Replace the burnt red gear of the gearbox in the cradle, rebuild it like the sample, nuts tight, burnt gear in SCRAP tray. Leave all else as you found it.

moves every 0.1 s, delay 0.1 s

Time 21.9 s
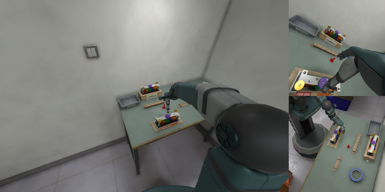C537 R539621387499600500499500600096t515488623i521606624m504606625e544536276

hold
B498500495
B494500483
B489500467
R501499499 B483501451
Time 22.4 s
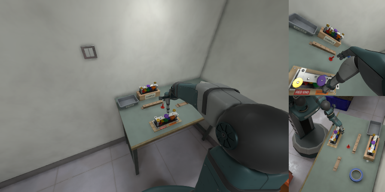C537 R541621386500600500501500600096t515488623i521606624m504606625e544536276

R501500500 B479501439
R501500499 B476501432
R501500500 B475502430
B476502431
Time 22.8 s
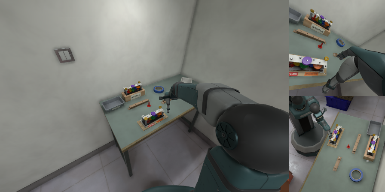C538 R539620386500600500502500600096t515488623i521606624m504606625e540535277

B479501438
B482501449
R499500500 B487501463
B492500478
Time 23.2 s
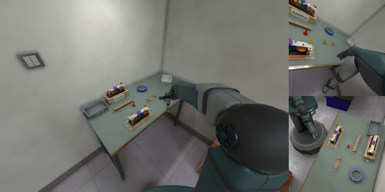C538 R539620387499600500502500600096t515488623i521606624m504606625e541535276

B501500491
R499500501 B513500489
B528500477
R501502502 B542499462
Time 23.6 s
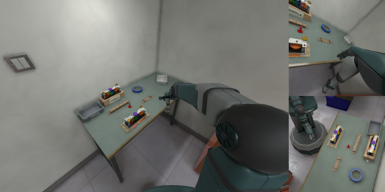C538 R536620390500600500500500600096t515488623i521606624m504606625e540535278

B552498453
R501501501 B558497448
B559497448
B556498452
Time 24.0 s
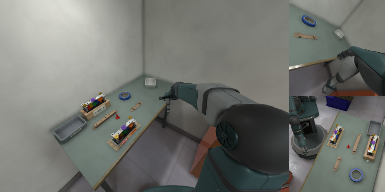C537 R542620389500600500502500600096t515488623i521606624m504606625e543535275

B548498459
B536499467
B521499480
R500498498
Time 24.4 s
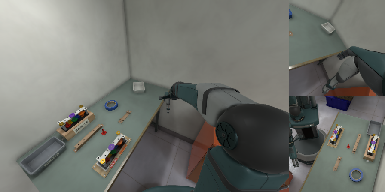C538 R540621381499600500499500600096t515488623i521606624m504606625e545535269

R499498498
hold
hold
hold
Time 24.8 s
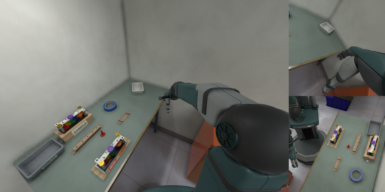C537 R538620386499600500500500600096t515488623i521606624m504606625e544535275

hold
hold
Ri499500500m500496500
Ri497500500m500476497
Ri496500500m501449480
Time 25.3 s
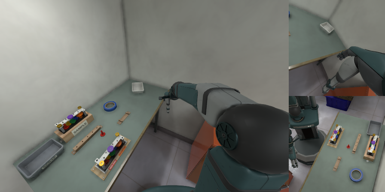C537 R538621385499600500500500600096t515488623i521606624m504604625e544535274

Ri495500500m502444456
Rm502464456
Rm501486472
hold
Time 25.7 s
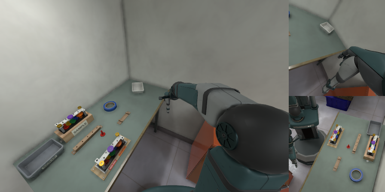C537 R538621385499600500500500600072t515488623i516605624m506545582e544535274

Rm500499494
hold
hold
R492500497500498500500t500510502i500484502m500500499
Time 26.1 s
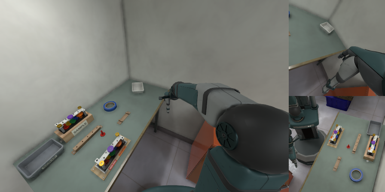C537 R538621385499600500500500600072t515488623i515605624m506544575e544535274

R483500494500495500500t500512502i500483502
R470500490500492499500t500512501i500485501
R459501486500490500500t500511500i500490500
R451502483500489500500t500509500i500489500
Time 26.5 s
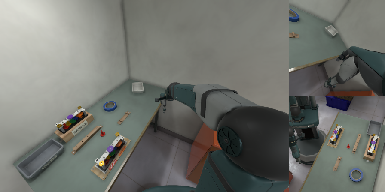C537 R530621382500600500491500600051t515500625i515588626m506544574e543535273

R448501481500488500500t500510500i500489500
R448501479500487500500t500510500i500489500
R448501477500487501500t500509500i500495500
R448501474500488501500t500508500i500495500
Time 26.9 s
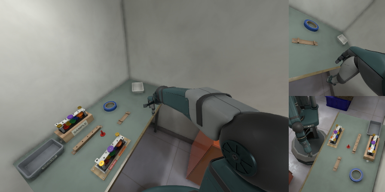C537 R509621374501600500473500596033t515512625i515575626m506544574e541535269

R449502472499487501500t500509500
R451502469499487500500t500501499i500494499
R452502466500487500500t500503500i500499500
R454501464500487501500t500503499i500497499
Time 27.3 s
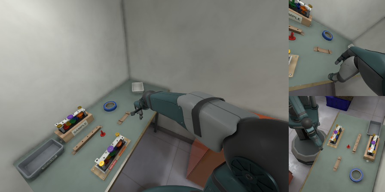C537 R487624360501600500453500588023t515519624i516570625m506544574e541536264

R456501462500487501500t500508499i500494499m500500498
R458501459499486500500t500502500i500501500m500500501
R460501457499486500500m500500501
R462501455500486501500
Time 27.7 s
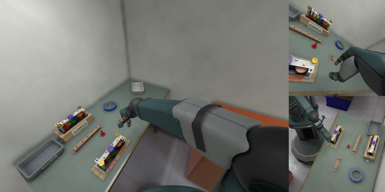C537 R473622347501600500439500579018t515523624i516569625m506543574e542534262

R465502453500486501500
R467501451499486501500
R470501450499486500500
R473501450499486500500
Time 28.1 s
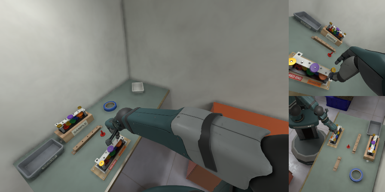C537 R459623328500600501424500565020t515522624i516572625m506544575e544534259

R475501452499487501500
R480501458499489501500
R484501465499491501500
R488501474499493500500
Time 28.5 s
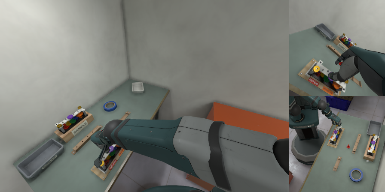C537 R451624311500600500414500551020t515522624i516572625m506544575e546534258

R492500482499496500500
R495500490500498500500
R498500496
hold
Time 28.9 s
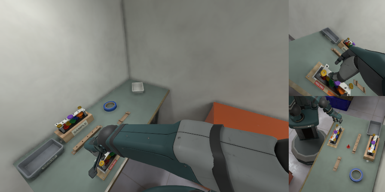C537 R448624305500600500411500546020t515522624i516572625m506544575e547534258

hold
R500500499500500500500
R500501499
R501506498
R502512497
R503516496500499500500
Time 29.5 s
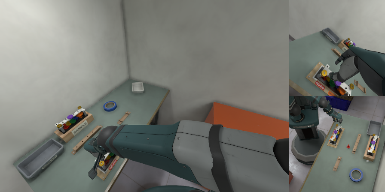C537 R448625304500600500411500545020t515522624i516572625m506544575e546534258

R503518495
R502515496
R501511498
hold
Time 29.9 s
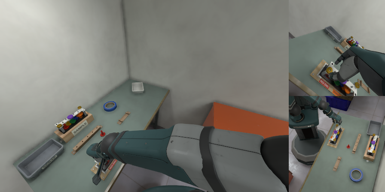C537 R449632302500600500410500545020t515522624i516572625m506544575e545534259

hold
R500500500
hold
R500501500
R500505500
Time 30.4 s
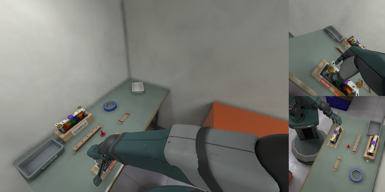C537 R449633302500600500410500545020t515522624i516572625m506544575e544534259

R500510500
R500511500
R500509500
R500507500
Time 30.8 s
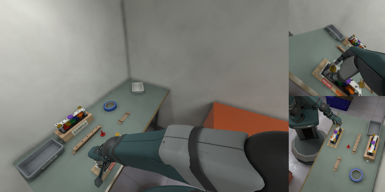C537 R449638301500600500410500544020t515522624i516572625m506544575e542536260

R500506500
hold
Ri499501500
hold
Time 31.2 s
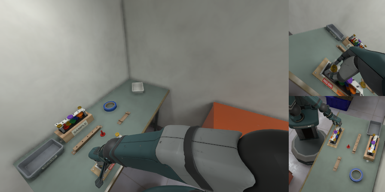C537 R449639302500600500410500545020t515522625i515571625m506544575e540534261

hold
R501499500
R501497500
hold
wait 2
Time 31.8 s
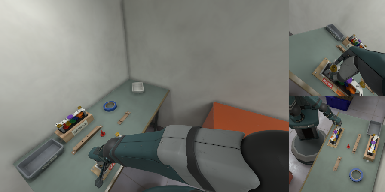C537 R449638302500600500410500545021t515522625i515572625m506544575e541534261

Rt500506500i500496500
hold
Ri500496500
Rt500505500i500495500
Rt500505500
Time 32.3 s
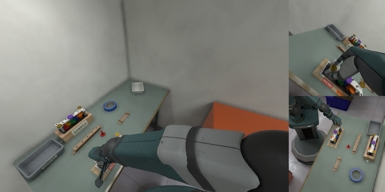C537 R449638302500600500410500545014t515527625i515569625m506544574e541534261

Rt500500499i500495500
Rt500501500i500499500
Rt500505499i501495499m500500498
Rt501509498i501493498m500500497
Rm500500497
Rt501509498i501493498m500500497
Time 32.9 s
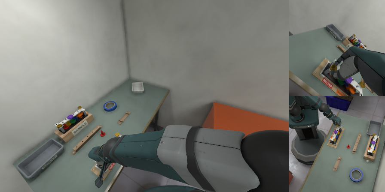C537 R449638302500600500410500545010t515529624i515565625m506544572e541534261

Rm500500497
Rm500500497
Rm500500497
hold
Rt501508498m500500497
hold
Rm500500497
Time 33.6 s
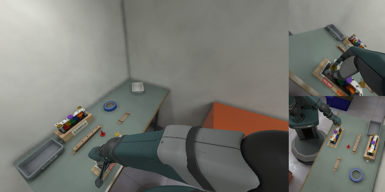C537 R449638302500600500410500545010t515530624i516565625m506544566e541534261

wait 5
Rt500503499i500497499m500500501
Rt500496500i500504500m500500502
Rt500495500i500505500m500500503
Rt501496500m500500503
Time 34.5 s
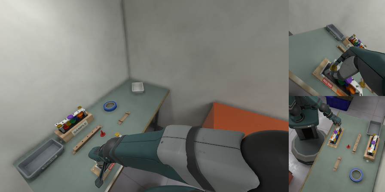C537 R449638302500600500410500545013t515528624i516567625m506544566e541534261

Ri499502500m500500503
Rt502500500
Rt501501500i499499500m500500502
Rt501505500i500495500
Rt500509499i501490499
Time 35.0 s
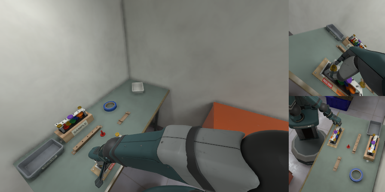C537 R449638302500600500410500545016t517526624i515570625m506544569e541534261

Rt500512498i501488498m500500501
Rt498510498i502490498
Rt497509498m500500501
Rt496509498i503491498
Rt495510498i504491498m500500501
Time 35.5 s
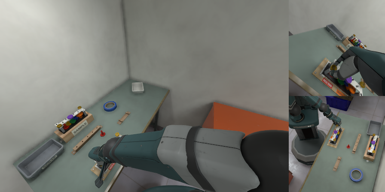C537 R449638302500600500410500545009t516530625i516565625m506543570e541534261

Rt494511498i505490498
Rt494512498i506489497
Rt495513498i505488497
Rt497513498
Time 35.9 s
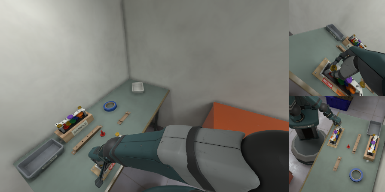C537 R449638302500600500411500545006t508532625i523562625m506543571e541534261

Ri501489498
Rt496502500i503499500
Rt495499500i505502500
Rt496497500i504504500
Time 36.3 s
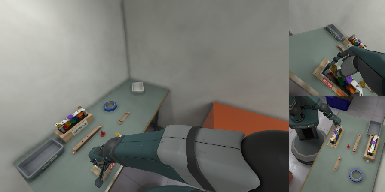C537 R449638302500600500411500545001t502535625i529559625m506543571e541534261

Rt500495500i499506500
Rt508492500i492508500
Rt515492500i486507500
Rt516494500i486505500
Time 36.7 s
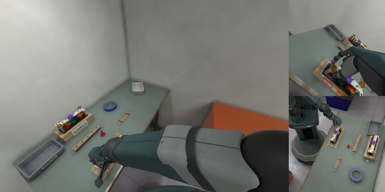C537 R449638302500600500410500545010t504530625i526566625m506543571e541534261

Rt510500500i491499500m500500501
Rt505506499i497493499
Rt501511498i500489498
Rt498510498i501489498
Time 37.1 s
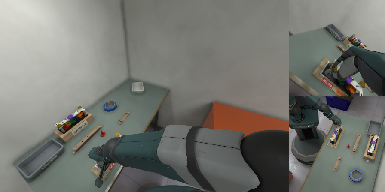C537 R449638302500600500410500545009t517530624i515565625m506543572e541534261

hold
Rt497508498i503492498
Rt496509498i504492498
Rt495510498i505491498
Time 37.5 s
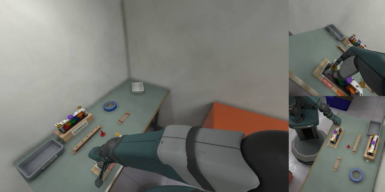C537 R449638302500600500410500545008t515530624i517564625m506543572e541534261

Rt495511498i505491498
Rt495512499i505490498
Rt496512499i503489498
Rt498513499i502489498
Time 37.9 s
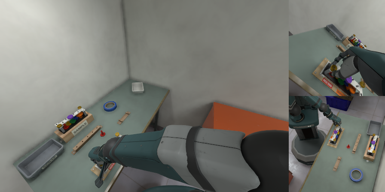C537 R449638302500600500411500545005t507533625i524561625m506543572e541534261

Rt495503499i503498500
Rt495500499i504501499
Rt495498500i505503500
Rt498496500i502504500
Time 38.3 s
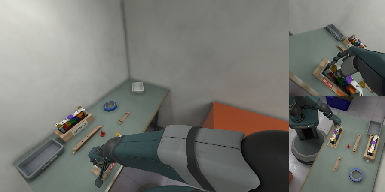C537 R449638302500600500411500545002t501535624i529559625m506543572e541534261

Rt505493500i496507500
Rt513492500i488508500
Rt516493500i484507500
Rt512497499i488502500
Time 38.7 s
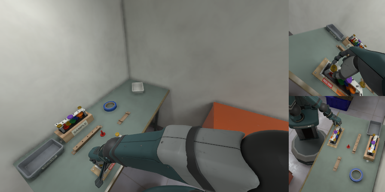C537 R449638302500600500410500545013t507528625i524568625m506543572e541534261

Rt507504499i495496499
Rt503510498i500490498
Rt501512498i501488498
Rt498509499
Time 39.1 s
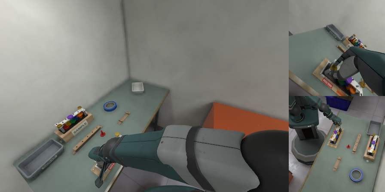C537 R449638302500600500410500545009t517530624i516565625m506543572e541534261

Rt497508498i502492498
Rt496509498i503492498
R500500500t496509498i505491498
Rt495510498i505491498
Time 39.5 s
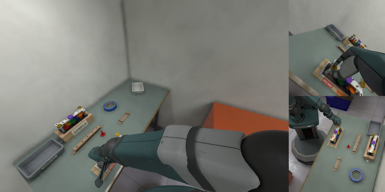C537 R449638302500600500410500545008t513531625i518564625m506543572e541534261

Rt495512498i505490498
Rt496513499i504489498
Rt497513499i503489498
hold
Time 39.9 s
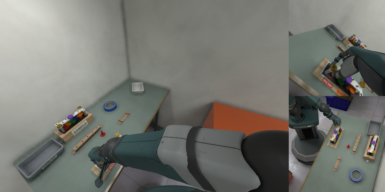C537 R449638302500600500410500545004t506533625i525561625m506543572e541534261

Rt496502499i504499500
Rt495499499i505503500
Rt496497500i504504500
Rt501494500i498507500
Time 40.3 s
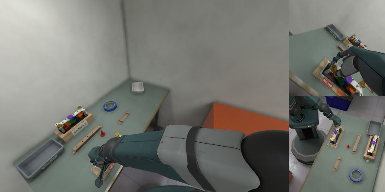C537 R449638302500600500410500545002t500535624i531560625m506543572e541534261

Rt510492500i491508500
Rt516493500i485507500
Rt515496500i487503500
Rt509501499i492498499
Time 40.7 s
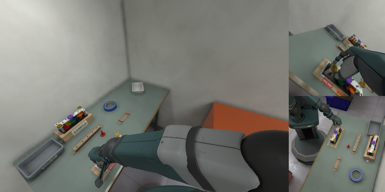C537 R449638302500600500410500545014t511527625i520569626m506543572e541534261

Rt504507499i498492499
Rt501511498i500489498
Rt498510498i501490498
hold
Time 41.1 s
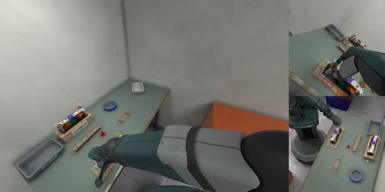C537 R449638302500600500410500545009t515530624i515564625m506543572e541534261

Rt497509498i503492498
Rt496509498i504491498
Rt495510498i505491498
Rt495511498i506490498
Rt496513498i505489497
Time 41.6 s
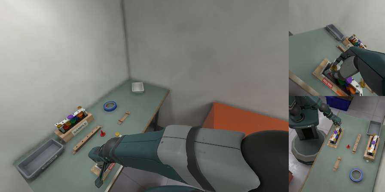C537 R449638302500600500410500545008t511530625i520563625m506543572e541534261

Rt497513499i504489498
Rt498513499i501489498
Rt495504499i503498500
Rt495501499i504502500
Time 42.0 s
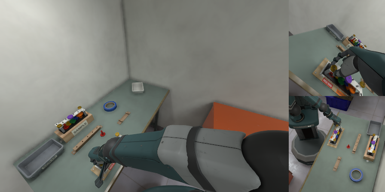C537 R449637302500600500410500545002t504534625i528559625m506543572e541534261

Rt495499499i504503500
Rt499496500i501505500
Rt506493500i493507500
Rt514492500i487508500
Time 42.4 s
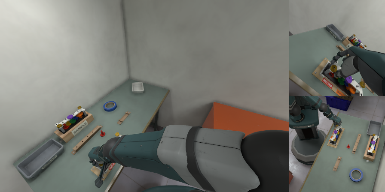C537 R449639301500600500410500544005t500533625i531562625m506543572e541536260

Rt516494500i485506500
Rt512498500i490501500
Rt506505499i496494499
Rt502510498i500489498
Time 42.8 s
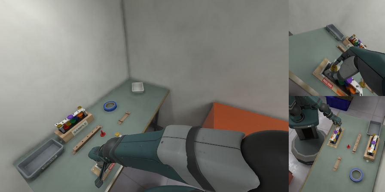C537 R449638302500600500410500545015t516527625i515569626m506543572e541534261

Rt500511498i501489498
Rt498509498i501491498
Rt496508498i502491498
Rt495509498i503491498
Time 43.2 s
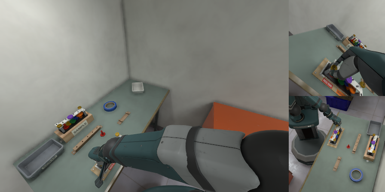C537 R449638302500600500410500545009t517530624i515565625m506543572e541534261

Rt495510498i505490498
Rt495511498i506490497
Rt495512498i505489497
Rt496512499i503489498
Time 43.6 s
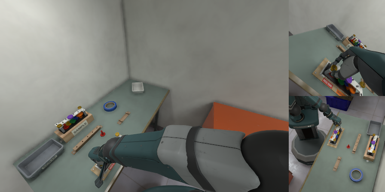C537 R449638302500600500410500545007t509531624i522563625m506543572e541534261

Rt498512499i502489498
Rt500512499
Rt495501500i504500500
Rt494498500i505503500
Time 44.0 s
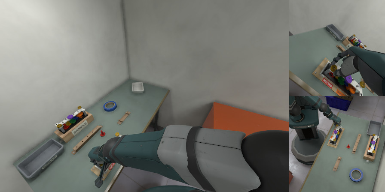C537 R449638302500600500410500545000t503536625i528558625m506543572e541534261

Rt497496499i503505500
Rt503494500i497507500
Rt511492500i489508500
Rt516492500i485507500
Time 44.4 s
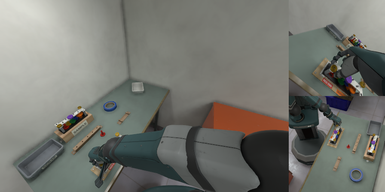C537 R449638302500600500410500545007t501531625i529564625m506543572e541534261

Rt514496500i488503500
Rt508502499i493497499
Rt503509499i498491499
Rt501512498i501488498
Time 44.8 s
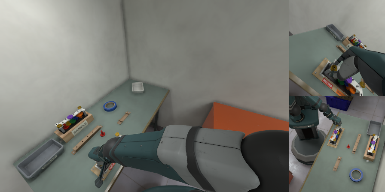C537 R449638302500600500410500545013t516527625i515567625m506543572e541534261

Rt498509498
Ri502492498
Rt496508498i503492498
Rt495509498i504491498
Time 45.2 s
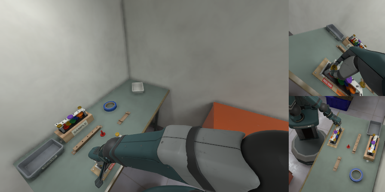C537 R449638302500600500410500545008t515531624i516564625m506543572e541534261

Rt494510498i505491498
Rt495511498i505490497
Rt496512498i505490497
Rt497513499i503489498
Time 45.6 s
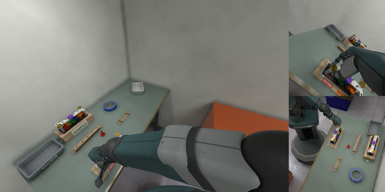C537 R449638302500600500410500545006t508532625i523562625m506543572e541534261

hold
Rt496503500i504499501
Rt495499500i505502500
Ri504503500
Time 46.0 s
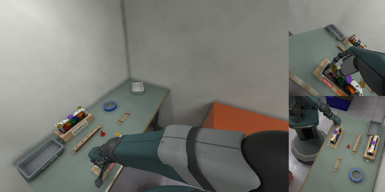C537 R449638302500600500410500545001t502535625i529559626m506543572e541534261

Rt500495500i499506500
Rt508493500i492508500
Rt514492500i486508500
Rt515494499i486505499
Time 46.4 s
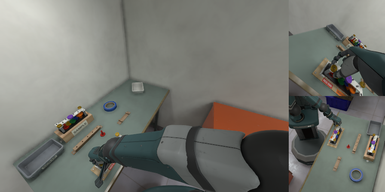C537 R449638302500600500410500545010t504530625i526566626m506543572e541534261

Rt510499499i491499499
Rt505506498i497493499
Rt502511498i501489499
Rt499510498i502489498
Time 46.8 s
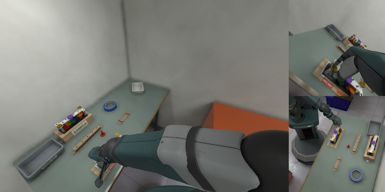C537 R449638302500600500410500545011t516529624i515566625m506543572e541534261

hold
Rt497508498i502492498
Rt496509498i503492498
Rt495510498i505491498
Rt494511499i505490498
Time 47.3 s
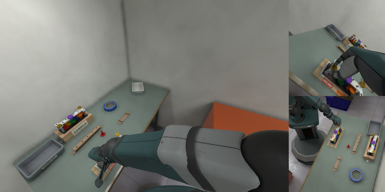C537 R449638302500600500410500545008t513530624i518564625m506543572e541534261

Rt495512499i505490498
Rt496513499i503489498
Rt499513498i502489497
Rt496503500i504498500
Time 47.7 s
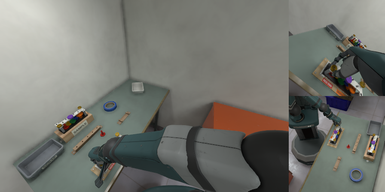C537 R449638302500600500410500545004t505533625i525561625m506543572e541534261

Rt496500500i505501500
Rt495498500i504503500
Rt499497500i502504500
Rt505493500i495507500
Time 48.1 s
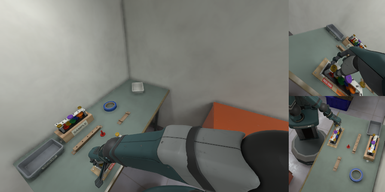C537 R449638302500600500410500545003t500534625i531560625m506543572e541534261

Rt513492500i488508500
Rt516493499i484506500
Rt512497499i488502500
Rt507504499i495496499
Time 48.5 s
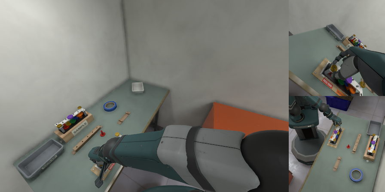C537 R449638302500600500410500545014t510527625i521569626m506543572e541534261

Rt503509499i500490499
Rt501511498i501488498
Rt498509498i501491498
Rt497509498i502492498
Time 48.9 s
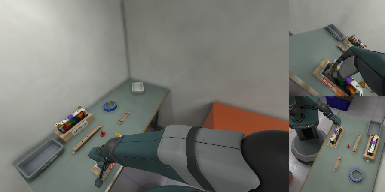C537 R449638302500600500410500545009t517530624i515564625m506543572e541534261

Rt496509498i503492498
Rt496510498i505491498
Rt495511498i505491498
Rt495512498i506490497
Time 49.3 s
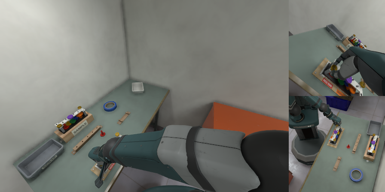C537 R449638302500600500410500545008t512530625i519564625m506543572e541534261

Rt496513498i504489497
Rt497513498i503489497
Rt499513499i500490498
Rt495502500i503499501
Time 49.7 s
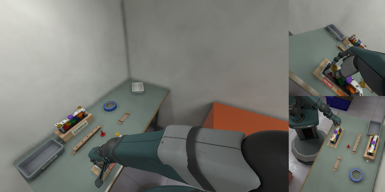C537 R449638302500600500410500545003t505534625i527559625m506543572e541534261

Rt494499499i504503500
Rt495498499
Rt501495500i498506500
Rt510492500i491508500
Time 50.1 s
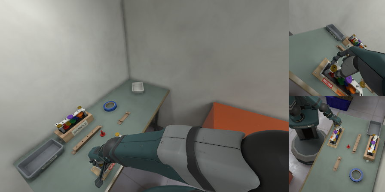C537 R449639301500600500410500544004t499533624i531561625m506543572e541536260

Rt516492500i486508500
Rt515496500i487504500
Rt509501499i492498500
Rt504507499i498492499
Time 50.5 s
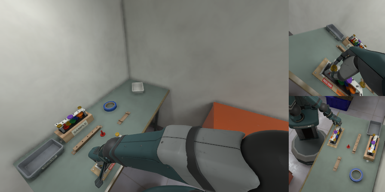C537 R449638302500600500410500545015t516526625i516569625m506543572e541534261

Rt501511498i500488498
Rt498510498i501490498
hold
Rt496509498i503491498
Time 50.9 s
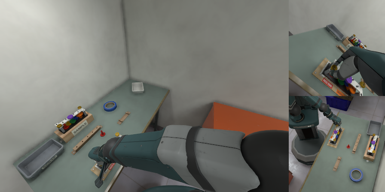C537 R449638302500600500410500545009t516530624i515565625m506543572e541534261

Rt496509498i505491498
Rt495510498i506490497
Rt495511498i505490497
Rt496512499i504489498
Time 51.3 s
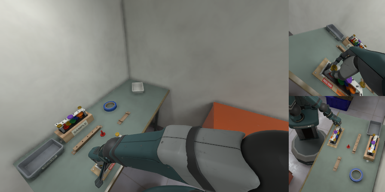C537 R449638302500600500410500545007t511531624i521563625m506543572e541534261

Rt497513499i503489498
hold
Rt495503500i503498500
Rt495500500i504502500
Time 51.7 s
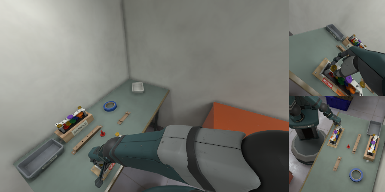C537 R449638302500600500410500545001t504535625i527559625m506543572e541534261

Rt495498500i505503500
Rt500496500i501505500
Rt507493500i494507500
Rt514492500i487508500
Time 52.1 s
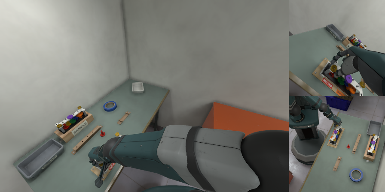C537 R449638302500600500410500545005t500533625i531563625m506543572e541534261

Rt516493499i485506500
Rt511498499i489501500
Rt505505498i495494499
Rt502510498i500489498
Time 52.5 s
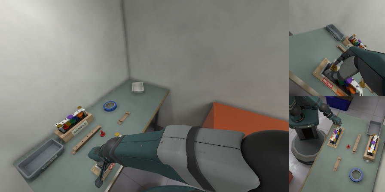C537 R449638302500600500410500545013t516528624i515568625m506543572e541534261

Rt501511498i502489498
Rt498508499
Rt497508498i502492498
Rt495508498i503492498
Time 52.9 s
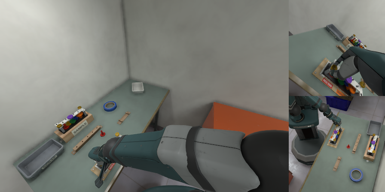C537 R449638302500600500410500545008t516531624i516564625m506543572e541534261

Rt495509498i505491498
Rt495510499i506490498
Rt495512499i505490498
Rt496512499i503489498
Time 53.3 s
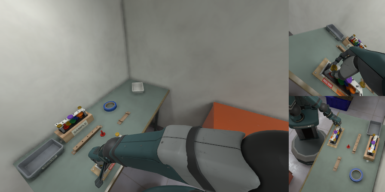C537 R449638302500600500410500545006t509531625i522562625m506543572e541534261

Rt498513498i502490497
Ri500490497
Rt496501500i504500500
Rt495498500i505503500
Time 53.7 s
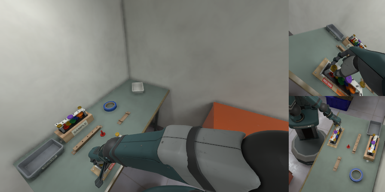C537 R449638302500600500410500545000t503536625i528558625m506543572e541534261

Rt497497500i503505500
Rt503494500i497507500
Rt511492500i489508500
Rt516492499i485507500
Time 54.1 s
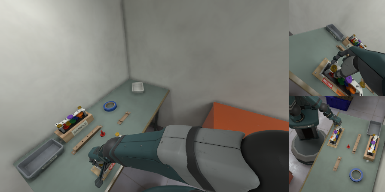C537 R449638302500600500410500545007t501532625i529564625m506543572e541534261

Rt514496499i488503500
Rt508502499i494497500
Rt503508499i499491499
Rt501511498i501488498
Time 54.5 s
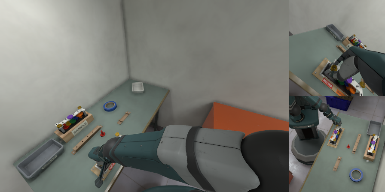C537 R449638302500600500410500545013t517528624i516567625m506543572e541534261

Rt498509498
Rt497509498i501492498
Rt496509498i502492498
Rt496509499i504491498
Rt495510499i506491498
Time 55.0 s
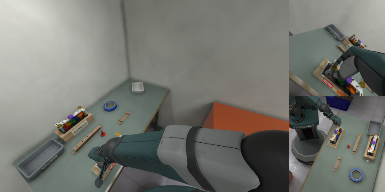C537 R449638302500600500410500545008t515530624i516564625m506543572e541534261

Rt494512499i505490498
Rt495513498i504489498
Rt497513498i503489498
Rt499513498
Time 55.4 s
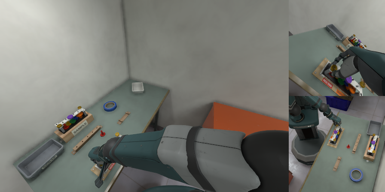C537 R449638302500600500410500545005t507532625i524562626m506543572e541534261

Rt496503500i504499500
Rt495499500i505502500
Ri504503500
Rt501495500i500506500
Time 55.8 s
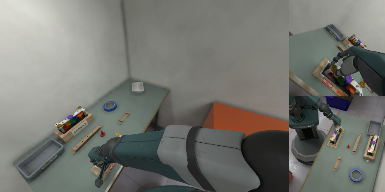C537 R449638302500600500410500545002t500534625i531560626m506543572e541534261

Rt508492500i492508500
Rt515492500i486508500
Rt515494500i485505500
Rt510500499i490499499
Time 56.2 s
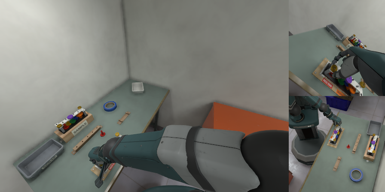C537 R449638302500600500410500545012t507528625i524568626m506543572e541534261

Rt505506499i497493499
Rt502511498i501489498
Rt499510498i502489498
Rt498509498
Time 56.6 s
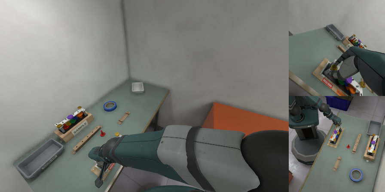C537 R449638302500600500410500545010t517529625i515565625m506543572e541534261

Rt497509498i502492498
Rt496509498i503491498
Rt495510498i505491498
Rt495511498i506490498
Rt495512498i505489498
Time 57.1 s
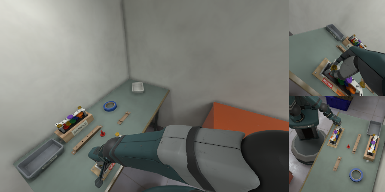C537 R449638302500600500410500545008t512530625i519564625m506543572e541534261

Rt496513498i503489497
Rt498513498i501489497
Rt501510499i500492498
Rt499506499i501496499
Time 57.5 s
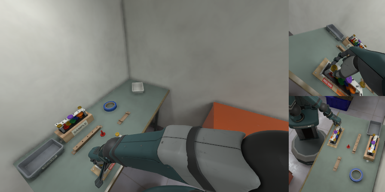C537 R449638302500600500410500545003t505533625i527560625m506543572e541534261

Rt496501500i504501500
Rt494499499i505503500
Rt497497499i501505500
Rt505493499i495508500
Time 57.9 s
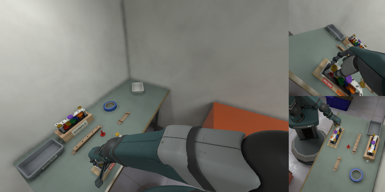C537 R449638302500600500410500545003t500534625i531560625m506543572e541534261

Rt512492500i488508500
Rt514493500i486506500
Rt499501500i501499500
Rt503499500i497500500m500500502
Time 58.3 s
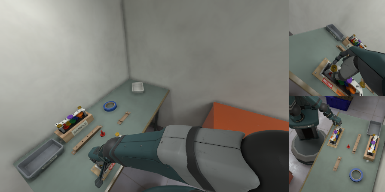C537 R449638302500600500410500545014t510527624i521569625m506543572e541534261

Rt504498500i497500500
Rt507503500i492503500m500500502
Rt504507500i496498500
Rt501506500i498497500
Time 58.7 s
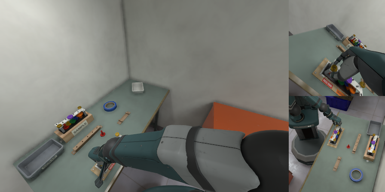C537 R449638302500600500410500545014t514527625i516569625m506543574e541534261

Rt501500500i499495500
Ri500495500
Rt501503499i500499500
Rt501508498i501496499m500500499
Rt501511497i501494498m500500497
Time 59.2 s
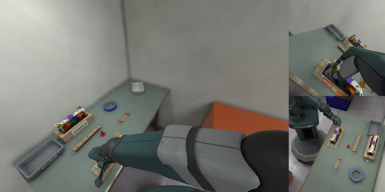C537 R449639301500600500410500544011t515529625i515566626m506543574e541536260

hold
Rt500509498m500500497
Rt500506499i500496499m500500497
Rt500505499i500497499m500500497
Rm500500497
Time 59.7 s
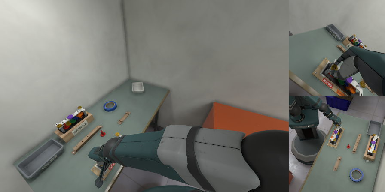C537 R449638302500600500410500545010t515530624i515566625m507543570e541534261

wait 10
Ri501495499m500500501
Rt500497500i500503500m500500502
Rt500495500i500505500m500500503
Rm500500503
Rt501498500i499503500m500500503
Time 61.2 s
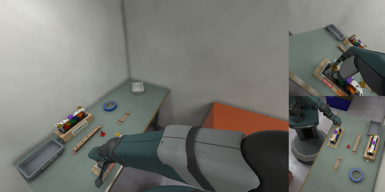C537 R449638302500600500410500545013t515528624i515568625m507543569e541534261

Rt502499500
Rm500500502
Rt501503500i500497500
Rt500508499i501492499m500501502
Rt500512498i501488498
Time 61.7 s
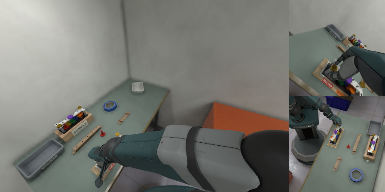C537 R449638302500600500410500545015t517527624i515570625m507543573e541534261

Rt498510498i502489498
Rt497509498
Rt496509498i502492498
Rt495509498i503492498
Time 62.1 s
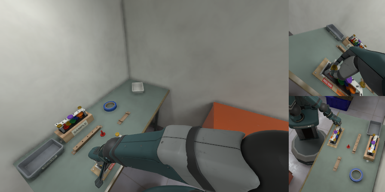C537 R449638302500600500410500545009t515530624i516565625m507544574e541534261

Rt495510498i505491498m500500501
Rt495511498i506491498
Rt495512498i505490498
Rt497513499i504490498
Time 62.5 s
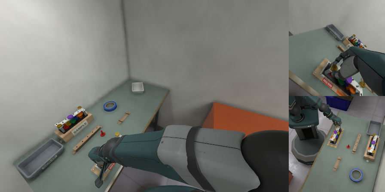C537 R449638302500600500410500545007t508532624i522563625m507544575e541534261

Rt498513499i502490498
Rt495503500i503499500
Rt495500499i504502500
Rt495498499i505504500
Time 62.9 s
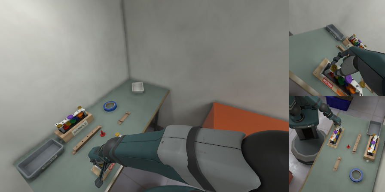C537 R449638302500600500410500545001t501536625i528559625m507544575e541534261

Rt499496500i502505500
Rt506492500i495508500
Rt513491500i487508500
Rt516493500i484506500
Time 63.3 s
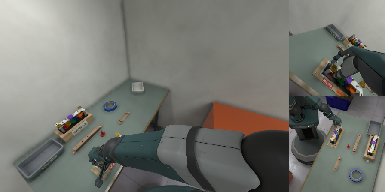C537 R449638302500600500410500545009t502531625i528566625m507544575e541534261

Rt512498500i489501500
Rt506504499i495495499
Rt502510498i500490499
Rt501511498i501489499
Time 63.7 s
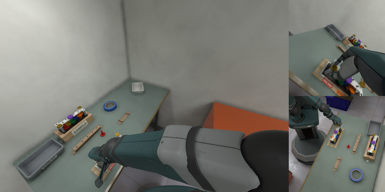C537 R449638302500600500410500545012t516528624i515568625m507544575e541534261

Rt498509499i501492499
Ri502493498
Rt496509498i503493498
Rt495509498i505492498
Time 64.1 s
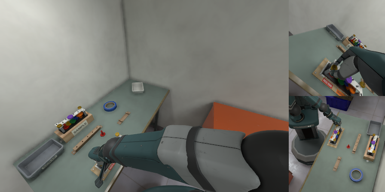C537 R449638302500600500410500545008t515531625i516564625m507544575e541534261

Rt494511498i505491498
Rt494512498i505491498
Rt496512498i504490498
Rt498513498i503490498
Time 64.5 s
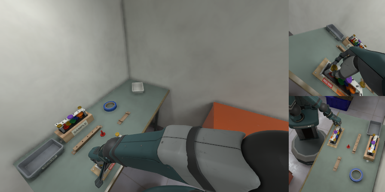C537 R449638302500600500410500545005t507533625i523562625m507544575e541534261

Rt499512499
Rt495502500i504501500
Rt494498500i505503500
Rt497497499i504505500
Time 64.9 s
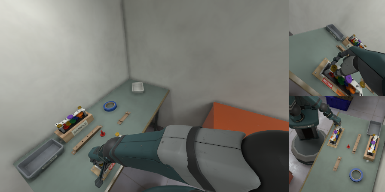C537 R449638302500600500410500545001t501536625i528559625m507544575e541534261

Rt503493500i498507500
Rt511492500i490508500
Rt516492500i485507500
Rt514496499i487503500
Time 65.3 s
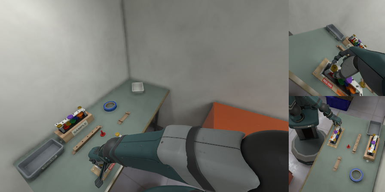C537 R449638302500600500410500545012t505529625i525568625m507544575e541534261

Rt509501499i493498500
Rt503508499i498492499
Rt501511499i501489499
Rt498510499i501490499
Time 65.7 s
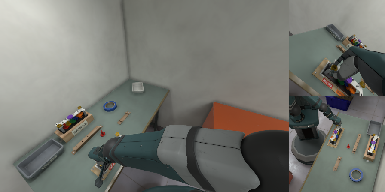C537 R449638302500600500410500545009t516530624i515565625m507544575e541534261

Rt497508498i501492498
Rt497508498i503492498
Rt496509498i504492498
Rt494510498i505492498
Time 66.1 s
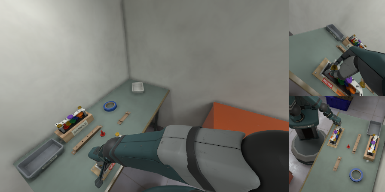C537 R449638302500600500410500545009t514530625i517564625m507544575e541534261

Rt494512498i505491498
Rt495513498i505490497
Rt497513498i504490497
Rt499513499i502490498
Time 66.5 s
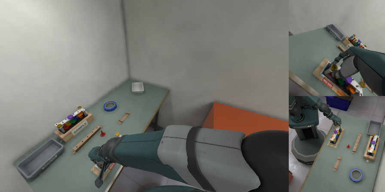C537 R449638302500600500410500545004t505534625i526561625m507544575e541534261

Rt496503500i504499501
Rt495499500i505502501
Rt495498499i504504500
Rt500495500i500506500
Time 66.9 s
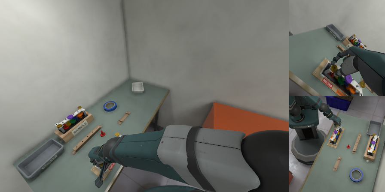C537 R449638302500600500410500545002t500535625i530560626m507544575e541534261

Rt507492500i492508500
Rt515491500i486508500
Rt516494500i485505500
Rt511499499i491500499
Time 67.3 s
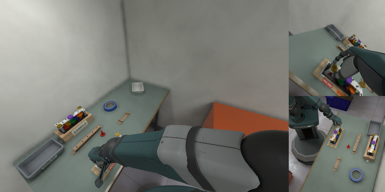C537 R449638302500600500410500545015t511527625i519570626m507544575e541534261

Rt505506499i496494499
Rt502511498i501489498
Rt498510498i501489498
hold
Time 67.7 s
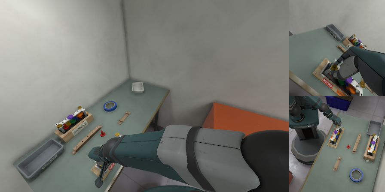C537 R449638302500600500410500545009t516530624i515565625m507544575e541534261

Rt497508498i502492498
Rt497509498i504492498
Rt495510498i505492498
Rt495511498i506491498
Rt495512498i505490498
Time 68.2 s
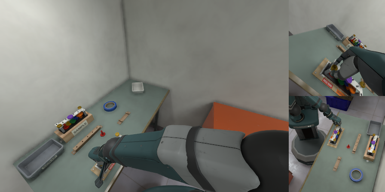C537 R449638302500600500410500545009t512530624i519564625m507544575e541534261

Rt496513498i504490498
Rt497513499i502490498
Rt495504500i504498500
Rt495502500i504501500
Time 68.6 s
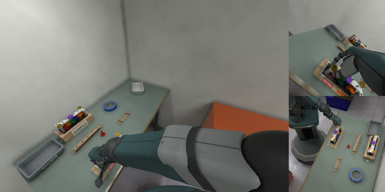C537 R449638302500600500410500545004t504534625i526560625m507544575e541534261

Rt495499499i505503500
Rt498498499i502504500
Rt504494500i496507500
Rt512491500i488508500
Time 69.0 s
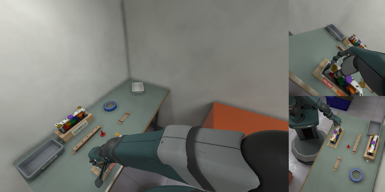C537 R449639301500600500410500544004t499534624i531562625m507544575e541536260

Rt516492500i484507500
Rt513497500i488502500
Rt507503499i494496499
Rt503509499i499491499
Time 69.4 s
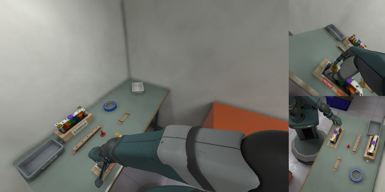C537 R449638302500600500410500545016t514526625i516570625m507544575e541534261

Rt501511498i501489498
Rt499510499
Rt498509498i502492498
Rt496509498i503492498
Rt496510497i505491498
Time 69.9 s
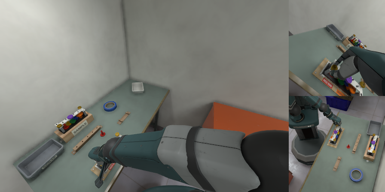C537 R449638302500600500410500545010t515530625i515565625m507544575e541534261

Rt495511498i506491498
Rt495512498i506490498
Rt495513498i504489498
Rt497513498i502489498
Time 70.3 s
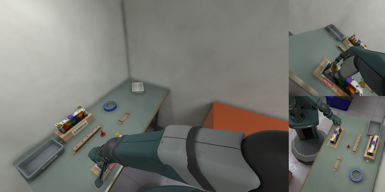C537 R449638302500600500410500545007t509531625i523563625m507544575e541534261

Rt499512499
Rt496502500i504500500
Rt495499500i505503500
Rt496498499i505504500
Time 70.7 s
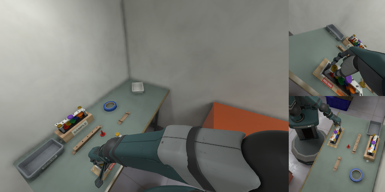C537 R449638302500600500410500545001t502536625i528559625m507544575e541534261

Rt501495500i499506500
Rt509492500i491508500
Rt515491500i485508500
Rt515494500i486505500
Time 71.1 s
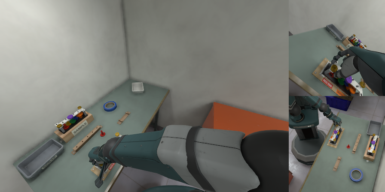C537 R449638302500600500410500545011t504530625i526567625m507544575e541534261

Rt510500499i492499500
Rt504507499i497493499
Rt501511498i500488498
Rt498510498i501489498
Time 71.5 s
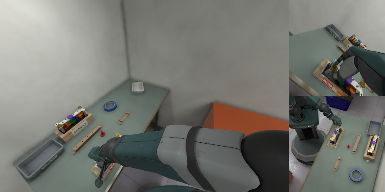C537 R449638302500600500410500545013t516528624i515568625m507544575e541534261

hold
Rt497508498i503493498
Rt496509498i504492498
Rt495510498i505492498
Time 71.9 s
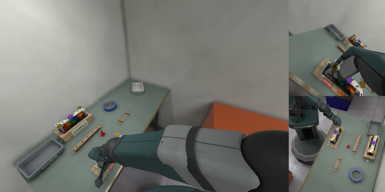C537 R449638302500600500410500545009t515531624i516564625m507544575e541534261

Rt494511498i505491498
Rt495512499i505490498
Rt496513499i504490498
Ri502490498
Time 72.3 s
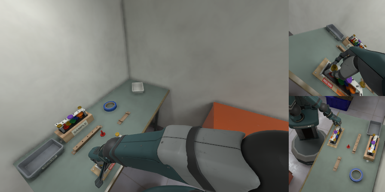C537 R449638302500600500410500545006t507532624i523562625m507544575e541534261

Rt496503499i504499500
Rt495500499i505502500
Rt495498500i505504500
Rt498496500i501505500
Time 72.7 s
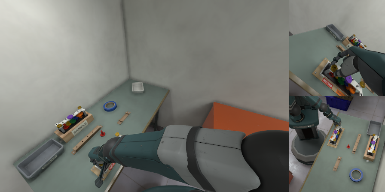C537 R449638302500600500410500545001t501535624i529560625m507544575e541534261

Rt506493500i494508500
Rt514492500i487508500
Rt517493500i485506500
Rt512498500i489501500
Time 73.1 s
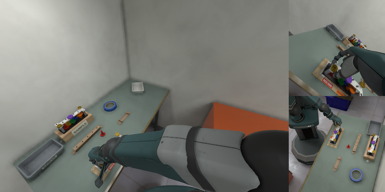C537 R449638302500600500410500545011t505530625i525568625m507544575e541534261

Rt506504499i495495500
Rt502510498i500490499
Rt500511498i501489498
Rt498509498i501492498
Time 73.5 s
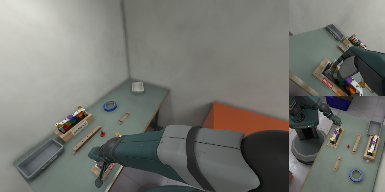C537 R449638302500600500410500545009t516530624i515565625m507544575e541534261

Rt497508498i502493498
Rt496509498i503492498
Rt495509498i505492498
Rt494511498i505491498
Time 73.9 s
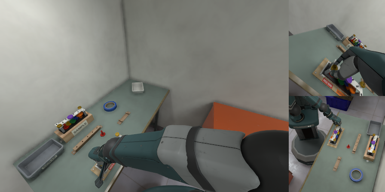C537 R449638302500600500410500545008t514531624i517564625m507544575e541534261

Rt494512498i505491498
Rt496513499i504490498
Rt497513499i503490498
Ri501490498
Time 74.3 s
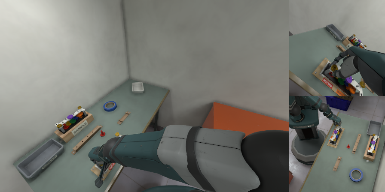C537 R449638302500600500410500545004t505534625i525561625m507544575e541534261

Rt495501499i504500500
Rt494498499i505503500
Rt497497500i504505500
Rt503493500i498507500
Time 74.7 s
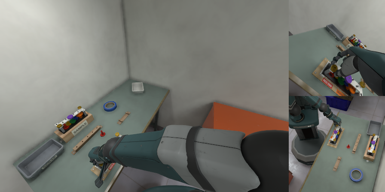C537 R449638302500600500410500545002t499535624i530561625m507544575e541534261

Rt511492500i490508500
Rt516492500i484507500
Rt514496500i487503500
Rt509501500i493498500
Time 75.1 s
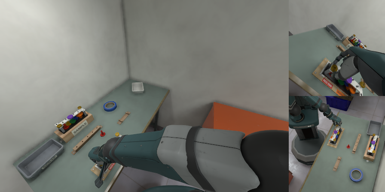C537 R449638302500600500410500545015t511527625i519570625m507544575e541534261

Rt504508498i499492499
Rt501511498i501489499
Rt498510498i501490498
Ri501492498
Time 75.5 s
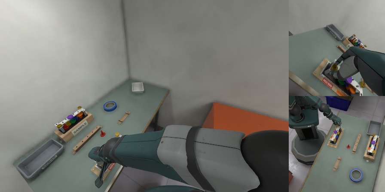C537 R449638302500600500410500545009t515530624i515564625m507544575e541534261

Rt497509498i503493498
Rt496509498i504492498
Rt494510498i505492498
Rt494512498i505491498
Rt495513498i505490498
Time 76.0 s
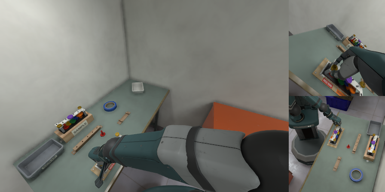C537 R449638302500600500410500545009t512531625i519564625m507544575e541534261

Rt497513499i504490498
Rt499513499i502490498
Rt496503500i504499500
Rt495499499i505502500
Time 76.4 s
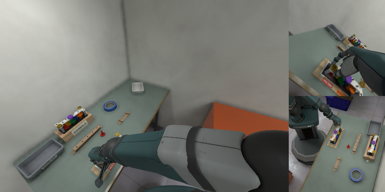C537 R449638302500600500410500545002t503535625i527560625m507544575e541534261

Rt495498499i504504500
Rt500495500i500506500
Rt507492500i492508500
Rt515491500i486508500
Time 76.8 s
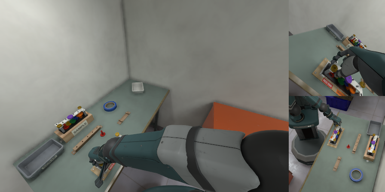C537 R449639301500600500410500544005t498534624i531563625m507544575e541536260

Rt516494500i485505500
Rt511499500i491500500
Rt505506499i496494499
Rt502511498i501489498
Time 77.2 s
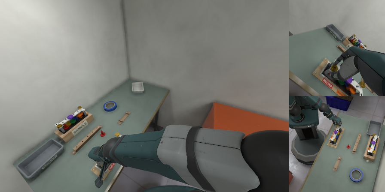C537 R449638302500600500410500545016t515526625i515570625m507544575e541534261

Rt499511498i502489498
Rt498509498
Rt497508498
Rt496509498i503492498
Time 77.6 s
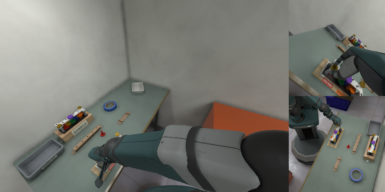C537 R449638302500600500410500545009t515530624i516564625m507544575e541534261

Rt495510498i504492498
Rt495511498i506491498
Rt495512498i505490498
Rt496513498i504490498
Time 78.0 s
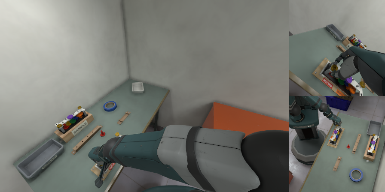C537 R449638302500600500410500545008t509531625i522563625m507544575e541534261

Rt497513499i502490498
Rt495504500i504498500
Rt495501500i504501500
Rt495498500i505503500
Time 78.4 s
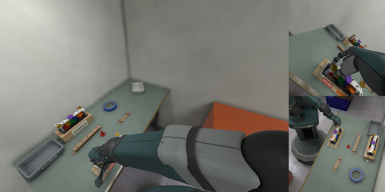C537 R449638302500600500410500545002t501535625i528560625m507544575e541534261

Rt498497500i503504500
Rt504494500i496507500
Rt512492500i488508500
Rt516492499i484507500
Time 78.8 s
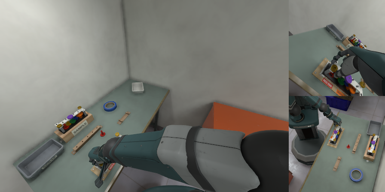C537 R449638302500600500410500545008t501532625i529566625m507544575e541534261

Rt513496499i488502500
Rt508503499i495496500
Rt503509499i499490499
Rt501512498i501488498
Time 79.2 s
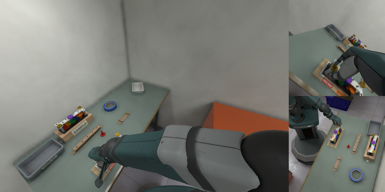C537 R449638302500600500410500545013t516528624i515568625m507544575e541534261

Rt498509498i501491498
Ri502493498
Rt497509498i503492498
Rt496509498i505492498
Rt494510498i505491498
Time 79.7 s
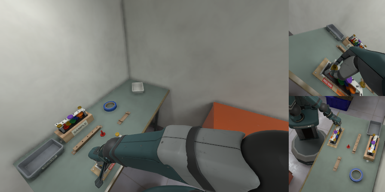C537 R449638302500600500410500545009t515531624i516564625m507544575e541534261

Rt494512499i505491498
Rt495513499i504490498
Rt497513499i503490498
Rt500512498i502490498
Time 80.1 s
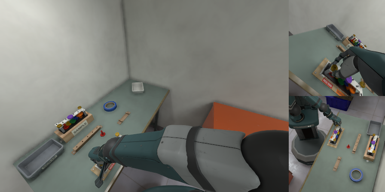C537 R449638302500600500410500545005t506533625i524562625m507544575e541534261

Rt496502499i504499500
Rt495499500i505502500
Rt496497500i504504500
Rt501494500i499507500
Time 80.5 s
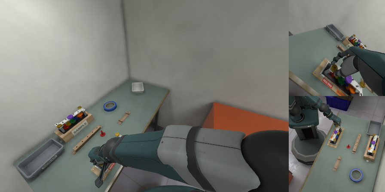C537 R449638302500600500410500545001t500536624i529560625m507544575e541534261

Rt509492500i491508500
Rt515492500i485508500
Rt515494500i486505500
Rt510500499i492499499
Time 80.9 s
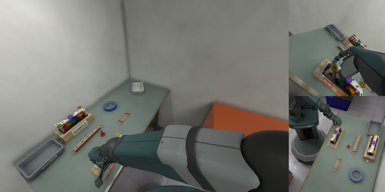C537 R449638302500600500410500545013t507528625i523569625m507544575e541534261

Rt505507499i498492499
Rt502511498i501488498
Rt498510498i501490498
hold
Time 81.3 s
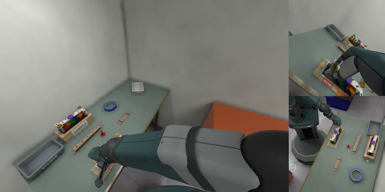C537 R449638302500600500410500545010t516530624i515565625m507544575e541534261

Rt497509498i502492498
Rt496509498i504492498
Rt495510498i505492498
Rt495511498i506491498
Rt495513498i505490498
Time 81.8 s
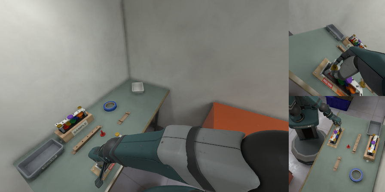C537 R449638302500600500410500545009t512530624i519564625m507544575e541534261

Rt496513498i504490498
Rt498513499i502490498
Rt495504500i503498500
Rt494501500i504501501
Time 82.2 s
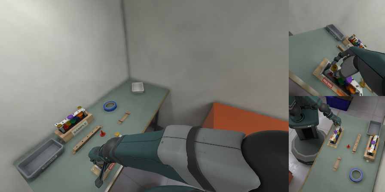C537 R449638302500600500410500545003t504534625i527560625m507544575e541534261

Rt495499499i505503500
Rt499497500i501505500
Rt506493500i494508500
Rt514491500i487508500
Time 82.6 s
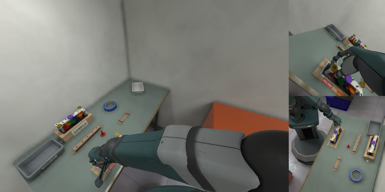C537 R449639301500600500410500544004t498534624i531562625m507544575e541536260

Rt517493500i485506500
Rt512498499i489501499
Rt506504499i495495499
Rt502510498i500490499
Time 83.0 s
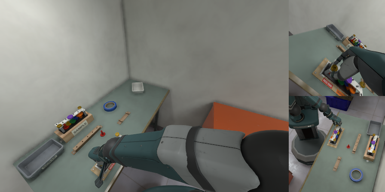C537 R449638302500600500410500545016t515526625i516570625m507544575e541534261

Rt501511498i502489499
Rt498509499
Rt497509498i502492498
Rt496509498i503492498
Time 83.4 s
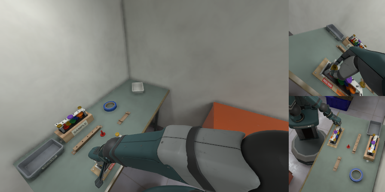C537 R449638302500600500410500545010t515530625i516565625m507544575e541534261

Rt495510498i504491498
Rt494511498i505491498
Rt494513498i505490497
Rt496513498i505489497
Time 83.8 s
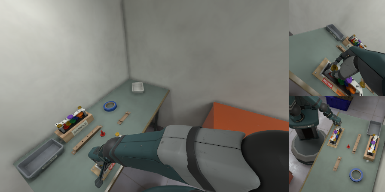C537 R449638302500600500410500545008t509531625i521564625m507544575e541534261

Rt498513499
Rt500512499i501490498
Rt501506499i500495499
Rt498501499i503501500
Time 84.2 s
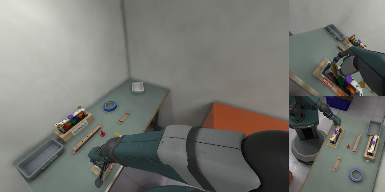C537 R449638302500600500410500545000t502537625i528558625m507544575e541534261

Rt495497500i504504501
Rt497496500i503506500
Rt503493500i497508500
Rt511492500i490508500
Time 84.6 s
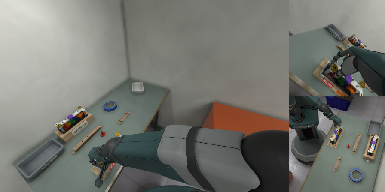C537 R449639301500600500410500544005t498534625i531563625m507544575e541536260

Rt515492500i486507500
Rt499501500i501499500
Rt502499500i499500500
Rt505497499i495500500m499499500
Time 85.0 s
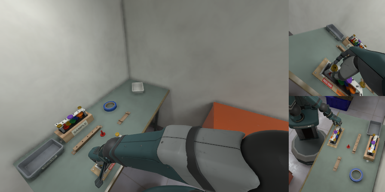C537 R449638302500600500410500545013t507528625i523569625m507544575e541534261

hold
Ri494500500
Rt502499500
R500499500t501504500i499497500
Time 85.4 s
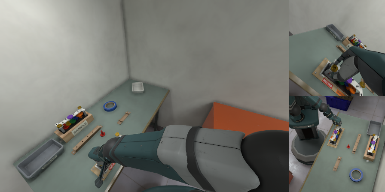C537 R449638302500600500410500545017t515524624i516569625m506543575e541534261

Ri499496500
Rt500504500
Rt500503500i500496500
Rt500503500i501495500
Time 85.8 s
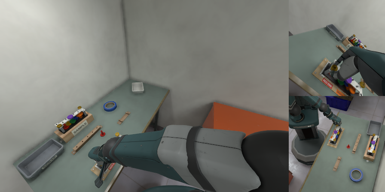C537 R449637302500600500410500545011t515529624i515566625m506543574e541534261

Rt500503500
Rt500501500i500498500
Rt500504499i500496499m500500497
R500499500
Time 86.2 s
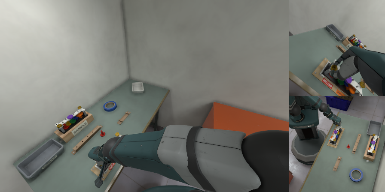C537 R449637302500600500410500545010t515529624i515565626m506543574e541534261

R500496500t501506498i501494498m500500497
R500495500m500500497
Rt500506499m500500497
R500499500t500505499m500500497
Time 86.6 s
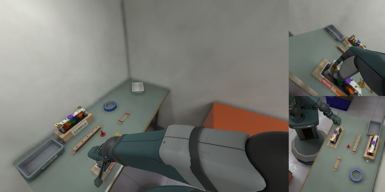C537 R449636302500600500410500545009t516530624i516564625m506543570e542534260

R500499500
Rm500500498
R500496500
R500489500
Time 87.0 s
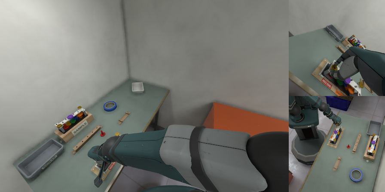C537 R449636302500600500410500545009t515530624i516564625m506543568e542534260

R498487494500498500500
R492494482500494500500
R486508473500492500500
R485524471500491500500
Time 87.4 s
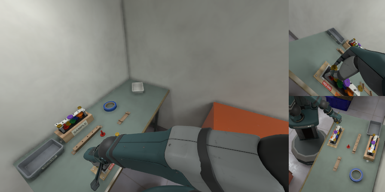C537 R447633297500600500408500540009t515530624i516564625m506543567e544534259

R487535474500492500500
R490538478500494500500
R493535484499496500500
R496528490
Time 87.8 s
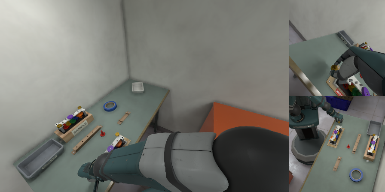C537 R442648287501600500404501530009t515530624i516564625m506543567e534536262

R498521495500499501500
R499515498
R500509499
hold
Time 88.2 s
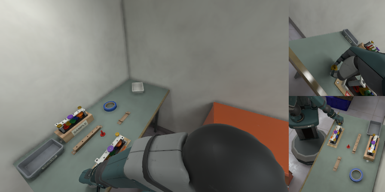C537 R441655286500600500404500528009t515530624i516564625m506543567e526536265

hold
hold
R500500500t501503499i500497499
Rt500501500i500499500
Rt500498500i500502500
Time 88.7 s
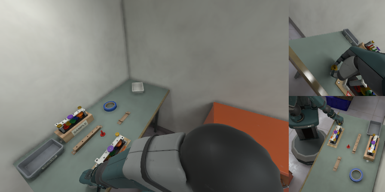C537 R441657285500600500404500528009t515529624i516564625m506543567e525538264

Rt500496500i500504500
Rt500493500i500507500m500500502
Rm500499503
Rm500500505
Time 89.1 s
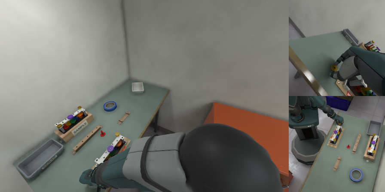C537 R441656286500600500404500529015t515526624i516568625m506543567e525536265

Rt500499500m500500505
R500496500
R500489500
R501479501m500501501
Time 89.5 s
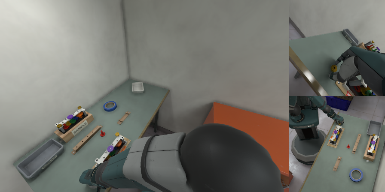C537 R441657285500600500404500528020t515522624i516572625m506543573e525538264

R502469504500501500500
R504462511500503500500
R506459519500506500500
R509462528500508500500
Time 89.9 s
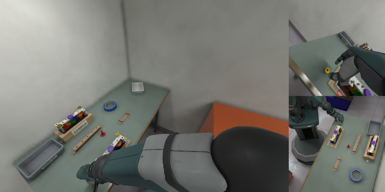C537 R442643288500600500405500531021t515522624i516572625m506544574e538536261

R512471535500510499500
R514482541500511499500
R515492547500513500500
R517497552501514500500
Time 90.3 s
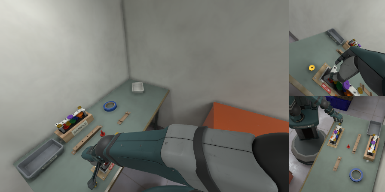C537 R446631301500600499410500543021t515522624i516572625m506544574e543534260

R519500554501514500500
R519501554501514500500
R519502553500513499500
R518502549501511499500
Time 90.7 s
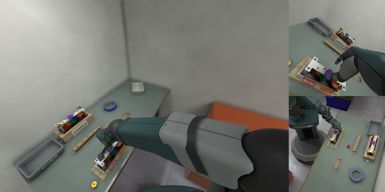C537 R453630322499600499420500561021t515522624i516572625m506544574e540534262

R516504542501509500500
R512506531501507500500
R508508519500504500500
R505508509
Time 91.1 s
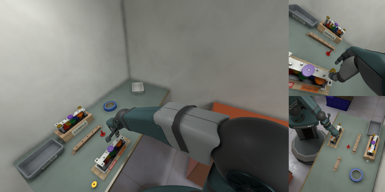C537 R458631339500600499429500571021t515522624i516572625m506544574e536535267

R502504504
hold
R501500501500500500500
hold
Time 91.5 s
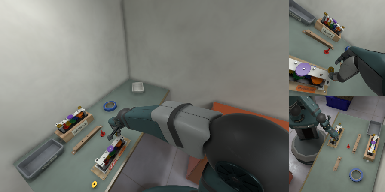C537 R459633341500600500431500572021t515522624i516572625m506544574e535535269

hold
R500505500
R500510500
R500512500
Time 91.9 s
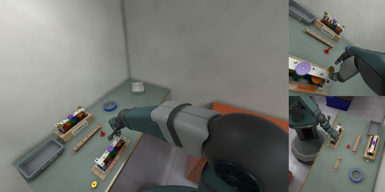C537 R460634341500600500431500572021t515522624i516572625m506544574e535535269

R500509500
R500505500
hold
hold
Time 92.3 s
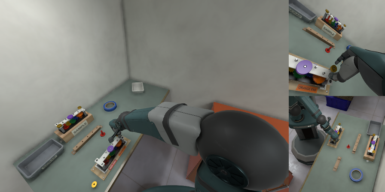C537 R459638341500600500431500572021t515522624i516572625m506544574e533536271

hold
Rt500505500i500495500
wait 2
Rt500504500i500495500
Rt500504500i500495500
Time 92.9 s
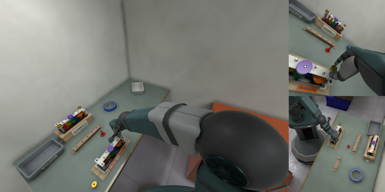C537 R459638341500600500431500572014t515527624i516568626m506544574e533536271

Ri500495500
Rt500499500
Rt500503499i500496499
Rt500507498i500493497m500500497
hold
Rt500508498i501493498m500500497
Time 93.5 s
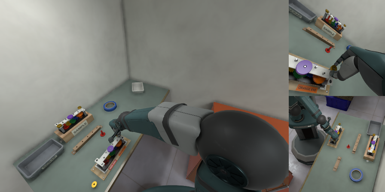C537 R459639340500600500430500572009t515529624i515563625m506544573e533537270

Rm500500497
Rm500500497
Rm500500497
hold
Rm500500497
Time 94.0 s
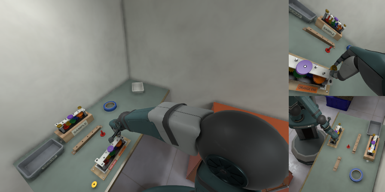C537 R459639340500600500430500572009t515529624i516563625m506544568e533537270

hold
hold
Rm500500497
hold
hold
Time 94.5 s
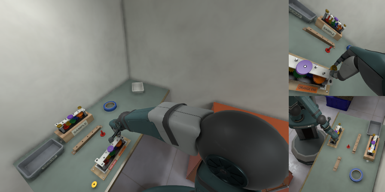C537 R460638341500600500431500572009t515529624i516563625m506544564e533536271

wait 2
Rt500503499i500497499m500500501
Rt500496500i500504500m500500502
Rt500495500i500505500m500500503
Rt501496500m500500503
Ri499502500m500500503
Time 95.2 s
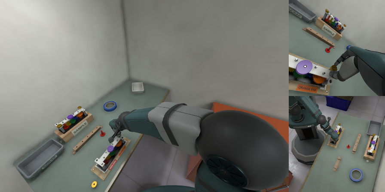C537 R460638341500600500431500572015t515526624i515567625m506544566e533536271

Rt502499500
Rt501501500i499499500m500500502
Rt501505500i501495500
Rt500510499i501490499
Rt500512498i502488498m500500501
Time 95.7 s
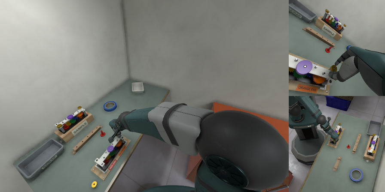C537 R459638341500600500431500572015t517526624i515567625m506544568e533536271

Rt497509498i501490498m500500501
Ri502491498
Rt496509498i503491498m500500501
Rt495509498i504491497
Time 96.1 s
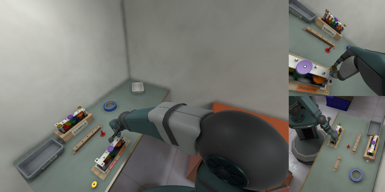C537 R459638341500600500431500572009t516530624i516563625m506544569e533536271

Rt495511498i505490497
Rt495512498i505489497
Rt495513498i504489497
Rt497513498i502489497
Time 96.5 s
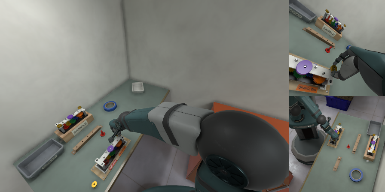C537 R460638341500600500431500572006t509531624i523561625m506544570e533536271

R500500500i501489497
Rt496503499i503498500
Rt495500500i505501500m500500501
Rt495498500i503503500
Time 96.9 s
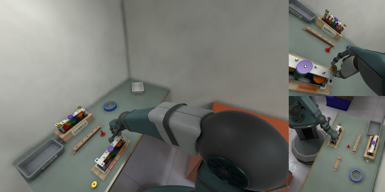C537 R460638341500600500431500572002t503534624i528558625m506544570e533536271

Rt500495500i499505500
Rt508493500i492508500
Rt514492500i486507500
Rt515494500i486505500
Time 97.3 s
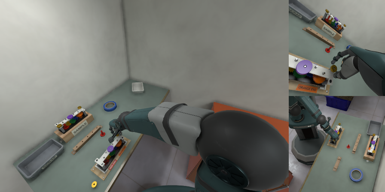C537 R460638341500600500431500572008t502530624i528563625m506544571e533536271

Rt510500500i492499500
Rt505507499i498493499
Rt502511498i501489498
Rt498510498i501489498
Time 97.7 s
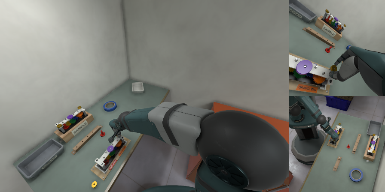C537 R460638341500600500431500572012t516527624i515565625m506544571e533536271

hold
Rt497509498i502491498
Rt497509498i504491498
Rt495510498i505490497
Rt495511498i505489497
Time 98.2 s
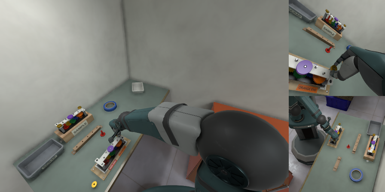C537 R460638341500600500431500572009t514530624i517563625m507544571e533536271

Rt495512498i504489497
Rt496513498i503489497
Rt498513498i502488497
Rt496504500i504497500
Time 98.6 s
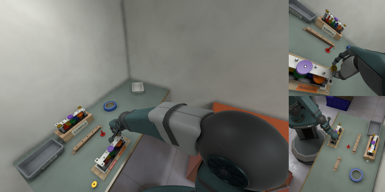C537 R460638341500600500431500572005t506532624i524560625m506544571e533536271

Rt496501500i504500500
Rt495499500i504502500
Rt498497500i501504500
Rt505493500i496507500
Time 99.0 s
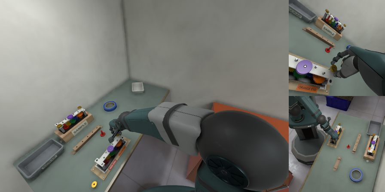C537 R460638341500600500431500572003t500534624i530559625m506544571e533536271

Rt512492500i488508500
Rt516493500i485506500
Rt512498499i489501500
Rt507504499i495495499
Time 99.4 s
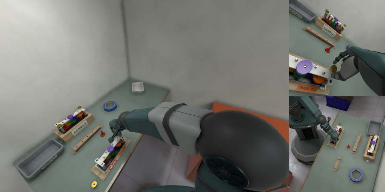C537 R460638341500600500431500572014t510526624i520567625m506544571e533536271

Rt503510498i500490498
Rt501511498i501488498
Rt498509498
Rt497509498i502491498
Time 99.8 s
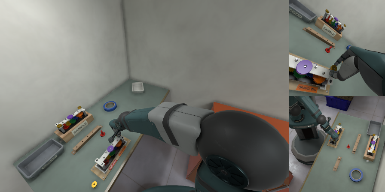C537 R460638341500600500431500572009t516529624i515564625m507544571e533536271

Rt497509498i504491497
Rt496510498i505490497
Rt495511498i505490497
Rt495512498i504489497
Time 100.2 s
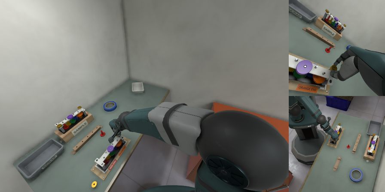C537 R460638341500600500431500572009t513529624i518563625m506544571e533536271

Rt496513498i503488497
Rt498513498i502488497
hold
Rt495503500i503498500
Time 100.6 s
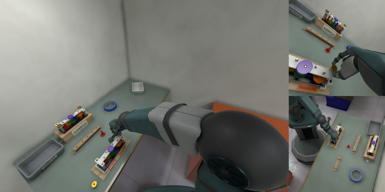C537 R460638341500600500431500572004t506532624i526560625m506544571e533536271

Rt494500500i504501500
Rt495499500i503503500
Rt502495500i499506500
Rt510492500i492508500
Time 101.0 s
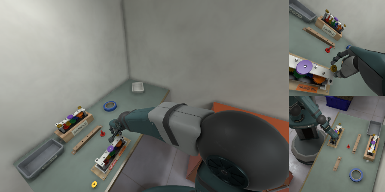C537 R460638341500600500431500572003t499533624i530559625m506544571e533536271

Rt515492500i486507500
Rt514496499i487503500
Rt508502499i492498500
Rt504508499i498492499
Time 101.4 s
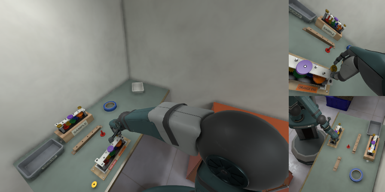C537 R460638341500600500431500572015t513526624i518568625m506544571e533536271

Rt501511498i501488498
Rt499510498
Rt498509498i502490498
Rt497509498i503490497
Rt496510498i504490497
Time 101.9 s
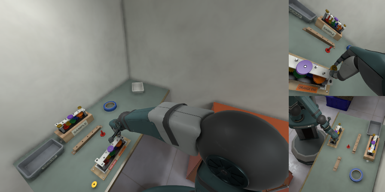C537 R460638341500600500431500572010t516529624i515564626m507544571e533536271

Rt495511498i505489497
Rt495512498i505489497
Rt496513498i504488497
Rt497513498i502488497
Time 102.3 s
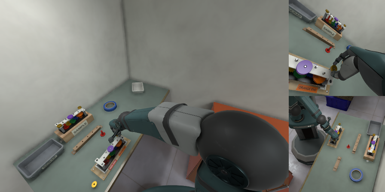C537 R460638341500600500431500572008t510530624i522563626m506544571e533536271

Ri501488497
Rt496503500i503497500
Rt495500500i504501500
Rt496498500i504502500
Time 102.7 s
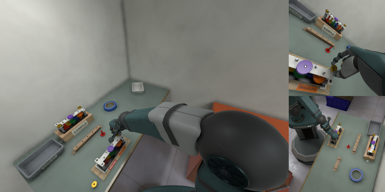C537 R460638341500600500431500572001t503534624i528558625m506544571e533536271

Rt499496500i500504500
Rt507493500i494507500
Rt513492500i487508500
Rt516494500i486506500
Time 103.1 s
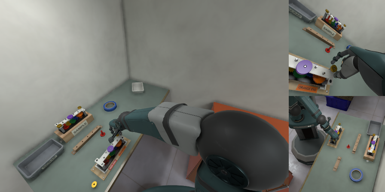C537 R460638341500600500431500572007t501531624i529562625m506544571e533536271

Rt511499500i490501500
Rt506505499i496494499
Rt502510498i500489498
Rt500511498i501488498
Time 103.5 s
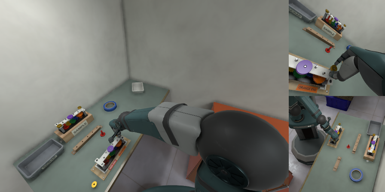C537 R460638341500600500431500572013t517527624i515566625m506544571e533536271

Rt498509498
Rt497508498i502491498
Rt496509498i504491497
Rt495510498i505490497
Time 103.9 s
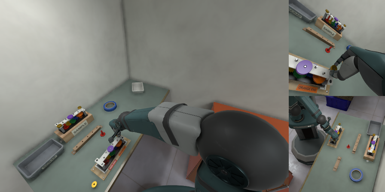C537 R460638341500600500431500572009t515530624i516563626m507544571e533536271

Rt494511498i505490497
Rt495512498i504489497
Rt497512498i504488497
Rt498512498
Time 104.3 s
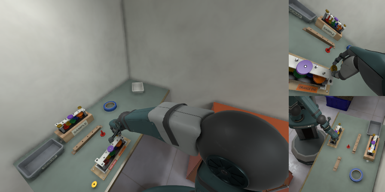C537 R460638341500600500431500572006t508532624i523561625m506544571e533536271

Rt500512498i500489497
Rt495501500i503500500
Rt495499500i505502500
Rt497497500i503504500
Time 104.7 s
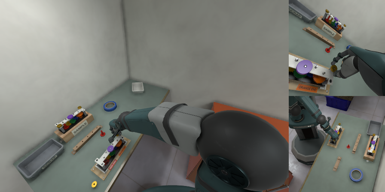C537 R460638341500600500431500572002t502534624i528558625m506544571e533536271

Rt503494500i497506500
Rt511492500i490508500
Rt515493500i485506500
Rt513497499i488503500
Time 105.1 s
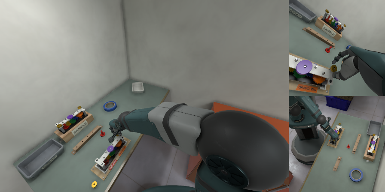C537 R460638341500600500431500572012t507528624i524566625m506544571e533536271

Rt508503499i494497500
Rt503508499i499491499
Rt501511498i501488498
Rt498509499i501490498
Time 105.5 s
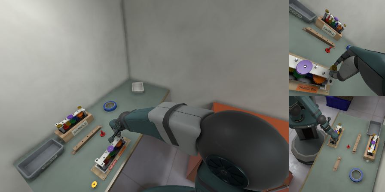C537 R460638341500600500431500572010t517529624i515564625m506544571e533536271

Ri502491498
Rt497509498i503491497
Rt496510498i504490498
Rt495510498i505490497
Rt495511498i505489497
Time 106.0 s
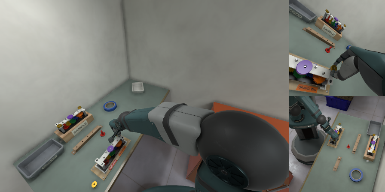C537 R460638341500600500431500572008t513530624i518563626m506544571e533536271

Rt495512498i504488497
Rt497513498i503488497
Rt499513498
Rt496503500i503498500
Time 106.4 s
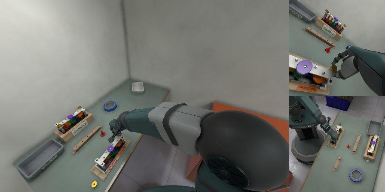C537 R460638341500600500431500572002t504533624i527558625m506544571e533536271

Rt495500500i504502500
Rt496499500
Rt501495500i499505500
Rt508493500i492507500
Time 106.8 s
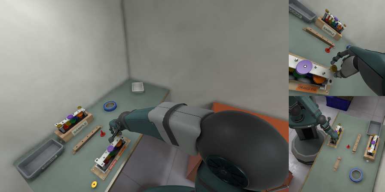C537 R459639340500600500430500572004t499533624i531560625m506544571e533537270

Rt514492500i486508500
Rt515494500i487505500
Rt510500499i492499500
Rt505506499i498493499
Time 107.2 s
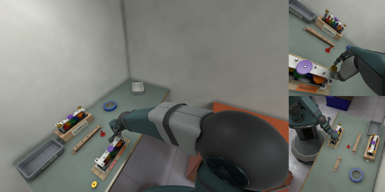C537 R460638341500600500431500572015t514525624i517568625m506544571e533536271

Rt501511498i500489498
Rt498510498i501489498
Rt498509498
Rt497509498i502490498
Rt497510498i504490497
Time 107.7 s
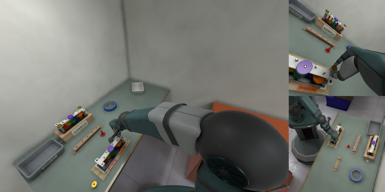C537 R459638341500600500431500572010t515529624i515563626m507544571e533536271

Rt496511498i505490497
Rt495512498i505489497
Rt495513498i504489497
Rt496513498i503488497
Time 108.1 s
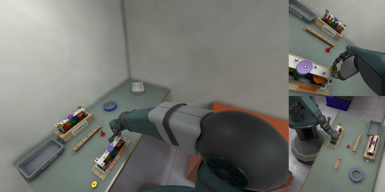C537 R460638341500600500431500572008t510530624i522562626m506544571e533536271

Rt498513498i502488497
Rt495504500i503497500
Rt495501500i504500500
Rt494499500i504502500
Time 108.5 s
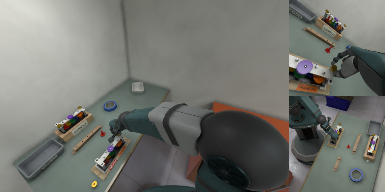C537 R460638341500600500431500572003t503533625i528559626m506544571e533536271

Rt498498499i501503499
Rt505494499i495506500
Rt512492499i488508500
Rt516493500i486506500
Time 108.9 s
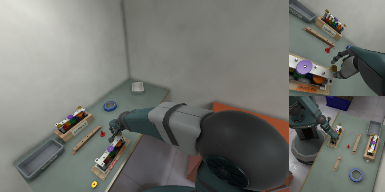C537 R460638341500600500431500572008t503530624i528563625m506544571e533536271

Rt512498500i489502500
Rt507504499i495495499
Rt502510499i499490499
Rt501511498i502488498
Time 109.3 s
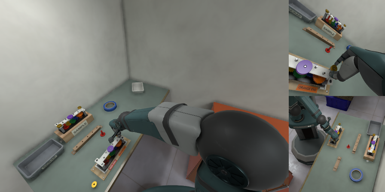C537 R460638341500600500431500572012t517528624i515566625m507544571e533536271

Rt498509498
Rt497509498
Rt496509498i503490497
Rt496510498i504490497
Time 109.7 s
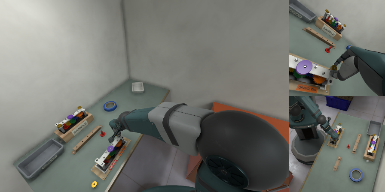C537 R460638341500600500431500572009t515530624i516564626m507544571e533536271

Rt495511498i505489497
Rt496512498i505489497
Rt497512498i504488497
Rt498512498i502488497
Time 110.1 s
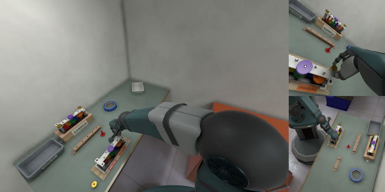C537 R460638341500600500431500572006t508532624i523561625m506544571e533536271

Rt500512498
Rt496502500i503499500
Rt495499500i505502500
Rt496497500i503503500
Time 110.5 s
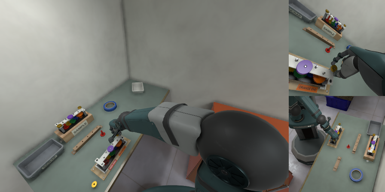C537 R460638341500600500431500572002t502534624i528558625m506544571e533536271

Rt501494500i498506500
Rt509492500i491508500
Rt515493500i486507500
Rt515496500i488503500
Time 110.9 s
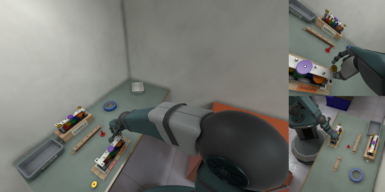C537 R460638341500600500431500572011t505528624i525565625m506544571e533536271

Rt509501499i493498499
Rt504507499i498492499
Rt501511498i500489498
Rt498510499i501490499
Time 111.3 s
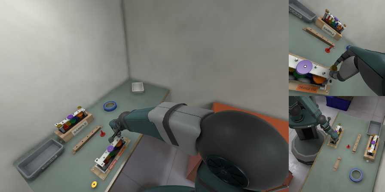C537 R460638341500600500431500572009t517530624i515564625m507544571e533536271

Ri501491498
Rt497508498i503491498
Rt496509497i504490497
Rt495510497i505490497
Rt495511498i505489497
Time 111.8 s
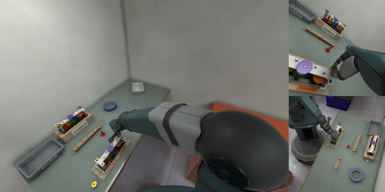C537 R460638341500600500431500572008t514530624i517563625m507544571e533536271

Rt495512498i504489497
Rt497513499i503489498
Ri501489498
Rt496503500i503497500
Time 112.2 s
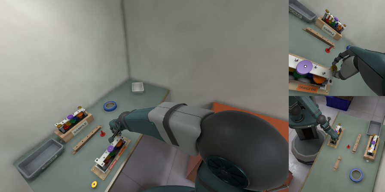C537 R460638341500600500431500572004t506532624i525560625m506544571e533536271

Rt495500499i504501499
Rt495499499i504502499
Rt499496500i501504500
Rt506493500i494507500
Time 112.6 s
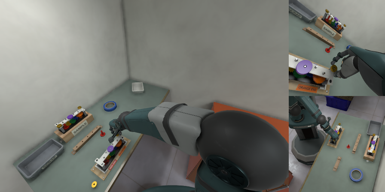C537 R459639340500600500430500572003t500534624i530559625m506544571e533537270

Rt513492500i487508500
Rt516494500i486506500
Rt511499500i490501500
Rt506505499i497494499
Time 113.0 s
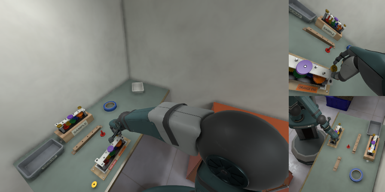C537 R460638341500600500431500572014t511526624i519567625m506544571e533536271

Rt501510498i500489498
Rt500511498i501488498
Rt498509498
Rt497509498i502491498
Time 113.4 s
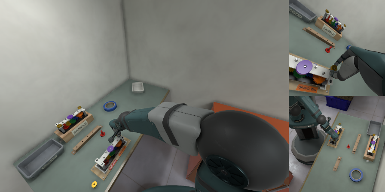C537 R459639340500600500430500572009t516530624i515563625m507544571e533537270

Rt497509498i504491497
Rt496510498i505490497
Rt495511498i505490497
Rt495512498i504489497
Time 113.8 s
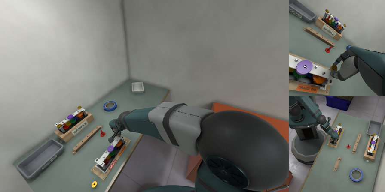C537 R460638341500600500431500572008t512530624i519563625m506544571e533536271

Rt496513499i504488498
hold
Rt500512498i501489497
Rt496502499i503499499
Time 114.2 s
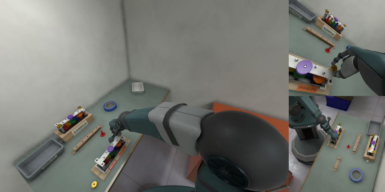C537 R460638341500600500431500572003t504533625i527559626m506544571e533536271

Rt495499500i505502500
Rt497497500i502504500
Rt503494500i497507500
Rt511492500i490508500
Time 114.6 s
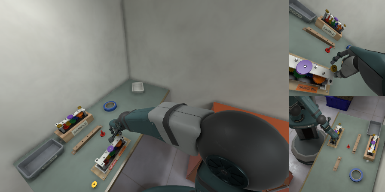C537 R460638341500600500431500572005t500533624i531560625m506544571e533536271

Rt515493500i485507500
Rt513497499i488502500
Rt508503499i494497500
Rt503508499i499491499
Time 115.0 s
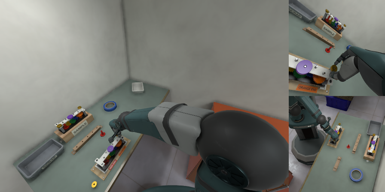C537 R460638341500600500431500572014t515526624i516567625m506544571e533536271

Rt501511498i501488498
Rt498509498
Rt498509498
Rt497509498i503491497
Rt496510498i504490497
Rt495511498i505490497
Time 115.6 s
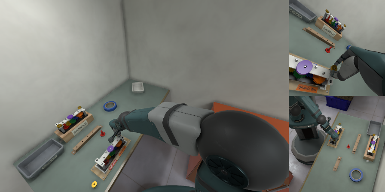C537 R460638341500600500431500572009t515529624i516563625m507544571e533536271

Rt495512498i505489497
Rt496513498i505488497
Rt497513498
Rt499513498i501488497
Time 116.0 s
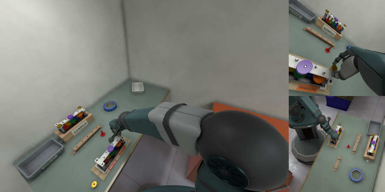C537 R460638341500600500431500572006t508531624i524561625m506544571e533536271

Rt496503500i503498500
Rt495500500i504501500
Rt495499500i503503500
Rt500496499i499505500
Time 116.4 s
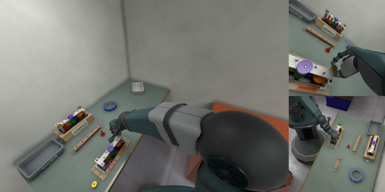C537 R460638341500600500431500572003t502533625i529559625m506544571e533536271

Rt508493499i493507500
Rt514492500i486507500
Rt515494500i486505500
Rt510500500i491500500
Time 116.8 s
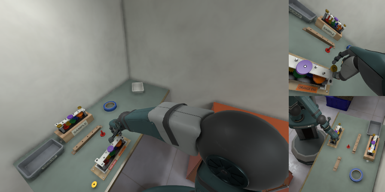C537 R460638341500600500431500572013t510527624i521567625m506544571e533536271

Rt505506499i497493499
Rt502511498i501489498
Rt499510498i502489498
Rt498509498
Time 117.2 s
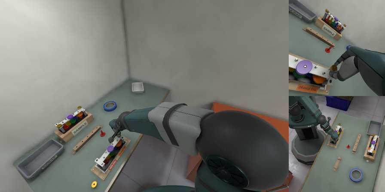C537 R460638341500600500431500572010t517529624i515564625m507544571e533536271

Rt496509498i502490498
Rt496509498i503490497
Rt495510498i504489497
Rt495511498i505489497
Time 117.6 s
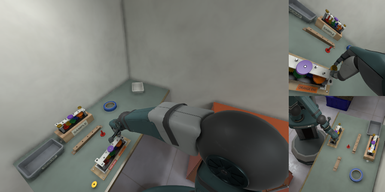C537 R459639340500600500430500572009t514530624i517564626m507544571e533537270

Rt496512498i505489497
Rt497513498i504488497
hold
Rt501509499i500491498
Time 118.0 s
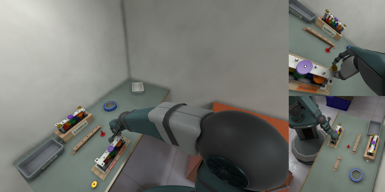C537 R460638341500600500431500572004t506533624i525560625m506544571e533536271

Rt500505500i500495499
Rt496500500i503500500
Rt495499500i504502500
Rt498496500i501505500
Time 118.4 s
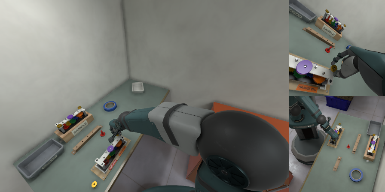C537 R460638341500600500431500572002t503534624i528558625m506544571e533536271

Rt505493500i495507500
Rt512492500i489508500
Rt514494500i487506500
Rt499501500i501499500
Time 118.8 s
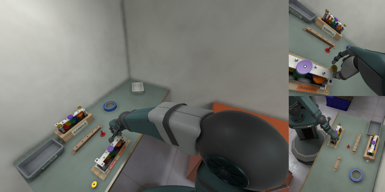C537 R460638341500600500431500572013t508527624i523566625m506544571e533536271

Rt502500500i497501500m500500503
Rt504499500i497501500
Rt507503500i493502500m500500503
Rt504507500i496498500
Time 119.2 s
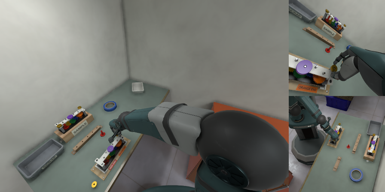C537 R460638341500600500431500572014t511527625i519567625m506544573e533536271

Rt501506500i498496500
Rt500501500i499495500
Rt500499500i500495500
Rt500505499i500497499
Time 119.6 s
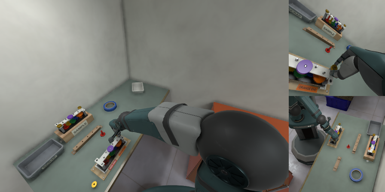C537 R460638341500600500431500572010t515529625i515565626m507544574e533536271

Rt501511497i501494498m500500497
hold
Rt501511497i501494498m500500497
Rt500509498i501493498m500500497
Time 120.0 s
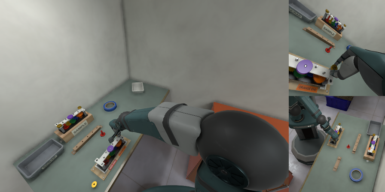C537 R460638341500600500431500572008t515531624i515565625m507544572e533536271

Rm500500497
Rm500500497
hold
Rm500500497
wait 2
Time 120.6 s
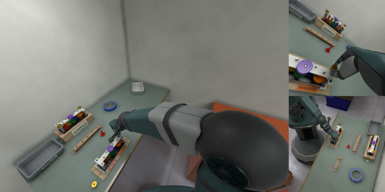C537 R460638341500600500431500572008t515531625i515565625m507544568e533536271

Rm500500497
hold
hold
hold
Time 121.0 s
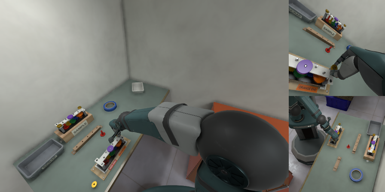C537 R460638341500600500431500572008t515531625i515565625m507544564e533536271

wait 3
Rt501506499i501495499m500500501
Rt500497500i500503500m500500502
Rt500495500i500505500m500500503
Rm500500503
Rt501498500i499503500
Rm500500502
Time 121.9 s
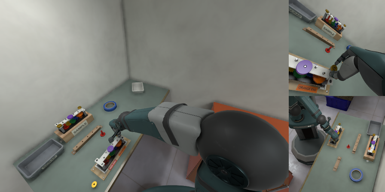C537 R460638341500600500431500572015t515527625i515569625m507544567e533536271

Rm500500502
Rt501503500i500497500
Rt501508499i501492499
Rt501512498i502488498m500500501
Rt498511498i502489498
Rm500500501
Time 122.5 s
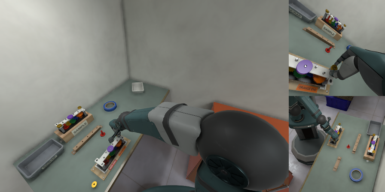C537 R460638341500600500431500572009t516530625i515565625m507544569e533536271

Rt497509498i502491498
Rt496510498i503491498m500500501
Rt495511498i504491498
Rt495512498i505490498
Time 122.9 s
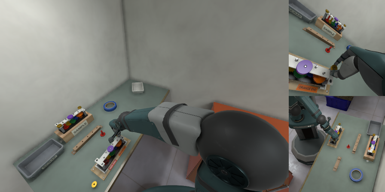C537 R460638341500600500431500572008t514531625i517564625m507544570e533536271

Rt496513498i505490498
Rt497514498i504489498
Ri502489497
Rt495505499i503498499
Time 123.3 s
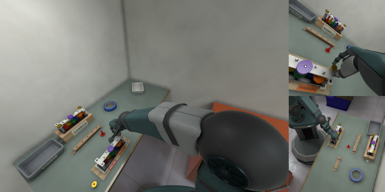C537 R460638341500600500431500572004t506533625i525561626m507544570e533536271

Rt495501499i504501499
Rt495500499i504503500
Rt499497500i501504500
Rt506493500i495507500
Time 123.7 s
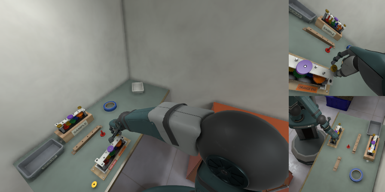C537 R460638341500600500431500572002t500535624i530560625m507544570e533536271

Rt513492500i488508500
Rt516494500i486506500
Rt512498499i490501500
Rt506505499i496495500
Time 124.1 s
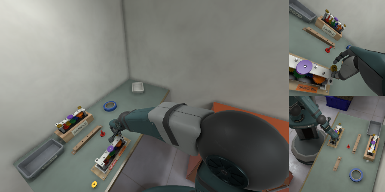C537 R460638341500600500431500572013t511528625i520569625m507544570e533536271

Rt502510499i500490499
Rt500512498i501489498
Rt498510498i501491498
Rt497509498i502491498
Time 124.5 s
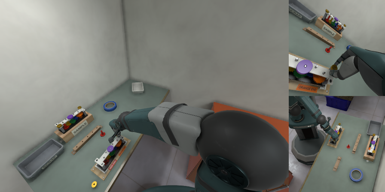C537 R460638341500600500431500572008t516531625i515564625m507544570e533536271

Rt496510498i503491498
Rt495511498i504491498
Rt495512498i505490498
Rt496513498i505490498
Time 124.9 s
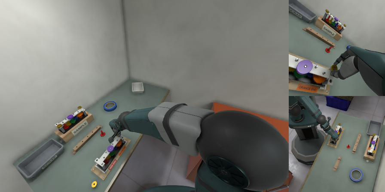C537 R460638341500600500431500572007t511531625i520563625m507544570e533536271

Rt497514498i504489498
Rt498514498i502489497
hold
Rt496503499i504499499
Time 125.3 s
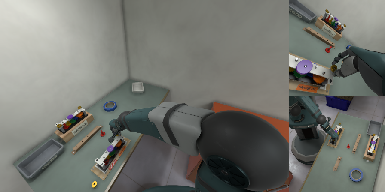C537 R460638341500600500431500572002t504534625i526560626m507544570e533536271

Rt495500500i505502500
Rt496498500i503503500
Rt502495500i497506500
Rt510493500i490508500
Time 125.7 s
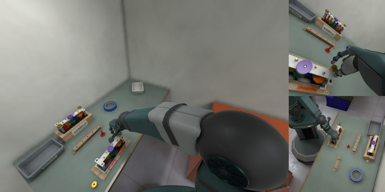C537 R459639340500600500430500572005t500533625i529562625m507544570e533537270

Rt516493500i486507500
Rt514496499i489503500
Rt509502499i494497500
Rt503508498i498492499
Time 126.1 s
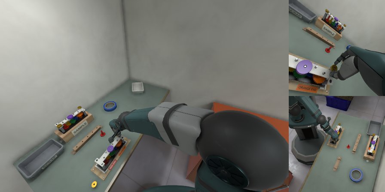C537 R460638341500600500431500572013t515528625i516569625m507544570e533536271

Rt501511498i501489498
Rt498510498i501490498
hold
Rt497510498i502491498
Rt496511498i504491498
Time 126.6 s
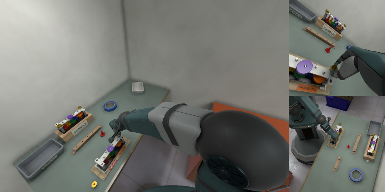C537 R460638341500600500431500572008t515530625i515564625m507544570e533536271

Rt495512498i505491498
Rt495513498i505490498
Rt496513498i505489497
Rt497514498
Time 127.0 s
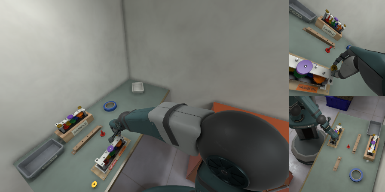C537 R460638341500600500431500572007t510531625i521563626m507544570e533536271

Rt499514498i502489497
Rt496504499i503498500
Rt495501499i504501500
Rt496499500i504503500
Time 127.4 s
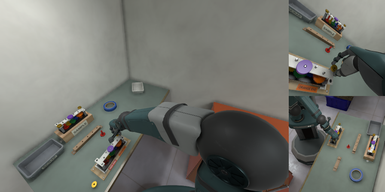C537 R460638341500600500431500572001t502535625i527559625m507544570e533536271

Rt500496500i500505500
Rt508493500i494507500
Rt514492500i487507500
Rt515494500i486505500
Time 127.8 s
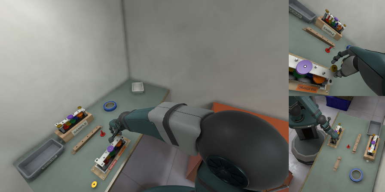C537 R460638341500600500431500572006t501533625i528564625m507544570e533536271

Rt511499500i491500500
Rt505506499i497494499
Rt502511498i501489498
Rt498511498i501489498
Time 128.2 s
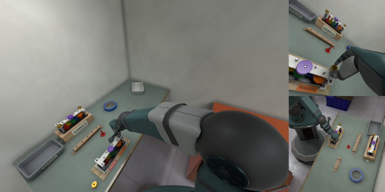C537 R460638341500600500431500572012t516528625i515567625m507544570e533536271

hold
Rt498510498i502491498
Rt497510498i503491498
Rt496511498i505491498
Rt495512498i505490498
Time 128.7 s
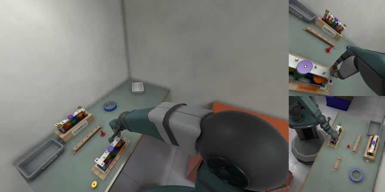C537 R460638341500600500431500572008t514530625i516564625m507544570e533536271

Rt495513498i505490498
Rt497514498i504489498
Rt498514498i502489497
Rt496505499i503497499
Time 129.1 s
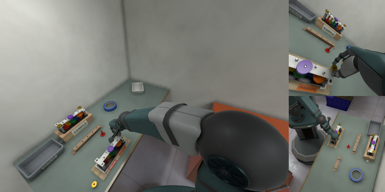C537 R460638341500600500431500572005t506532626i524561626m507544570e533536271

Rt495502499i503500499
Rt495500500i504502500
Rt498498500i502504500
Rt505494500i497507500
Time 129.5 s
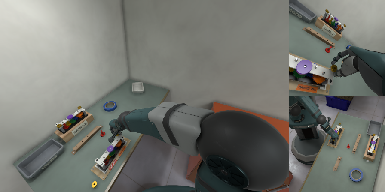C537 R460638341500600500431500572002t500535625i529560625m507544570e533536271

Rt512493500i489508500
Rt515493500i485506500
Rt513497499i489502500
Rt507503499i495496500
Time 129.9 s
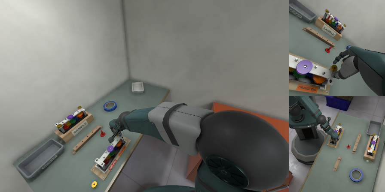C537 R460638341500600500431500572013t509528625i520569625m507544570e533536271

Rt503509498i500490499
Rt501512498i501488498
Rt498510498
Ri502491498
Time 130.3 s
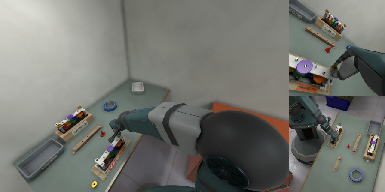C537 R460638341500600500431500572009t516530625i515564625m507544570e533536271

Rt497510498i503491498
Rt496511498i504491498
Rt495512498i505490497
Rt495513498i505490497
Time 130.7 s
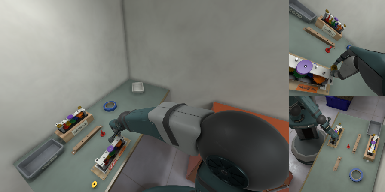C537 R460638341500600500431500572008t512531625i518564626m507544570e533536271

Rt496514498i504489497
Rt498514498i503489498
Ri501489498
Rt496503500i503499500
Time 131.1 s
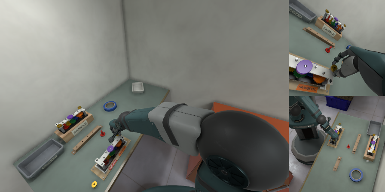C537 R460638341500600500431500572002t504535625i526560625m507544570e533536271

Rt495500500i504502500
Rt496499500
Rt502496500i499505500
Rt509493500i492507500
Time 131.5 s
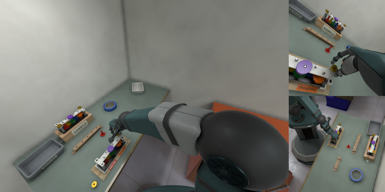C537 R460638341500600500431500572003t499534625i530561626m507544570e533536271

Rt515492500i486508500
Rt515494500i487505500
Rt510500499i492499499
Rt504507499i498492499
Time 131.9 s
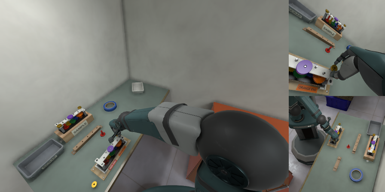C537 R460638341500600500431500572014t514527625i516569626m507544570e533536271

Rt501512498i501488498
Rt498511498i501489498
Ri501491498
Rt497510498i502491498
Rt497511498i504491498
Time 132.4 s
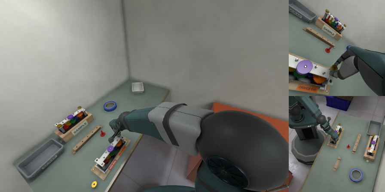C537 R460638341500600500431500572009t515530625i515564625m507544570e533536271

Rt495512498i505491498
Rt495513497i506490497
Rt496514497i505489497
Rt497514498
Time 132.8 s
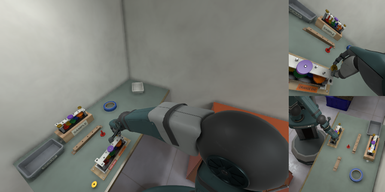C537 R460638341500600500431500572007t509531625i522563625m507544570e533536271

Rt499514498i501489497
Rt496505499i503497500
Rt495502499i504500500
Rt494500499i504502500
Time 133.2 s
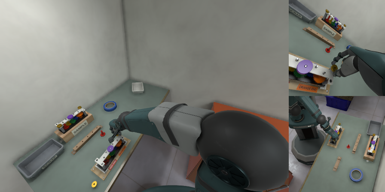C537 R460638341500600500431500572003t503534625i528560625m507544570e533536271

Rt498498500i501504500
Rt506494500i495507500
Rt513493500i488508500
Rt516494500i486506500
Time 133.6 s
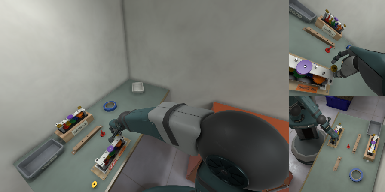C537 R460638341500600500431500572008t503531625i527565625m507544570e533536271

Rt512498500i490501500
Rt506504499i496495499
Rt502510498i500489498
Rt501512498i501488498
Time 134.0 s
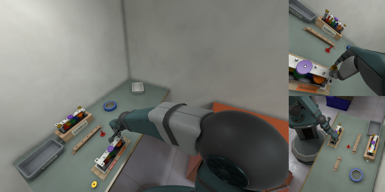C537 R460638341500600500431500572012t516529625i515566625m507544570e533536271

Rt498510498
Rt498510498i502491498
Rt496511498i503491498
Rt496512498i504491498
Rt495513498i505490498
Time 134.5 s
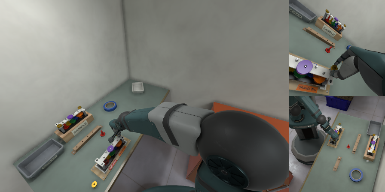C537 R460638341500600500431500572009t514530625i517564625m507544570e533536271

Rt495514497i505489497
Rt496514497i504489497
Rt498514498i502488497
Rt500513498
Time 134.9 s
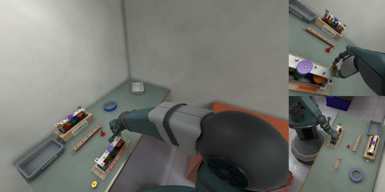C537 R460638341500600500431500572005t506533625i524562625m507544570e533536271

Rt496503500i503499500
Rt495500499i505502500
Rt497498500i504504500
Rt502495500i498506500
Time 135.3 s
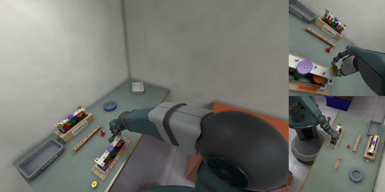C537 R460638341500600500431500572002t501535625i529560625m507544570e533536271

Rt510492500i490508500
Rt515493500i485507500
Rt514496499i488503500
Rt509502499i494497500
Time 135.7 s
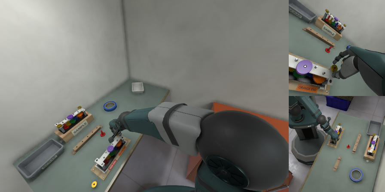C537 R460638341500600500431500572012t508529625i521568625m507544570e533536271

Rt504508498i499491499
Rt501511498i501488498
Rt498510498
hold
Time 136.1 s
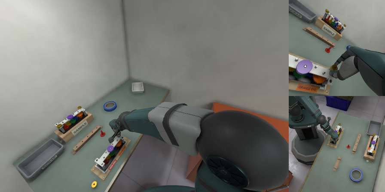C537 R460638341500600500431500572009t517530624i515564625m507544570e533536271

Rt497510498i503492498
Rt496510498i504491498
Rt495511498i505490498
Rt495512498i505490497
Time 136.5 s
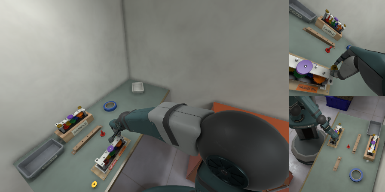C537 R460638341500600500431500572008t514531625i517564625m507544570e533536271

Rt496513498i504489497
Rt497514498i503489497
hold
Rt496504500i503499500
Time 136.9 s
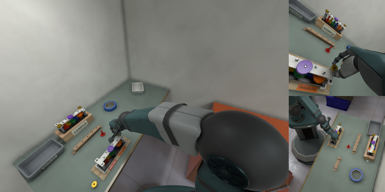C537 R460638341500600500431500572004t506533625i525560625m507544570e533536271

Rt495501500i504502500
Rt495499499i504503500
Rt500496499i501505500
Rt507493500i493507500
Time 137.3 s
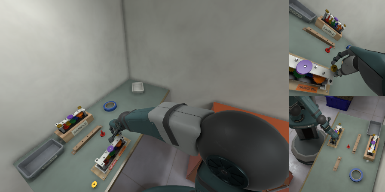C537 R460638341500600500431500572002t499535625i530561625m507544570e533536271

Rt514492500i487507500
Rt515494500i486505500
Rt511499500i492500500
Rt505506499i497494499
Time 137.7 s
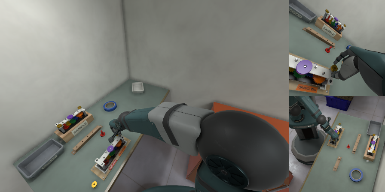C537 R460638341500600500431500572013t511528625i519569625m507544570e533536271

Rt502511498i501489498
Rt498511498i501489498
hold
Rt497509498i501492498
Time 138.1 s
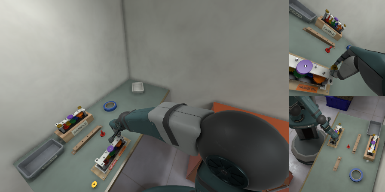C537 R460638341500600500431500572008t516531625i516564625m507544570e533536271

Rt497510498i503491498
Rt496511498i505491498
Rt495512498i506490498
Rt495513498i505490498
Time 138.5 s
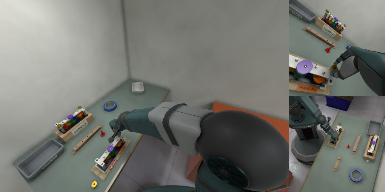C537 R460638341500600500431500572008t512531625i519563625m507544570e533536271

Rt496514498i503489498
Ri502489498
Rt496505499i503498500
Rt496502499i504500499
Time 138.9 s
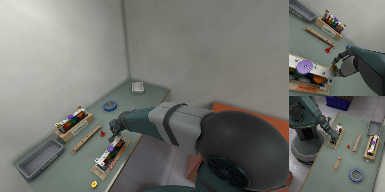C537 R460638341500600500431500572002t504534625i526559626m507544570e533536271

Rt495500500i504503500
Rt498498500i502504500
Rt504494500i496507500
Rt511493500i489508500
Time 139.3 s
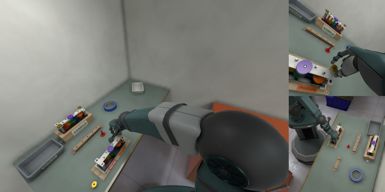C537 R460638341500600500431500572005t500533625i529563625m507544570e533536271

Rt515493500i485506500
Rt513497500i489502500
Rt508503499i495496499
Rt503509498i500490498
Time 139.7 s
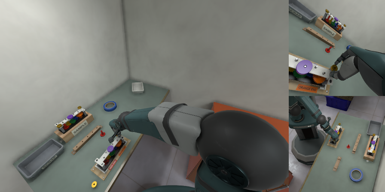C537 R460638341500600500431500572013t516528625i515568625m507544570e533536271

Rt501512498i501488498
Rt498510498
Ri502492498
Rt497510498i503492498
Rt496511498i504491498
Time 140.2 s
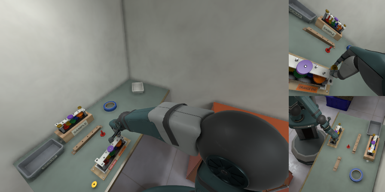C537 R460638341500600500431500572008t515530625i515564625m507544570e533536271

Rt495512498i505491498
Rt495513498i505490498
Rt496514498i504489498
Rt498514498i503489498
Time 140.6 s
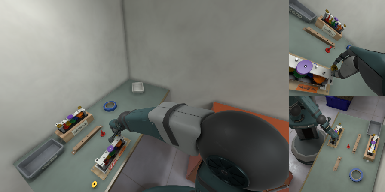C537 R460638341500600500431500572007t509531625i522563625m507544570e533536271

Ri501489497
Rt496503499i503499499
Rt495500499i505502499
Ri504503500
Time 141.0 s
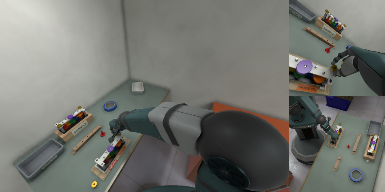C537 R460638341500600500431500572002t502535625i528559625m507544570e533536271

Rt501496500i499506500
Rt508493500i491508500
Rt515492500i486507500
Rt515494500i487504500
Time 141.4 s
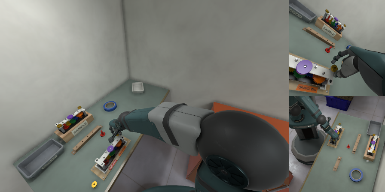C537 R460638341500600500431500572007t502532625i527565625m507544570e533536271

Rt510501500i493498500
Rt504507499i498493499
Rt501512498i501489498
Rt498511498i501490498
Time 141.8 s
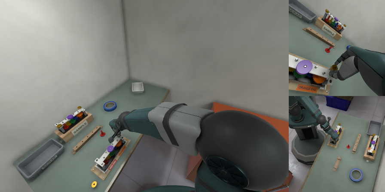C537 R460638341500600500431500572011t516529625i515566625m507544570e533536271

hold
Rt497510498i502491498
Rt496510498i503491498
Rt496511498i505491498
Rt495512498i505490498
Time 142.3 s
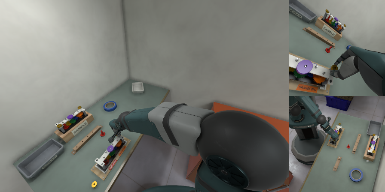C537 R460638341500600500431500572008t513530625i517564625m507544570e533536271

Rt496513498i505489498
Rt496514498i503489498
Rt499514498i502489498
Rt496505499i503498499
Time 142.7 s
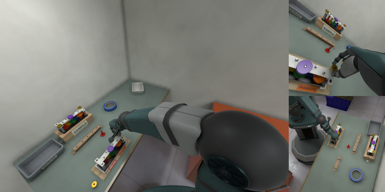C537 R460638341500600500431500572005t506533625i525561626m507544570e533536271

Rt495502499i504501499
Rt495500499i504502499
Rt499497500i501504500
Rt506493500i495507500
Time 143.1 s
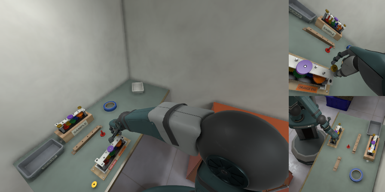C537 R460638341500600500431500572002t499535624i530561625m507544570e533536271

Rt513492500i488508500
Rt516494500i486506500
Rt512498499i490501500
Rt506505499i496495500
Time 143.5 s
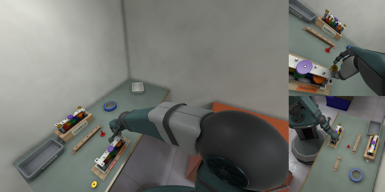C537 R460638341500600500431500572014t513528625i517569625m507544570e533536271

Rt502510498i500489499
Rt500512498i501488498
Rt498510498
Rt498510498i502491498
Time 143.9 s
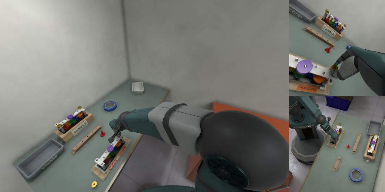C537 R460638341500600500431500572009t516530624i515564625m507544570e533536271

Rt496510498i503491498
Rt496511498i505491498
Rt495512498i505490498
Rt495513498i505490497
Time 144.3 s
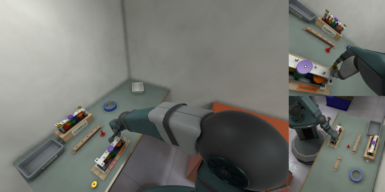C537 R460638341500600500431500572008t512531625i519564626m507544570e533536271

Rt497514498i504489497
Rt498514498i502489497
hold
Rt501508499i501494499
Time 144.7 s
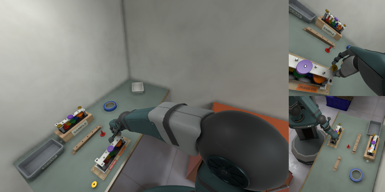C537 R460638341500600500431500572002t504535625i526560625m507544570e533536271

Rt498503500i503499500
Rt495499500i505502500
Rt497498500i502504500
Rt503494500i497507500
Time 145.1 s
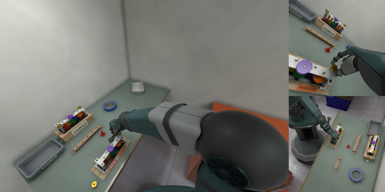C537 R460638341500600500431500572002t500535625i530560625m507544570e533536271

Rt510492500i490508500
Rt514493500i487506500
Rt499501500i501499500
Rt502499500i499499500m500500502
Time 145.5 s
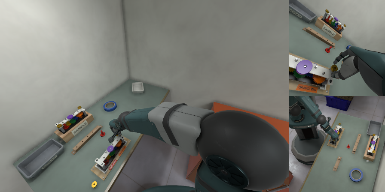C537 R460638341500600500431500572013t510528625i520569625m507544570e533536271

Rt505497499i496500500m499500504
Rt508495499
Rt505497499
Ri498501500
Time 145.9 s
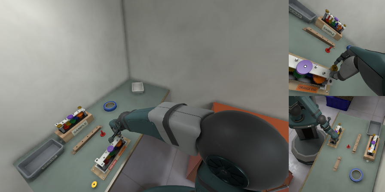C537 R460638341500600500431500572015t514526625i517568626m506543574e533536271

hold
Rt501505500i499497500
R500499500t501506500i499495500
hold
Rt500500499i500494500
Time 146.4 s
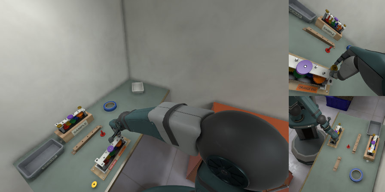C537 R460638341500600500431500572011t515529625i515566626m506544574e533536271

Rt500501499i500498499
Rt501506499i501495499m500500499
Rt501508499m500500497
R500497500
R500495500i500495499m500500497
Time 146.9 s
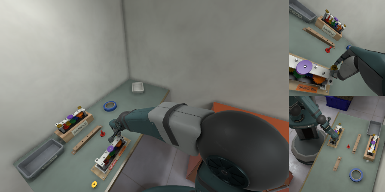C537 R460637341500600500431500572009t515530625i516564626m506544572e533536271

R500495500t500505498m500500497
Rm500500497
Rm500500497
hold
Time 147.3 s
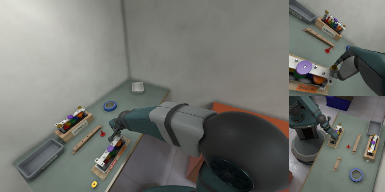C537 R460636341500600500431500572009t515529624i515564626m506544569e534535270

hold
R500501500
R500503500
R501503500
hold
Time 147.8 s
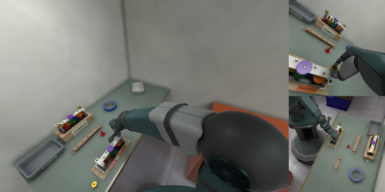C537 R459637341500600500431500572009t515529624i515564626m506544568e533535270

hold
Ri501494499
Rt500499500i500501500m500500502
Rt500495500i500505500m500500503
Rm500500503
Rt501497500i499503500m500500503
hold
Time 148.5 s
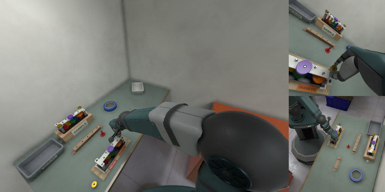C537 R460637341500600500431500572014t515526624i515567626m506544570e533535270

Rt502500500m500500502
Rt501502500i500498500
Rt501505499i501495499m500501502
Rt500509499i501491499
Rt500509499i501490499
Rt498507499
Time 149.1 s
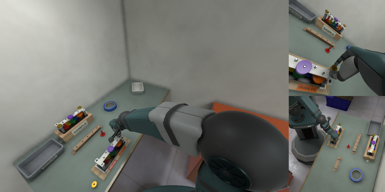C537 R460637341500600500431500572011t517529623i515565625m506544573e533535270

Rt497507499i501493499m500500501
Rt496507498i503493498
Rt495508499i505493498
Rt494509499i506492498
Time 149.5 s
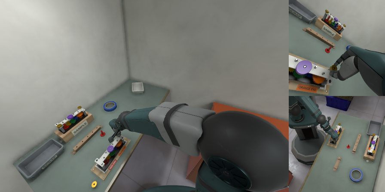C537 R460637341500600500431500572010t515529624i516563626m506544574e533535270

Rt494510499i506491498
Rt495511498i504490498
Rt497511498i503490498
Rt499510498
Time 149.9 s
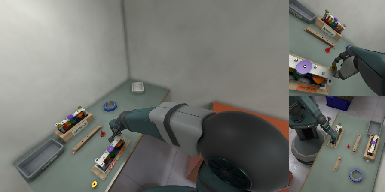C537 R460637341500600500431500572006t506532624i525561626m506544574e533535270

Rt496502500i503499500
Rt495499500i504502500
Rt497497500i503503500
Rt503494500i498506500
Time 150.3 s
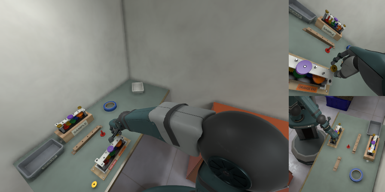C537 R460637341500600500431500572003t499534624i530560626m506544574e533535270

Rt510492500i490507500
Rt515493500i485507500
Rt514496500i488503500
Rt509501499i494498499
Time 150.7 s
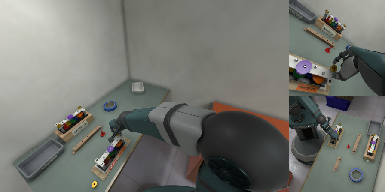C537 R460637341500600500431500572015t511527624i519568626m506544574e533535270

Rt504506499i499493499
Rt501509499i500490499
Rt499508499
Rt498507499
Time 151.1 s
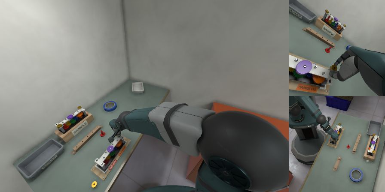C537 R460637341500600500431500572011t517529624i515565626m506544574e533535270

Rt496507499i502493498
Rt495508499i504492498
Rt494509498i506492497
Rt494510498i506491498
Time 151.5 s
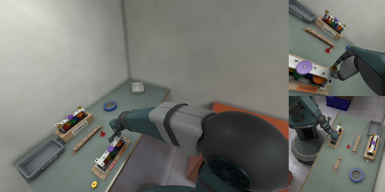C537 R460637341500600500431500572010t513529624i516564626m506544575e533535270

Rt495511498i505490498
Rt497511499i504490498
Rt499511499i502490498
Rt497503500i503498500
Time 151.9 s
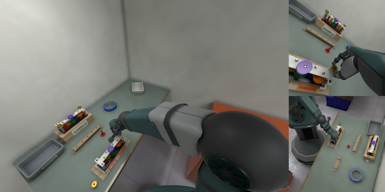C537 R460637341500600500431500572004t504533624i525560626m506544575e533535270

Rt496500500i504502500
Rt496498500i504503500
Rt500495500i500505500
Rt507492500i493507500
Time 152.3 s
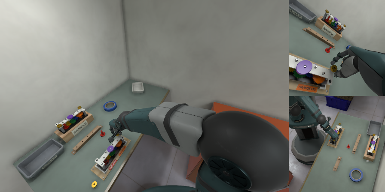C537 R460637341500600500431500572003t499534624i530560626m506544575e533535270

Rt514492500i486508500
Rt516494500i486506500
Rt511499500i491500500
Rt505505499i497495499
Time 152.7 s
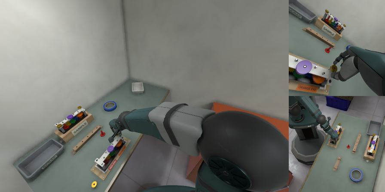C537 R460637341500600500431500572016t514526624i517568626m506544575e533535270

Rt501509499i500490499
Rt499509499i501491499
Rt498507499i501493499
Rt497506498i502493498
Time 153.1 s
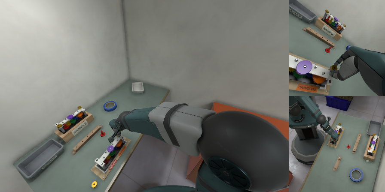C537 R460637341500600500431500572009t516530624i515564626m506544575e533535270

Rt496507498i503493498
Rt495508498i504493498
Rt495509498i505492498
Rt495510499i505491498
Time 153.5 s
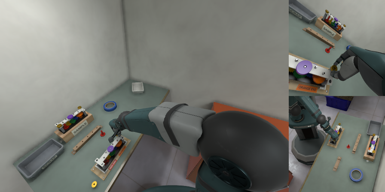C537 R459639340500600500430500572009t511530624i518563626m506544575e533537270

Rt496511499i504491498
Rt498511499i503491498
Rt497504500i504497500
Rt496501500i504500500
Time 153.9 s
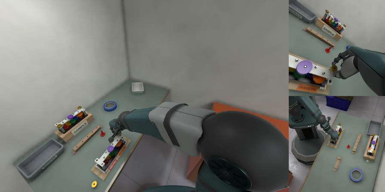C537 R460637341500600500431500572003t503534624i526559626m506544575e533535270

Rt495499500i504502500
Rt498497500i502504500
Rt504494500i496507500
Rt512492500i489508500
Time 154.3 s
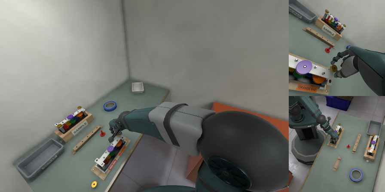C537 R459639340500600500430500572004t499533624i530560626m506544575e533537270

Rt516493500i485506500
Rt513497499i489502500
Rt507502499i494497500
Rt502507499i499492499
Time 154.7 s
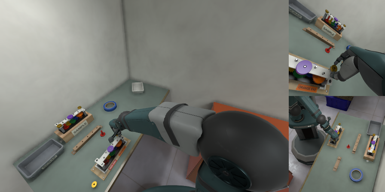C537 R460637341500600500431500572015t514526624i516568626m506544575e533535270

Rt501509499i501490499
Rt499508499
Rt498507499
Rt496507498i503493498
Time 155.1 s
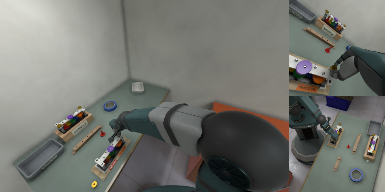C537 R460637341500600500431500572010t516530624i515564626m506544575e533535270

Rt495507499i504492498
Rt495508499i506492498
Rt495510499i506491498
Rt496511498i505490498
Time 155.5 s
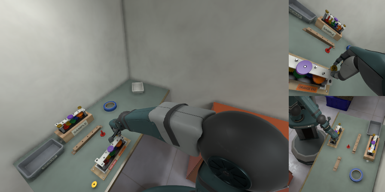C537 R460637341500600500431500572009t510530624i519563626m506544575e533535270

Rt497511498i503490498
Rt499511499i501491498
Rt497503500i503499500
Rt495500500i504502500
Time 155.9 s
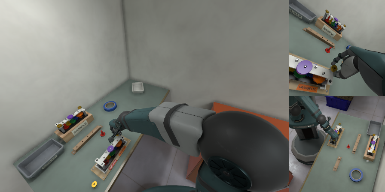C537 R460637341500600500431500572003t503534624i527559626m506544575e533535270

Rt496498500i503503500
Rt501495500i499505500
Rt509492500i492508500
Rt515492500i486507500
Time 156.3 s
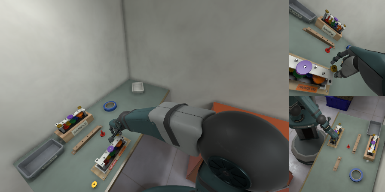C537 R459639340500600500430500572005t499532624i530561626m506544575e533537270

Rt515495500i487505500
Rt510500499i492499499
R500500500t504506499i497494499
Rt501509498i500490499
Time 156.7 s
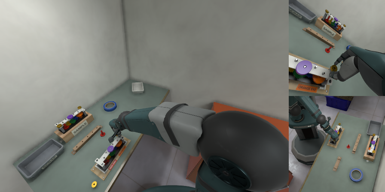C537 R460637341500600500431500572015t515526624i516568626m506544575e533535270

Rt499508499i501491499
Rt498507499
hold
Rt497507498i502493498
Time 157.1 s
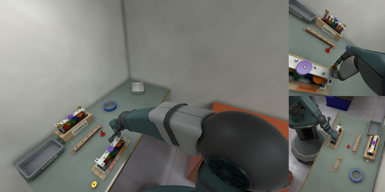C537 R460637341500600500431500572010t515529624i515563626m506544575e533535270

Rt497507498i503493498
Rt496508498i504493498
Ri504493498
Rt497508498i503493498
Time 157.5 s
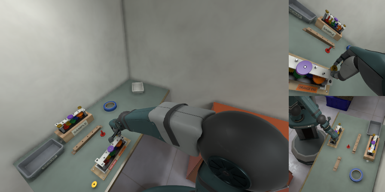C537 R460637341500600500431500572009t511530624i518563626m506544575e533535270

Rt498508499i502493498
Rt498501500i503500500
Rt497498500i503503500
Rt497497500i503504500
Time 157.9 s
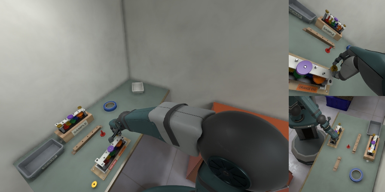C537 R460637341500600500431500572007t507531624i522562626m506544575e533535270

Rt499496500i500504500
Rt504496500i496504500
Rt509496500i492503500
Rt510498500i491502500
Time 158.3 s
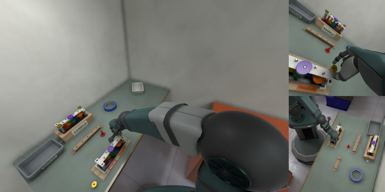C537 R460637341500600500431500572013t506527624i523566626m506544575e533535270

Rt508501500i494499500
Rt504505500i498495500
Rt501509499i500491499
Rt500509499i501491499
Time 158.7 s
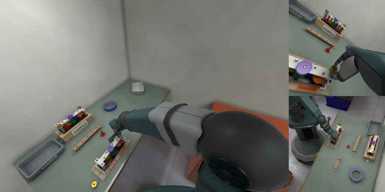C537 R460637341500600500431500572014t516527624i515567626m506544575e533535270

Rt498507499
Ri501493499
hold
Ri501493498
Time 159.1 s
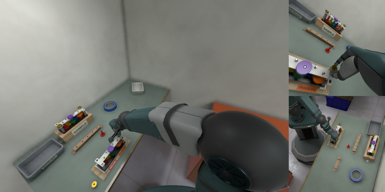C537 R460637341500600500431500572010t515529624i515564626m506544575e533535270

Rt499507498
Ri502493498
hold
Rt499507498
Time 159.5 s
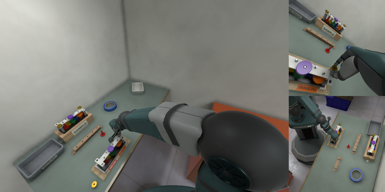C537 R460637341500600500431500572010t514529624i516563626m506544575e533535270

hold
Rt500499500i501502500
Rt500496500i501505500
Rt500496500
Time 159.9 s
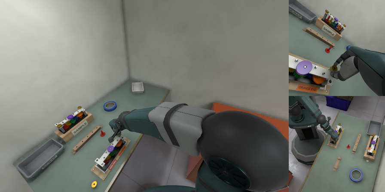C537 R460637341500600500431500572010t513529624i517564626m506544575e533535270

Rt501497500i499503500
Rt502498500i497502500
Rt504499500
Rt503501500i498499500
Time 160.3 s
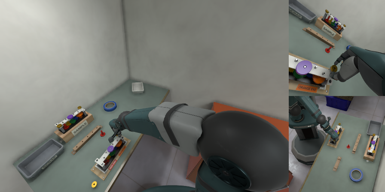C537 R460637341500600500431500572016t513525624i516568626m506544575e533535270

Rt502503500i500496500
Rt501507499i501492499
Rt500510499i501490499
Rt499508499
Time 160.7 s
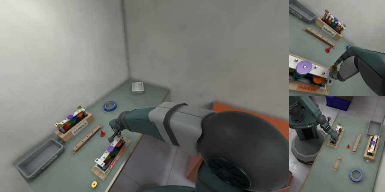C537 R460637341500600500431500572012t516528624i515565626m506544575e533535270

hold
hold
Rt499506498
Ri501494498
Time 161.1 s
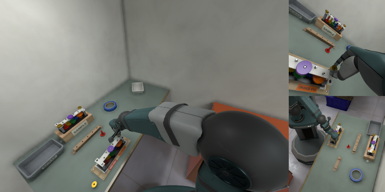C537 R460637341500600500431500572009t516530624i515563626m506544575e533535270

hold
Rt499506499
hold
hold
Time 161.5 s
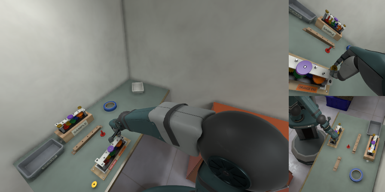C537 R460637341500600500431500572009t515530624i515563626m506545575e533535270

Rt501506499i501495499
Rt500501499i500500499
Rt500496500i500504500
Rt500495500i500505500
hold
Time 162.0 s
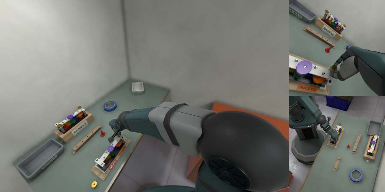C537 R460637341500600500431500572012t515528624i515565626m506545575e533535270

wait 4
Rm500499500
hold
hold
hold
Rt500505500i500493499
R500499500
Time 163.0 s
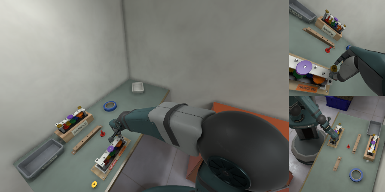C537 R460637341500600500431500572017t515524624i516568626m506544575e533535270

Ri500494500
Rt500501500i499500500
Rt500503499i500497499m500500499
Rt501505499i501495498m500500497
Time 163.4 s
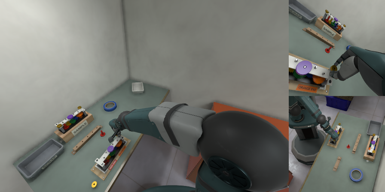C537 R460637341500600500431500572011t515528624i515564626m506544575e533535270

Rt500506499i501494499
R500497500i501495499m500500497
R500494500m500500497
Rm500500497
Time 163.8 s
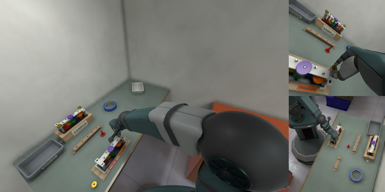C537 R459638340500600500430500572010t515529624i516563626m506544572e533537269

Rm500500497
hold
Rt501505499m500500497
R500498500
R501492501
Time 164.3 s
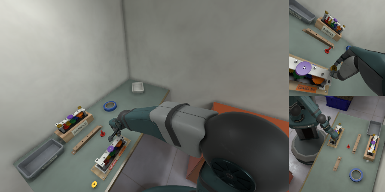C537 R460635341500600500431500572010t515529624i516563625m507544568e534535270

R502487505500501500500
R508492516500504500500
R514503527500507500500
R514519530500507500500
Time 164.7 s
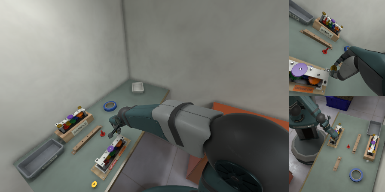C537 R461632344500600500432500574010t515529624i516563625m507544566e535535269

R513531526500506500500
R511537520501505500500
R509536515501503500500
R505530509501502500500
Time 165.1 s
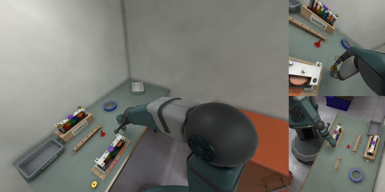C537 R465645354500600499439500579010t515529624i516563625m507544566e529539278

R503523504
R502516501
R501511501500500500500
R500506500
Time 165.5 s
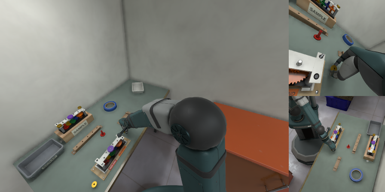C537 R467655356500600500441500580010t515529624i516563625m507544566e525542284

hold
hold
hold
Rt500504499i500496499
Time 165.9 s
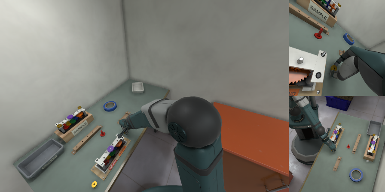C537 R467655357500600500441500581010t515529624i516563625m507544566e524541286

Rt500501500i500499500
Rt500499500i500501500
Rt500497500i500503500
Rt500495500i500505500
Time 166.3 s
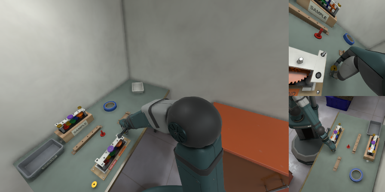C537 R467655357500600500441500581011t515528625i516564626m507544566e524541286

Rt500493500i500508500m500499503
Rt500496500i500506500m500498504
Rm500500506
Rm500501505
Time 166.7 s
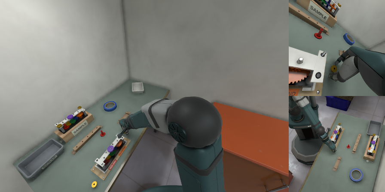C537 R467655357500600500441500581020t515522625i516571626m507542569e524541286

hold
R501499500m500500502
R501492500
R500482500
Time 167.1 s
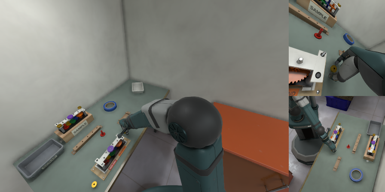C537 R467656356500600500441500580021t515522625i516572626m507543573e524542285

R499471497
R497462492500498500500t500496500i499504500
R494458483500496500500
R491460474500495500500t500496500i500504500
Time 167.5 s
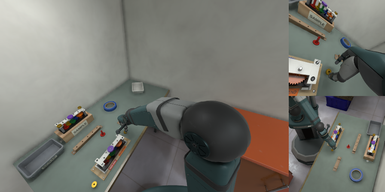C537 R466643354500600500439500579023t515520625i515574626m507543574e529539278

R488471464500493500500
R486483458500491500500
R483493452499489500500
R482499450499488500500
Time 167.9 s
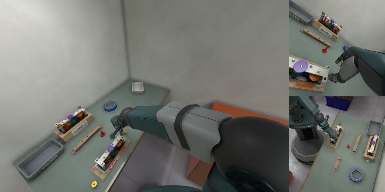C537 R462631340500600501431499572027t515518625i515576626m507543574e537535267

R483502454499489500500
R486504462499491500500
R490507475499494500500
R494508485500496500500
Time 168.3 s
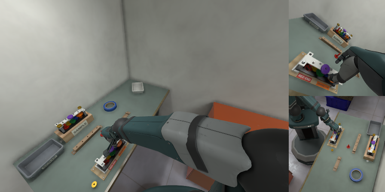C537 R456632322500600500420500561027t515518625i515576626m507543574e541534261

hold
R499502497
hold
R499500499
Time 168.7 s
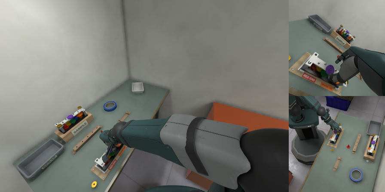C537 R455633320500600500419500559027t515518625i515576626m507543574e541534262

hold
hold
R500505500
R500511499
R500512499
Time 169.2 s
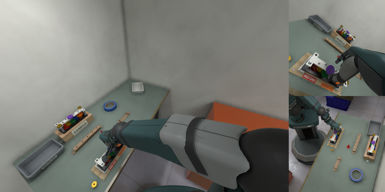C537 R455634320500600500419500559027t515518625i515576626m507543574e540534262

R500509500
R500505500
R500502500
hold
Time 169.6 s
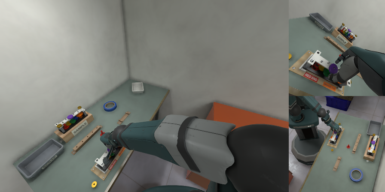C537 R455638320500600500419500559027t515518625i515576626m507543574e538534263

Rt501507500i500494500
hold
Rt500506500i500494500
Rt500505500i500494500
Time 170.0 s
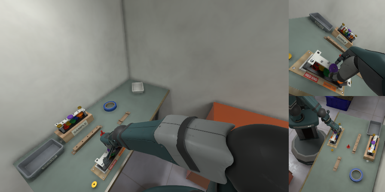C537 R455638320500600500419500559019t516523625i515571626m507543574e538534263

Rt500504500i500494500
Rt500501499i500498499
Rt500505498i500494498m500500499
Rt500507498i501493498m500500497
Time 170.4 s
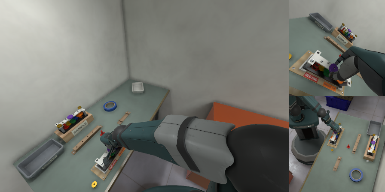C537 R455638320500600500419500559017t515524625i515569626m507543574e538534263

R500499500
R500497500m500500497
R500494500m500500497
Rm500500497
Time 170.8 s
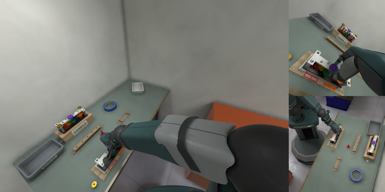C537 R454639319500600500419500559016t515525624i516568625m507543570e538536263

Rm500500497
hold
Rm500500497
R500499500
R500493500
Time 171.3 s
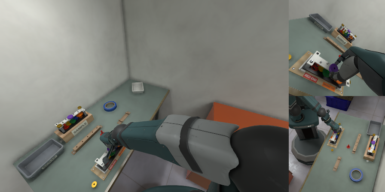C537 R455637320500600500419500559016t515525624i516568625m507543567e539534263

R498486500t501506499m500501499
R485485500500498500500
R470488500500495500500
R459495501500494500500
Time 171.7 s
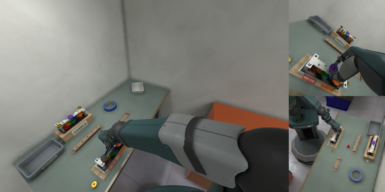C537 R452632320500600500419500558017t515525624i516568625m507544565e540534262

R455500501500494500500
R456508500500495500500
R460516499500496501500
R469523499500497501500
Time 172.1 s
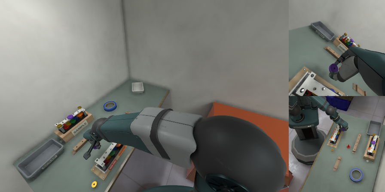C537 R435632321501600500414501551017t515525624i516568625m507544565e527536269

R478526499500498501500
R488525499
R495521499
R499517499
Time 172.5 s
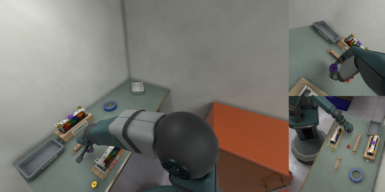C537 R424644319500600500412500548017t515525624i516568625m507544565e516542274

R500514500
R501513500
R501513500
R500513500
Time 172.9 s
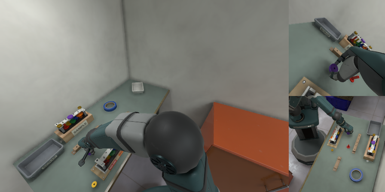C537 R424651319500600500412500548017t515525624i516568625m507544565e511544276

R500512500
R500511500
R500509500
R500506500
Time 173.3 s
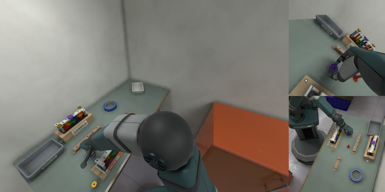C537 R424656319500600500412500548017t515525624i516568625m507544565e509545278

hold
hold
hold
Rt501503500i500497500
Rt500499500i500499500
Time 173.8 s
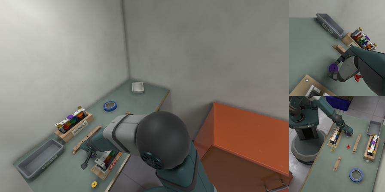C537 R424656320500600500412500548017t515525624i516568625m507544565e509544279

Rt500498500i500502500
Rt500496500i500504500
Rt500494500i500507500m500500502
Rt500495500m500499506
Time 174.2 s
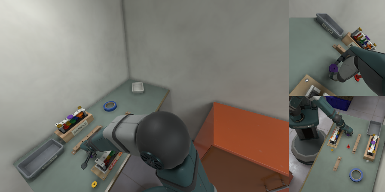C537 R424657319500600500412500548020t515522624i515570625m507544565e508545278

Rm500500506
Rm500500506
Rm499500504
hold
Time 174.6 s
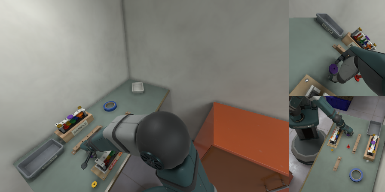C537 R424657319500600500412500548027t515518624i515576626m507544571e508545278

R501496500m500500502
R501488500m500500501
R500480500
R500475500
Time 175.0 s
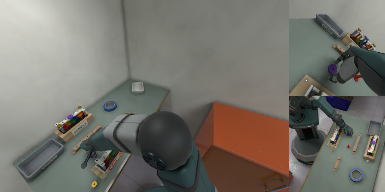C537 R424655319500600500412500548027t515517624i515576626m506544574e510545277

R500473500
R500472500
R500473500
R500473500
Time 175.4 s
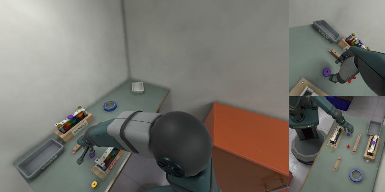C537 R424643320500600500412500548027t515517624i515576626m506543574e516540275

R500476500
R500482500
R500489500
R500495500
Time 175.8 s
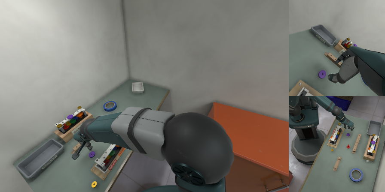C537 R424632320500600500412500548027t515517624i515576626m506543574e520538272

hold
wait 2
Rt500499500i500502500m500500501
Rt500493501i501509501m500501512
Rt500483501i504519501m499514535
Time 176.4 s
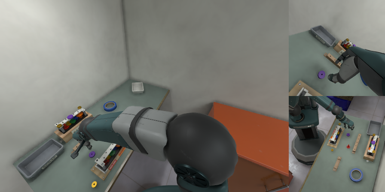C537 R424631320500600500412500548028t515517624i515576626m506543574e520538272

Rt500475499i507525499m499537547
Rt500477498i506518499m501558538
Ri505512498m501544519
Rm501528503
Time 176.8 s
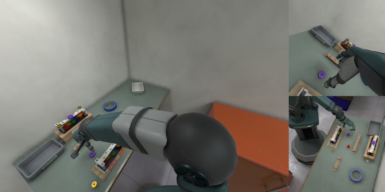C537 R424631320500600500412500548088t515491624i522603625m506586625e520538272

Rm501513499
hold
Rt500502501i500497501m500499500
R505500500501499499500t500511501i500484501m500489500
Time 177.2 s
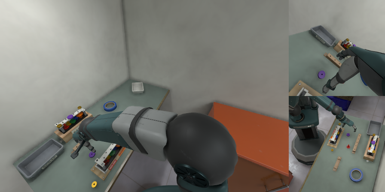C537 R424631320500600500412500548096t515488623i524606624m507605626e520538272

R513501500
R524501500502499499500t500512501i500488500m500489500
R534501501503499499500t501509501i500490500m500489500
R542502501504499498500i500488500m500488500
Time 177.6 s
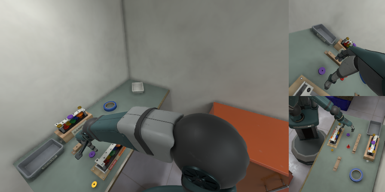C537 R429633319501600502412500547079t515498625i524590625m506594626e524539270

R544502502504500498500t500503498i500489500m500488500
R539502502503500498500t500506499i500489500m500488500
R532502502502500498500t500509500i500495500m500489500
R523501502502500498500t500511500i500495500m500494500
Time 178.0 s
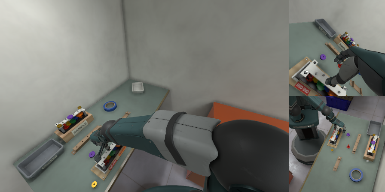C537 R447633321503600507412499547057t515506625i524577626m506580626e535535265

R516501501t500511500m500497500
R509501501t500501500i500499500
R504500501500500499500t500502499i500497499m500497499
Rt500504500i501500500m500499500
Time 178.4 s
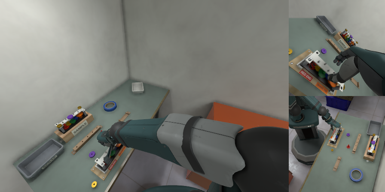C537 R454633321504599509412500547041t515517625i524572626m506573626e540534262

Rt500505499i500498499m500498499
Rt500502500i500501500m500501500
R499504501t500502500
R499508501
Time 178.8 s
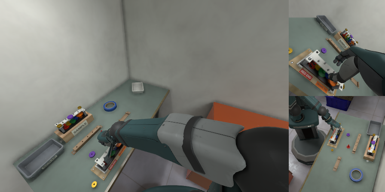C537 R454633321505599509412500547036t515520624i524571625m506571625e540534262

R499513500
R500515500
R500514500
R500511500
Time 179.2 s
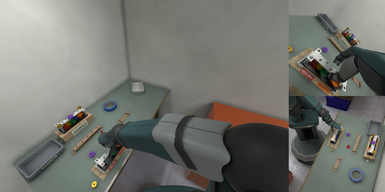C537 R454638322505599509412500547036t516521624i524572625m506572625e537535264

R500506500
hold
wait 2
Rt499505500i500496500m500495500
hold
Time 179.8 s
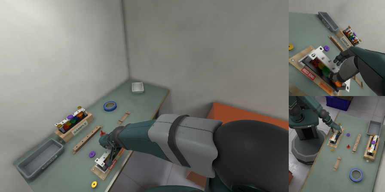C537 R454641322505599509412500547036t516521624i524572625m506572625e536535265

Rt500505500
Rt500504500i500496500m500495500
Rt500504500m500495500
Rt500504500i500496500
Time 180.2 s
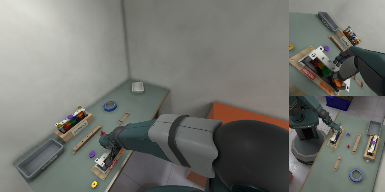C537 R454641322505599509412500547026t515526624i524568625m506567625e536535265

Rt500499500i500496500m500499500
Rm500501500
Rt500504499i500501500m500498499
Rt501511498i500499500m500496499
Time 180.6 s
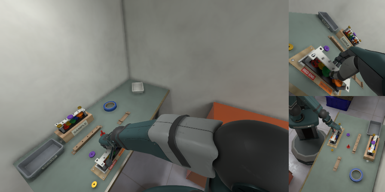C537 R454641322505599509412500547023t515526625i524564625m506565625e536535265

Rt501515496i499497499m500493498
Rt501514496i499494498
Rm499492497
R500497500
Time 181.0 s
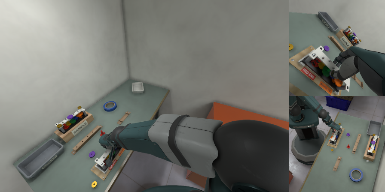C537 R454641322505599509412500547020t515529624i524565625m507564625e536535265

R500495500
R500494500
R500494500
hold
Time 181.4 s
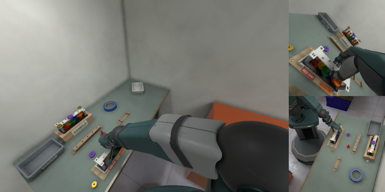C537 R454639322505599509412500547020t515529624i524564625m506564625e536535265

hold
hold
R500495500
R500491500
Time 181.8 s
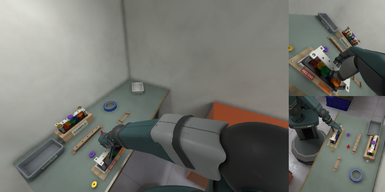C537 R454639321505599509412500547020t515529624i524564625m506564625e537535264

R500489500
R500491500
R500494500
hold
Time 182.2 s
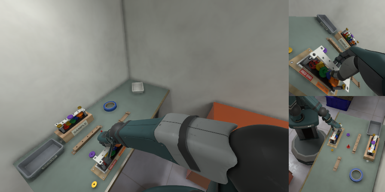C537 R454635321505599509412500547020t515529624i524564625m506564625e539534263

hold
hold
R501492502500501500500
R501486506
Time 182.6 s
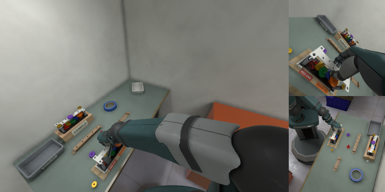C537 R454634322505599509412500547020t515529624i524564625m506564625e539534263

R502487520500504500500
R503494535500508500500
R503499545500509500500
R504502547500509500500
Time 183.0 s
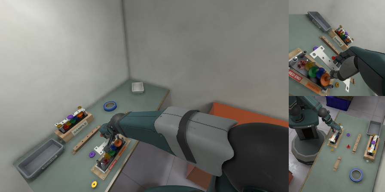C537 R455630332506599508416500554020t515529624i524564625m506564625e538534264

R505504547501509500500
R506506547501508500500
R506510547501508500500
R505513547501508500500
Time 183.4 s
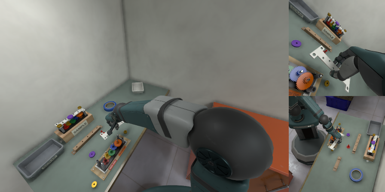C537 R456632351507599508423501564020t515529624i524564625m506564625e531536273

R505516549501507500500
R506518551501507500500
R506520551501507500500
R506520550501506500500
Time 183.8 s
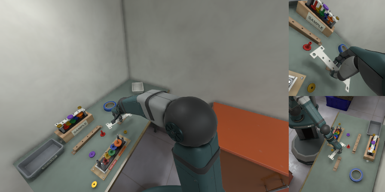C537 R458639372508599507430501572020t515529624i524564625m506564625e523541286

R505520544501505500500t500512497
R504520537501505500500
R503520524
R502519513
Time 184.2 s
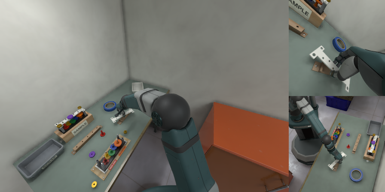C537 R459650389508599506436501576020t515529624i524564625m506564625e516552301

R501515505
R501510502
R501506500
hold
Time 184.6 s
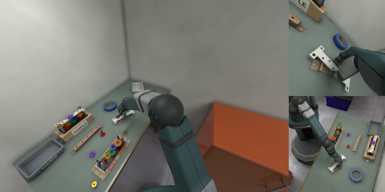C537 R459655390508599507436500577020t515529624i524564625m506564625e515554304

hold
Rt500510498i499496499m500494498
Rt500503499i500499499m500498499
Rt500499500i500501500m500501500
Rt500497500i500503500m500503500
Rt500495500i500505500m500505500
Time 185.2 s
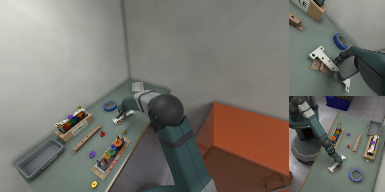C537 R460653391508599507436500577022t515528624i524565625m506564625e516553305

Rt500493500i500508501m500509500
Rt500495500i500505501m500506500
hold
R500499500
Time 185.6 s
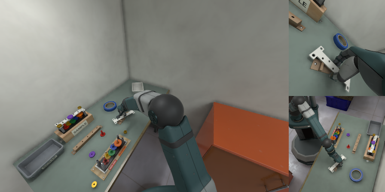C537 R460653391508599507436500577036t515521624i524572626m506572625e516553305

R500493500
R500486500
R500479500
R500476500
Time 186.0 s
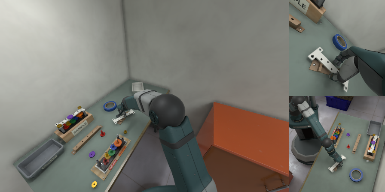C537 R459652390508599507436500576037t515521624i523572626m506573625e516553303

R500474500
R500475500
R500475500
R500477500
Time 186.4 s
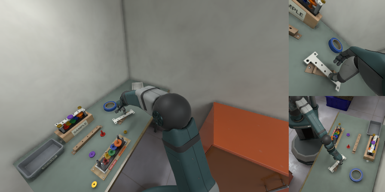C537 R460640391508599507436500577037t515521624i523572626m506573625e519549300

R501481500
R500487500
R500493500
hold
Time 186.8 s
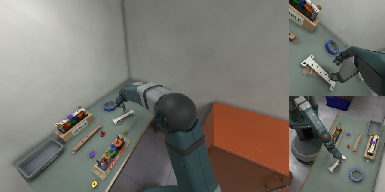C537 R460632391508599507436500577037t515521624i523572626m506573625e520547298

R500500500500501500500
hold
hold
R501500500500500500500
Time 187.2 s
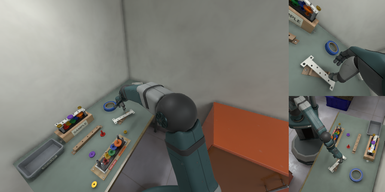C537 R460631391508599507436500577037t515521624i523572626m506573625e520547297

Rt501497501i500505501m500496498
R500500500t500487502i497516502m499483487
Rt500476501i495527500m499475471
Rt500472498i495527497m500476456
Rt501479497i494518496m501487466
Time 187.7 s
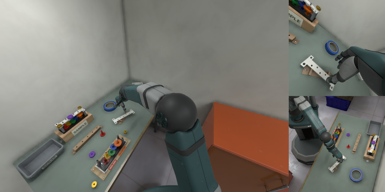C537 R459633390508599507436500577053t515504626i520593627m505551605e520548297

Rm501496482
Rm501499494
Rm500500495
R500500498t500509501i500494501
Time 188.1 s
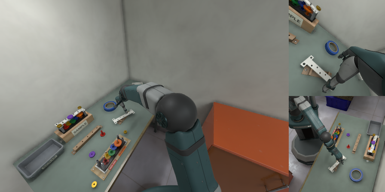C537 R460631391508599507436500577071t515489623i515605624m506543578e520547298

R501500491t500516501i500489501
R501499482499500501500i500487501
R501498468499499501500t500512500i500487500
R501499455499498502500t500512500i500487500
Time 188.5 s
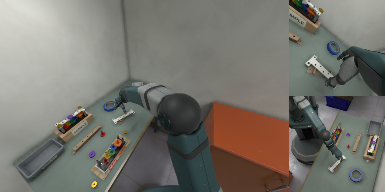C537 R459633385507600506436500577050t516503624i515593625m506543574e521547294

R502499447498498502500t500514500i500487500
R501499445497498502500t500513500i500487500
R501499444497497502500t500510500i500488500
R501499443497497502500t500509500i500488500
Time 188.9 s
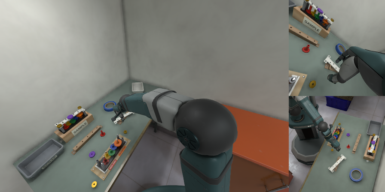C537 R461631364504600504434499575027t516518625i515577625m506543574e527539282

R500499444498496502500t500508500i500490500
R500500447497496502500t500502500i500496500
R500501455497496501500t500503500i500497500
R499503464498496501500t500501500
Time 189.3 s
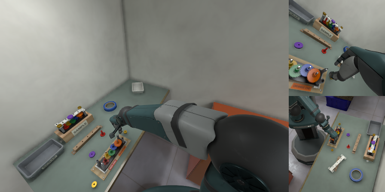C537 R462631341501600502430499571015t515525625i516567625m506543574e536535268

R499506476t500505499i500494499m500500499
R499507486t500502500i500498500m500501500
R499505493499499500500t500506499i500495499m500500499
Rt500501500i500499500m500500501
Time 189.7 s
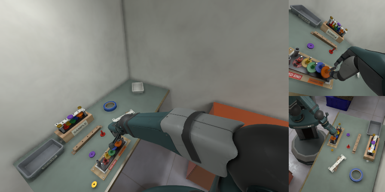C537 R462633332500600500427500569011t516528624i516564625m506543574e540534263

Rt499500500i499502500
hold
R499501501
R499505501t500499500
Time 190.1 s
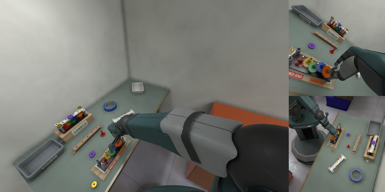C537 R461634332500600500427500568010t515529624i515565625m506543574e540534263

R499511501
R500516500
R500518500
R500516500
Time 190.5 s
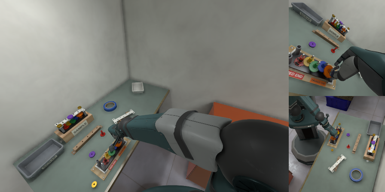C537 R461639332500600500427500568011t515528624i515565625m506543575e537535265

R500511500
R500505500
hold
R500500500
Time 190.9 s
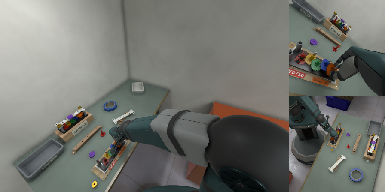C537 R460644331500600500427500568011t515528624i515565625m506543575e534536267

Rt500505500i500496500
hold
hold
Rt500504500i500496500
Rt500504500i500496500
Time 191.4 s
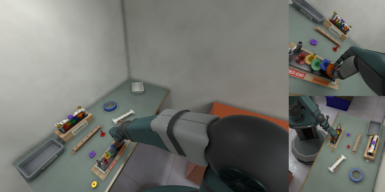C537 R461643332500600500427500568005t515533624i515561625m506543574e535535268

Ri501496500
Rt500499500i501495500
Rt500501500i500499500
Rt500505498i500496498m500500498
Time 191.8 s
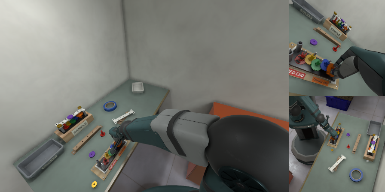C537 R461643332500600500427500568002t515534625i516557626m506543574e535535268

Rt501508498i501495498m500500497
R500496500t501508498
R500490500m500500497
R500483500m500500497
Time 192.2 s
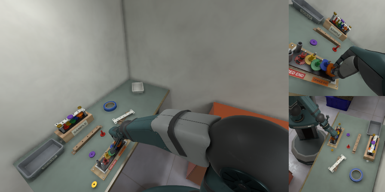C537 R460643331500600500427500568000t515536624i516557625m506543572e535536267

R500479500i500494498m500500497
R501479500m500500497
R501484500
R500490500m500500497
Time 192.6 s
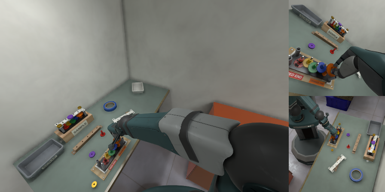C537 R461633332500600500427500568000t515536624i516557625m506544568e539534264

hold
hold
Rm500501498
hold
R503499504500501500500
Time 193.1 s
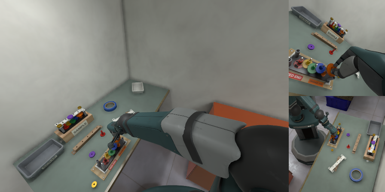C537 R461632332500600500427500568000t515536624i516557625m506544565e540534263

R507498510500503500500
R512497519500506500500
R519497528500509500500
R523500534500510500500
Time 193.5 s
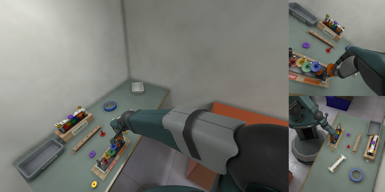C537 R464631337500600500431500573000t515536624i516557625m506545565e540534263

R525508536500510500500
R525517536500510500500
R525526535500510500500
R522531531501508500500
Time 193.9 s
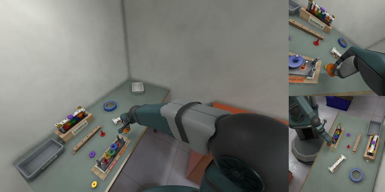C537 R474636352500600499443500582000t515536624i516557625m506545565e537535269

R518533525501506500500
R513531516501504500500
R508526509
R504519504
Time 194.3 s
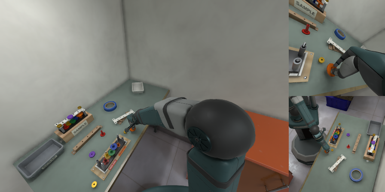C537 R480650360500600500450500587000t515536624i516557625m506545565e531539279

R502513501500500500500
R501508500
hold
R500501500
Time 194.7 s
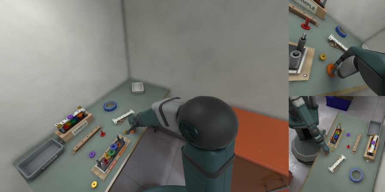C537 R481654361500600500450500587000t515536624i516557625m506545565e530539284

hold
hold
Rt501503499i501497499
Rt500501500i500499500
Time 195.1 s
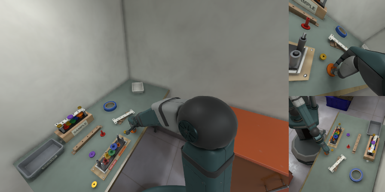C537 R481654361500600500450500587000t515536624i516557625m506545565e529539284

Rt500498500i500502500
Rt500496500i499504500
Rt500493500i499507500m500500502
Rm500498504
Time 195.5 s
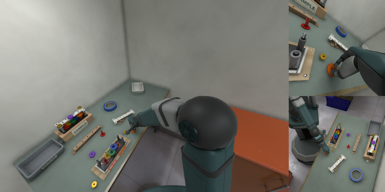C537 R481654361500600500450500587004t515533624i516560625m506545565e529539284

Rm500499503
Rm500498505
hold
Rm500499504
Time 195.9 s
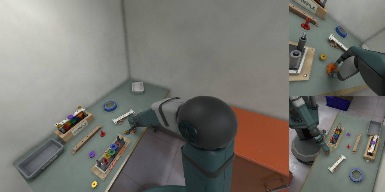C537 R481654361500600500450500587011t515528624i515565626m506543570e529539284

R500496500
R500488500m500500502
R498477497500499500500m500501502
R494468491500498500500
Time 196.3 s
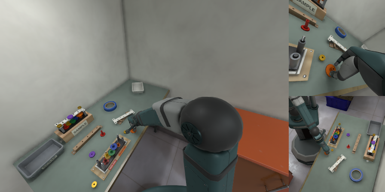C537 R480652360500600500450500587011t515528624i515566626m506542573e530540282

R487464482500495500500
R479465472500492500500
R474471466500490500500
R472477463500489500500
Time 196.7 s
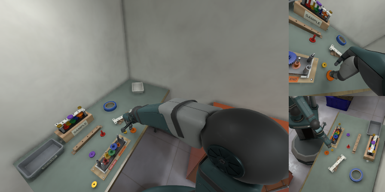C537 R474636352500600500443500582011t515528624i515565626m506543574e535535272

R471485462499489500500
R470493460499488500500
R471499461499488500500
R474502466500490500500
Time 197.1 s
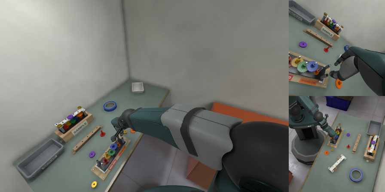C537 R462631335500600500428500570011t515528624i515565626m506543574e539534264

R479505473499492501500
R487508483
R493507491500498500500
R497503496500499500500
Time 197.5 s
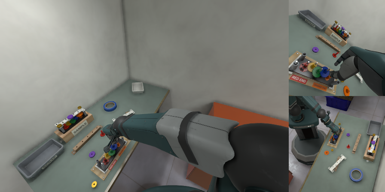C537 R456633328500600500423500564011t515528624i515565626m506543574e539534264

hold
R499500499
hold
hold
R500506500
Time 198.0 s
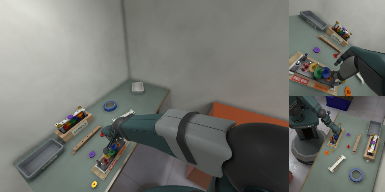C537 R456633327500600500423500564011t515528624i515565626m506543574e538534264

R500513499
R500519499
R500520500
R500517500
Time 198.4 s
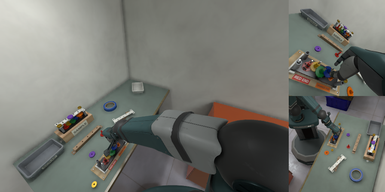C537 R455640326500600500423500563011t515528624i515565626m506543574e536536265

R501512500
R501506500
R500502500
hold
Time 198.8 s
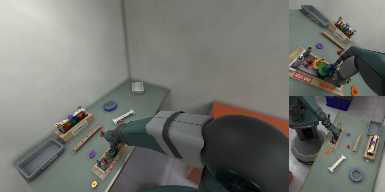C537 R456644327500600500423500564011t515528624i515565626m506543574e533535268

Rt500505500i500494500
hold
Rt500505500i501494500
Rt500505500i501494500
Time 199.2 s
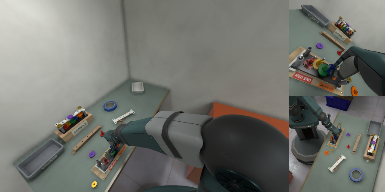C537 R455644327500600500423500564004t515532624i515560626m506543574e533535268

Rt500504500i501494500
Rt500505500i501494500
Rt500503499i500496499
Rt501507498i501493497m500500498
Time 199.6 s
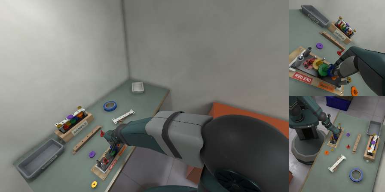C537 R455644327500600500423500564001t515534625i516557627m506543574e533535268

R500499500m500500497
R500492500t501509497i502491497m500500497
R500484500m500500497
R501478500m500500497
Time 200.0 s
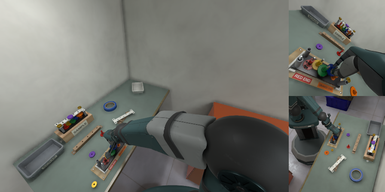C537 R455643326500600500423500564000t515535624i516556626m507543571e533537267

R500476500
R500480500t501508498m500500497
R500485500
R500492500m500500497
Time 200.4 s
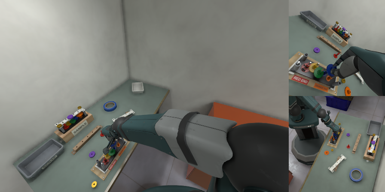C537 R456633327500600500423500564000t515535624i517556626m507543568e538534264

hold
hold
Rm500501499
R500500501
R497499508500501500500
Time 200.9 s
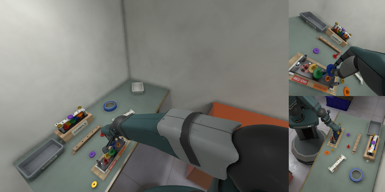C537 R456631327500600500423500564000t515535624i517556626m507544565e539534263

R493497518500502500500
R489497530500504500500
R486498540500505500500
R485505544500505500500
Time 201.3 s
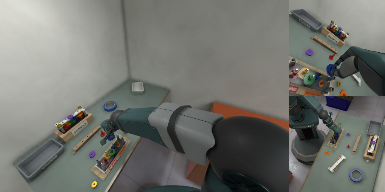C537 R452630336500600500426500567000t515535624i517556626m507544565e535535267

R485513544501504500500t502508498i500492498
R487522540501504500500
R489528534501504501500
R493528523
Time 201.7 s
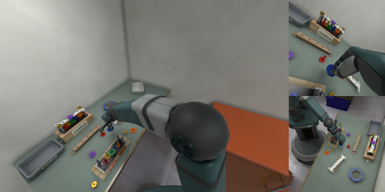C537 R445639355500600499430501572000t515535625i516556626m507544565e521541283

R497525512
R500520504
R501517501500500500500
R501515500
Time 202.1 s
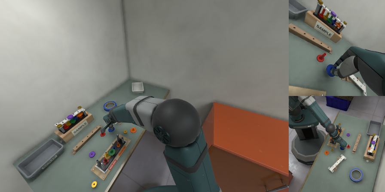C537 R443648357500600500431500572000t515535625i516556626m507544565e517545287

R500513500
R500512500
R500511500
R501507500
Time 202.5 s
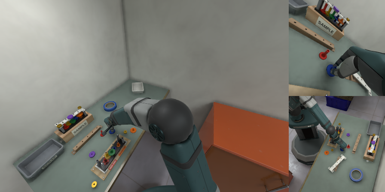C537 R444653358500600500431500572000t515535625i516556626m507544565e515545290

hold
R500500500
hold
Rt501506498i501494498
Rt500502499i500498499
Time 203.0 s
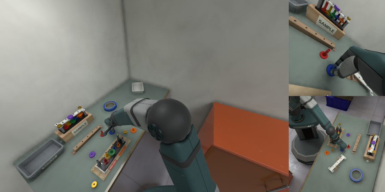C537 R444654358500600500431500572000t515535625i516556626m507544565e514546290

Rt500499500i500501500
Rt500497500i499503500
Rt500495500i499505500
Rt500491500i499511499m500499503
Rt500495500i499508499m500498504
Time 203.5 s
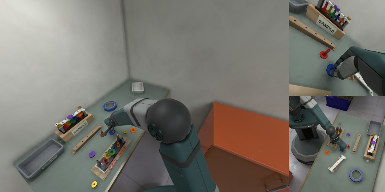C537 R444654358500600500431500572006t515531625i516559626m507544565e514546290

Rt500499500m500497505
Ri500501500m500500506
hold
R500498500i500499500
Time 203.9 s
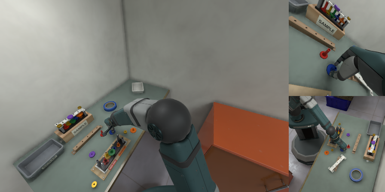C537 R444654358500600500431500572011t515528625i515566625m507542571e514546290

R500492500
R500485500m499501501
R501479500
R501474499
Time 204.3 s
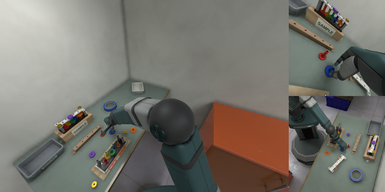C537 R443651357500600500431500572011t515528625i515566625m506543573e515546289

R502469492m500500501
R504468484500498500500
R508471473500497500500
R510478465500496500500
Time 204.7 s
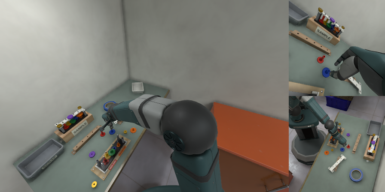C537 R445638353500600500430499571011t515528625i515566625m506543574e521542282

R510485459500495500500
R510490458499495499500
R511495456499494499500
R511500456499494500500
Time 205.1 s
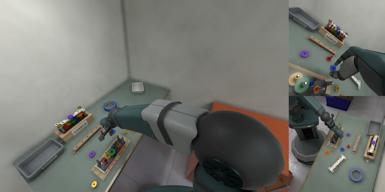C537 R450631337500600500425500566011t515528625i515566625m506543574e531536271

R510502461500494500500
R507504469500495500500
R504506479499497500500
R501507488
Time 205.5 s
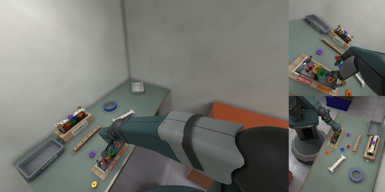C537 R454632322500600501420499560011t515528625i515566625m506543574e540534262

R500505495
R500502498
hold
hold
R500506500
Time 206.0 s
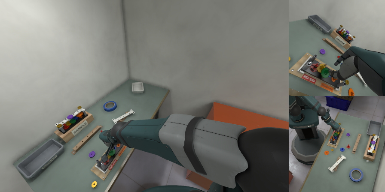C537 R454633320500600500420500560011t515528625i515566625m506543574e541534262

R500513500
R500519500
R500521500
R500517500
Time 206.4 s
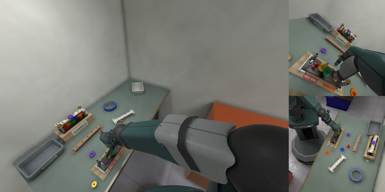C537 R454638320500600500420500560011t515528625i515566625m506543574e538534264

R500512500
R500506500
hold
hold
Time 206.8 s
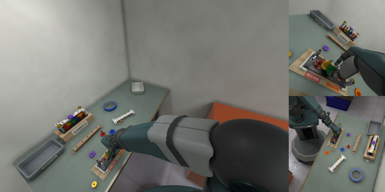C537 R454644320500600500420500560011t515528625i515566625m506543574e535535266

Rt500506500i500495500
hold
Rt500506500i500495500
Rt500505500i501495500
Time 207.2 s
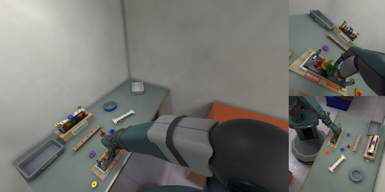C537 R454644320500600500420500560005t515533625i515562626m506543574e535535266

Ri501495500
Rt500500499i501495500
Ri500496500
Rt500506498i500496498m500500499
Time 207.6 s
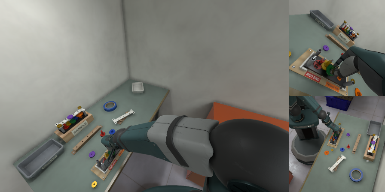C537 R454644320500600500420500560002t515534625i516558626m506543574e535535266

R500499500t501511498i501494498m500500497
R500494500i501495498
R500488500t501507499i501497499m500500497
R500483500t501504499m500500497
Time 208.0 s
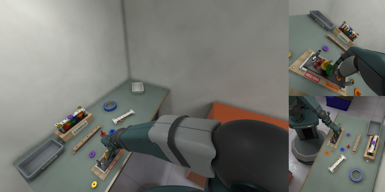C537 R454643319500600500420500559000t515536625i516558626m506544571e536536264

R500480500m500500497
R500479500m500500497
R500480500
R500484500
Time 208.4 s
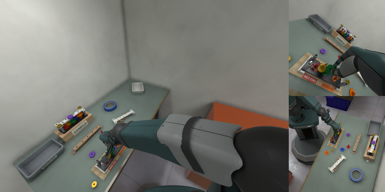C537 R454634320499600500420500560000t515536625i516558626m506544568e540534262

R500489500
R500495500
R500498500
hold
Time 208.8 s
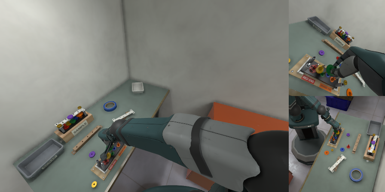C537 R454630320500600500420500560000t515536625i516558626m506544568e542534261

hold
R494499503500499500500
R486498508
R476498513500499500500
R468499517500499500500
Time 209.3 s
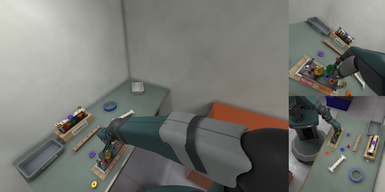C537 R450629322500600500419500559000t515536625i516558626m506544568e537535264

R466509518500499500500
R468519517500499500500
R471525515
R475526513501499501500t501505498i500495498
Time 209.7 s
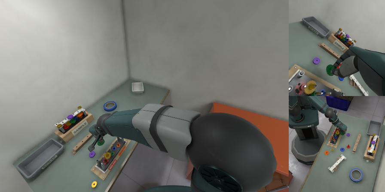C537 R438634328501600499418501557000t515536625i516558626m506544568e526538271

R484525509t501506498
R493523504t502507498i501494498m500500499
R498519501t502506499i501495499m500500498
R500515500500500500500t501504499i500496499m500500499
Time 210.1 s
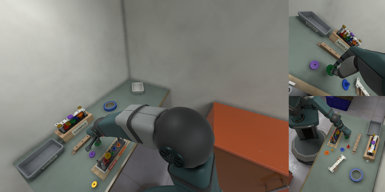C537 R430645332500600500418500557000t515536624i516557625m506544568e516542278

R501513499
R501512499m500500501
R500511500
R500510500
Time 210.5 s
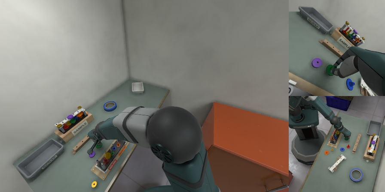C537 R431650333500600500418500557000t516536625i516558626m506544567e514542280

hold
hold
R500500500
hold
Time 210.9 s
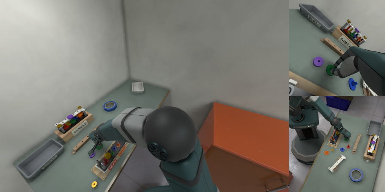C537 R431652333500600500418500557000t516536625i516558626m506544567e512543281

Rt500503499i500497499
Rt500501500i500499500
Rt500499500i500501500
Rt500497500i499503500
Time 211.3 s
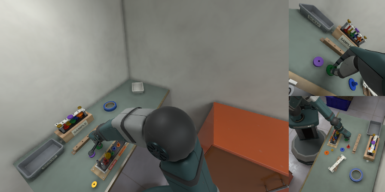C537 R431652333500600500418500557001t515535625i516558626m506544567e512543281

Rt500495500i499505500
Rt500493500i499507500m500500502
Rt500495500m500499504
Ri500503500
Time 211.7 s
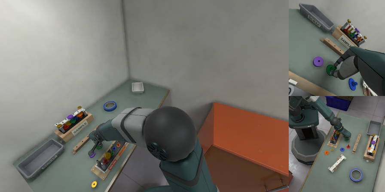C537 R431652333500600500418500557009t515530625i515564626m506544568e512543281

Rm500499504
Rm500500502
R501499500m500500502
R501492500m500501502
R500483500
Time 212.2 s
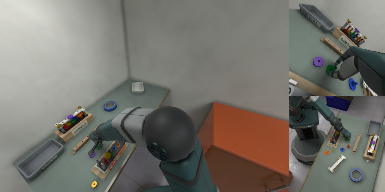C537 R430654332500600500418500557011t515528625i515566626m506543573e512545280

R500474500
R502470498
R510467490
R520467482500499500500
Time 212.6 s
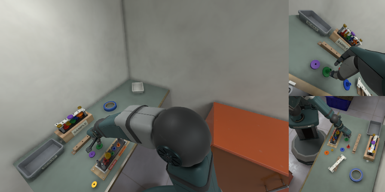C537 R431644332500600500418500557012t515528625i515566626m506544574e517542277

R527473475
R530482473500499500500
R529493473500498499500
R525501477
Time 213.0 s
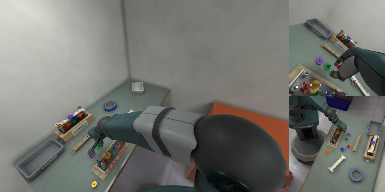C537 R441631323499600500417499556012t515528625i515566626m506544574e532535268

R517506484
R509508491
R503505496
R501502499500500500500
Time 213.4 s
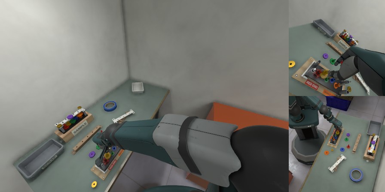C537 R449633316500600500416500554012t515528625i515566626m506544574e539534263

hold
hold
R500506500
R500513500
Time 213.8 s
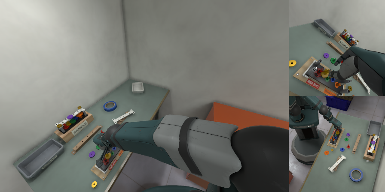C537 R449634316500600500416500554012t515528625i515566626m506544574e539534263

R500519500
R500520500
R500517500
R500512500
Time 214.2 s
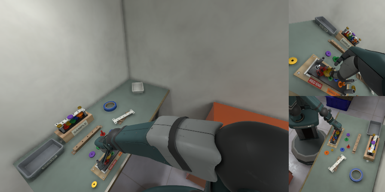C537 R449641316500600500416500554012t515528625i515566626m506544574e535535265

hold
R500502500
hold
Rt500506500i500494500
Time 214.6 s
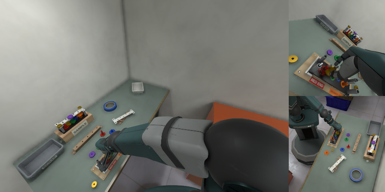C537 R449645315500600500416500554012t515528625i515566626m506544574e533537266

hold
Rt500506500i501493500
Rt500505500i501493500
Rt500501500i501493500
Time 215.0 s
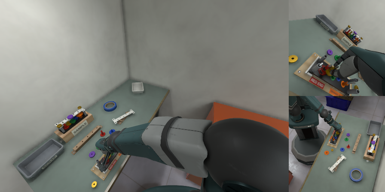C537 R449644316500600500416500554004t515533625i516560626m506544574e533535266

Ri501493499
Rt500505498i500495498m500500499
Rt501510497i501493497m500500497
R501497499t501511497
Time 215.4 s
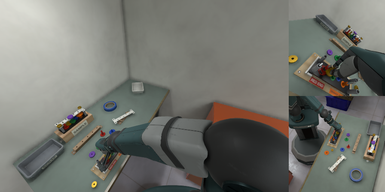C537 R449644316500600500416500554002t515533625i516555626m506544574e533535266

R501490499m500500497
R500483500t501508498i501493498m500500497
R500479500m500500497
R500478500
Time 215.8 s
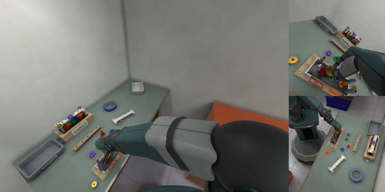C537 R449642315500600500416500554000t515535624i516556626m506544571e535536264

R500477500m500500497
R500480500
R500485500
R500491500t502508498m500500497
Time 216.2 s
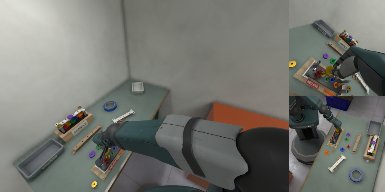C537 R449631316500600500416500554000t514535624i516556626m507544567e540534262

hold
hold
hold
R493499499500499500500
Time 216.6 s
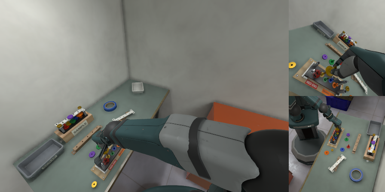C537 R449629316500600500416500554000t515535624i516556626m507544565e541534261

R484497497500497500500
R473497494500495500500
R465498492500494500500
R460503490500493500500
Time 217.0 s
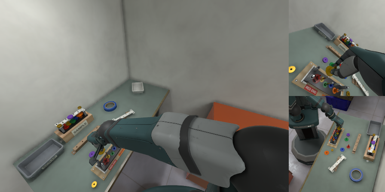C537 R443628315500600500414500551000t515535624i516556626m507544564e538534263

R459511490500494500500
R461520490500494500500
R464526490500495501500
R471529492500496501500
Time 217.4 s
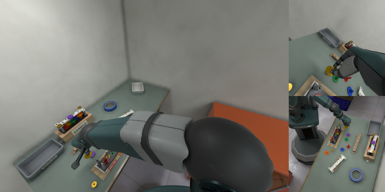C537 R427632311501600500409501543000t515535624i516556626m507544564e524537269

R481528495
R490524497500499501500
R496519498
R499515499
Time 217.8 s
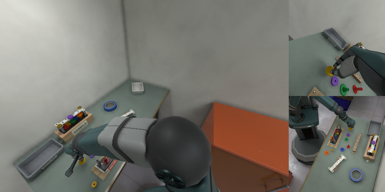C537 R417645308500600500408500539000t515535624i516556626m507544564e512543272

R500513499
R501512499
R501509500
R500505500
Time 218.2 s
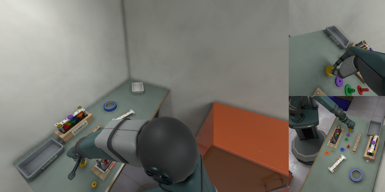C537 R417651307500600500408500539000t515535624i516556626m507544564e509544273

hold
R500500500
hold
Rt502506499i501494498
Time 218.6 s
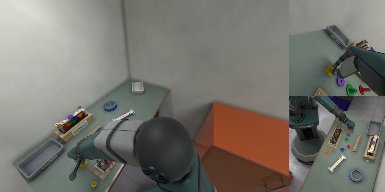C537 R417651308500600500408500539000t515535624i516556626m507544564e509543274

Rt500502499i500498499
Rt500499500i500501500
Rt500497500i500503500
Rt500495500i499505500
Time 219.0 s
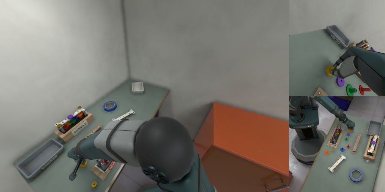C537 R417651308500600500408500539002t515534625i516557626m507544564e509543274

Rt500492499i499510499m500499504
Rt500495500i499508500m500500504
Rt501498500i500504500m500500504
R500498500m500500502
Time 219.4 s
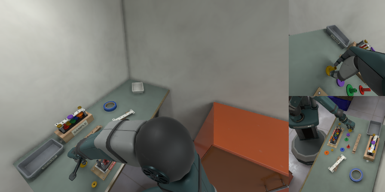C537 R417651308500600500408500539012t515527624i515565625m507543567e509543274

R500493500m500500502
R500485500t500501500m500500502
R501477500m500500502
R504472500m500500502
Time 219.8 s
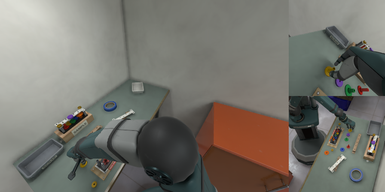C537 R417649307500600500408500539012t515528625i515566626m507543570e510544273

R514470501500501500500m500500502
R526472501500502500500m499500502
R535476501500503500500m499500502
R538482501500504499500m500500502
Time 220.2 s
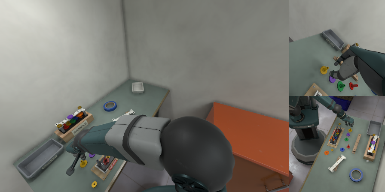C537 R423637308499600500408499540011t515528625i515566626m507543572e520539269

R540490502499505499500
R541497502500505499500
R537501502500504500500
R530503502500504500500
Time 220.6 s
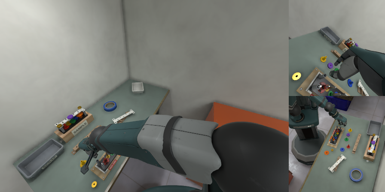C537 R440631309500600500411500546011t515528625i515566626m507543574e535535264

R520506502
R511507501500501499500
R504505501
hold
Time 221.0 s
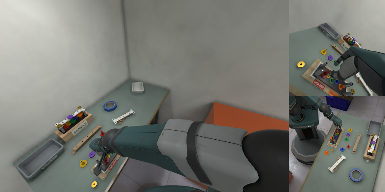C537 R449633309499600500413499550011t515528625i515566626m507543574e541534261

hold
hold
R500506500
R500513500
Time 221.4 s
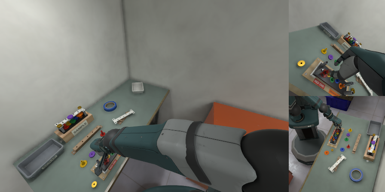C537 R449634309500600500413500550011t515528625i515566626m507543574e540534261

R499519500
R500520500
R500517500
R500512500
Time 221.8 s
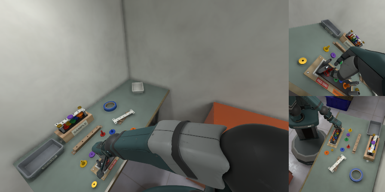C537 R448643309500600500413500549011t515528625i515566626m507543574e536536263

R500506500
hold
hold
Rt500505500i500494500
hold
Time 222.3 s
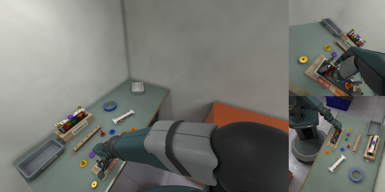C537 R449644309500600500413500550011t515528625i515565626m507543574e535535265

Rt500505500i501493500
Rt500505500i501493500
Rt500505500i501494500
Rt499500500i501493500
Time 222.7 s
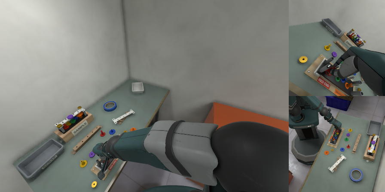C537 R449644309500600500413500550002t515534625i516558626m507543574e535535265

Rt500504499i500495498
Rt501508497i501492496m500500497
R501497500i501494497
R501489500t501510497i501492498m500500497
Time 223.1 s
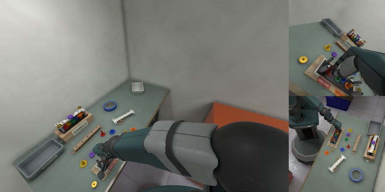C537 R449644309500600500413500550000t515534625i516556625m507543573e535535265

R500482500m500500497
R500477500t500508498m500500497
R500476500
R500475500i502491497m500500497
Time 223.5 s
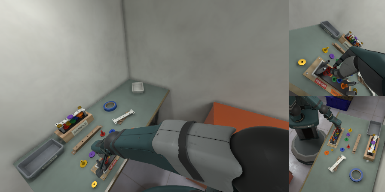C537 R448637309500600500413500549000t516535624i516556626m507543569e539536262

R500478500
R500483500
R500490501t501507498i501493497m500501498
Rt501506499i500495498m500501499
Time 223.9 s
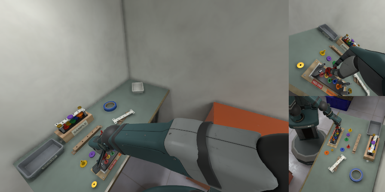C537 R449627309500600500413500550000t515535624i517555626m507544566e544534259

R500499500m500500501
hold
hold
R492499501
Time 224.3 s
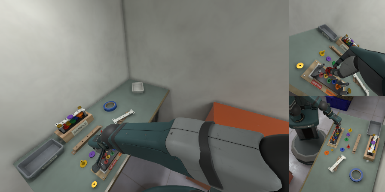C537 R449627309500600500413500550000t515534625i516556626m507544567e544534259

R483498502500498500500
R471497503500497500500
R462496504500497500500
R457497505500496500500
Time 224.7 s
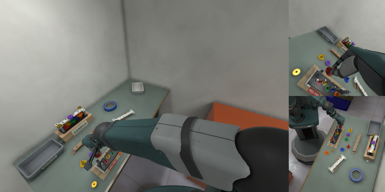C537 R438626311500600500412500547000t515534625i516556626m507544567e535535264

R455500504500496500500
R452503504500496501500
R450505505500497501500
R448507505500497501500t502507498i501494498
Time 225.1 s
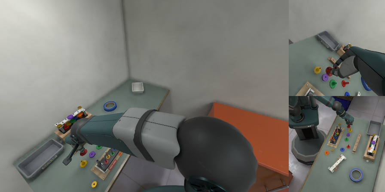C537 R420626313501600500409501542000t515534625i516556626m507544567e523537269

R448507505500497501500t502508498i501493498
R447507505500497501500t502509497i501492498m500500499
R447506505500497501500m500501498
R448506505500497501500
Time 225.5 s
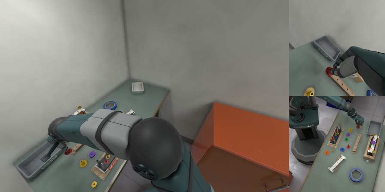C537 R398629315501600499408501538000t516536625i516556626m507544567e505545276

R448506505
R449506505500498501500t501507498i502491497m500500499
R451507505501498501500
R458508505501498501500
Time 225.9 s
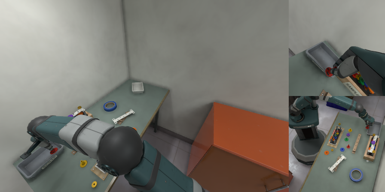C537 R376633316501600499406501535000t516536624i516556626m507545565e487560280

R467509504
R479511502
R490513501
R497513500500500501500t501507498i501493497
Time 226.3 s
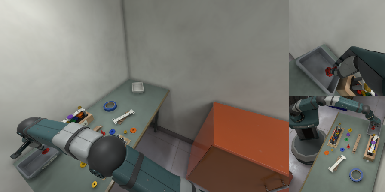C537 R364638318501600500406501533000t516535624i517556626m507545565e475575283

R500513500t501505499i500494498m500500501
R500513500m500500502
R500513500
R501513500m500499502
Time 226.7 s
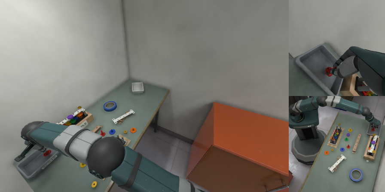C537 R363644318500600500406500533000t516535625i516556626m507544566e474577283

R501513500
R500511500
R500510500
hold
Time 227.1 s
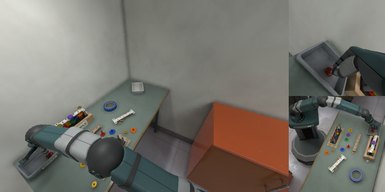C537 R363649318500600500406500533000t516535625i516556626m507543567e474578283

hold
hold
hold
Rt500505499i500496499
R500500500t500502500i500499500
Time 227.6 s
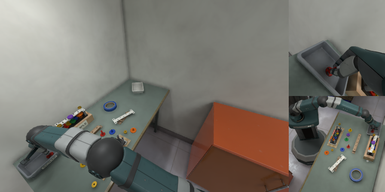C537 R363650318500600500406500533000t516535625i516556626m507543567e473579283

Rt500499500i500501500
Rt500496500i500503500
Rt500495499i499505499
Rt500491499i499511499m500500502
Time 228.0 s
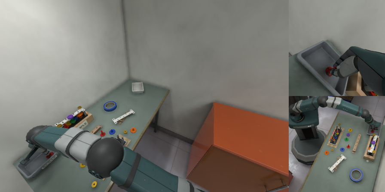C537 R363650318500600500406500533003t515532625i516558626m507544567e473579283

Rt500496499i499508499m500499504
Ri500505500
R501499500t500501500m500499503
R501492500i500499500m499500502
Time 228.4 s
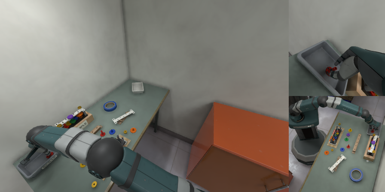C537 R363650318500600500406500533012t515527624i515566625m507543571e473579283

R501483501m499500502
R504474503
R511470506500501500500m500501502
R524470512500503500500
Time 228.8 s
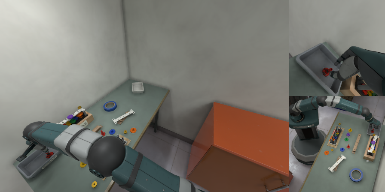C537 R364642319500600500406500534011t515528624i515566625m506542573e475577283

R537473518500505500500
R542477522500506500500
R541481522500506500500
R541490522500506499500
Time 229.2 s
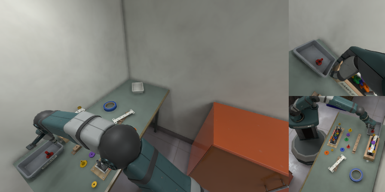C537 R380630327499600500409499541012t515528624i515566625m506543574e486562284

R542497522500506499500
R543506523500506499500
R544512524500507499500
R545516525500508499500
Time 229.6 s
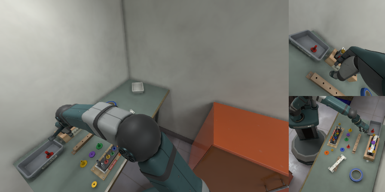C537 R397630336500600500413500549012t515528624i515566625m506543574e497552284

R546517525500508500500
R546517525500508500500
R544516524500508499500
R539514521500507499500
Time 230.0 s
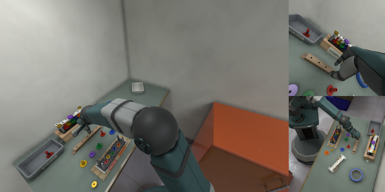C537 R416637346499600500419499559012t515528624i515566625m506543574e506547286

R531511518500506500500
R522508513500504500500
R515505509500503499500
R508502505
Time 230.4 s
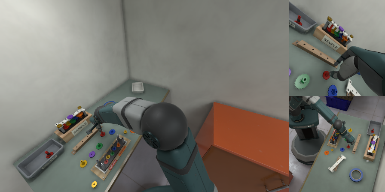C537 R428641352500600500424500565012t515528624i515566625m506543574e511546287

hold
hold
hold
R501505500
R501510500
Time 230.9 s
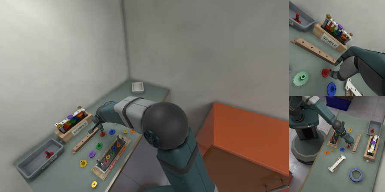C537 R429643352500600500424500565012t515528624i515566625m506543574e511547287

R500514500
R500515500
R500513500
R500509500
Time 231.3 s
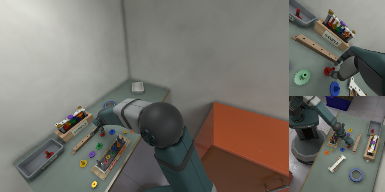C537 R429650353500600500424500565012t515528624i515566625m506543574e509549288

R500505500
hold
hold
Rt500504500i500495500
hold
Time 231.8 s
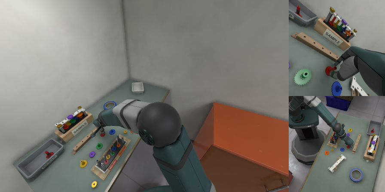C537 R429651353500600500424500565012t515528624i515565625m506543574e508549289

Rt499504500i500495500
Rt500504500i501495500
Rt500504500i501495500
Rt500504500i501495500
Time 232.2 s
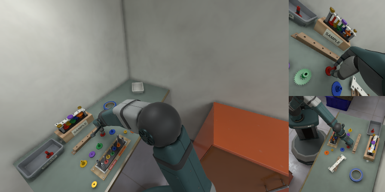C537 R429650353500600500424500565005t515532624i516560626m506543574e509548290

Rt500504500i500495500
Rt500502499i500497499
Rt501506498i501494497m500500497
hold
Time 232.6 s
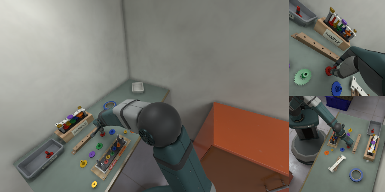C537 R429649353500600500424500565001t515534625i516557626m506543574e509548290

R501499500t500508498i501493498m500500497
R501492500m500500497
R501484498m500500497
R504475491500499500500i501492498m500500497
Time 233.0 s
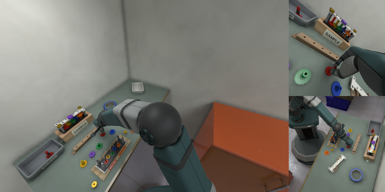C537 R429650353500600500424500565000t515535624i516557626m506543571e509549288

R508470482500498500500
R513470471500497500500t501507498m500500497
R516474463500496500500
R518476459500496500500
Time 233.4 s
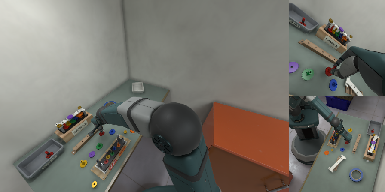C537 R433637346500600500423500564000t515535624i516556626m506544568e517542282

R518478459499496500500m500501498
R517481459499495499500
R516485460499495499500
R516490461500495500500
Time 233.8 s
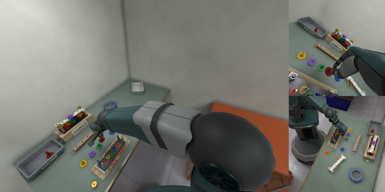C537 R440628330500600500419499558000t515535624i516556626m506545565e530536269

R516495462500494500500
R514501466499495499500
R511505472499496499500
R506507482
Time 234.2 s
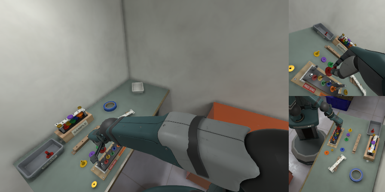C537 R447625314500600500415499552000t515535624i516556626m506545565e542534261

R502508491500498500500
R500506496
R500502499499500500500
hold
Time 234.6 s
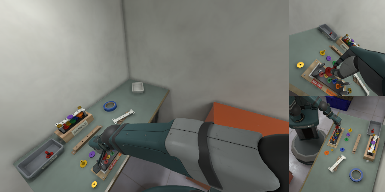C537 R449628309500600500413500549000t515535624i516556626m506545565e544534259

R500500500
hold
R499501501
R497502502
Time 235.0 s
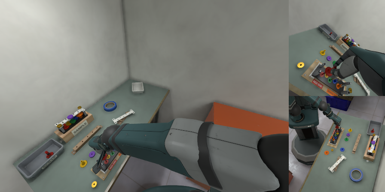C537 R449630308500600500413500550000t515535624i516556626m506545565e543536259

R498504502500500500500
R499505500
R501505500
R500504500
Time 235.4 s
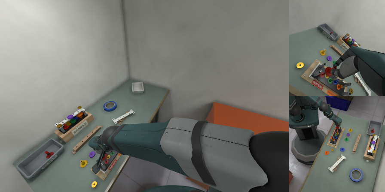C537 R448630310500600500413500550000t515535624i516556626m506545565e542534260

R500503500
hold
hold
hold
R500506500
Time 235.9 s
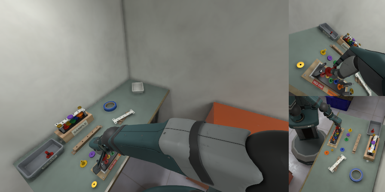C537 R448631310500600500413500550000t515535624i516556626m506545565e542534261

R501512500
R501517500
R501518500
R500519500
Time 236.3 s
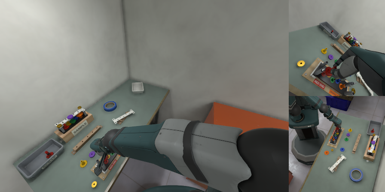C537 R449635310500600500413500550000t515535624i516556626m506545565e540534262

R500518500
R501514500
R501509500
R500505500
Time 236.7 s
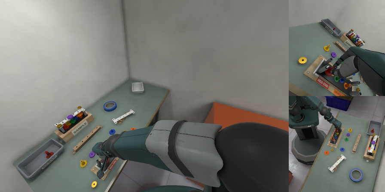C537 R448644309500600500413500550000t515535624i516556626m506545565e535536264

R500502500
hold
hold
Rt501505499i501494498
Rt500502500i500498500
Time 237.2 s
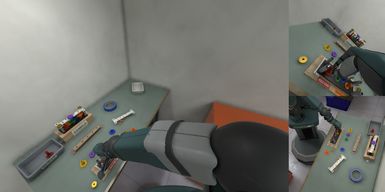C537 R449644310500600500413500550000t515535624i516556626m506545565e535535265

Rt500499500i500501500
Rt500497500i500503500
Rt500495499i499505499
Rt500492500i499511499m500500502
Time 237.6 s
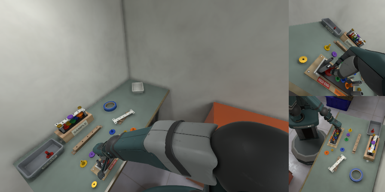C537 R449644310500600500413500550003t515533625i516557626m506545565e535535265

Rt500495500i499508500m500497505
Rt500499500i500505500m500498505
R500498500t500501500m500500503
R500492500i500499500m500500502
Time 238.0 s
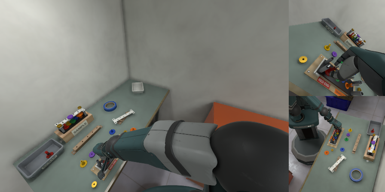C537 R449644310500600500413500550012t515527624i515566626m506542569e535535265

R500484500m500500502
R500478500m500499503
R498475500m500500502
R487478499500498500500m500500502
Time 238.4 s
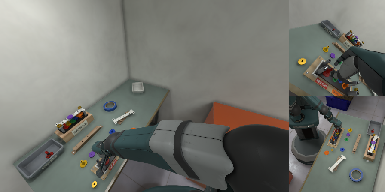C537 R449638310500600500413500550011t515528624i515566626m506542571e538534263

R474484499500496500500m500501502
R461492499500495500500
R455499498500495500500
R455510497500495500500
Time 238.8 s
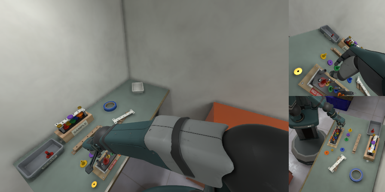C537 R436631309500600500411500545011t515528624i515565626m507543574e531535266

R459519497500496500500
R468523497500497501500
R477523498500498501500
R485519498500498501500
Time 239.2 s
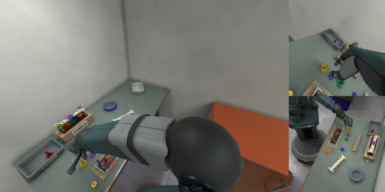C537 R422639308501600500408501540011t515528624i515565626m507543574e519540270

R490512499
R496506499
hold
hold
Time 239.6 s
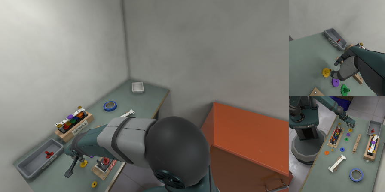C537 R417644307500600500408500539011t515528624i515565626m507543574e513542272

hold
R500505501
R500510501
R500514501500500500500
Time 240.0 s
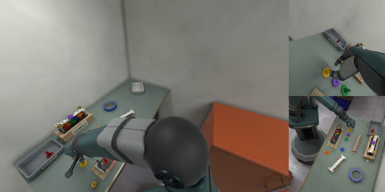C537 R417644308500600500408500539011t515528624i515565626m507543574e512541273

R500515500
R501513500
R500509500
R500504500
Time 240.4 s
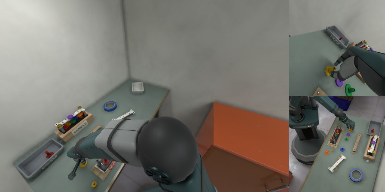C537 R417650308500600500408500539011t515528624i515565626m507543574e509543274

hold
hold
Rt500505500i500494500
hold
Rt500505500i500494500
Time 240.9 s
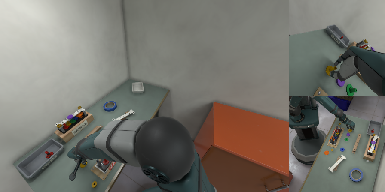C537 R417651308500600500408500539010t515529624i515564626m507543574e509543274

Rt500505500i501494500
Rt500504500i501494500
Rt500504500i501494500
Rt500503499i500496499
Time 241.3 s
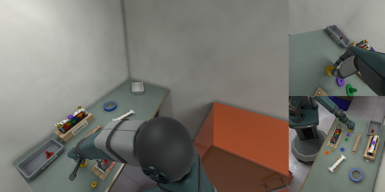C537 R417651308500600500408500539001t515534625i516558626m507543574e509543274

Rt501507498i501493497m500500498
R500499500m500500497
R500493500t501510497i501491497m500500497
R501484500m500500497
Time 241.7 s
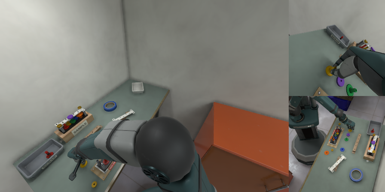C537 R417652307500600500408500539000t515535625i516556626m507543572e508544273

R503474501t501509498m500500497
R507468502500501500500
R518464504500502500500t501508498m500500497
R530465506500504500500
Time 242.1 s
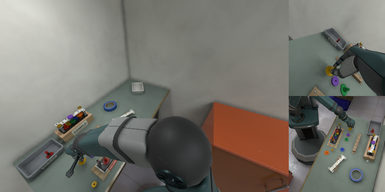C537 R418643308500600500408500539000t515535625i516556626m507543569e514542271

R537470508500505500500m500500497
R539477509500506499500
R540485509500506499500
R540492510500506499500m500501498
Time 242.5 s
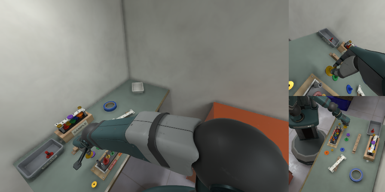C537 R435627312500600500412500547000t515535625i516556626m507543566e534535265

R536499509500506499500
R529504508500505500500
R519508506500504500500
R509508504
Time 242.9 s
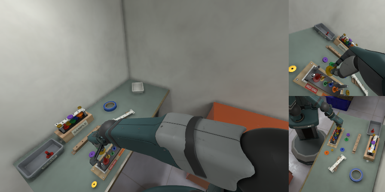C537 R447627315499600500415500553000t515535625i516556626m507545564e541534261

R503506502
hold
hold
hold
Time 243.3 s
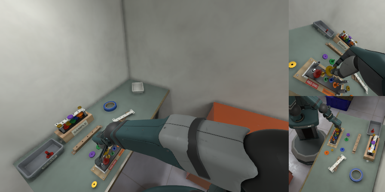C537 R449631315500600500416500554000t515535625i516556626m507545564e541536260

R499501501
R498503501
R499504501
R500505500
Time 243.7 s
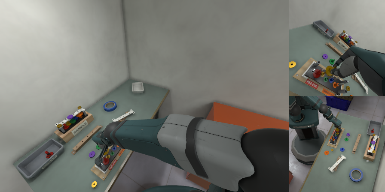C537 R449630316500600500416500554000t515535625i516556626m507545564e540534262

R500505500
R500505500
hold
hold
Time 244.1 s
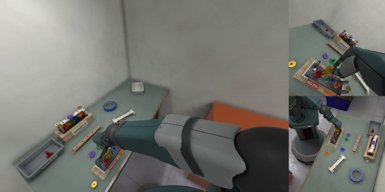C537 R449632316500600500416500554000t515535625i516556626m507545564e539534262

hold
R500508500
R500516500
R500521500
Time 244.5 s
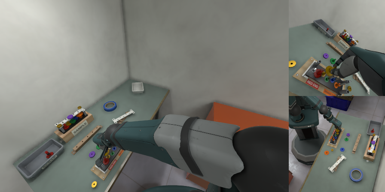C537 R449634316500600500416500554000t515535625i516556626m507545564e539534263

R500521500
R500518500
R500513500
hold
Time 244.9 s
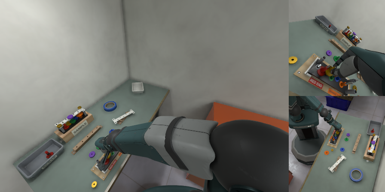C537 R449643316500600500416500554000t515535625i516556626m507545564e533535266

hold
Rt502509498i501492498
hold
Rt502507498i501494498
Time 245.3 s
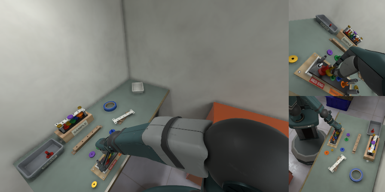C537 R449644316500600500416500554000t515535625i516556626m507545564e533535266

R500501500t500502499i500498499
Rt500499500i500501500
Rt500497500i500503500
Rt500495500i500505500
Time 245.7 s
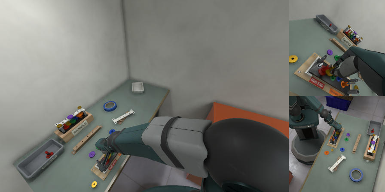C537 R449644316500600500416500554002t515534625i516557626m507544564e533535266

Rt500491500i499510499m500501503
Rt500495499i499508499m500500504
Ri499504499
Rt500501500m500497505
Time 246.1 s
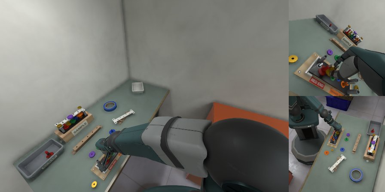C537 R449644316500600500416500554013t515527625i515566625m507545567e533535267

Rt500501500m500498505
R500498500
R500492500
R500486500m499501502
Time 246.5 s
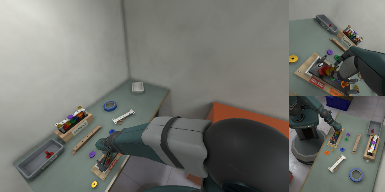C537 R449644316500600500416500554011t515528624i515566625m507542572e533535266

R500479500
R499476501
R494478506
R487482512
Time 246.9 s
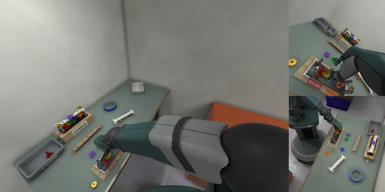C537 R449636316500600500416500554011t515528624i515566625m506543573e537534264

R477491521500501500500
R471501526500502500500
R471514526
R476523522500501500500
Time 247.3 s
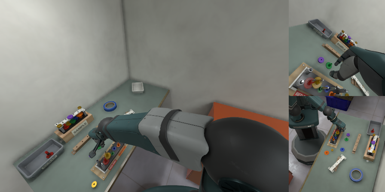C537 R440632324500600500417500556011t515528624i515566625m506543573e530536268

R482526517
R487524513
R492517508
R496511505
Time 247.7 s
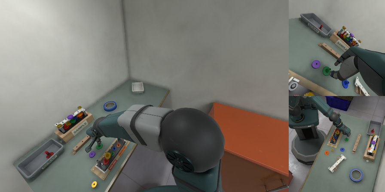C537 R431643330501600500417501556011t515528624i515566625m506543573e518541276

R498505502
hold
R500500500
hold
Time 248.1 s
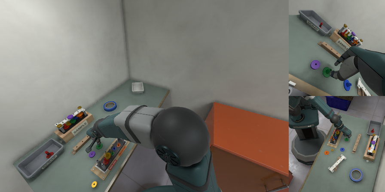C537 R430646332500600500417500556011t515528624i515566625m506543573e515543278

R500501500
R500505500
R500510501500501500500
R500513501
R500514500500500500500
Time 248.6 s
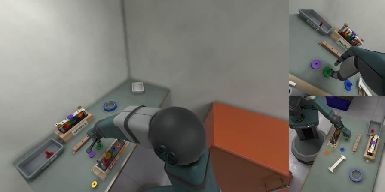C537 R430647333500600500418500557011t515528624i515566625m506543573e515542279

R500512500
R501510500
hold
hold
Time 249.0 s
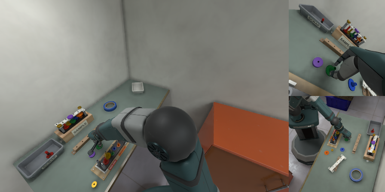C537 R430653332500600500418500557011t515528624i515566625m506543573e512545280

R500500500
Rt500505500i500496500
hold
hold
Rt500504500i501496500m500500501
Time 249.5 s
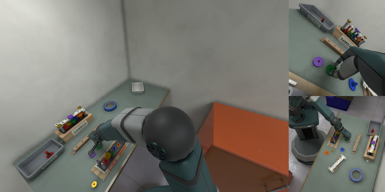C537 R430654332500600500418500557007t515531624i515563625m506543573e512545281

Rt500504500i501496500
Rt500504500i501496500
Rt500504500i500496500
Rt500501500i500499500
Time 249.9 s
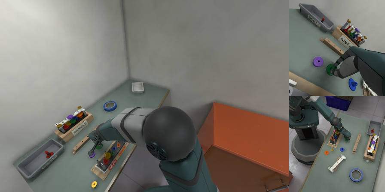C537 R430652333500600500418500557001t515535624i516559625m506543574e512543281

Rt500505498i500495498m500500498
Rt501506498i501494498m500500497
R500496500t501508498i501493498
R500489500m500500497
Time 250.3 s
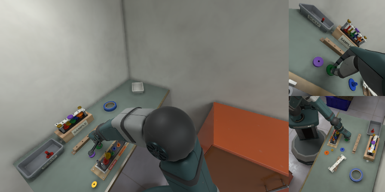C537 R430652333500600500418500557000t515536624i516558625m506543573e512543281

R500481500m500500497
R501474500m500500497
R506469497m500500497
R515467492
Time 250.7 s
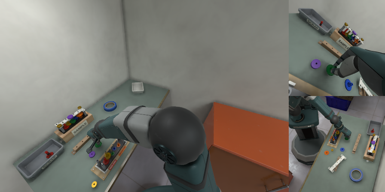C537 R430647332500600500418500557000t515537625i516558625m506543569e515543278

R523468488500501500500t500506498m500500497
R527471486
R530477484500501500500
R533485482m500501498
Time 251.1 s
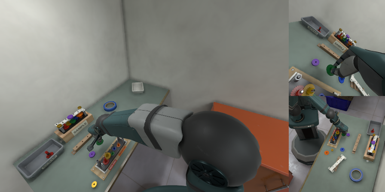C537 R439632328500600500418500557000t515537624i516558625m506544566e528536271

R532494483499501499500
R527501486499501499500
R519506490
R511508495500501500500
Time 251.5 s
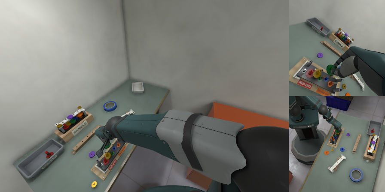C537 R452628321500600500419500559000t515537624i516558625m506545565e541534262

R504507499
hold
R500501500
hold
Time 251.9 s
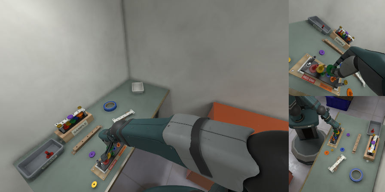C537 R454632319500600500419500559000t515537624i516558625m506545565e542536260

hold
R500501500
R500502500
R500504499
R500505499
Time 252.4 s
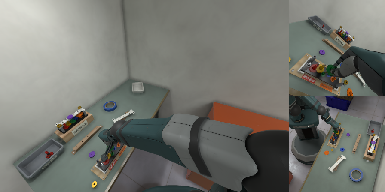C537 R455631320500600500420500559000t515537624i516558625m506545565e542534261

R500505500
R500505500t502507498
R500503500
hold
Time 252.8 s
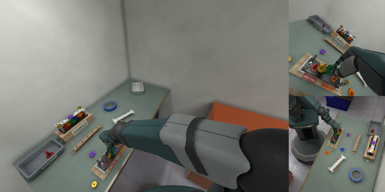C537 R455634320500600500419500559000t515537624i516558625m506545565e541534262

hold
R500506500
R500514500
R500519500
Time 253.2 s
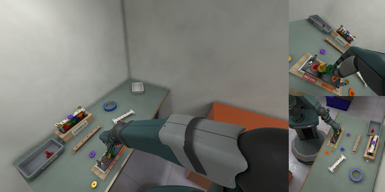C537 R455635320500600500419500559000t516537624i516558625m506545565e540534262

R500519500
R501516500
R500511500
R500505500
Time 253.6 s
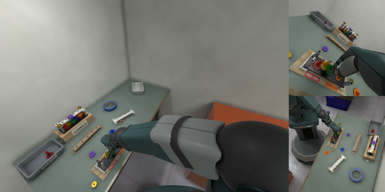C537 R455642320500600500419500559000t516537624i516558625m506545565e536535265

hold
hold
Rt501505499i501495499
Rt500502500i500498500
Rt500499500i500501500
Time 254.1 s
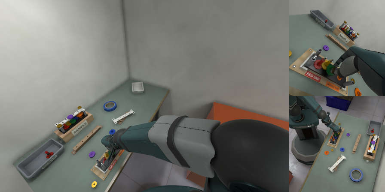C537 R455644320500600500420500559000t516536625i516558626m506545565e535535266

Rt500497500i499503500
Rt500495499i499505499
Rt500492499i499508499m500500502
Rt500494500i500505500m500497505
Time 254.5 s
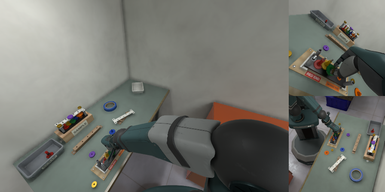C537 R455644320500600500420500559005t515533624i515562625m506545564e535535266

hold
R500499500m500498505
R500493500
R500484500
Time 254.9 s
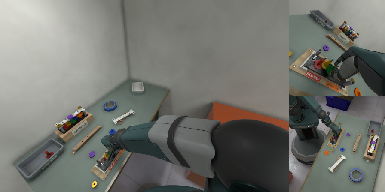C537 R455643320500600500420500559011t515528625i516566626m506542570e535535266

R500477500m500501502
R500475502
R497478513500502500500m500501502
R492484526500504500500
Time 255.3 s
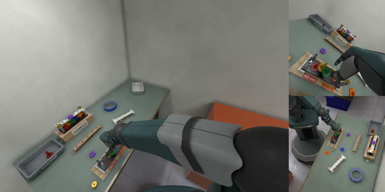C537 R455634321500600500420500560012t515528625i516566626m506542572e540534262

R489492539500506500500m500501502
R488498547500507500500
R488503549500507500500
R488509547500506500500
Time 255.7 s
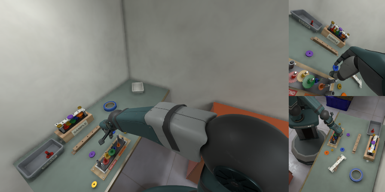C537 R449631340500600499426500567012t515528625i516566626m506543574e530536272

R490514544501505500500
R491519541501504500500
R494524530501503500500
R496527518
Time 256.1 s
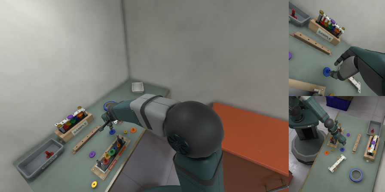C537 R445639356501600499430501572012t515528625i516566626m506543574e520541284

R499522508501501501500
R501515503
R501507501
hold
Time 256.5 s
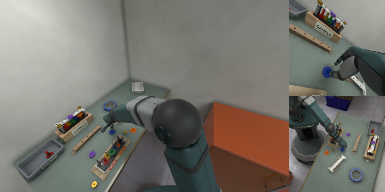C537 R444647357500600500431500572012t515528625i516566626m506543574e517545286

hold
hold
R500505500
R500510501
R500514501
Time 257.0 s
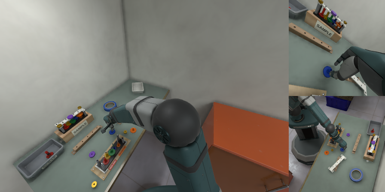C537 R444647358500600500431500572012t515528625i516566626m506543574e517544288

R500515500
R500512500
R500509500
hold
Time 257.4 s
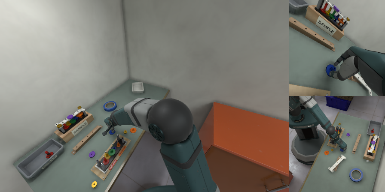C537 R444654357500600500431500572012t515528625i516566626m506543574e514547289

hold
hold
Rt500506500i500495500
hold
Ri500494500
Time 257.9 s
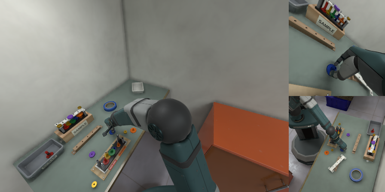C537 R444654358500600500431500572007t515532625i516563626m506543574e514546290

Rt500505500i500494500
Rt500505500i501494500
Rt500505500i501494500
Rt500502499i501497499
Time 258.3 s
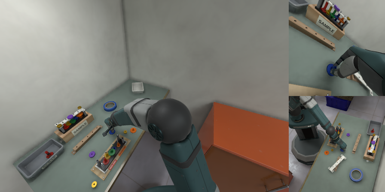C537 R444654358500600500431500572001t515535625i516558626m506543574e514546290

Rt501506497i501493497m500500498
R500496500t501507497i501493497m500500497
R500489500t501508498i501492498
R500479500m500500497
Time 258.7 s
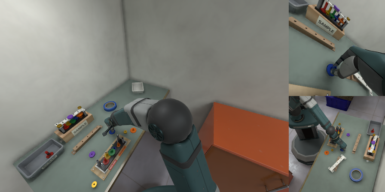C537 R444654357500600500431500572000t515536624i516557626m506544572e514547289

R501472499m500500497
R503466492m500500497
R507463480500498500500
R511466470500497500500m500500497
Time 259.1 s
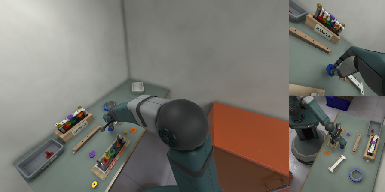C537 R444641355499600500431500572000t515536625i516557626m506544569e519543284

R514473463500496500500
R515482460499496499500
R515489458499495499500m500501498
R513496460499495500500
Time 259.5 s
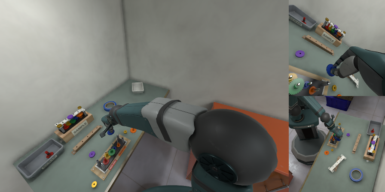C537 R451630341500600500427500568000t515536625i516557626m506544566e531536272

R512502465499496500500
R508506474499497500500
R504509486
R501508494
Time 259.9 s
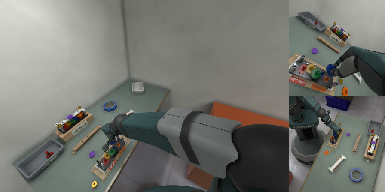C537 R456631328500600500423500564000t515536625i516557626m506545565e539534263

hold
hold
hold
R499501500
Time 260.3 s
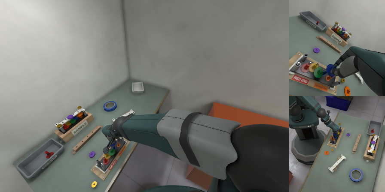C537 R456632327500600500423500564000t515536625i516557626m506545565e539534263

R499502501
R499504501
R500505501
R500505500
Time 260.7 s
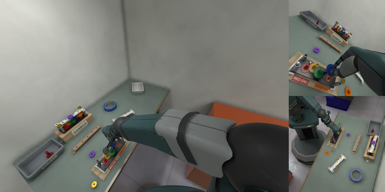C537 R455634327500600500423500564000t515536625i516557626m506545565e538534264

R500505500
hold
hold
hold
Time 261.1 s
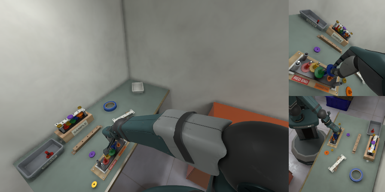C537 R455637326500600500423500564000t515536625i516557626m506545565e537536264

R501506500
R501512500
R500516500
R500516500
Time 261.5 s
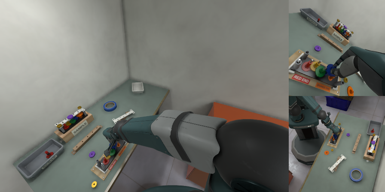C537 R456638327500600500423500564000t515536625i516557626m506545565e536535266

R500514499t502508498m500500499
R500509500
R500504500
hold
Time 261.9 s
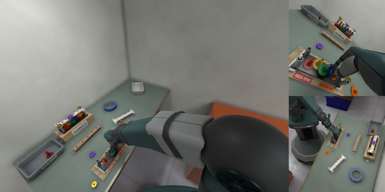C537 R456643327500600500423500564000t516536625i516557626m506545564e533535268

hold
Rt501504499i500496499
Rt500499500i500499500
Rt500498500i500502500
Rt500496500i500504500
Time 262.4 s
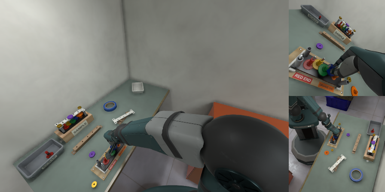C537 R456644327500600500423500564002t516534625i516557626m506545564e533535268

Rt500492499i499510499m500500502
Rm500498504
Rt499496499i499505499m500499503
Rm500498505
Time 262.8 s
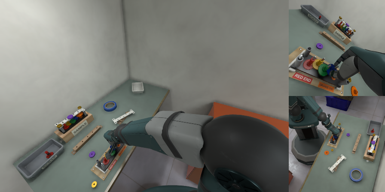C537 R456644327500600500423500564012t516527624i515566625m506544567e533535268

R501496500t500501500m500498504
R501489500m500499504
R500481500
R500475500m500501502
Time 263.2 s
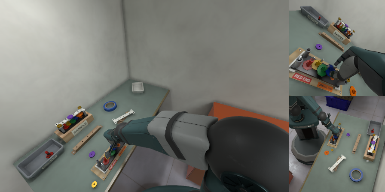C537 R455642326500600500423500564011t515528624i515566625m507542571e534536267

R505476506500501500500
R512481516500505500500m500501502
R520489527500508500500
R526495536500511500500
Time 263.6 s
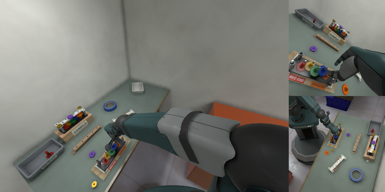C537 R459632332500600500426500568012t515528624i515566625m507543573e539534264

R529503540500512500500
R529512539500511500500
R528520536500510499500
R526526534500510500500
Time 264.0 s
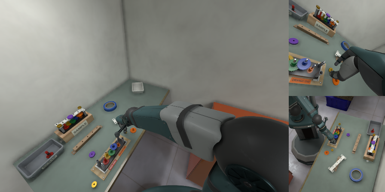C537 R470634347500600500438500579012t515528624i515566625m507543574e538535267

R523528531501509500500
R521526526501507500500
R516519520501505499500
R512513514500503500500
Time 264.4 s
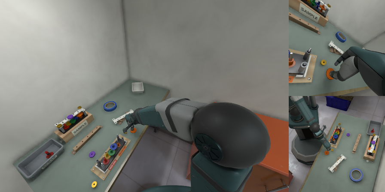C537 R478646357500600500448500585012t515528624i515566625m507543574e533538276

R507507508500502500500
R504503503
hold
hold
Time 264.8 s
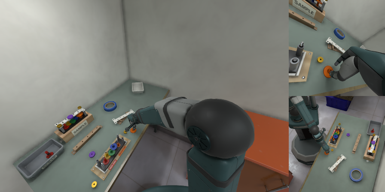C537 R481647361500600500450500587012t515528624i515566625m507543574e532538280

hold
R500504500
R500509501
R500512501500500500500
R500512500
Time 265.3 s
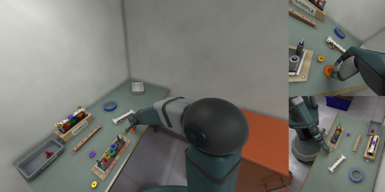C537 R481651362500600500450500587012t515528624i515566625m507543574e531538282

R500510500
R500508500
hold
hold
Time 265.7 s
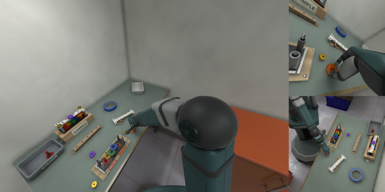C537 R480655361500600500450500587012t515528624i515566625m507543574e529541283

hold
Rt500504500i500496500
hold
Ri500496500
Rt500503500i501495500
Rt500503500
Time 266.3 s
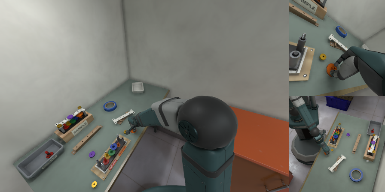C537 R481654361500600500450500587006t516531624i515563625m507543574e529539284

Rt500503500i501495500
Rt499503500i500495500
Rt499503500
Rt500501500i500499500
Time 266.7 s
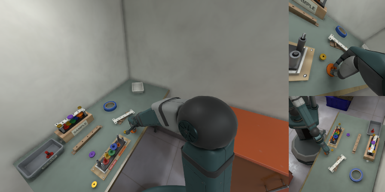C537 R481654361500600500450500587001t515534624i516557626m507543574e529539284

R500501500t501505498i501495498m500500499
R500497500t501506498m500500497
R500489500t501507498i501493498
R499478497500499500500m500500497
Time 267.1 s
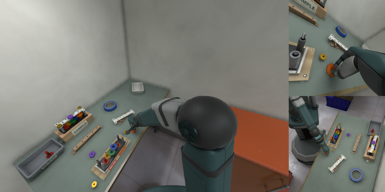C537 R481653361500600500450500587000t515535624i516557625m507543572e530539283

R496468492500498500500m500500497
R490463485500496500500m500500497
R483464476500494500500m500500497
R479469470500492500500
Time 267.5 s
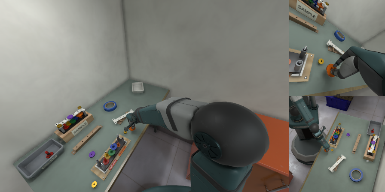C537 R479642358500600500448500585000t515535624i516556626m507543569e534536275

R478474467500491500500m500500497
R477482466500490500500
R475490464499490500500
R476497466499490500500m500501499
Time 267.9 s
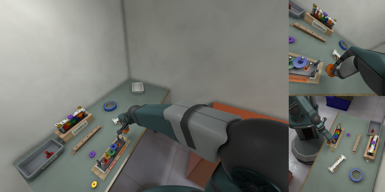C537 R470630345500600501437499578000t515535624i516556626m507543566e539534265

R480502470499492500500
R485506478499494500500
R491508487
R495508494500499501500
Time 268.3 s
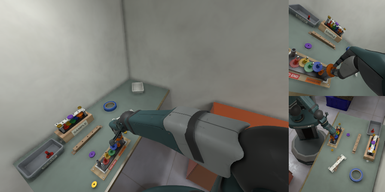C537 R462631333500600500428500570000t515535624i516556626m507544565e540534263

hold
hold
hold
hold
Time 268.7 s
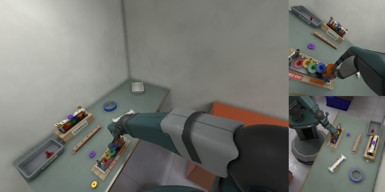C537 R461633332500600500427500569000t515535624i516556626m507544565e540534263

R499501501
R498502501500499500500
R498504501
R500505500
R501505500
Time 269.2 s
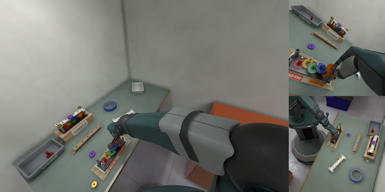C537 R460635331500600500427500568000t515535624i516556626m507544565e539536263

R500504500
R500503500500500500500
hold
hold
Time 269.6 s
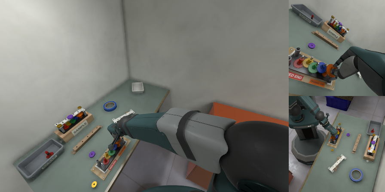C537 R461636332500600500427500568000t515535624i516556626m507544565e538534265

hold
R500505500
R500510500
R500513500
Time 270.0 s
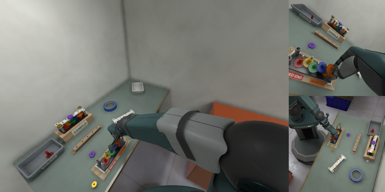C537 R461636332500600500427500568000t515535624i516556626m507544565e538535265

R500513500
R501511500
R501508500
R500504500
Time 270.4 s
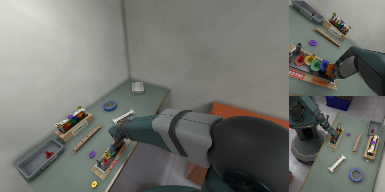C537 R461642332500600500427500568000t515535624i516556626m507544565e535535268

hold
hold
hold
Rt501503499i501497499
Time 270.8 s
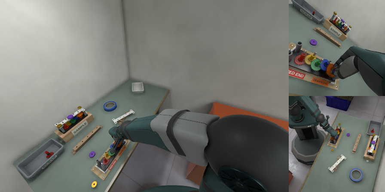C537 R461643332500600500427500568000t515535624i516556626m507544565e535535268

Rt500499500i500499500
Rt500498500i500502500
Rt500496500i499504500
Rt500493500i499510500m500500502
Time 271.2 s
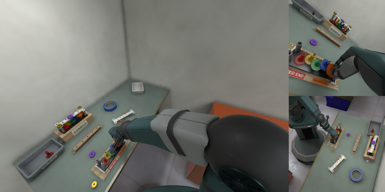C537 R461643332500600500427500568003t515533624i516557626m507544565e535535268

Ri499509500m500501504
Rt500498500i499505500m500500504
Rm499501504
R500496500m499500502
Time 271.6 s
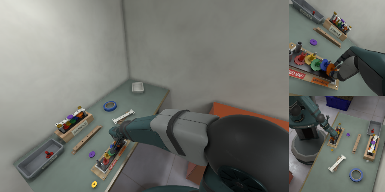C537 R461643332500600500427500568013t515527624i515566626m507545569e535535268

R500489500m500500502
R500483500m500500502
R501478500m500500502
R501479499m500500502
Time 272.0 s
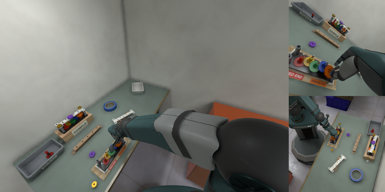C537 R461638332500600500427500568012t515528624i515566626m506545571e537535266

R500484499
R500490500m500500502
hold
Rm500499501
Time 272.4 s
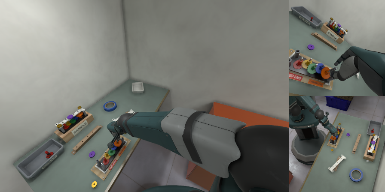C537 R460633331500600500427500568012t515528624i515566626m506544573e540536262

Rm500499501
hold
R500500500t500499500i500502500m500500501
Rt500490502i500512502m499501512
Rt500476503i502524502m498513534
Rt500466500i505532500m498541547
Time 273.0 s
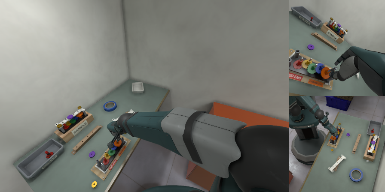C537 R461631332500600500427500568019t515524625i515572627m506543581e540534263

Rt500469497i505527497m499554539
Ri507518496m502549518
Rm502529503
Rm502513499
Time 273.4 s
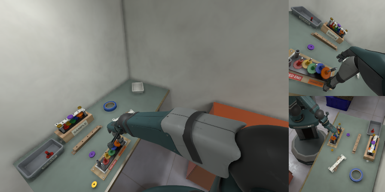C537 R461631332500600500427500568095t515490624i521602626m505598626e540534263

hold
hold
R500500508500501500500t500510501i501496500m500495500
R500499517500502499500t500516501i501490500m500489500
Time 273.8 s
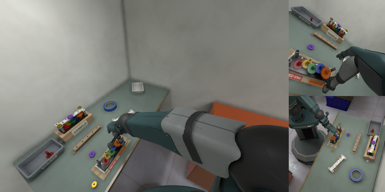C537 R461631332500600500427500568096t515488623i523603625m507606626e540534263

R499499529501503499500t500515501m500489500
R499499538502504499500t500512500m500489500
R500501543502504499500t500513500i500493499m500488500
R500504544502504498500t500514500i500489500m500488500
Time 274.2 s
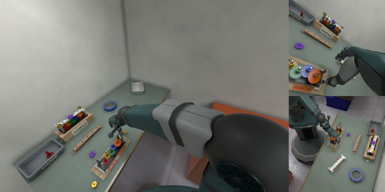C537 R460631345501600501431500572071t515506624i524592625m507592626e535535269

R501510544502503498500t500513500i500488500m500488500
R501515544502503499500i500489500m500488500
R501518546502503499500t500502500i500490500m500490500
R500519548502503499500t500502500i500495500m500494500
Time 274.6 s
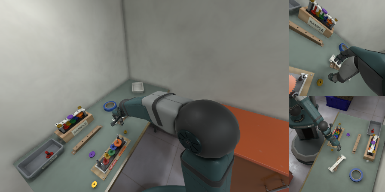C537 R459638366504600503434500575041t515520624i524577626m506576626e525541283

R500519546502502499500t500499500i500499500m500499500
R501518543502502499500t500505499i500498499m500497499
R501515536502501499500t500499500i500499500m500499500
R501512529502501499500t500503499i500497499m500497499
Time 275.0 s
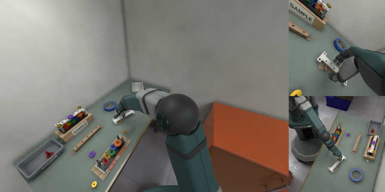C537 R459645382506600505436500577037t515522624i524574625m506573625e520547294

R501508521t500499500i500499500m500501500
R501505513m500501500
R500502506
hold
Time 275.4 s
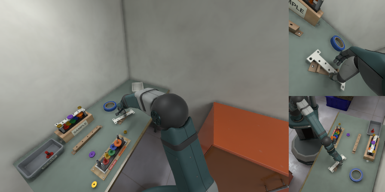C537 R459649390507600506437500578036t515522624i524572625m506573625e517552301

R501500500500500500500
hold
R500501500
R499507501
R499513501
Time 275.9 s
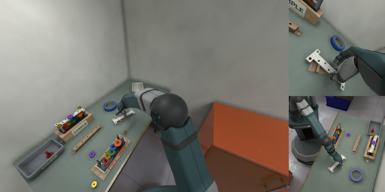C537 R460647391507600506437500578036t515521624i524572625m506573625e517551302

R500515500500499500500
R500512500
R500507500
R500502500500500500500
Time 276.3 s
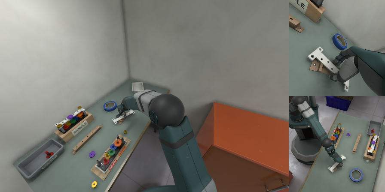C537 R459654390508600506437500577036t515521624i524572625m506573625e515554304

hold
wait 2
Rt500504500i500496500m500495500
hold
Ri500496500m500495500
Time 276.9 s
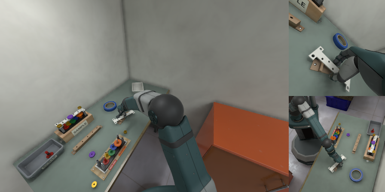C537 R459655390508600506437500577035t515522624i524572625m506572625e515554304

Rt500503500i500496500m500495500
Rt500503500i500496500m500495500
Rt500503500i500496500m500495500
Rt500503500i500496500m500495500
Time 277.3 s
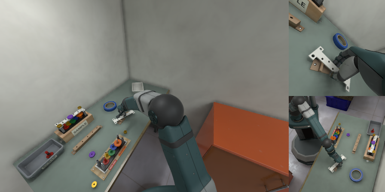C537 R460653391508600506437500577025t515526624i524566625m506565625e516553305

Rt500499500i500496500m500500499
Ri500496500m500501500
Rt500505499i499499500m500497499
Rt501512498i499498499m500494499
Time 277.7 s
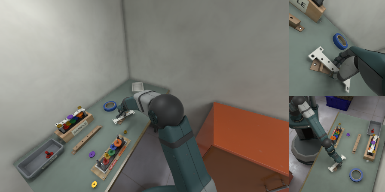C537 R460653391508600506437500577023t515525624i524563625m506564625e516553305

Rt501516496i499496498m500492497
Rt501514496
R500498500i499494498m499492497
R500495500t501513497
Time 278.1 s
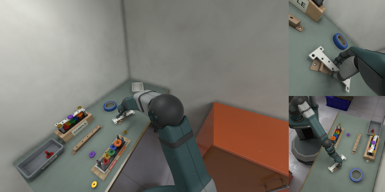C537 R460653391508600506437500577020t515528624i524563625m507563625e516553305

R500493500
R500494500
hold
hold
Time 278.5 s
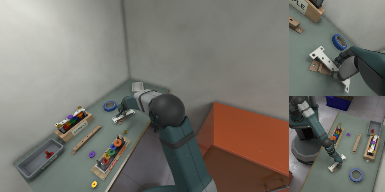C537 R460651391508600506437500577020t515528624i523563625m506562625e516552304

hold
R500492498
R500485494500499500500
R499479482500497500500
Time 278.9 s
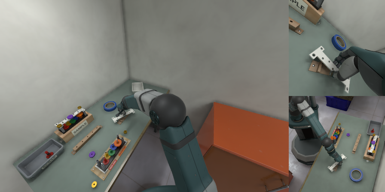C537 R459650389508600506436500577020t515528624i523563625m506562625e516553302

R498477469500496500500
R497478459500494500500
R496481453500493499500
R495483451500493499500
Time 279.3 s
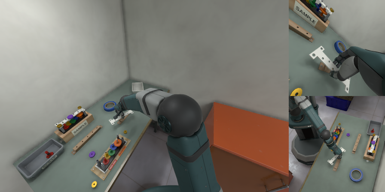C537 R459640377508599508432500573020t515528624i523563625m506562625e521545293

R495483451500493500500
R495484452500492500500
R495485454500492499500
R494489455499492499500
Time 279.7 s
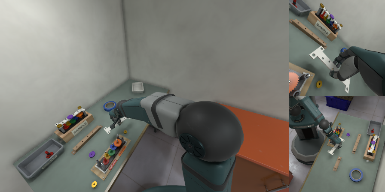C537 R457633357507599510424499565020t516528624i523563625m506562625e527538279

R494492455499492499500
R495494454500491500500
R495496454500491500500t500513497
R495498455500491500500
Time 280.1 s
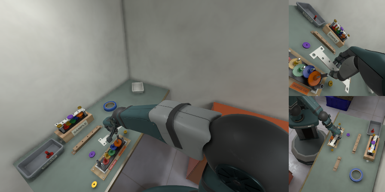C537 R455631335506599511415499553020t515528624i523563625m506562625e536536265

R495500459500491499500
R496506469500493499500
R496511479499496500500
R497513489499498500500
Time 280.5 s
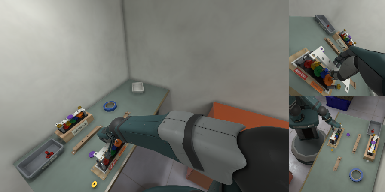C537 R454631324506599512411500545020t515528624i523563625m506562625e540534262

R499511495
R499506499
hold
hold
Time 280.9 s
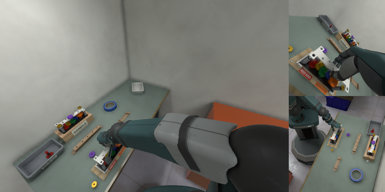C537 R454635322506599511410500544020t515528624i523563625m506562625e539534263

hold
R500501500
R500503500
R500505500
R500506500t499513496i500495499
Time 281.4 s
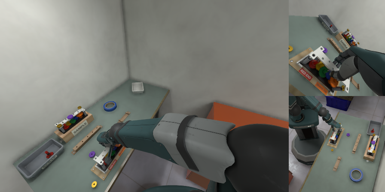C537 R454636322506599511410500544020t515528624i523563625m506562625e538534263

R501506499
R501506499
R501506500
R500506500
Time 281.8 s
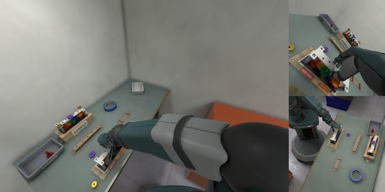C537 R454638321506599511410500544020t515528624i524563625m506563626e537535264

hold
R500501500
hold
hold
R500502500
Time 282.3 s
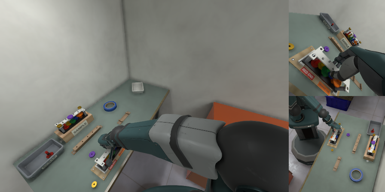C537 R454640321506599511410500544020t515528624i524563625m506563626e536535265

R500504500
hold
hold
hold
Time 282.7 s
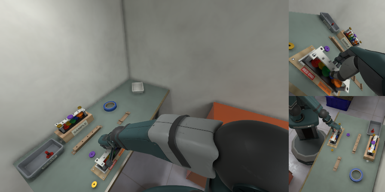C537 R453642321506599511410500544020t515528624i524563625m506563625e535536265

Rt500507498i500497499m500496498
Rt501500500i500499500m500499500
Rt500498500i500502500m500502500
Rt500496500i500505500m500504500
Rt499493500i500509500m500510500
Rt500494500m500509500
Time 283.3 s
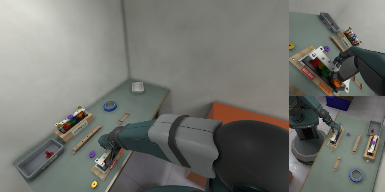C537 R454641322506599511410500544025t515525624i524565625m506565626e536535265

Rt500498500m500506500
hold
R500496500
R500488500
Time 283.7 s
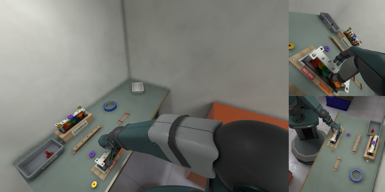C537 R454641321506599511410500544037t515521624i524573625m506573626e536535265

R498481500
R493477500499500501500
R480481499497501501500t500496500i500504500m500503500
R463489499496501502500
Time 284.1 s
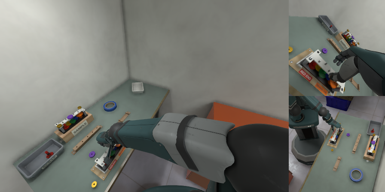C537 R452634321505599511410500544037t515521624i524573625m506573626e538534263

R453498499495501503500
R451504499495502503500
R457514498495502503500
R466526498496502503500
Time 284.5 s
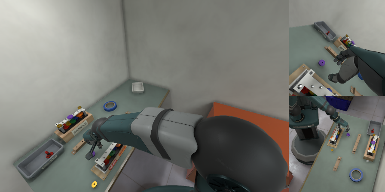C537 R434633320502600504411500546044t515518624i524577625m506576626e527538269

R477533498
R489534499499501501500
R497529499
R500520499
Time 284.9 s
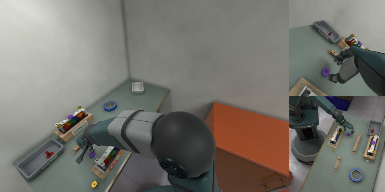C537 R424645320501600500412501548044t515517624i524577625m506576626e514542275

R501512499
hold
hold
hold
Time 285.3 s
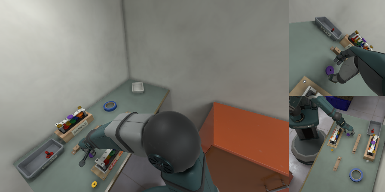C537 R424651319500600500412500548044t515517624i524577625m506576626e512544276

R500507500
R500513500
R500514501
R500511500
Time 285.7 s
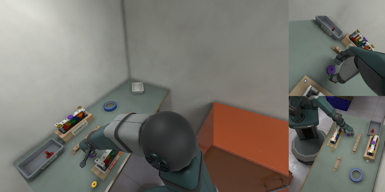C537 R424653320500600500412500548044t515517624i524577625m506576626e510543278

R500507500
hold
hold
Rt500506500i499495500m500494500
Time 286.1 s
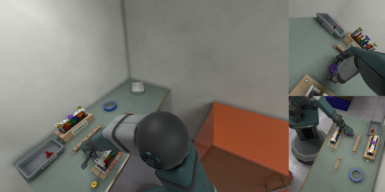C537 R424657320500600500412500548044t515517624i524577625m506576626e508546278

hold
Ri500495500m500494500
Rt500504500i500495500m500494500
Rt500504500i500495500m500494500
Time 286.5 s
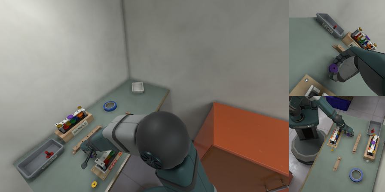C537 R424656321500600500412500548033t515523624i524571625m506570626e509544279

Ri500495500m500494500
Rt500499500i500495500m500500499
Ri500495500
Rt501505499i500499499m500496498
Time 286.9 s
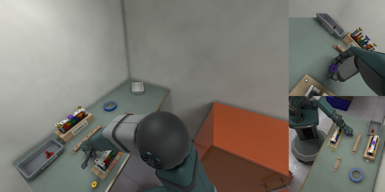C537 R424656321500600500412500548029t515523625i524566626m506567626e509544279

Rt501512498i499497499m500493499
hold
R500499500t501512498i499496499
R500497500t501512498m500493498
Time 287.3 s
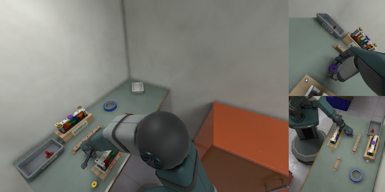C537 R424656321500600500412500548027t515524624i524566625m507566626e509544279

R500491500t501512497
R500483500i500495499m499492497
R500476500t500513497
R501471500
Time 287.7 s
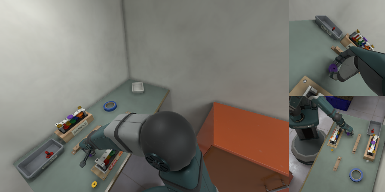C537 R424652320500600500412500548026t516525624i524566625m506565626e510544277

R505466500m500492497
R512463502500501500500
R523467504500503500500t500514497
R534476505500505500500
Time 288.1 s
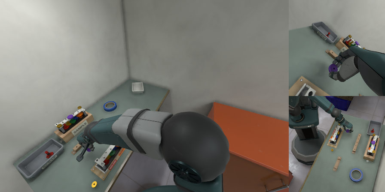C537 R429636320500600500413500550026t515525624i524566625m506565626e522539271

R541486506500506500500t500515496i499494498m500491496
R542493507500507500500t501516496
R538500507500506499500
R531504507500505499500
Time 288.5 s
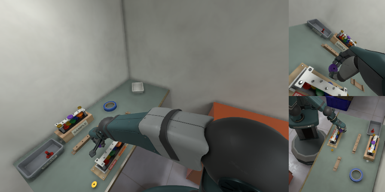C537 R444631323499600500418499557025t515525624i524565625m507565625e532535267

R519507505500504499500
R509509503
R503506501
hold
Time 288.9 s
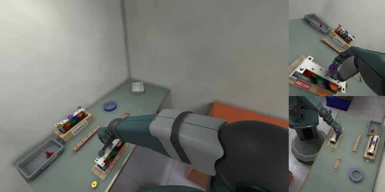C537 R451634325500600500420500560025t515525624i524565625m507565625e536535265

hold
hold
R504500496500500500500
R507501492
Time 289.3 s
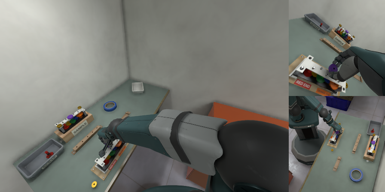C537 R451636324500600500420500560025t515525624i524565625m507565625e536536265

R508501490500499500500
R507501491
R504501494
R501502497
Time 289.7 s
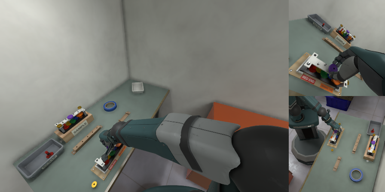C537 R454636320500600500420500559025t515525624i524565625m507565625e539536262

R500504499
R500505500
R500504500
R500504500
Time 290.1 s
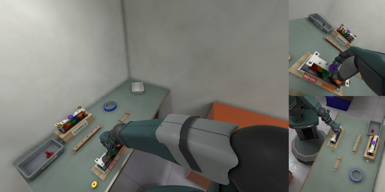C537 R455636320500600500420500560025t515525624i524565625m507565625e539534263

R500503500
hold
hold
R500504500t501520494i499493498m499489495
R500505500t501521494m499488495
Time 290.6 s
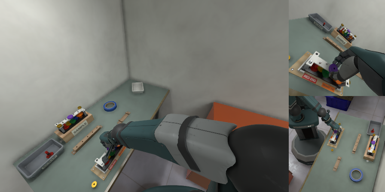C537 R454636321500600500420500560025t515525624i524565625m507565625e539534263

hold
hold
R500506500
R500508500
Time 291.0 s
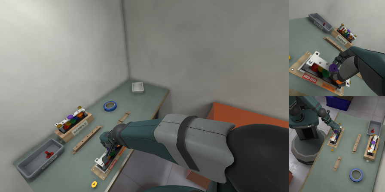C537 R454637321500600500420500560025t515525624i524564625m506565625e538534264

R500509500
R500508500
hold
hold
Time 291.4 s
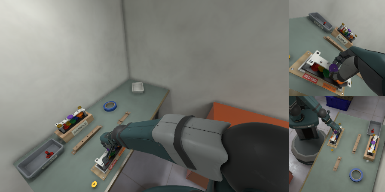C537 R454639321500600500420500560025t515525624i524564625m506565624e537535264

R500507500t501525492i498492498m499487495
R500508500t502529490i498490497m499485494
Rt502530490i498489497
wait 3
R499500501500500500500
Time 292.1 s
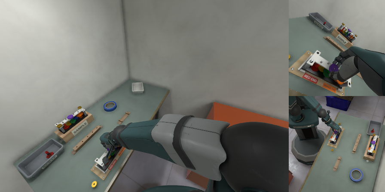C537 R454639321500600500420500559024t515525624i524564625m506564624e537535265

hold
hold
R500502500
R500500500
hold
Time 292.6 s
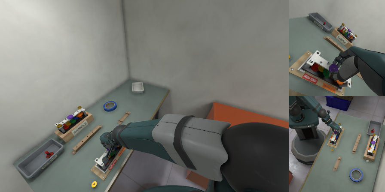C537 R454638321500600500420500559024t515525624i524564625m506564625e537535264

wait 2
Rt501529490i498490497
R500503500t500514497i499495499m500493498
R501507500t500499500i500501500m500501500
R501508499t500498500i500502500m500502500
R501508499t500496500i500504500m500505500
Rt500492499i500511500m500512501
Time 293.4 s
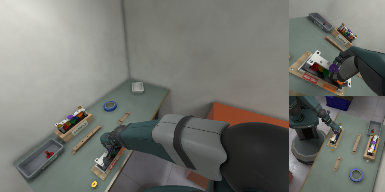C537 R454639321499600501420499559028t515522625i524565625m505565624e537535265

R501506499499500499500m501514502
Rt500496500i500507500m501516504
Rt500500501m501517505
R499499500m501507502
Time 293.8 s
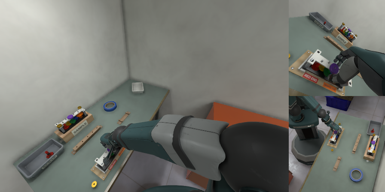C537 R454640321500600500420499559044t515515624i524576625m506574624e537535265

R500490499t500502500m500497500
R500484500
R500482500m500495499
R500483500
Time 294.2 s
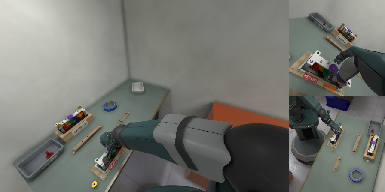C537 R454637320500600500420500559045t515517624i524576625m507579626e538534263

R500487500
R500492500
hold
hold
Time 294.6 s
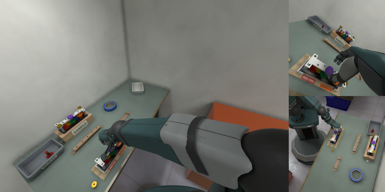C537 R454632320500600500420500559044t515517624i524576625m507576625e541534261

hold
hold
Rt500496501i499505502m499495498
Rt500487502i497515502m498482487
Rt500477500i495524500m499470468
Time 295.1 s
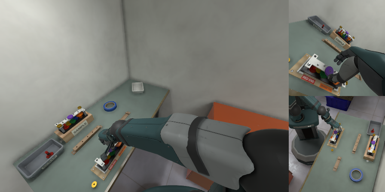C537 R454631320500600500420500559046t515515625i523579626m506573624e541534261

Rt500475498i494523497m500475459
Rt500482497i494515496m501486467
Rm501496480
hold
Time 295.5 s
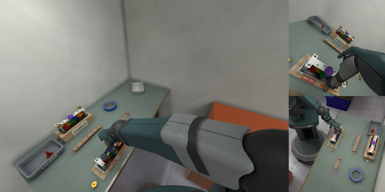C537 R454631320500600500420500559070t515489624i516604624m506544581e541534261

Rm500500495
Rm500500498
Rt500501500i500498501
R502500504500501500500t500511501i500481502
R504500511500503500500t500512501i500482502
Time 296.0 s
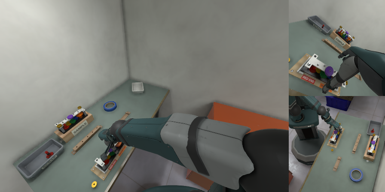C537 R454631320500600500420500559072t515488623i515605624m506544574e541534261

R508500522500505500500t500515501
R512499533500508500500t500513500i500490499
R515499540500510500500t500513500i500489500
R517499545500511500500t500513500i500488500
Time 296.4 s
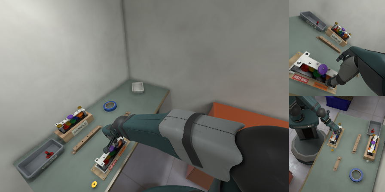C537 R457631329500600500424500565046t515504624i515586625m506544574e540534263

R517503545500511500500t500512500i500490500
R516509542501509500500t500510500i500495500
R514518535501507500500t500499500
R511528526501505500500t500502499i500494499m500500498
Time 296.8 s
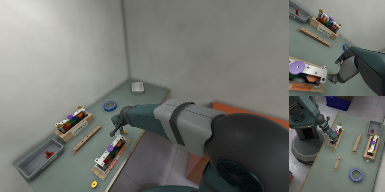C537 R463633346500600499435500576025t515518624i515574625m506544574e535535270

R509532519500504500500t500503500i500498500m501500500
R507530514500503500500t500503500i500497500m500500499
R505522509t500507499i500495499m500500498
R503515506501501500500t500501500i500499500m500500501
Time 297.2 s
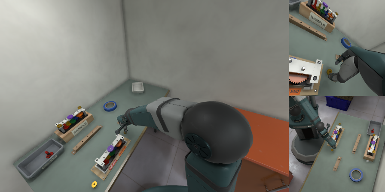C537 R466646354500600499440501580021t515521624i515571625m507543574e529539278

R502508504i500502500
Rm500500502
R501500500
hold
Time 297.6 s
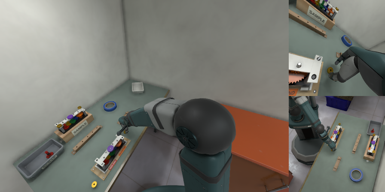C537 R467651356500600500441500580020t515522624i515571625m507543574e527540281

hold
R500504500
R500512501
R500516501
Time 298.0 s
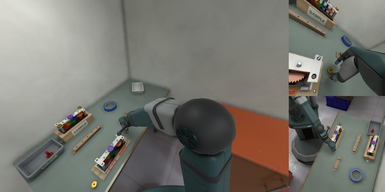C537 R467650357500600500441500581021t515522624i515571625m506543574e526539283

R500515500
R500509499
R500504500
hold
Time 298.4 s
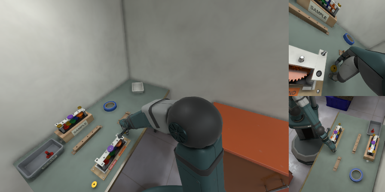C537 R467655357500600500441500581021t515522624i515571625m506543574e524541286

Rt500501500
Rt500505500i500496500
hold
Rt500505500
Rt500504500i500496500
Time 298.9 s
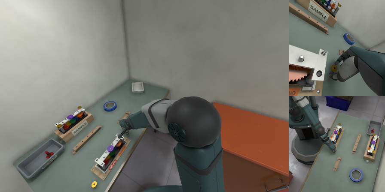C537 R467656357500600500441500581016t515525624i515569625m506543574e524541286

Rt500504500i500496500
hold
Rt500504500i500496500
Rt500501500i500499500
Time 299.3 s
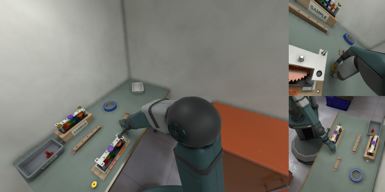C537 R467656357500600500441500581010t515530624i516565625m506543574e524541286

Rt500504499i500496499m500500498
Rm500500497
R500499500t500506499i500494499m500500497
R500498500m500500497
R500492500m500500497
R500485500m500500497
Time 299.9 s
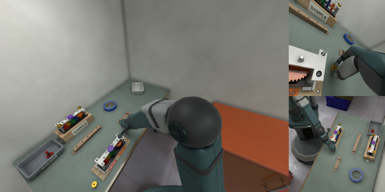C537 R467657356500600500441500580009t515530624i515564626m507544571e524542285

R498474496500499500500
R496463491500498500500m500500497
R493457484500497500500
R489458478500495500500
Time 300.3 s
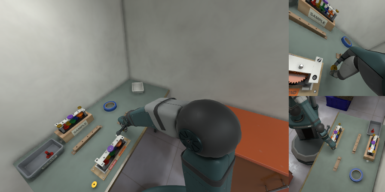C537 R466644354500600500439500579009t515530625i515564626m507544567e531538275

R486469473500493500500
R485484471499493500500
R488497477499495500500
R492506487499497500500
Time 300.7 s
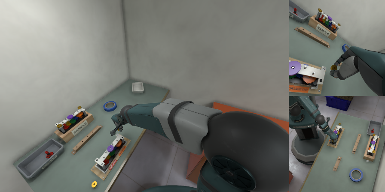C537 R462632345500600500433500574009t515530625i515564626m507544566e535535269

R496507494500498500500
R498504497
hold
hold
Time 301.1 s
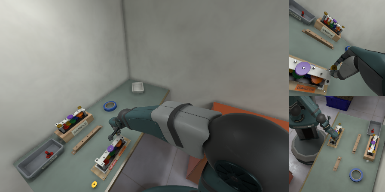C537 R459635341500600500430500572009t515530625i515564626m507544566e534537268

R500501500
R500502500
R500504500
R500505500
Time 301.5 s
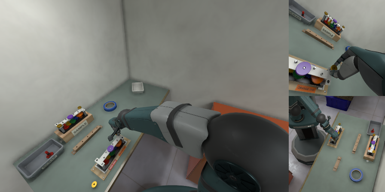C537 R460634341500600500431500572009t515530625i515564626m507544566e534535269

R500506500
R501506500
R500506500
hold
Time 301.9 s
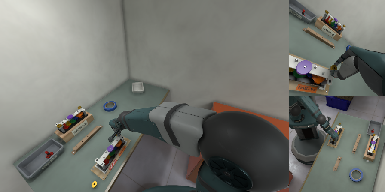C537 R460637341500600500431500572009t515530625i515564626m507544566e534535270

hold
Rm500500501
Rt500498500i500502500m500500502
Rt500495500i500505500m500500503
Rt496496500i504504500m500500503
R500501500t490499500i509501500m500500503
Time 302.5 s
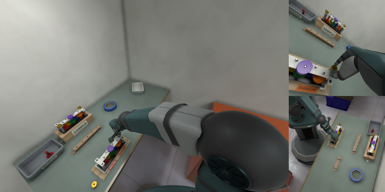C537 R459637341500600500431500572014t514526625i516567626m507544569e533536271

Rt486504500i513496500
Rt487507500i513493500m500500502
Rt493508500i506493500
Rt501509499i500492499
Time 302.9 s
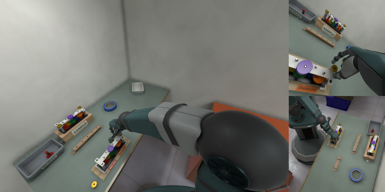C537 R459638341500600500431500572008t500530625i530563626m507543571e533536271

Rt506509499i495492498m500500501
Rt507506500
Rm500500501
Rt507503500i497497499
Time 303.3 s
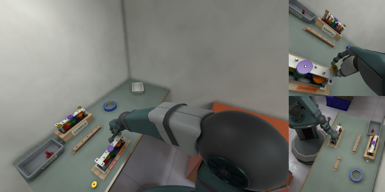C537 R459638341500600500431500572000t502536625i527558625m507543572e533536271

Ri496498499
Rt509502499i495498499
Rt510503499i494498499m500500501
Rt511503499i494497499
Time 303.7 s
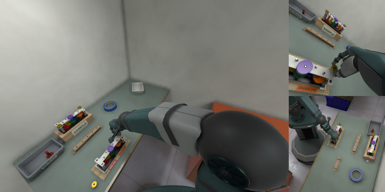C537 R459638341500600500430500572004t505533625i524560626m507543573e533536271

Rt510505499i494496499
Rt509506498i495495498
Rt505500500i496501500
Rt504498499i498503499
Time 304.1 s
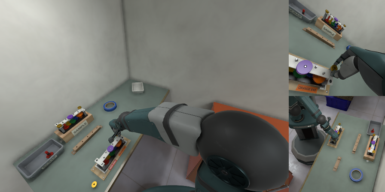C537 R459638341500600500430500572009t512529625i516563626m507543573e533536271

Rt502496500i499505500
Rt500497500i502504500
Rt493499500i507502500
Rt488503500i512497500
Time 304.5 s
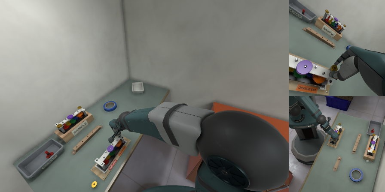C537 R459638341500600500431500572015t514526625i516568626m507544574e533536271

Rt485507500i513494500
Rt491508500i509493500
Rt498508499i503493499
Rt504509499i497492498
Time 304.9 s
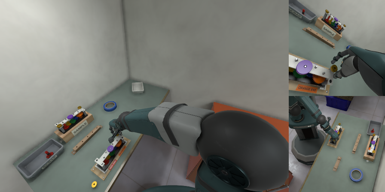C537 R459638341500600500431500572006t499532625i530562626m507543574e533536271

Rt506508499i495492498
Rt506504500i496495499
Rt506503500i496497499
Rt507503500i496497499
Rt508502499i495498499
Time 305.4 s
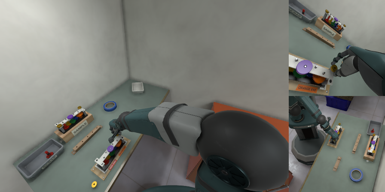C537 R459638341500600500431500572001t502535625i527558625m507543574e533536271

Rt509503499i494498499
Rt510503499i494497499
Rt510505499i494496499
Rt510506498i495495498
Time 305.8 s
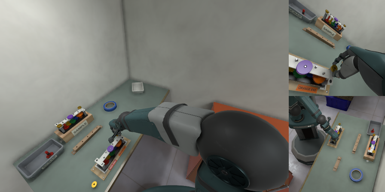C537 R459638341500600500430500572007t507531625i521562626m507543574e533536271

hold
Rt505499500i498502500
Rt502497500i499505500
Rt501496500i500505500
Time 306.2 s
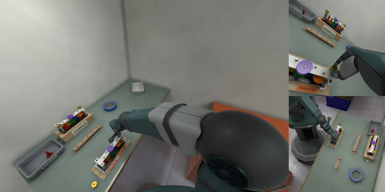C537 R459639340500600500430500572011t514528625i515564626m507544574e533537270

Rt496498500i505503500
Rt489501500i510499500
Rt486506500i514495500
Rt487507500i511493500
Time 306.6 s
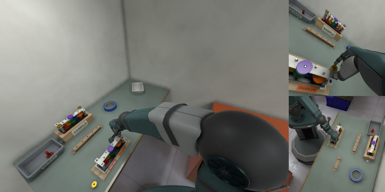C537 R459638341500600500431500572014t508526625i522567626m507544574e533536271

Rt495508499i505493499
Rt502509499i498492499
Rt506509499i495492498
Rt507505500i496494499
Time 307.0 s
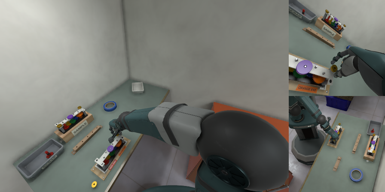C537 R459638341500600500431500572002t500535625i530560625m507544574e533536271

Ri497496499
Rt507503500i497497499
Rt507503499i495497498
Rt509502499i494498498
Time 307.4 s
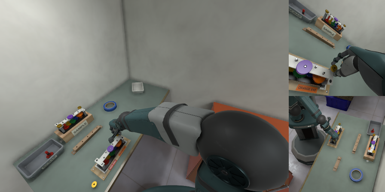C537 R459638341500600500431500572002t503534625i526559626m507544574e533536271

Rt510503499i494497498
Rt511504499i494497499
Rt510505499i494496499
Rt509506499
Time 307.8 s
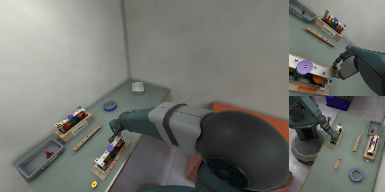C537 R459638341500600500430500572008t509530625i519563626m507544574e533536271

Rt505500500i497500500
Rt504498500i499503500
Rt503496500i500504500
Rt499498499i503504499
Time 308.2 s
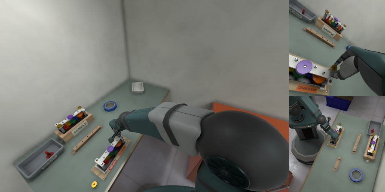C537 R459638341500600500430500572012t514527625i515565626m507544574e533536270

Rt492500500i508501500
Rt486504500i512497500
Rt486507500i513493500
Rt492508499i508493499
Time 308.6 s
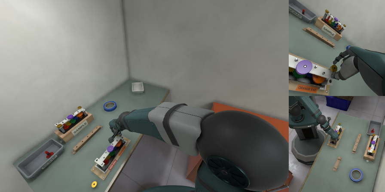C537 R459638341500600500431500572013t505527625i525566626m507544574e533536271

Rt499508499i501492499
Rt505509499i496492499
Rt506507500i495492499
Rt507504500i496495499
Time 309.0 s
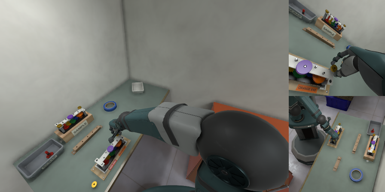C537 R459638341500600500431500572001t501535625i529558625m507544574e533536271

Ri496496499
Rt508503499i496497498
Rt509503499i495497498
Rt510503499i494497498
Rt511504499i494497498
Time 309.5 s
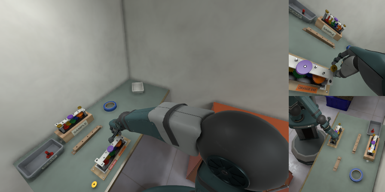C537 R459638341500600500431500572004t504533625i525560626m507544574e533536271

Rt511505499i494496499
Ri495495499
Rt508507499
Rt504499500i498502500
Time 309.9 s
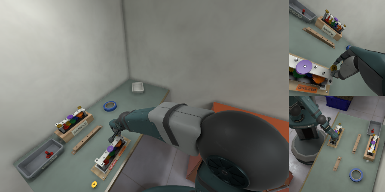C537 R459638341500600500430500572009t512530625i517564626m507544574e533536270

Rt502496499i499504499
Rt500496499i501504499
Rt495498500i506502500
Rt489502500i511499500
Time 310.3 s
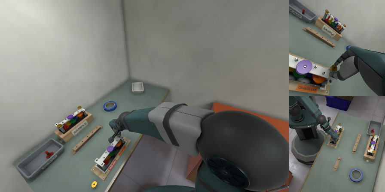C537 R459638341500600500430500572014t514526625i516567625m507544574e533536271

Rt485506500i513495500
Rt489508500i510493500
Rt496508500i504493500
Rt503509499i498492499
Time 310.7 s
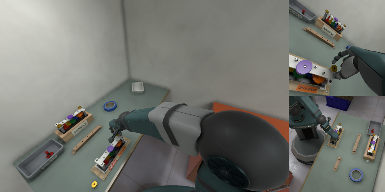C537 R459638341500600500431500572009t500530625i529563626m507544574e533536271

Rt506509499i495492498
Rt507505500i496495499
Rt506503500i496496499
Rt507502500i496497499
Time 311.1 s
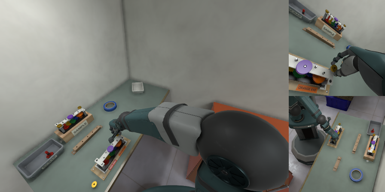C537 R459638341500600500431500572000t502536625i528558625m507544574e533536271

Rt508502499i495497498
Rt509502499i495497498
Rt509503499i494497499
Rt510504499i494496499
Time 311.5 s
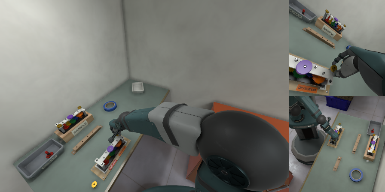C537 R459639340500600500430500572005t505533625i524561626m507544574e533537270

Rt509505499i494496499
Rt508506498
Rt504499500i497501500
Rt503497500i499504500
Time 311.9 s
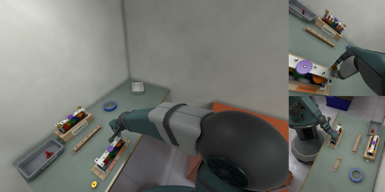C537 R459638341500600500430500572009t513529625i516563626m507544574e533536271

Rt502496500i500505500
Rt498497500i504504500
Rt491500500i509500500
Rt486505500i513496500
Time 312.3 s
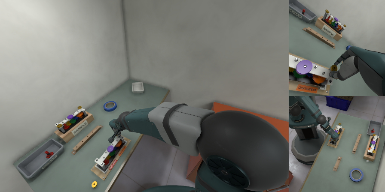C537 R459638341500600500431500572015t513526625i517568626m507544574e533536271

Rt486507499i512493499
Rt493508499i507493499
Rt501508499i500493499
Rt506509500i496492499
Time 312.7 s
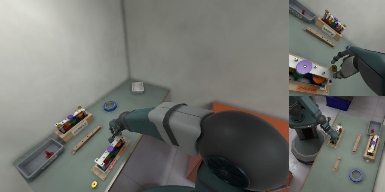C537 R459638341500600500431500572006t499531625i530562625m507544574e533536271

Rt507506500i495494499
hold
Rt506503500i496497499
Rt507502500i496497499
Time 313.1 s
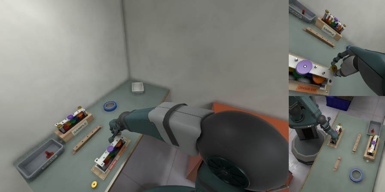C537 R459638341500600500431500572000t502536625i527558626m507544574e533536271

Rt509502499i495498498
Rt509503499i494497498
Rt510504498i494497498
Rt510505499i494496499
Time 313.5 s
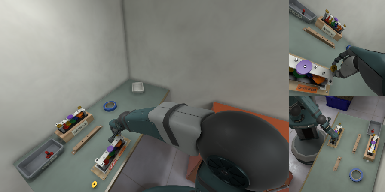C537 R459638341500600500430500572005t506532625i523561626m507544574e533536271

Rt509506499i495495499
Rt505500500i496501500
Rt503498500i498503500
Rt502496500i500505500
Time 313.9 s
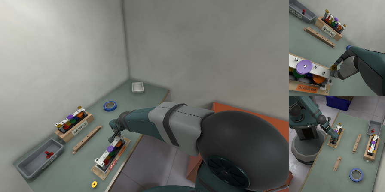C537 R459638341500600500430500572009t513529625i515564626m507544574e533536271

Rt500497500i502504500
Rt494499500i507502500
Rt488503500i512497500
Rt486507500i514494500
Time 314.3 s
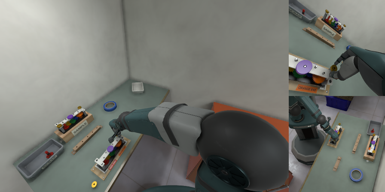C537 R459638341500600500431500572015t513526625i517568626m507544574e533536271

Rt490508499i509493499
Rt497508499i502493499
Rt504508499i497492499
Rt506508500i495492499
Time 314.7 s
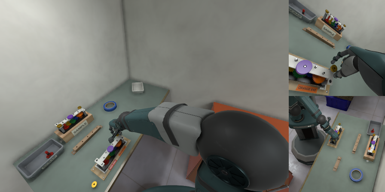C537 R459638341500600500431500572004t499533625i530561625m507544574e533536271

Rt506504500i496495499
Rt506503500
Rt507503499i496497498
Rt508502499i495498498
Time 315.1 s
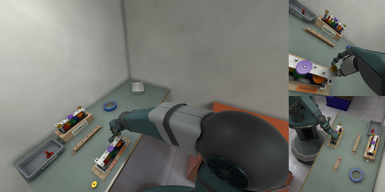C537 R459638341500600500431500572001t502535625i527558626m507544574e533536271

Rt509502499i494498498
Rt510503499i494497499
Rt510504499i494496499
Rt510506499i495495499
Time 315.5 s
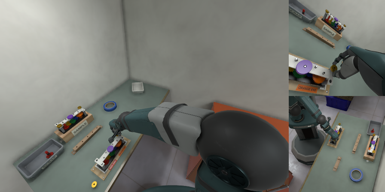C537 R459638341500600500430500572007t506531625i521562625m507544574e533536271

hold
Rt505499500i498502500
Rt504496500i499504500
Rt502496500i500505500
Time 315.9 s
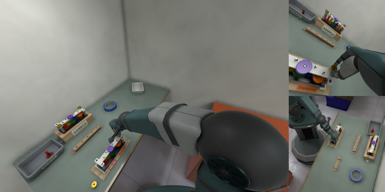C537 R459638341500600500430500572010t512529625i516564626m507544574e533536270

Rt496498500i504503500
Rt490502500i510499500
Rt486506500i514495500
Rt488508499i512493499
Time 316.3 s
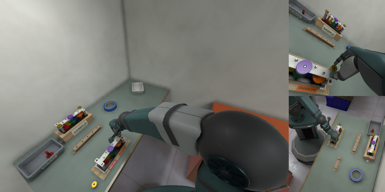C537 R459638341500600500431500572015t510526625i520568626m507544574e533536271

Rt495508499i505493499
Rt502508499i499492499
Rt506508500i495492499
Rt506505500i495494499
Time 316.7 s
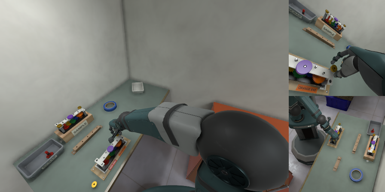C537 R459638341500600500431500572002t500534625i530559625m507544574e533536271

Rt506504500i496496499
Rt507504500i496496499
Rt508503499i496497498
Rt509503499i494497498
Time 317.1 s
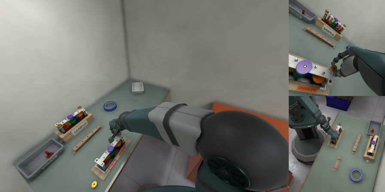C537 R459638341500600500431500572002t502534625i527559626m507544574e533536271

Rt510503499i494497498
Rt511504499i494496499
Rt510505498i494495498
Rt509506498
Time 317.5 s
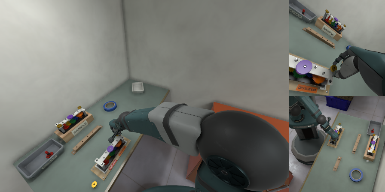C537 R459638341500600500430500572007t508531625i520563626m507544574e533536271

Rt505500500i497500500
Rt503498500i499503500
Rt502496500i500505500
Rt499497500i503503500
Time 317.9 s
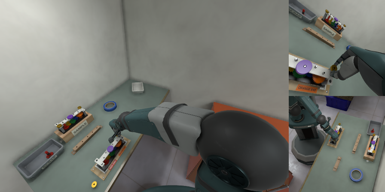C537 R459638341500600500430500572012t514528625i515565626m507544574e533536270

Rt493500500i508501500
Rt487504500i512496500
Rt486507500i513493500
Rt492508500i508493500
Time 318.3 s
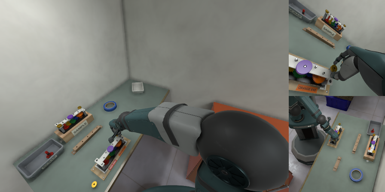C537 R459638341500600500431500572012t505527625i525566626m507544574e533536271

Rt499508499i501493499
Rt505509499i496492498
Rt506508499i495492498
Rt506504500i496495499
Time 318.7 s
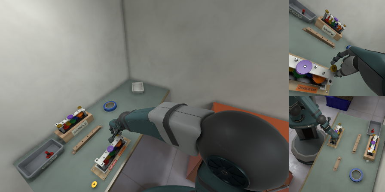C537 R459638341500600500431500572001t501535625i529558625m507544574e533536271

Rt507503500i496496499
Rt508502500i496497499
Rt509503499i495497498
Rt509503499i494497498
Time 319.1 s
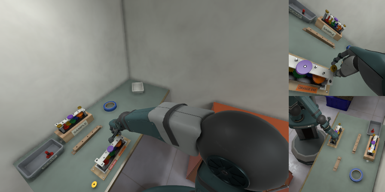C537 R459638341500600500431500572002t503534625i526559626m507544574e533536271

R501500500t510504499i494497498
Rt510505498i494496498
Rt509505498i495495498
hold
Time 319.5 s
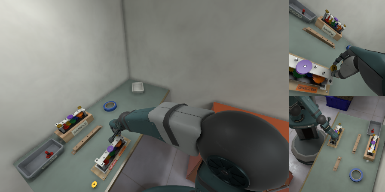C537 R459639340500600500430500572008t510531625i519563626m507544574e533537270

Rt503498500i498502500
Rt502496500i499505500
Rt500496500i501505500
Rt494498500i505502500
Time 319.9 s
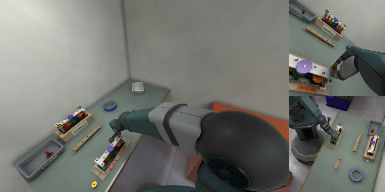C537 R460638341500600500431500572011t514528625i515565626m507544574e533536270

Rt488502500i511498500
Rt486506500i514494500
Rt489508500i510493500
Rt496508500i503493500
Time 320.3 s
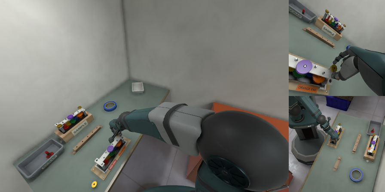C537 R460638341500600500431500572012t504528625i526566626m507544574e533536270

Rt503508500i497492499
Rt507508499i495492498
Rt507505500i496495499
Rt506503500
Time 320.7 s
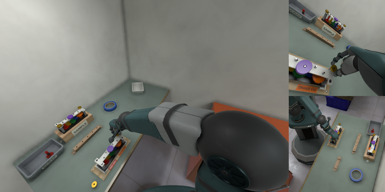C537 R460638341500600500431500572000t502536625i528558626m507544574e533536270

Rt506502500i496497499
Rt508502499i496497498
Rt509502499i495497498
Rt510503499i494497498
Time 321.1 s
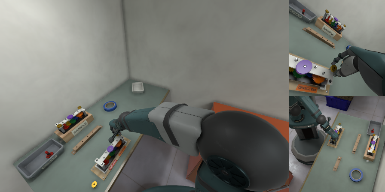C537 R460638341500600500431500572003t504534625i525560626m507544574e533536270

Rt510504499i494497499
Rt509505499i494496499
Rt508506498
Rt505499500i497501500
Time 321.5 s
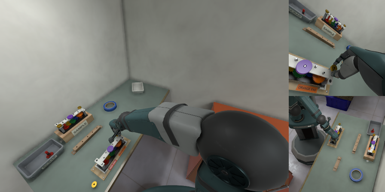C537 R460638341500600500431500572008t510530625i518563626m507544574e533536270

Rt503496499i499504499
Rt502496500i500505500
Rt497497500i503503500
Rt491500500i509500500
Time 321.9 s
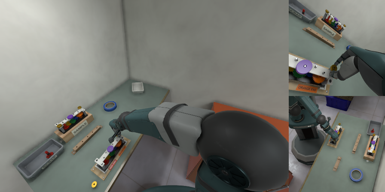C537 R460638341500600500431500572013t515527625i516566626m507544574e533536270

Rt486505500i513496500
Rt487507500i513493500
Rt493508500i506493500
Rt501508499i500492499
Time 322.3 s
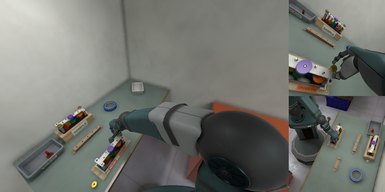C537 R460638341500600500431500572010t502529625i528564626m507544574e533536270

Rt505509499i495492498
Rt507506500
Ri496496499
Rt506503500i496496499
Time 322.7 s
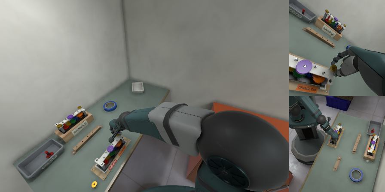C537 R459639340500600500430500572000t502536625i528558625m507544574e533537270

Rt507502499i496497498
Rt508502499i495497498
Rt509502499i494497498
Rt510503499i494497499
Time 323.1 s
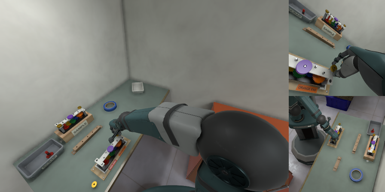C537 R459639340500600500430500572004t505533625i524561625m507544574e533537270

Rt510504499i494496499
Rt509506498i495495498
Rt505500500i496501500
Rt503498500i498503500
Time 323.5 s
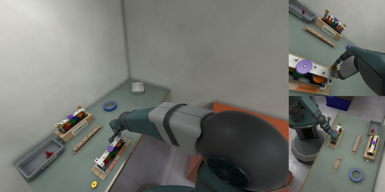C537 R460638341500600500431500572009t512529625i516564626m507544574e533536270

Rt502496500i499505500
Rt500497500i502504500
Rt494499500i507501500
Rt488503500i512497500
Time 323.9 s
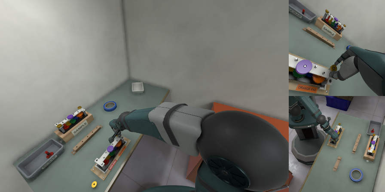C537 R460638341500600500431500572015t514526625i516568626m507544574e533536270

Rt486507500i514493500
Rt490508499i509493499
Rt497508499i502493499
Rt504509499i497492499
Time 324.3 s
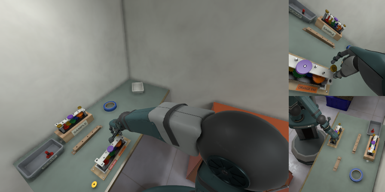C537 R460638341500600500431500572006t499532625i531561626m507544574e533536270

Rt507508500i495492499
Rt507504500i496495499
Ri496496499
Rt507503499i496497498
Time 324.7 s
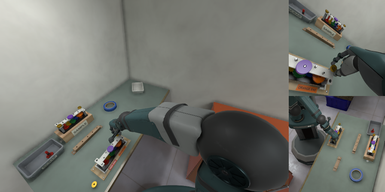C537 R460637341500600500431500572001t503535625i528559626m507544574e533536270

Rt508502499i495497498
Rt509502499i494497498
Rt510503499i494497498
Rt510504499i494496499
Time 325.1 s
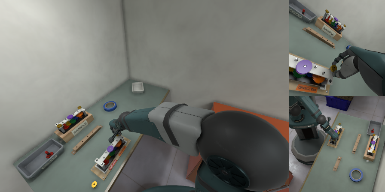C537 R459639340500600500430500572006t506532625i523562626m507544574e533537270

Rt510506499i495495499
hold
Rt505505499i498495499
Rt503500499i499500499
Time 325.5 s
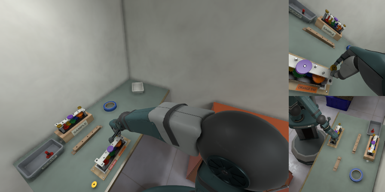C537 R460638341500600500431500572009t512530625i516564626m507544574e533536270

Rt502496499i499504499
hold
Rt502497500
hold
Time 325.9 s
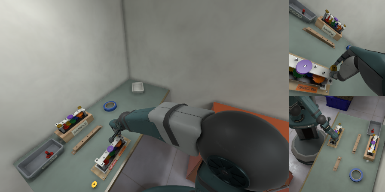C537 R460638341500600500431500572014t514526624i515567625m507544574e533536270

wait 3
Rm499500501
hold
Rt500506500i500495500
hold
Rt500506500
Rt500502500i500499500
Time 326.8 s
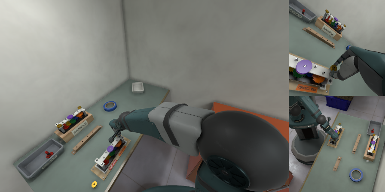C537 R460638341500600500431500572011t515528625i515565626m506543574e533536270

Rt501505499i501495499m500500499
Rt501506498m500500497
Rt501507498i501493498
Rt500507498m500500497
Rm500500497
Rm500500497
Rm500500497
hold
Rm500500498
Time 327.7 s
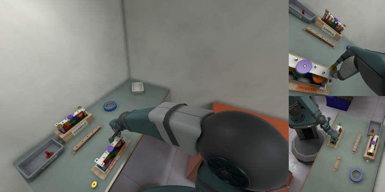C537 R460638341500600500431500572010t515529625i515564625m506544568e533536270

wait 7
Rt500504499i500496499m500500501
Rt500497500i500503500m500500502
Rt499495500i501505500m500500503
Rt495497500i505504500m500500503
Rt489501500i511500500m500500503
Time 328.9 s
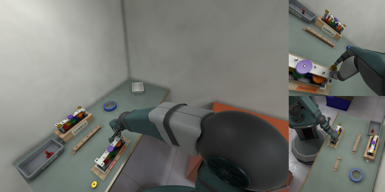C537 R460638341500600500431500572015t515526625i516567625m506544569e533536270

Rt486505500i514495500
Rt487507500i512493500m500500502
Rt495508500i505492500
Rt502509500i499492499
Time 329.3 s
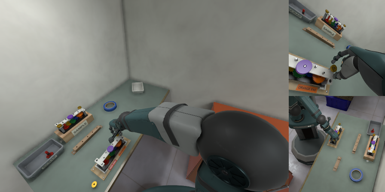C537 R460638341500600500431500572009t499530625i531563625m506544572e533536270

Rt506509499i495491498m500500501
Rt506505500i495494499
Rt506503500i496496499
Ri495497499m500501501
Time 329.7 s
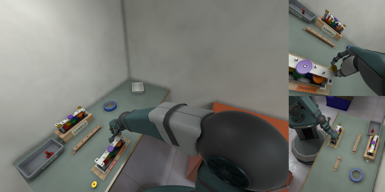C537 R459639340500600500430500572001t502535625i528558626m506544573e533537270

Rt508502499i495497498
Rt509502499i494497498
Rt510502499i493497498
Rt510503498i493496498
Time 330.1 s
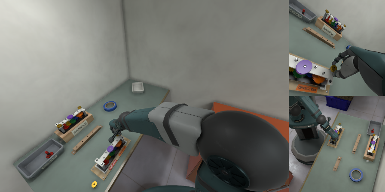C537 R459639340500600500430500572006t506532625i523561625m506544574e533537270

Rt510505498i494496498
Rt508506498
Rt505499500i497501500
Rt503496500i498504500
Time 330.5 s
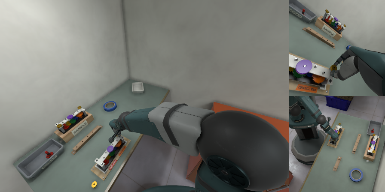C537 R459639340500600500430500572009t514530624i516564625m506544574e533537270

Rt503495500i499505500
Rt498496500i502504500
Rt491499500i508501500
Rt485504500i514496500
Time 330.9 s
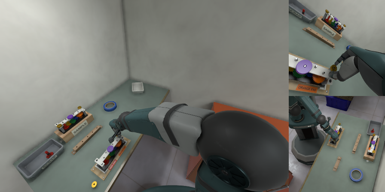C537 R460638341500600500431500572017t515525625i516568625m506545574e533536270

Rt484508500i514493500
Rt491508500i509492500
Rt498508499i501492499
Rt505509500i496492499
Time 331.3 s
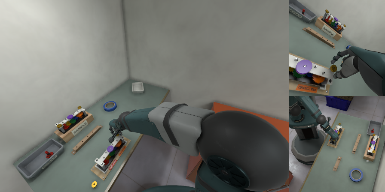C537 R460638341500600500431500572005t499533625i531560625m506545574e533536270

Rt506508499i494493498
Rt506504500i496496499
Rt506502500i497497499
Rt507501500i496498499
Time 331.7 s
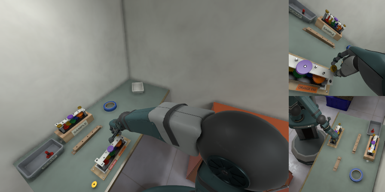C537 R460638341500600500431500572000t502536624i527558625m506545574e533536270

Rt509501499i495498498
Rt510501499i494498498
Rt510502499i493498499
Rt510504499i493497499
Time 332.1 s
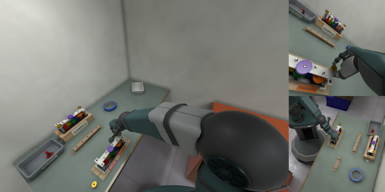C537 R459639340500600500430500572007t507531624i522561625m506545574e533537270

Rt510505499
hold
Rt504498500i498503500
Rt503495500i499505500
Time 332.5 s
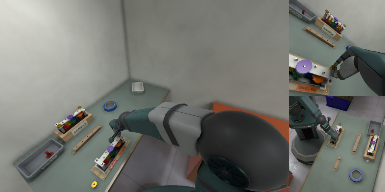C537 R460638341500600500431500572010t515529625i516563625m506545574e533536270

Rt500495500i499505500
Rt494497500i505503500
Rt487502500i512499500
Rt484506500i515494500
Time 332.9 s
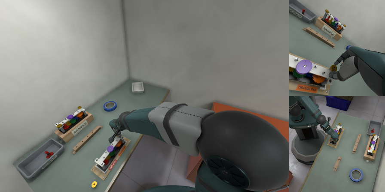C537 R460638341500600500431500572017t513525625i518568625m506545574e533536270

Rt488508500i512492500
Rt495509499i504492499
Rt503509499i498492499
Rt506509499i495492498
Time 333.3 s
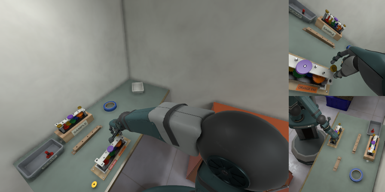C537 R460638341500600500431500572004t499533625i531560625m506545574e533536270

Rt507504500i496495499
Ri496496499
Rt506502500i495497499
Rt507501499i494498498
Rt509501499i494498498
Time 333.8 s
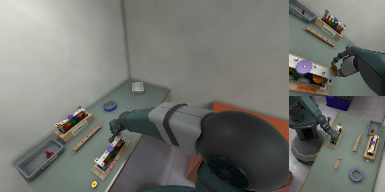C537 R460638341500600500431500572002t503535625i527559625m506545574e533536270

Rt511502499i494498498
Rt511504499i494497499
Rt510505499i494496499
Rt508506498
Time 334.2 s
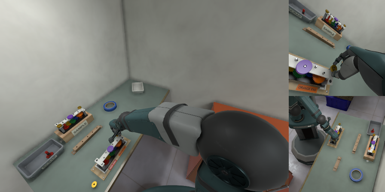C537 R460638341500600500431500572009t511530625i519563625m506545574e533536270

Rt505499500i498501500
Rt504496500i499504500
Rt502495500i499505500m500500501
Rt496497500i502504500
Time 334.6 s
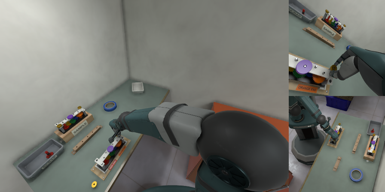C537 R460638341500600500431500572012t516528625i515565626m506545574e533536270

Rt489500500i509500500
Rt484505500i514496500
Rt485508500i514493500
Rt492508499i507492499
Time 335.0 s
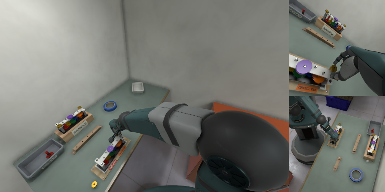C537 R460638341500600500431500572015t507526625i523567626m506545575e533536270

Rt500509499i500492499
Rt506509499i496492498
Rt507506500i495494499
Rt506503500
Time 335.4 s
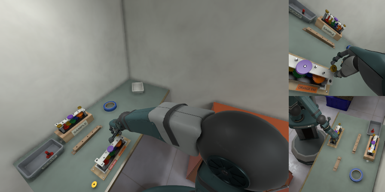C537 R460638341500600500431500572001t501535624i529558625m506545575e533536270

Rt506502500i496497499
Rt507502500i495497499
Rt509501499i495498498
Rt510502499i493498498
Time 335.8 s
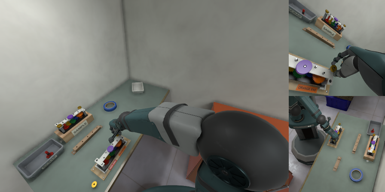C537 R460638341500600500431500572003t503534625i526559625m506545575e533536270

Rt511503499i493497498
Rt511504499i494496499
Rt510506499i496495499
Rt506500500i497500500
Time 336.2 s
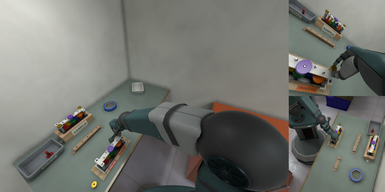C537 R460638341500600500431500572009t510530625i518563625m506545575e533536270

Rt504497500i498502500
Rt503495500i499505500
Rt500496500i501504500
Rt493498500i507502500
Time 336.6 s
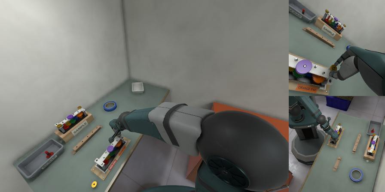C537 R460638341500600500431500572014t516527625i515566626m506545575e533536270

Rt486503500i513497500
Rt484507499i515493499
Rt489509499i510492499
Rt497509499i503492499
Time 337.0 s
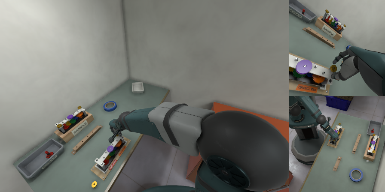C537 R460638341500600500431500572011t501529625i529564625m506545575e533536270

Rt504508500i497492499
Rt506508500i494492499
Rt506504500i495495499
Rt506502500i496497499
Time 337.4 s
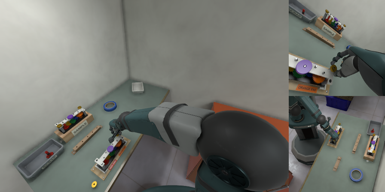C537 R460638341500600500431500572000t501536624i529558625m506545575e533536270

Rt507502500i496497499
Rt508502499i495498498
Rt509502499i494498498
Rt510503499i493497498
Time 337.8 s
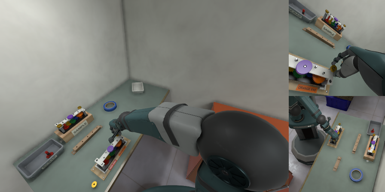C537 R460638341500600500431500572004t504533625i525560626m506545575e533536270

Rt510504499i493496499
Rt510505499
hold
Rt504498500i498502500
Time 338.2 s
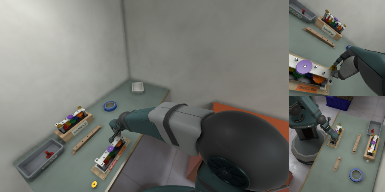C537 R460638341500600500431500572009t512530625i517563626m506545575e533536270

Rt503495500i499505500
R500500500t502495499
Rt496497499i504503499
Rt488501500i510499500
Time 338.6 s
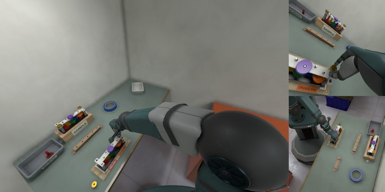C537 R460638341500600500431500572015t516526625i515567626m506545575e533536271

Rt483505500i514495500
Rt486507500i513493500
Rt494508500i506493499
Rt502509500i499492499
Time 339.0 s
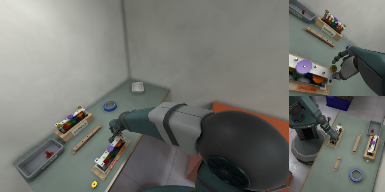C537 R460638341500600500431500572011t501528625i529564626m506545575e533536271

Rt506509500i495492499
Rt507506500
Rt505503500i496496499
Rt506502499i496497498
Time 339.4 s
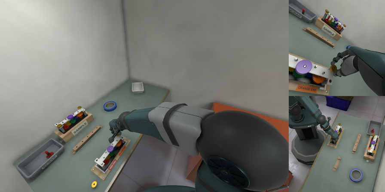C537 R460638341500600500431500572000t502536625i528558625m506545575e533536271

Rt507501499i495498498
Rt509501499i494498498
Rt510502499i494498499
Rt510503499i493497499
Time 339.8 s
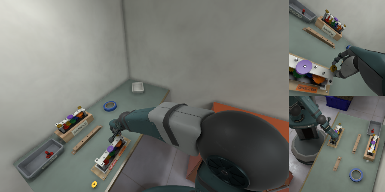C537 R459639340500600500430500572005t505533625i524560625m506545575e533537270

Rt510505499i494496499
Rt509506498
Rt505500500i497502500
Rt504497500i499504500
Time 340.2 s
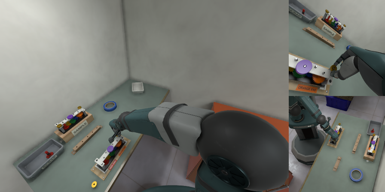C537 R460638341500600500431500572010t513529625i516563626m506545575e533536271

Rt502495500i499505500
Rt498496500i501504500
Rt491499500i508501500
Rt485504500i513497500
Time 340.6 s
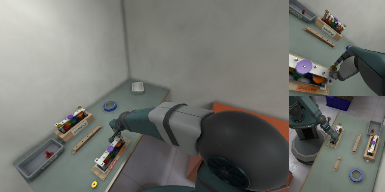C537 R460638341500600500431500572016t516525625i515567626m506545575e533536271

Rt484508500i514493500
Rt491508499i509493499
Rt499509499i502492499
Rt505509499i497492498
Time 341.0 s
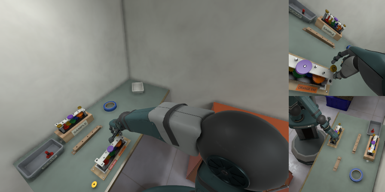C537 R460638341500600500431500572008t499530625i530562626m506545575e533536271

Rt506507500i495492499
Rt506503500i496496499
Ri496497499
Rt507502499i495498498
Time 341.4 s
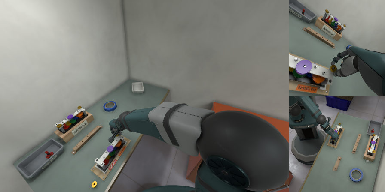C537 R460638341500600500431500572001t502535625i528558625m506545575e533536271

Rt508501499i494498498
Rt510502499i494498498
Rt510503499i493497499
Rt511504499i494496499
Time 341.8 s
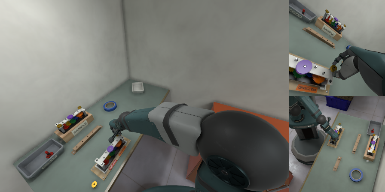C537 R459639340500600500430500572007t507531624i522562625m506545575e533537270

Rt510505499i495495499
hold
Rt504498500i498502500
Rt503496500i499505500
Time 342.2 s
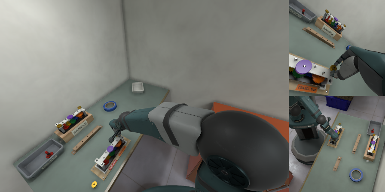C537 R460638341500600500431500572010t514529625i515564626m506545575e533536270

Rt501496500
Rt495498500i505503500
Rt488502500i512499500
Rt484506500i515494500
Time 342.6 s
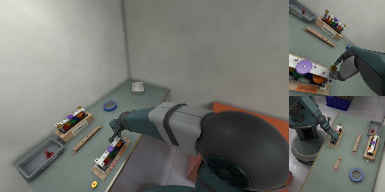C537 R460638341500600500431500572016t513525625i517568626m506545575e533536271

Rt488508499i512492499
Rt495508499i504492499
Rt503508500i498492499
Rt506508500i495492499
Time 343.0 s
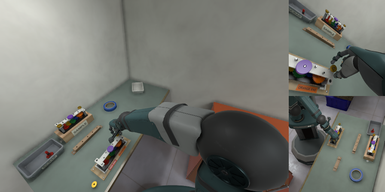C537 R460638341500600500431500572004t500533624i531560625m506545575e533536271

Rt507505500i496495499
Rt506503500i496496499
Rt507502499i496497498
Rt508502499i495497498
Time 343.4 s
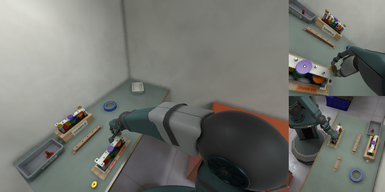C537 R460638341500600500431500572003t503534625i527559626m506545575e533536270

Rt509502499i493497498
Rt510503499i493497498
Rt510504499i493496499
Rt510505499i495496499
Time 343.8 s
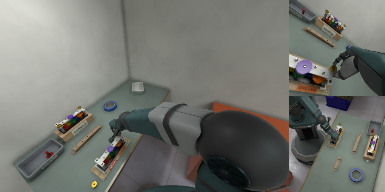C537 R459639340500600500430500572008t509530625i520562625m506545575e533537270

hold
Rt505499500i498501500
Rt503496500i498504500
Rt502495500i499505500
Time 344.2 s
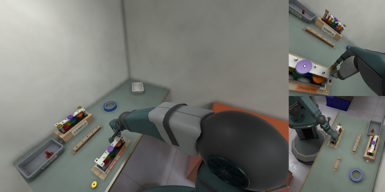C537 R460638341500600500431500572011t515529625i516564626m506545575e533536270

Rt497496499i503504499
Rt489500500i509501500
Rt484505500i514496500
Rt485508500i513493500
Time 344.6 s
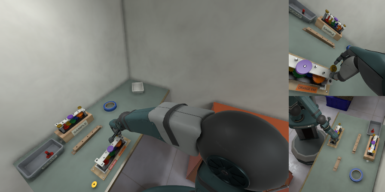C537 R460638341500600500431500572016t510525625i521568625m506545575e533536270

Rt492508499i507492499
Rt500509499i500492499
Rt506509500i496492499
Rt507506500i495494499
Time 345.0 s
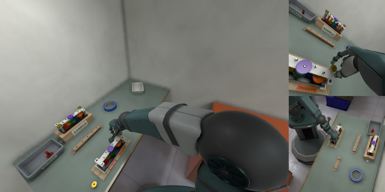C537 R460638341500600500431500572001t501536624i529558625m506545575e533536271

Rt506503500
Rt506502500i496497499
Rt507501499i496498498
Rt509501499i495498498
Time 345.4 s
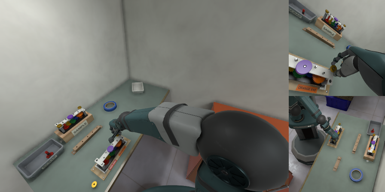C537 R460638341500600500431500572002t503535625i526559625m506545575e533536271

Rt510502499i494498498
Rt510503499i493497499
Rt510504499i493496499
Rt509505499
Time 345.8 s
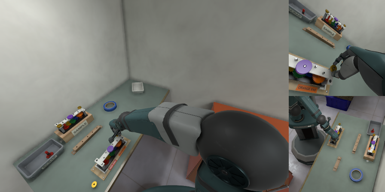C537 R460638341500600500431500572008t509530625i519563625m506545575e533536271

Rt506499500i497501500
Rt504497500i499503500
Rt503495500i499505500
Rt499496500i500504500
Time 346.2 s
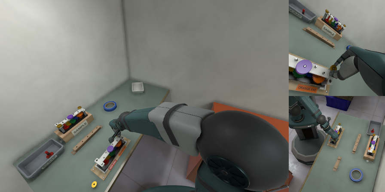C537 R460638341500600500431500572012t516528625i515565625m506545575e533536271

Rt492498500i506502500
Rt486503500i513498500
Rt484507500i515494500
Rt489509499i510493499
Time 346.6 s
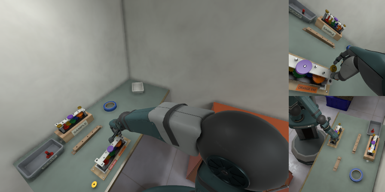C537 R460638341500600500431500572015t506526625i524567626m506545575e533536271

Rt497509499i503492499
Rt504509499i497492499
Rt506508500i495492499
Rt506504500i496495499
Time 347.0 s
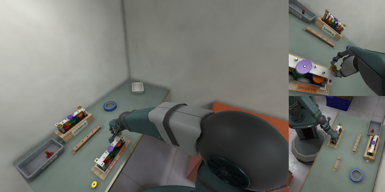C537 R460638341500600500431500572000t502536625i529558625m506545575e533536271

Rt506502500i497497499
Rt507502499i496497498
Rt508501499i495498498
Rt509501499i493498498
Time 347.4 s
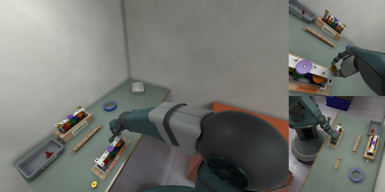C537 R460638341500600500431500572003t503534625i526559625m506545575e533536270

Rt510502499i493498499
Rt511504499i493497499
Rt510505499i495496499
Rt509506499
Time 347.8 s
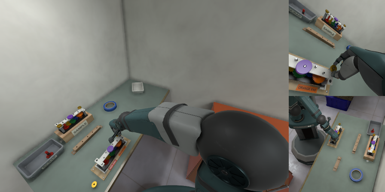C537 R460638341500600500431500572009t511529625i518563625m506545575e533536271

Rt505499500i498502500
Rt504496500i499505500
Rt502496500
Rt496497500i504503500
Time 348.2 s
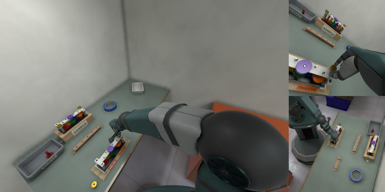C537 R460638341500600500431500572014t516527625i515566625m506545575e533536271

Rt488501500i510499500
Rt484505500i515495500
Rt486508500i513493500
Rt494508499i506492499
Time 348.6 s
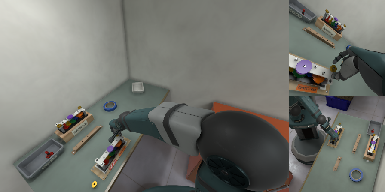C537 R460638341500600500431500572011t501528625i530564626m506545575e533536271

Rt502509499i499492499
Rt506509499i495492498
Rt506505500
Rt506503500i496496499
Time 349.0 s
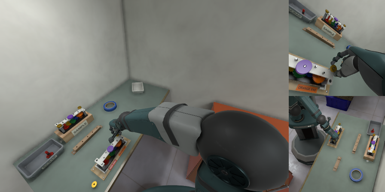C537 R460638341500600500431500572001t502536624i529558625m506545575e533536271

Rt506502500i495496499
Rt508502500i495497499
Rt509502499i494497498
Rt510502499i493497498
Rt511503499i493497498
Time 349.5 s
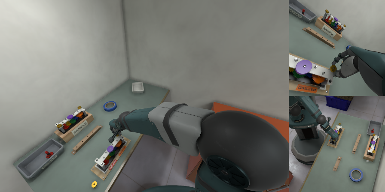C537 R460638341500600500431500572005t504533625i525561626m506545575e533536270

Rt511504498i494495498
hold
Rt505499500i497501500
Rt503497500i498504500
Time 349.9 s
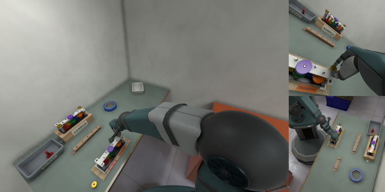C537 R460638341500600500431500572010t513529624i516563625m506545575e533536270

Rt503495500i499505500
Rt499496500i502504500
Rt491499500i508501500
Rt485504500i513497500
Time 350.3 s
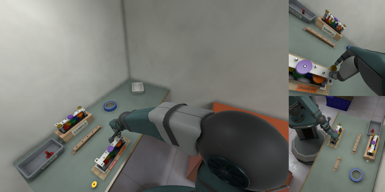C537 R460638341500600500431500572017t515525625i516568625m506545575e533536271

Rt484508500i514493500
Rt491508500i509492500
Rt499509499i502492499
Rt505509500i496492499
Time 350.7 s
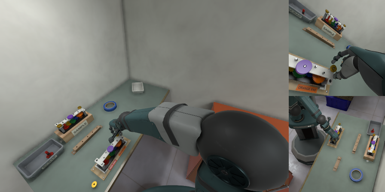C537 R460638341500600500431500572007t499531625i531561625m506545575e533536271

Rt506508499i495493498
Rt506503500i496496499
Rt506502500i496497499
Rt507501500i495498499
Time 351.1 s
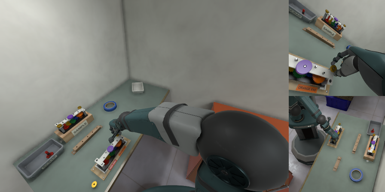C537 R460638341500600500431500572000t502536624i528558625m506545575e533536271

Rt508501499i494498498
Rt510502499i494498498
Rt511503499i494497499
Rt511504499i494497499
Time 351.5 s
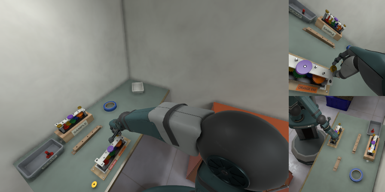C537 R460638341500600500430500572006t506532624i523561625m506545575e533536271

Rt510505499i495496499
hold
Rt505504499i499497499
Rt504499500i499502500
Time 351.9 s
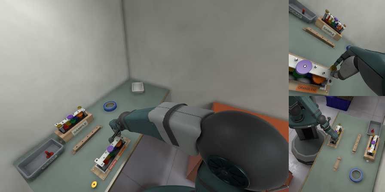C537 R460638341500600500430500572009t513529625i516563625m506545575e533536270

Rt504495500i499506500
hold
Rt501497500
hold
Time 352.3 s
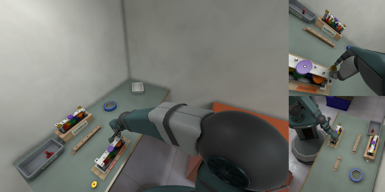C537 R460638341500600500430500572015t516526625i515567625m506545575e533536271

Rt498499500
Rt500501500
Rt499500500
Rm500499499
Rt499500499
Rt500507499i501495500
hold
Rt500505500i500495500
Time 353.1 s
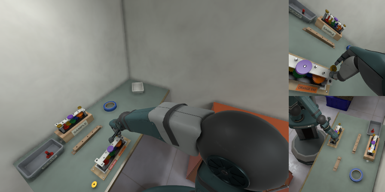C537 R460638341500600500431500572013t515527624i515567625m506544574e533536271

Rt500498500i500495500
Rt500502499i500497499
Rt501505498i501495498m500500497
Rt500505499i500498499
Rt500505499i500497499m500500497
Rm500500497
hold
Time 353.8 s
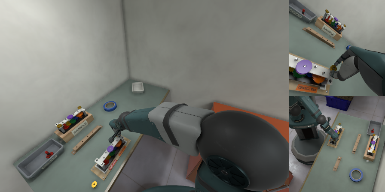C537 R460638341500600500431500572010t515529624i515564625m506544570e533536271

Rm500500498
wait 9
Rt500503499i500498499m500500501
Rt500496500i500504500m500500502
Rt499495500i502505500m500500503
Rt494497500i506503500m500500503
Rt488501500i511498500m500500503
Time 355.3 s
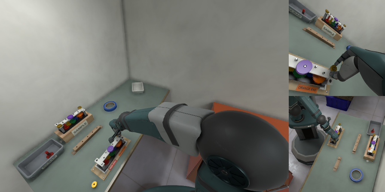C537 R460638341500600500431500572014t515526624i516567625m507544570e533536271

Rt485506500i513494500
Rt489508500i510492500m500501502
Rt496508500i504493500
Rt503508500i498492499m500501502
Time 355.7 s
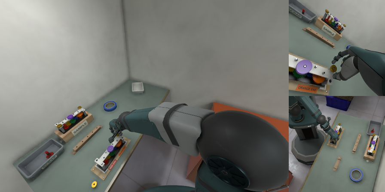C537 R460638341500600500431500572009t500529624i529563625m507544573e533536271

Rt506508499i495492498
Rt506505500i496495499
Rt506503500i497497499
Rt506502500i496497499
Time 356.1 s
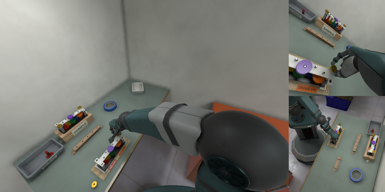C537 R460638341500600500431500572001t502536624i528558625m507545575e533536271

Rt507501499i495498498
Rt509501499i494498498m500500501
Rt511502499i494498498
Rt512502499i494498499
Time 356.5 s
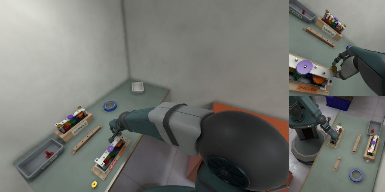C537 R459639340500600500430500572005t504533623i523560625m507545576e533537270

Rt511503499i494497499
Rt511504499
Rt507498500i497502500
Rt505496500i498505500
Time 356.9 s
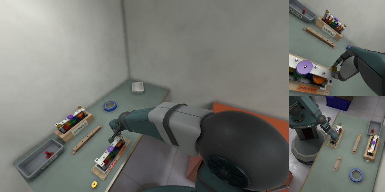C537 R459639340500600500430500572010t510529624i516563625m507545576e533537270

Rt503496500i499506500
Rt498498500i504504500
Rt491501500i510500500
Rt486505500i513495500
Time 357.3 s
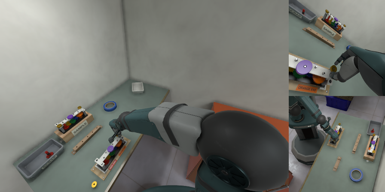C537 R460638341500600500431500572017t513525624i518568625m507545576e533536271

Rt486507500i512493500
Rt493508500i506493500
Rt501508500i500492499
Rt506508500i496492499
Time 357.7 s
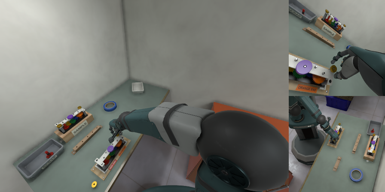C537 R460638341500600500431500572006t498532624i531561625m507545576e533536271

Rt507505500i495494499
hold
Rt506503500i496497499
Rt508502499i496497498
Rt509502499i495498498
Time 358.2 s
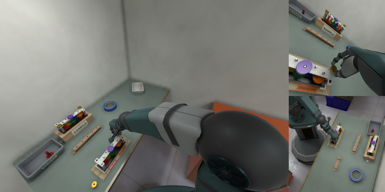C537 R460638341500600500431500572002t501535624i527558626m507545576e533536271

Rt511502499i494498498
Rt512502499i494497498
Rt512502500i494497499
Rt512503500i495496499
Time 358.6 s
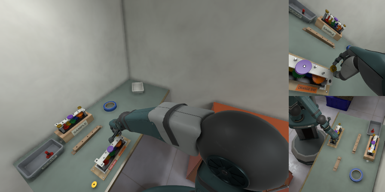C537 R459639340500600500430500572006t504532623i521561625m507545576e533537270

Rt507505499
Rt506502499i498498499
Rt505497500i499503500
Rt505495500i499506500
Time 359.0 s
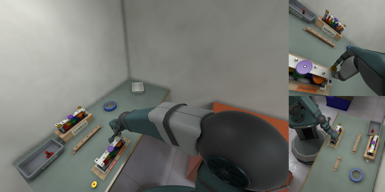C537 R459638341500600500430500572010t510529624i516563625m507545576e533536270

Ri500505500
hold
hold
hold
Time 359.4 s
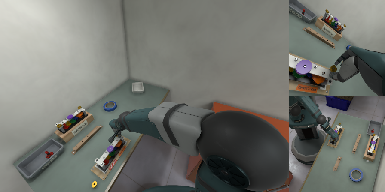C537 R460638341500600500431500572017t515525624i515569625m507545576e533536271

hold
Rm500499499
Rt501500501
Rm500499498
R500495500t501502500i500498500
R500488500t500501500i499500500
R498483493500499500500
R495482483500496500500t500498500i500502500
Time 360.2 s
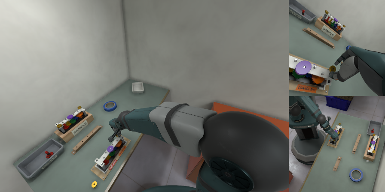C537 R459637340500600500430500572015t515525624i515568625m507544574e534537269

R490487470500493500500t500497500i500503500
R485494458500490500500
R482498451500488500500
R482500448500487500500
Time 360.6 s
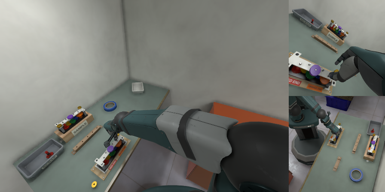C537 R456630330500600500424500565019t515523624i515570625m507544574e539534264

R482500447499486500500
R481500447499486500500
R481504449499487500500
R483511453499488500500
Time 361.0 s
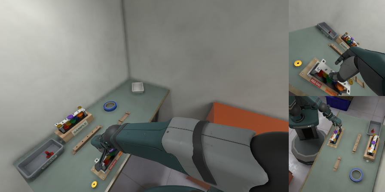C537 R449630309500600501413500549020t515522624i515571625m507544574e543534260

R486521460499489500500
R489531467500491500500
R491534474499494501500
R493531480499495501500
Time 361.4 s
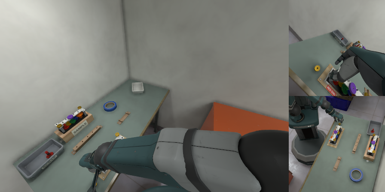C537 R444638293501600501406500534020t515522624i515571625m507544574e539534261

R495523485
R497515489500497500500
R498509493
hold
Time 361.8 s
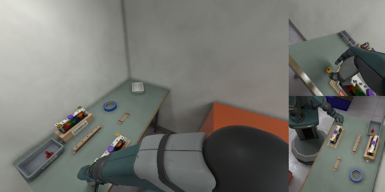C537 R441650286500600500404500529020t515522624i515571625m507544574e531537263

hold
hold
R500507500
R500514500
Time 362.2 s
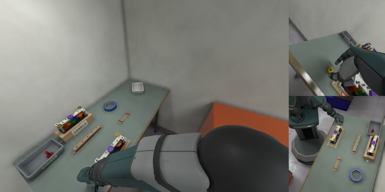C537 R441650286500600500404500528020t515522624i515571625m507544574e529535264

R500516500
R500513500
R500507500
hold
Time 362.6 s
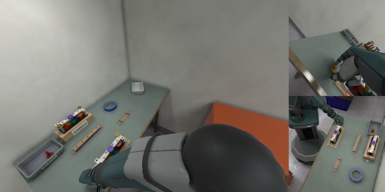C537 R441657285500600500404500528020t515522624i515571625m507544574e525538264

hold
Rt500505500i500496500
hold
Rt500505500i500496500
Rt500504500i500495500
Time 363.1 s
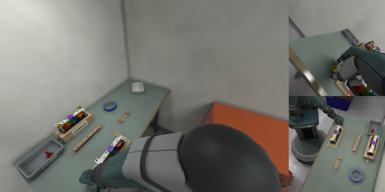C537 R441657285500600500404500528016t515525624i515569625m507544574e524538264

Rt500504500
Rt500504500i500495500
Rt500501500i500499500
Rt500503499i501496499m500500499
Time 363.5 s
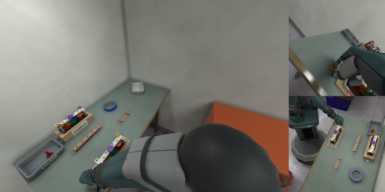C537 R441656286500600500404500528010t515529625i515565626m507544574e525536265

Rt500504498i501495498m500500497
R500499500t500506499i501494499
R500497500m500500497
R500491500m500500497
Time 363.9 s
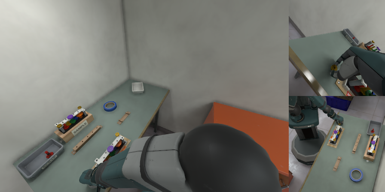C537 R441657285500600500404500528009t515530624i516564625m507544572e525538264

R501485500m500500497
R502475503500501500500m500500497
R503467507500502500500
R506463514500504500500
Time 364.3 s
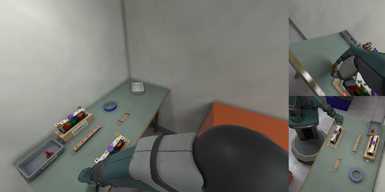C537 R441651286500600500404500529009t515530625i515564626m507544569e530537263

R510464520500506500500
R512467524500507500500
R513474526500508500500
R512487525500507500500
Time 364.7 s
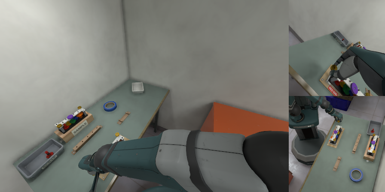C537 R445634294500600500407500536009t515530625i515564626m507544568e542534260

R510501521500506499500
R506508513
R502509506
R501506502
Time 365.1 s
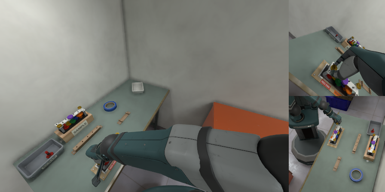C537 R449633302500600500410500544009t515530625i515564626m507544568e544534259

hold
hold
hold
R501501500
R501502500
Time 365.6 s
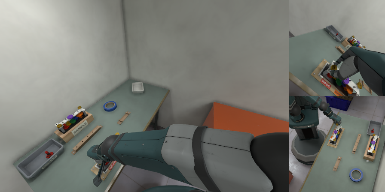C537 R449634302500600500410500544009t515530625i515564626m507544568e543534260

R500504500
R500506500
R500507500
R501506500
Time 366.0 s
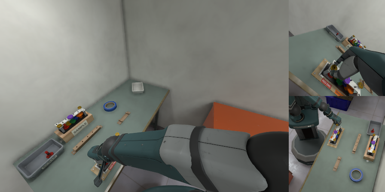C537 R449636302501600500410501544009t515530625i515564626m507544568e542534260

hold
R500501500
Rt501505498m500500499
hold
Rt501505499m500500501
Rt500498500i500502500m500500503
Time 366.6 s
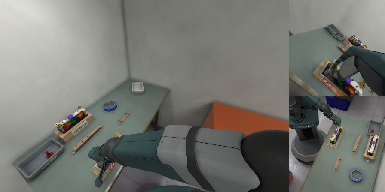C537 R449637302500600500410500544009t515530624i516564626m507544567e541534261

Rt499495501i500505500
Rt496496500i504504500m500500503
Rt490499500i509501500m500500503
Rt486505500i513496500
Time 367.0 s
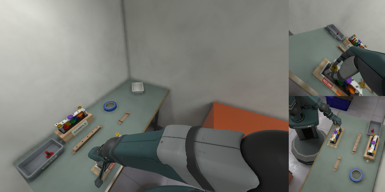C537 R449638302500600500410500544015t513526625i518568626m507544570e541534261

Rt487507500i513493500m500500502
Rt493508500i506493500
Rt501508500i500492499m500500502
Rt506509500i495492499
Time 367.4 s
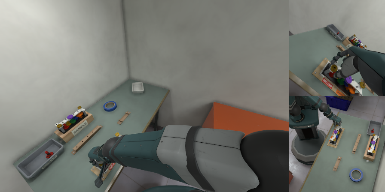C537 R449638302500600500410500544005t499533625i531561626m507544573e541534261

Rt507506500
Rt506504500i496496499m500501501
Rt506503499i496497498
Rt507502499i495497498
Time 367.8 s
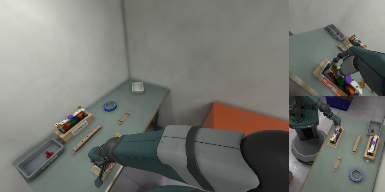C537 R449638302500600500410500544001t503536625i527558626m507544574e541534261

Rt509502499i495498498
Rt510502499i494497499
Rt510503499i493497499
Rt510505499i493496499
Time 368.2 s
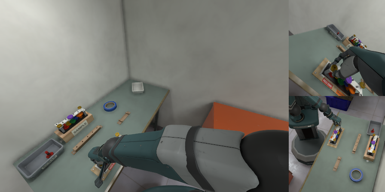C537 R448639301500600500410500544007t508531625i522562626m507545575e541536260

Rt509506498
Rt505500500i497500500
Rt504498500i499503500
Rt502496500i499505500
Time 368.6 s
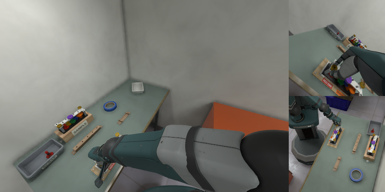C537 R449638302500600500410500544011t515529625i515564626m507545575e541534261

Rt499497499i501504499
Rt493498499i507502499
Rt487503500i513497500
Rt485507500i515493500
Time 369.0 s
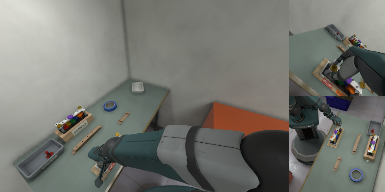C537 R449638302500600500410500544016t512526624i519568625m507545575e541534261

Rt489508500i510492500
Rt497508499i503492499
Rt504508500i497492499
Rt506508500i494492499
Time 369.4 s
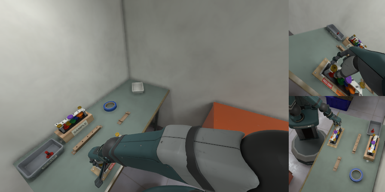C537 R449638302500600500410500544003t500534624i531559625m507545575e541534261

Rt506504500i495495499
Rt506503500i496496499
Rt507502499i496497498
Rt508502499i495498498
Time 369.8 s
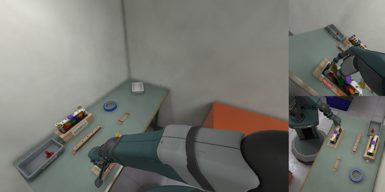C537 R449637302500600500410500544002t503535625i527558626m507545575e541534261

Rt510502499i494498498
Rt510503499i493497498
Rt510504499i493496499
Rt510506499i494495499
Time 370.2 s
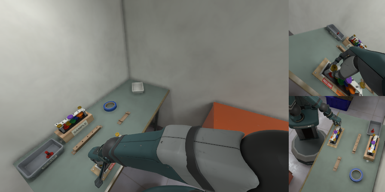C537 R449638302500600500410500544008t509530625i520563626m507545575e541534261

hold
Rt505499500i498501500
Rt503496499i499504499
hold
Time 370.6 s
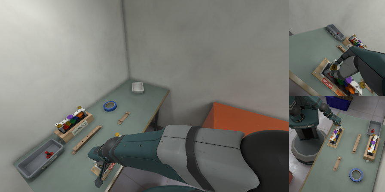C537 R449638302500600500410500544012t515528625i515565626m507545575e541534261

Rt496498500i504503500
Rt489501500i511499500
Rt484506500i515495500
Rt486508500i513493500
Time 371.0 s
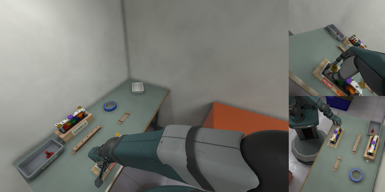C537 R449638302500600500410500544015t509526625i522567626m507545575e541534261

Rt494508500i506492500
Rt502508499i499492499
Rt507509499i495491498
Rt507505500i495494499
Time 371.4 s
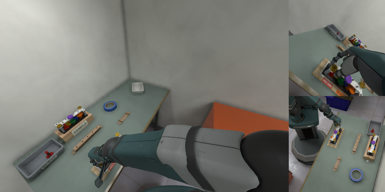C537 R449638302500600500410500544001t501535625i530558626m507545575e541534261

Ri496496499
Rt507503500i495497499
Rt508503499i495497498
Rt509503499i494497498
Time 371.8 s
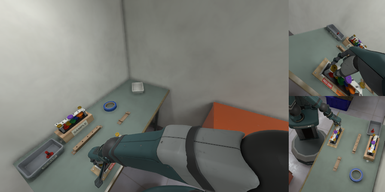C537 R449638302500600500410500544003t503534625i527560626m507545575e541534261

Rt510503499i494497498
Rt510504498i493496498
Rt510505498i494495498
Rt509506498
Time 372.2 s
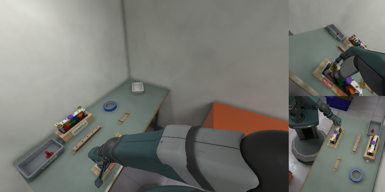C537 R449638302500600500410500544009t511531625i519563626m507545575e541534261

Rt505500500i497500500
Rt503497500i498503500
Rt502495500i499505500
Rt498496500i502504500
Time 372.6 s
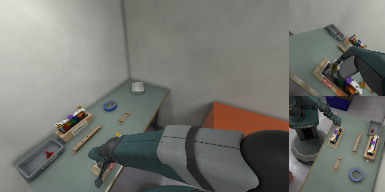C537 R449638302500600500410500544012t516528625i515565626m507545575e541534261

Rt491499500i508501500
Rt485504500i513496500
Rt485508500i514493500
Rt491508500i509493500
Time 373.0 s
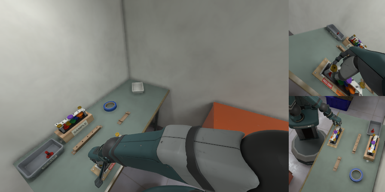C537 R449638302500600500410500544013t505527625i525566626m507545575e541534261

Rt499509499i502492499
Rt505509499i496492498
Rt507508499i495492498
Rt506503500i496496499
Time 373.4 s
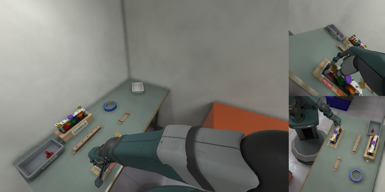C537 R449638302500600500410500544000t502537625i529558625m507545575e541534261

Rt506502500i496497499
Rt507502500i495497499
Rt509502499i495498498
Rt510502499i494497499
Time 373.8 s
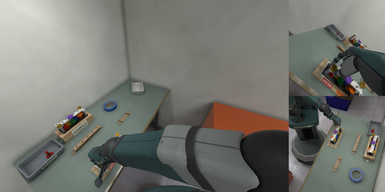C537 R449638302500600500410500544003t504534625i525560626m507545575e541534261

Rt511503499i494497499
Rt510504499i493496499
Rt509506498
Rt508506498
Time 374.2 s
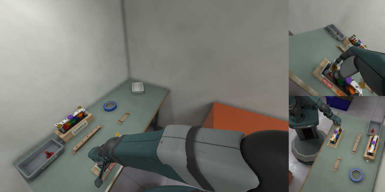C537 R449638302500600500410500544009t511530625i518563626m507545575e541534261

Rt504499500i498502500
Rt503496500i499505500
Rt501496500
Rt494497500i505503500
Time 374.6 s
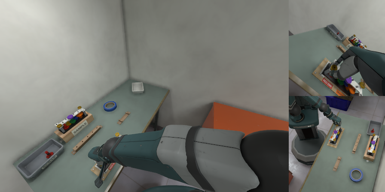C537 R449638302500600500410500544013t516527625i515566626m507545575e541534261

Rt487502500i511498500
Rt484506500i515494500
Rt488508499i511492499
Rt496508499i505493499
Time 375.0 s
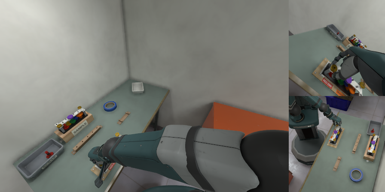C537 R449638302500600500410500544011t502529625i528564626m507545575e541534261

Rt503509500i498492499
Rt506508500i495492499
Rt507505500i496495499
Rt506503500i496496499
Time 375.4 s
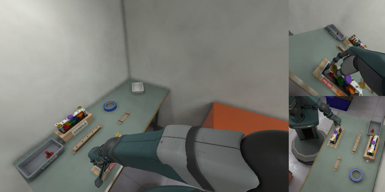C537 R449638302500600500410500544001t502536625i528558626m507545575e541534261

Rt507503499i496497498
Rt508502499i495497498
Rt509502499i494498498
Rt510503499i493497499
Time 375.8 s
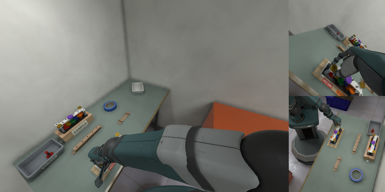C537 R449638302500600500410500544004t505533625i525560626m507545575e541534261

Rt510504499i493496499
Rt510505498i494495498
Rt509507498
Rt506500500i498501500
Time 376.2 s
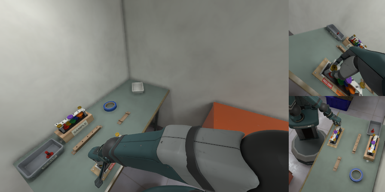C537 R449638302500600500410500544010t512529625i516564626m507545575e541534261

Rt504497500i499504500
Rt502496500i499504500
Rt497497500i503503500
Rt490500500i510500500
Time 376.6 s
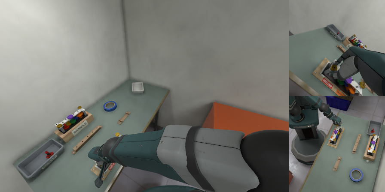C537 R449638302500600500410500544015t516526625i515567626m507545575e541534261

Rt485505500i514496500
Rt486508500i514493500
Rt493508499i507492499
Rt500509499i500492499
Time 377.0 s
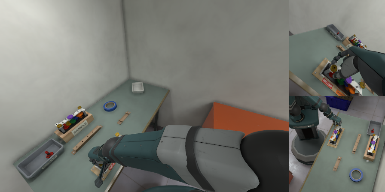C537 R449638302500600500410500544009t500530625i530563626m507545575e541534261

Rt505509499i495492498
Rt507505500i495494499
hold
Rt507503500i496496499
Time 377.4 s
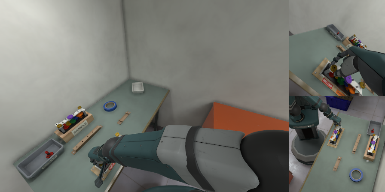C537 R449638302500600500410500544002t502535625i528559626m507545575e541534261

Rt508503499i495496498
Rt509503499i494497498
Rt510503499i493497498
Rt510504498i493496498
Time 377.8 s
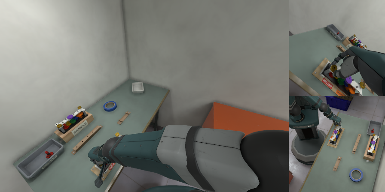C537 R448639301500600500410500544006t506532625i524562626m507545575e541536260

Rt510505498i494495498
Rt509506498
Rt505500500i497500500
Rt503498500i498503500
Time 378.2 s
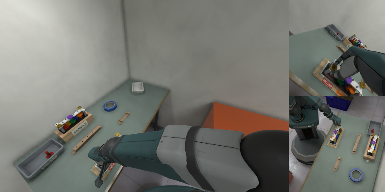C537 R448639301500600500410500544010t514530625i516564626m507545575e541536260

Rt503496500i499505500
Rt500496500i501504500
Rt493498500i507502500
Rt486503500i512497500
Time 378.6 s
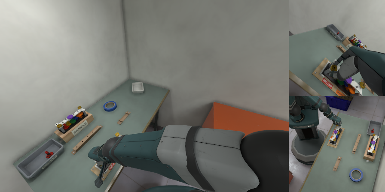C537 R449638302500600500410500544016t516526625i516568626m507545575e541534261

Rt484507500i514493500
Rt489508500i510492500
Rt497508499i503492499
Rt504509500i497492499
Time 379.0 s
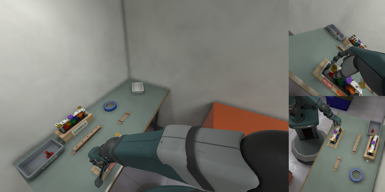C537 R449638302500600500410500544007t499532625i531562626m507545575e541534261

Rt507508499i495492498
Rt506504500i496495499
Rt506503500i496497499
Rt507502500i496497499
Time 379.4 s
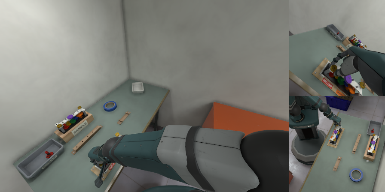C537 R449638302500600500410500544000t502536625i528558626m507545575e541534261

Rt509502499i495498498
Rt510502499i494498498
Rt510503498i493497498
Rt510504499i493496499
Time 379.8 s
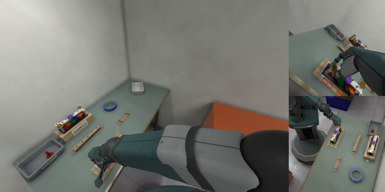C537 R448639301500600500410500544006t507532625i522562626m507545575e541536260

Rt510505499i495495499
hold
Rt504499500i498501500
Rt503496500i499504500
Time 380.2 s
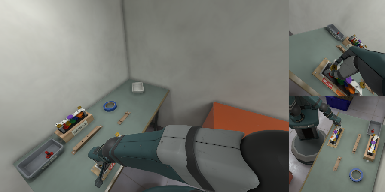C537 R449638302500600500410500544010t515529625i515564626m507545575e541534261

Rt501496499i499505499
Rt496497499i504503499
Rt489501500i511500500
Rt485505500i515495500
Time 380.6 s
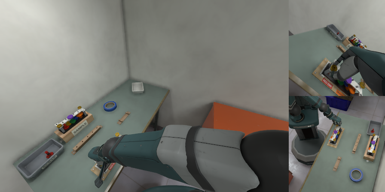C537 R449638302500600500410500544016t514526625i517568625m507545575e541534261

Rt486507500i512493500
Rt494508500i505492500
Rt501509499i498492499
Rt506509500i495492499
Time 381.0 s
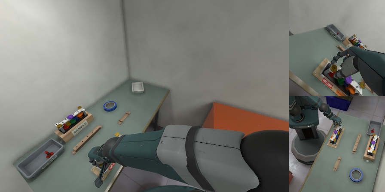C537 R449638302500600500410500544003t500534625i530559626m507545575e541534261

Rt507505500
Ri497496499
Rt507503499i497497498
Rt507502499i495497498
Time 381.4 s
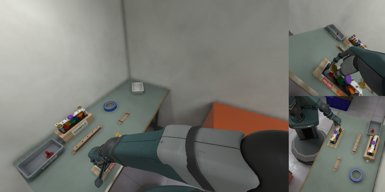C537 R449638302500600500410500544001t503535625i527559626m507545575e541534261

Rt509502499i494498499
Rt510502499i493497499
Rt511503499i493496499
Rt511505498i494495498
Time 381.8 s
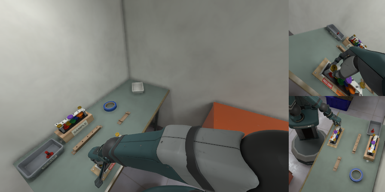C537 R449638302500600500410500544008t507531625i521562626m507545575e541534261

hold
Rt505500500i497501500
Rt503498500i498503500
Rt502496500i499505500
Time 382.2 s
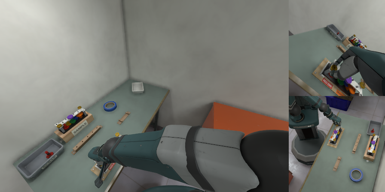C537 R449638302500600500410500544011t515529625i515564626m507545575e541534261

Rt498497500i502504500
Rt491499500i508501500
Rt486504500i514496500
Rt485507500i514493500
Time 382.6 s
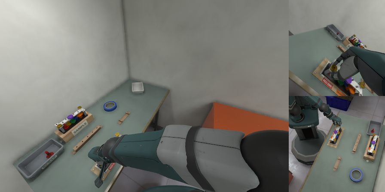C537 R449638302500600500410500544016t511526625i520568626m507545575e541534261

Rt491508499i508492499
Rt499508499i501492499
Rt505509499i496492498
Rt506508500i495493499
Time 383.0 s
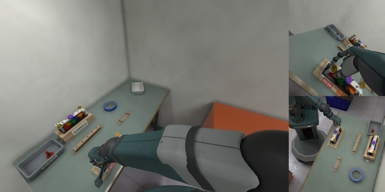C537 R449638302500600500410500544001t501535624i529558625m507545575e541534261

Rt506504500i496496499
Rt506503500i496496499
Rt508503499i496497498
Rt509502499i495497498
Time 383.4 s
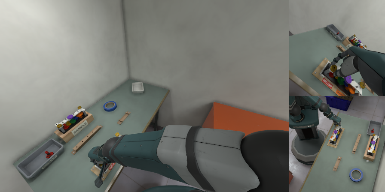C537 R449637302500600500410500544002t503535625i527559626m507545575e541534261

Rt510503499i494497498
Rt510503499i493497499
Rt510505499i493496499
Rt510506498
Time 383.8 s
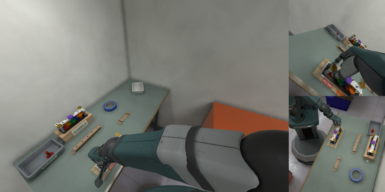C537 R449638302500600500410500544009t510530625i519564626m507545575e541534261

hold
Rt505499500i498501500
Rt504496500i499504500
Rt502496500
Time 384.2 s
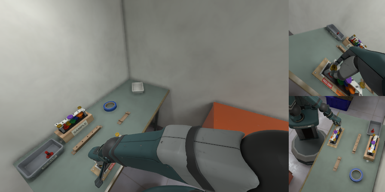C537 R448639301500600500410500544012t514528625i515565626m507545575e541536260

Rt495498500i505502500
Rt487502500i511498500
Rt484506500i515494500
Rt488508500i511493499
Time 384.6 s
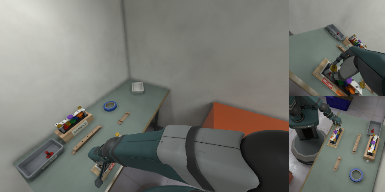C537 R449638302500600500410500544014t508526625i522567627m507545575e541534261

Rt496508500i505493499
Rt503509499i498492498
Rt506509499i495492498
Rt507505500i496495499
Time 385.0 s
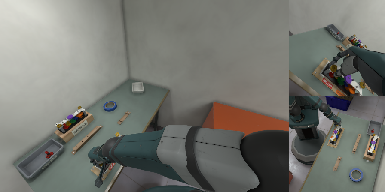C537 R449638302500600500410500544001t501536625i529558625m507545575e541534261

Rt506503500i496496499
Rt507502500i496497499
Rt508502499i495497498
Rt509503499i494497499
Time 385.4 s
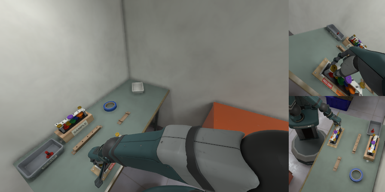C537 R449638302500600500410500544003t504534625i526560626m507545575e541534261

Rt510503498i493497498
Rt510504498i493496498
Rt509505498i494495498
Rt508506499
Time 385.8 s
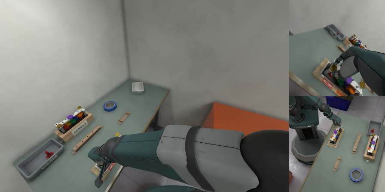C537 R448639301500600500410500544009t511530625i518563626m507545575e541536260

Rt505500500i498501500
Rt503497500i499504500
Rt502496500i499505500
Rt497497500i503504500
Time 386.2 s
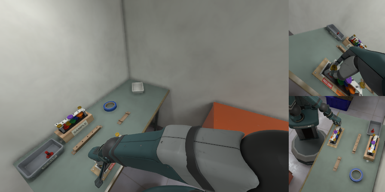C537 R449638302500600500410500544012t516528625i515566626m507545575e541534261

Rt490500500i510500500
Rt485504500i515496500
Rt485507500i513493500
Rt492508500i506492500
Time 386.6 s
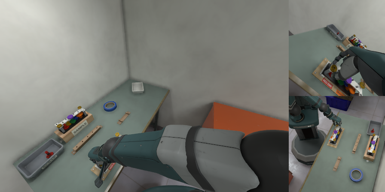C537 R449638302500600500410500544013t505528625i527566626m507545575e541534261

Rt500509499i500492499
Rt506509499i496492499
Rt508506500i496494499
Rt506503500i496496499
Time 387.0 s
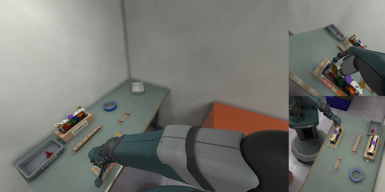C537 R449638302500600500410500544000t502536625i529558626m507545575e541534261

Rt506502500i496497499
Rt507502499i495497498
Rt509502499i495498498
Rt510502499i494498498
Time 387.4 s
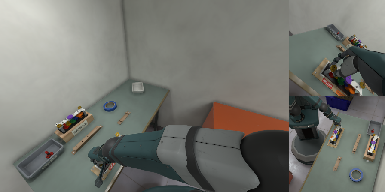C537 R449638302500600500410500544004t504534625i525560626m507545575e541534261

Rt511503499i494497499
Rt510505499i493496499
Rt509506499
Rt506500500i497501500
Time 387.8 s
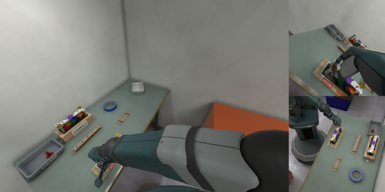C537 R449638302500600500410500544010t513530625i516564626m507545575e541534261

Rt504498500i498503500
Rt503496500i499505500
Rt500497499i501504499
Rt493498499i507502499
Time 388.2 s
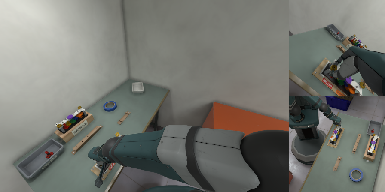C537 R449638302500600500410500544014t516527625i515567626m507545575e541534261

Rt486503500i512497500
Rt484507500i514493500
Rt489508500i510492500
Rt497508499i503492499
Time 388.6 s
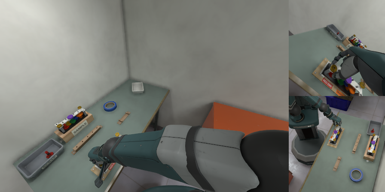C537 R449638302500600500410500544010t502529625i528564626m507545575e541534261

Rt504508499i497492499
Rt506508500i495492499
Rt506504500i496495499
Rt506503500i496496499
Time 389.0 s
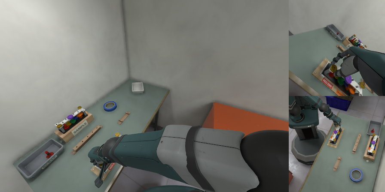C537 R449638302500600500410500544001t502536625i528558626m507545575e541534261

Rt507503499i495497498
Rt509502499i495498498
Rt510502499i494498498
Rt511503499i494497499
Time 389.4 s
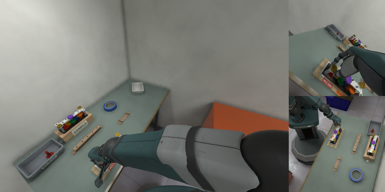C537 R449638302500600500410500544005t505533625i524561626m507545575e541534261

Rt511504499i494496499
Rt510506499i495495499
Rt508507498i496494498
Rt504506498i498495498
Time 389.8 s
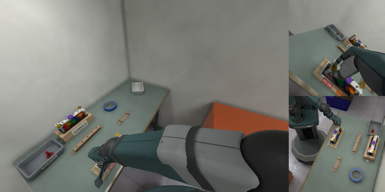C537 R449638302500600500410500544010t513529625i517564626m507545575e541534261

Rt503501499i499500499
Rt502496500i499504500
Ri500505500
hold
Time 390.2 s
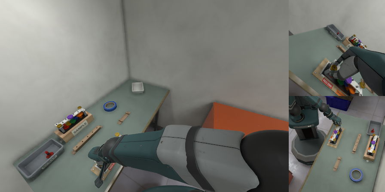C537 R449638302500600500410500544013t516527625i515566626m507545575e541534261

Rt499498500
hold
Rt500501500
Rt499500500
Rm500499500
hold
Rt499507500i500494500m499499499
hold
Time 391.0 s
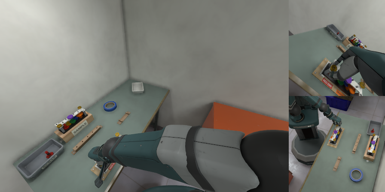C537 R449638302500600500410500544016t515525625i515569626m507544575e541534261

Ri500494500
Rt500503499i500498499
Rt501506498i501494498m500500499
Rt501507498i501493498m500500497
hold
Rt500507498i501494499m500500497
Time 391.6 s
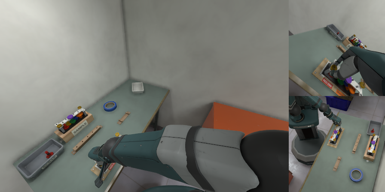C537 R449638302500600500410500544009t515529625i515564625m506544572e541534261

Rm500500497
Rm500500497
hold
Rm500500497
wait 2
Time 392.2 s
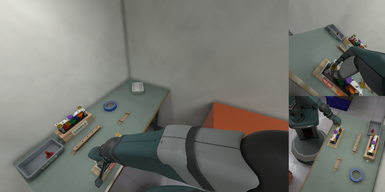C537 R449638302500600500410500544010t515530625i516564626m506544567e541534261

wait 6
Rt500504499i500496499m500500501
Rt500497500i500503500m500500502
Rt500495500i501505500m500500503
Rt495497500i505504500m500500503
Rt489501500i510500500m500500503
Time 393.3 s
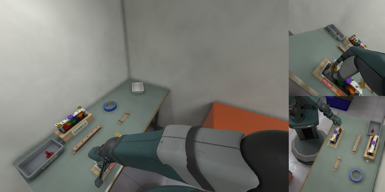C537 R449638302500600500410500544014t515526625i516567626m506544569e541534261

Rt485505500i513495500
Rt487507500i512493500m500500502
Rt495508500i506493500
Rt502509499i499492499
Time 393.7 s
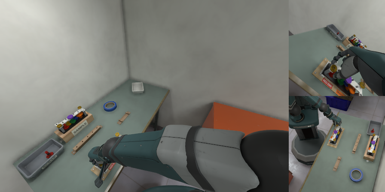C537 R449638302500600500410500544008t500530625i531563626m506544571e541534261

Rt506509499i495491498m500500501
Rt507505500i495494499
Ri496496499
Rt507503500i496497499m500500501
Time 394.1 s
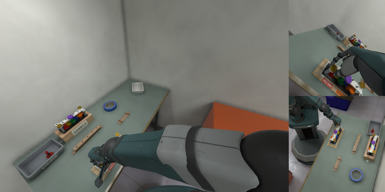C537 R449638302500600500410500544001t502535625i528559626m506544572e541534261

Rt508503499i495497498
Rt509502499i494497498
Rt510503498i493497498
Rt511504498i493496498
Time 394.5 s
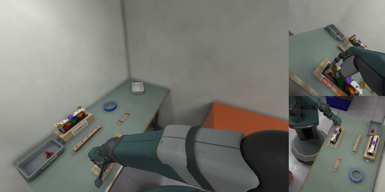C537 R449638302500600500410500544006t506532625i524562626m506544573e541534261

Rt511505498i494495498
Rt510506499
Rt505500500i497500500
Rt503497500i498503500
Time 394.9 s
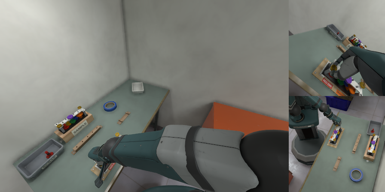C537 R448639301500600500410500544010t515529625i516564626m506544573e541536260

Rt502496500i499505500
Rt499497500i502503500
Rt491499500i508501500
Rt485504500i513496500
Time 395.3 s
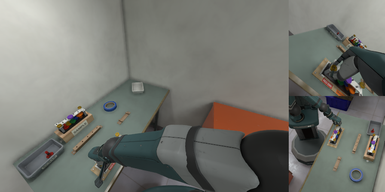C537 R449638302500600500410500544015t516526625i516568626m506544573e541534261

Rt484507500i514493500
Rt491508500i509493500
Rt499508499i502493499
Rt505509499i496492498
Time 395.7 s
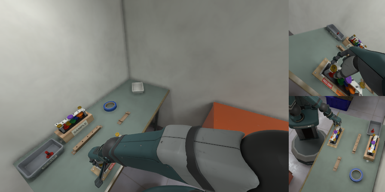C537 R449638302500600500410500544006t499532625i531561626m506544573e541534261

Rt507508499i495492498
Rt506504500i496496499
Rt506502500
Rt507502500i495497499
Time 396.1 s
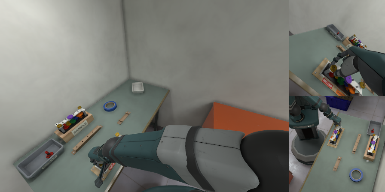C537 R449638302500600500410500544000t502536624i528558625m506544573e541534261

Rt509502500i495498499
Rt510502499i494498499
Rt510503498i493497498
Rt510504498i493496498
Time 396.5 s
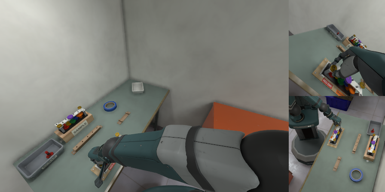C537 R449638302500600500410500544006t507532625i523562626m506544573e541534261

Rt509505498
Rt508506499
Rt504498500i498502500
Rt503495500i498505500
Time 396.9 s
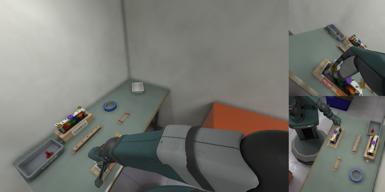C537 R448639301500600500410500544009t515530625i516563625m506544573e541536260

Rt501495500i500505500
Rt494497500i505503500
Rt488502500i512499500
Rt484506500i515494500
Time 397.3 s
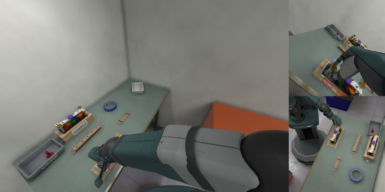C537 R449638302500600500410500544016t513525625i518568626m506544573e541534261

Rt488508500i511493500
Rt495508500i504492500
Rt503509499i498492499
Rt506509499i495492498
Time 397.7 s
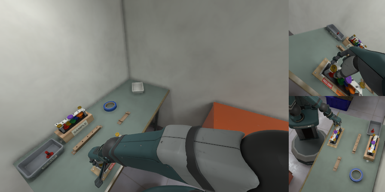C537 R449638302500600500410500544002t501534625i530559626m506544573e541534261

Rt507505500i496495499
Ri496497499
Rt506502500i496497499
Rt508502499i495498498
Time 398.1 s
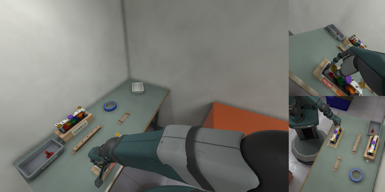C537 R449638302500600500410500544001t503535625i527559626m506544573e541534261

Rt509502499i494498499
Rt510503498i493497498
Rt510504499i493496499
Rt510505498i494495498
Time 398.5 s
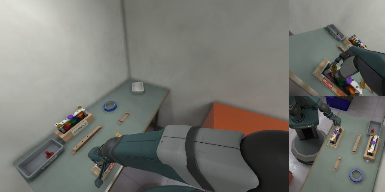C537 R449638302500600500410500544007t509531625i521563626m506544573e541534261

hold
Rt505499500i498501500
Rt503497500i499504500
Rt502496500i499505500
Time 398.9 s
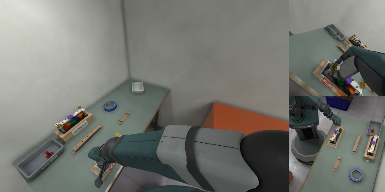C537 R448639301500600500410500544011t516529625i515564626m506544573e541536260

Rt497497500i503504500
Rt489500500i509501500
Rt484504500i514496500
Rt485507500i514493500
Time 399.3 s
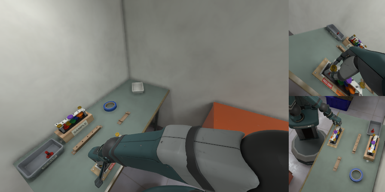C537 R449638302500600500410500544015t510526625i521568626m506544573e541534261

Rt493508500i508492500
Rt500509499i500492499
Rt506509499i495491498
Rt507506500
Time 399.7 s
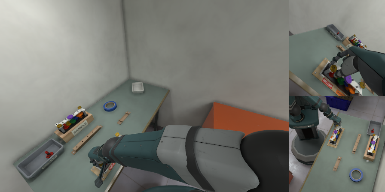C537 R449638302500600500410500544001t501535625i530559626m506544573e541534261

Ri496496499
Rt506503500i496497499
Rt507502499i495497499
Rt509502499i494497499
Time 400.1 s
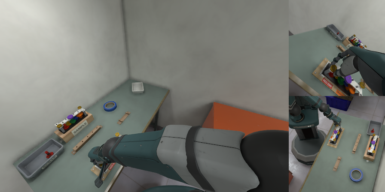C537 R449638302500600500410500544003t503534625i526560626m506544573e541534261

Rt510502498i493497498
Rt511503499i493497498
Rt511505499i494496498
Rt510506498
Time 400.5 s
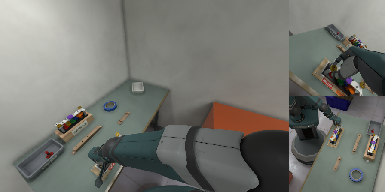C537 R448639301500600500410500544009t510530625i519563626m506544573e541536260

Rt506500500i497500500
Rt504498500i498502500
Rt503496500i499504500
Rt500497500i501504500
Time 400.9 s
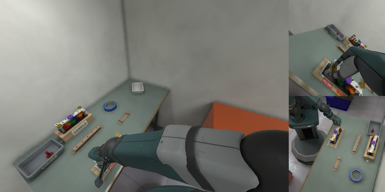C537 R448639301500600500410500544012t516527625i515566626m506544573e541536260

Rt493499500i507502500
Rt486503500i513498500
Rt484507500i514493500
Rt489508499i510492499
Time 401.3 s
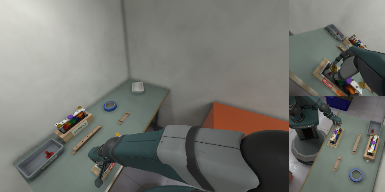C537 R449638302500600500410500544014t507527625i524567626m506544573e541534261

Rt497508499i502492499
Rt504509499i497492499
Rt506508500i495492499
Rt506504500i496495499
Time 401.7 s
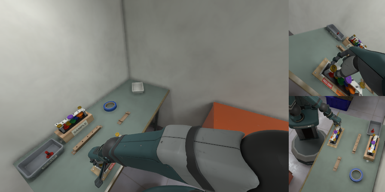C537 R449638302500600500410500544001t501535624i529558626m506544573e541534261

Rt506503500i496497499
Rt508502499i496497498
Rt509502499i495498498
Rt510502499i494497498
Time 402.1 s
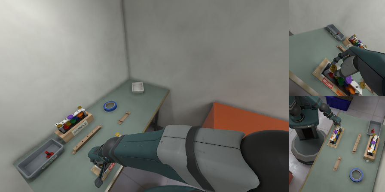C537 R449638302500600500410500544003t504534625i526560626m506544573e541534261

Rt510503499i493497499
Rt510504499i493496499
Rt509505499i494495499
Rt508506498
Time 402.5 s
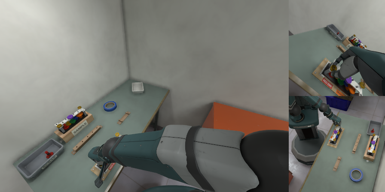C537 R449638302500600500410500544009t512530625i518563626m506544573e541534261

Rt504499500i498502500
Rt503496500i499505500
Rt501496500
Rt496497500i505503500
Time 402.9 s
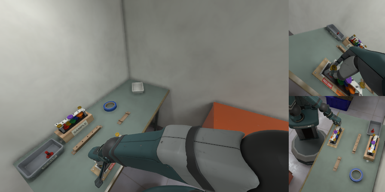C537 R449638302500600500410500544013t517527625i515566626m506544573e541534261

Rt488501500i511500500
Rt484505500i515495500
Rt486507499i513493499
Rt494508499i506492499
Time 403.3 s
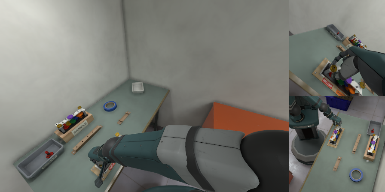C537 R449638302500600500410500544010t501529625i530564626m506544573e541534261

Rt502508500i499492499
Rt506509500i495492499
Rt507505500i495494499
Ri496497499
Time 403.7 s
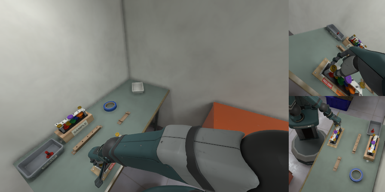C537 R449638302500600500410500544000t502536625i529558626m506544573e541534261

Rt506502500i496497499
Rt507502499i495498498
Rt509502499i494498498
Rt510502498i493498498
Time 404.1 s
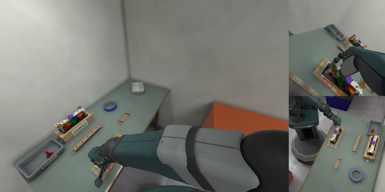C537 R449638302500600500410500544003t504533625i525560626m506544573e541534261

Rt510504499i493497499
Rt510505499i494496499
Rt509506499
Rt505500500i497501500
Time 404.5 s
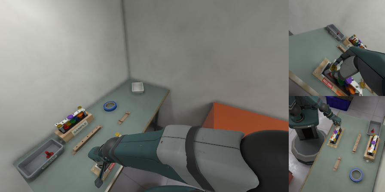C537 R449638302500600500410500544009t513530625i517564626m506544573e541534261

Rt504497500i499503500
Rt502496500i499505500
Rt498497500i502504500
Rt491499500i508501500
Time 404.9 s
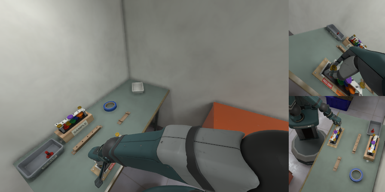C537 R449638302500600500410500544014t517526625i515567626m506544573e541534261

Rt485503500i513497500
Rt484507500i514493500
Rt491508499i509493499
Rt499509499i502492499
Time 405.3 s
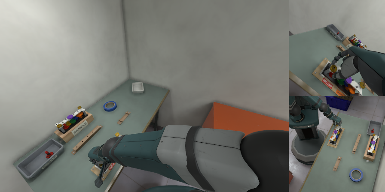C537 R449638302500600500410500544010t501529625i529564626m506544573e541534261

Rt505509499i496492498
Rt506508500i495492499
Rt506504500i496496499
Rt506503500i496497499
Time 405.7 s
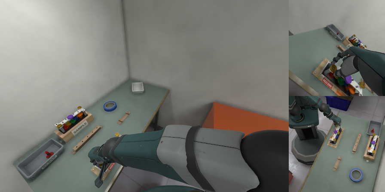C537 R449638302500600500410500544000t502536625i528558626m506544573e541534261

Rt507502499i495497498
Rt509502499i495498498
Rt510502499i494498499
Rt511503499i494497499
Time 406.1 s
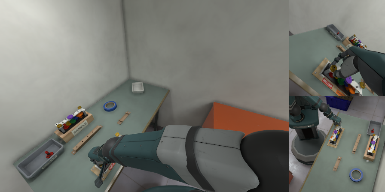C537 R449638302500600500410500544006t506532625i523562626m506544573e541534261

Rt510505499i493496499
Rt510506498
hold
Rt504499500i498502500
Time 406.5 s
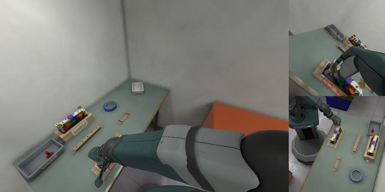C537 R449638302500600500410500544009t514529625i516564626m506544573e541534261

Rt502496500i498505500
Rt500496500i499505500
Rt494497500i505503500
Rt488501500i512498500
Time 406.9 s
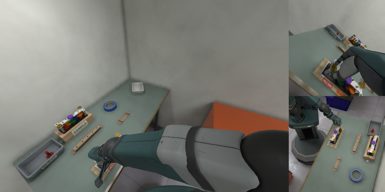C537 R449638302500600500410500544015t515526625i516568626m506544573e541534261

Rt484506500i515494500
Rt488508500i511492500
Rt495509499i504493499
Rt503509499i498492498
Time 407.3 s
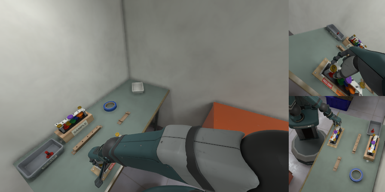C537 R449638302500600500410500544007t500531625i531562626m506544573e541534261

Rt506508499i495492498
Rt507504500i496495499
Ri496496499
Rt507503500i496497499
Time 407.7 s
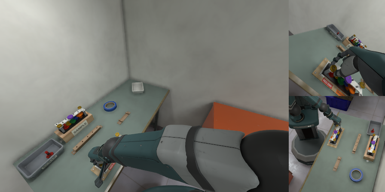C537 R449638302500600500410500544001t502535625i528558626m506544573e541534261

Rt508502499i495497498
Rt510502499i494498498
Rt510503498i493497498
Rt511504499i493496499
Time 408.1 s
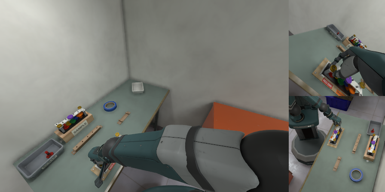C537 R449638302500600500410500544006t506532625i523562626m506544573e541534261

Rt510506499i494495499
Rt509507499
Rt506500500i498501500
Rt504497500i499504500
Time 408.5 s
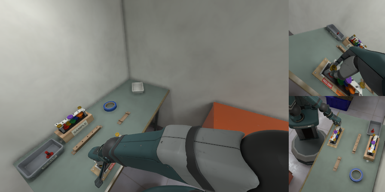C537 R449638302500600500410500544010t514529625i515564626m506544573e541534261

Rt502496500i499504500
Rt497497499i503503499
Rt490500500i510500500
Rt485505500i515496500
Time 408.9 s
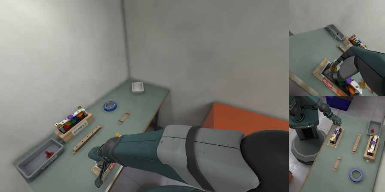C537 R449638302500600500410500544015t515525625i516568626m506544573e541534261

Rt486507500i514493500
Rt492508499i507492499
Rt500508499i500492499
Rt505509500i495492499
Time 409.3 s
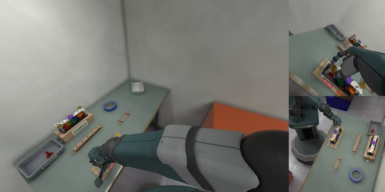C537 R449638302500600500410500544005t500532625i531561625m506544573e541534261

Rt507506500i495494499
Rt506504500i496496499
Rt506503500i496497499
Rt507502499i495497498
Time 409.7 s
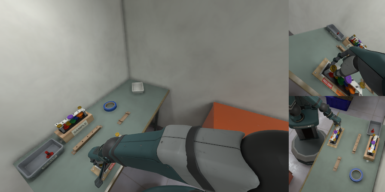C537 R449638302500600500410500544002t503535625i527559626m506544573e541534261

Rt508502499i494498498
Rt510503498i494497498
Rt510504499i493497499
Rt510505499i494496499
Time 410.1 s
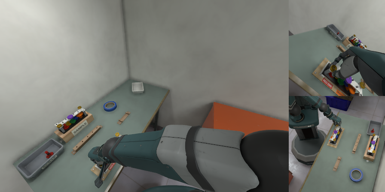C537 R448639301500600500410500544007t508531625i522562626m506544573e541536260

Rt509506499i495495499
Rt506499500i497501500
Rt504497500i499503500
Rt502495500i499505500
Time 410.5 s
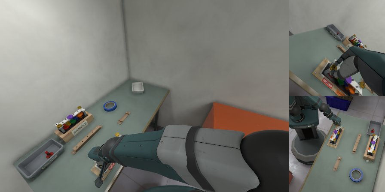C537 R449638302500600500410500544010t515529625i515564626m506544573e541534261

Rt499496499i501504499
Rt492498500i506502500
Rt486503500i512498500
Rt484507500i514494500
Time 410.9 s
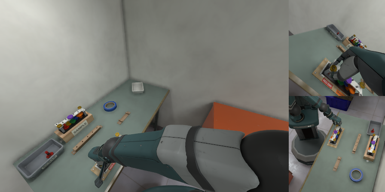C537 R449638302500600500410500544016t510525625i521568626m506544573e541534261

Rt489509500i510492500
Rt497509499i503492499
Rt504509499i497492499
Rt507508499i495492498
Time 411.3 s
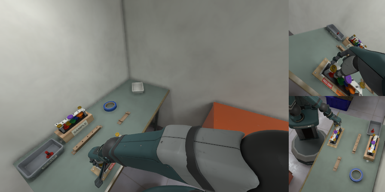C537 R449638302500600500410500544002t500534625i530560626m506544573e541534261

Rt506503500i496495499
Rt506502500i497497499
Rt507502500i496497499
Rt508502499i495498498
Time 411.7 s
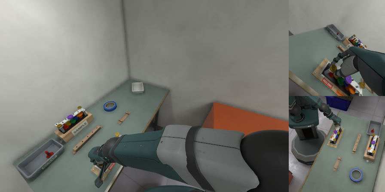C537 R449638302500600500410500544001t503535625i527559626m506544573e541534261

Rt510502499i494498498
Rt511503499i494497499
Rt511504499i493496499
Rt510505499i494495499
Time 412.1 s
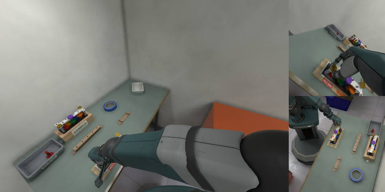C537 R448639301500600500410500544007t509531625i521563626m506544573e541536260

Rt509506498
Rt505499500i498502500
Rt503496500i499505500
Rt501496500
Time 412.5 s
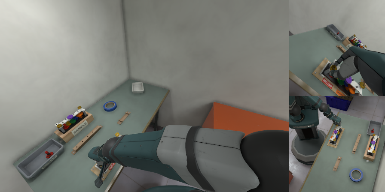C537 R449638302500600500410500544011t516529625i515564626m506544573e541534261

Rt495497500i504503500
Rt488501500i511499500
Rt484505500i515495500
Rt486508499i513493499
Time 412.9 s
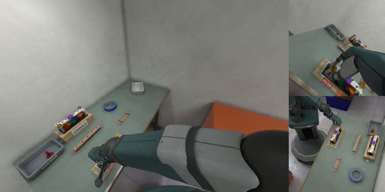C537 R449638302500600500410500544015t509526625i522567626m506544573e541534261

Rt494508499i506493499
Rt502509499i499492499
Rt506508500i495492499
Rt507505500
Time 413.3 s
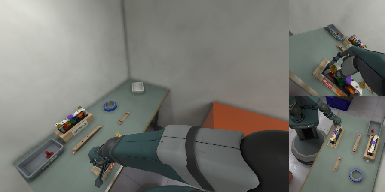C537 R449638302500600500410500544001t501535624i530558625m506544573e541534261

Ri496496499
Rt507503500i496497499
Rt508502499i495497498
Rt509502499i494498498
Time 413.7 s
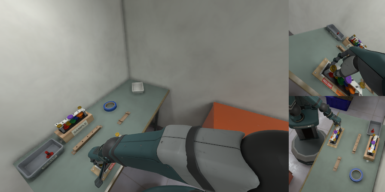C537 R449638302500600500410500544002t503534625i527559626m506544573e541534261

Rt510502499i493498498
Rt511504499i493497499
Rt511505499i494496499
Rt510506499i496495499
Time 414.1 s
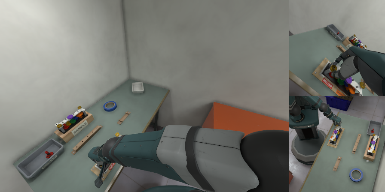C537 R449638302500600500410500544008t510531625i519563626m506544573e541534261

Rt506499500i497501500
Rt504497500i498504500
Rt503495500i499505500
Rt499496500i502504500
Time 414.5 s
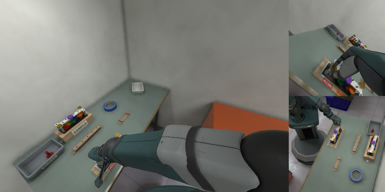C537 R449638302500600500410500544012t516528625i515566626m506544573e541534261

Rt491499500i508501500
Rt485504500i513497500
Rt484507499i514493499
Rt491508499i509492499
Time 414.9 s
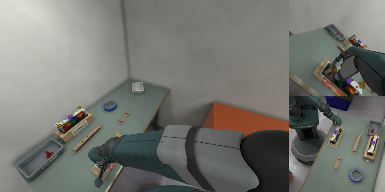C537 R449638302500600500410500544011t503528625i528565626m506544573e541534261

Rt499508499i502492499
Rt505509500i496492499
Rt506508500i495493499
Rt506504500i496496499
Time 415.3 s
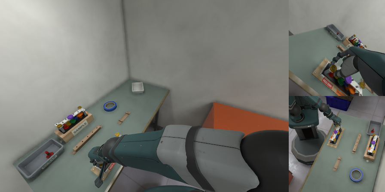C537 R449638302500600500410500544000t502536625i529558625m506544573e541534261

Rt506503500i496497499
Rt507502500i495498499
Rt508502499i494498498
Rt510501499i494498498
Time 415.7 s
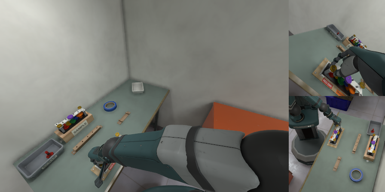C537 R449638302500600500410500544002t503535625i526560626m506544573e541534261

Rt511502499i493497499
Rt512503499i494496499
Rt511505499i495496499
R501500501
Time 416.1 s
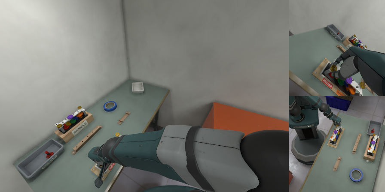C537 R449638302500600500410500544008t510530625i518563626m506544573e541534261

Rt506504499i498497499
R501500501500501501500t505499500i498502500
Rt505495500i498505500
hold
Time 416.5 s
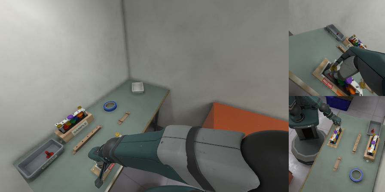C537 R448639301500600500410500544011t514529625i515565626m506544573e541536260

hold
Rt499499500i500502500
Ri501501500
Rt501500500i500499500
Rt499500500i500500499
Rm500500501
hold
R500497500i500501500
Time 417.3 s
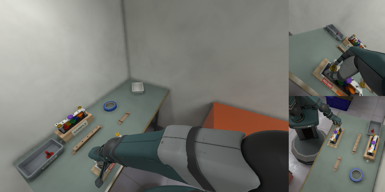C537 R449638302500600500411500545016t515525625i515568625m506544574e541534261

R500492500
R500485500t500490500i500511501
R501479500i500511500
R502474499t500491500
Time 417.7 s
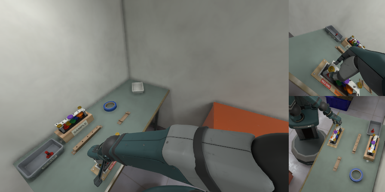C537 R449633301500600500410500544026t515519625i515576626m506544574e544536258

R505469498
R507468496
R508472496
R508479496
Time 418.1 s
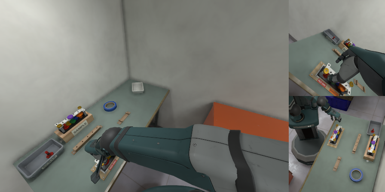C537 R451620301499600500411499545032t515515625i515579625m506544574e551535256

R506486497
R504491498
hold
hold
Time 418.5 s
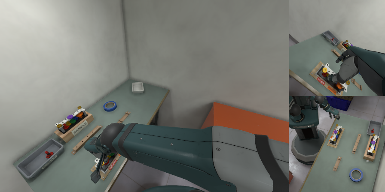C537 R453615300499600500411499545032t515515625i515579625m506544574e556535253

hold
hold
hold
hold
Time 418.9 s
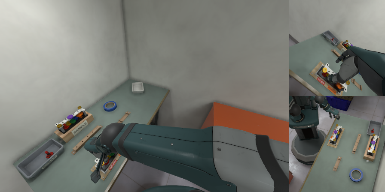C537 R453615300500600500411500545032t515515625i515579625m506544574e557535253

hold
hold
hold
hold
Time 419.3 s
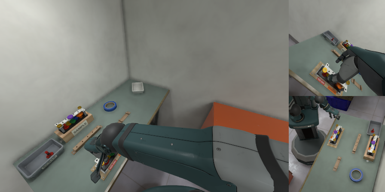C537 R453615300500600500411500545032t515515625i515579625m506544574e557535253

done
